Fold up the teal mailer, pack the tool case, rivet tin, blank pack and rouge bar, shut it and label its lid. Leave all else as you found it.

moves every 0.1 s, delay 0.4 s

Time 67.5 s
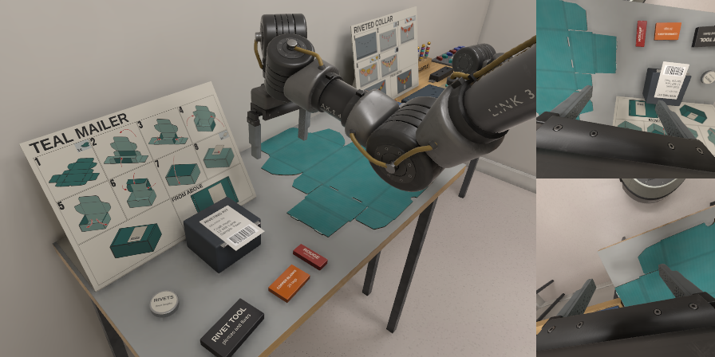C535 R623629482500600500421500439110e662581415 L506599421500600500421500439110e549564364

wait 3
Le501497504
hold
hold
Re494499498
hold
Re490498500
hold
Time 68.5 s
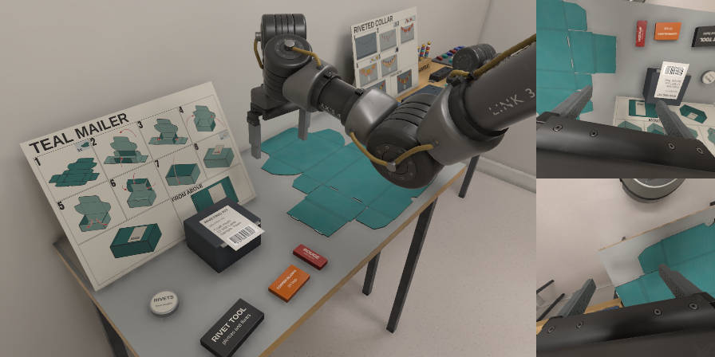C535 R623629482500600500421500439110e662581415 L506599421500600500421500439110e549563365

Re489497504
Re489496505
Re489495507
Re490495508
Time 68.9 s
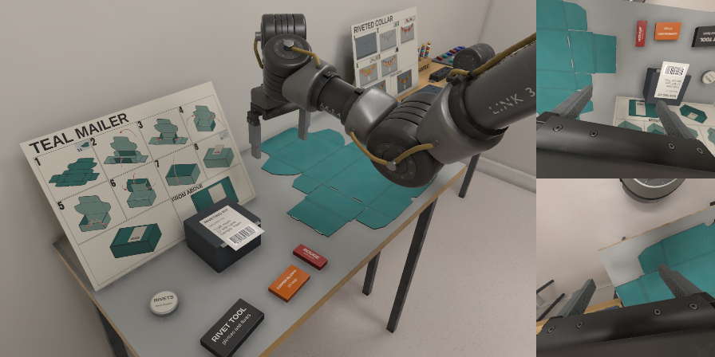C535 R623629482500600500421500439110e660581415 L506599421500600500421500439110e549563365

Re490494509
R500499500500500500460e491494508 L500500500500501501460
R497496500505497503460e498500498 L500498499503504505460
R495492500511495507460e508506488 L500496499506509510460
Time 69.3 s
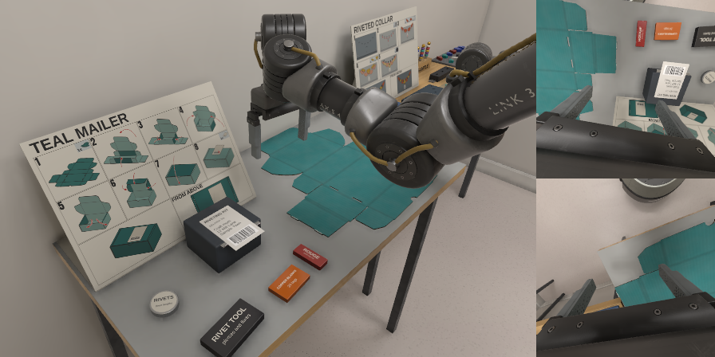C535 R623629482500600500421500439110e656579416 L506599421500600500421500439110e549563365

R493490498516493509460e519511481 L500494498508512514460
R494488498517493509460e530512484 L501493498508513515460
R493488499517492509460 L501494498508513515500
R492488500516492510460 L500494500509514515500
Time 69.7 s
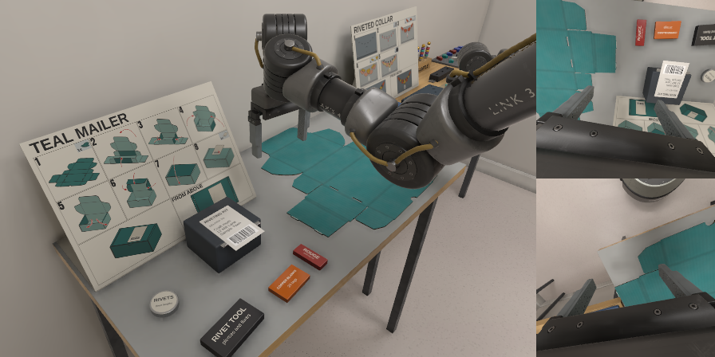C535 R622629482499600502422501438103e653578419 L506599421498600501420499440099e550564364

R491488499515492509460 L499495501509514515500
R491486498514491508467 L499494500508513515500
R489484496514490507500 L500493499508513515500
R488483496513489506500 L501493499508513514500
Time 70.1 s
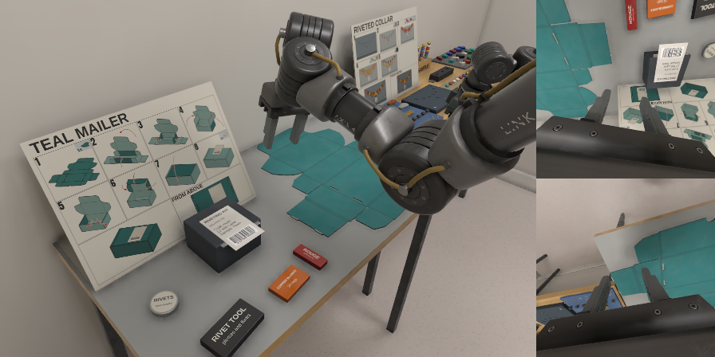C535 R620624482487596523427506432047e663582413 L506596421480597513412488453045e553570357

R487481496511488503500 L501492500507514513500
R486479497509487501500 L501492501506515512500
R484477497508486499500e503493515 L501492501505516512500
R483476497507486497500e492496516 L501492501503516511500
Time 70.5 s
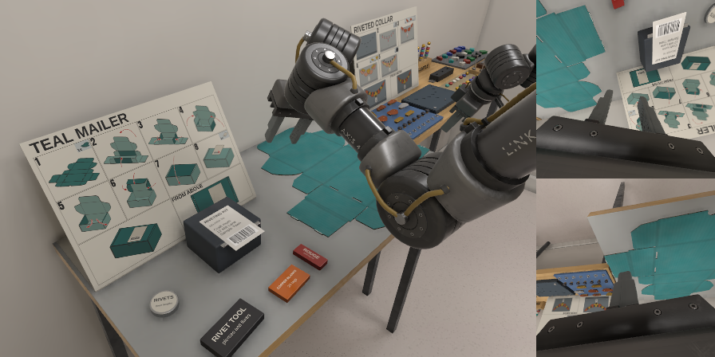C535 R616619481473588539435513425000e686582416 L506594421464589529409474468044e550575346

R482474497506486496500 L501492500502516509500
R482474497505486494500e452502509 L502492501501516508500
R477473498505487496500e465485535 L502493500500513506500
R480479499503490497500e496461570 L501495500499509504500
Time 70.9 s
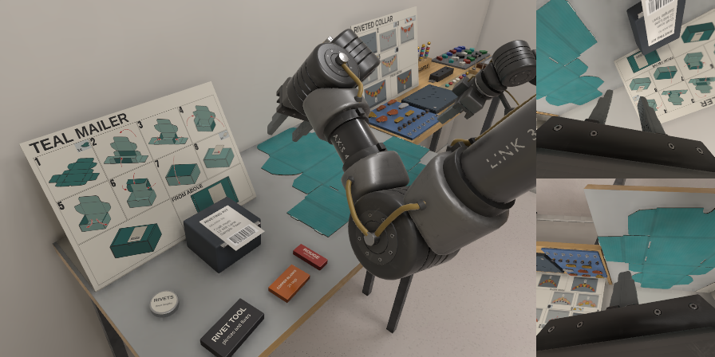C535 R611611479464582545448522418000e694579421 L507591421456579544410460483044e537575333

R496492500500494495500e518446580 L500497501499506502500
R506500501499497494500e514452561 L501497502499505502500e498498499
R504498500499496495500e503463542 L502497501499505502500
R496493498500495497500e495469532 L501498499499505502500
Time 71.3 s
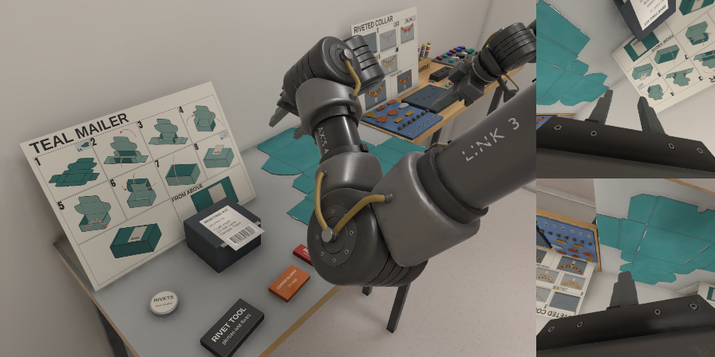C535 R603601478460580544465532412000e682577428 L507588421457573554414449500044e526571326

R494491498500495497500e493468530 L500498498499505502500
R490486498500493495500e486456538 L499496500499506503500
R487480498501489493500e476439544 L501494501498509503500
R485474498502486491500e470429545 L502493502496512504500
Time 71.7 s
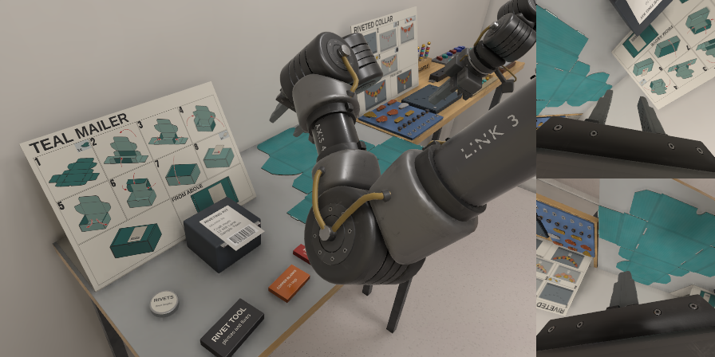C535 R602598478462582543473535410000e686560452 L508587421459573556416447508044e526571326

R484474497502485490500e466432535 L504492503496514504500e482484514
R483473497502485489500e465439525 L503492502495514505500e448460504
R481471496503484489500e464443517 L500493499493514504500e437447499
R480469495503483489500e464445511 L499495497491515503500e447447502
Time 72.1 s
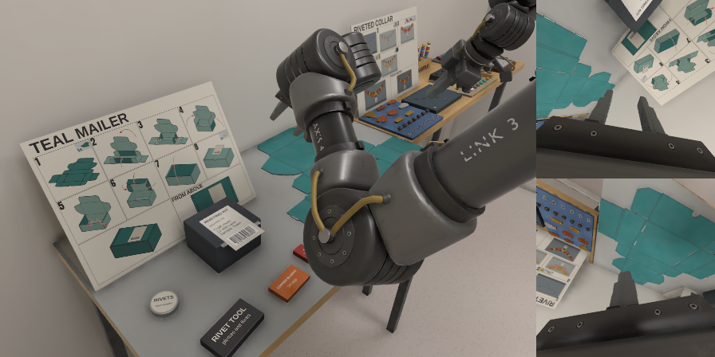C535 R598593477463584540485537408000e681544466 L508585421462572558419444516044e526571326

R481469496503483489500e466448507 L501494497490516503500e459451506
R481469497503483488500e466450503 L502492499490516503500e465452510
R481469497502483488500e467450499 L503491500489516503500e470452512
R482471496504480488500e471448496 L502491499488517503500e476453514
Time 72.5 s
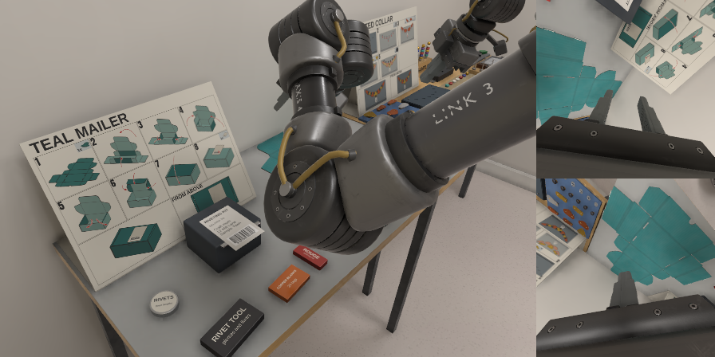C535 R592582476467587536509541409000e668520477 L509582422468574560427441534044e512559329

R488480497508467486500e479445495 L501490498487517503500e480453516
R495492498512454482500e489457496 L501490498487517503500e484455516
R501499500514446481500e495474497 L501490499487517503500e488457517
R501500500515444481500 L502490500487517503500e491458517
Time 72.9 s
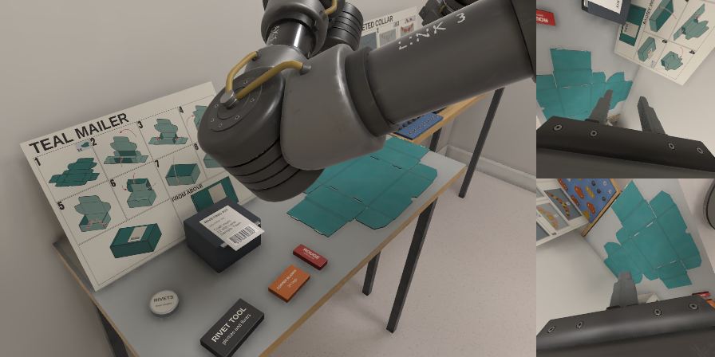C535 R584571474473590533535541416000e655500479 L510579422477580555439444556044e498541332

R501500501515444481500 L502490500486517502500e494458519
R500500501515444480500 L502489499486517502500e497461519
R500500500515445480500 L501490498487517503500e501462521
R500499499516444481500 L501490498487517503500e503463521
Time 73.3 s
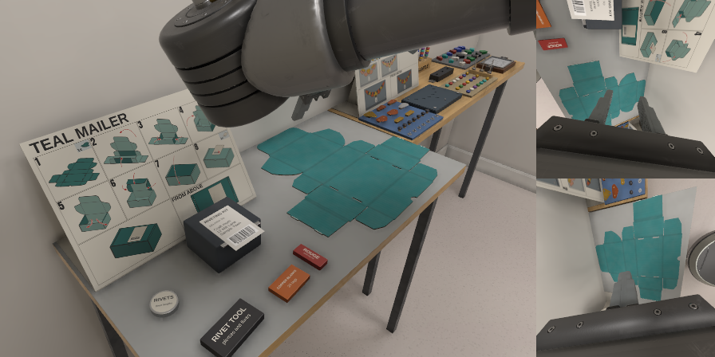C535 R581566473475591532580538454000e649484477 L510576421484588546457452577044e491524338

R500499499515444481500 L500490498487517503500e505463521
R501500500515444481500 L501489498487517503500e508464523
R500500500515443480500 L501489499487517503500e510467523
R501500500515443480500 L501490499487520504500e513466523
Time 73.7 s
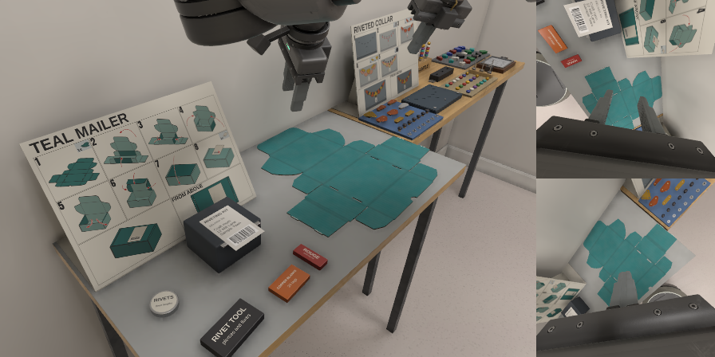C535 R581566474476592532595515529000e648480476 L511572421490594532478467592044e490508346

R500500500515444480500 L500494499490534505500e511459516
R500500499515445481500 L500497500493549506500e509451508
R500499499515446482500 L500498499495556506500e509455505
R500499499513451483500 L500499498496553506500
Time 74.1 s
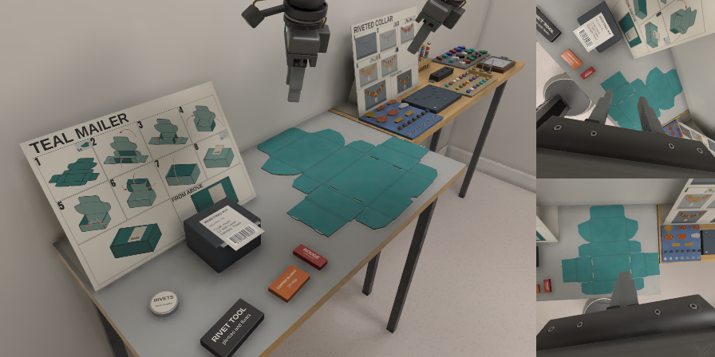C535 R581566474475591532549483586000e647476475 L511568420492598517501483598044e493495354

R500499500509467488500 L500500499497536504500
R500500501504484495500 L500500500499517502500
hold
R501501500500499500500 L500500500500501500500
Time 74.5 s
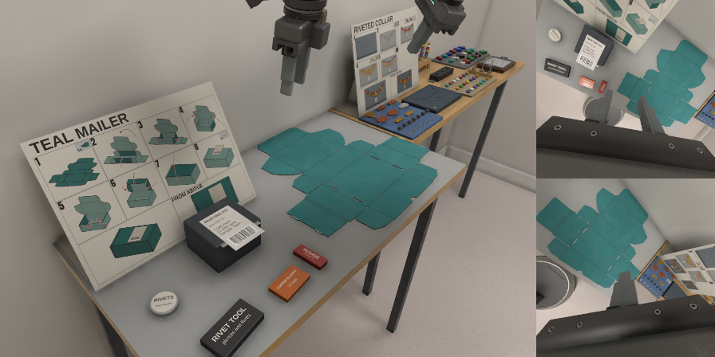C535 R581566474475591532473462588000e646472474 L511567420492599511555496584044e497478359

hold
hold
hold
B499500497
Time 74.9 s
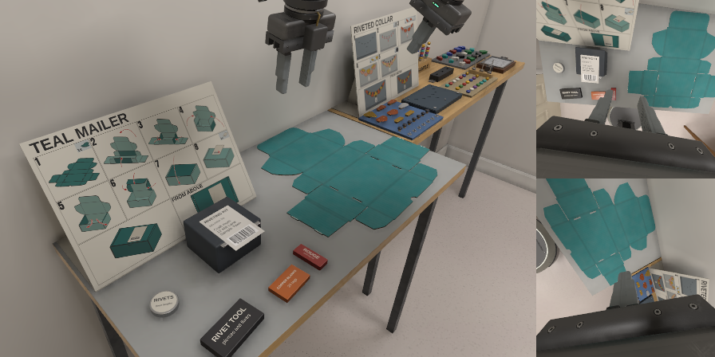C535 R581566474475591532444459572000e646470474 L511567420491599511579500561044e497475359

B497500489
B493500478
L502499501 B490500466
R504499500 B486501456
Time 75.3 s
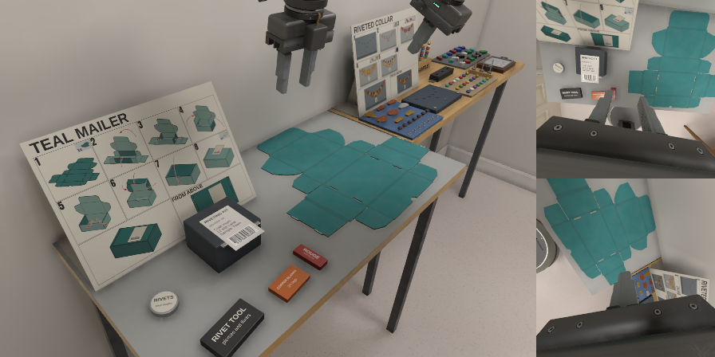C535 R581566474475591532444459572000e646471474 L511566420491599511579500561044e497475359

B483501446
R503499500 L503499500 B481501438
B479501432
B477502426
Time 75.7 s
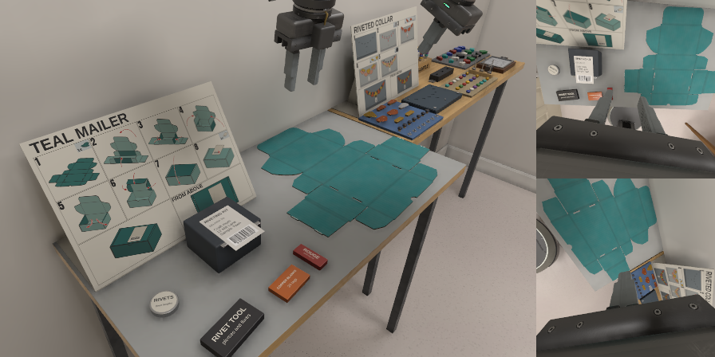C535 R590566475477591533448460575000e655471471 L517567425492599511582500557044e501475365

R501499499 B476502422
L501499499 B475502419
B474502419
L501499499 B475502420
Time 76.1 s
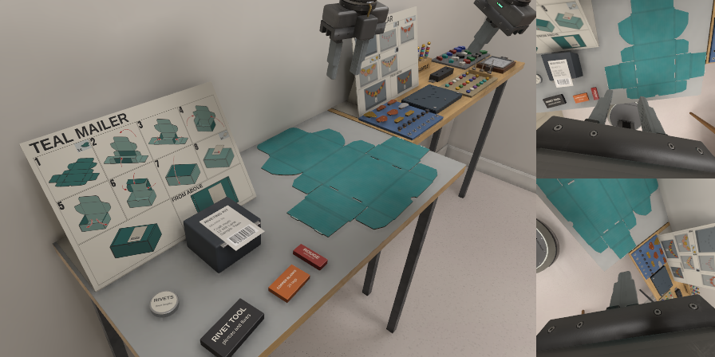C535 R621566474483591537462459583000e683470459 L540567438494599513591500541044e513475382

B475502422
R498500500 B476502425
B478502430
B481501438
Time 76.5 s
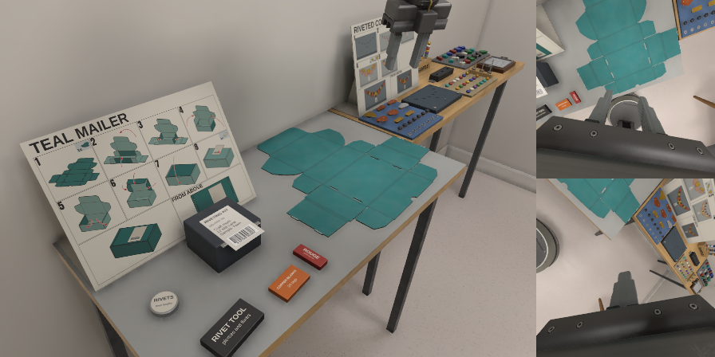C535 R660566465492591540483459590000e717470436 L573567449497599513598500519044e533475401

B483501446
R498500501 B486501454
L497500501 B489501463
B492501474
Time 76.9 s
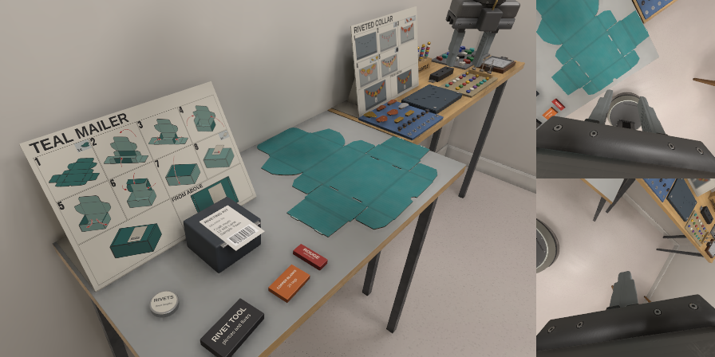C535 R694566448501591541503459591000e743470407 L605566452500599514600500497044e556475414

R498500501 B495500486
L498501500 B501500495
R498500502 B510500499
B522500500
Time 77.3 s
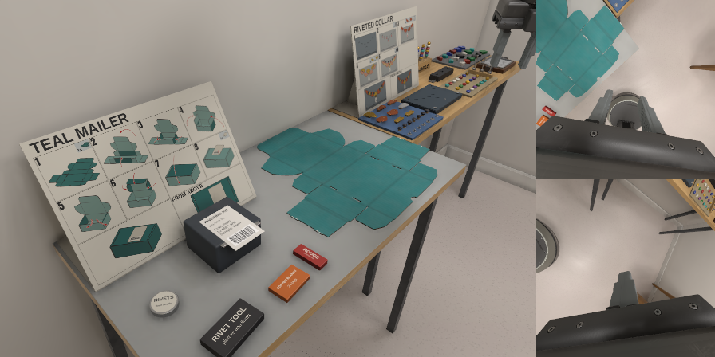C535 R713566434506591540516459590000e756470386 L625566450502599514599500483044e572475419

R500502504 B533500499
B544500498
B552500498
B558500498
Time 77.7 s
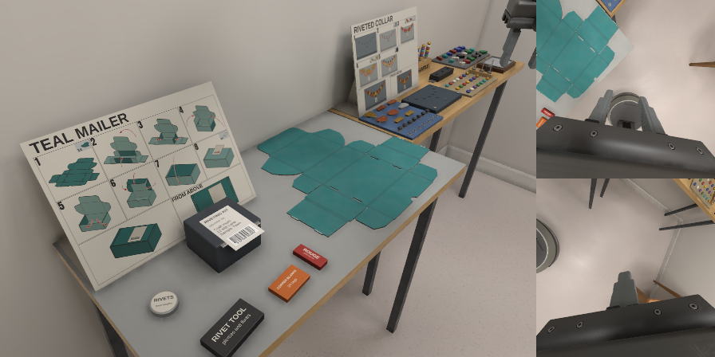C535 R715565432507591540518459589000e758470384 L628566450503599514598500481044e574475421

B560500499
B561500499
B559500499
B553500500
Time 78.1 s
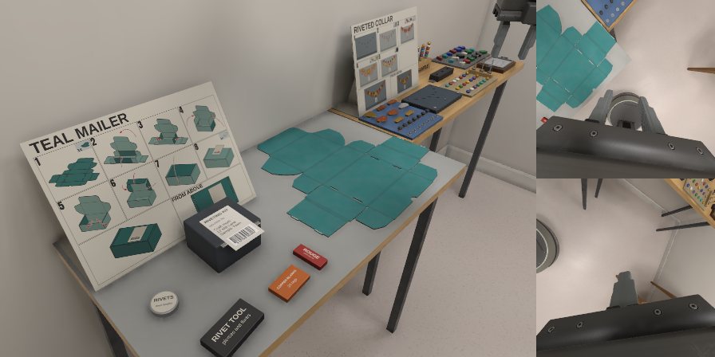C535 R718566450508591540518459590000e761470401 L632566467503599514598500481044e577475438

B547500500
B538500500
B526500500
B513500500
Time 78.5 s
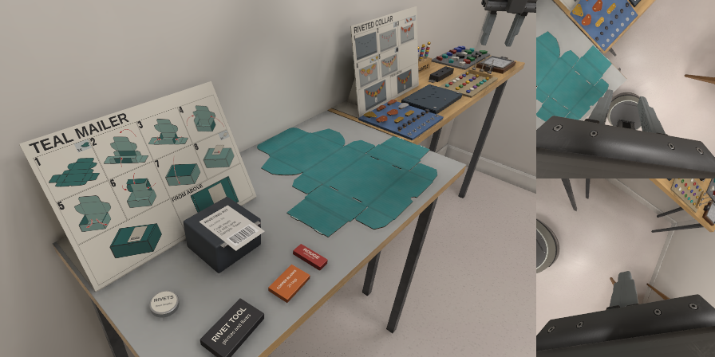C535 R724566475508591540518459590000e766470426 L637567493503599513598500480044e582475463

B504500503
B500500511
B499500522
R498500501 L498500501 B499500533
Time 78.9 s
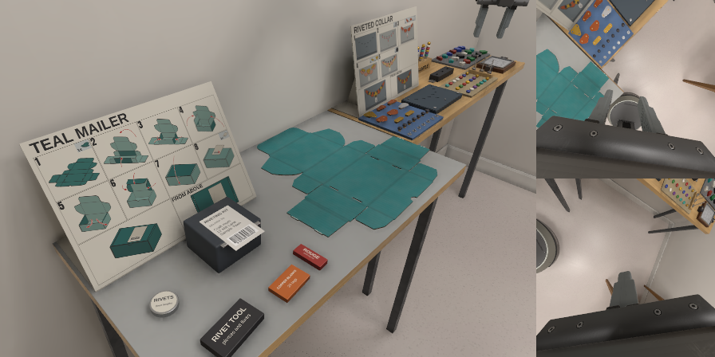C535 R727567492508592539518460590000e769470442 L640567510503599513598500480044e586475479

L497502503 B500500543
B500500551
B500500559
R499499498 L499499498 B500500567
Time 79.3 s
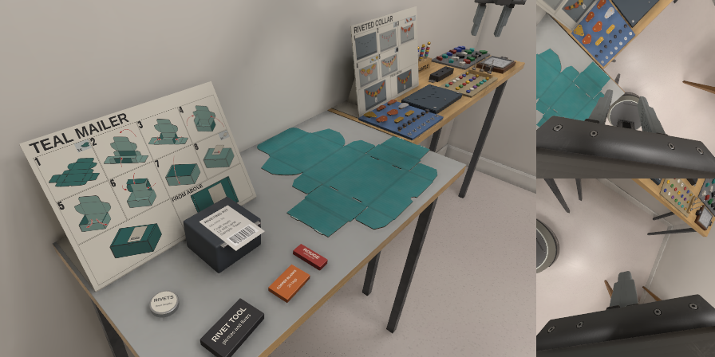C535 R724566493506591540516459590000e767470445 L637566508502599514599500483044e583475478

L499498497 B500500572
R499499499 B500500576
B500500579
B500500582
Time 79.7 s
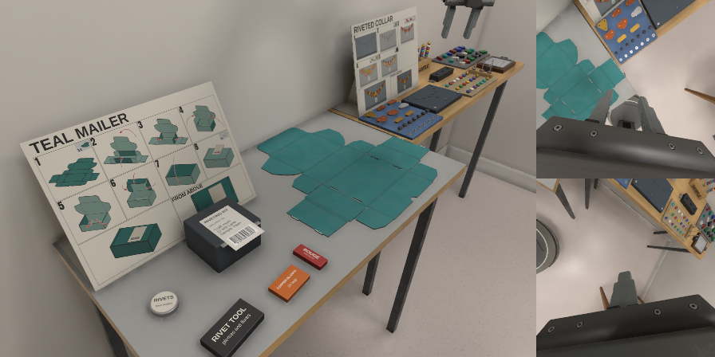C535 R703566502501591540503460591000e753471460 L615567505500599514600500497044e566475466

R499500500 L499500500 B500500582
B500500582
B499500580
B499500578
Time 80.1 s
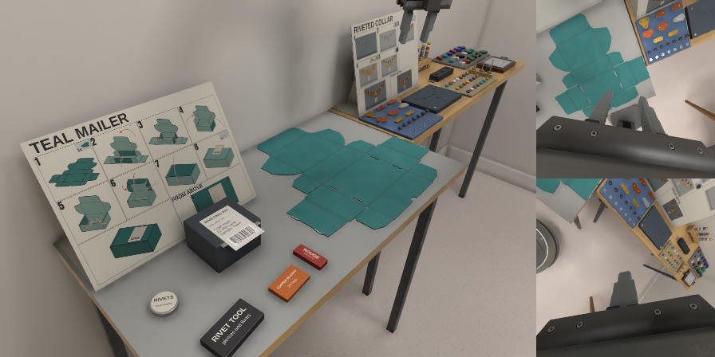C535 R670566508492591540483459590000e728471479 L583566491497599514598500519044e544475443

B500500573
B500500567
R501500500 B500500559
R502500501 L502500501 B500500553
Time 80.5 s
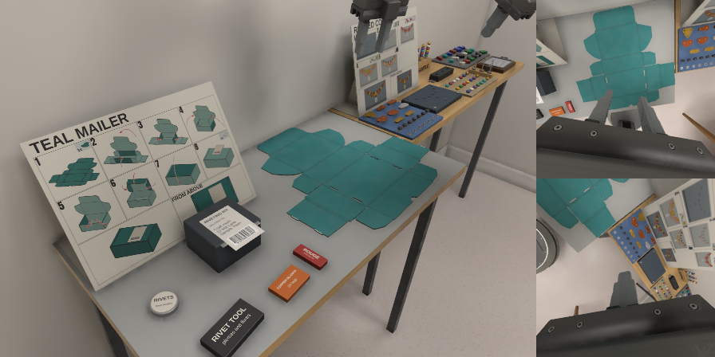C535 R634566507483591537462459583000e697471492 L553567470494599513591500542044e527475413

B500500543
B500500533
R502500500 L502499501 B500500522
R502500501 B500500512
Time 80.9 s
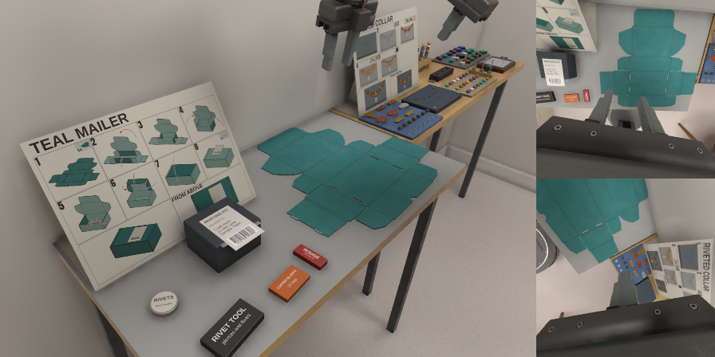C535 R604566499476591533446459574000e669471497 L533567446492599511581500559044e518475386

R503500502
L501500502
hold
hold
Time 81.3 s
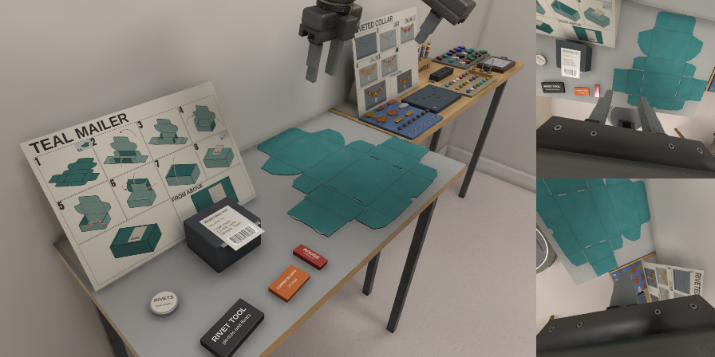C535 R590566492473591530439459568000e655471497 L525567433491599510574500567044e516475372

hold
hold
R500501500 L500501500
R501505500e500505500 L501504500e500505500
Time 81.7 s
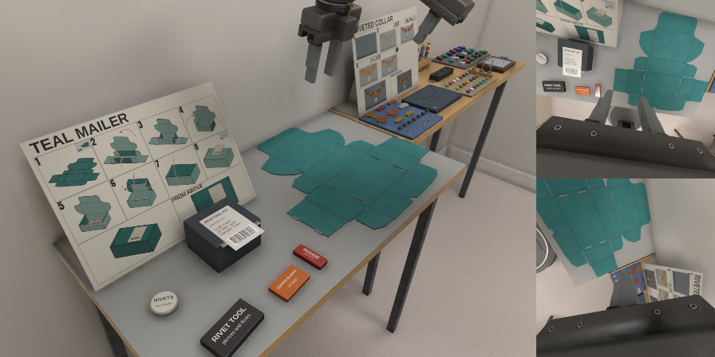C535 R590566493472591530438459567000e654471498 L525567433491599510574500568044e516475371

R501510500e500510500 L501510500e500510500
R500516500e500516500 L500516500e500516500
R499521500e500520500 L499521500e500520500
R499526500e499525500 L499526500e500525500
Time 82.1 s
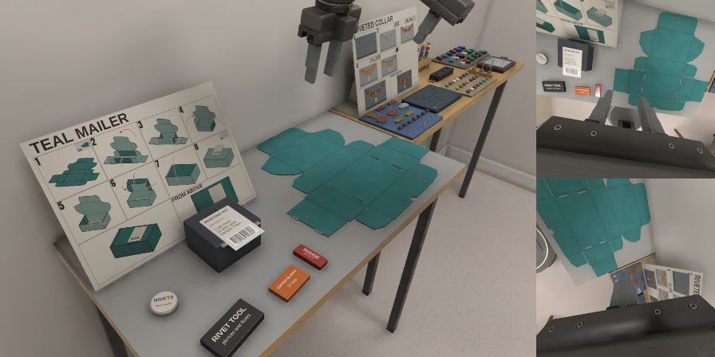C535 R590566492472591530438459567000e655471498 L524567433491599510574500568044e516475371

R500529500e499528501 L500529500e500528501
R500524500e500525501 L500525500e500524500
R501522500e500523500 L501522500e500522500
R501523500e500523500 L501523500e500523500
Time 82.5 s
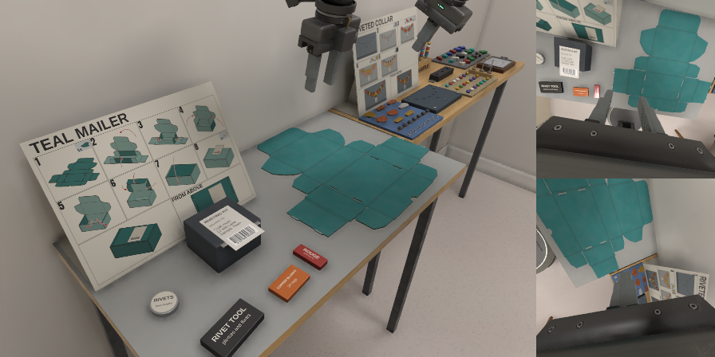C535 R590572493472591530438459567000e655476498 L525572433491599510574500568044e516481371

R501523499e500523500 L501522500e500523500
R500523500e500523500 L500523500e500524500
R500522500e500522500 L499522500e500522499
R500523500e500523500 L500523499e500523500
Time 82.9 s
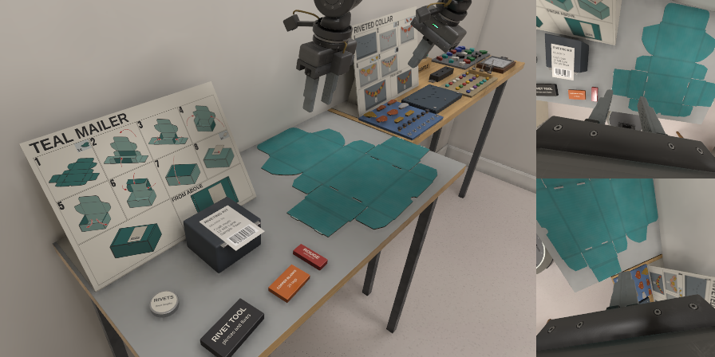C535 R590582493472591530438459567000e654486498 L524583433491599510574500568044e516491372

R500522500e500523500 L500522500e500522500
R500523500e500523500 L500523500e500523500
R500521500e500522500 L500521500e500522500
R500521499e500521500 L500521500e500522500
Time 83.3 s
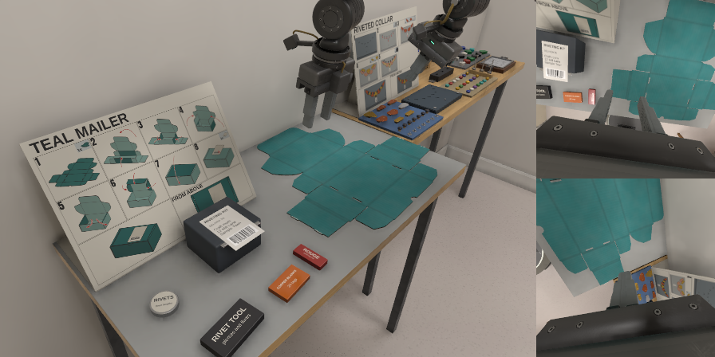C535 R590591493472591530438459567000e654495498 L524592433491599510574500568044e516500372

R500521499e500522500 L500521500e500522500
R500522500e500522500 L500522499e500522500
R500522500e500522500 L500522499e500522500
R500522500e500522500 L500522500e500522500
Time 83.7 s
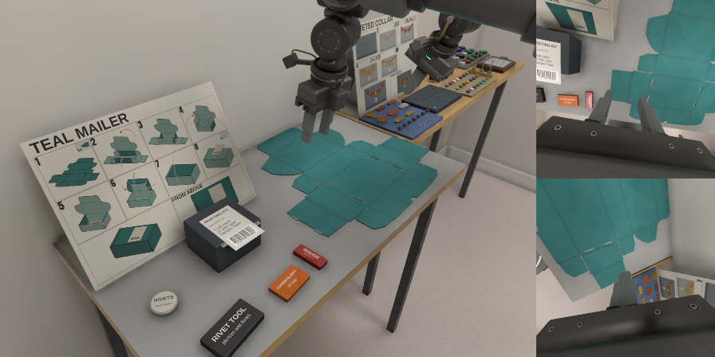C535 R590600493472591530438459567000e654504498 L524600433491599510574500568044e516508372

R500522500e500522500 L500522500e500522500
R500522500e500522500 L501522500e500522500
R500521500e500521500 L500520500e500521500
R501519500e501520500 L500519500e500520500
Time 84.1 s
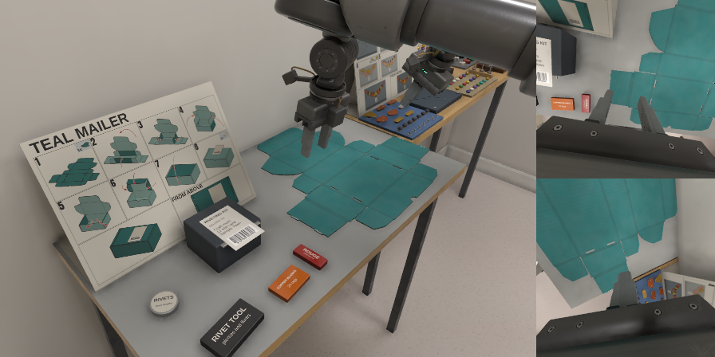C535 R590608493472591530438459567000e654512498 L524609433491599510574500568044e516517372

R501516500e501517499 L500516500e500518499
R500510500e501512499 L500511500e500513499
hold
R500501499
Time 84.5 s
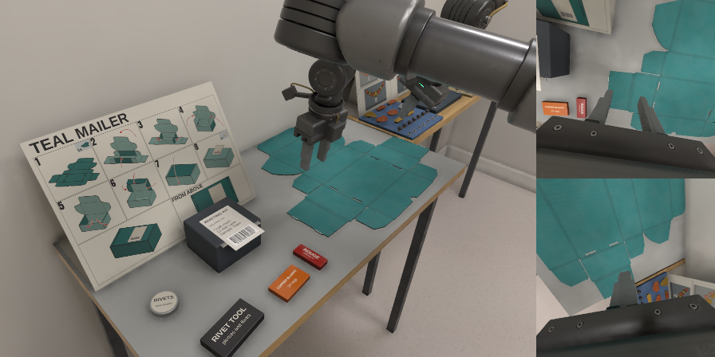C535 R590616493472591530438459567000e654521498 L524617433491599510574500568044e516525372

hold
hold
hold
R495512514500499500500 L492518508500498500500
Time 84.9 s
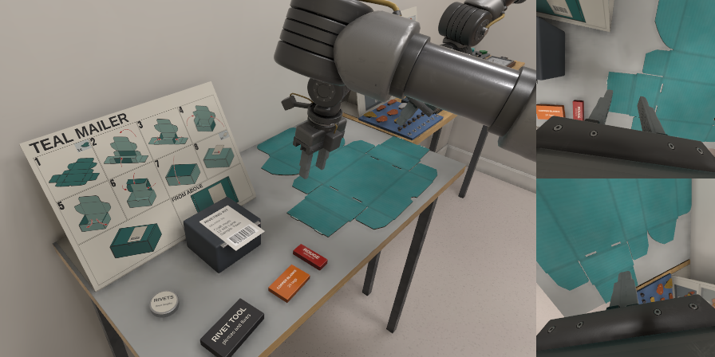C535 R590621493472591530438459567000e655526498 L524622433491599510574500568044e516531371

R490524528500497500500 L484535516500496500500
R487534538500496500500 L479548522500495500500
R487535539500496500500 L479548524500495500500
R488534536500496500500 L485546517500496500500
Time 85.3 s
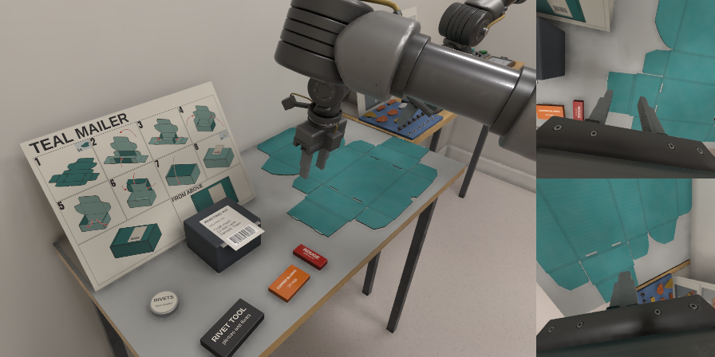C535 R590621492472591530438459567000e655526498 L524622433491599510574500568044e516531371

R489532533 L491541509
R492533524501497501500 L496529503
R495533514 L498516501
R498526505 L500506500
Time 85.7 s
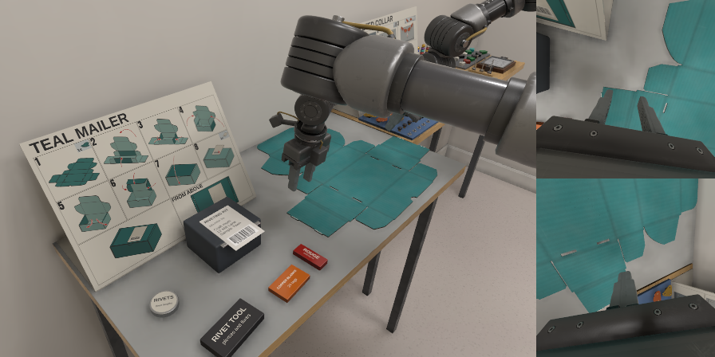C535 R586632505471592528435460565000e655535500 L517637440491599509570500572044e519542379

R499515501500500500500
R499505500
hold
hold
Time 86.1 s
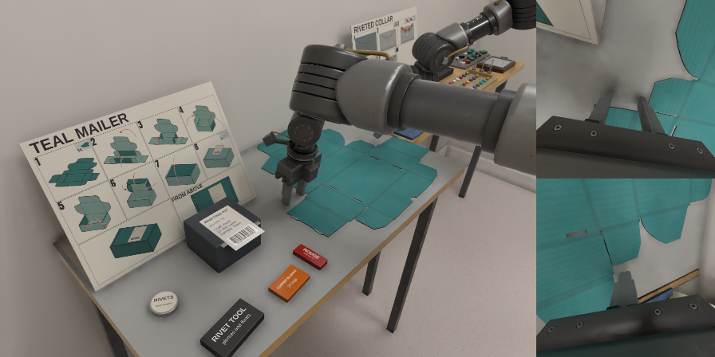C535 R583645514470591528433459562000e654546500 L515649442490599509568500573044e522551382

hold
hold
R506501495 L507501494
R513501489 L513501489
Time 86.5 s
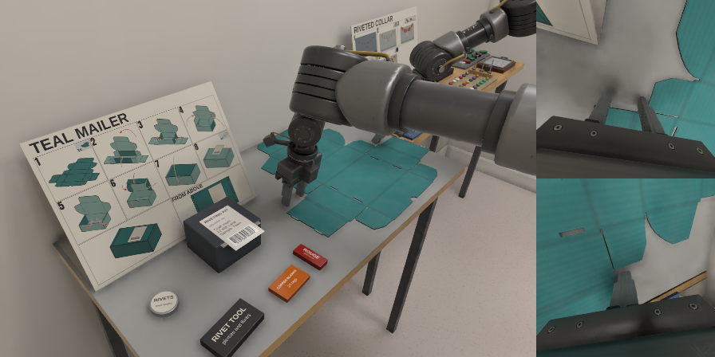C535 R582648515470591528433459562000e653548500 L515649442490599509568500573044e522551382

R518500485 L518501484
R519500483 L519502483
R518501484 L518502482e493498491
R516501486 L517502484e495496493
R510501491 L511502489e497498496
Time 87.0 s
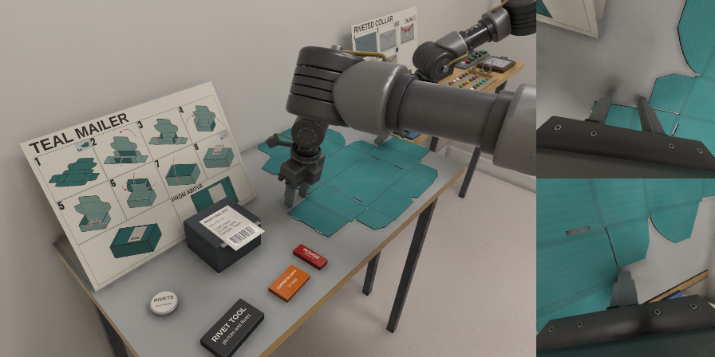C535 R585648513470591528433459562000e654548500 L517649440490599510568500573044e520551381

R505501496
hold
L501502498
hold
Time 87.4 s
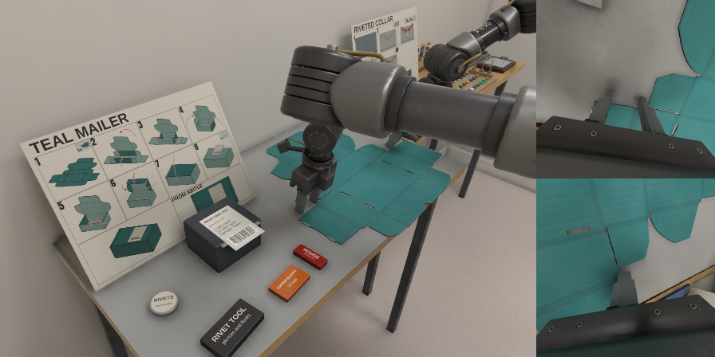C535 R591648507470591528433459562000e659547502 L524649435490599509568500573044e518550377

hold
R499489497500500500538 L503489502
R499478492499499501500 L507479506
R501478476498498503500 L521478517
R507489458496498504500 L537489523
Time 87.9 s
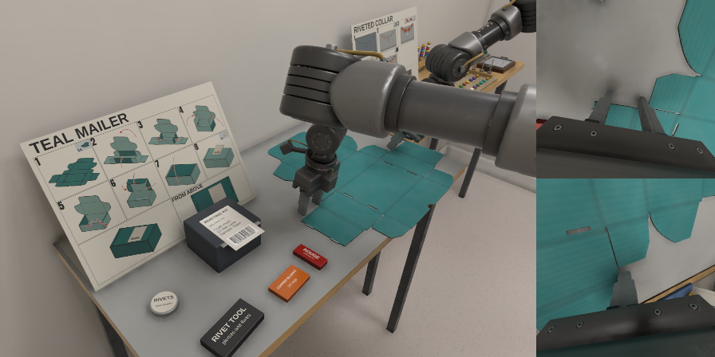C535 R592648506470591528433459562000e660547502 L524649434490599510568500573044e518549377

R510497445495497504500 L549496530
R510499444494497504500 L547500529
R509499443494497505500 L538509524
R509498443494497505500 L525518515
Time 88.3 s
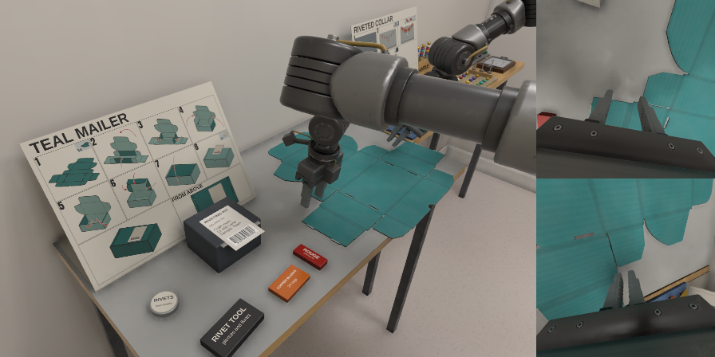C535 R592642503468591526433459562017e661543503 L527644436490599509568500573044e519546378

R509498442494496505500 L513521508
R509498443494496505500 L504517502
R510498443495497505500e479508491 L500510500
R498500513501501499500e503496502 L500502500
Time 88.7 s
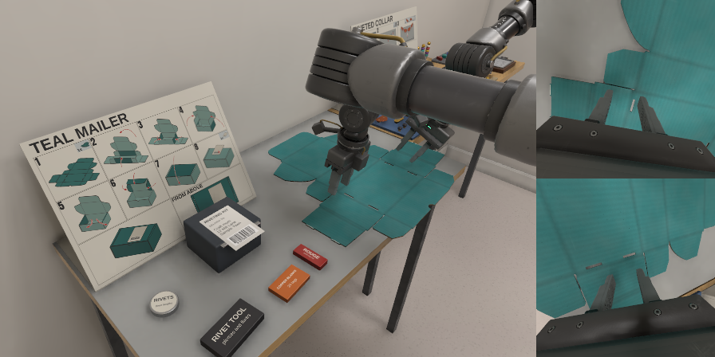C535 R596641482462591519433459562038e661544503 L545644447490599509568500573044e529548391

Re512494506
R495501533
hold
hold
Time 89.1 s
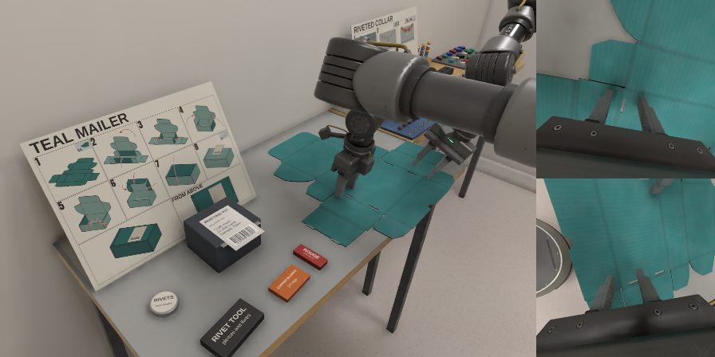C535 R599640459455589510433459562038e656547501 L548648449490599509568500573044e532551394

R502498481499499501500 L500501498
R505498463497498503500 L500503499
R508499450496497504500 L500504500
R508500451496497504500 L500505499
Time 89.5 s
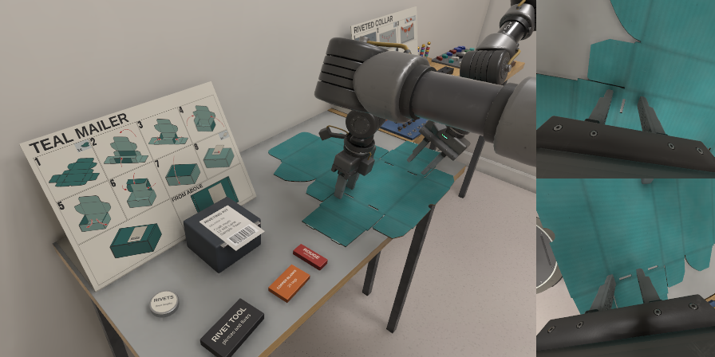C535 R598641468458590513433459562038e660546502 L548648449490599509568500573044e532551394

R506505457496498503500 L500506499
R504510467497498503500 L500508499
R503510481
R502506491
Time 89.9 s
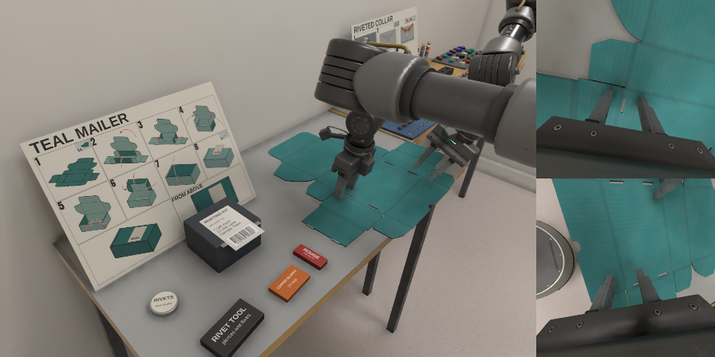C535 R600640457455589509433459562038e655548501 L548648449490599509568500573044e532552394

hold
hold
hold
hold
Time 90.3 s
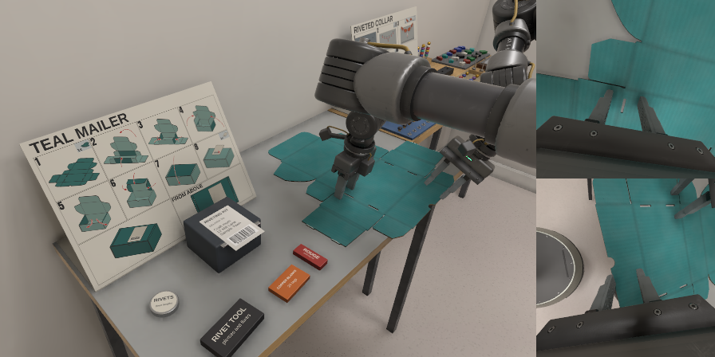C535 R602643443451587505433459562038e648554497 L548648449490599510568500573044e532552394

hold
R498500502
hold
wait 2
R499506501499500500500
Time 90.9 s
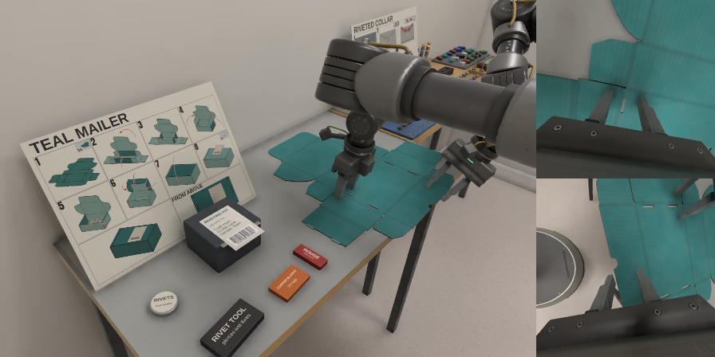C535 R602643442451587505433459562038e647555496 L548648449490599510568500573044e532552394

R498512502
R498516503499500500500
R498515503
R497510505
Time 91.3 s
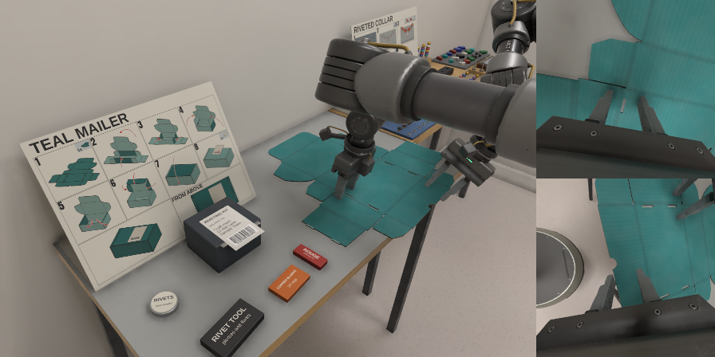C535 R602643443451587505433459562038e648555496 L548648449490599510568500573044e532552394

R495504505
R496498504
R497495503500500501500e499492500
R497492502501500502500e497491500
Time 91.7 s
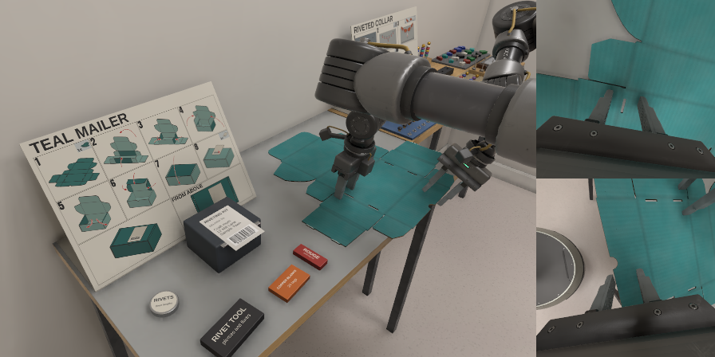C535 R602648443451587504433460562038e652561498 L548648449490599510568500573044e532552394

R496490502
R496488502502500502500
R495487503502500502500
R494486504502500503500
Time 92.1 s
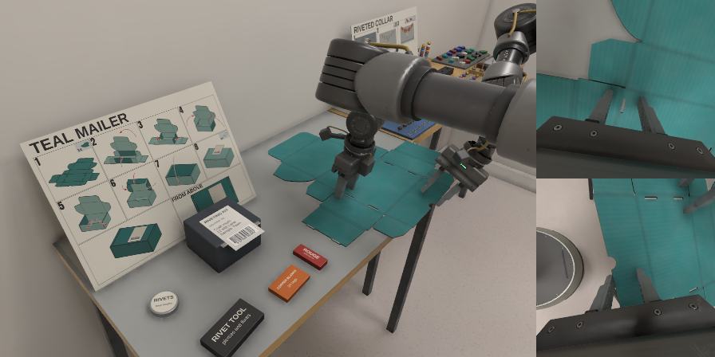C535 R601648444451587503433460562038e653561499 L548648449490599510568500573044e532552394

R493484505502501503500
R491484506502501503500
R489483508503501503500
R487484509503501504500
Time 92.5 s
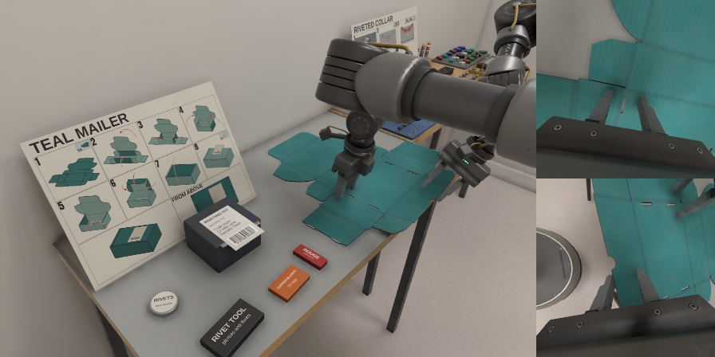C535 R601644445449586505433457561038e651557498 L548648449490599510568500573044e532552394

R487485511
R486485514501501501500
R484485517500501498500
R481489519500501497500
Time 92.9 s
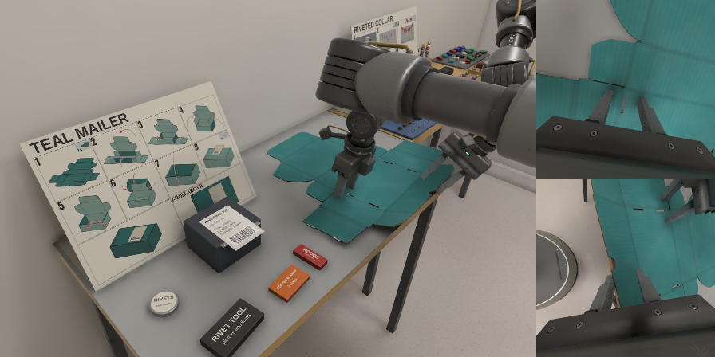C535 R599639446447584507435454560038e650551498 L548648449490599510568500574044e532552394

R479494520499501496500
R477498521499502496500e500491500
R476500522499502496500e497493499
R476504522499501496500e495496498
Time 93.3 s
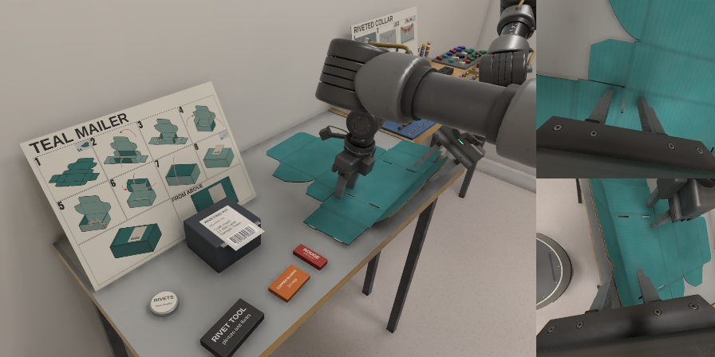C535 R595633450446584509436452560038e650545498 L548648449490599510568500574044e532552394

R478509520499501496500e496503498
R480513519499501496500
R483516517499501496500
R487517513500501496500
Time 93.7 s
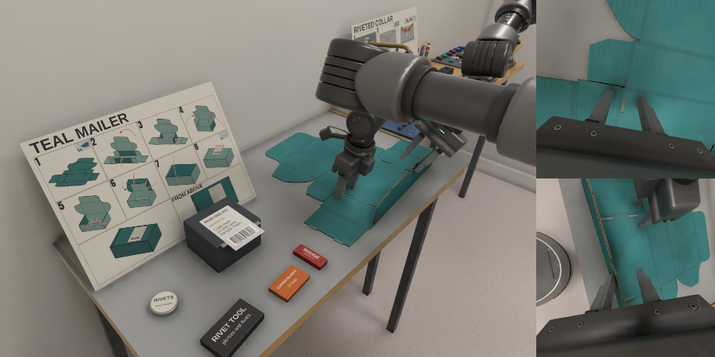C535 R587632458451587509434457562038e651542498 L548648449490599510568500574044e532552394

R491515510
R494512507
R495510506
hold
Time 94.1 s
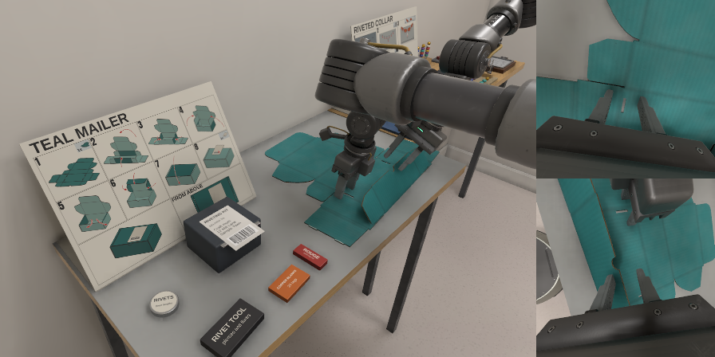C535 R580636464457590507432462563038e649544498 L548648449490599510568500574044e532552394

hold
hold
hold
hold
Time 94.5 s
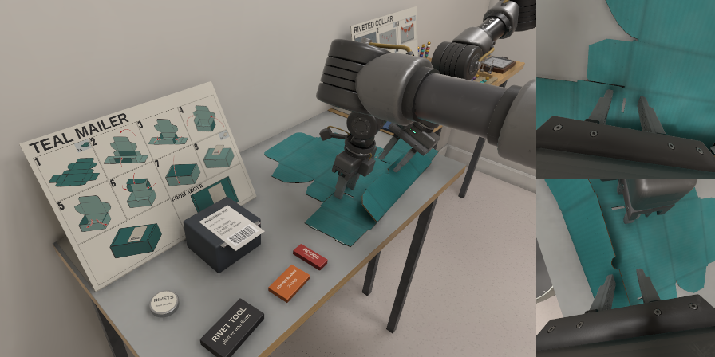C535 R578638466459591507432464563038e648545497 L548648449489599510568500573044e532552394

hold
hold
hold
hold
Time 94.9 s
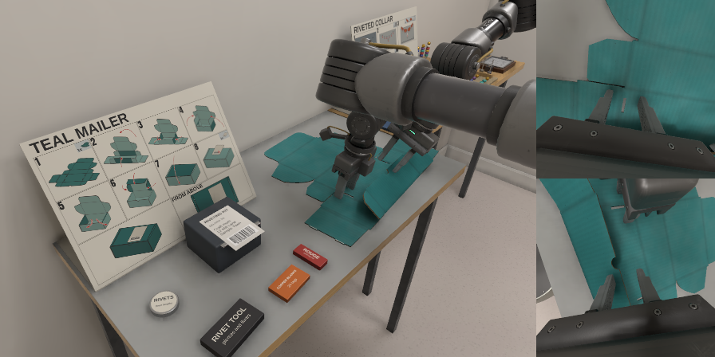C535 R578638466459591507432464563038e647545497 L548648449490599510568500573044e532552394

hold
hold
hold
hold
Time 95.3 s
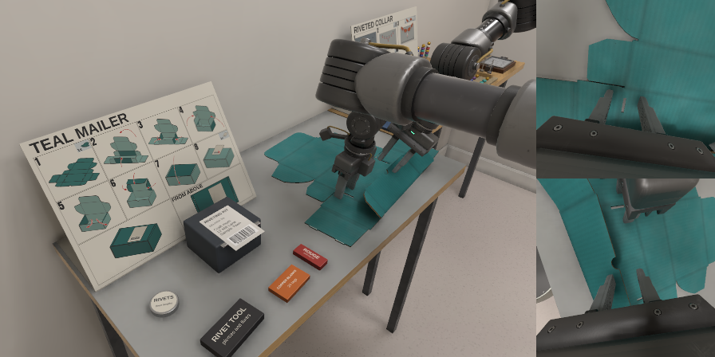C535 R578638466459591507432464563038e647545497 L548648449490599510568500573044e532552394

hold
hold
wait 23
L499506498500501500500
L497499496502507500500
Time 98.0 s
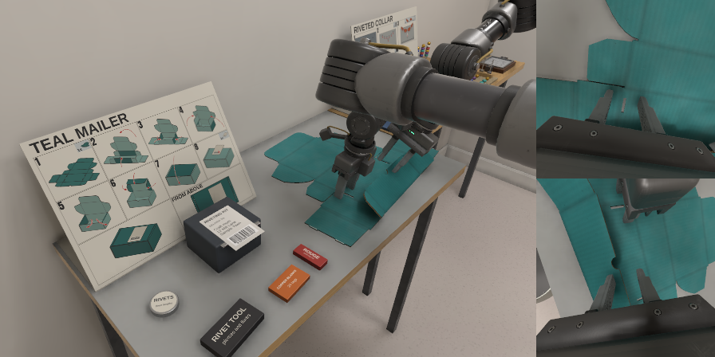C535 R578638466459591507432464563038e647546497 L548648449490599510568500573044e532552394

L495491493504514500500
L493482492506518501500
L494477493506519501500
R500504501500500500500 L495477494506518501500
L495478495506519500500
L497480493506519500500
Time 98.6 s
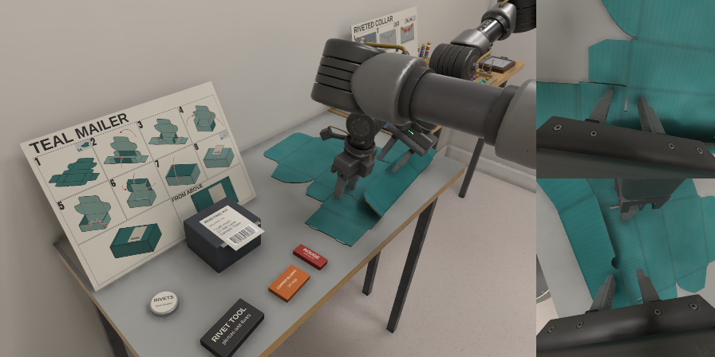C535 R577639466459591507432464564038e647546497 L547647448490599513574498567044e529551391

L501482493507520500500
L505485492506519501500
L508489493506518501500
L511493493505517501500
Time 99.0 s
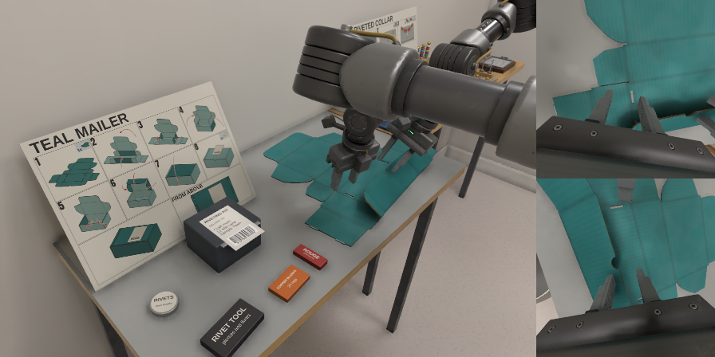C535 R578639466459591507432464564038e648546497 L545638445493597524588495547044e521544382

L512495493505518500500e492496485
L514495492506518500500
L515496492506518500500
L516497492506518501500
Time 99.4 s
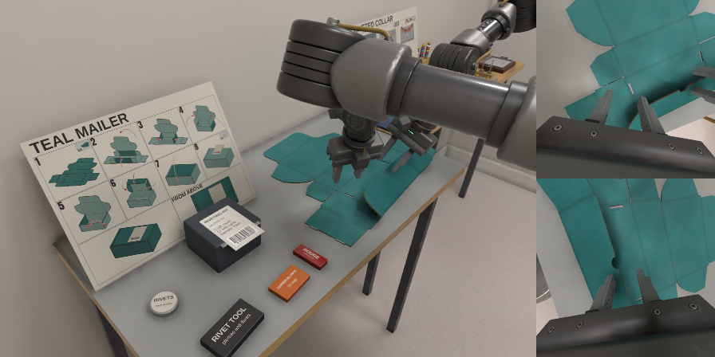C535 R578639466459591507432464564038e648546497 L547632442499595533597493522044e516540374

R501502500 L516497492505519501500
R506493497501497502500 L516497491505519501500
R514483492502494505500 L516496491506518500500
R521479485502494507500 L517496491506518500500
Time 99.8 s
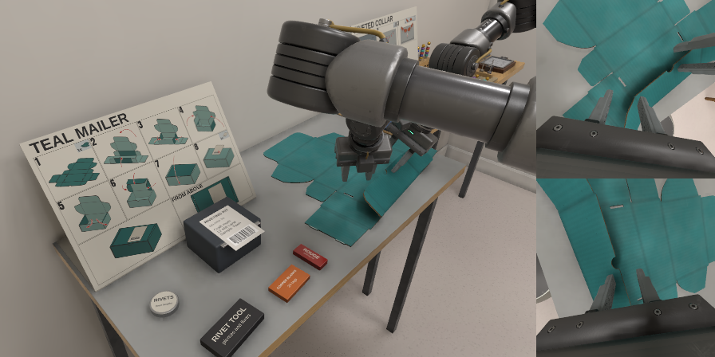C535 R578639466459591507432464564038e648546497 L552630439507592539600493498044e513540368

R526482481502496506500 L518495491506518501500
R527482484501498505500 L518496490506519501500
R527480490 L517496490506519501500
R532481499500501498500e513476503 L516497490505519501500e497501493
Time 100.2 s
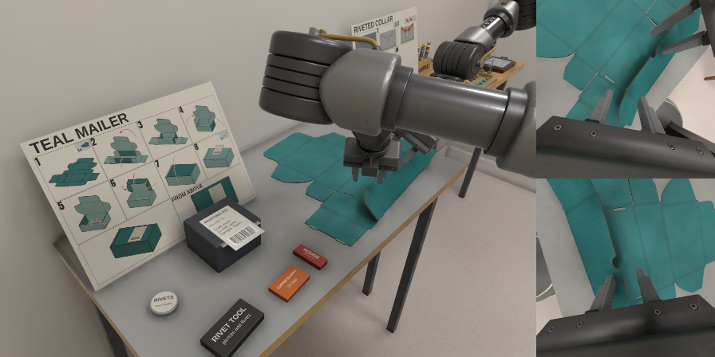C535 R580636465456590506430462561038e650544498 L558629435516589543596496473044e511541363

R539486505501503492500 L516497492505517501500e498502495
R548495508501504486500e504480498 L515507498503511500500e501508503
R552503507501504482500e502478497 L513518506e504515511
R553509507501505481500e499481496 L511526511500501500500
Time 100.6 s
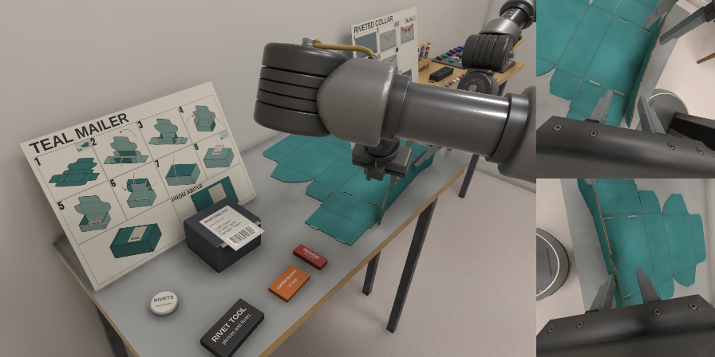C535 R590628460450586506431456557038e657540501 L565627432526586545586500449044e509543358

R549512508501505483500e497487496 L511525513
R534524505501503488500e495510500 L512525512
R517537504500502493500e493529502 L511523511
R504547504 L507516507
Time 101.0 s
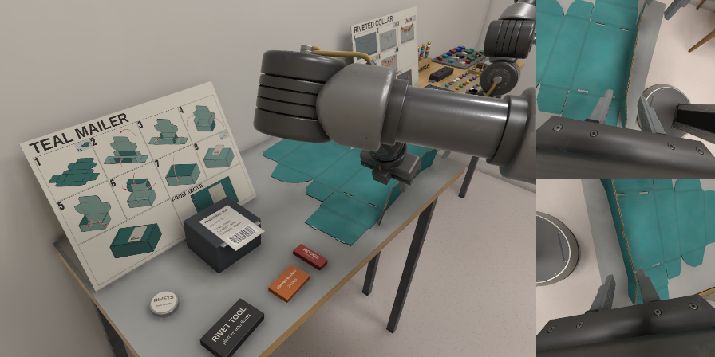C535 R607625461463593509428465560038e660531501 L571629431532584544577503436044e509545359

R499547503
R499532501
R500513500
R499501500501500500500
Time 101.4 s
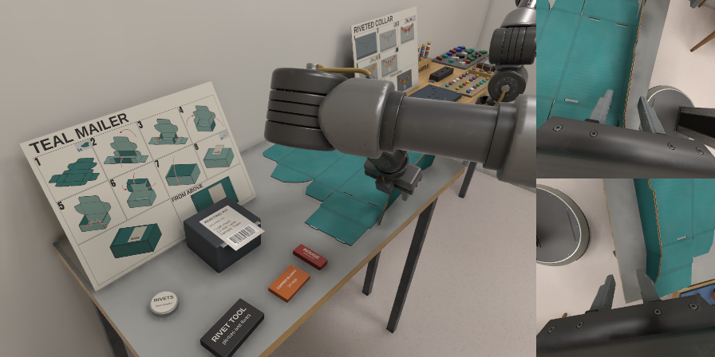C535 R620633464479597511426477563038e659532501 L575639435532584544577504436044e512553366

L500500500
hold
R500500500
hold
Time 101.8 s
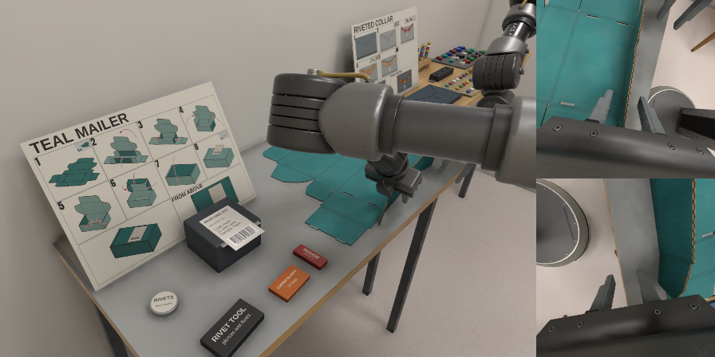C535 R620647465480597511426478563038e658545502 L576640436532584544577504436044e513554367

hold
R501499498
hold
hold
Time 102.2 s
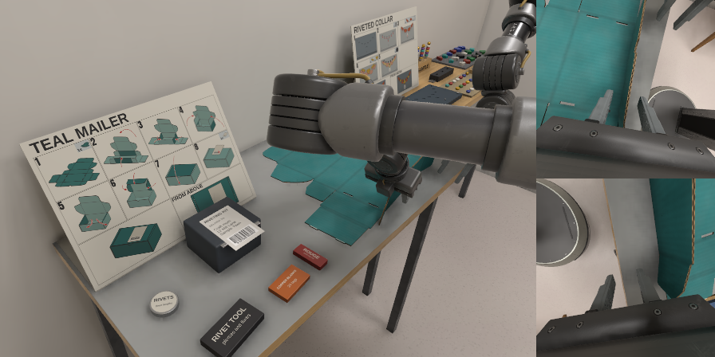C535 R620646465481597512426478563038e658544502 L576641436532584544577504436044e513555367

hold
R500500500500500500510 L500499503500500499460
L499499506500499499460
L499500505500499500460
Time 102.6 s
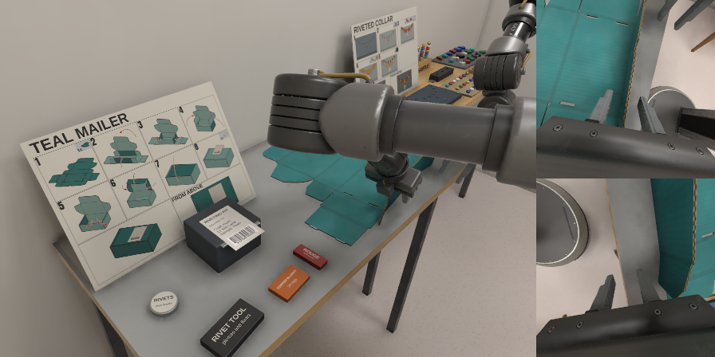C535 R620646464481597512426478563038e657544502 L576640436532584544577504436044e513554367

R500500502 L500500502500499500471
R497500513500499500500
R492499525499497500500
R486499530497498501500
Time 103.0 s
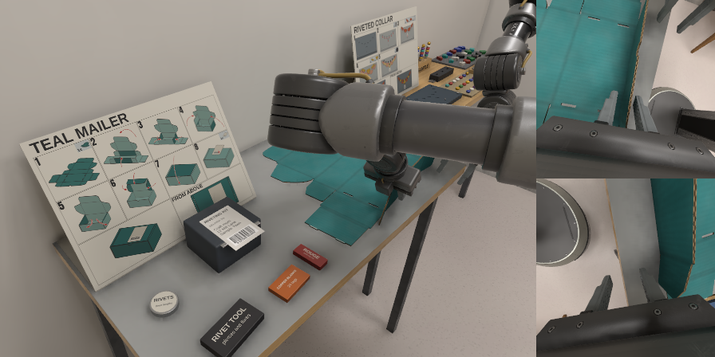C535 R620646464481597512426478563048e657544502 L576640438533584544577503437022e513555367

R482499528494499502500
R476499520489499503500e520500506
R471498513487499503500
R467498503490499503500
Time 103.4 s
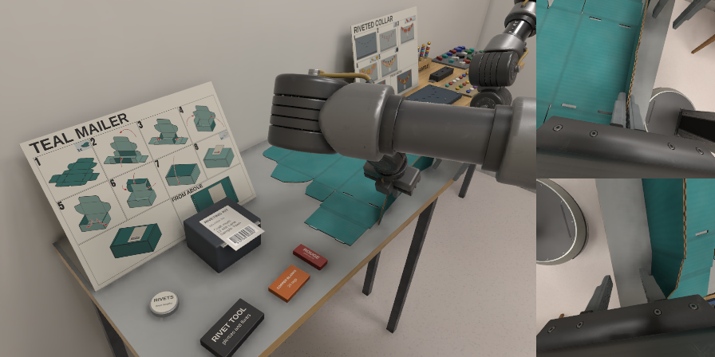C535 R618646470481598511424478562048e661544503 L576640438532584544578503437003e513555368

R467499494
R470499483502500499500
R477499478507501496500
R486499482506500496500
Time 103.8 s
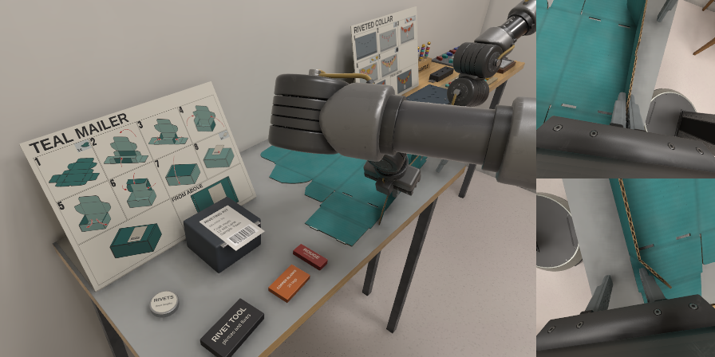C535 R609646477478597497424485564047e669544506 L575640438531584545579504439003e513555368

hold
hold
hold
hold
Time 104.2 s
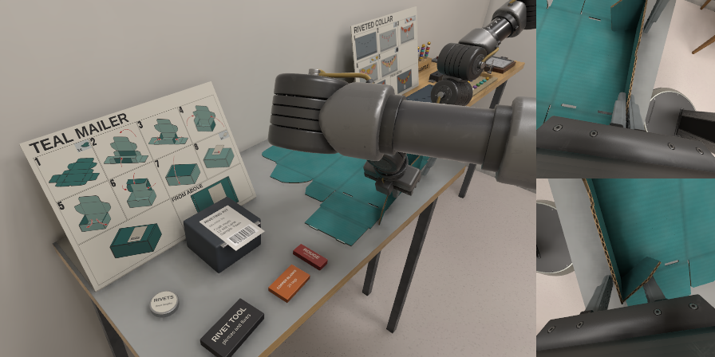C535 R598645471480598500424485563048e658545502 L576640438532584544578503438003e513555368

R497498493496499494460
R495495487493498490460
R497495487494498491460
R502497491497499496460
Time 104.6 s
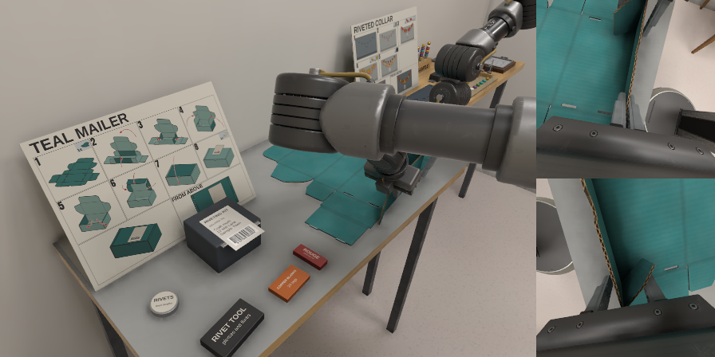C535 R598645471481598501424485563048e653544500 L576640438532584544578503437003e513555368

R505499496499500499469
hold
R501500500
hold
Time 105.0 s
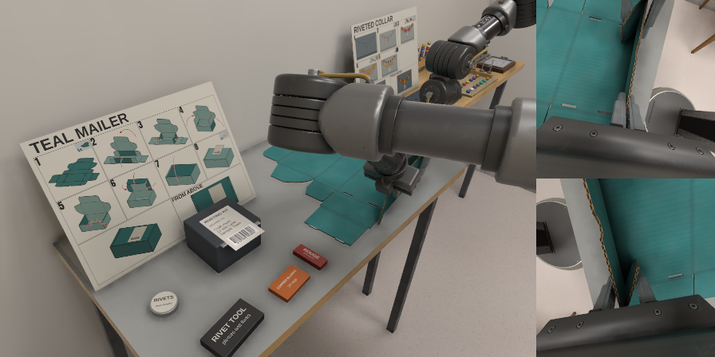C535 R597644467491599494422496562024e649543497 L576640438533584544578503437003e513555368

hold
hold
hold
R502503509504500505540
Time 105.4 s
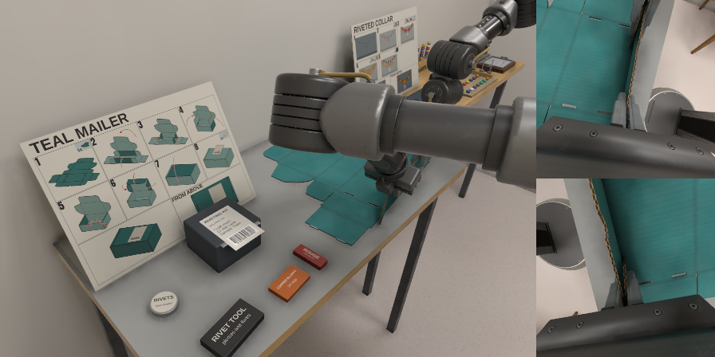C535 R598644466490599494422497563007e649543497 L576640438533584544578503437003e513555368

R504505518506501510500
R514505527503501511500
R521504530497501510500
R517500533492500508500
R506499536488500508500
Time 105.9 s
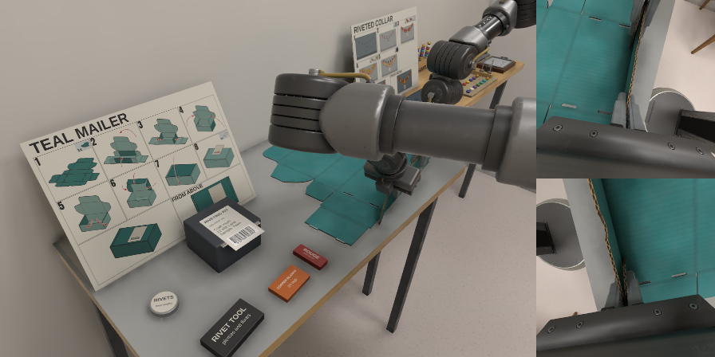C535 R597644467489599495422495563007e649543498 L576640438532584544578504438003e513555368

R492497541485501508500e533507509 L501500499500501500500
R483497544482501509500e519509505 L500500498500502500500
R478497546481501509500 L501500497500503500500
R478497547481501510500 L501500496500504500500
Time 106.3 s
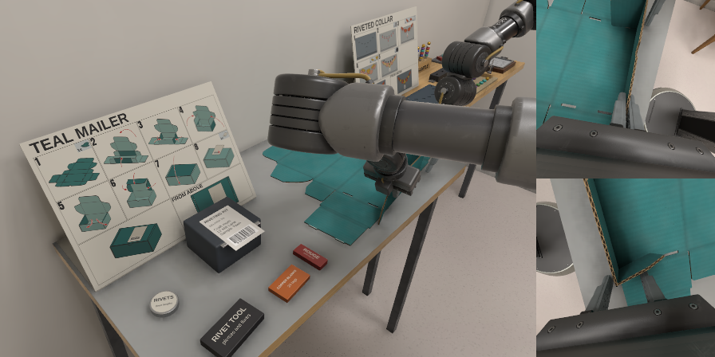C535 R603646478477597494425486564047e667546505 L576640438532584544578503437003e513555367

R477495547481501510500 L501500496500504500500
R479496544482501509500 L501500496500504500500
R485496529488500506500 L501500497500504500500
R493498513495500503500 L501500497
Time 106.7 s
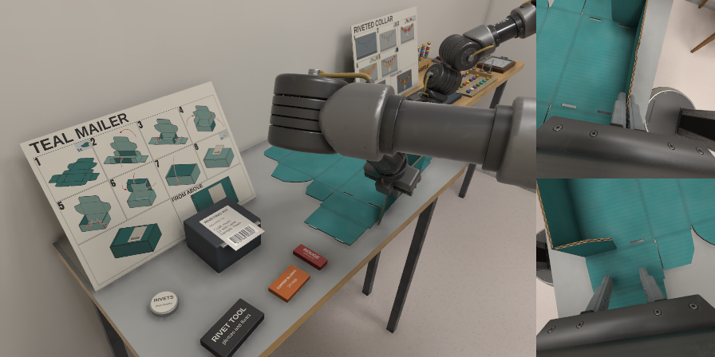C535 R598645494466590472426493567047e676550507 L576640437533584544577503436003e513555367

L500500498500502500500
hold
hold
hold
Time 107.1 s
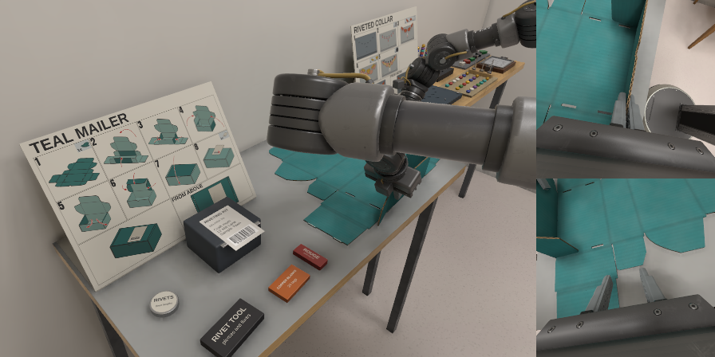C535 R591643510457577453427500569047e668557505 L576640436535584542573503432003e513554367

hold
hold
R501500500500500500465
hold
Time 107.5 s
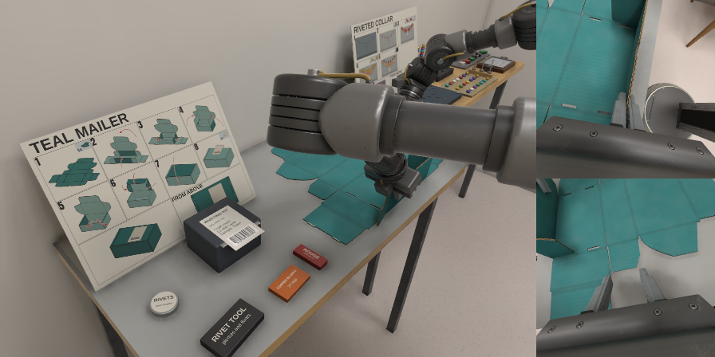C535 R590643511456576453427500569047e667558504 L576640436536584541572503431003e512554366

R500500500
hold
hold
hold
R500501500 L500499500
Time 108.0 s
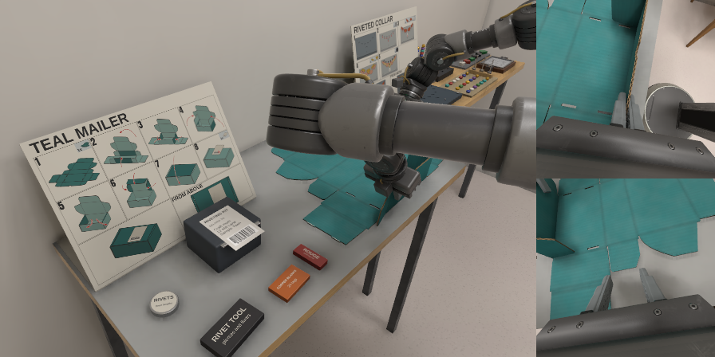C535 R591643511456576453427500569046e667558504 L576640436536584541572503431003e512554366

R500506499 L499495499502500498500
R500512499500501500500 L498490499504500496500
R500511499 L498487498506500494500
R499505499 L498487498506500494500
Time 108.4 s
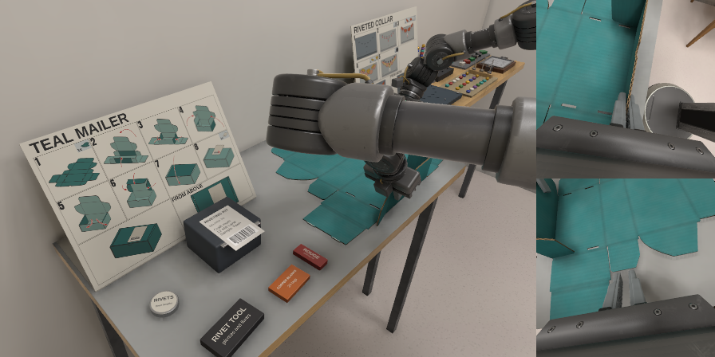C535 R590643511456576453427500569012e667558504 L576640436536584541572503431003e512554366

R495500495 L499491498504500496500
R491499489 L499496499502500498500
R487500486
R485500485
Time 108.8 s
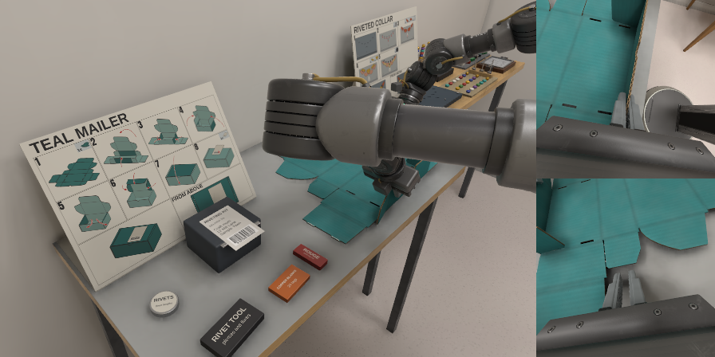C535 R590647511456576453428501569012e666560504 L576638435539580545572503431003e511555362

R485500485 L501505501498500502500
R486498486501500499500 L502510502496500504500
R488491486505500496500 L504512503495501505500
R487482485509500492500 L504510505496501504500
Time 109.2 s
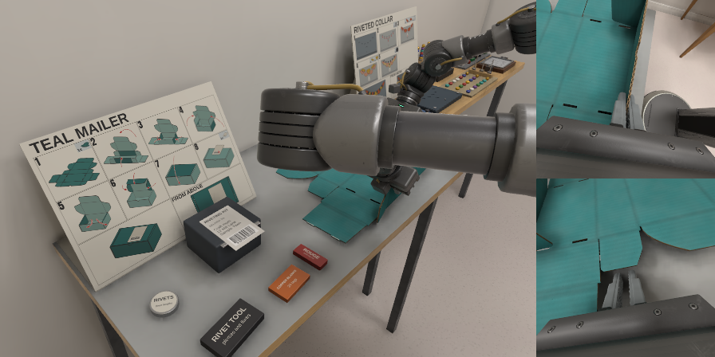C535 R587647507455576453428500569012e665560504 L575635435542577547572503431003e509555358

R487479485512500489500 L503506504
R487481486513500487500 L501503500500501501500
R484487484514500486500 L500501499
R482493482513500487500
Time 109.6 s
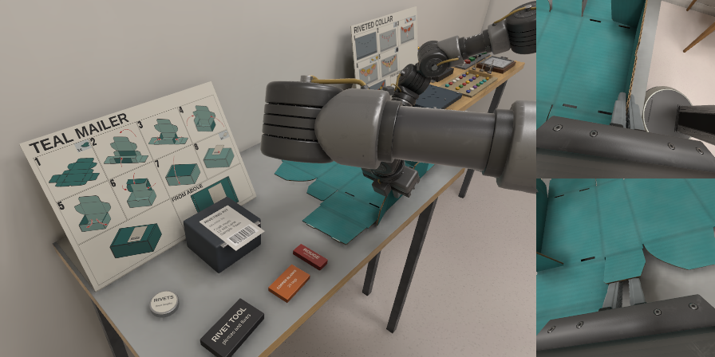C535 R582646503457578455428500570012e662559503 L575639435538582543573503431003e511555363

R481503480512500488500
R481511480511500489500
R483516482510500491500
R487519486509500492500
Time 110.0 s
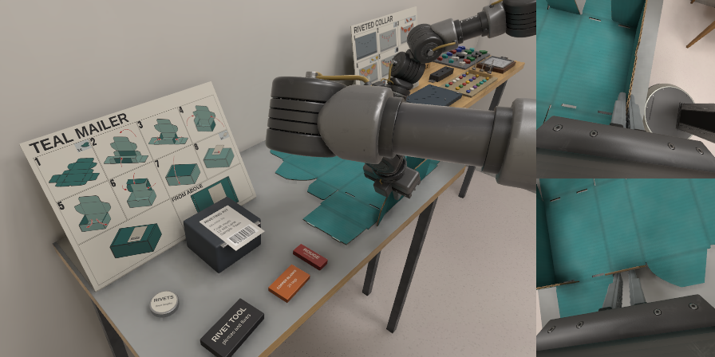C535 R577639497470590469428500570012e653548500 L576640436536584542572503431003e512555366

R492516492506500494500
R496512497504500496500
R499506499
hold
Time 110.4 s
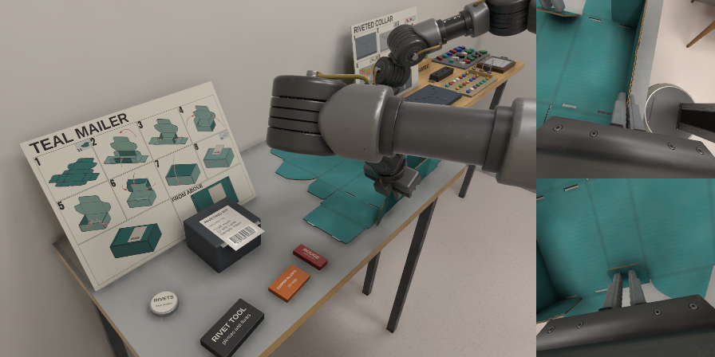C535 R570642490484597483428500570012e637546490 L576640436536584542572503431003e512555366

hold
hold
R506488506496500505528 L500500500500500500540
R512475512491500509500 L500500500500500500540
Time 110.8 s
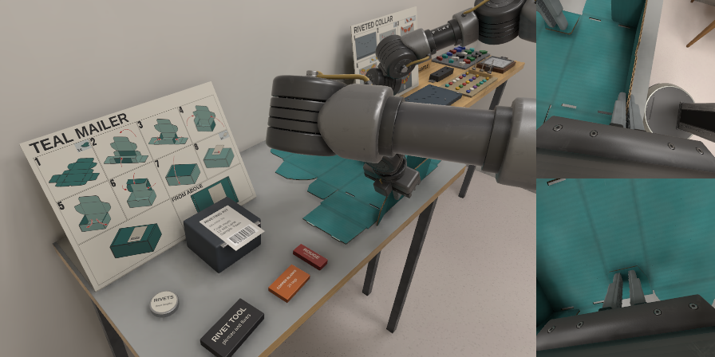C535 R568647487490599489428500570012e630549484 L576640436536584541572504431003e512555366

R518464516490500510500 L501500500500500500540
R520462511491499509500 L501497499500500499539
R520462497494500506500 L494485492497496496500
R521465483496500503500 L486471485495492493500
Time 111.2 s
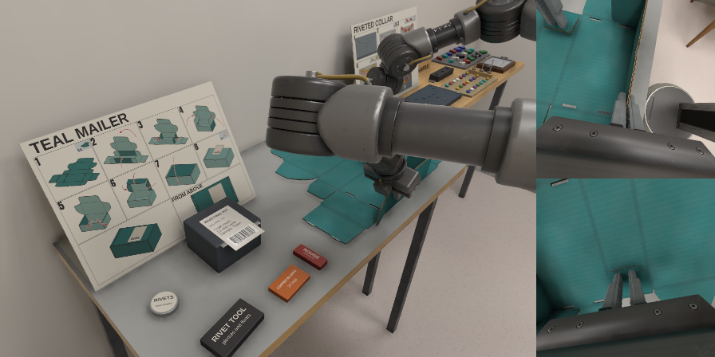C535 R569644488487598487428500570015e632548486 L576640436536584541572503431003e512555366

R526477467499500501500 L481465483493489491500e488473474
R533488458500500501500 L479469486492488490500
R536496453 L477482496491487489500
R536498453500500501500 L475492505491487488500
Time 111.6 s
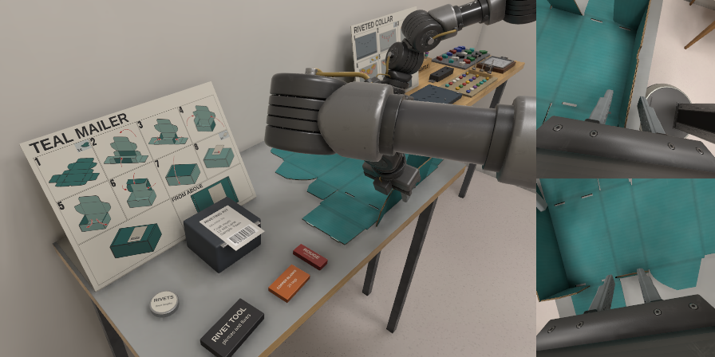C535 R577630491476594477428499570040e649540497 L575637434537584541574500433044e512554365

R533500454 L473499510491487488500
R529503457501500501500 L471501510491486488500
R517515467 L471502510491486488500
R505527478 L471502511491486489500
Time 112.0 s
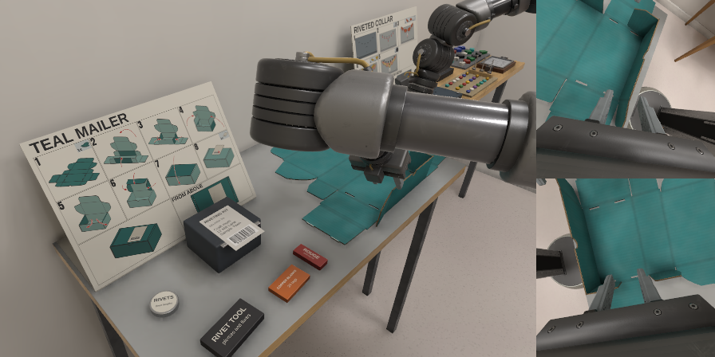C535 R589625475475594477428498570040e661536502 L567627430542582539583482447044e508545355

R495536485e483525496 L472502512491486489500
R493536488e483525495 L471502512491486489500
R495524493e489516497 L472502511491486488500
R498510497 L472500510492486488500
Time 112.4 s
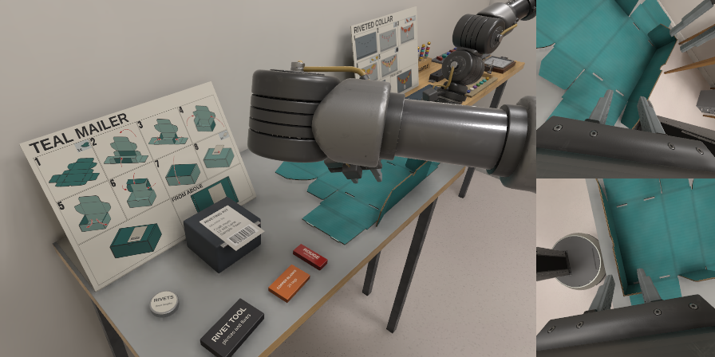C535 R598628460473594479429496570040e666538504 L556627434548579537586463466044e507547352

L472500510491486488500
L472501511491486489500
L473503511491486489500
R500500500 L475504510492486489500
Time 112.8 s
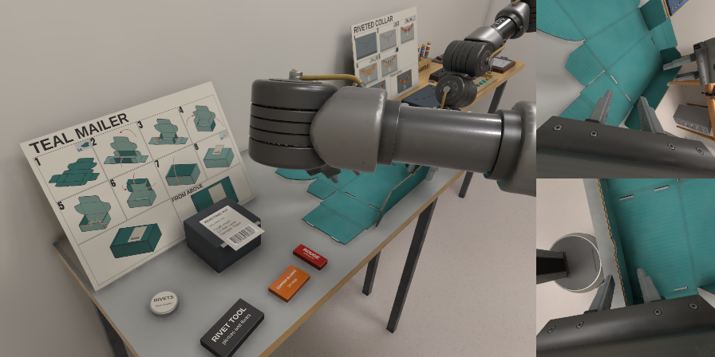C535 R596640456474594478428496570040e660547503 L544628439554576537584447488044e507550353

L477507507492486489500
L480511505491487489500
L484517502491486489500
L488522500491486488500
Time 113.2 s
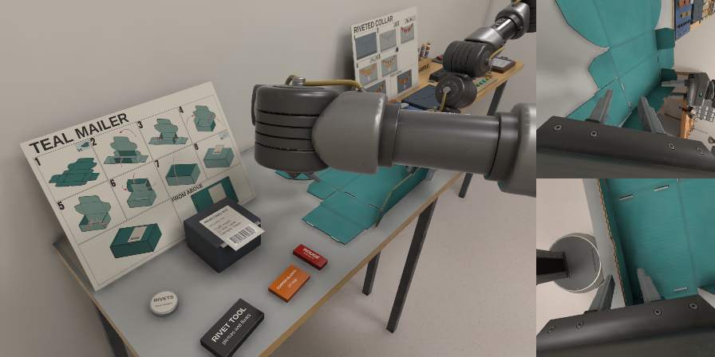C535 R596640456474594478428496570040e660547503 L534628443558572539575434510044e508553356

L492526497491486488500
L494525496492487490500
L496518496494491493500
L498509498
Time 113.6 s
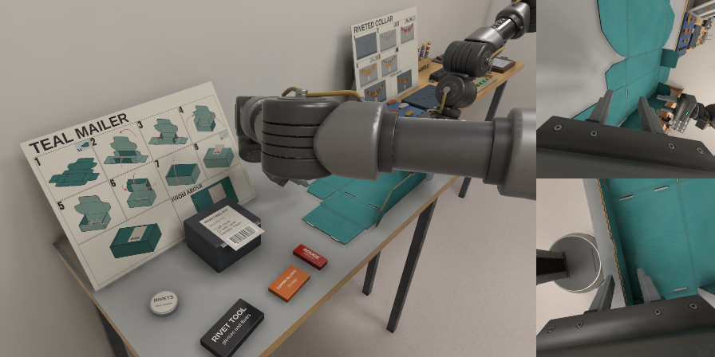C535 R596640456474594478428496570040e660547503 L526633444561567542560426531044e510558360

hold
hold
hold
L500500500
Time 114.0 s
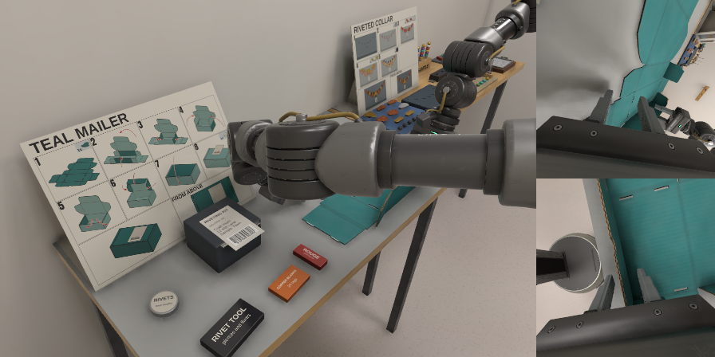C535 R596640456474594478428496570040e660547503 L524642443563563545545423546044e512567360

hold
R500500499500500500460
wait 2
R500500499
R500497499498499501500
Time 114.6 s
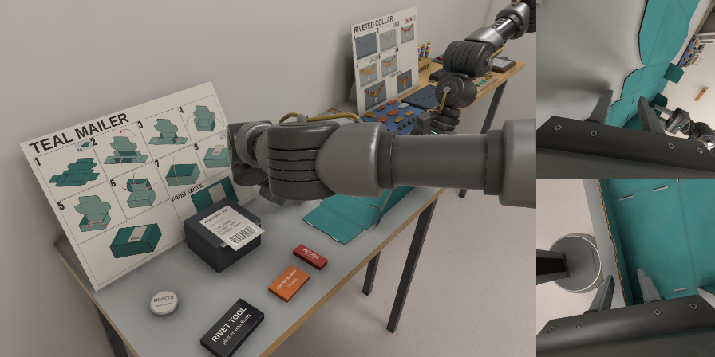C535 R596640456474594478428496570040e660547503 L524642443563563545545423546044e512567360

R501492501496500503500
R502487502495500505500 L500500500500499500500
R503485503494500506500
R503487502495500505500 L503499503
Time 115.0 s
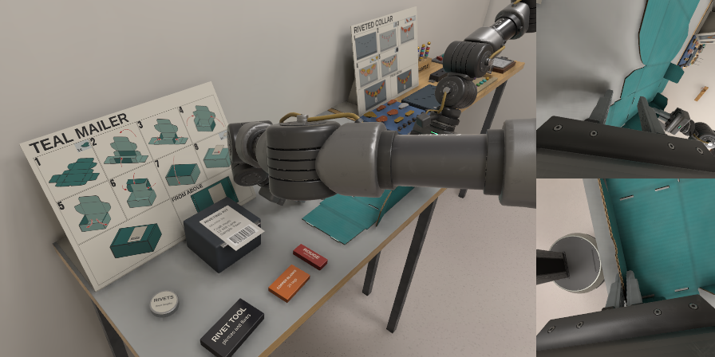C535 R596640456474594478428496570003e660547503 L524642443563563545545423546044e512567360

L508499508
L513499513
L516500517
L518500519
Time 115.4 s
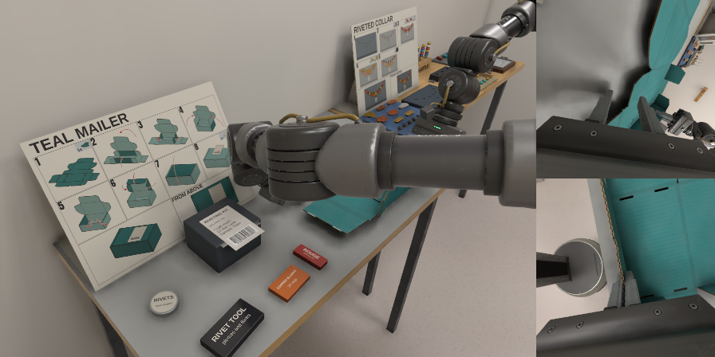C535 R596636457469591473428497570002e666547505 L524642443563563545544423546044e512568360

L519500519
R500502500501500500500 L517500517498500502500
R498508499503500497500 L514501514495500506500
R497513498504500495500 L511501511492500508500
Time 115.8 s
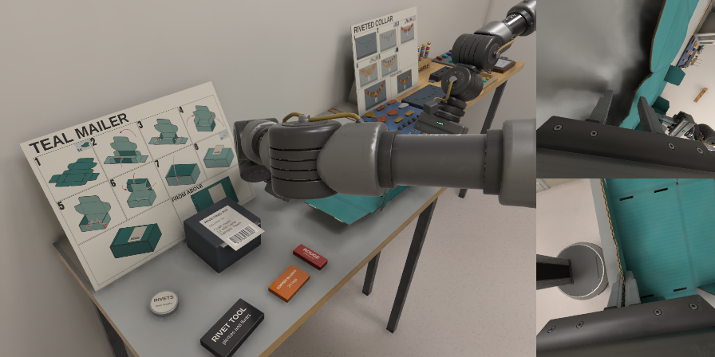C535 R597635457467590471428497570002e669547505 L528642447563563545544423546044e513568363

R497515497505500495500 L510501510491500509500
R498511497505499496500 L508501508493500507500
R500506498 L505500506496500505500
hold
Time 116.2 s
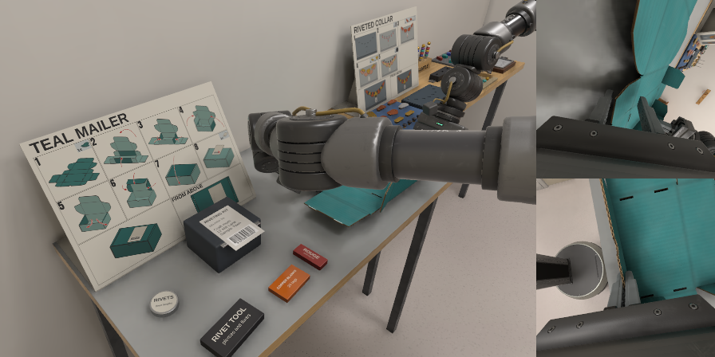C535 R597636457468591472429496570002e667547505 L535642454561566543547426548044e516568368

hold
R500500499
hold
hold
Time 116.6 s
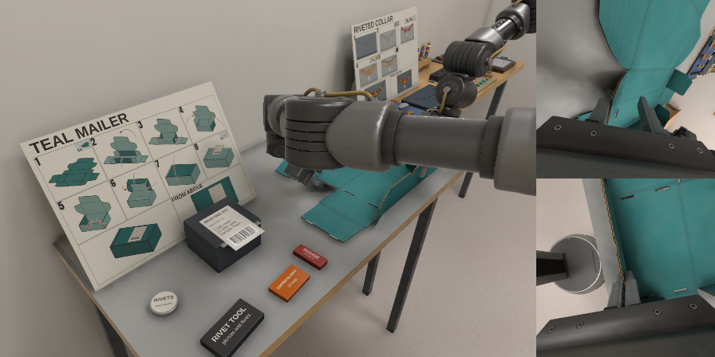C535 R596640456473594478429496570002e660548503 L538643457554576536553435555044e518564375

hold
L501500501500501500460
L501501501500502500460
L500502500500501500460
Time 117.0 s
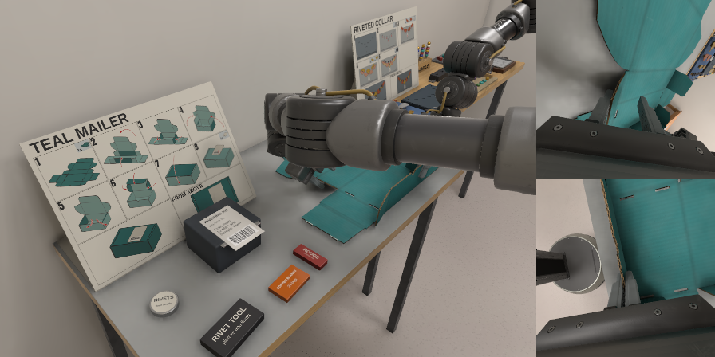C535 R596640456473594478429496570002e660548503 L538643457554576536553436555044e518564375

L498504498500501500469
L497504496
L499503497502501500500
L500501497507500503500
L502498496513501507500
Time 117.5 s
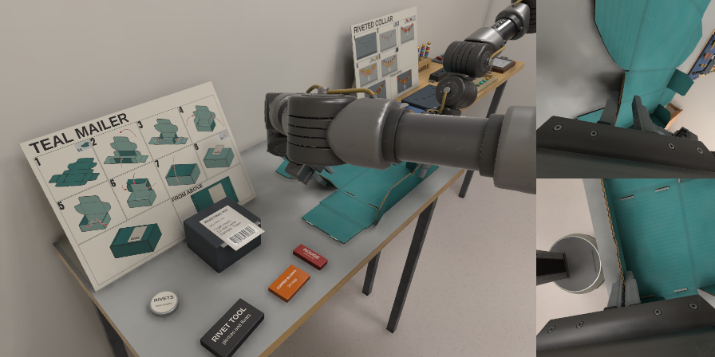C535 R596640456473594478429496570002e660548503 L538643458554576535554436554017e519564376

L503495495516502509500
L503494495517503510500e485503464
L504495496517505510500e489503468
L504496495517505511500e490505472
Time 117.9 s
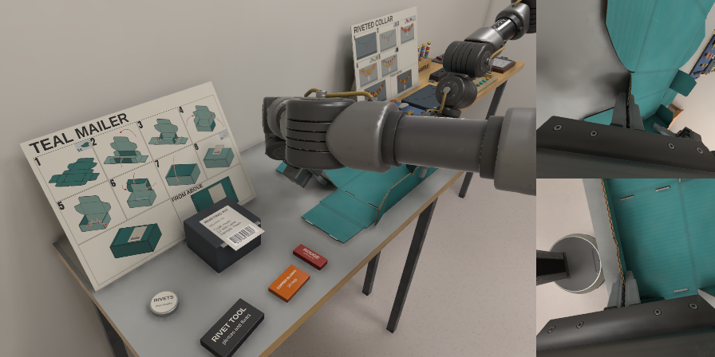C535 R596640456474594478429497570002e660548503 L537644456554576537555435552002e518565373

L505497495517506511500e492506474
L505497494517506511500
L505499494516507512500
L505500494515508512500
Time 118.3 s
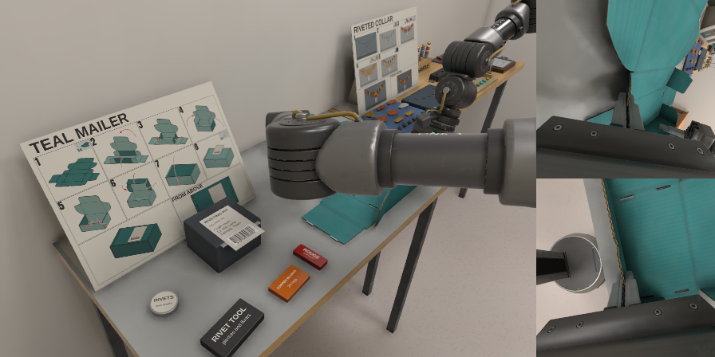C535 R596640456474594478429497570002e660547503 L537642455545572553565433537002e512567359

L506500494514508513500
L506501493514509513500
L506502493514509514500
L506503493514509514500
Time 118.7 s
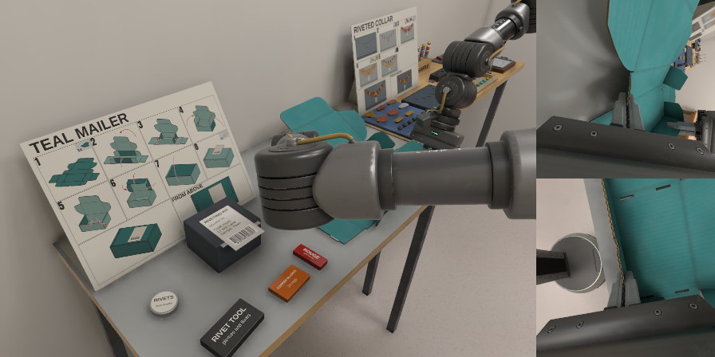C535 R596640456474594477428497570002e660548503 L539640453537564567575437519002e509570349

L506503494513509515500
L506503494512509515500
L506503494512509516500
L506504494512509516500
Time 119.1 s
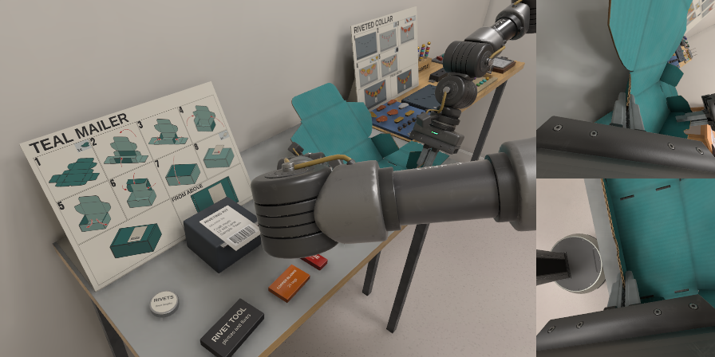C535 R596640456474594477428497570002e660548503 L540640452533554578585447502002e509575341

L505504495512508516500
L505505495511508517500
L505505495511508517500
L504506496510507517500
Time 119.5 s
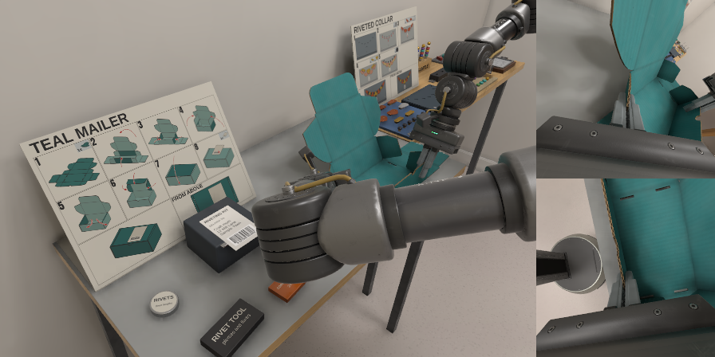C535 R596640456474594477428497570002e660548503 L541639450530544585592464486002e509579336

L503505497506505512500
hold
hold
hold
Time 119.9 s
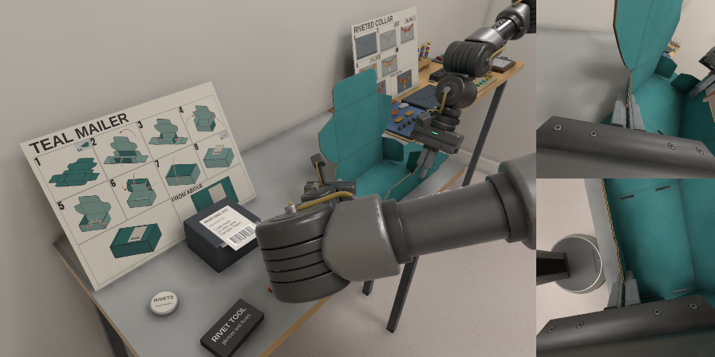C535 R596640456474594477428497570002e660548503 L543640448530534589595485474002e511584333

R500500501500499500538
hold
hold
hold
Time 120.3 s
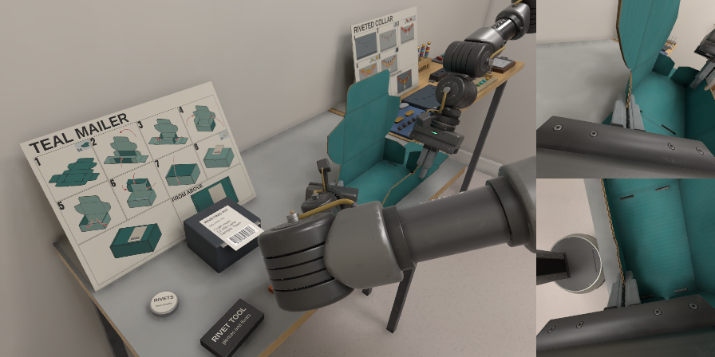C535 R596640456474594477428497570002e660548503 L543640447530529591595495470002e511585332

hold
hold
hold
hold
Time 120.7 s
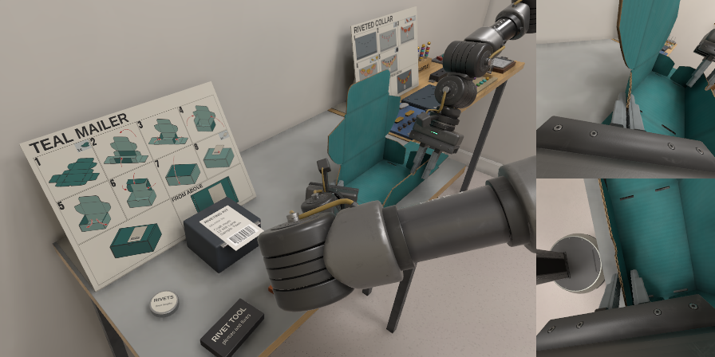C535 R596640456474594477428497569026e660548503 L543640447530529591595495470002e511585332

R502492502
R507477505
R511465510500501500500
R513463513499503500500
R514471516497506502500
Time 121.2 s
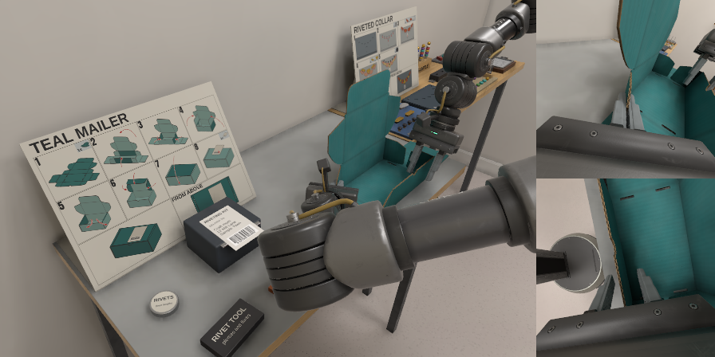C535 R596640456474594477428497569040e660548503 L543640447530529591595495470002e511585332

R516484520495511503500e541494510
R517495524493514504500e548503511
R517499527492516505500e549509508
R517500527491516505500e551513506
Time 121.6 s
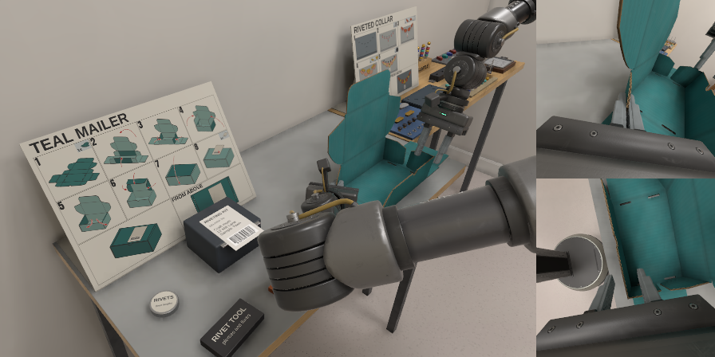C535 R600628460473593477430497571040e666540505 L543640447530529591595495470002e511585332

R517500526491517505500e549512503
R515501526490517505500
R514502525490517505500
R511504523489516504500
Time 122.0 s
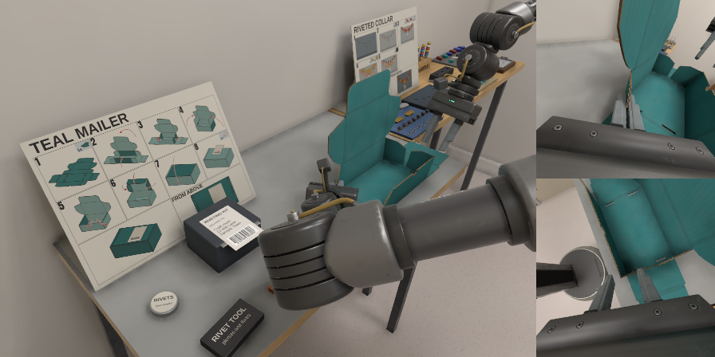C535 R606625469463589475444500583040e683540508 L543640447530529591595495470002e512585332

R508503519489514503500
R506504517488513503500
R505505516488513503500
R505506517487514503500
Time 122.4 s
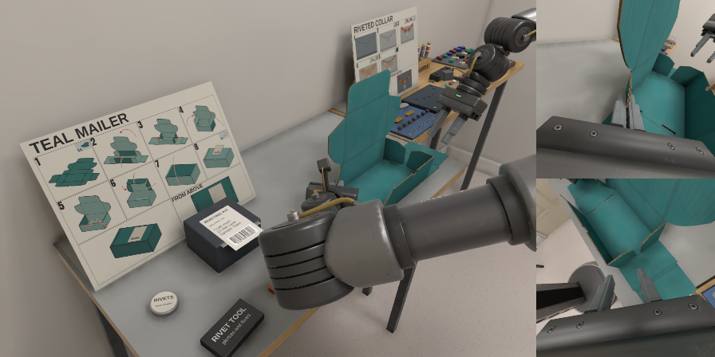C535 R612625479451583473464509593040e701545509 L544640447530529591595495470002e512585332

R504506517487514502500
R504506517487514502500
R503506516487513503500
R504506517487514503500
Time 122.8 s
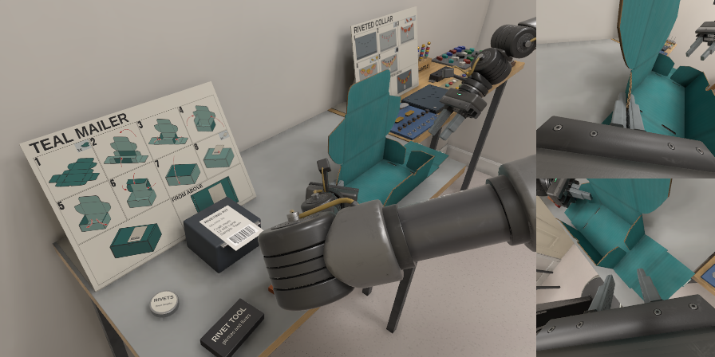C535 R614627485443577470481523595040e711550507 L544640447530529591595495470002e512585332

R504506517487514503500
R504506518487514503500
R505506518487514503500
R505506518487514502500
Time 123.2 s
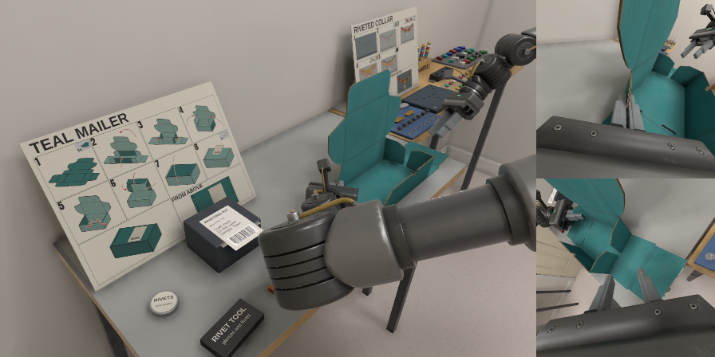C535 R616629492435569468497539592040e717554506 L544640447530529591595495470002e512585332

R504506517487514502500
R504506517486513503500
R504506517487513503500
R504506518487514503500
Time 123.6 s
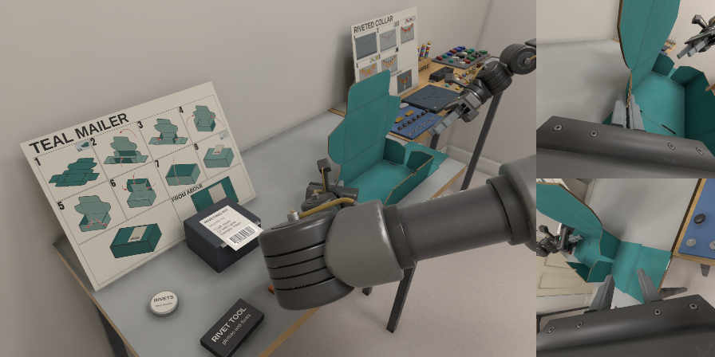C535 R618632499427561469512555583040e722558504 L544640447530529591595495470002e512585332

R504505519487514503500
R505506519487514503500
R505506519487514502500
R505507518487514502500
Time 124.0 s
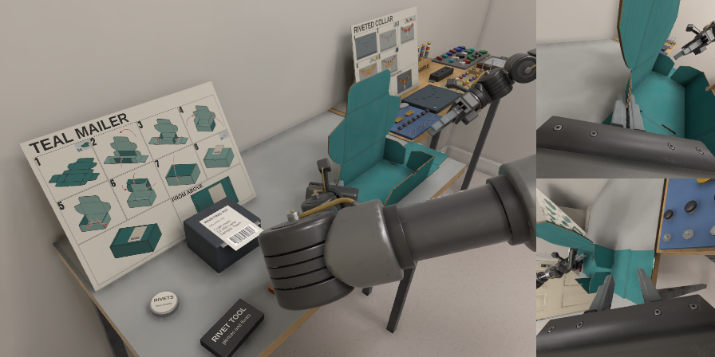C535 R619634505420553473523569568040e725562502 L544640447530529591595495470002e512585332

R504506518487513503500
R504505514490510502500
R502502508494506501500
R500501503
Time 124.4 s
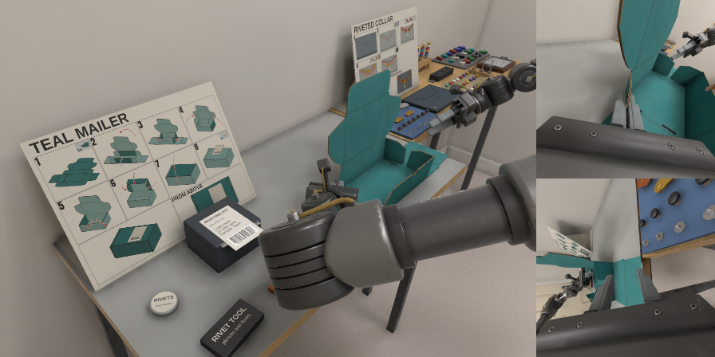C535 R621636513414547479532581549040e728567500 L544640447530530591595495470002e512585332

hold
hold
hold
R501499501 L500500499499500500500
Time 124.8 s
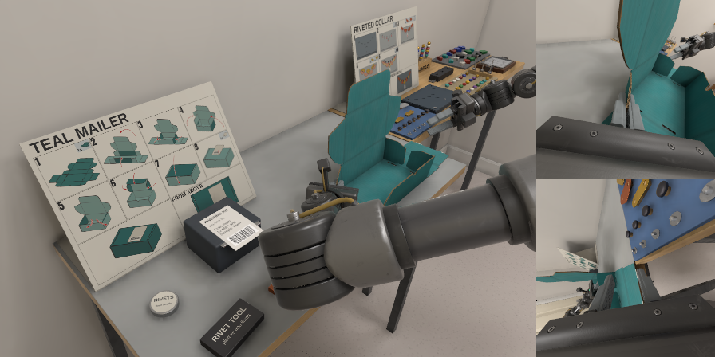C535 R622638517411543484535587535040e729570499 L544640447530530591595495470002e512585332

R501499502 L499496499502501498500
R501499502 L498491498505501496500
L496488497507500494500
L496488497508499493500
R499500499 L496489497508500493500
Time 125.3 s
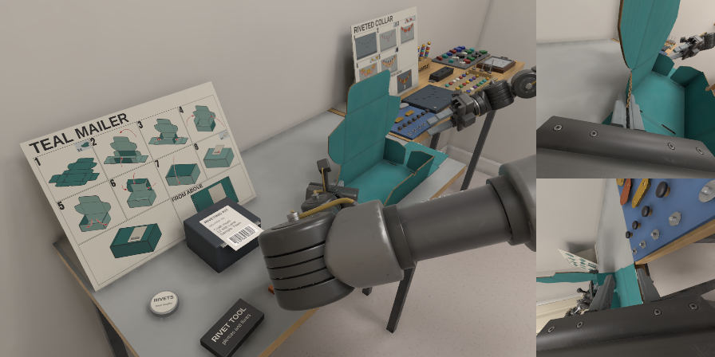C535 R622638517411543484535587535040e729570499 L544640447531529591595494470002e512585332

R494500494e497499502 L498493498505500495500
R488501488e494501502 Le500501500
R480501480500500501500e490504503
R474501474
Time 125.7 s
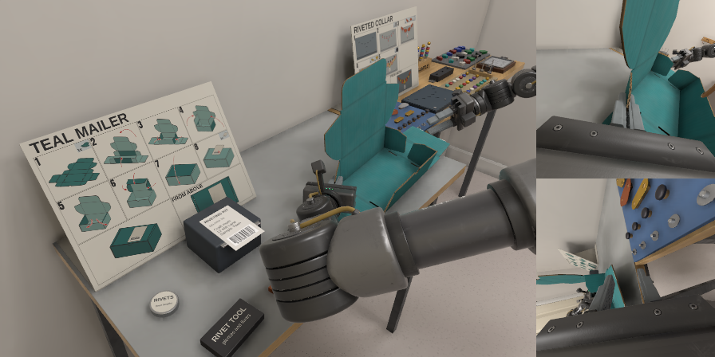C535 R622638518411543484535587535040e729570499 L542636446533519593594490469002e512587329

R471500470 L501503501499500502500
R471497471 L502506502497500505500
R472497470 L506507504496501506500
R473498471 L508509506495502505500
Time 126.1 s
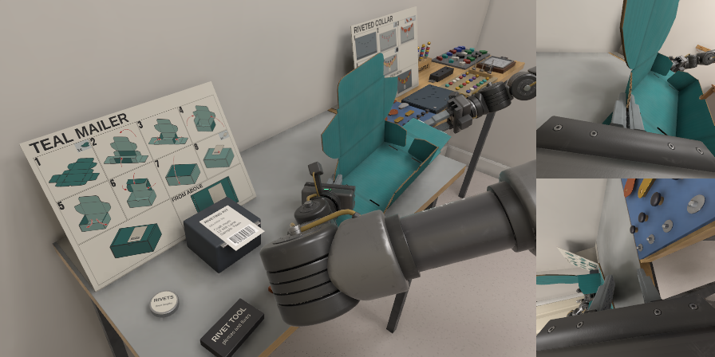C535 R617638513411542485535587536040e727570500 L542634445533516593594487469002e512588328

R476497476496500503500 L506513505493501506500
R479493479493500507500 L504511504493500507500
R481491480494500506500 L503508501495500505500
R483490482497500503500
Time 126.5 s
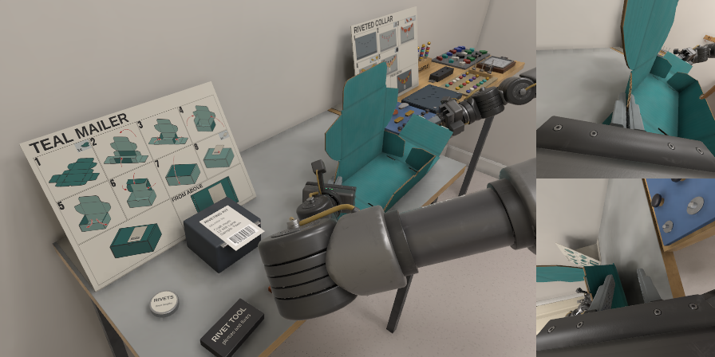C535 R606637502410542485535587535040e722573501 L542637446532523592595492469002e512586329

R482489482500500500500e488498504
R482490483502500499500
R483490483504500496500
R484492484507500493500
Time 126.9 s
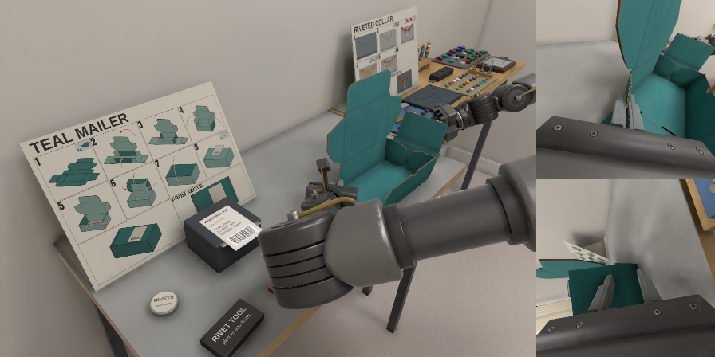C535 R598635494408535482529591529040e717577501 L543640447530529591595495470002e511585332

R488495488510500490500
R492499492512500488500
R494502494514500486500 L502503500498501503500
R495503494514499485500
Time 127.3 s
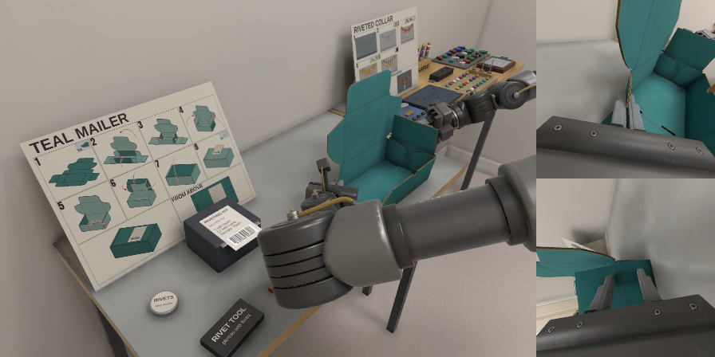C535 R592631487409538483532589532040e712577502 L543640447530530591595495470002e511585332

R496504495514499485500 L502502501
R497505496514499485500
R497506497515500485500e462480505
R498506498515500485500
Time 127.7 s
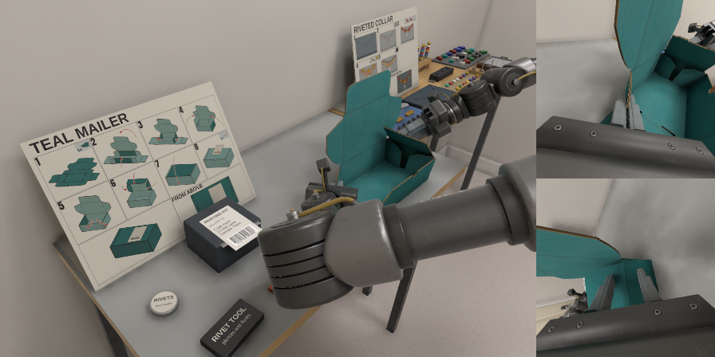C535 R589630485417554492545576546040e706572505 L543640447530530591595495471002e511585332

R498505498514500485500
R499505498514500485500
R499507499515500484500
R499508499515500484500
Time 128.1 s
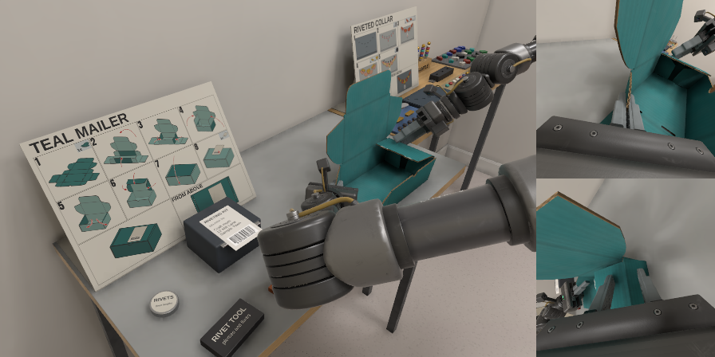C535 R588631483428569503558557559040e695565507 L543640447530530591595495470002e511585332

R499509499515500484500
R500511500514501484500
R501515502514501485500
R503519504512501487500
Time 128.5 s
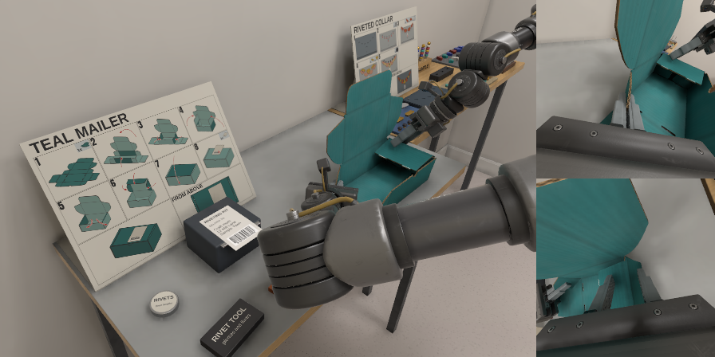C535 R587632482442579517566533568041e678557507 L543640447530530591595495470002e511585332

R506521507508501491500e475505488
R509519509e495507497
R508513507
hold
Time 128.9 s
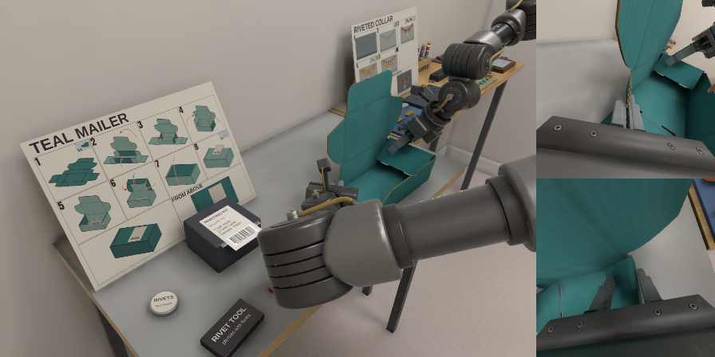C535 R587636482457584533570508571040e657552501 L543640447530530591595495470002e511585332

hold
hold
R501501501501500499460
hold
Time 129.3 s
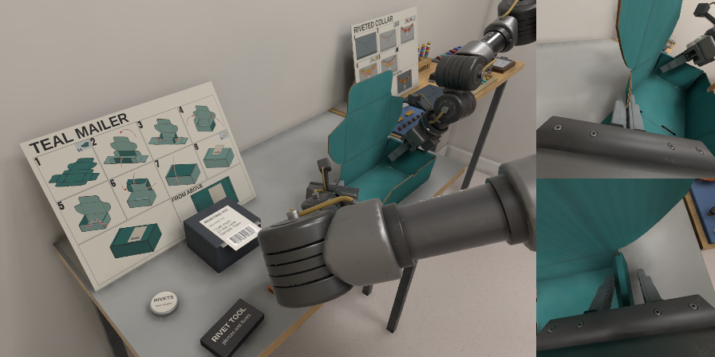C535 R589642484462585537571501571041e652554499 L544640447531530590595495469002e511585332

hold
hold
R503501503500500499500
hold
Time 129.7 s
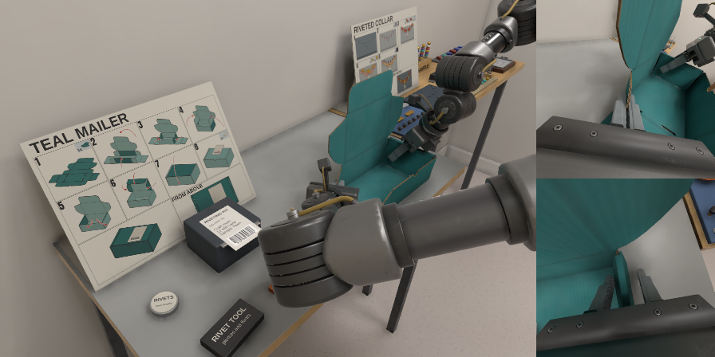C535 R589642484462585537571500571041e652554499 L544640447531530590595495469002e511585333

hold
hold
hold
R500501500
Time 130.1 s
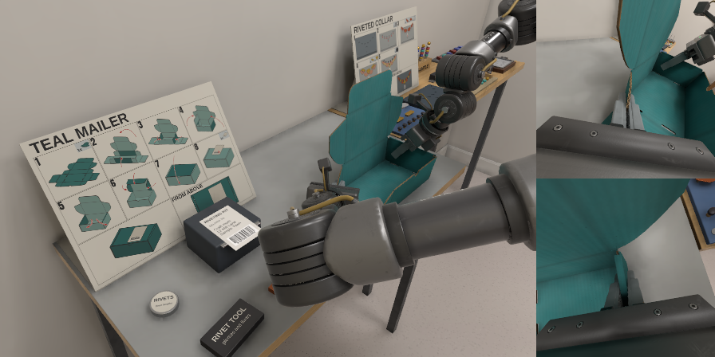C535 R589641484462585538571500571008e652554499 L544640447531531590595495469002e511585333

R500500500
R500498500
R500497500
R500496500
hold
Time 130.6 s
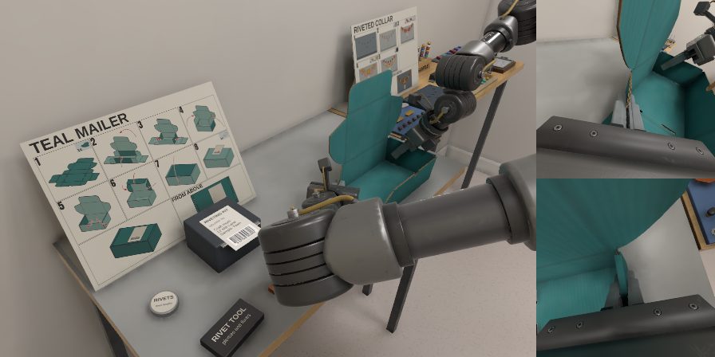C535 R589641484462585538571500571008e652554499 L544640447531530590595495469002e511585333

hold
hold
R501505500499499500509
R501511500
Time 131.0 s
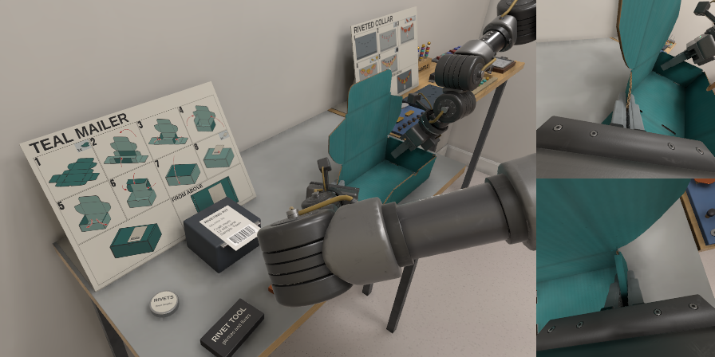C535 R589641485463585538571500571008e652554499 L544640447531530590595495469002e511585333

R501513500
R501514500
R501514500
R501515501501500500509
R500516501
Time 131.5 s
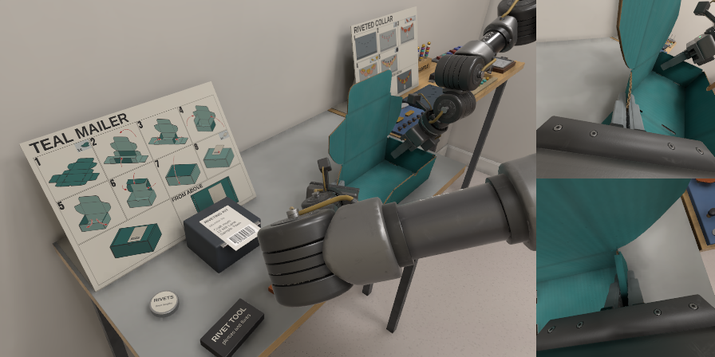C535 R589642484462585537570500571009e653554499 L544640447531531590595495469002e511585333

R500517502
hold
R499514503
R499506503
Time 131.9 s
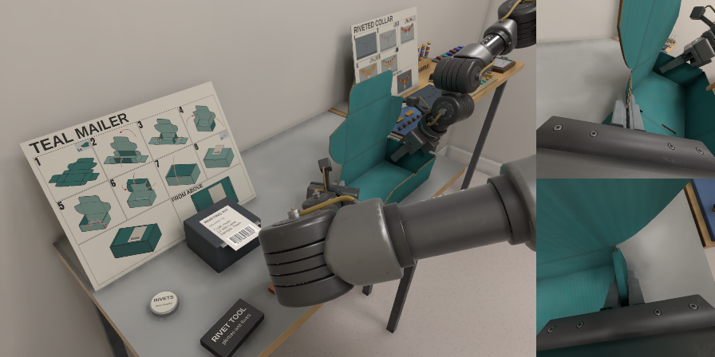C535 R589644484464586536571500571010e653556499 L544640447531530590595496469002e511585333

R499499503504500504500
R500500502502499502500
R501503500499499499500
R502505499498499498500
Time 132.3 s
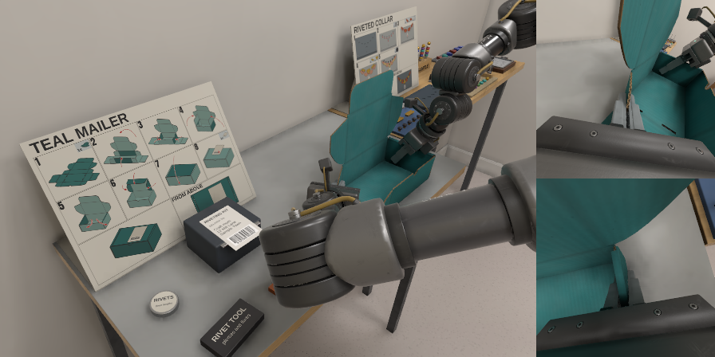C535 R589645484466587534571500571009e652556499 L544640447531530590595496469002e511585333

hold
hold
hold
R500503500500500500490 L498502500498499502510
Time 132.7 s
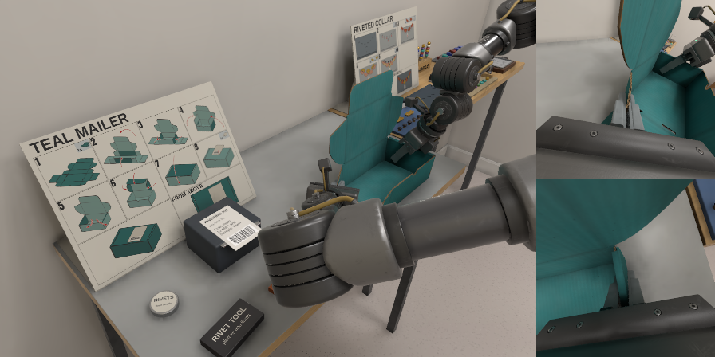C535 R589644484465587534571500571009e653556499 L544640447531530590595496469002e511585333

hold
hold
hold
L499499498
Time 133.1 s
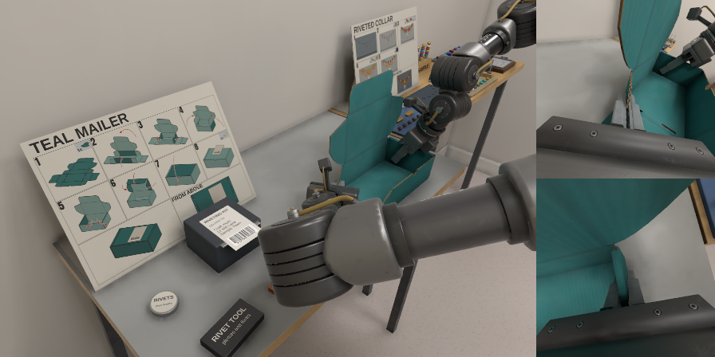C535 R590645484467588533571500571009e653556499 L544640447531530590595496469002e511585333

L495494486
L490490473
L487489467499502501500
L488492472498505502500
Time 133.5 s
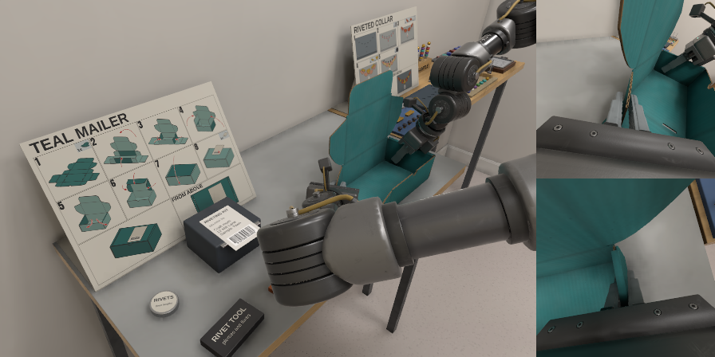C535 R590645484467589533571500571009e652556499 L544641447530532590595497470012e511584333

L489498485495510505500
L490504497492514507500
L490508504490516509500e492475526
R501503501 L490509506490517509500
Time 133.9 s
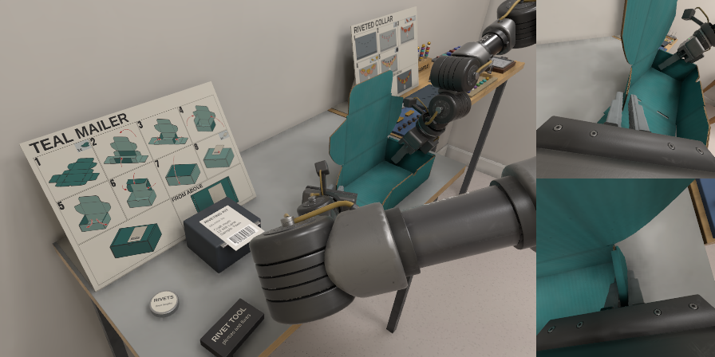C535 R590645484467589533571500571009e652556499 L540637437530533589595497469012e509580324

L490508506490517509500
L491507506491516509500
L497506512492513508500
L504505518494509506500
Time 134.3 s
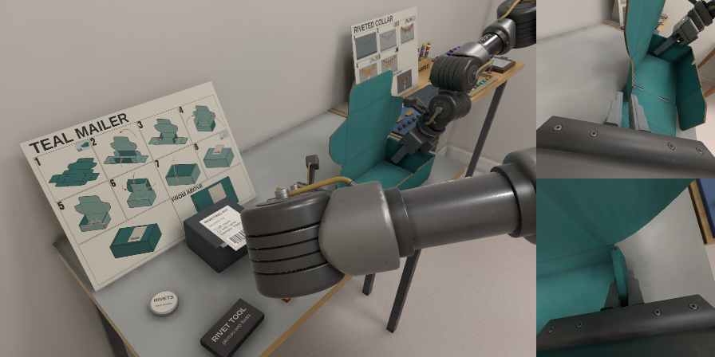C535 R590645484467589533571500571009e652556499 L536639435542545579588502452012e507572326

L513502520496503505500
L518500516499497507500
L520497507500491510500
L519495499500487512500
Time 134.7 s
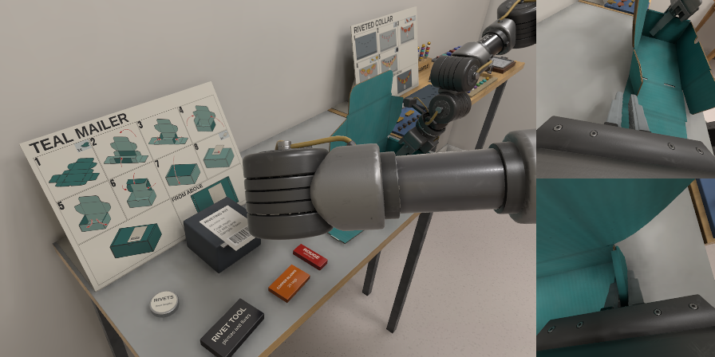C535 R590645484467589533571500571009e653556499 L534642439550558564576505435012e506565339

L516493497498484512500
L514494500496483511500
L512494503495482511500
R500503501501500500500 L512494504495482511500
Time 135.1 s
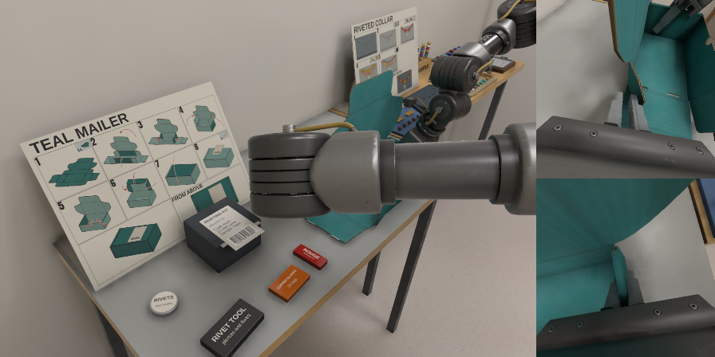C535 R590645484467589533571500571009e653556499 L540641444540564565579512440012e507563345

L511493505495482511500
L511494507496482510500
L513496510497481507500e518489550
L517498513497480504500
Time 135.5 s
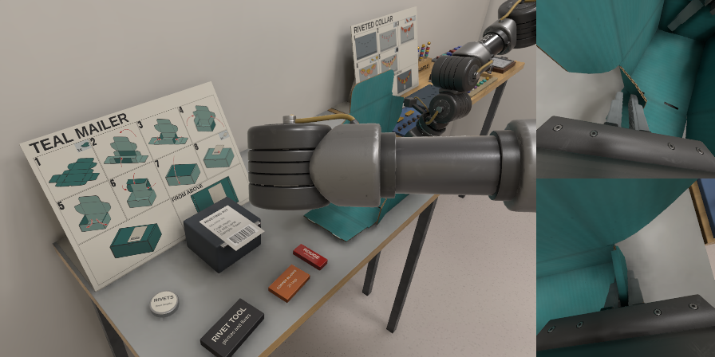C535 R590645484466589532570501571009e653556499 L545639443515572568588522458012e506561346

L522499517498479501500
L524500520499478500500
L522501523500479501500
L517500524501481501500
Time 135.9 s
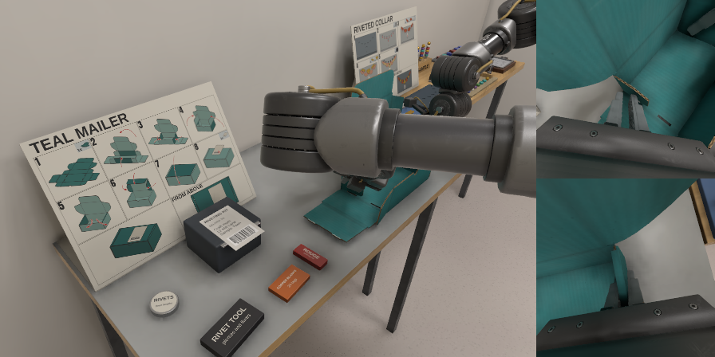C535 R590645484467589532570500571009e653556499 L550637446490575565593531479012e510557360

L509500520501485501500
L503500514501490501500
L499501507500495501500
hold
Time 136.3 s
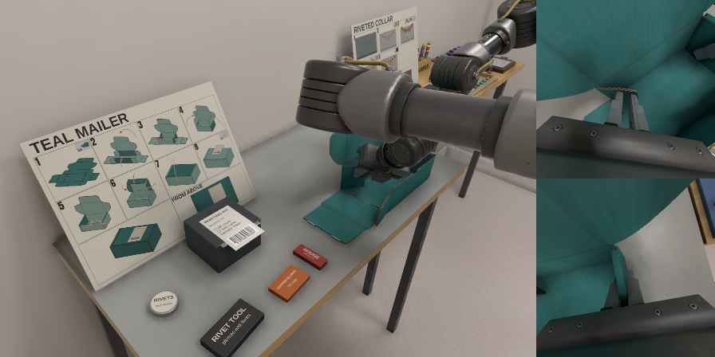C535 R590645484467589533571500571009e653556499 L558637453472575560595532504012e524556384

L500501501
hold
hold
hold
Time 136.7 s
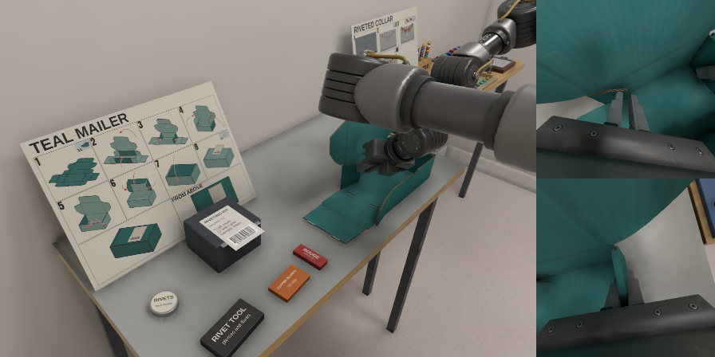C535 R590645484467589533571500571009e653556499 L559636458464574557593533516012e533557395

hold
L499501501
hold
L499501501
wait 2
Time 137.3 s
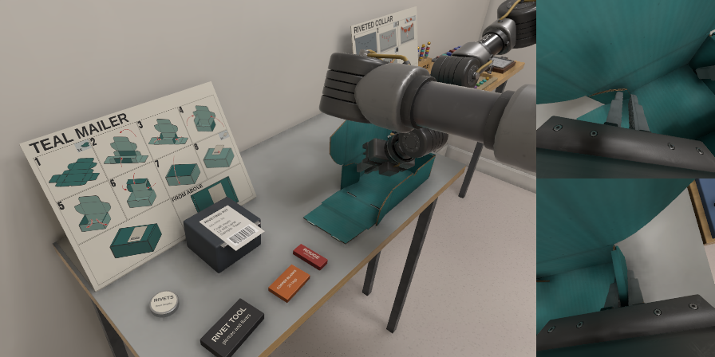C535 R590645484467589533571500571009e653556499 L560637458464574557593533516012e534557395

L494502489502499492500
L488503478505498484500
L480504470507497480500
L478502470507497479500
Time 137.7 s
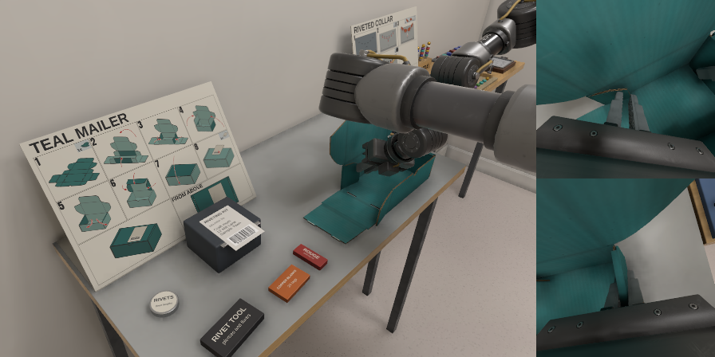C535 R590645484467589533571500571009e653556499 L559637458464574557593533516012e534557395

L484496474505496481500e465503439
L493490477502494482500
L502483478497491484500
L506479476493488485500
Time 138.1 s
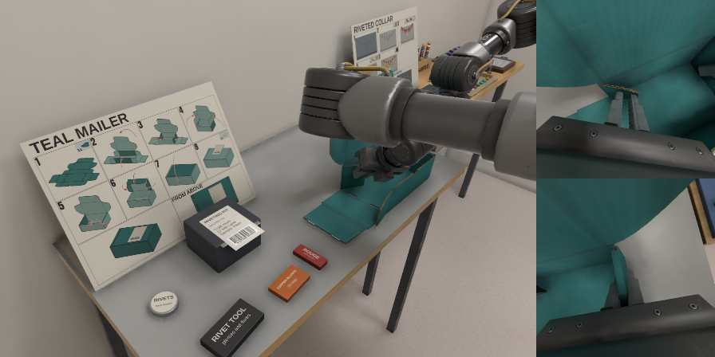C535 R590645484467589533571500571009e652556499 L556638451475576560597517519012e522559381

R500503500 L509477475491486487500
L511480475490485488500
L516486476490484489500
L522492477489483490500e514474528
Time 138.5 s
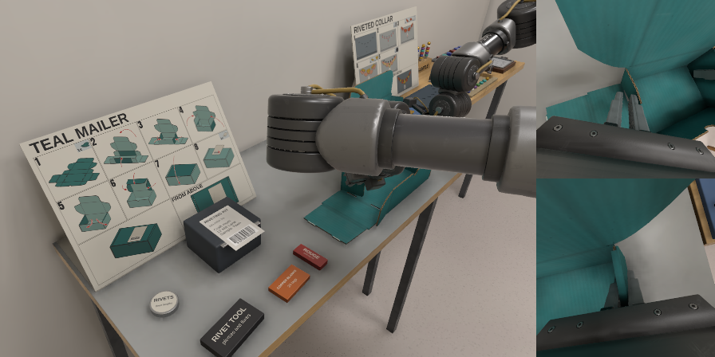C535 R590645484467588533570500571009e653556499 L552635441488579561596493527012e511558363

L528497477489482491500e520475535
L530500478490481492500e524478538
L531502478490481493500e526475537
L529504479491483493500e527478534
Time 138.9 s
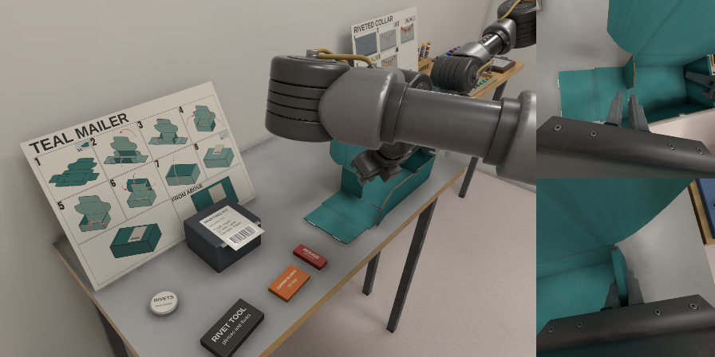C535 R590645484467588533570500571009e653556499 L556627432492587549587482547012e512547367

L524513483492486494500
L516526489494490496500
L507540496496494497500
L499547500
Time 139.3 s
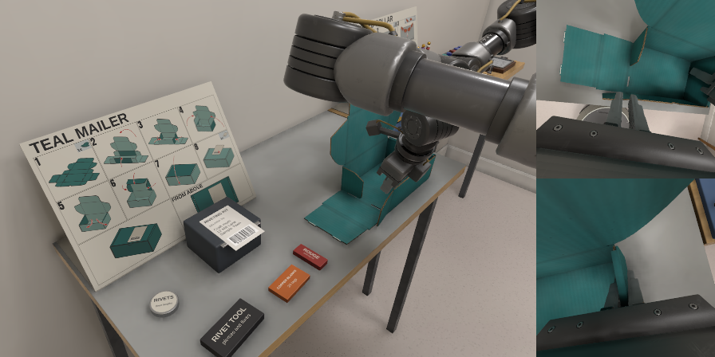C535 R590645484467588533570500571009e653556499 L567626423492593536570480568012e520538380

L487539500500500499500
L477524499502500499500
L469510500503498498500
L467503503503496496500
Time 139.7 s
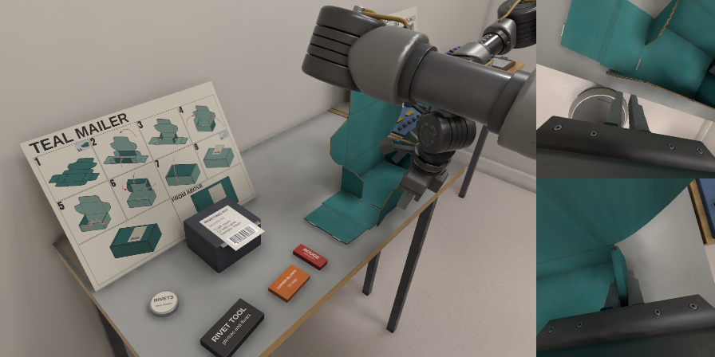C535 R590645484467588533570500571009e653556499 L574635418493596527558482580012e526542388

L473500514503490494500e483501472
L481499526503486491500e491500484
L490499533502484489500
L496499534501484487500
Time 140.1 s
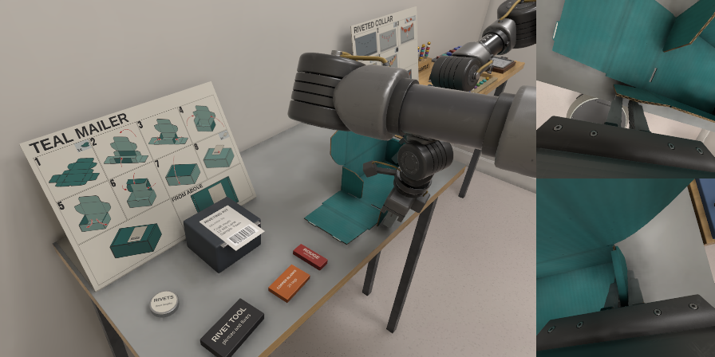C535 R590645484467588533570500571009e653556499 L567646418494596528557480580012e519553379

L507501529497485488500
L516501525493485490500
L523501524490486494500
L526501524488487496500
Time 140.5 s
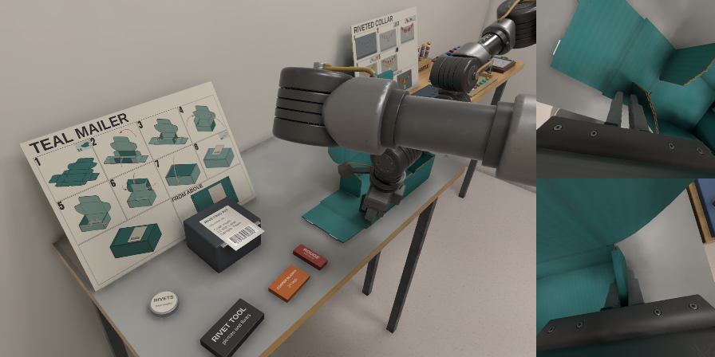C535 R590645484467588533572500570009e652556499 L559646426500595531541472587012e515554371

L526501522488488498500
L525501517488489498500
L519501509491491499500
L512501503494494499500
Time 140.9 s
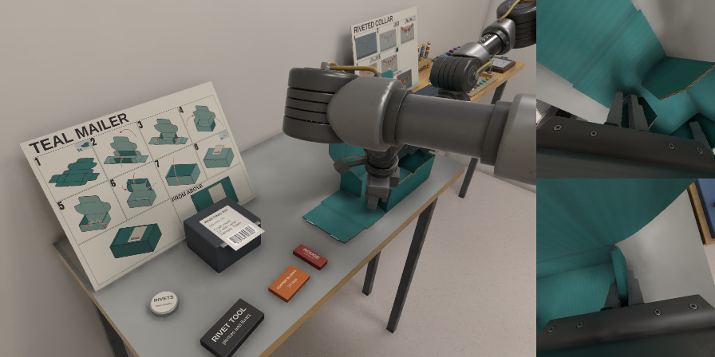C535 R590645484467588533571499571009e652556499 L564646436508597524518475595012e520555379

L505501499
hold
L500500500
hold
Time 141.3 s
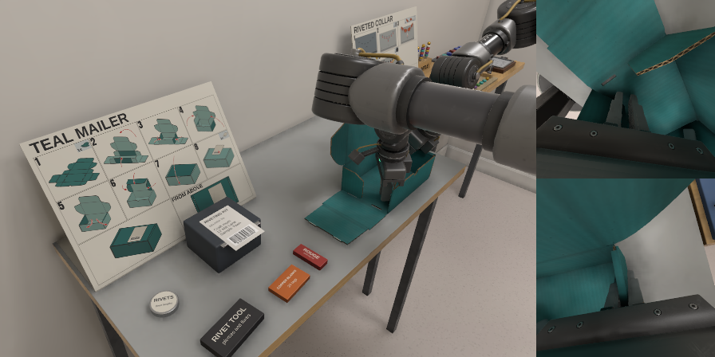C535 R590645484467588533570500572009e653556499 L573647443508599510504490599012e531556393

hold
hold
hold
hold
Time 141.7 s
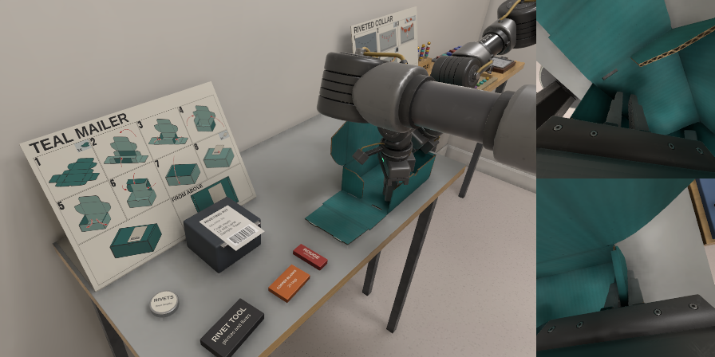C535 R590645484467588533570500571009e653556499 L574647443508599508501492600012e532556394

L487500495506502501500
L475499489511504501500
L468499479515505501500e460500453
L470498476515505501500
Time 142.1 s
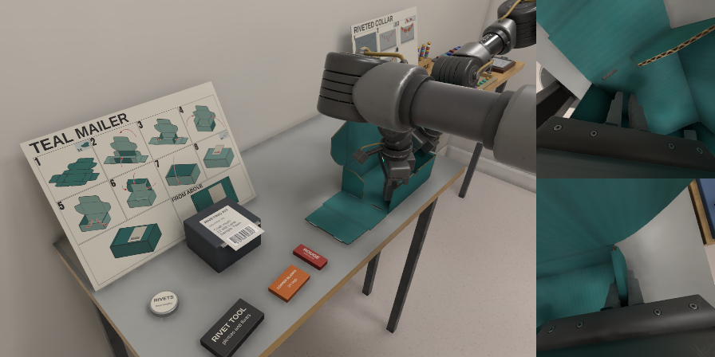C535 R590645484467588533570500571009e653556499 L574647443508599508501492600012e532556394

L472495480516506501500
L474492488517507501500
L474490494518508501500
L475489496518508502500
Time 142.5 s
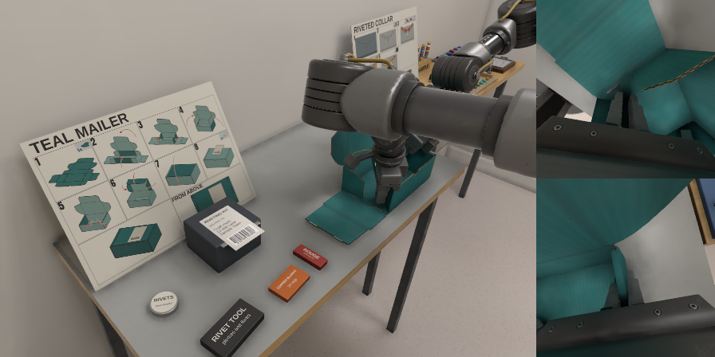C535 R590645484467588533570500571009e653556499 L567646439507598519506480598012e523556384

L475488496518508502500
L476487496518507502500
L476488495518507501500
L476490494518507501500
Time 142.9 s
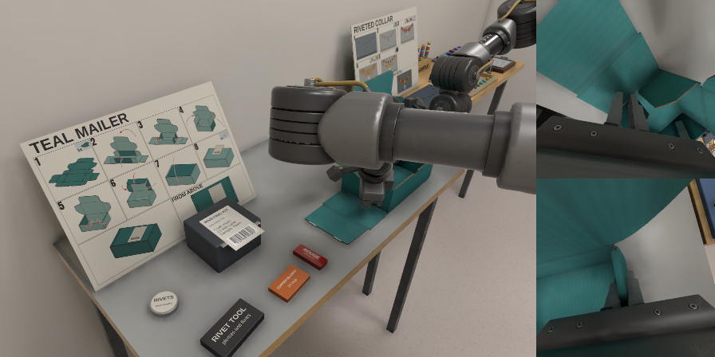C535 R590645484467588533570500571009e653556499 L557644433508591540515459590012e511558363

L471492489519507502500
L465494484520506502500e501513435
L459499476521504502500e506513436
L457503472520503502500e509512441
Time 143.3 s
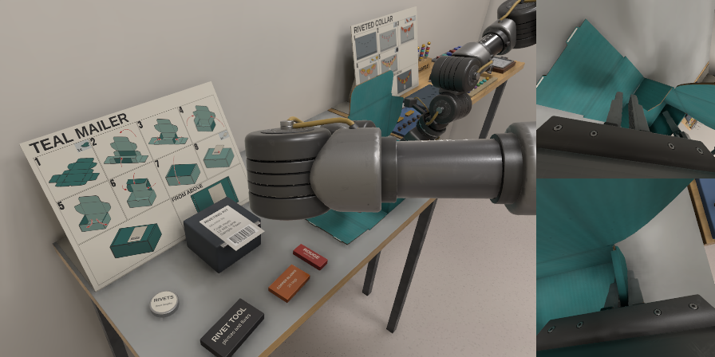C535 R590645484467588533570500571009e653556499 L547639431511580559524440576012e506562341

L456505469520503503500e511511448
L461503472518503502500e510508461
L473503480513502501500
L487502491
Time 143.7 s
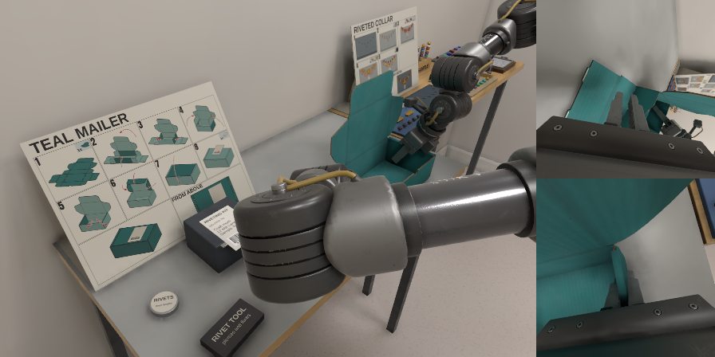C535 R590645484467588533570500571009e653556499 L535636425515563577531424556012e506567318

L496501499502500500500
hold
hold
hold
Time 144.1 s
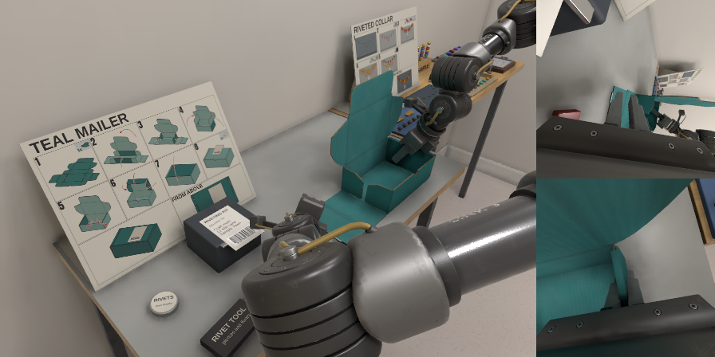C535 R590645483467588533570500571009e653556499 L520638414516544588536414537012e509570302

R500503501497500503500 L502500498500499500528
R500503501494500506500 L504500496
R501503502492500508500e530506512 L504500496500499500500
R501503502491500509500 L502500499500499500500
R501503502491501509500
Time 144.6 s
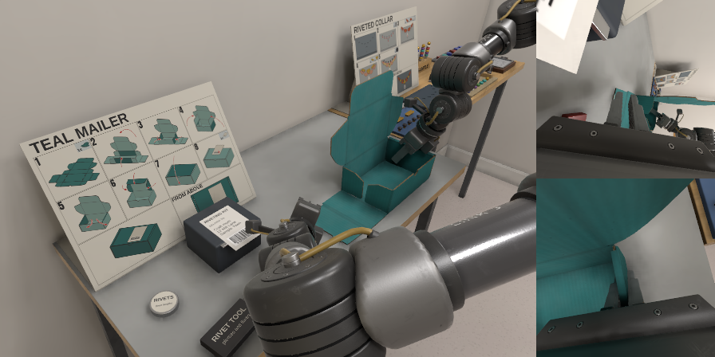C535 R590645484467588533570500571009e653556499 L519638414516542589536413535012e510571301

R501503502491501509500 L500501501
R501503501494501506500 L506501506
L513501513
L521501521
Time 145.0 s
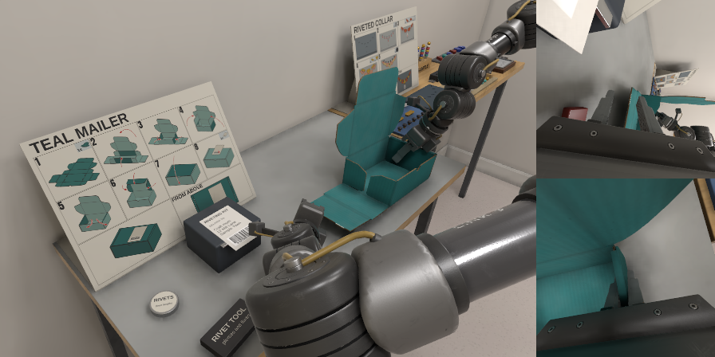C535 R590645484459588525569513571009e663558503 L520638413515542589535413535040e510571300

R500503500501500500500 L525502526
R500503500503500498500 L529500530
R499503500505500495500 L529498530e497508528
R498503498507499493500 L528497528
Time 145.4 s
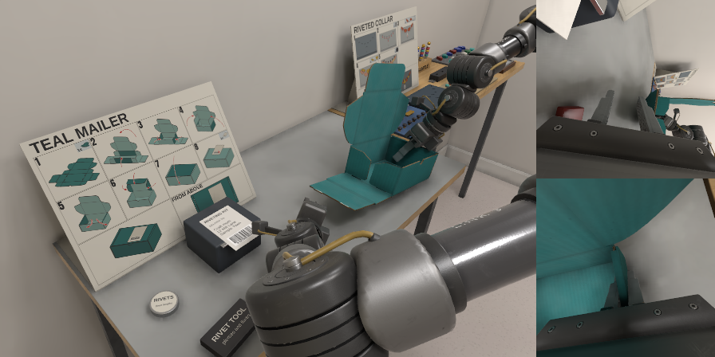C535 R590645484452586518568524569009e672560505 L522638415514542589535413535040e510572301

R498503498509500491500 L524497525501500500500
R498503498510500491500 L522496522504500496500
R496503497508499492500 L522494522507500493500
R497503497504499496500 L520491521506500494500
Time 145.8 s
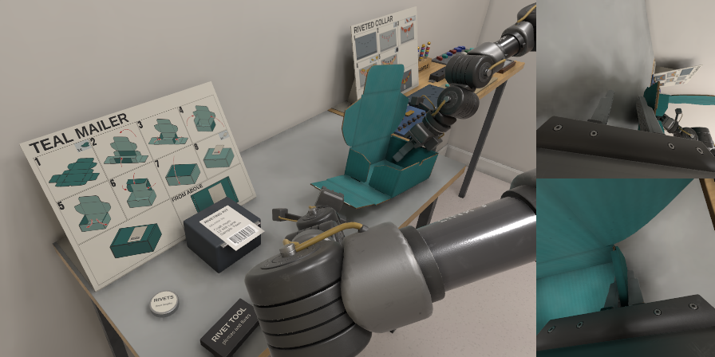C535 R590645484454587521569520570009e669559505 L533638425514542589535413535040e509576310

L518490519
R499503499 L517490518500500501500
L517490518499500502500
L517491517496500504500
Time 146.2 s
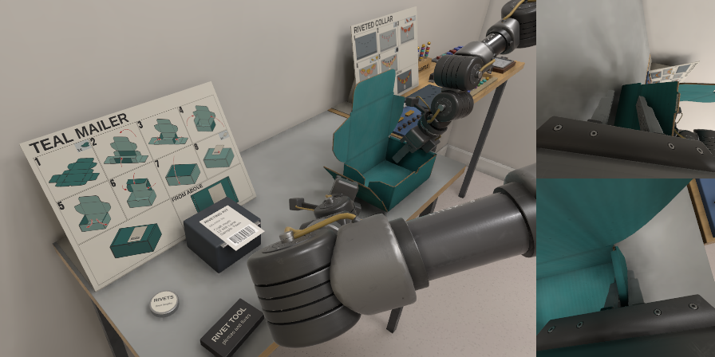C535 R590645484466588532571502571009e655556500 L541636434517537591531410531040e510581318

L516492516493500507500e497489528
L512496513490500510500e495483530
L509499509488500512500
L509503508486501513500
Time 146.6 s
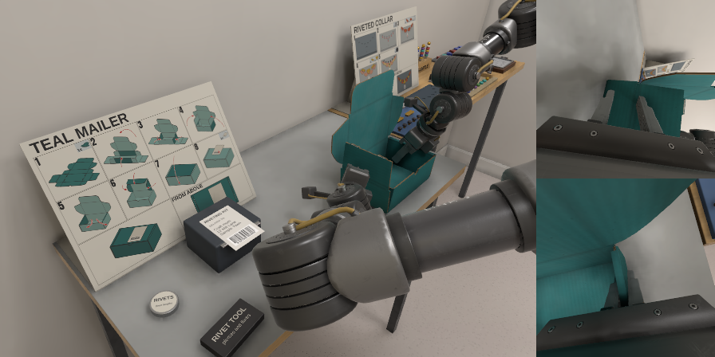C535 R590645484466588533570501571009e653556499 L548632441517536592530409530040e510583325

L507504506484501515500
L504505505484501515500
L503505503485500515500
L502506502485500514500
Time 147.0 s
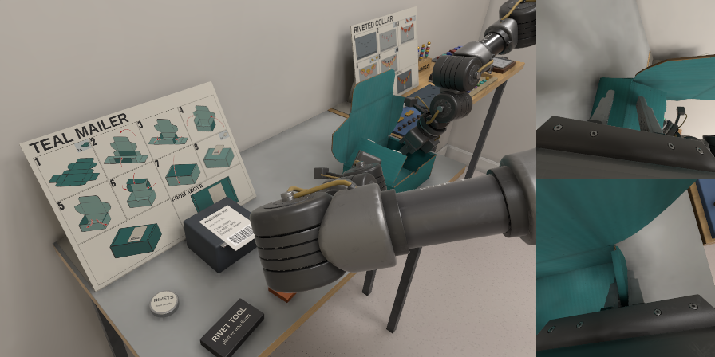C535 R590645484466588533570501571009e654556500 L552630445511547587540417540040e509578335

L501506502484500514500
L501506502484500515500e517465558
L501505502485500515500
L500506501484500515500
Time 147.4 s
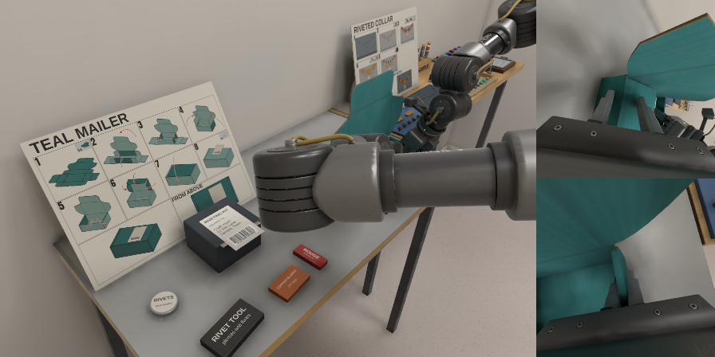C535 R590645484467588533570500571009e653556499 L554631447501564577554435553040e508568349

L499507501484499515500
L499508501484499515500
L500509501485499515500
L499513499485499514500e539487545
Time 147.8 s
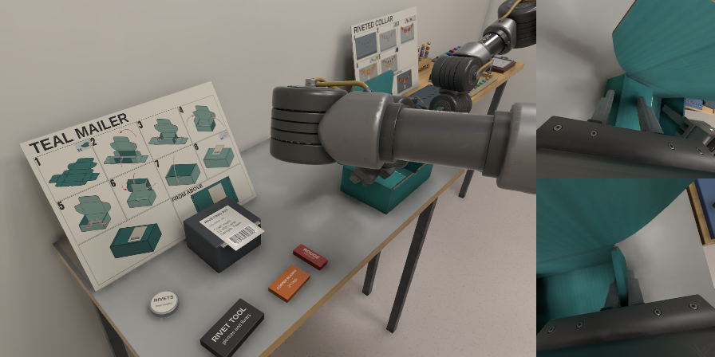C535 R590645484467588533570500571009e653556499 L555632448488576564565457563040e514556369

L497518498487499512500e537489538
L493520495491499508500e522497522
R499503499500500500500 L491519493e507505506
L492513493e498508497
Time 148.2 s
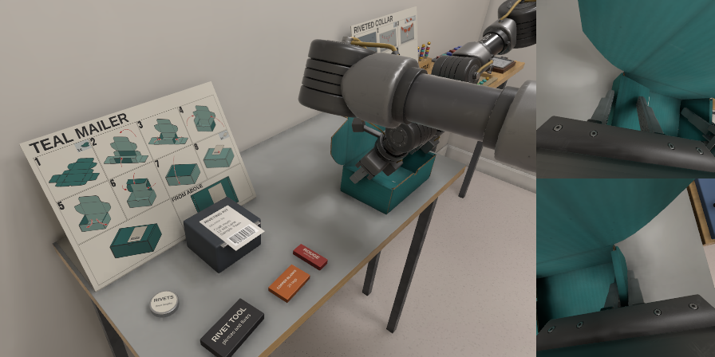C535 R590645484467588533570500571009e653556499 L556634448473583548570483569040e526549388

Le498504498
hold
hold
hold
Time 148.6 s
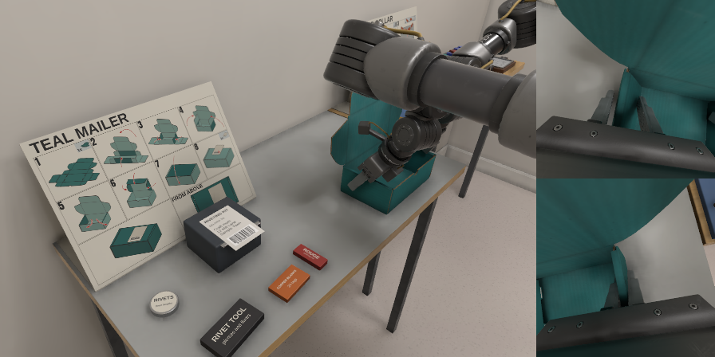C535 R590645484467588533570500571009e653556499 L554641447463585538570500571040e536547397

hold
hold
L499501500500500500460
hold
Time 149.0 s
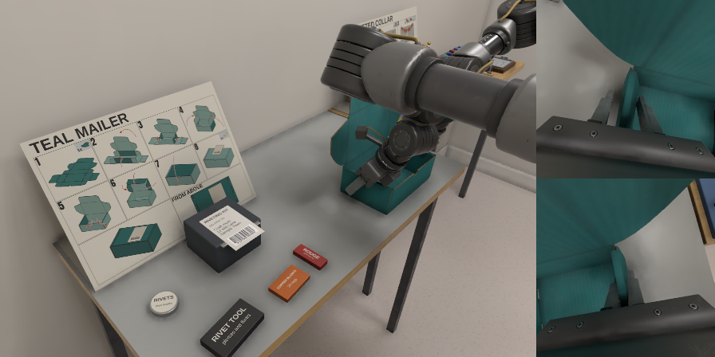C535 R590645484467588533570500571009e653556499 L553642446463585538570500571040e535548397

hold
hold
L497501498499500501500
hold
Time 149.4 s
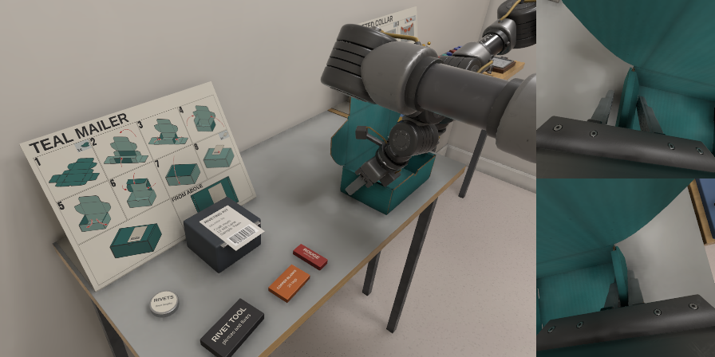C535 R590645484467588533570500571009e653556499 L553642446463585538570499571040e535548397

hold
hold
L501502502
L501500502
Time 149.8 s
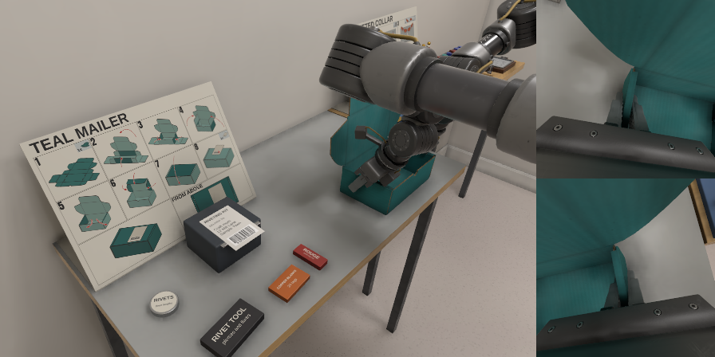C535 R590645483467588533570500571009e653556499 L553642446463585538570499571009e534548396

L501498502
L501496502
hold
hold
L501499501
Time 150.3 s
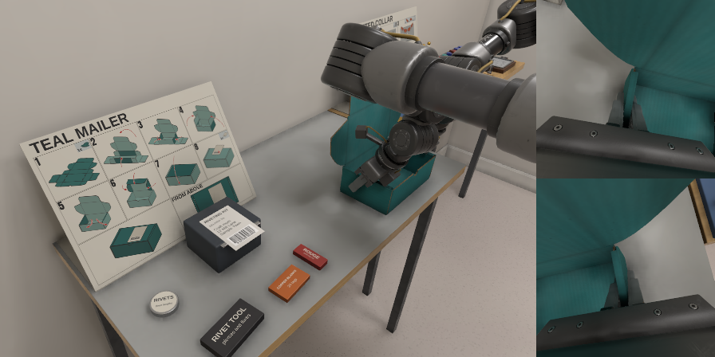C535 R590645483467588533570500571009e653556499 L553642446462585537570500571009e535548397

L501499501
hold
R499503501501500500509 L501500501501500499509
R499502501 L501506501
L501512501
R499505501 L501514500
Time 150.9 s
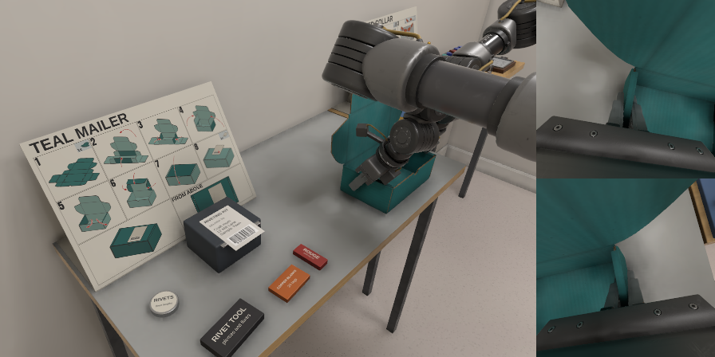C535 R590645484466588532570501571009e653556499 L553641446462585537570501571009e536547398

R499508500 L501513500
R499511500 L501514501
R499514501 L500515501
R498516501 L500517501501500500509
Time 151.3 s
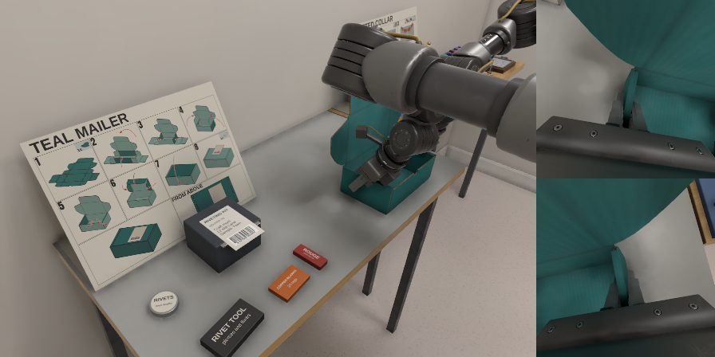C535 R590645484467588533570500571009e653556499 L553642446462585537570500571009e535548397

R498517501 L499518502
R498517502 L499518502
R497515502 L499515502
R497507502 L498508503
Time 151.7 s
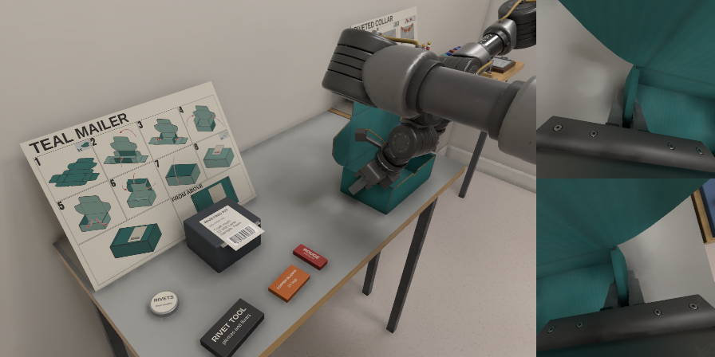C535 R590646483468589532571500571009e652556499 L553644446463586536570500571010e535550397

R497500502503500504500e500497501 L498501502
R498501501501500502500 L499501501501501501500
R499503500498500499500 L501504500498501499500
R500505499 L502506500497501498500
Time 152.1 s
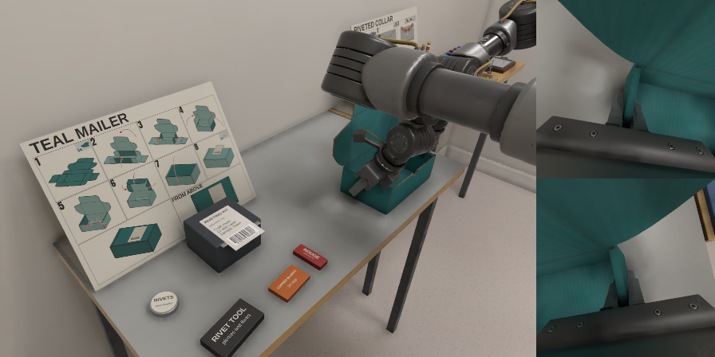C535 R590646483470590531571499571009e652557499 L554645445465587535570500571010e534550396

hold
L501504500
hold
hold
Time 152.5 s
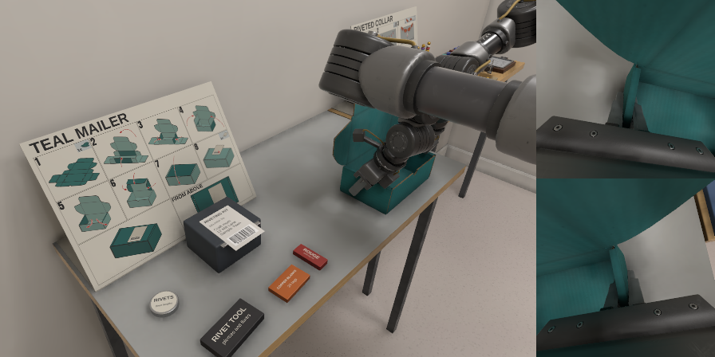C535 R590646483470591529571500571009e652555499 L554645446466588534570500571010e534550396

R500503499500499500531 L501504500501500500530
hold
hold
L500503500
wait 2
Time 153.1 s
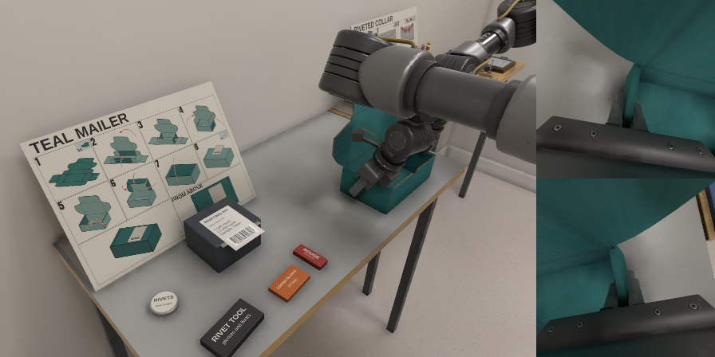C535 R591646483471591529571500571009e652555499 L554645445466588533570500571010e534550396

R502494498 L503494497
R507479493 L509478491e504481505
R511465489 L514463485500500500500e509460507
R513458487e498460500 L515456481499501500500e509453504
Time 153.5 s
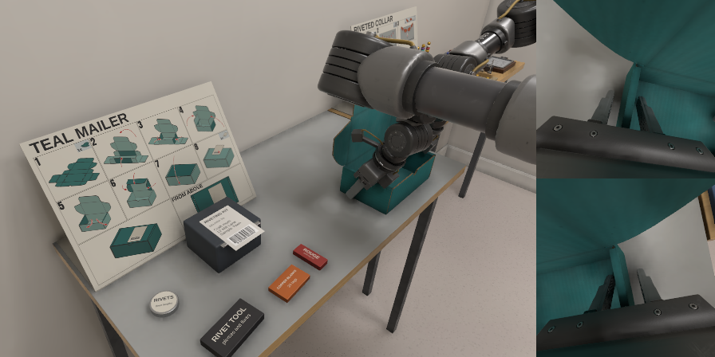C535 R591646483472592528570500571040e652555499 L554645446467589533571500571040e534550396

R514461490500498500500e501458500 L509463480496503498500e497466493
R513469496500493499500e511465503 L498477481492505495500
R512477502500488498500e522480508 L486488481488507491500
R511483506500484498500e532488512 L481494481486509489500
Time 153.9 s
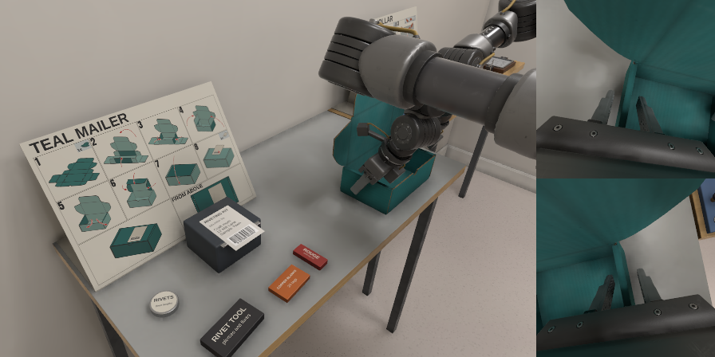C535 R593640481471591528570500571040e653550499 L557638443467588533571499571040e535543397

R512485509499482498500e535493512 L480494480486511489500
R513486509499481498500e538496512 L481495478486511490500
R513487509499481498500e538501511 L481496478487511491500
R514487509499481498500e537500509 L479497477489511492500
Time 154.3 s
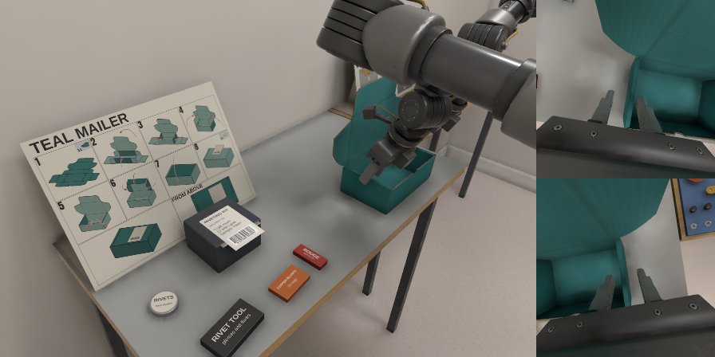C535 R598627479469591526564500577040e656537501 L557627435474593527575502566040e530533391

R513487510500481498500e535496507 L475499473490513493500
R512487511501480499500 L469500465491516494500
R510487511502480500500 L464502458493519496500
R508488511502481500500 L462504455497520498500
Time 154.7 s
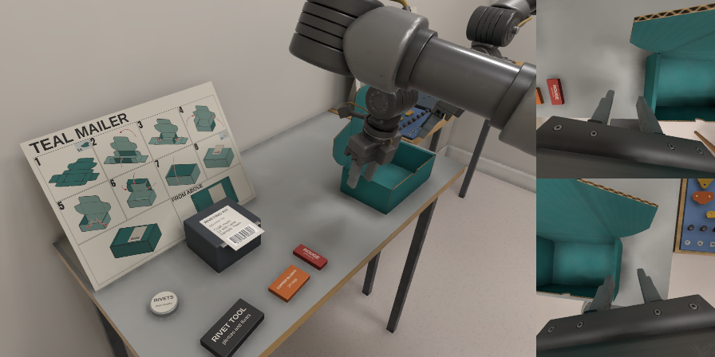C535 R603621482466593517543499590040e670536505 L550625427490599512584502555040e521531378

R507490511503482501500 L461506453499521499500
R506491512504483502500 L460507452500521500500e484499448
R505491512504483503500 L461507452499521500500e487500449
R503491513505483503500 L462507454500521501500e490503450
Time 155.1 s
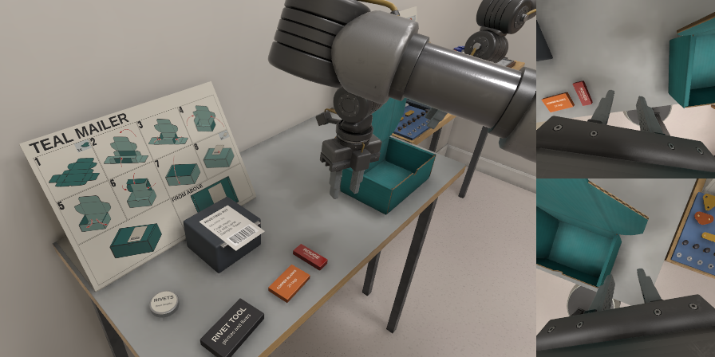C535 R608617486464593509518497598040e683534507 L539625415499600501593500536040e513530365

R503492513505483503500 L461507453500521501500e492505448
R502492513505483504500 L460507453500521500500
R502492513505482504500 L460506452500521500500
R502492513505482504500 L461507453500522500500
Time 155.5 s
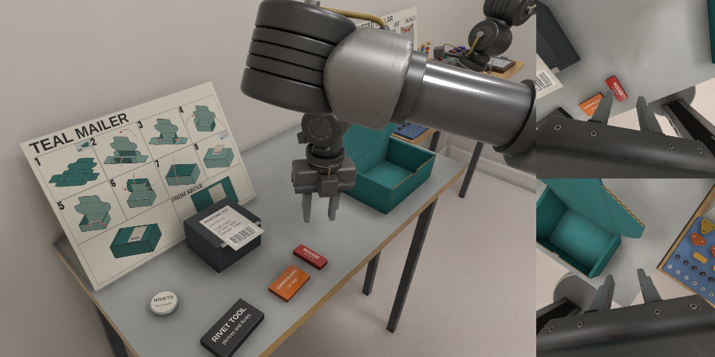C535 R610613491461592505495493600040e692534508 L523628397500600500600500509040e507530345

R503493514506482504500 L461506454500522501500e502514452
R503493513506482504500 L461507454499521501500e503518455
R502493513505483504500 L462507454499520500500e505514460
R502492512505483504500 L463507454500520500500e507507465
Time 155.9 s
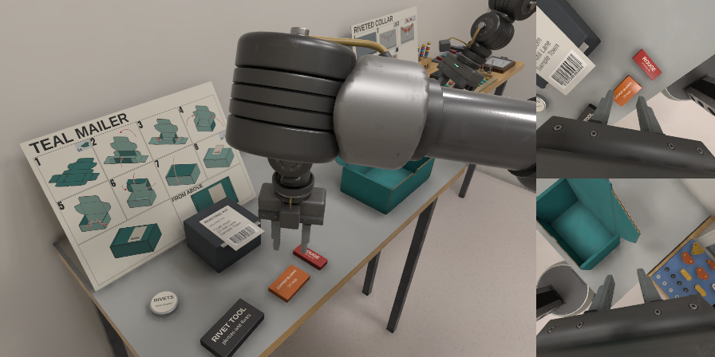C535 R611609496456590501472486595040e700534508 L508630378501600500598500481040e504532325

R502494510504487504500 L470505464500517500500
R501495506503492502500 L482502479500510501500
L493500492
R500501501500499500500
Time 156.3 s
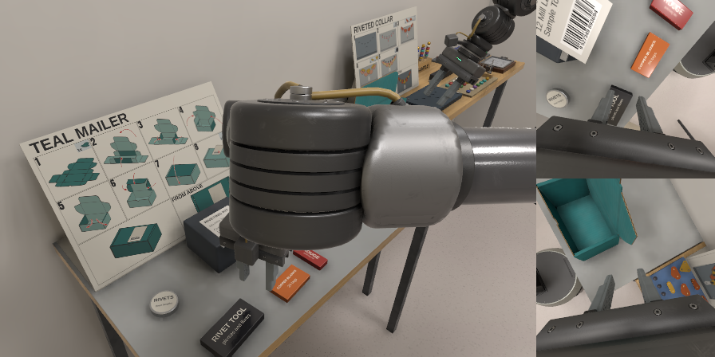C535 R612607501452588496451477584040e705535507 L493633361500600500589500454040e505537307

hold
L500500501500501500500
hold
L501500500
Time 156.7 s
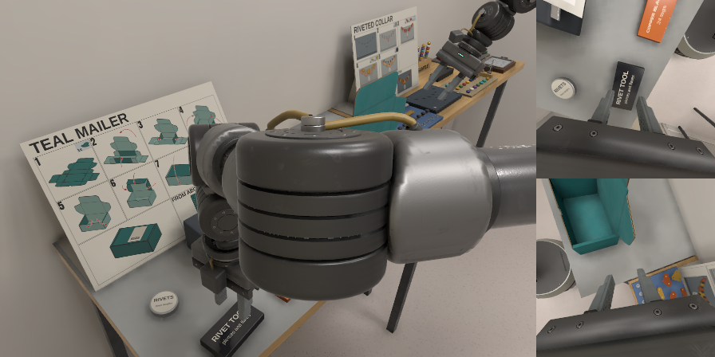C535 R612605503450586494442472576040e708535507 L485634350500600501581500441040e507539300

L501502500500500500537
L500512499
L499522499499501500500e497514504
L499529498
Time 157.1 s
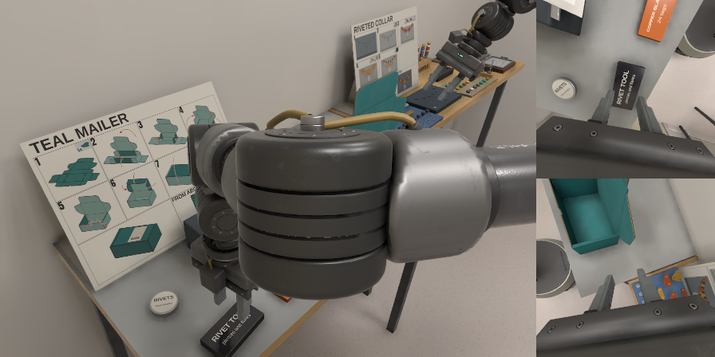C535 R612605503450586493442472576040e708535507 L485634351500600500580500440040e507538300

L499530499
L500525499500501500500
L500517500
L500508500
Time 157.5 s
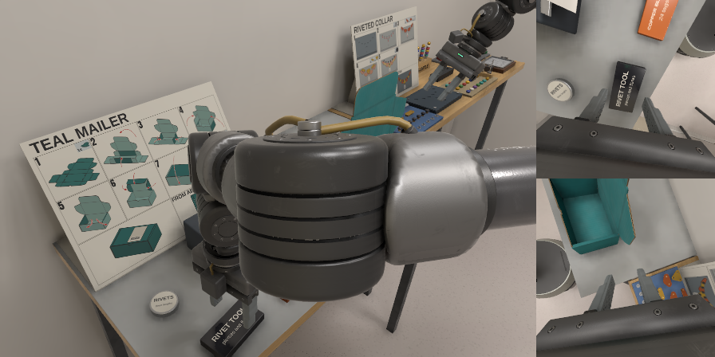C535 R612605503450586493442472576040e708535507 L485638350500600500580500440068e507541301

hold
hold
hold
hold
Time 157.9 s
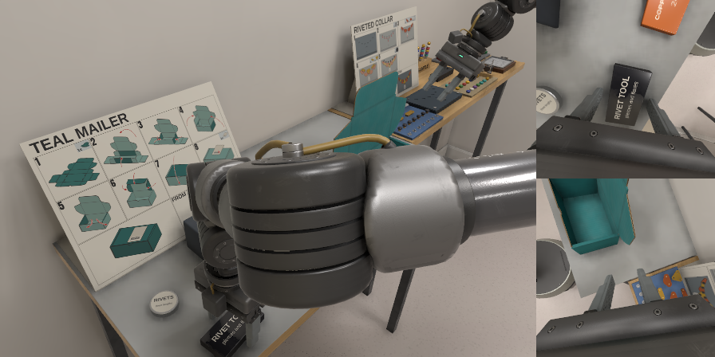C535 R612605503450586493442472576040e708535507 L485648350500600499579499439077e506546304

hold
L501499500
hold
L500499500
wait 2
L500500500500500500466
hold
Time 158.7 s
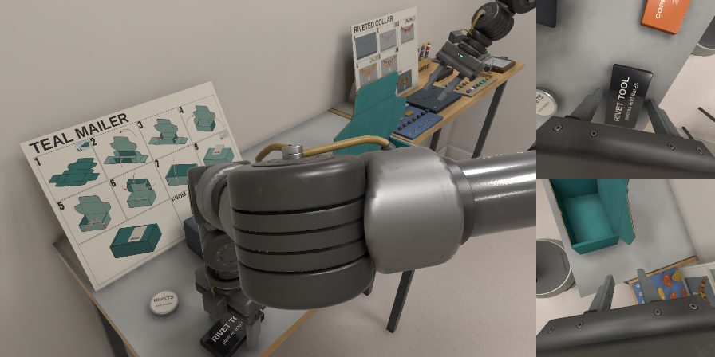C535 R612605503450586493442472576040e708535507 L485648350500600499579500439077e506546303

hold
hold
hold
hold
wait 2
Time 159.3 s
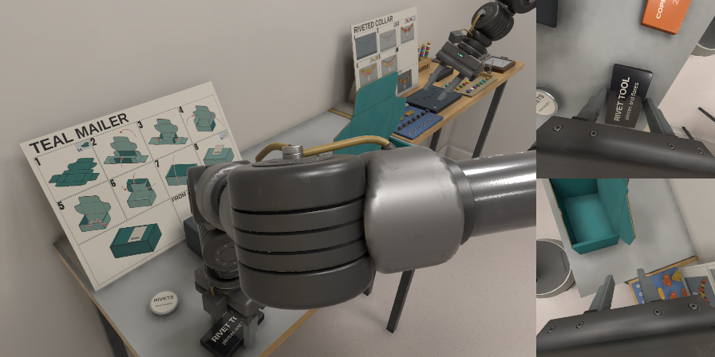C535 R612605503450586493442472576040e708535507 L485648350500600499579500439058e506546303

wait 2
L501489500
L501469500
L500462500
L500475499
L501491499
L500499500
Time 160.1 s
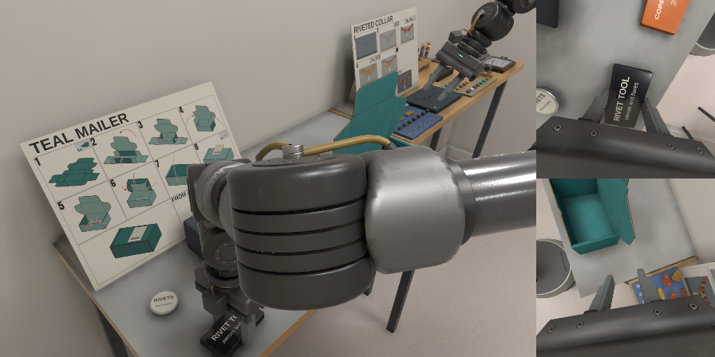C535 R612605503450586493442472576040e708535507 L485646350500600499579500439055e506546303

hold
hold
hold
L515496518
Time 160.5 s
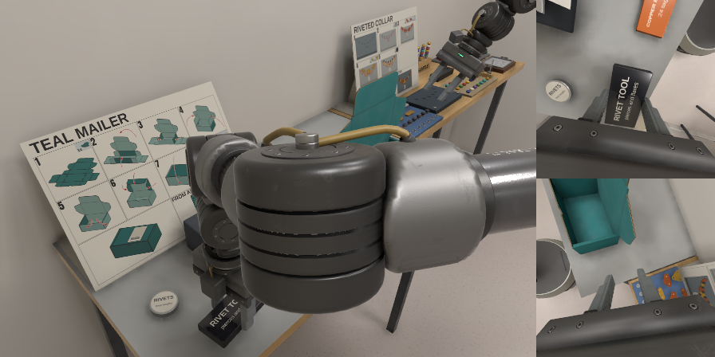C535 R612605503450586493442472576040e708535507 L485638350500600499579500439055e507542300

L529493536500501500500
L539490548500502500500e493492533
L540490548e494491539
L540489548500501500500e495491542
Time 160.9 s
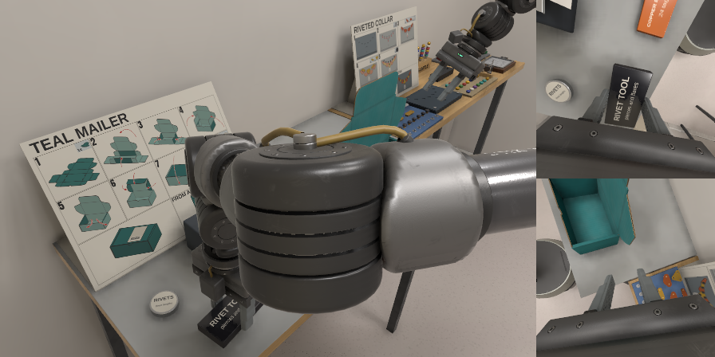C535 R612605503450586493442472576040e708535507 L485638350500600499579500439055e507542300

L540490546500501500500e496493543
L539490547501502500500e499493548
L539491547e501493549
L539491547e504492551
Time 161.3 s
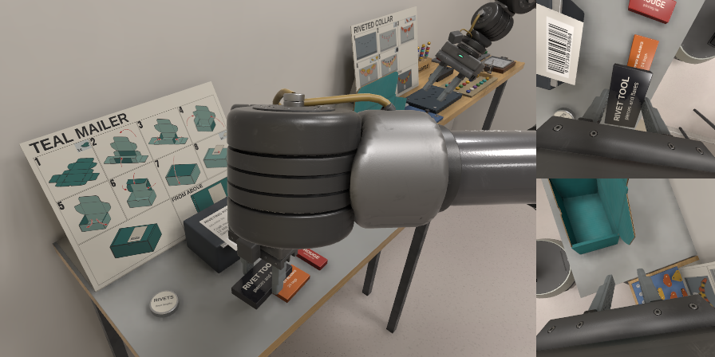C535 R612605504450586493442472576040e708535507 L499635368500600499578500438055e505540311

L540490548500501499500e507494554
L540490548500502500500e510494556
L540490547500502500500e513495555
L540490547e516493553
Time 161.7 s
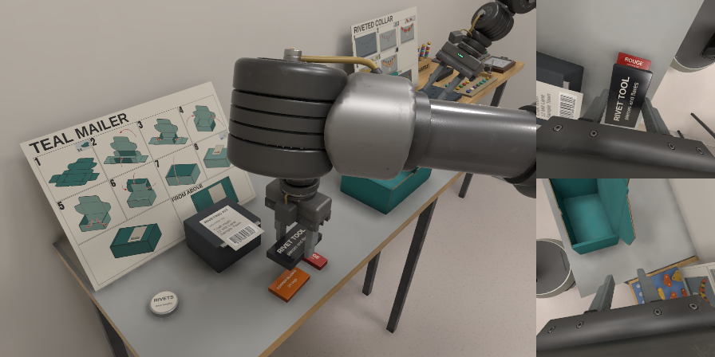C535 R612605503450586493442472576040e708535507 L514631386499600500577500437055e504537330

L539490547501501500500e520493552
L539491547501502500500e526486554
L540492546e529485552
L541493546500502500500
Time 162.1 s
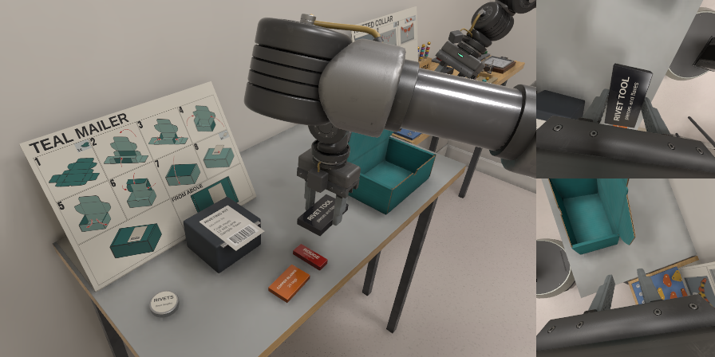C535 R612605503450586493442472576040e708535507 L530627404500600500576500435055e507534351

L541495545
L542497545500502500500
L542498545501502500500
L543498545501502500500
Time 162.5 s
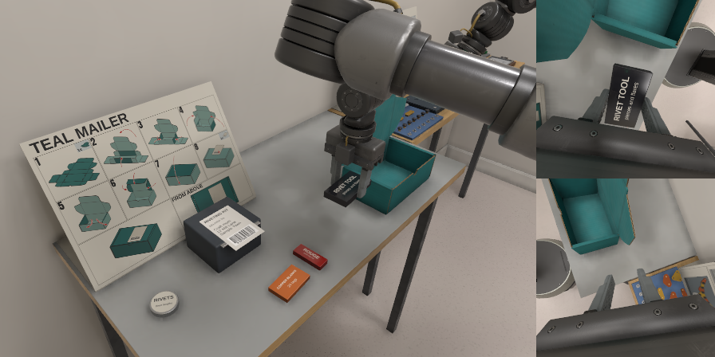C535 R612605503450586493442472576040e708535507 L545624422500600500575500434055e517530372

L543498544501502500500
L543498544
L543499544500502500500
L538504539
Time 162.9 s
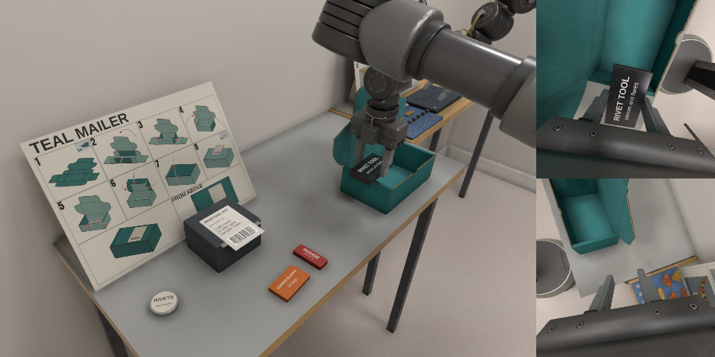C535 R612605503450586493442472576040e708535507 L561623440500600500573500432055e530530390

L531512532501502500500
L519527520501501500500
L507540509
L500549501
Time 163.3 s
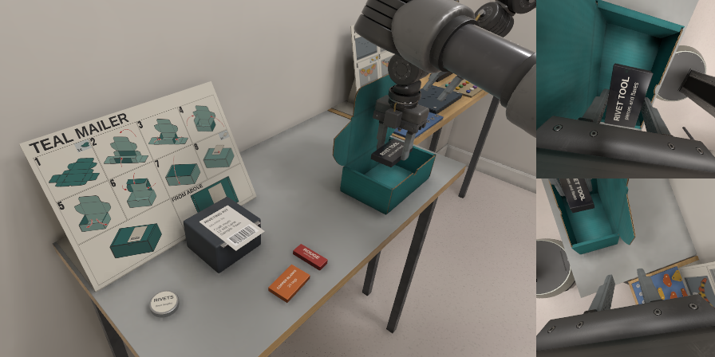C535 R612605503450586493442472576040e708535507 L577623457500600499571500430055e548532405

L498548499
L499536499
L500522499
L500509499
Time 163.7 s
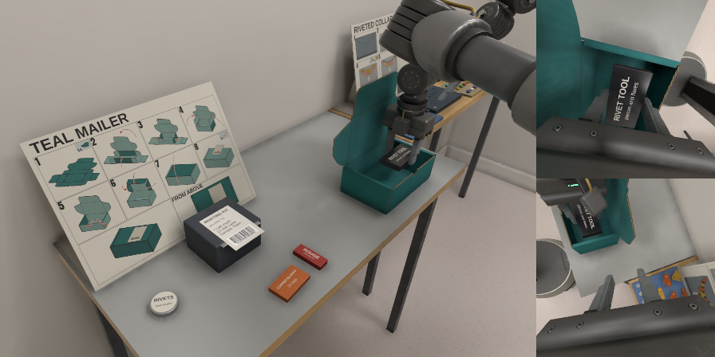C535 R612605503450586493442472576040e708535507 L584635464500600500571500429055e560540413

hold
hold
L500501500
hold
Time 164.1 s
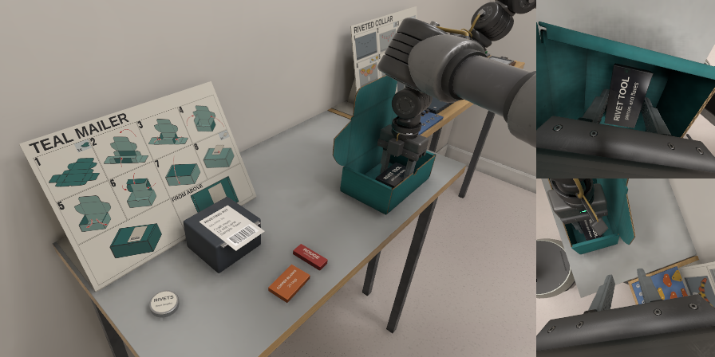C535 R612605504450586493442472576040e708535507 L584648464500600500571500429055e562550414

hold
L500501500501500500511
hold
hold
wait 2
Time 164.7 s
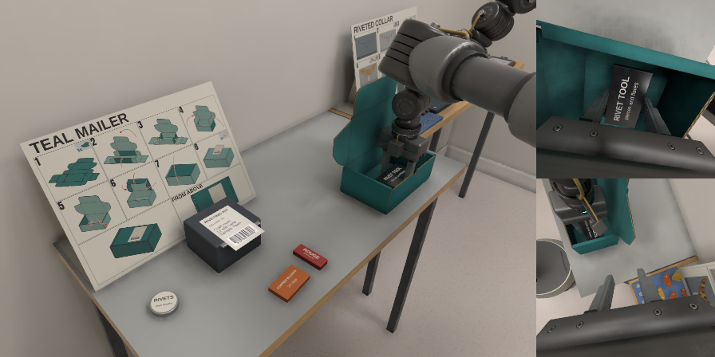C535 R612605503450586493442472576040e708535507 L584648464500600500571500429055e562551414

hold
hold
hold
L500488500
L500466500
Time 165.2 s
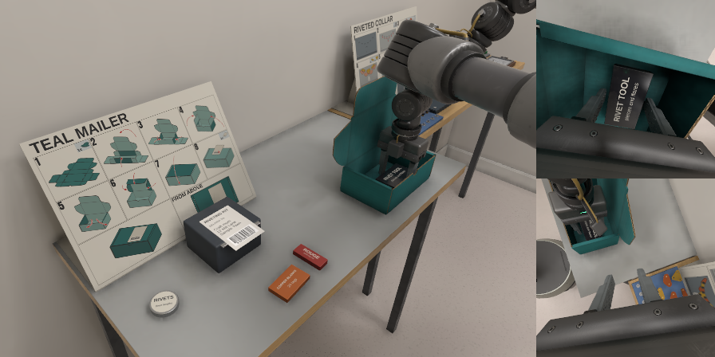C535 R612605503450586493442472576040e708535507 L584648464500600500571500429066e562551414

L499448499
L497444496
L491454486
L481471473
L472486461e456482472
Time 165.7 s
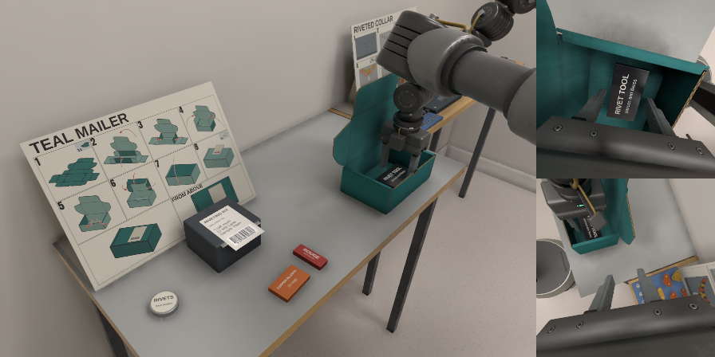C535 R612605504450586493442472576040e708535507 L584640464500600501571501429066e561547413

L467494453e455483468
L465497450e456485465
L466498450
L465498451
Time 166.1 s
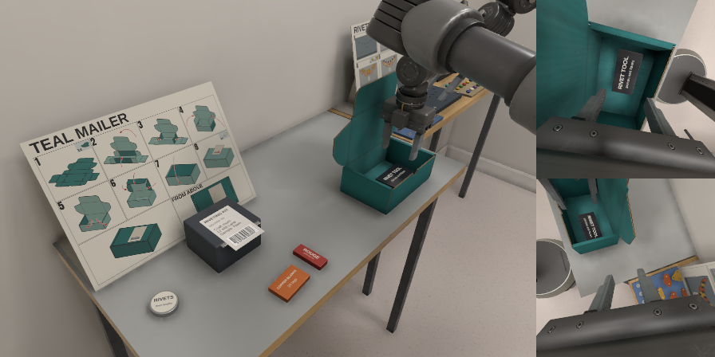C535 R612605504449586493442472576040e708535507 L580625457500600501571501429066e553534409

L464499452
L461499455
L459498458
L455498462
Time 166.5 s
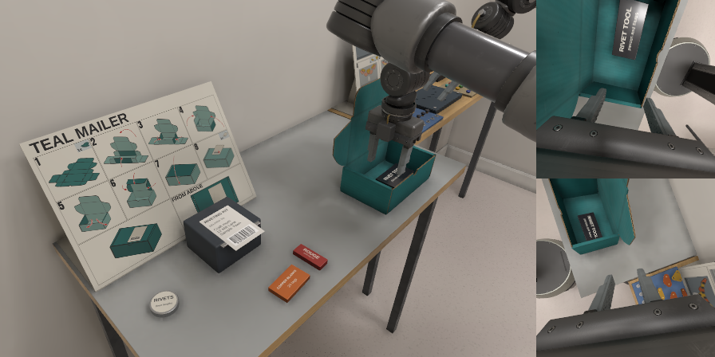C535 R612605503450586493442472576040e708535507 L566623439500600501571501429066e536528395

L452499465
L449499468e477496453
L448499469
L448499470
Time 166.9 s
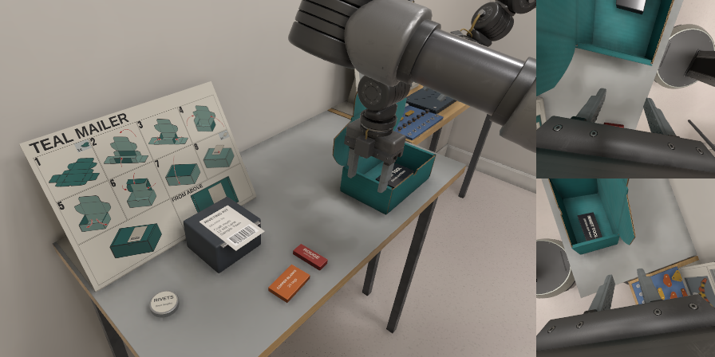C535 R612605503450586493442472576040e708535507 L551622422500600501571501429066e521527378

L448499470
L449499470
L448499470
L448499470
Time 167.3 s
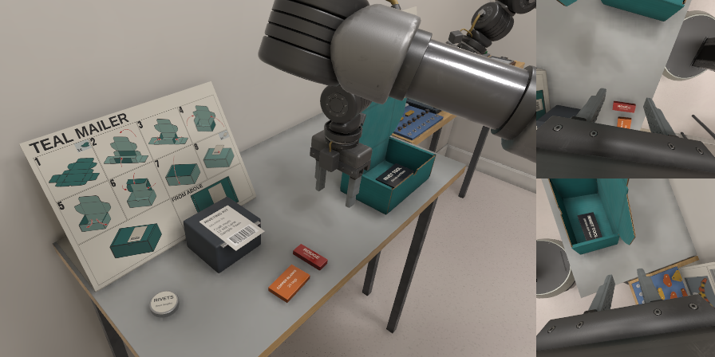C535 R612605503450586493442472576040e708535507 L532622409500600501571500429066e512526360

L448499470
L448499470
L449499470
L449498470
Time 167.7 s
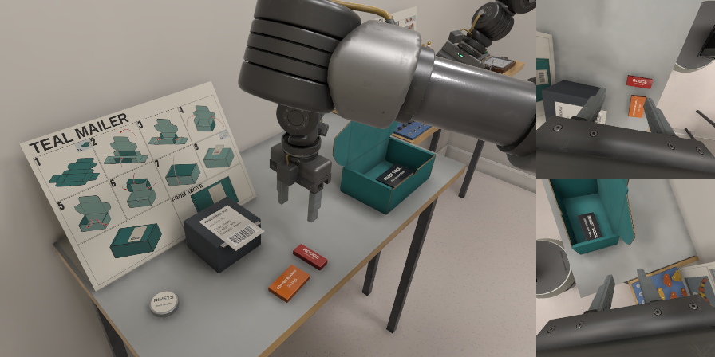C535 R612605503450586493442472576040e708535507 L512622397500600501571500429066e507527343

L448498470
L449499470
L449501471
L452507472
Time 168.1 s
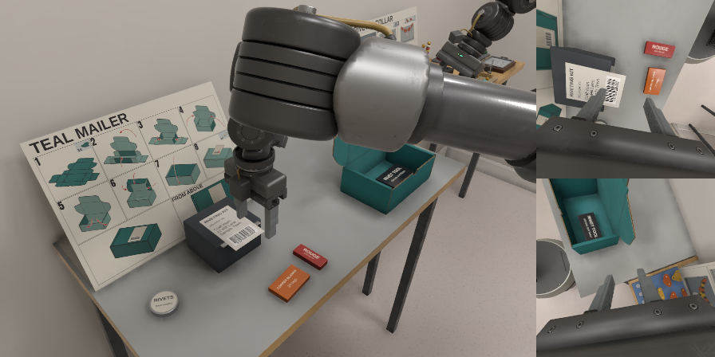C535 R612605503450586493442472576040e708535507 L492622386501600501571500429066e505528332

L454515474
L457525476
L461532479
L471530485
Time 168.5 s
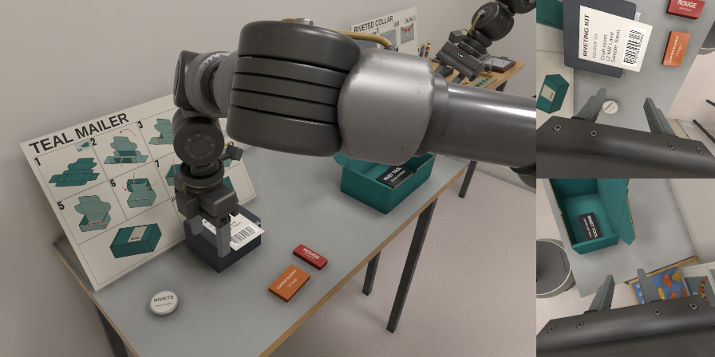C535 R612605503450586493442472576040e708535507 L472621374501600501571500429066e505530327

L484519492
L494508498
hold
hold
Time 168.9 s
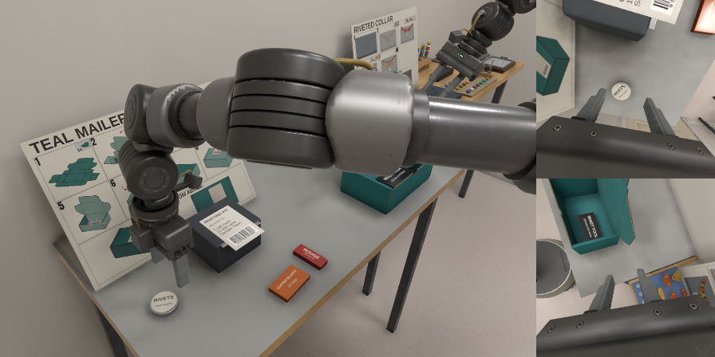C535 R612605503450586493442472576040e708535507 L456631365501600501571500429066e504537331

hold
hold
L500511499500500500507
L499522498
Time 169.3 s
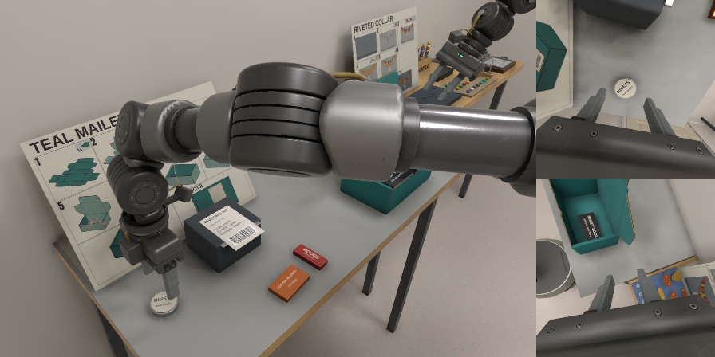C535 R612605503450586493442472576040e708535507 L453634364500600500571500429066e504541334

L498530498
L497529498
L499524499
L500517499
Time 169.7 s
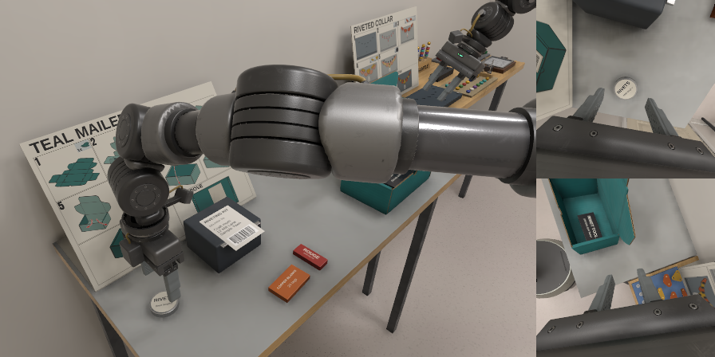C535 R612605503450586493442472576040e708535507 L453637363500600500571500429073e504542334

L500509500
L500503500
hold
hold
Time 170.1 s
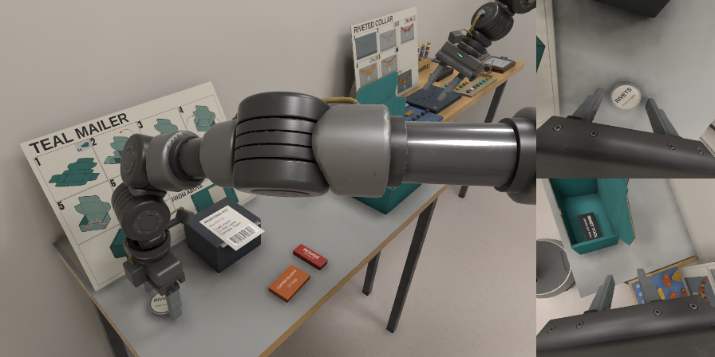C535 R612605503450586493442472576040e708535507 L452647363500600500571500429073e504550337

L500500500499500500465
hold
hold
hold
hold
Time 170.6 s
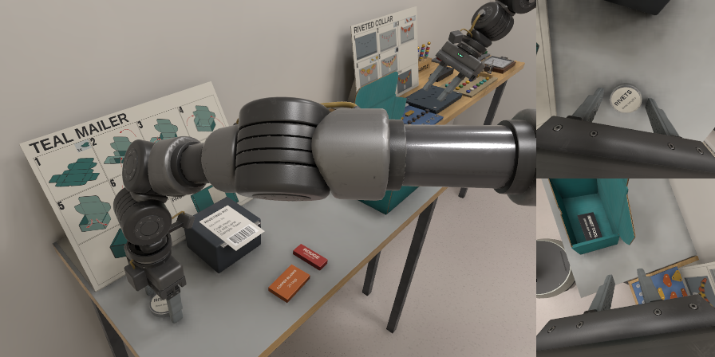C535 R612605503450586493442472576040e708535507 L452649363500600500571500429073e504552338

hold
hold
hold
hold
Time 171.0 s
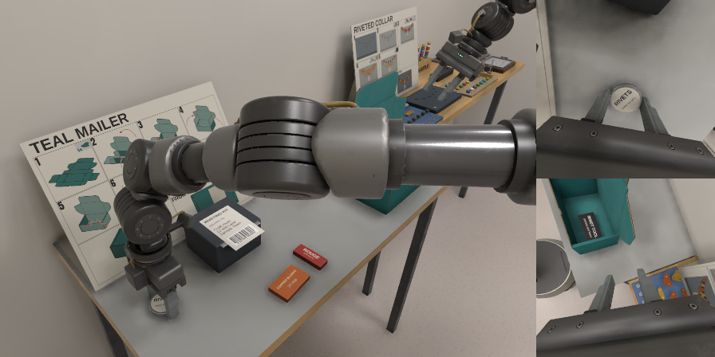C535 R612605503450586493442472576040e708535507 L452649363500600500571500429051e504552338

hold
L500496500
L500479500
L500463500
R501499500 L501467500
hold
L501498500
hold
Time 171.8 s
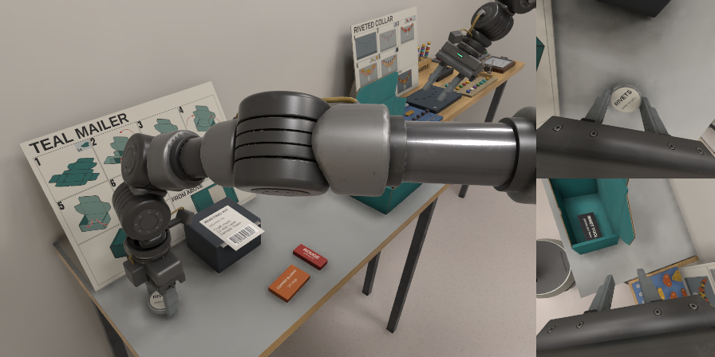C535 R612605503450586493442472576040e708535507 L452644363500600500571500429051e504550338

hold
hold
hold
L501499499
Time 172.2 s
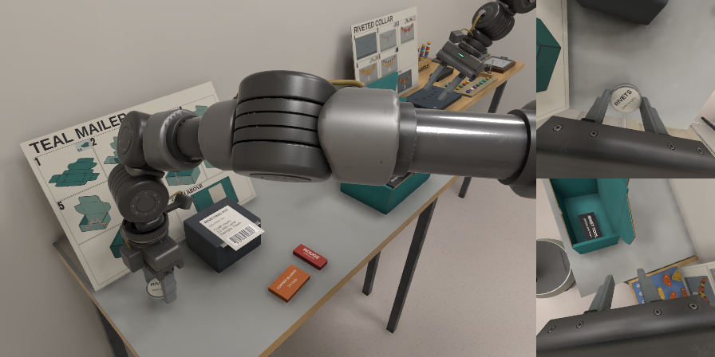C535 R612605503450586493442472576040e708535507 L452638363500600500571500429051e504544336

hold
hold
hold
hold
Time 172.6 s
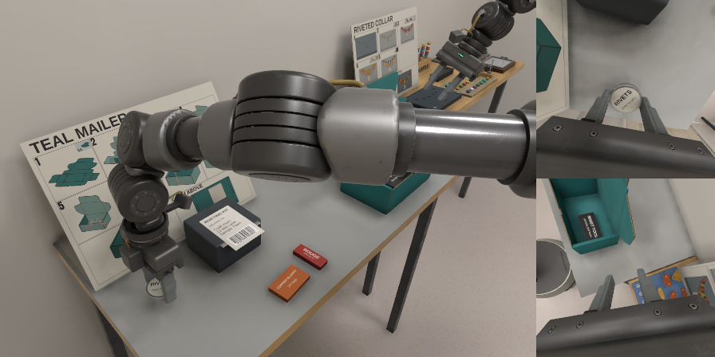C535 R612605503450586493442472576040e708535507 L452638363500600500571500429051e504544336

L512481507
L525464515
L536455522501500500500
L540462523
L543474527
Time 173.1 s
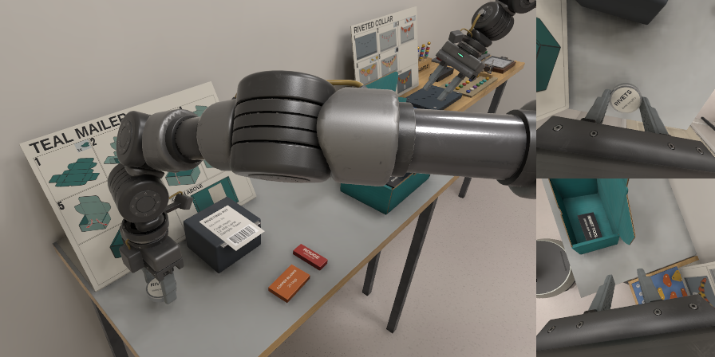C535 R612605503450586493442472576040e708535507 L453638363500600500571500429051e504544335

L546485530e503484499
L549494533
L551498534
L552500535
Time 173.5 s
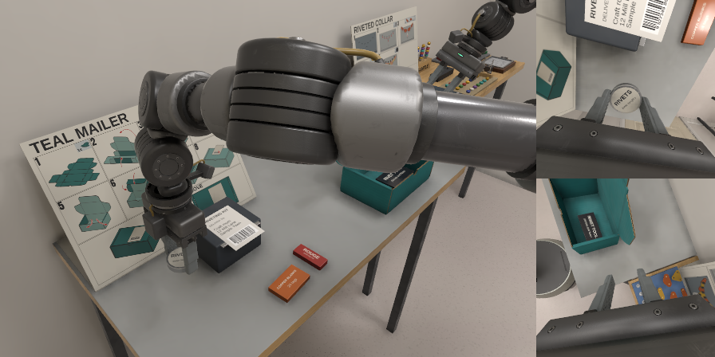C535 R612605503450586493442472576040e708535507 L464624370499600500571501429051e504533328

L553501534
L552501535
L552502535
L552501535
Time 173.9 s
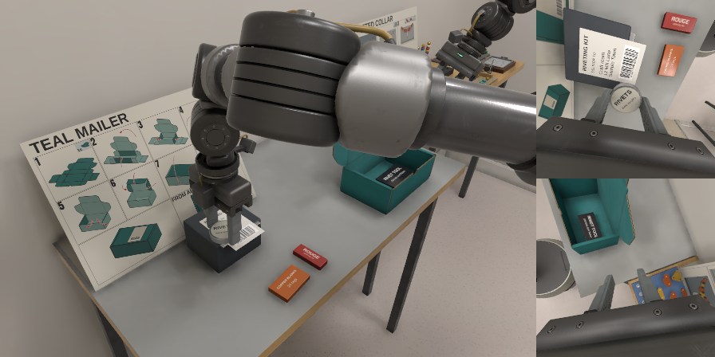C535 R612605503450586493442472576040e708535507 L482620382500600500571500429051e505529330

L552501535e508496537
L551500534
L552501534
L552501534
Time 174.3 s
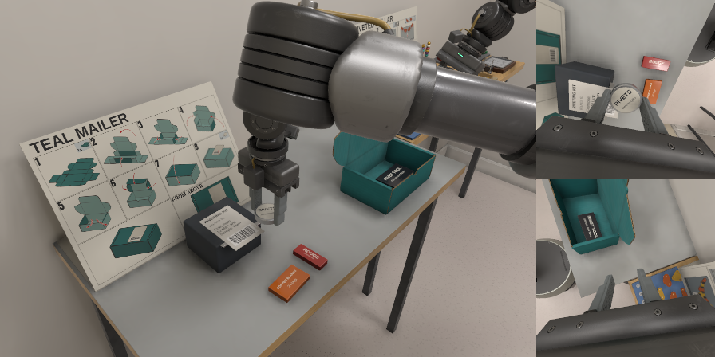C535 R612605503450586493442472576040e708535507 L502621395500600500571500429051e506529339

L552501535
L552501536
L551501536
L549501538
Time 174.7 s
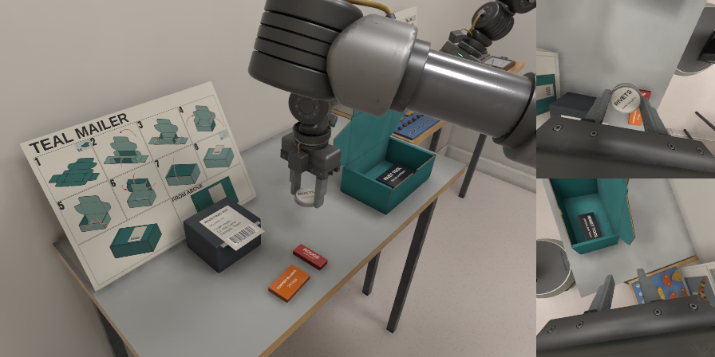C535 R612605503450586493442472576040e708535507 L522621409500600500571500429051e510528354

L548501539
L545501541e535502546
L542501543e538501544
L538506540
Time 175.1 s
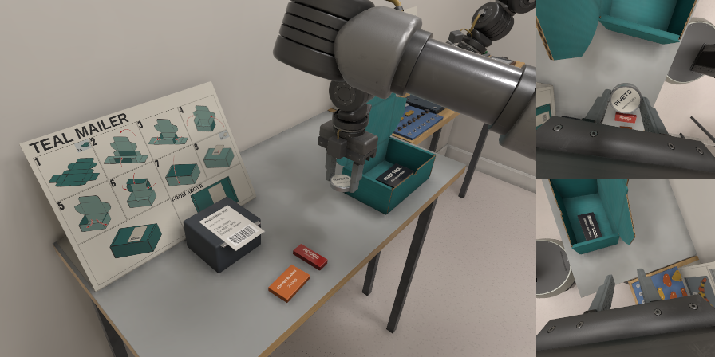C535 R612605503450586493442472576040e708535507 L542622423500600500571500429051e517529372

L531515534
L519529520
L508541509
L500549501
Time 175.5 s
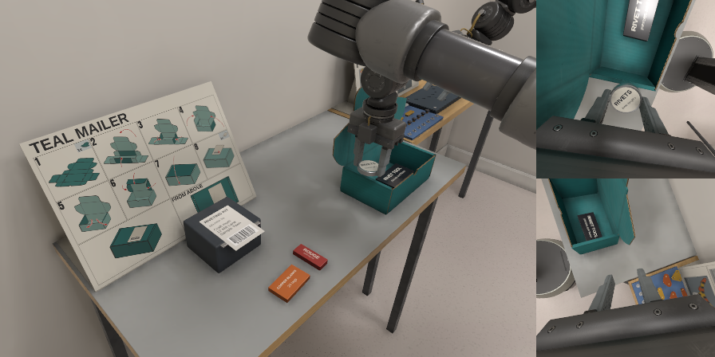C535 R612605503450586493442472576040e708535507 L559622438500600500571500429051e530530390

L499548500
L499537499
L500522500
L500509499
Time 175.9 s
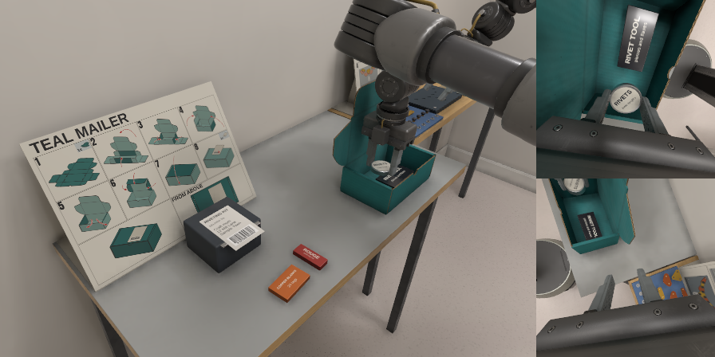C535 R612605504450586493442472576040e708535507 L568632448500600500571500429051e540538400

L500503500
hold
hold
hold
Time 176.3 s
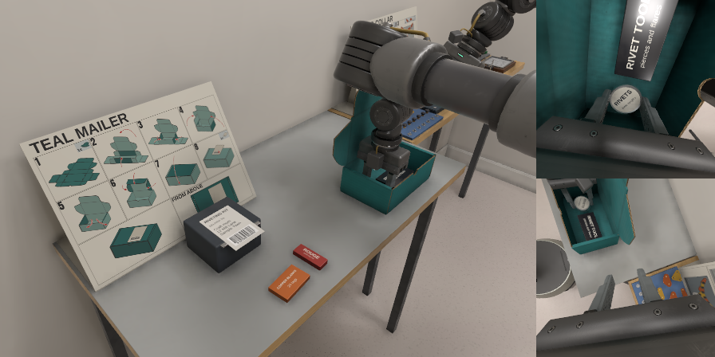C535 R612605504450586493442472576040e708535507 L568647448500600500571500429051e541548402

hold
L500499499500500500511
hold
hold
L500500500
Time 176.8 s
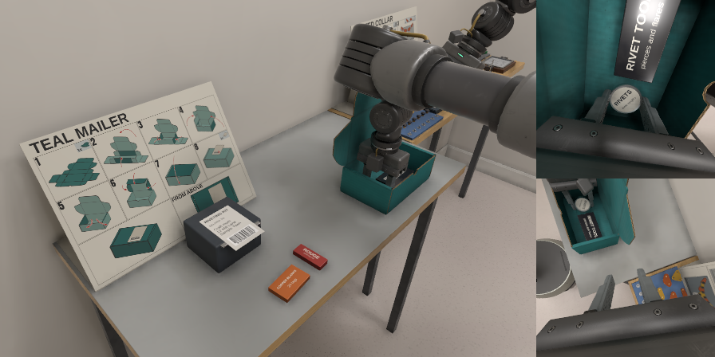C535 R612605504450586493442472576040e708535507 L568648448500600500571500429051e541549402

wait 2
L500496500
L500477499
L500456499
L499444497
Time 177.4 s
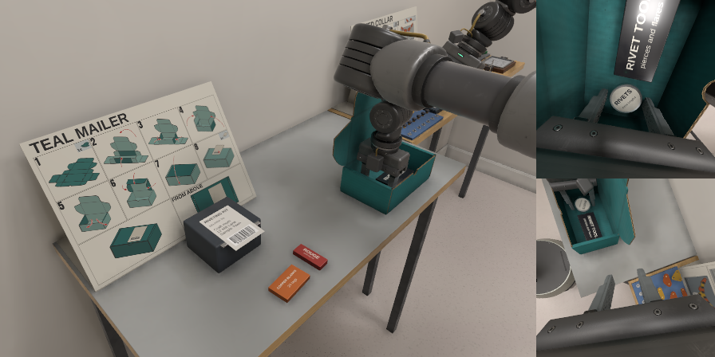C535 R612605504450586493442472576040e708535507 L568648448500600500571500429062e541549402

L496447493500499500500
L485463482
L473479470499498500500
L464493460499498500500
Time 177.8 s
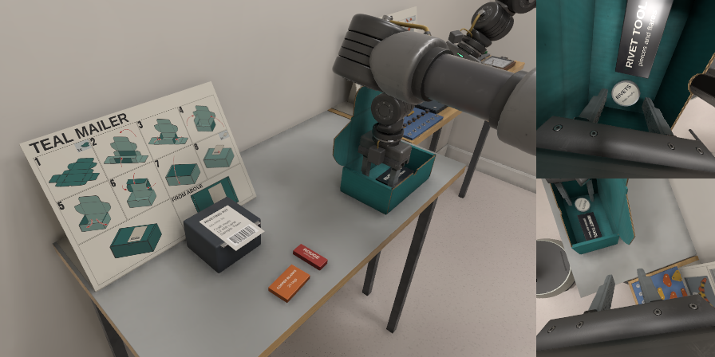C535 R612605504450586493442472576040e708535507 L568640448500600500571500429062e540543401

L460498456500497500500e464493458
L460501454
L462503454500498500500
L463505454499498500500
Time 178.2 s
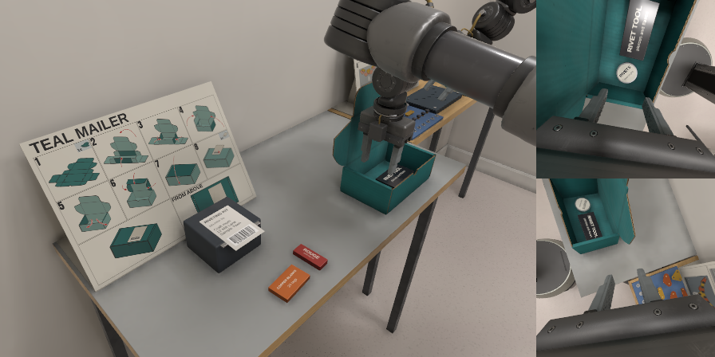C535 R612605504449586493442472576040e708535507 L563624442500600500572501430062e533532394

L462507453499497500500
L463509453
L464510453500498500500
L464510452e483504449
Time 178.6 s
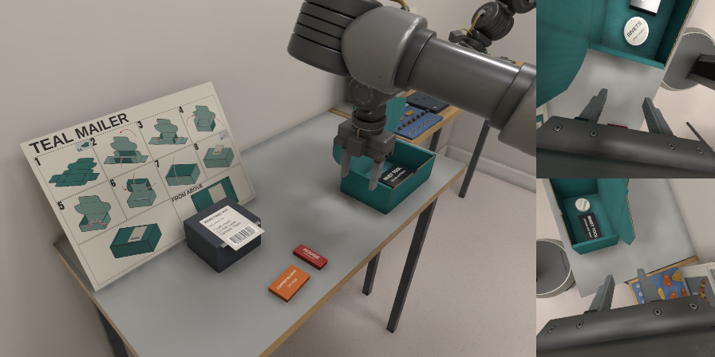C535 R612605503450586493442472576040e708535507 L548624425500600501574501432062e519531376

L464509452500498500500
L464509453500498500500
L465510453500498500500
L465510454499498500500
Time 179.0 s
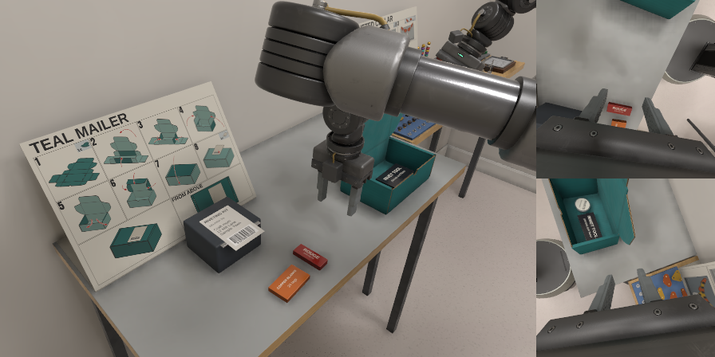C535 R612605503450586493442472576040e708535507 L534628407500600501576501435062e509533357

L468509457
L478505471
L490503486500499500500
L497500497
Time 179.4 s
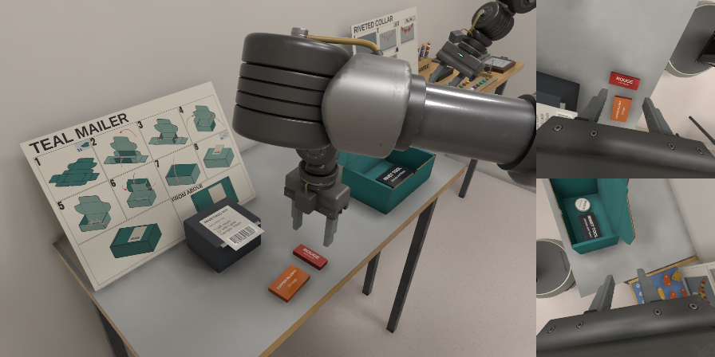C535 R612605503450586493442472576040e708535507 L520631388500600501577501437062e504535335

hold
hold
hold
hold
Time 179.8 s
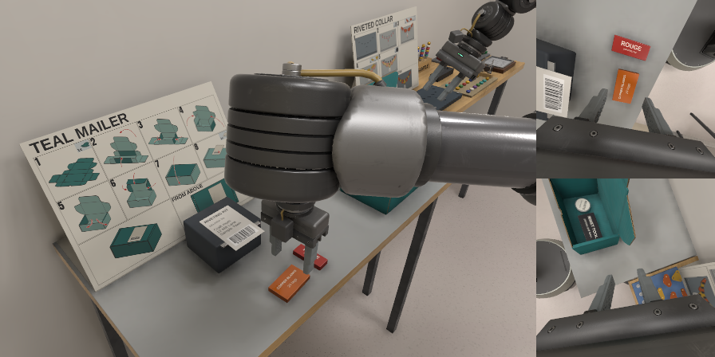C535 R612605503450586493442472576040e708535507 L511634376500600500578500438062e504537322

hold
hold
L500501501
hold
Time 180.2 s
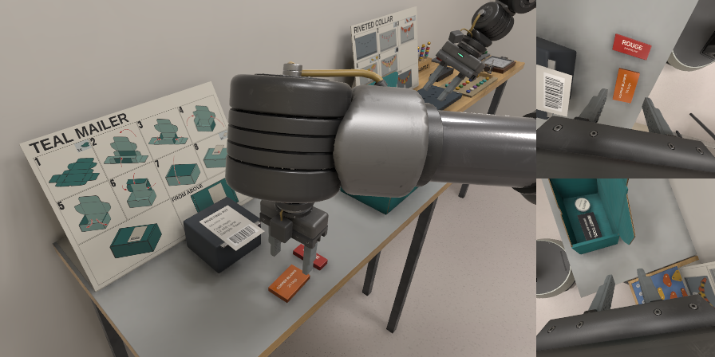C535 R612605503450586493442472576040e708535507 L510634376500600500579500438062e504538322

hold
hold
L500511499500500500504
L499523499500501501500e499510506
L499531498
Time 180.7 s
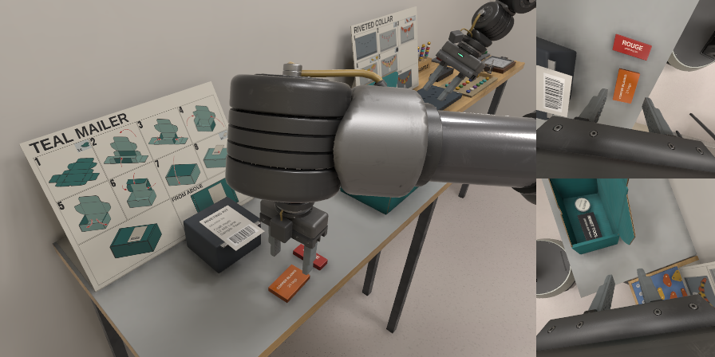C535 R612605503450586493442472576040e708535507 L510634376500600500579500438062e504538322

L499530499500501500500
L499524499
L500517500
L500508500
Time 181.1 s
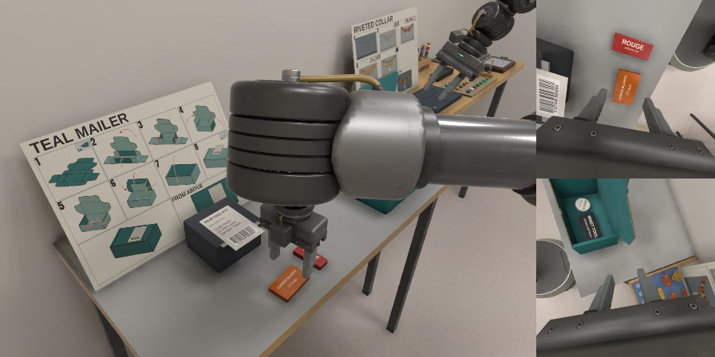C535 R612605503450586493442472576040e708535507 L510638376500600500578500438066e503540323

L501503500
hold
hold
L500500500500500500466
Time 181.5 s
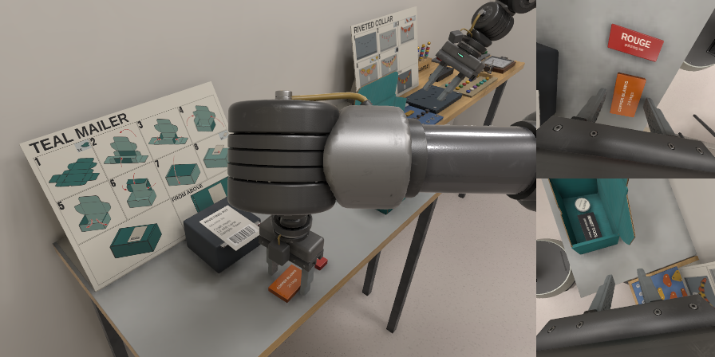C535 R612605503450586493442472576040e708535507 L510648376500600500578500437066e503545325

hold
hold
hold
hold
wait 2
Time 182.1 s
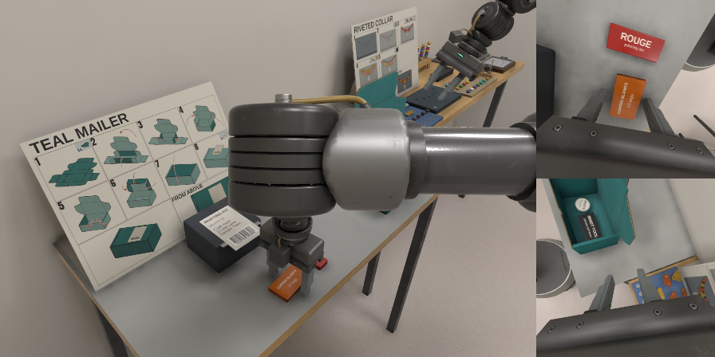C535 R612605503450586493442472576040e708535507 L510649376500600500578500437062e503545325

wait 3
L500489500
L500469500
L500463500
L500475500
hold
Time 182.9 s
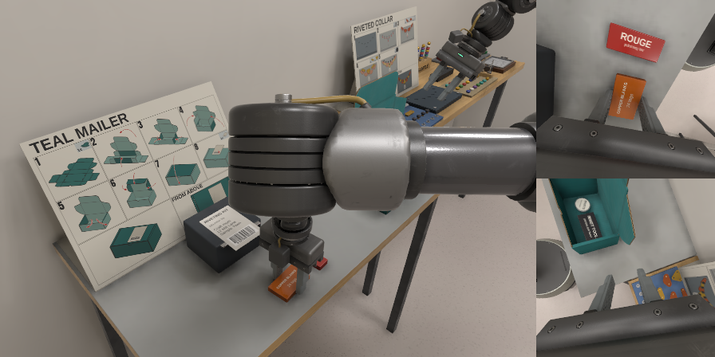C535 R612605503450586493442472576040e708535507 L510648375500600500578500437045e503545325

hold
hold
hold
hold
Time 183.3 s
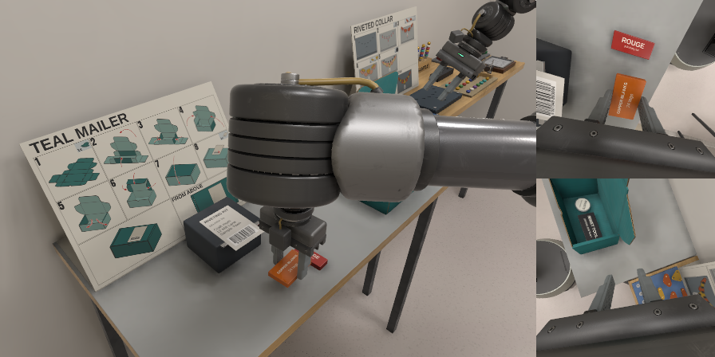C535 R612605503450586493442472576040e708535507 L510638375500600500578500437045e503540323

L514494517500501500500
L527490535e501491538
L535486547500502500500e504488552
L536486548500502500500e507489553
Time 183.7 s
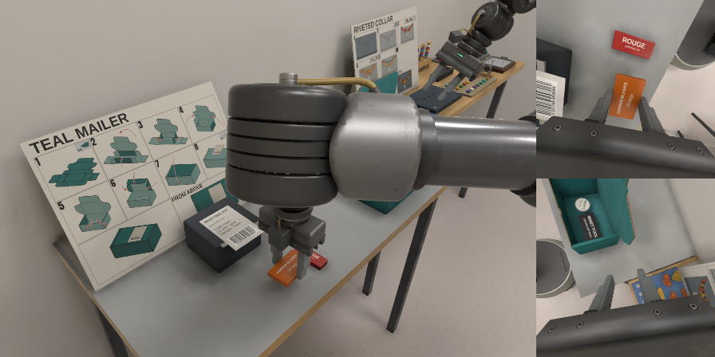C535 R612605503450586493442472576040e708535507 L510638376500600500578500437045e503540323

L536486547500502500500e510491553
L536486546500502500500e512491552
L535487546500502500500e516491553
L535487547501502500500
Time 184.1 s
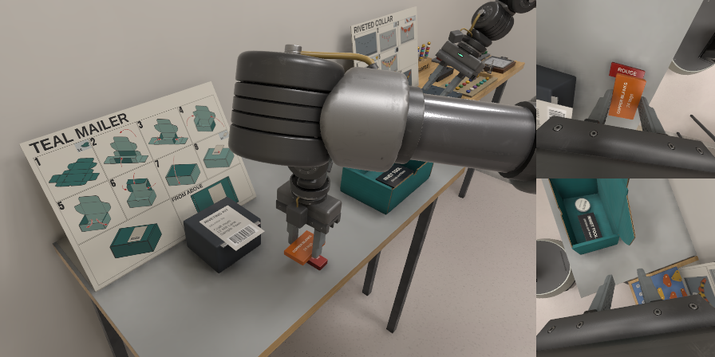C535 R612605504450586493442472576040e708535507 L519634388500600500577500436045e504537334

L536487547
L536487546500502500500
L537489545500502500500
L537491544500502500500
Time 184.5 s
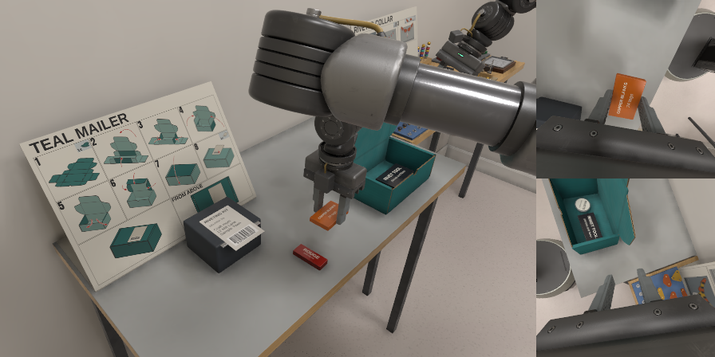C535 R612605503450586493442472576040e708535507 L533629406499600500575500434045e509534355

L539494544
L540496544501502500500
L541497544
L541498542501502500500e541498540
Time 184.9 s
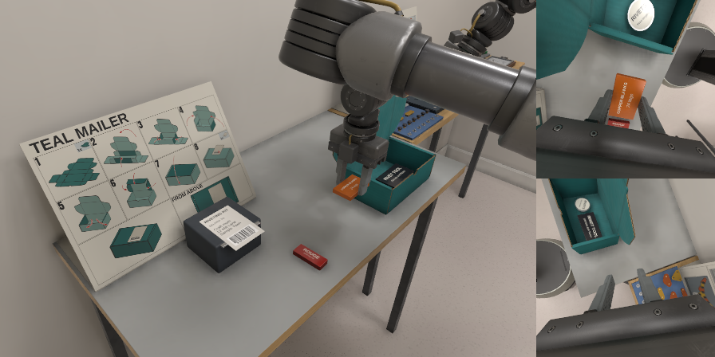C535 R612605503450586493442472576040e708535507 L547625424499600500574500432045e518531374

L541498542e544498538
L541498542500502500500e546501536
L540501541
L537505537
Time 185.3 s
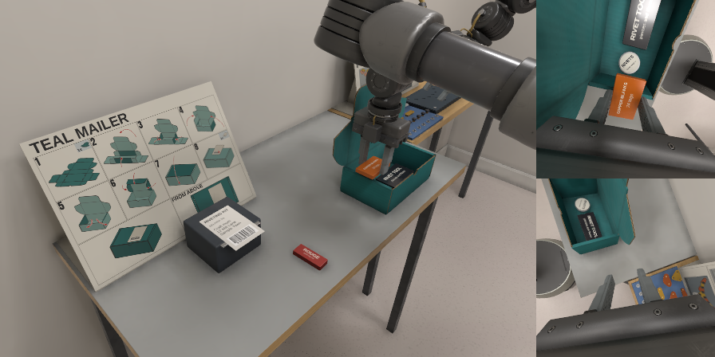C535 R612605504450586493442472576040e708535507 L562623441500600500572500431045e531532391

L525519526501501500500
L513531514
L504543504
L500545500
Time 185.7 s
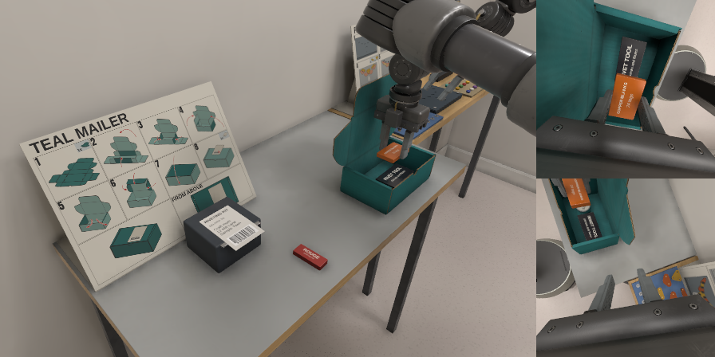C535 R612605504450586493442472576040e708535507 L578623457500600499571500429045e549532406

L499535500
L500522500
L500509500
hold
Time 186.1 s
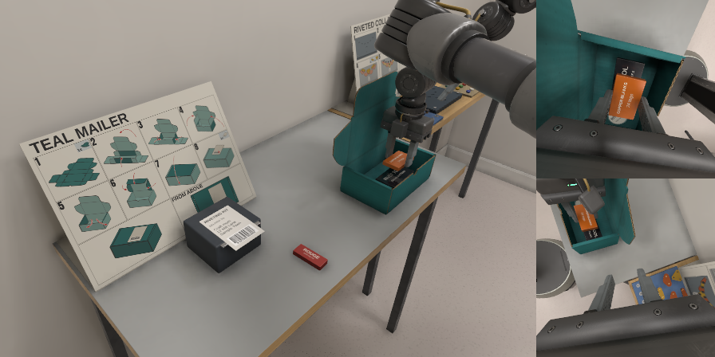C535 R612605503450586493442472576040e708535507 L583636463500600500570500429045e558540412

hold
hold
hold
L500501500500500500511
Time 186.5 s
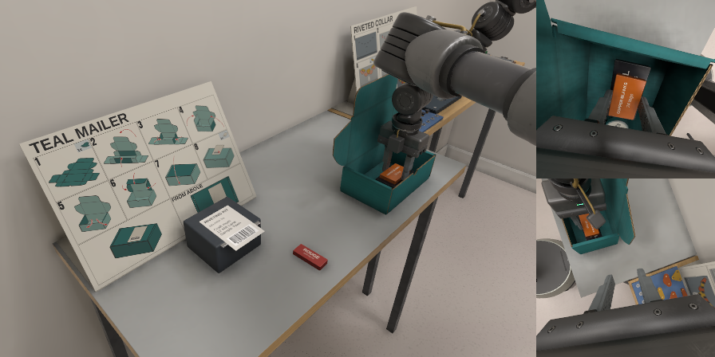C535 R612605504450586493442472576040e708535507 L583644463500600500570500429045e560548413

hold
hold
hold
hold
hold
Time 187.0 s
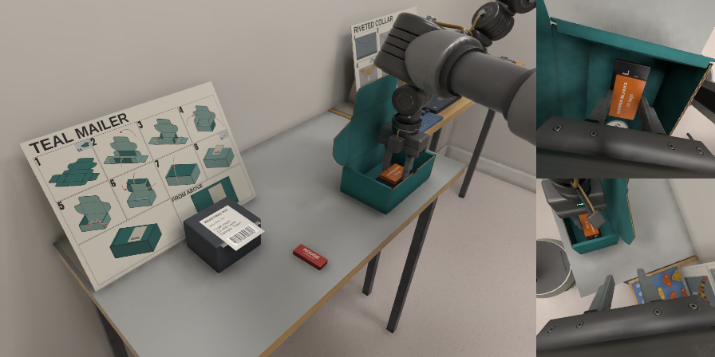C535 R612605503450586493442472576040e708535507 L583644463500600500570500429046e559548413

L500489500
L499471500
L498457499
L497453497500499500500
L492462490499495500500
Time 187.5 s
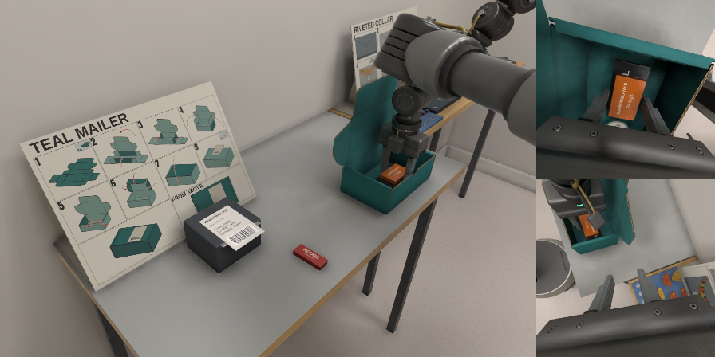C535 R612605504450586493442472576040e708535507 L583644463500600500570500429056e560548413

L485476480499490500500
L478489470499486500500e469484480
L474497464500484500500e463488475
L472499461500483500500e463491473
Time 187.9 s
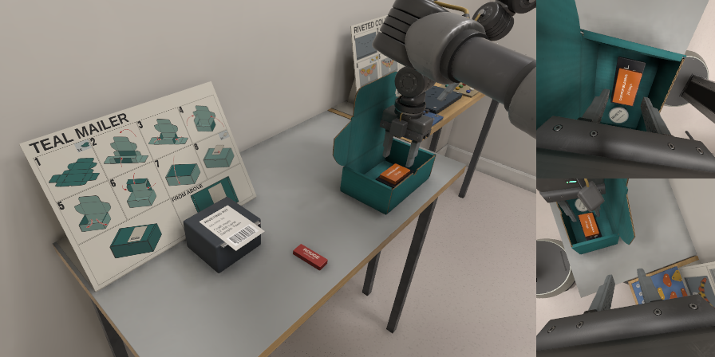C535 R612605504450586493442472576040e708535507 L582631462500600500571500429056e557538411

L473499461500483500500
L473499462500483500500
L473500462499483500500
L472500462499482499500e469497468
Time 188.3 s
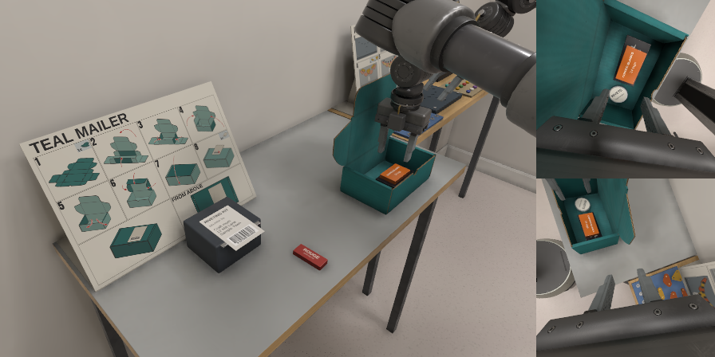C535 R612605504450586493442472576040e708535507 L575624453499600500581500441056e546532404

L472501463500481499500e474489468
L473501464500481500500e476490468
L474502467500481500500
L476503471499482500500
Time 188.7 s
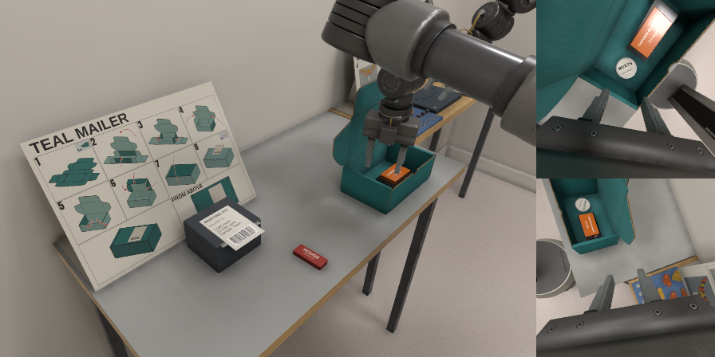C535 R612605504450586493442472576040e708535507 L565624438499600500592501462056e532531392

L478504476499483500500
L481505480499484500500
L482505481500485500500
L482505482500485500500
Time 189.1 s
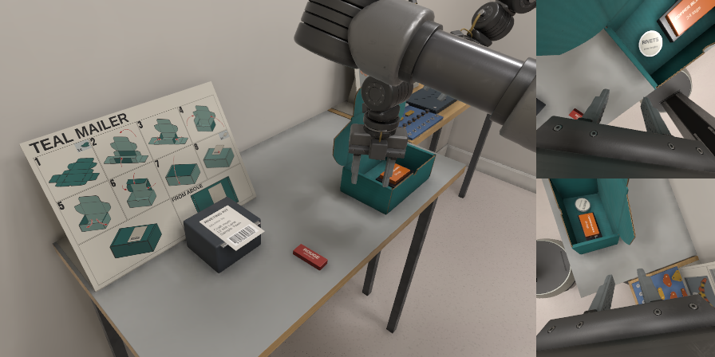C535 R612605503450586493442472576040e708535507 L554624424500600501599500486056e522528380

L480505481500483500500
L480506482500483500500
L480506483500483500500
L481506483500483500500
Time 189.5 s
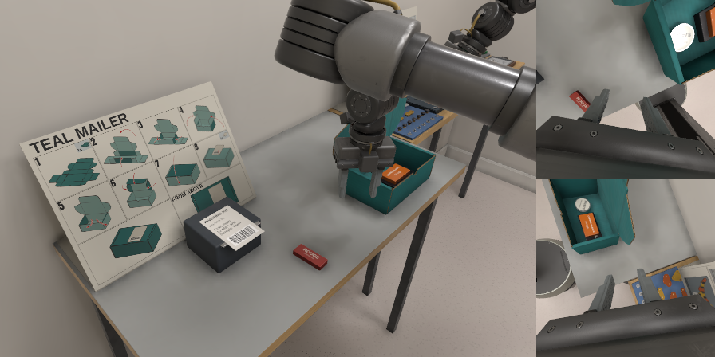C535 R612605504450586493442472576040e708535507 L547626416500600500600500508056e516531371

L481506482500482500500
L481506482500483500500
L480506482500483501500
L480506482500483501500e493502478
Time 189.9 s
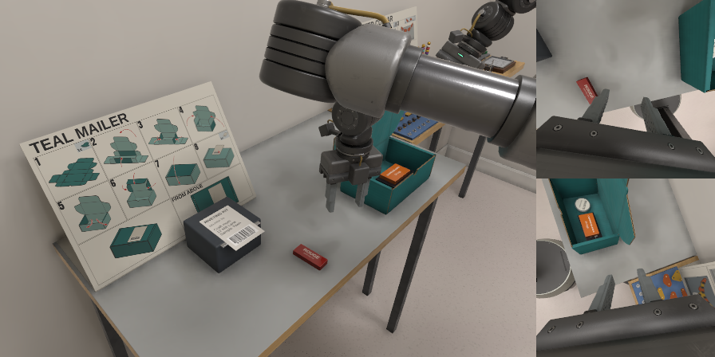C535 R612605503450586493442472576040e708535507 L539628409500600500595500530056e511533361

L480506482500482500500
L481506483500483500500
L481506483500484500500
L485505486500487500500
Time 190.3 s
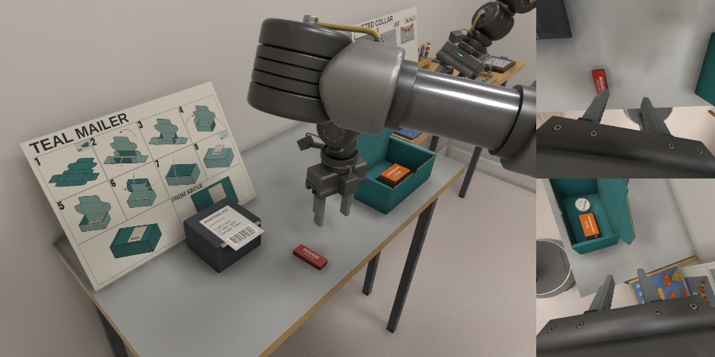C535 R612605503450586493442472576040e708535507 L531631402500600500586500551056e508536353

L491503492500492500500
L497501497
hold
hold
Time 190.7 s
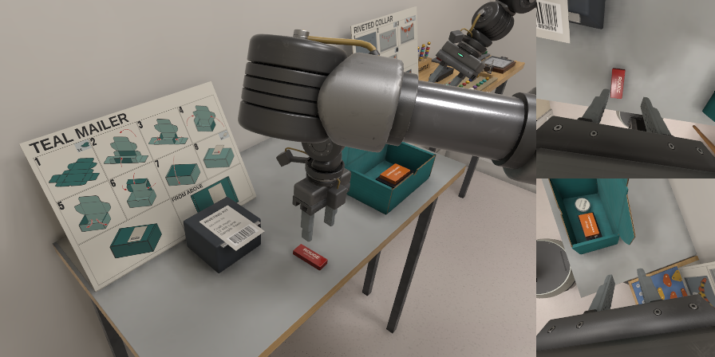C535 R612605503450586493442472576040e708535507 L524633395500600500572500570056e505537344

hold
hold
L500511499500499500492
L500523499
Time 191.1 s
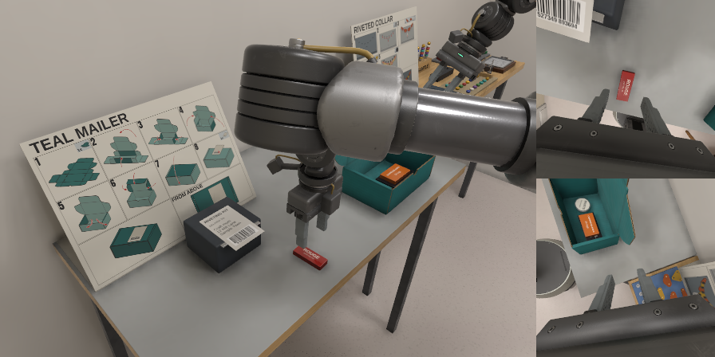C535 R612605503450586493442472576040e708535507 L522634393500600500567500575056e505538341

L500531498
L499530498
L500525499
L500517499
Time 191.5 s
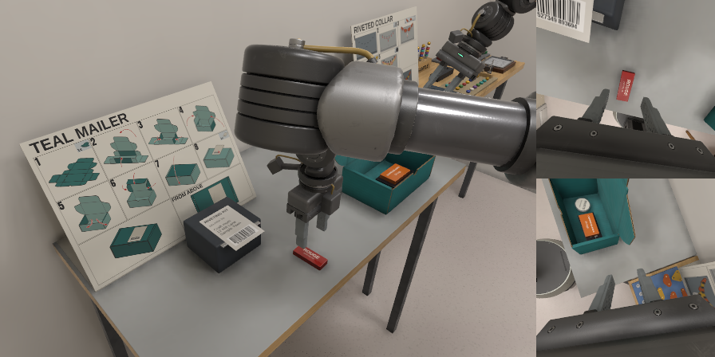C535 R612605503450586493442472576040e708535507 L522635393500600500567500575056e505539341

L501509500
L500503500
hold
hold
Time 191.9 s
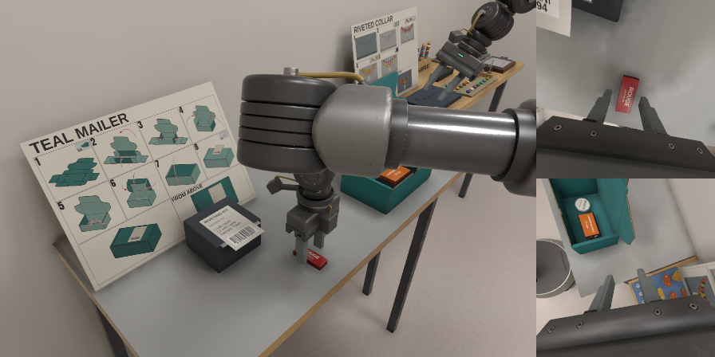C535 R612605503450586493442472576040e708535507 L521646392500600500566500575048e505546343

L500500500500500500466
hold
hold
hold
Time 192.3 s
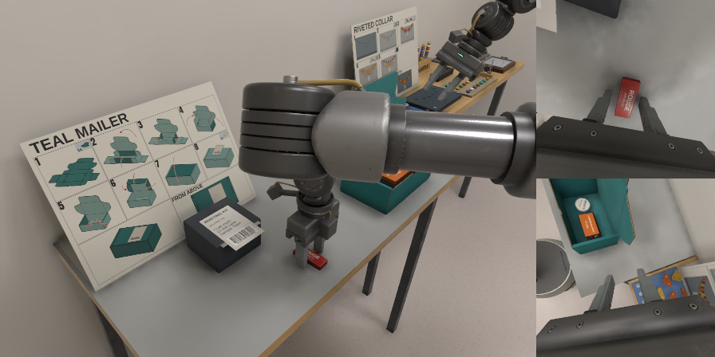C535 R612605503450586493442472576040e708535507 L521649392500600500566500575048e505548343

hold
hold
hold
hold
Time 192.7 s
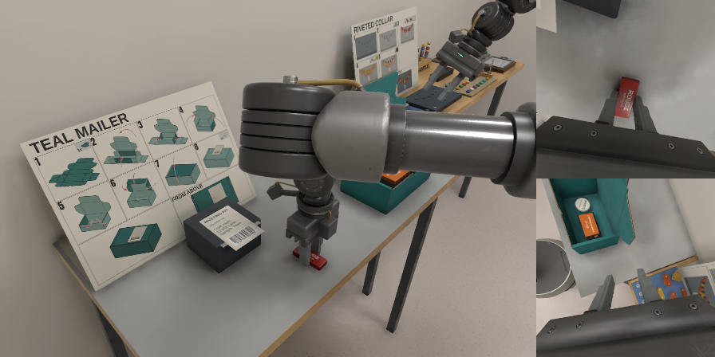C535 R612605503450586493442472576040e708535507 L522649392500600500566500575027e505548343

hold
hold
Re500500500 L500489500e500489500
L500469500
L500462500
L501475499
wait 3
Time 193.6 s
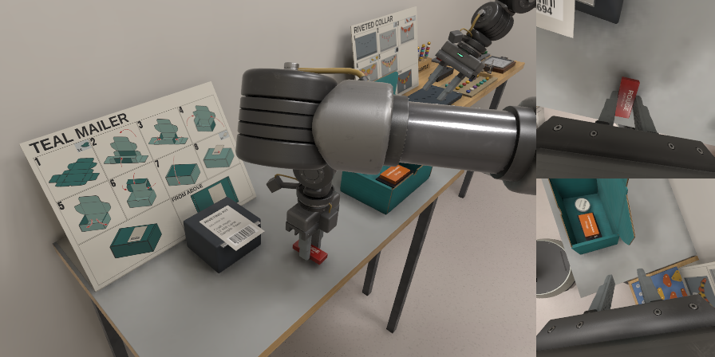C535 R612605504450586493442472576040e708535507 L521642392500600500566500575027e505544343

hold
L509496508500507500500
L518492516500515500500
L523489521500520500500
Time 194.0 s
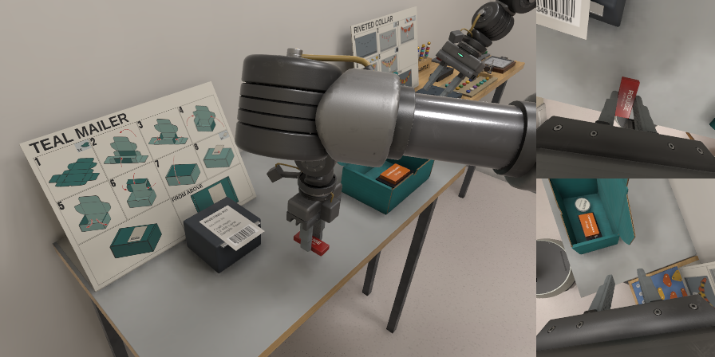C535 R612605503450586493442472576040e708535507 L521638392500600500566500575027e505540341

L523489521500520500500
L523489520500519500500
L523489520500519500500
L523490520500520500500e511489528
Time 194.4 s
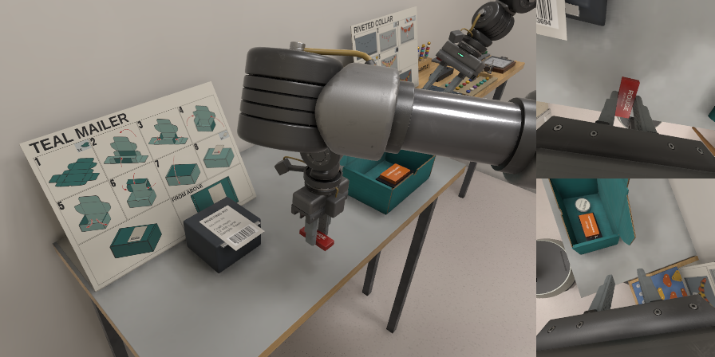C535 R612605503450586493442472576040e708535507 L526636396500600500575500566027e505540345

L524490521500520500500
L524490520500520500500
L524489521500520500500
L523490520500519500500
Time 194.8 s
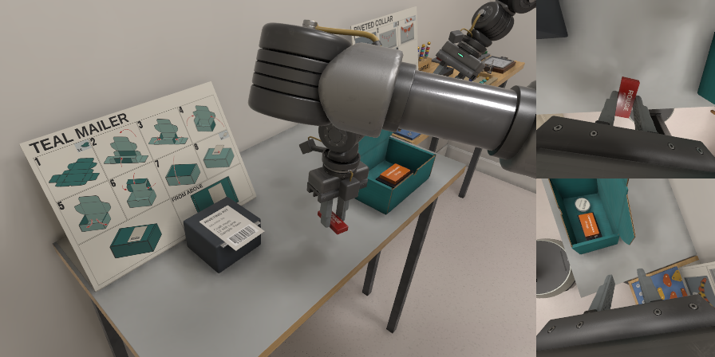C535 R612605503450586493442472576040e708535507 L534632404500600500589500545027e508537355

L522491520500518499500
L522491521500518499500
L522492523501518500500
L525493527501519500500
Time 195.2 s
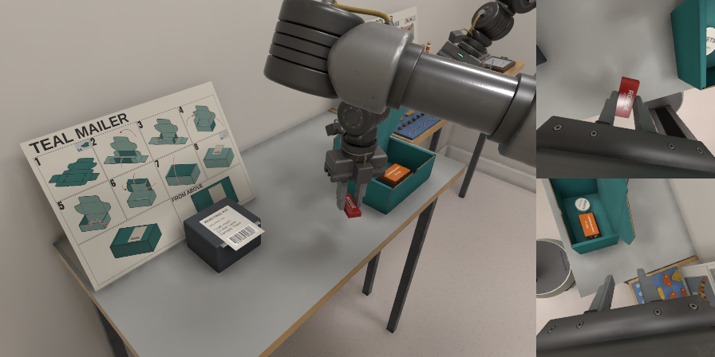C535 R612605504450586493442472576040e708535507 L543628412499600500598501519027e513533365

L527494532500520500500
L530494538500521500500e531492538
L531496541500521500500
L531497543501521500500
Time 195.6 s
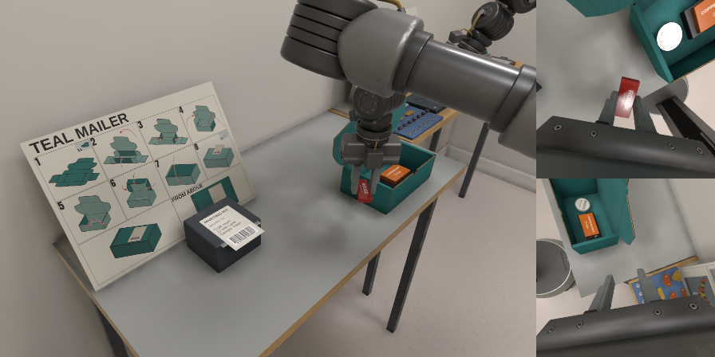C535 R612605503450586493442472576040e708535507 L552625420500600500600500495027e518530375

L531498543501520500500
L531498543501520500500
L530499543500519500500
L530500543500519500500
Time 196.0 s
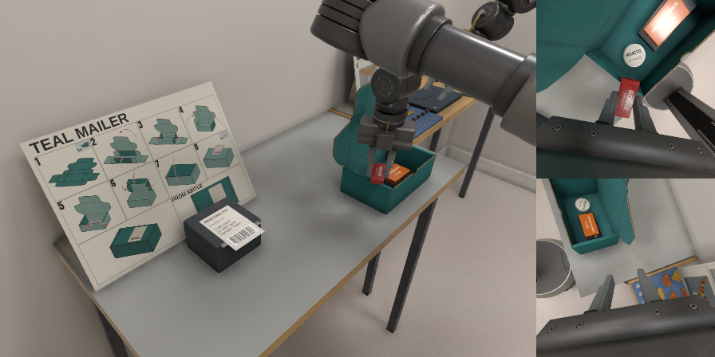C535 R612605504450586493442472576040e708535507 L563623435500600500595500467027e529528389

L529503541501518500500
L522513531501514500500
L513525519501509500500
L505537508
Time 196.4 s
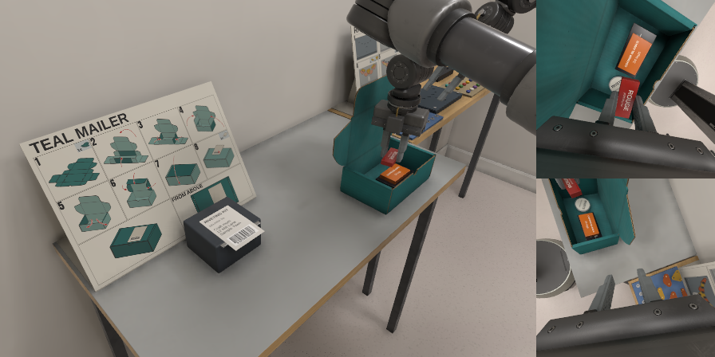C535 R612605503450586493442472576040e708535507 L575623452500600500583500444027e544528402

L500541503
L499534500
L500522499500500501500
L501509499
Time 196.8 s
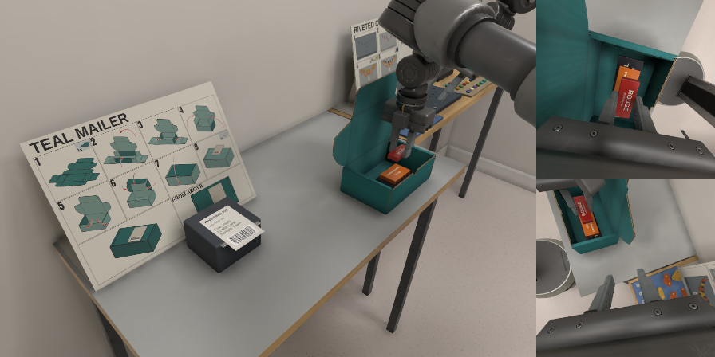C535 R612605504450586493442472576040e708535507 L583629463500600500572500430027e559532411

hold
hold
hold
L499501500500500500511
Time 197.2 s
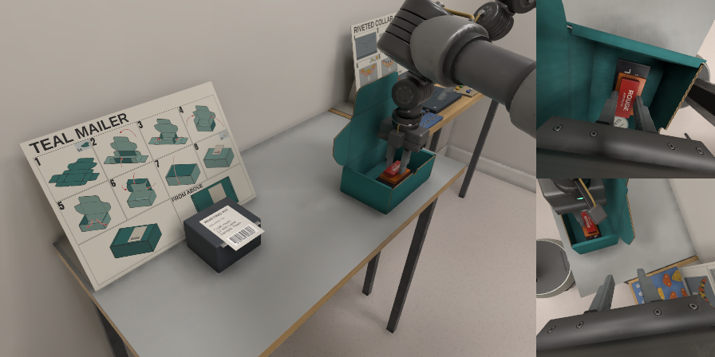C535 R612605504450586493442472576040e708535507 L583641463500600500572500430027e560542413

hold
hold
hold
hold
hold
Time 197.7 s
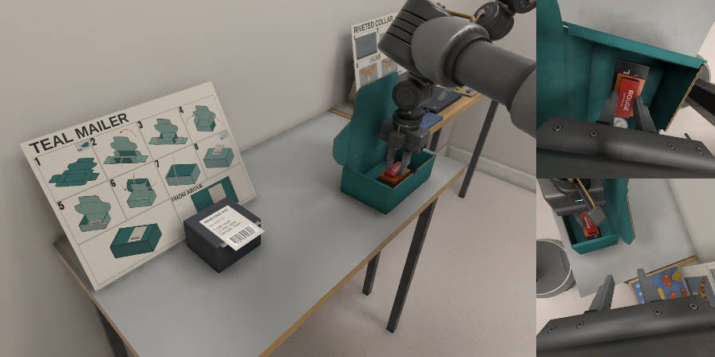C535 R612605504450586493442472576040e708535507 L583641463500600500572500430027e561542413

L500495500
L500476500500501500500
L499456498
L492448492500501499500
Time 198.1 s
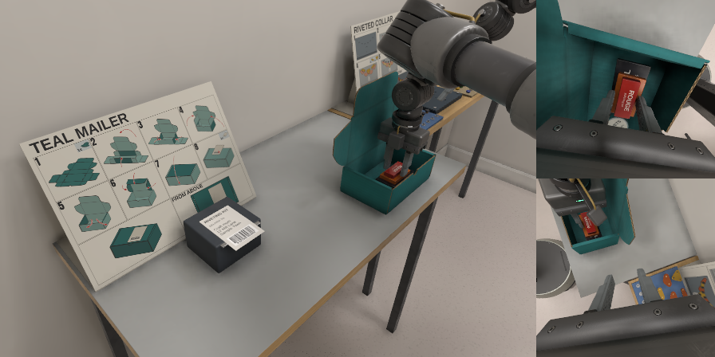C535 R612605504450586493442472576040e708535507 L583642463500600500572500430038e561543413

L484452483
L472461474500500499500
R497500499500500499500 L465467468
R489498496501499493500 L460471465501500499500e459473464
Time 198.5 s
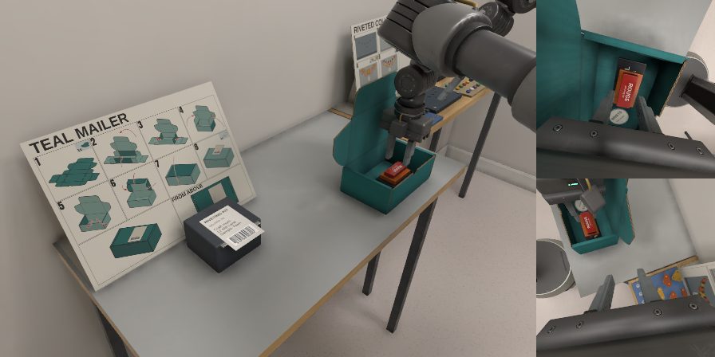C535 R612605504450586493442472576040e708535507 L583631463500600500571501430038e560537412

R479495493502498486500 L460471464e461472460
R472492490503498482500 L459471464
R470492490503498481500 L458471465500500498500
R471492490503497481500 L459474475
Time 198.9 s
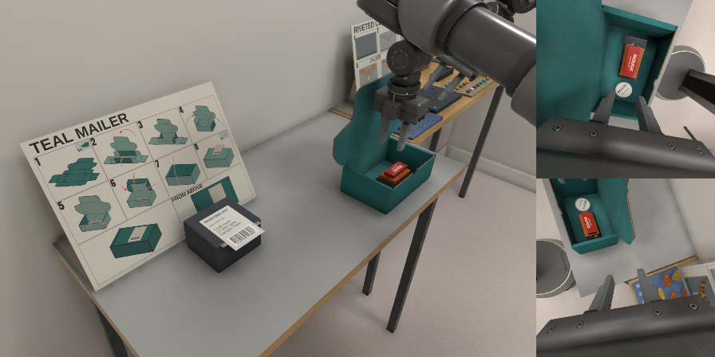C535 R612605503450587493442473576040e708535507 L572616453501600501571500429038e548524403

R473492491502497481500e428474479 L460479489500500499500
R474492492502497482500e428471471 L461485510
R477493493503498483500e434474467 L464491525
R483495495502498489500e454484475 L475496524
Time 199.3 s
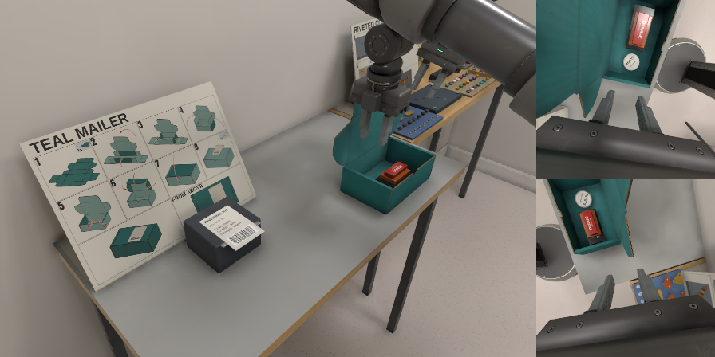C535 R602602500472596495434484574040e685526506 L556605440502600503571500429038e533514387

R491497498501499494500e477493486 L487499514
hold
hold
hold
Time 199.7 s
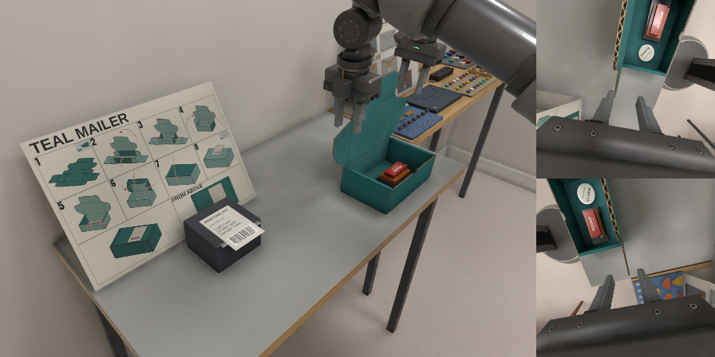C535 R592599497495600497430498571040e658516496 L542599444503600502571500429038e531511382

hold
L499500500
hold
R501502499500500500488 L500501500500500500490
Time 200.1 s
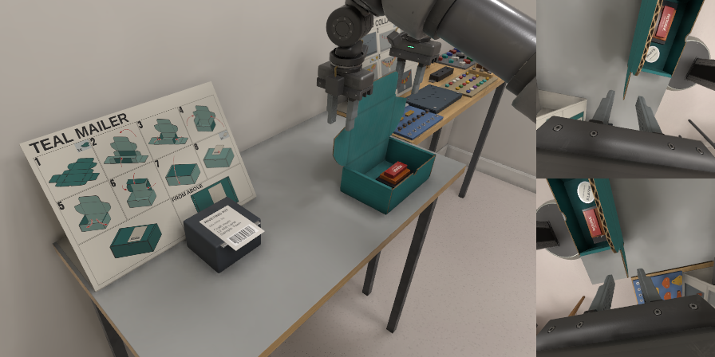C535 R591599497498600497429500571040e652515493 L540599446503600502571500429038e532511384

R500511500499500499500 L500510501499500499500
R498521501498500498500 L499521502
R497528502498500498500 L499528503498500498500
R497528502498500498500 L498528503498500498500
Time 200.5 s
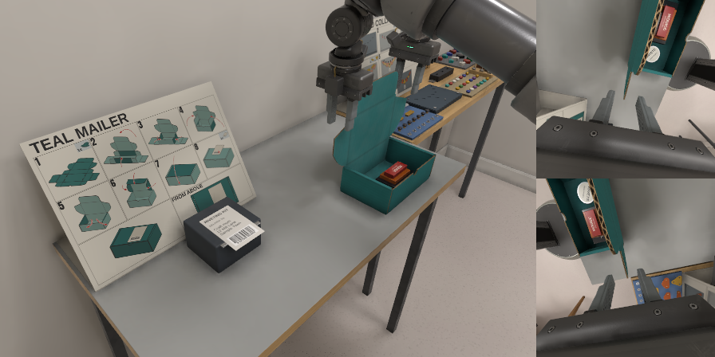C535 R590599497498600497429500571040e652515493 L540599446503600502571500429038e532511384

R499518501 L499518502498500498500
R500507500
R501500499500500500500
hold
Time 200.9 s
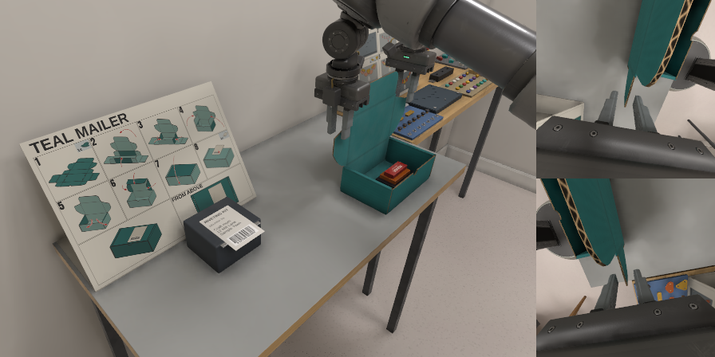C535 R590607497500600495429503571028e649519493 L539607446505600500571497429028e532516387

hold
R499500500500500500472 L500500500500500500472
hold
R500500500
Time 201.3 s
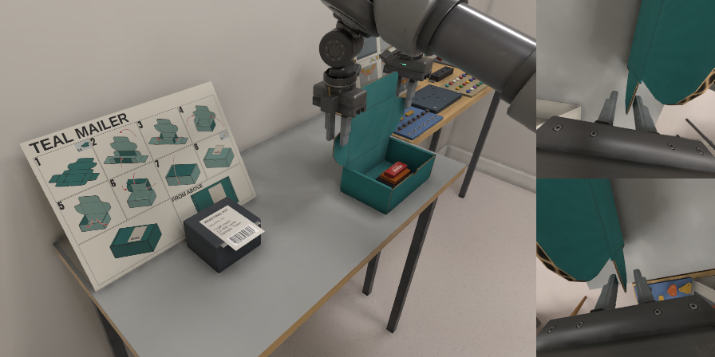C535 R590610497501600494429505571028e648522493 L539610447506600499570495429028e532519389

hold
hold
hold
hold
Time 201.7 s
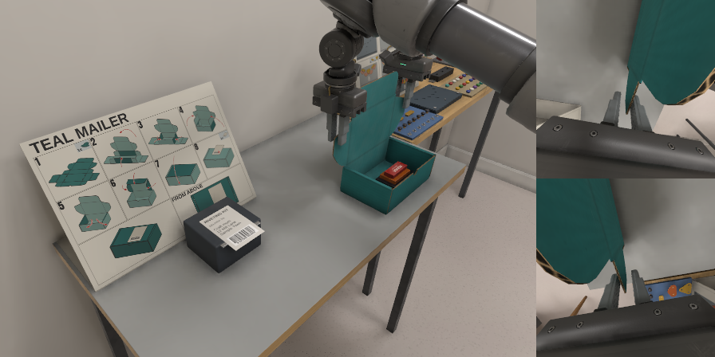C535 R590610497501600494429505571014e648522493 L539610447506600499570495429011e532519388

hold
R501500499500504500500 L501500499500495500500
R503500496501511500500 L503500497500488501500
R505500494501518500500 L506500495500482501500
R505500493501520500500 L507500495500480501500
R505500492501520500500e508499504 L507500495500480501500
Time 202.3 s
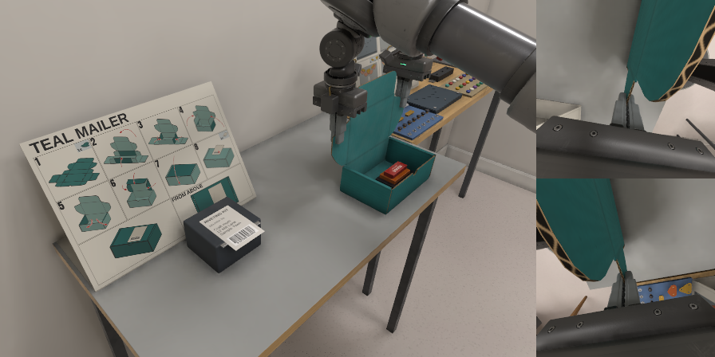C535 R590610497501600494429505571002e647522493 L539610447506600499570496429002e532519388

R504500492501520500500e507495502 L508500496500480501500
R504500492501521501500e505494501 L508500496500479501500
R503500492501521500500 L508500496500479500500
R503500491501520500500 L508500497500480500500
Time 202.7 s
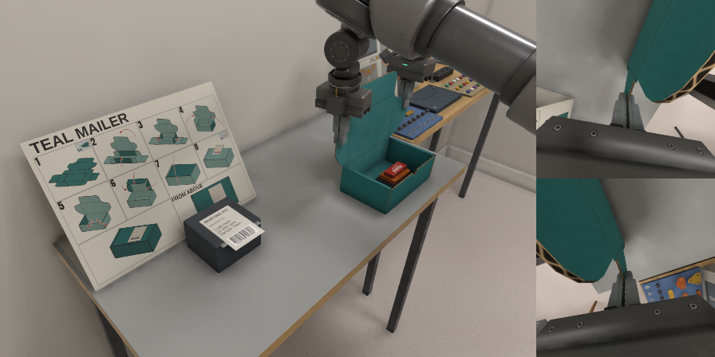C535 R591610495500600495444504583002e650523495 L541610445504600501583497444002e530520387

R502500491501520500500 L509500498500480500500
R502500491501520500500 L509500498501479500500
R501500491501521500500 L510500499501479500500e501499501
R501500491501520500500e499495498 L509500499501480500500e504494502
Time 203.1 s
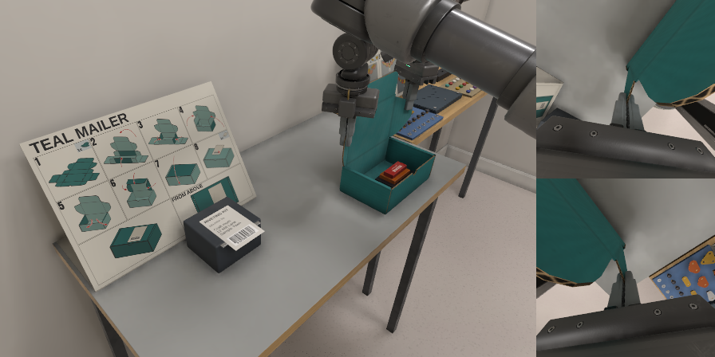C535 R593610492498600497469502595002e652521495 L544610444502600502595499469002e529521386

R500500491501520500500e498493497 L509500500501480500500e505493503
R500500491501520500500e498494497 L509500501501480500500
R499500491500521500500 L509500501501480500500
R498500491500520501500 L509500501501480500500
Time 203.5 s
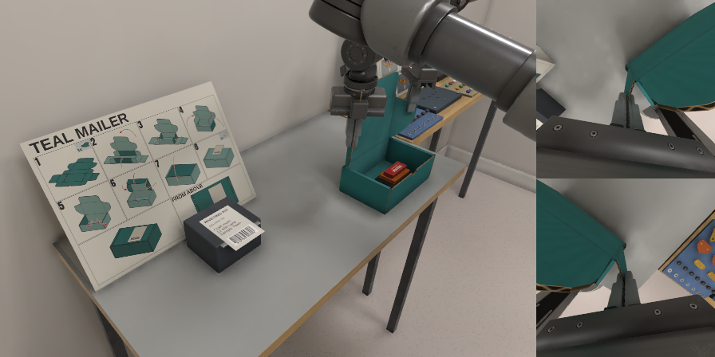C535 R593610489497600499496501600002e653522496 L547610443500600503600500496002e528522385

R498500491500520501500 L509500502501480500500
R497500492501520501500 L509500503501480500500e506496505
R497500492501521501500e494495495 L508500503501480500500e508493506
R496500492500520501500e493492494 L508500503501480500500e507496506
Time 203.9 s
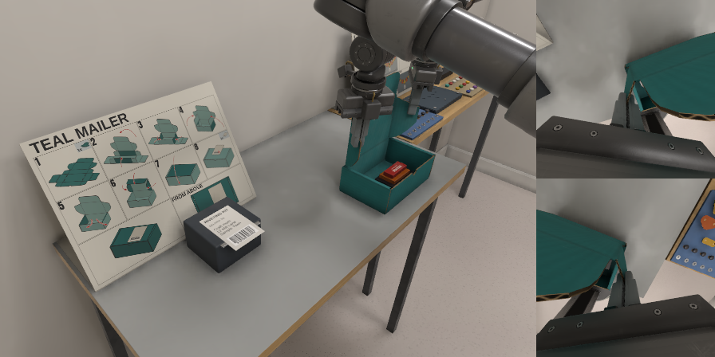C535 R593610486496600501523500597002e653521496 L550610443499600504597500523002e530520387

R496500492500520501500 L508500504501480500500e505502506
R496500493500520501500 L507501504501480500500e504504506
R495501493500520501500 L507501505502480500500e506501506
R498502493502516503500 L507502503503484502500e506495504
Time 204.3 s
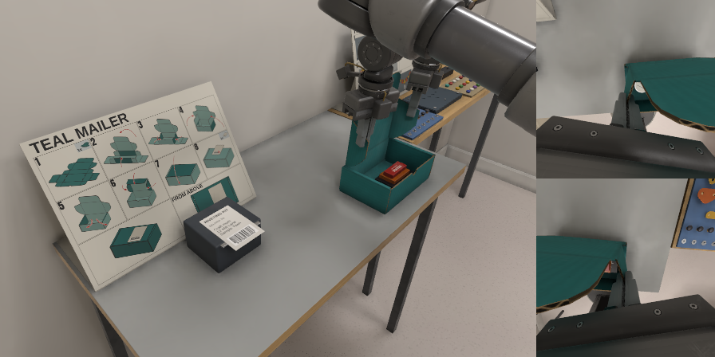C535 R593610483495600503549499587002e651521495 L554610444497600505588501548002e532520389

R502504493506509506500 L507504499507491505500e505492501
R505506493509502509500 L508506495509498508500
R507507493510500509500 L508507493510500509500
R506508493510500509500 L507507493510501509500
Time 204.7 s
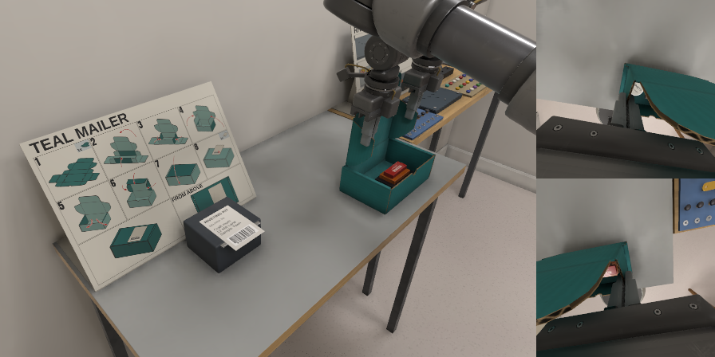C535 R591611480495600505570500571002e649521493 L556610445495600505571500570002e534520391

R506508493510500509500 L507508494510501510500
R506509494510499509500 L506509494510500510500
R506509494510499509500 L506509494510500510500
R506510494510500509500 L506510494510500510500
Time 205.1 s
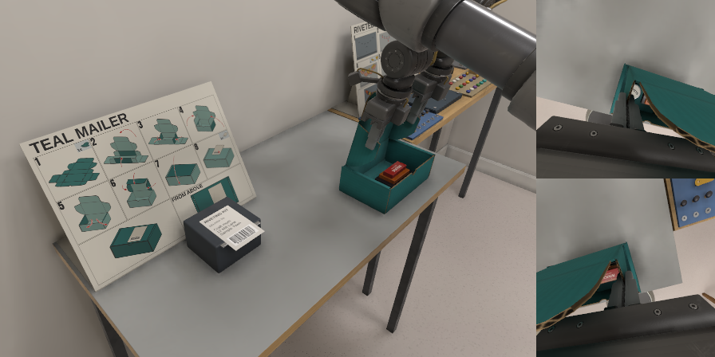C535 R592612477485598515576501565002e651522495 L559612444485598515565499576002e535518391

R505510494509500509500e483503491 L506510495509501510500e522503519
R505510494509500509500e477498485 L505510495509501510500e531498522
R505510495509500509500e471498480 L505510495509501510500e536498524
R504508496507500507500 L504508496507500508500
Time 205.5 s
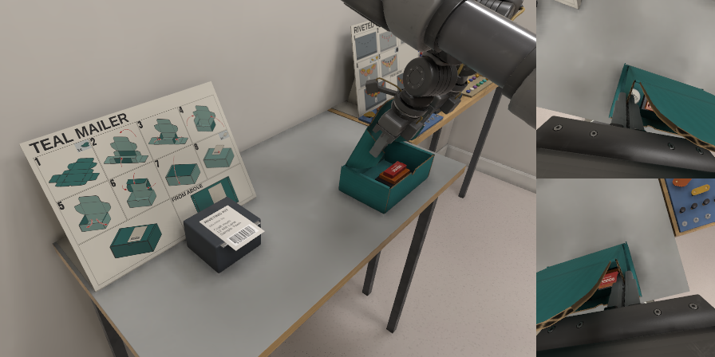C535 R594616475472592529575502566002e650524495 L561615442472592528565497576002e539519395

R503505497504500503500 L503505498504500504500
R501502499
hold
hold
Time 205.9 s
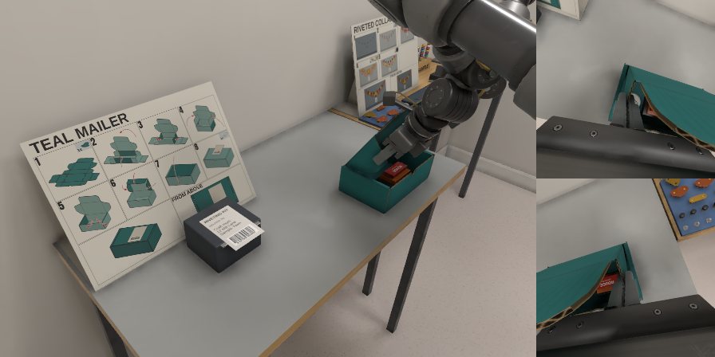C535 R596619473460582540575504566002e641524490 L563619440460582540566496575002e549519403

R500500500500500499540
R500500500500499499540
R500500500500499499540
R500500500499500500540
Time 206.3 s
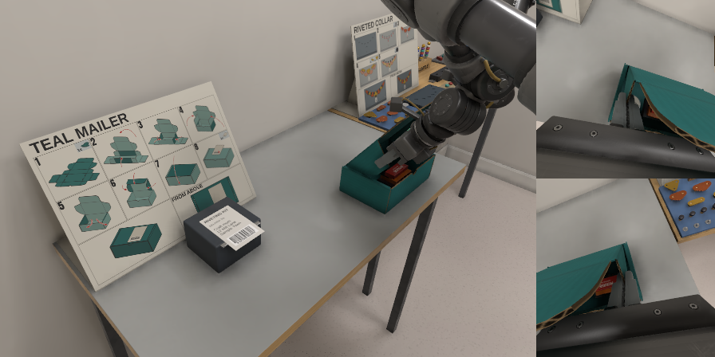C535 R597620473457579543575504566002e637525487 L564620440457580543566496575002e553520405

R500500500500500500531
R500500500500500500500
hold
hold
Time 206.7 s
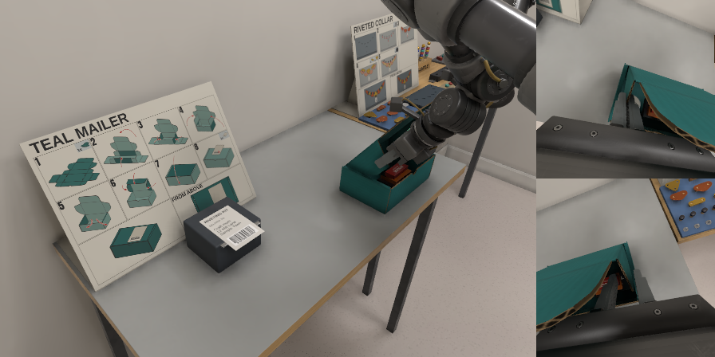C535 R597620473457580543574504567036e637525487 L564620440457580543566496575002e554520406

R503495498e497488494
R508484492e492471483
R515476492499502500500e497463483
R520475498496505500500e514468497
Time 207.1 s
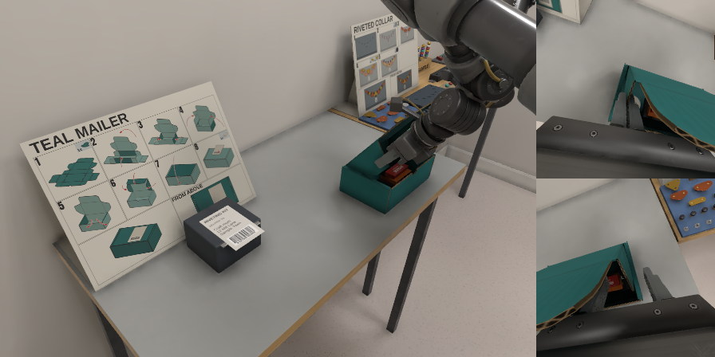C535 R597620472457580543574504567060e638525487 L564620440457580543566496575002e553520405

R524478511493508501500e536476515
R526481521490511501500
R522484523489513502500
R514484518490515503500e546495522
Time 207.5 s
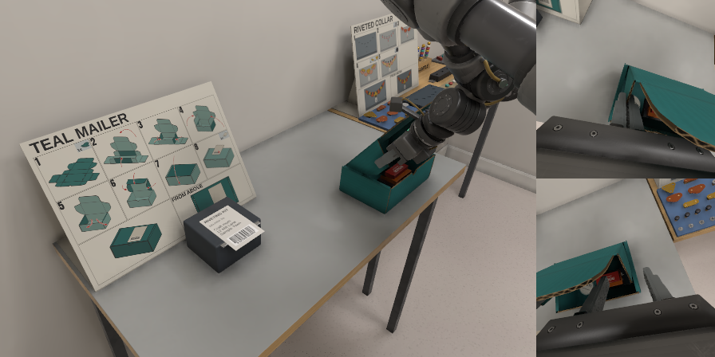C535 R600614470458580543575505566060e636516483 L564620440457580543566496575002e553520405

R504485512491515503500e531495512
R498485508492515503500
R495485506492515504500
R494485505493515504500
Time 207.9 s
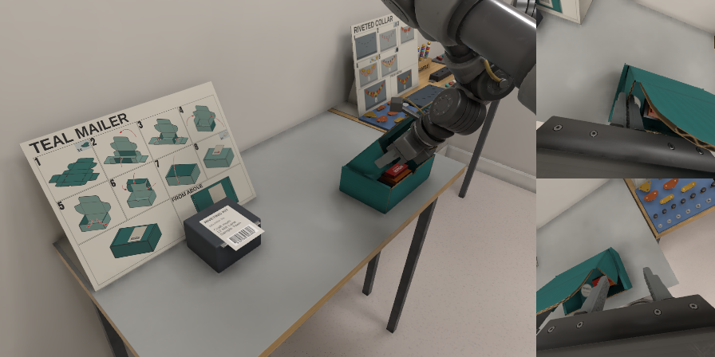C535 R609607477462584538584514552060e653509491 L564620440457580543566496575002e554520406

R493485504492515504500
R493484504492515504500
R493485504492515505500
R493485504493515505500
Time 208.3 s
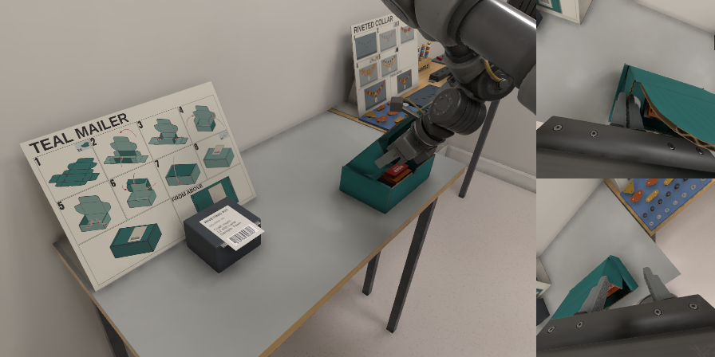C535 R609601480465586536592523532060e663506494 L564620440457580543566496575002e554520406

R492486503493515504500
R491488502493515504500
R489490500493515504500
R488492498492516504500e494493494
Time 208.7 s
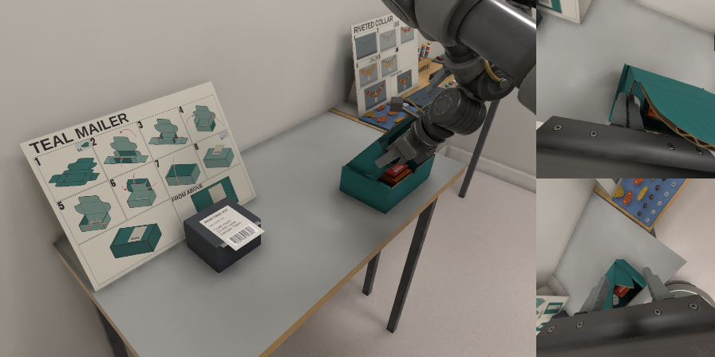C535 R607595482467588534594531510060e667503493 L564620440457580543566496575002e554520406

R485493496492516503500
R483495494493516503500
R482498492493516503500
R482499491493516503500
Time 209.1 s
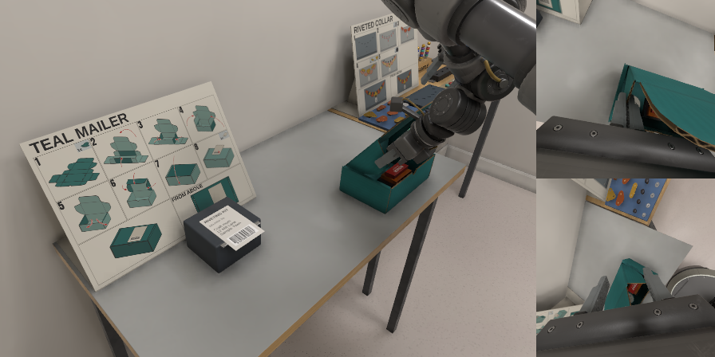C535 R603591483469590532592536488060e667500492 L564620440457580543566496575002e554520406

R482500491493516503500
R481499491493516503500
R481499491493516503500e483498490
R482500491494515503500e483496488
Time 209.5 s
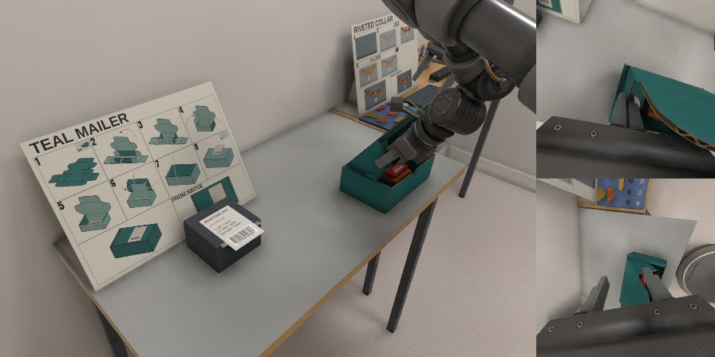C535 R597589480472592529586537464060e662499490 L564620440457580543566496575002e554520406

R484501489495513502500
R487503486496510502500
R491504484497506501500
R494506483
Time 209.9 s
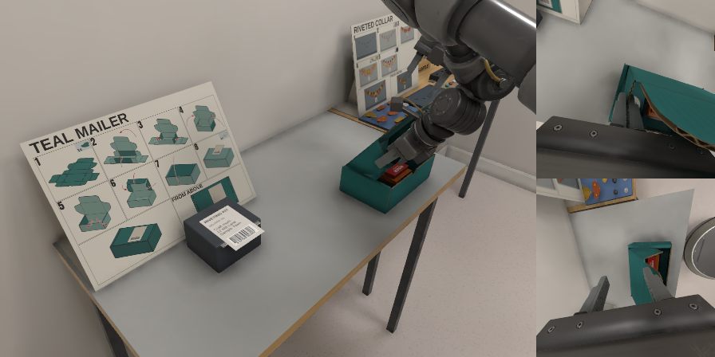C535 R589589477475593526574536443060e656499487 L564620440457580543566496575002e554520406

R496505486
R498504491
hold
hold
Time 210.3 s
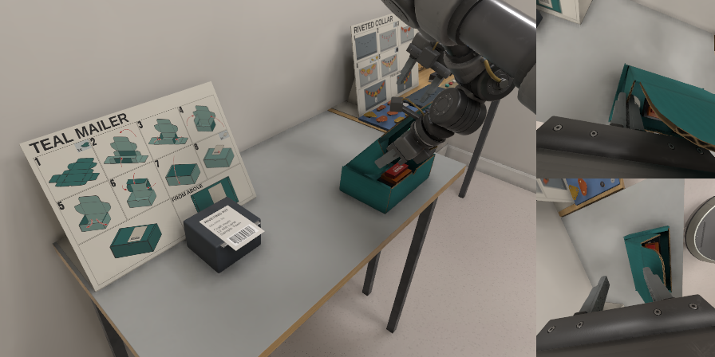C535 R585590471476594524566534433060e649499483 L564620440457579543566496575002e554520406

hold
L498500499500500500513
L497500497
hold
L499498497
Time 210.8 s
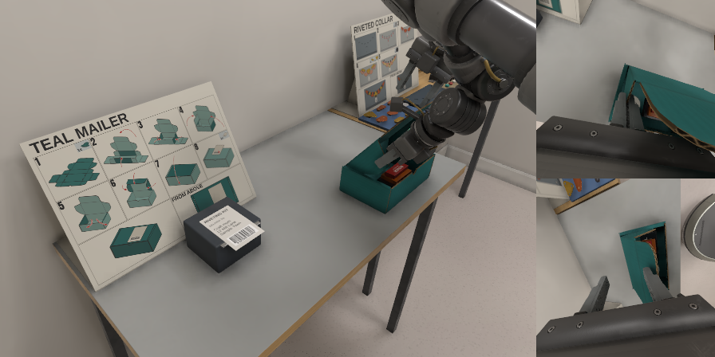C535 R584591468476594524566534433060e646500481 L564620440457579543566496575002e554520406

L507487493e509482499
L514475487e524465499
L517470484e528460497
L514474485500500499500e518468494
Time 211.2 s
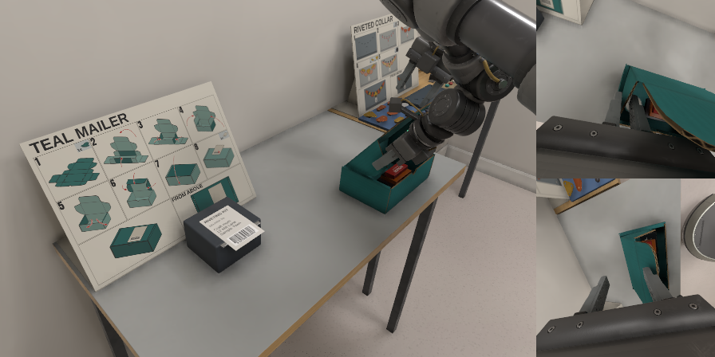C535 R584591468476594524566534433060e646500481 L563620439457579543566496575015e553520405

L507487490501502494500
L500500494503504488500
L495509496504505484500e433520468
L494510496504505483500
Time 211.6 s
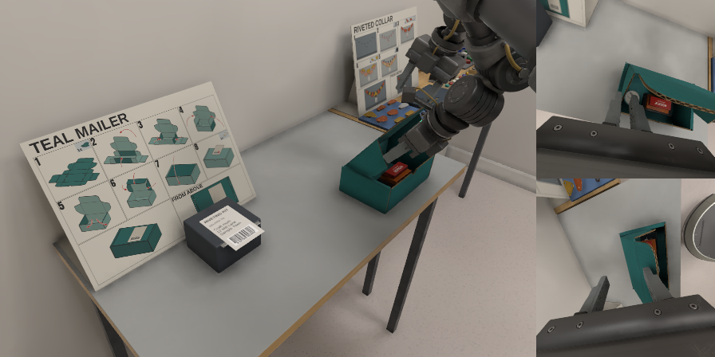C535 R584591468476594524566534433060e647500481 L568612434457579543567496575015e560510405

L495509496504506483500
L496508496505506484500
L496508496505505484500
L496508496505505484500
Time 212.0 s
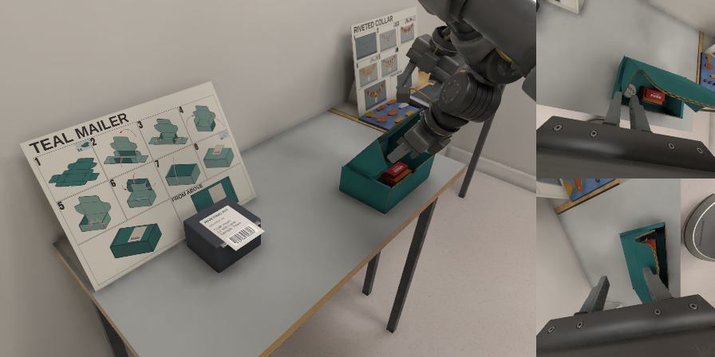C535 R584591468476594524566534433060e647500481 L568611432472583548568483571015e548509397

L496508496505506484500
L496508496505506483500
L496507496505506483500
L496507496505506483500
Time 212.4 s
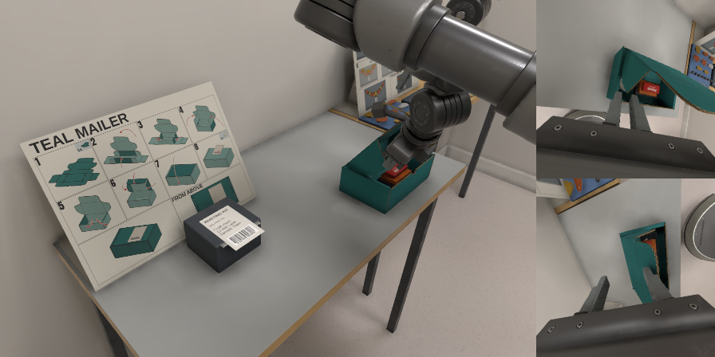C535 R584591468476594524566534433060e647500481 L566615430493584554567464565015e523522378

L496506496505506484500
L496506496505505484500
L496506496505505484500
L497506497505505484500
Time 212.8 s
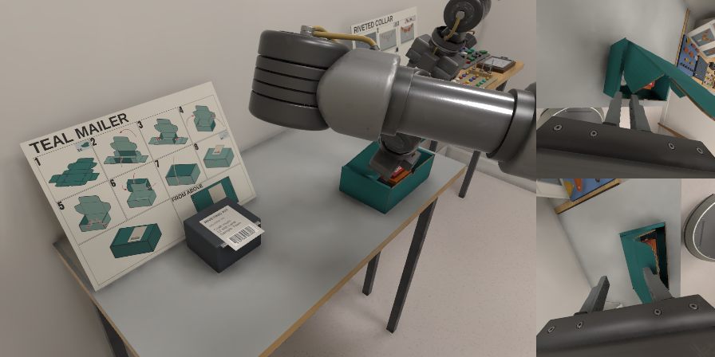C535 R584591468476594524566534433060e647500481 L565618429515580558562446557015e508538355

L498506499505505485500
L501507501506504486500e500518483
L507509506508503486500
L511511510509502486500
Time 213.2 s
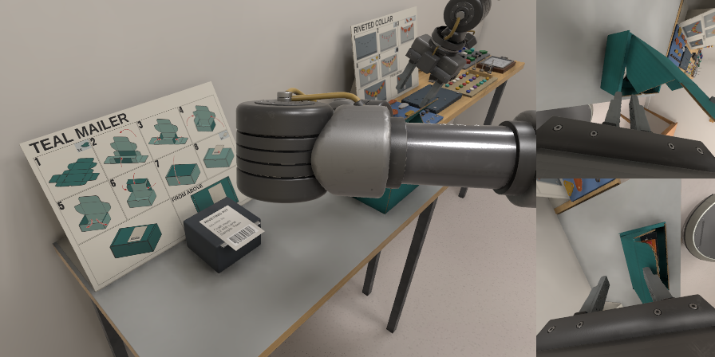C535 R584591468476594524566534433060e647500481 L563620427535571561553431549015e504550338

L509508509507501490500
L505504505504500495500
L502501501502500499500
hold
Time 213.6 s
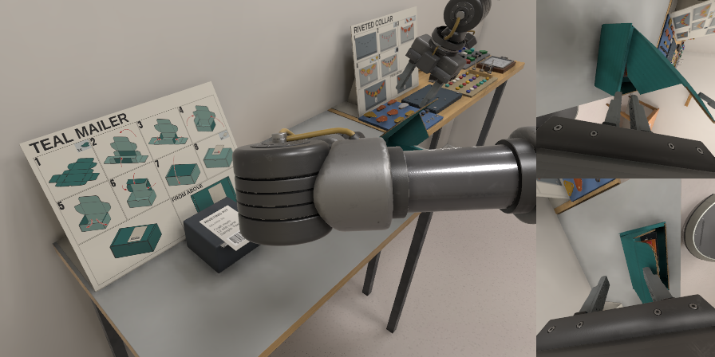C535 R584591468476594524566534433060e647500481 L564623429551557565541418540015e504558331

hold
hold
L500500500500500500494
hold
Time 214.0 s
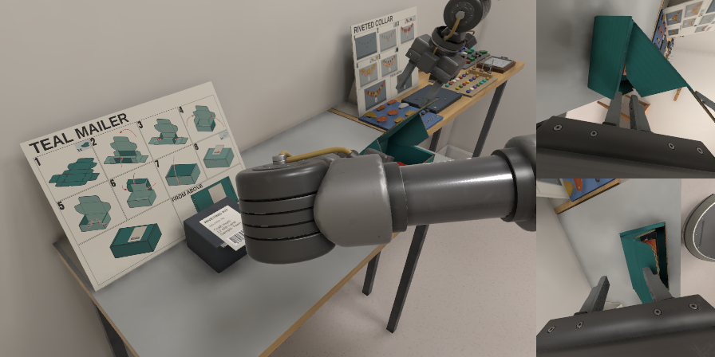C535 R584591468476594524566534433060e647500481 L566625430555550567536413535015e505565331

hold
hold
L503502502
L508506506500499500500
L510509507
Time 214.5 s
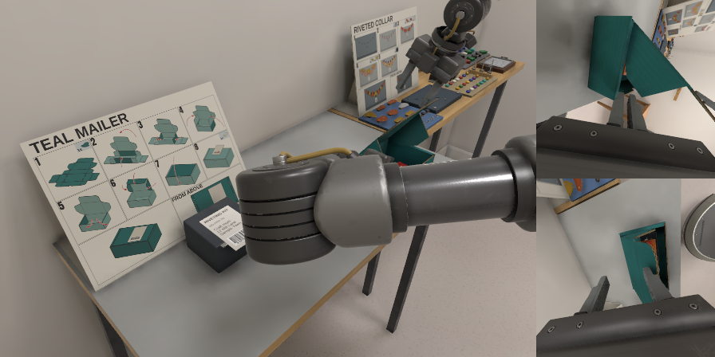C535 R584591468476594524566534433060e646500481 L566625430555550567536413535008e505565330

L507509505
L503506502
L501505500
L501504500499500500500
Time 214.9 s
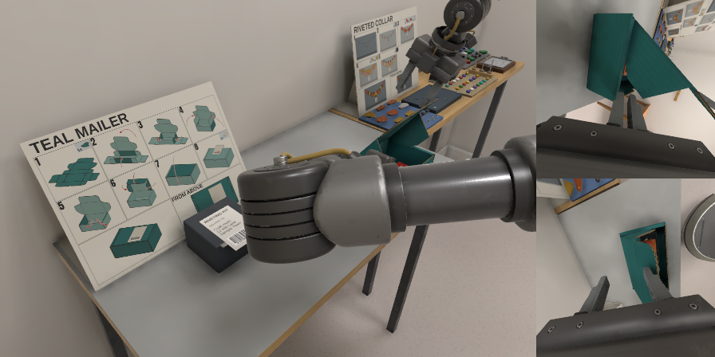C535 R584591468476594524566534433060e647500481 L568626432554550568535413535008e505566332

hold
hold
R506507496
R511513491499499499500 L501504500
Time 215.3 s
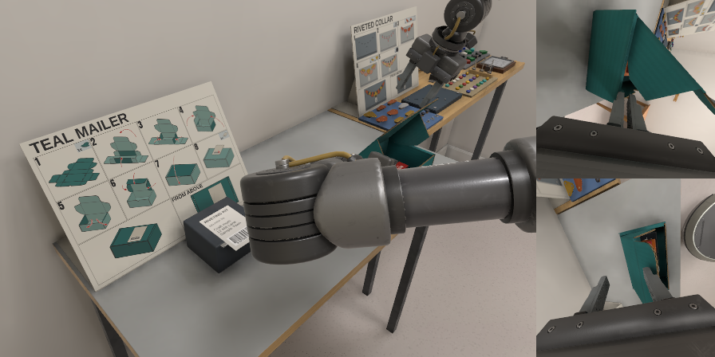C535 R584591468476594525566534433060e646500481 L569628432554549568535413535007e506568333

R514519489498499498500
R512521490498499498500
R509523493497499498500
R506525496497500497500e493514503
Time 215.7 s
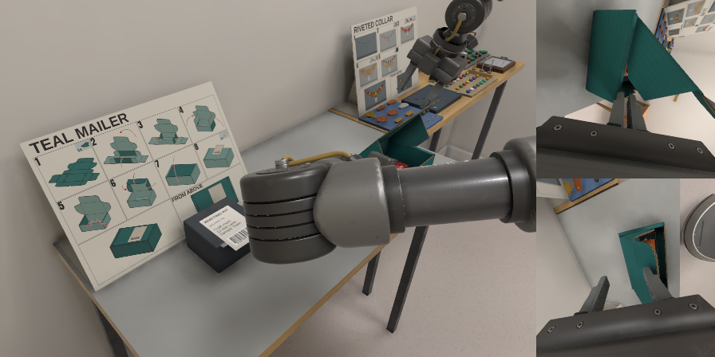C535 R585593467476594524566534433060e646500482 L569628433555549568535413535007e506568333

R502527500497500497500
R499527503498500497500
R496526506498500497500
R495525507498500497500
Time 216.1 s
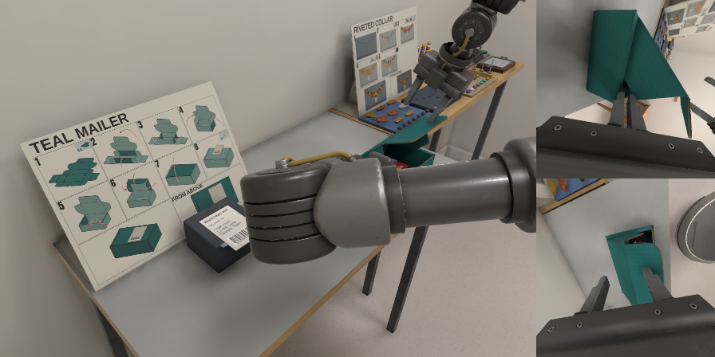C535 R589600463478595521568530433059e645504483 L569628432554549568535413535007e506568333

R496524507498500498500
R497522505
R498516503500500500500
R498508502500500500500
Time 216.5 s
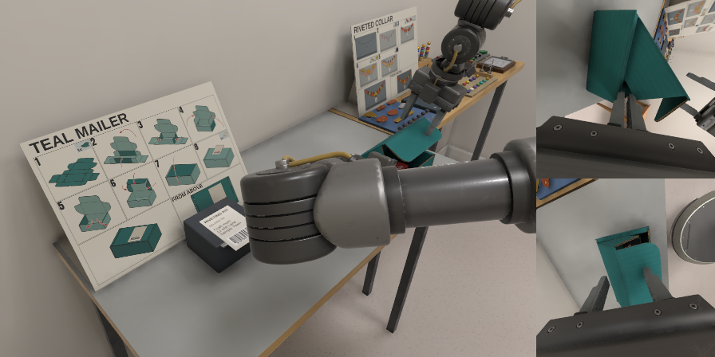C535 R589609464482597517569525432060e642510485 L569628433554549568535413535006e506568333

hold
hold
R499501502
L500504500502500497500
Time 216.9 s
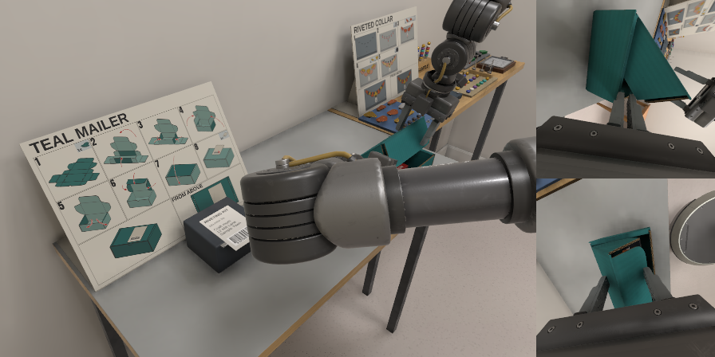C535 R588616465484597516569522432060e640517486 L569628433554549568535413535007e506568333

L499503500507500492500
L499503500512501488500
L498503499514500486500
L498503499514500485500
L498504499514500486500
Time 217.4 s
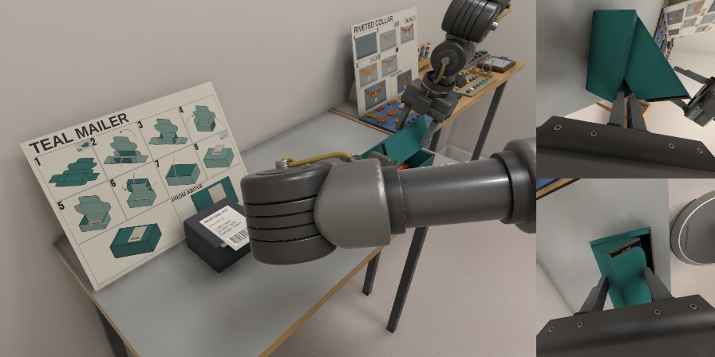C535 R588616465484597515569522432060e640517486 L569628433555548568534412534007e506568333

R500504500502500502500 L498504499511500489500
R502509498504500504500 L499504500506499494500
R503515496507500507500
R503518496508501508500
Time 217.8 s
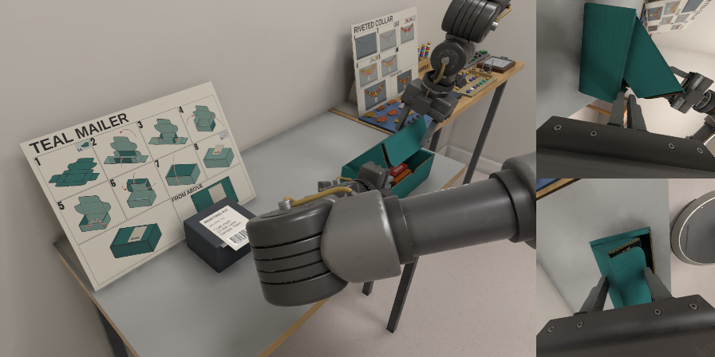C535 R588616465484597516569522432060e640517486 L568627432562525574517403518007e508578327

R503518497e488509494
R502518498500500501500e494510499
R504516500495500496500
R508514502491500492500
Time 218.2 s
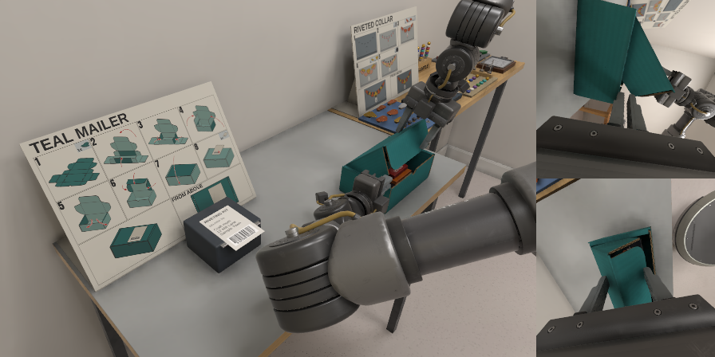C535 R589618464479596520568529433060e639518486 L568627432564509576507400506007e511585325

R509510503491500491500
R507507504
hold
hold
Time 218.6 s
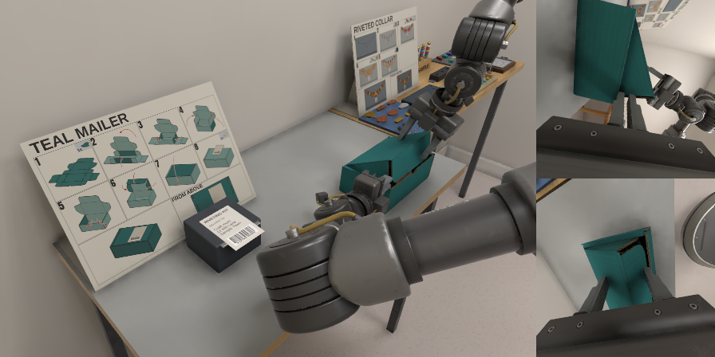C535 R590624463476594523567533433061e636522485 L568627432564509576507400506007e511585325

hold
R507503495497500497530
R512505491496500495500
R512508491495500494500
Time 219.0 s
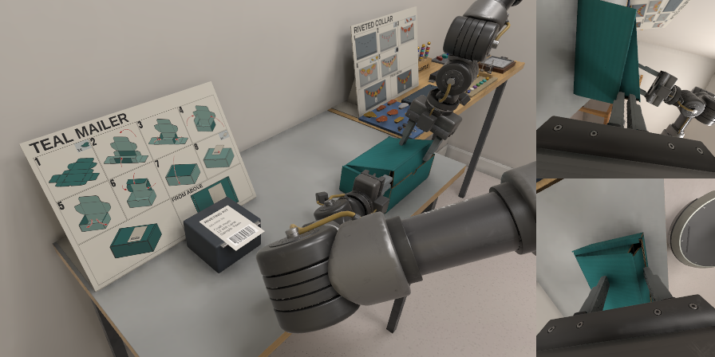C535 R592626463483597516569523431060e639524488 L568627432564509576507400506007e511585325

R506510495495500495500 L497503498
R502512499 L485494486499497500500e496489483
R500513501 L470485472499494500500e494479463
R500512500 L458481460499489500500e496474446
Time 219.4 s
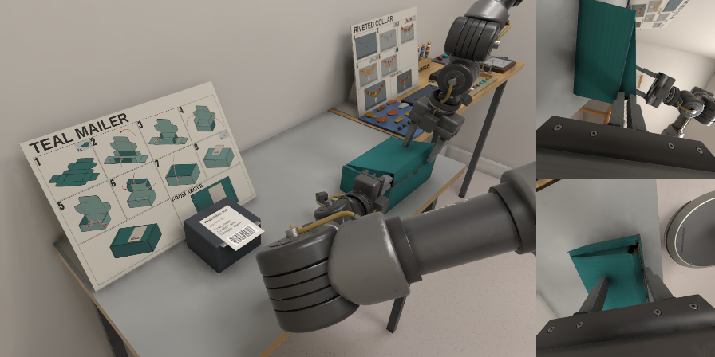C535 R595627461486598513570519431069e639524488 L568627432564509576507400506007e511585325

R500510499 L455485456498485500500e501476441
R500507499 L455490456497483500500
R500502499 L455491457497483500500
R500491500 L455491457498483500500
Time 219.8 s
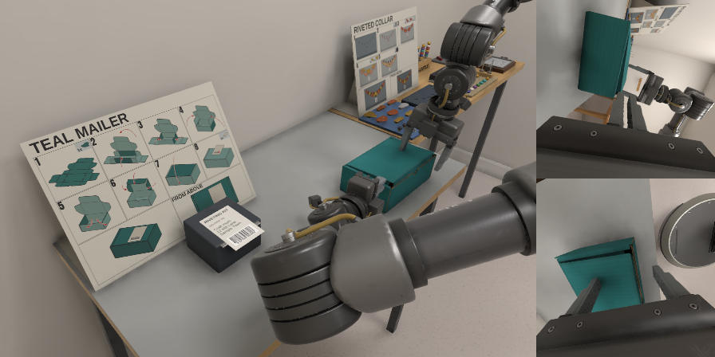C535 R596631461489599510570514430090e639527489 L561624425560510580506400508008e510582319

R500479501 L454492456498482500500
R499472506496499502500 L454493456497481500500
R499473512493499504500 L454494458497481501500
R499478522489499507500e544492524 L457499466497481501500
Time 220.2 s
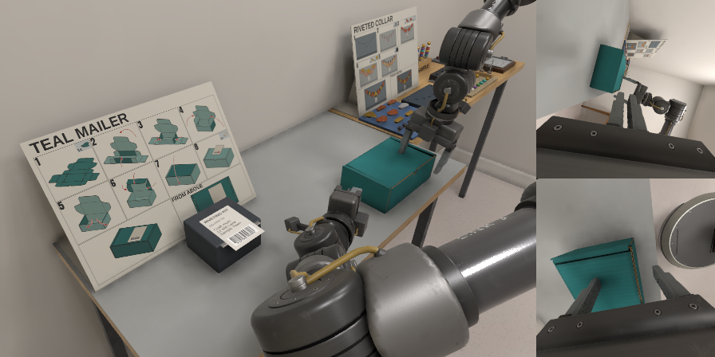C535 R596633461490599510570515430090e638529489 L543620408541513590504401513008e512572296

R498481528486500508500 L459504474497480500500
R497481531484499509500 L460509481497480500500
R496481530484499509500 L460512483497479500500
R497480529485499510500 L461513484497479501500
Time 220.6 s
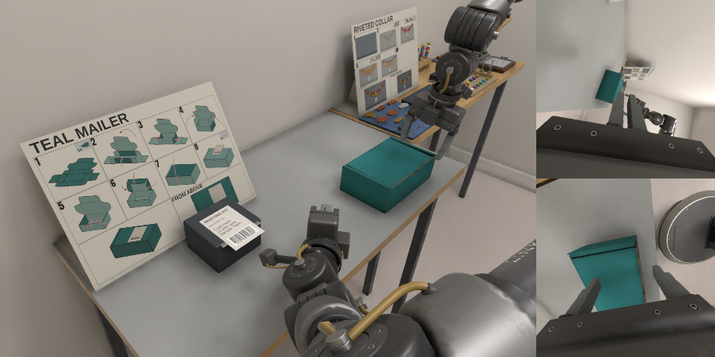C535 R595623464486599504570513430090e645523492 L525617391517517597501401517008e518563278

R497482527486499509500 L461514483496478501500
R498488519490500506500 L461514483496478500500
R499495509 L463513484497480500500
L476509490498487500500
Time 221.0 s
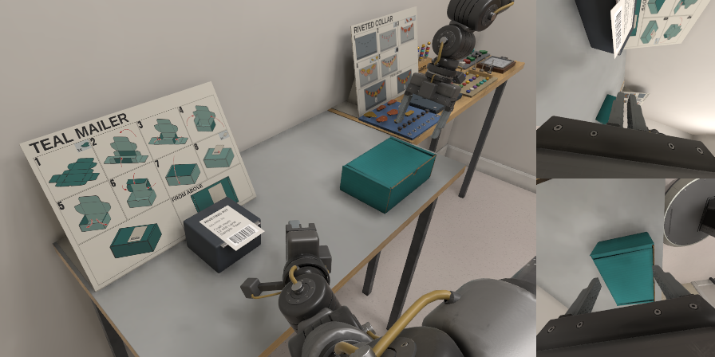C535 R594615475475596484570506429090e664524501 L510620384491521597496402521008e521560272

L489504496
L498501499500498500500
hold
hold
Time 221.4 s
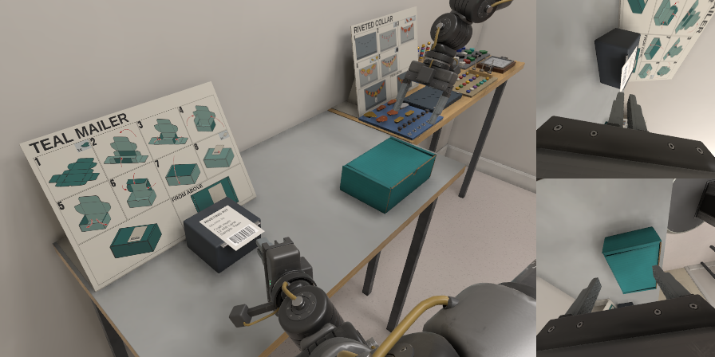C535 R594611482469591473570503428090e674527505 L495625377465525590491403524008e521562272

hold
hold
hold
hold
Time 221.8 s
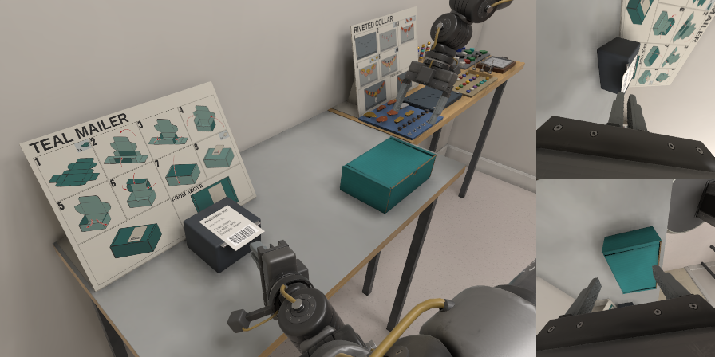C535 R594611481469591473570503428090e674527505 L494626377462526589490403523008e521562273

R500501500
hold
hold
hold
L496503511500500501516
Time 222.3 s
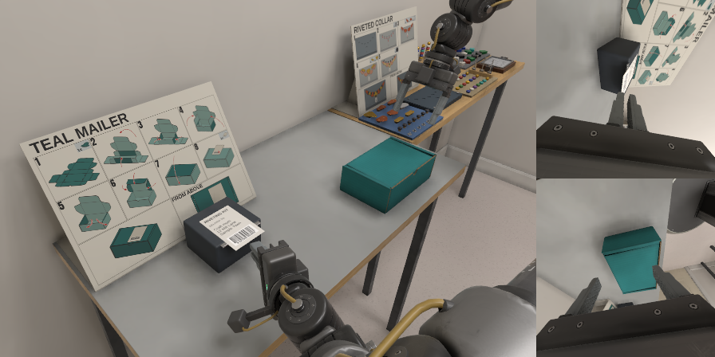C535 R594611481469591473570503428090e674527505 L494626377462526589490403524008e521562273

L492506522e491511517
L490508527e489512521
L490507524499499500500
L493505519
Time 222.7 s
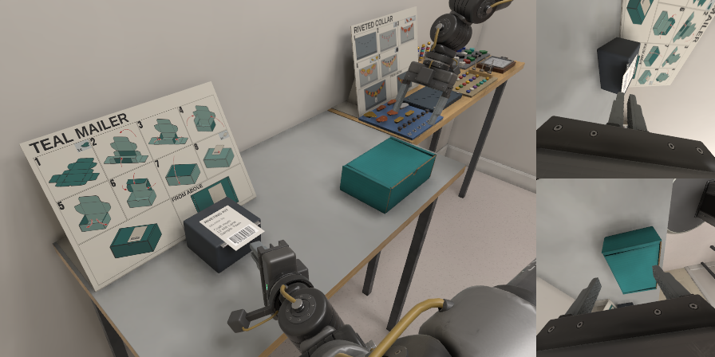C535 R593612481469591473570503428090e674527505 L494626377462526589490403524008e521562273

L495504514
L497502508
hold
hold
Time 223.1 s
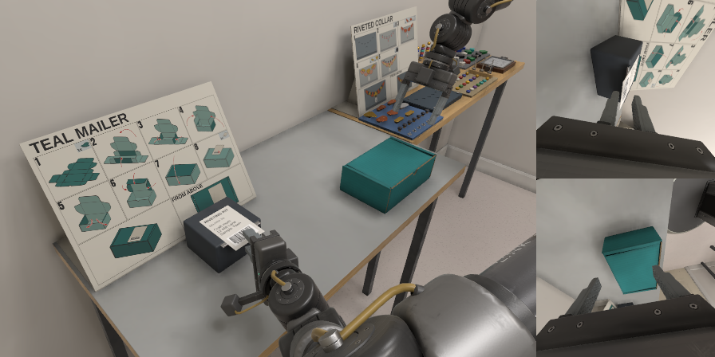C535 R593612481469591473570503428090e674527505 L490629386462526589490403524024e518567279

hold
hold
L500499500500500500476
hold
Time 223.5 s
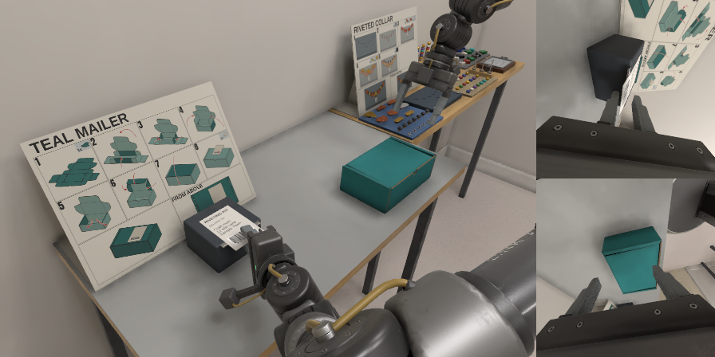C535 R593612481469591473570503428090e674527505 L489630389462526589490403524024e517569282

hold
hold
hold
hold
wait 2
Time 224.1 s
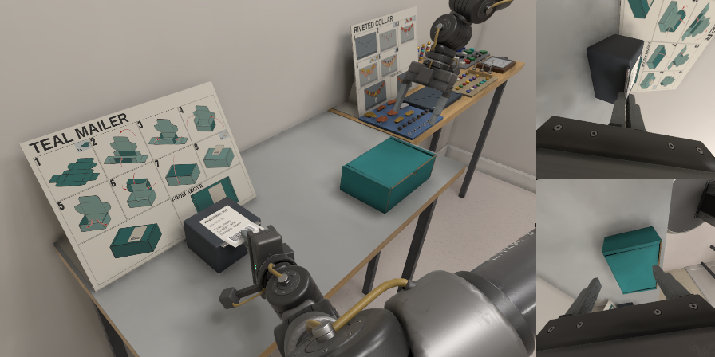C535 R593612481469591473570503428090e674527505 L489629389461526589490403524002e517568282

L501499499
L501494499
L501487499
L500479500
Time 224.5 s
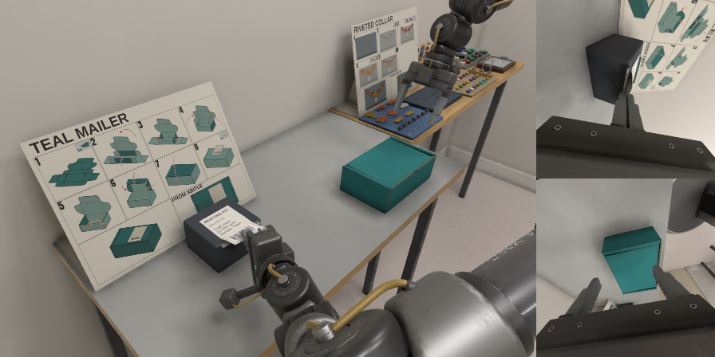C535 R593612481469591473570503428090e674527505 L489629389461525589489403522001e517569283

L502475499
L505473496
L513472497
L524474502500501500500
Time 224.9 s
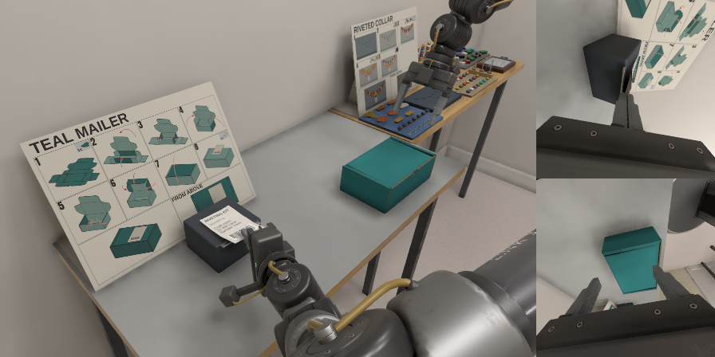C535 R593612481469591473570503428090e674527505 L489627389461526589490403524000e517567281

L534479512
R500500500 L540487524
L543494534
L544499539e486529537
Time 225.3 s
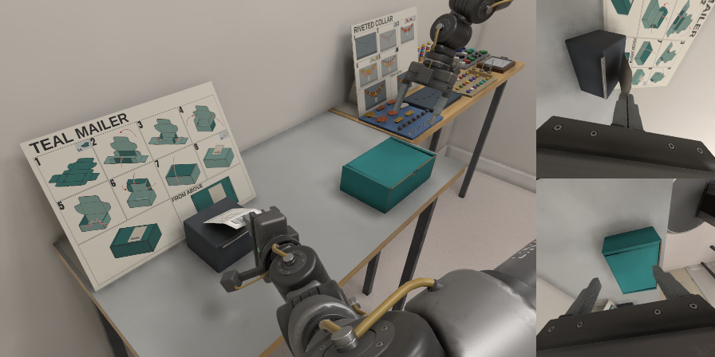C535 R593612481469591473570503428090e674527505 L491617388461526588490403524000e519561276

L544500540e487534544
L545500541e490540550
L545500540500501500500e496544552
L544500540
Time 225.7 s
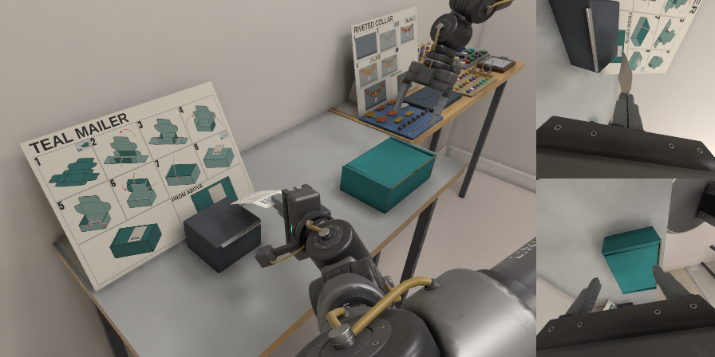C535 R594611481469591474570503428090e674527505 L506611396462526589490403524000e517564280

L544500540
L545500541
L545500541e531562563
L545500540e541561562
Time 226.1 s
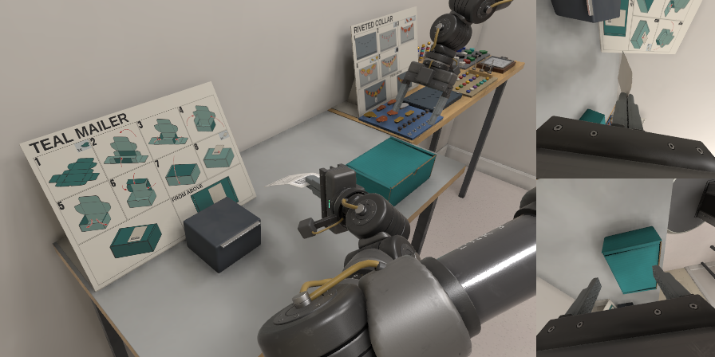C535 R593612481469591474570503428090e674527505 L523611411463526589490404525000e513579298

L546500539e557566554
L547501536500500500500e577570543
L546502532e591567533
L546502528e596555527
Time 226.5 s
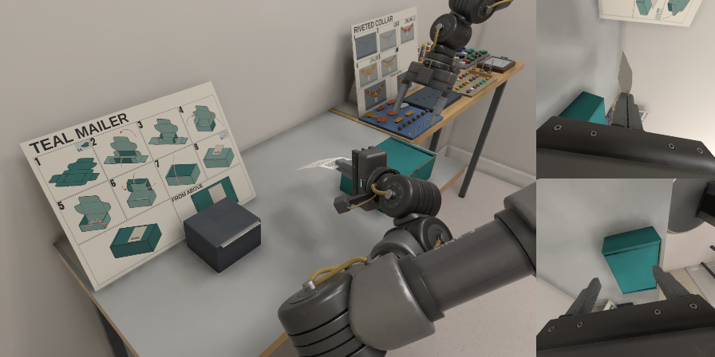C535 R593612481469591474570503428090e674527505 L540611427463526589490404525000e520601321

L547503525e596542525
L548503524e589528523
L549504523e578516521
L549504522e573508516
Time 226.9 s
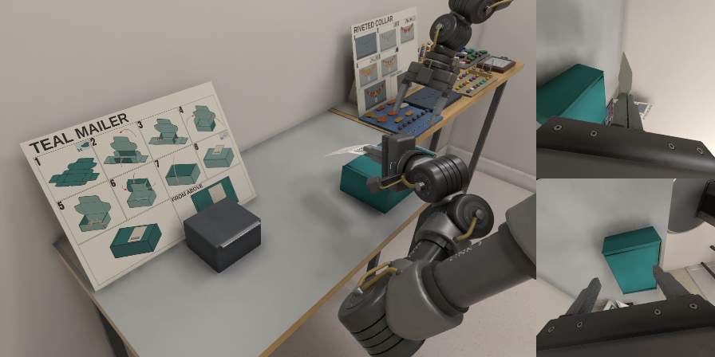C535 R593612481469591473570503428090e674527505 L558611441464527589490404525000e547625339

L539503517e556504510
L522501509e531502505
Le508501501
hold
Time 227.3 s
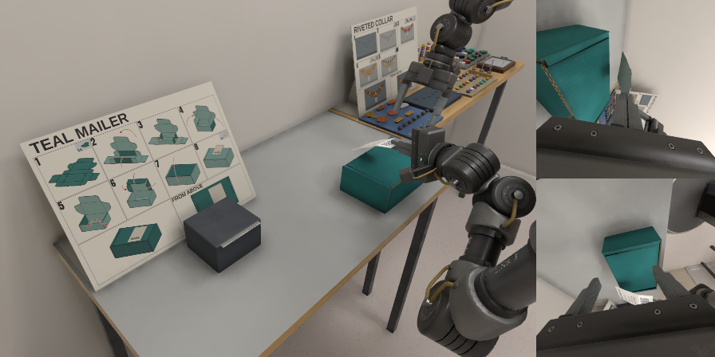C535 R593612481469591473570503428090e674527505 L576613451464527589490404525000e581637349

L499500500
R500499500500500500460 L500501501
R501499500500500500460 L499505505501501500500
R500500500500500500460 L498510508
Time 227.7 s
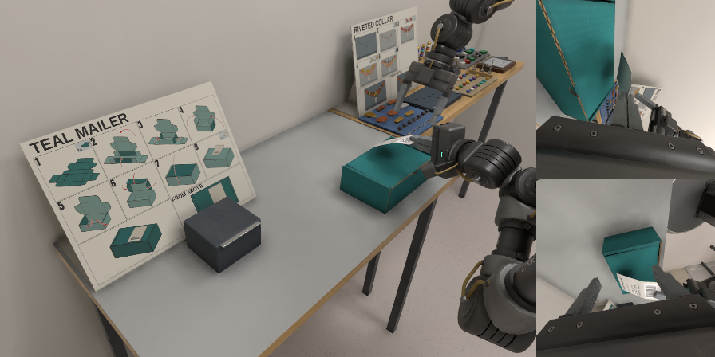C535 R594612481469591473570503428090e674527505 L586614456463526589491404525000e596638352

R499500499500500500460 L497514506
R499500499500500500473 L499514502
L501513499
R499501498 L502513497
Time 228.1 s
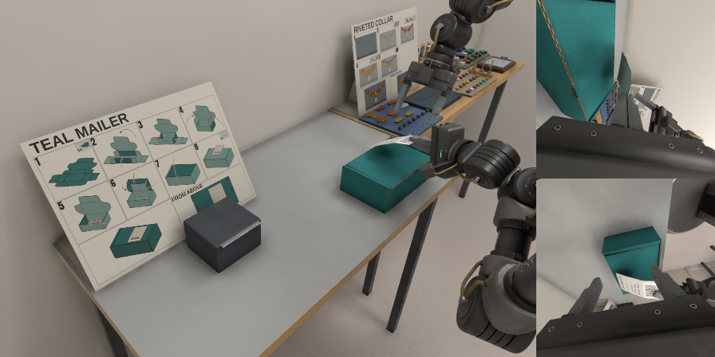C535 R594611481469591473570503428077e674527505 L586614456464526589491403524000e595638351

R487507489501500499500 L503512497
R473513479502500497500e461503490 L503513497
R463517471502500495500e447504484 L502513497
R462518471502500495500e448506482 L502512496
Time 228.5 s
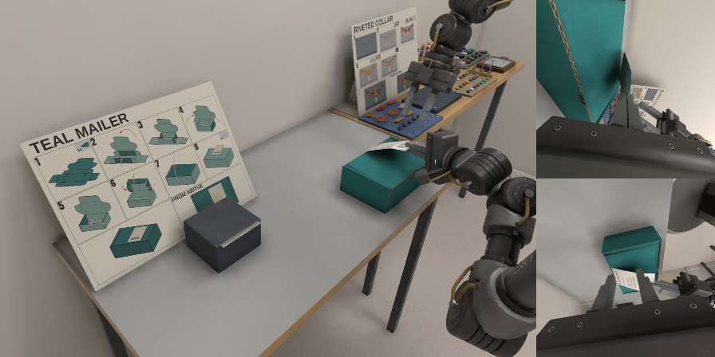C535 R593611481469591473570503428036e674527505 L586620458464526590491403524000e590639349

R471520476e458511484 L502511496
R481521484501500498500 L503509498
R492524492 L502507499
R497525497
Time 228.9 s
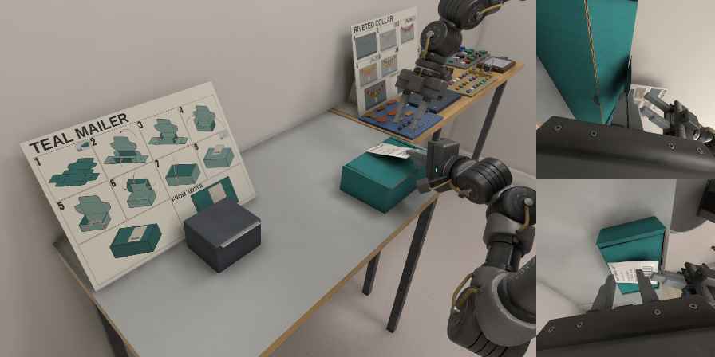C535 R585615475472593475570502428036e662528501 L587625457464526590491403524000e590639346

R499522500
R499516500
R500508500
R501505500
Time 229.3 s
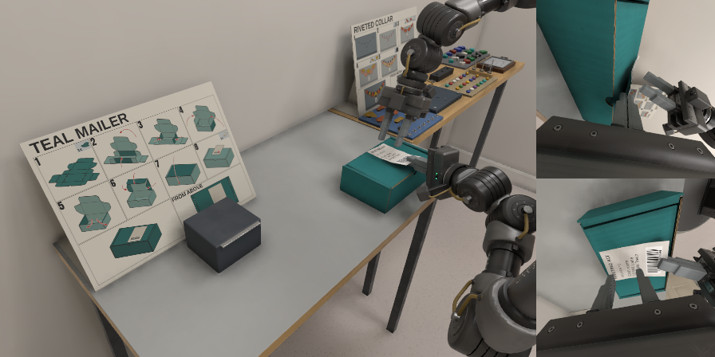C535 R576624467476594476570500429036e649533496 L588628456464526590491403524000e589640343

hold
hold
L501499500500500500510
L500499500500500500508
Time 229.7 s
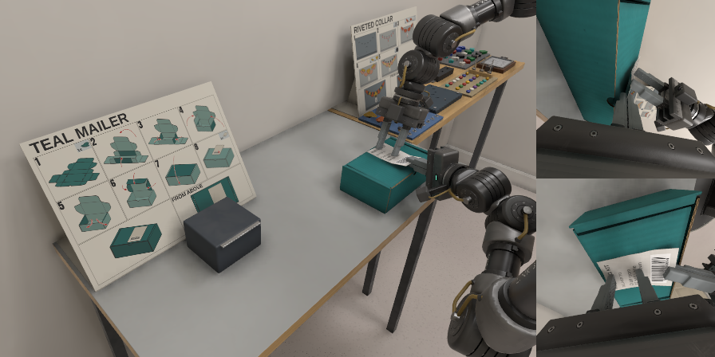C535 R576629467475594476570500429035e648537497 L588629456464526590491403524000e589640343

hold
hold
hold
L500501500
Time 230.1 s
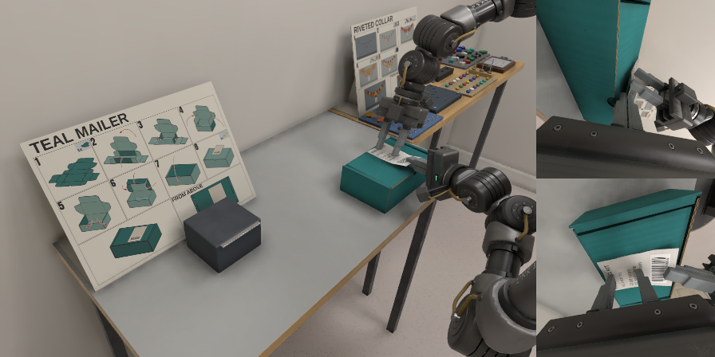C535 R576629467475594476570501429036e648537497 L588628456464526590490403524003e589640343

L502500495
L506499485
L502497477
L490495475500499500500
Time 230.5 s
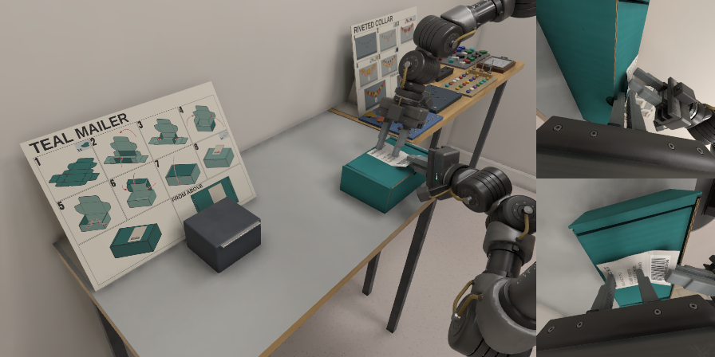C535 R576630467475594477570501429036e648537497 L588628456464525590491403524006e589640343

R502501498 L473494477
R505494495 L459493479e460497480
R509492491 L452491480e446492479
R511495489 L449490479e440487476
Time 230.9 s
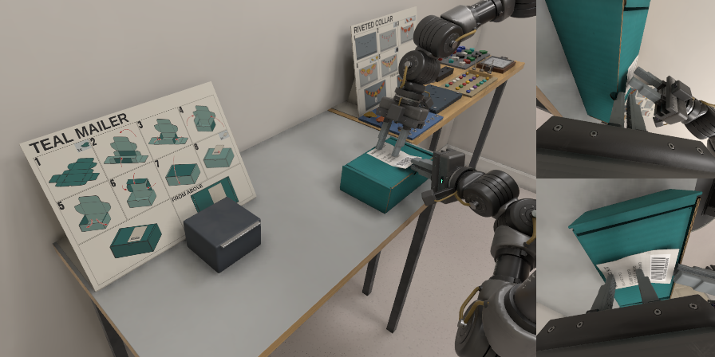C535 R576630467475594477570501429036e648537497 L589628451464526590491403524006e591640339

R510504490 L450491478e438481473
R506510494 L449492478e434475470
R502510498 L449492479
R500506500 L448492479
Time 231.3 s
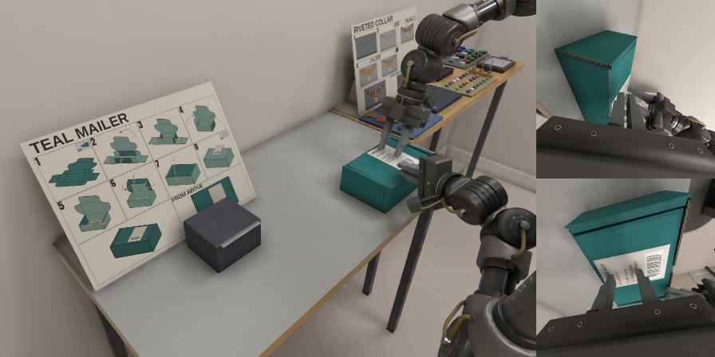C535 R578628466475594476570501428036e649536497 L576625442464526589490403524006e578640331

R502501498 L459494483
R505494495 L477497491
R510492491
R512495489
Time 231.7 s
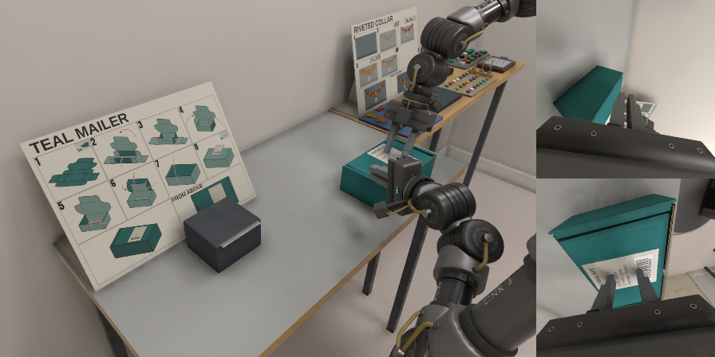C535 R580630463475594476570501428036e650537498 L556622434463526589490403524006e554631320

R512504489 L501499500
R506510493
R501510498
hold
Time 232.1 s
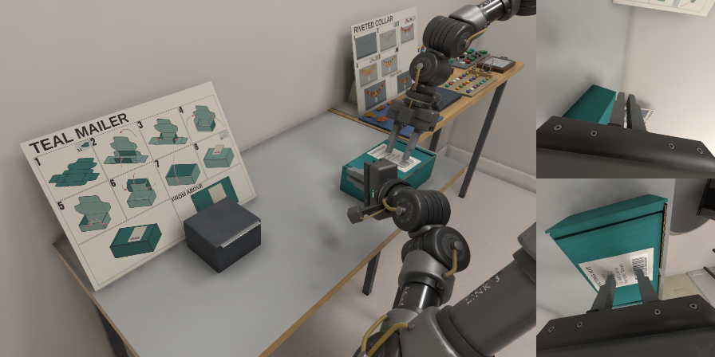C535 R582628462475594476570500428036e652536498 L545620429464526589490403524006e540621313

R500505500
hold
hold
hold
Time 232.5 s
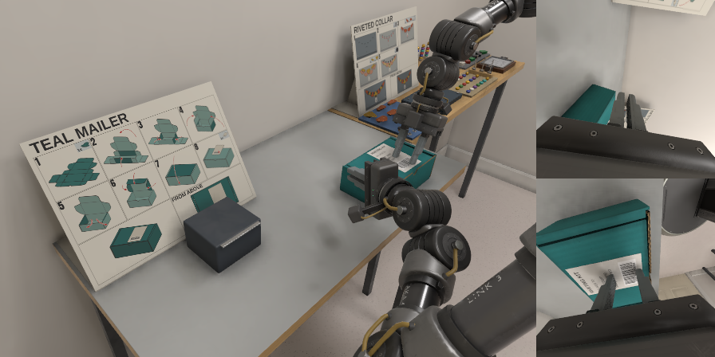C535 R585630459475594476570500428036e653537499 L546620429464526589490403524006e540621313

hold
hold
L499501501
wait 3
R499489501499500499540e501487499 L499492501500500500540
R500473504499500499540 L499483501500500500540
R505463511500500500540 L500477501500500500540
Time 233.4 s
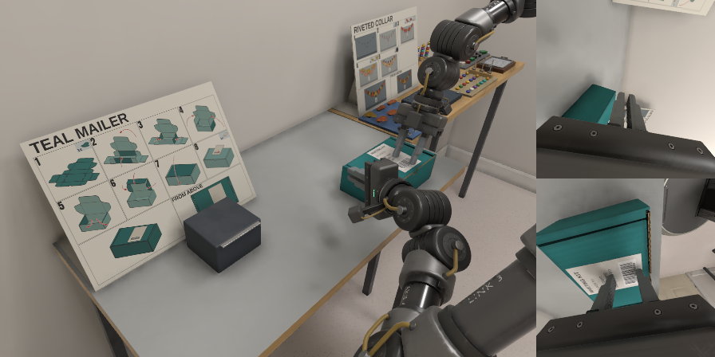C535 R585630459475594477570501428036e653538499 L546620429463526590490403524006e540621313

R513464520500500500532 L501478500500501500540
R521470528 L501486500500501500540
R525473535 L500494501500500500538
R527476537
R527476537e538482506
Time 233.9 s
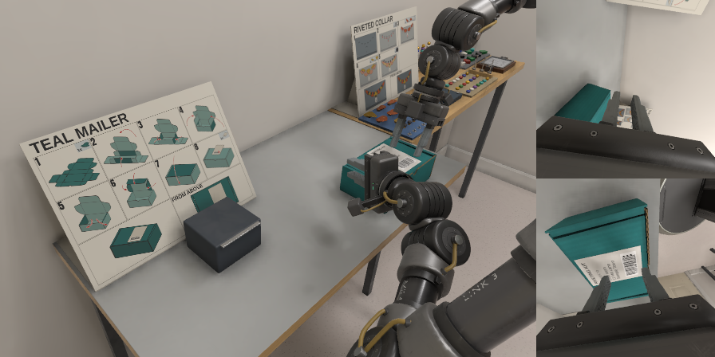C535 R585622461475594476570500428062e655531499 L545615430464526589490403524028e540621315

R527475537
R526476535
R518485523
R508494510
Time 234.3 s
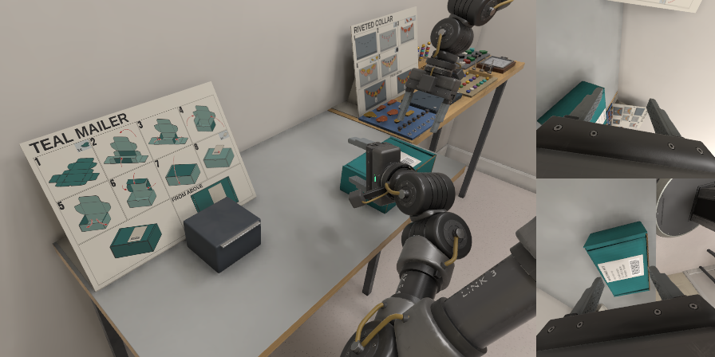C535 R594611473475594476570500428079e669524503 L545611430464526590490403524080e539620316

hold
hold
hold
hold
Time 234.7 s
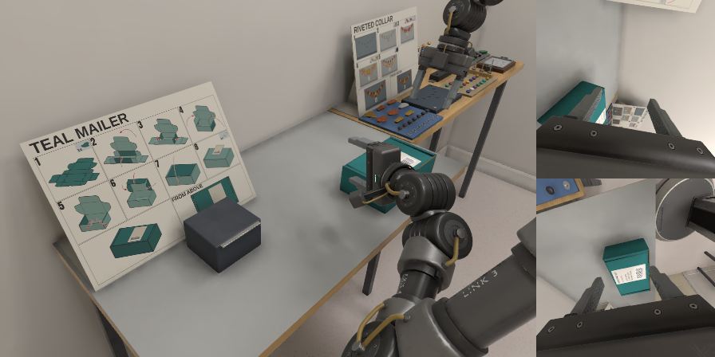C535 R604603485475594476570500428079e681519504 L546611430464526590490403524080e539620316

hold
R500500501 L501499500
R500500501
hold
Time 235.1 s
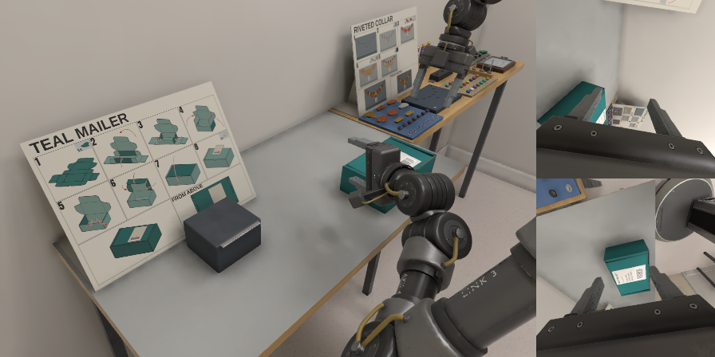C535 R604602486475594476570500428079e681519504 L545611430464526590490403524080e539620316

hold
hold
hold
hold
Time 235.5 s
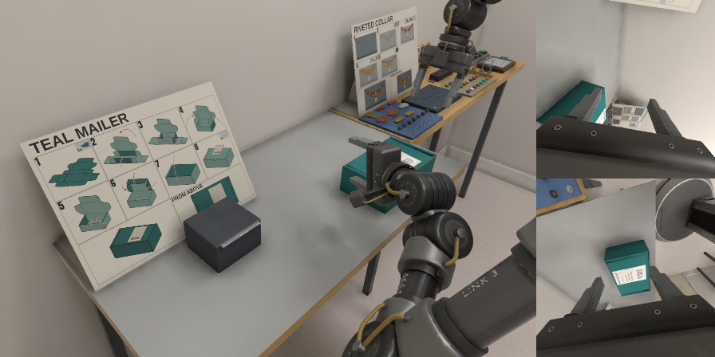C535 R604602486475594476570500428079e681519504 L546611430464526590490403524080e539620316

hold
hold
hold
hold
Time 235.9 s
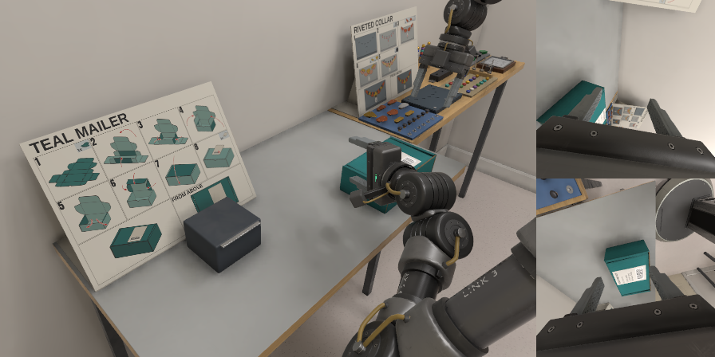C535 R604602486475594476570500428079e681519504 L546611430464526590490403524080e539621316

hold
hold
hold
hold
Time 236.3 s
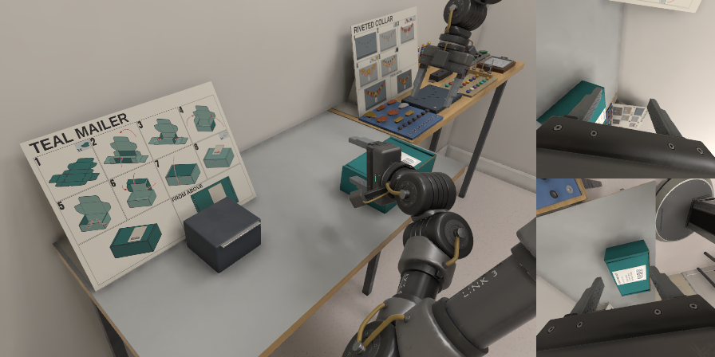C535 R604602486475594476570500428079e681519504 L546611430464526590490403524080e539621316

done
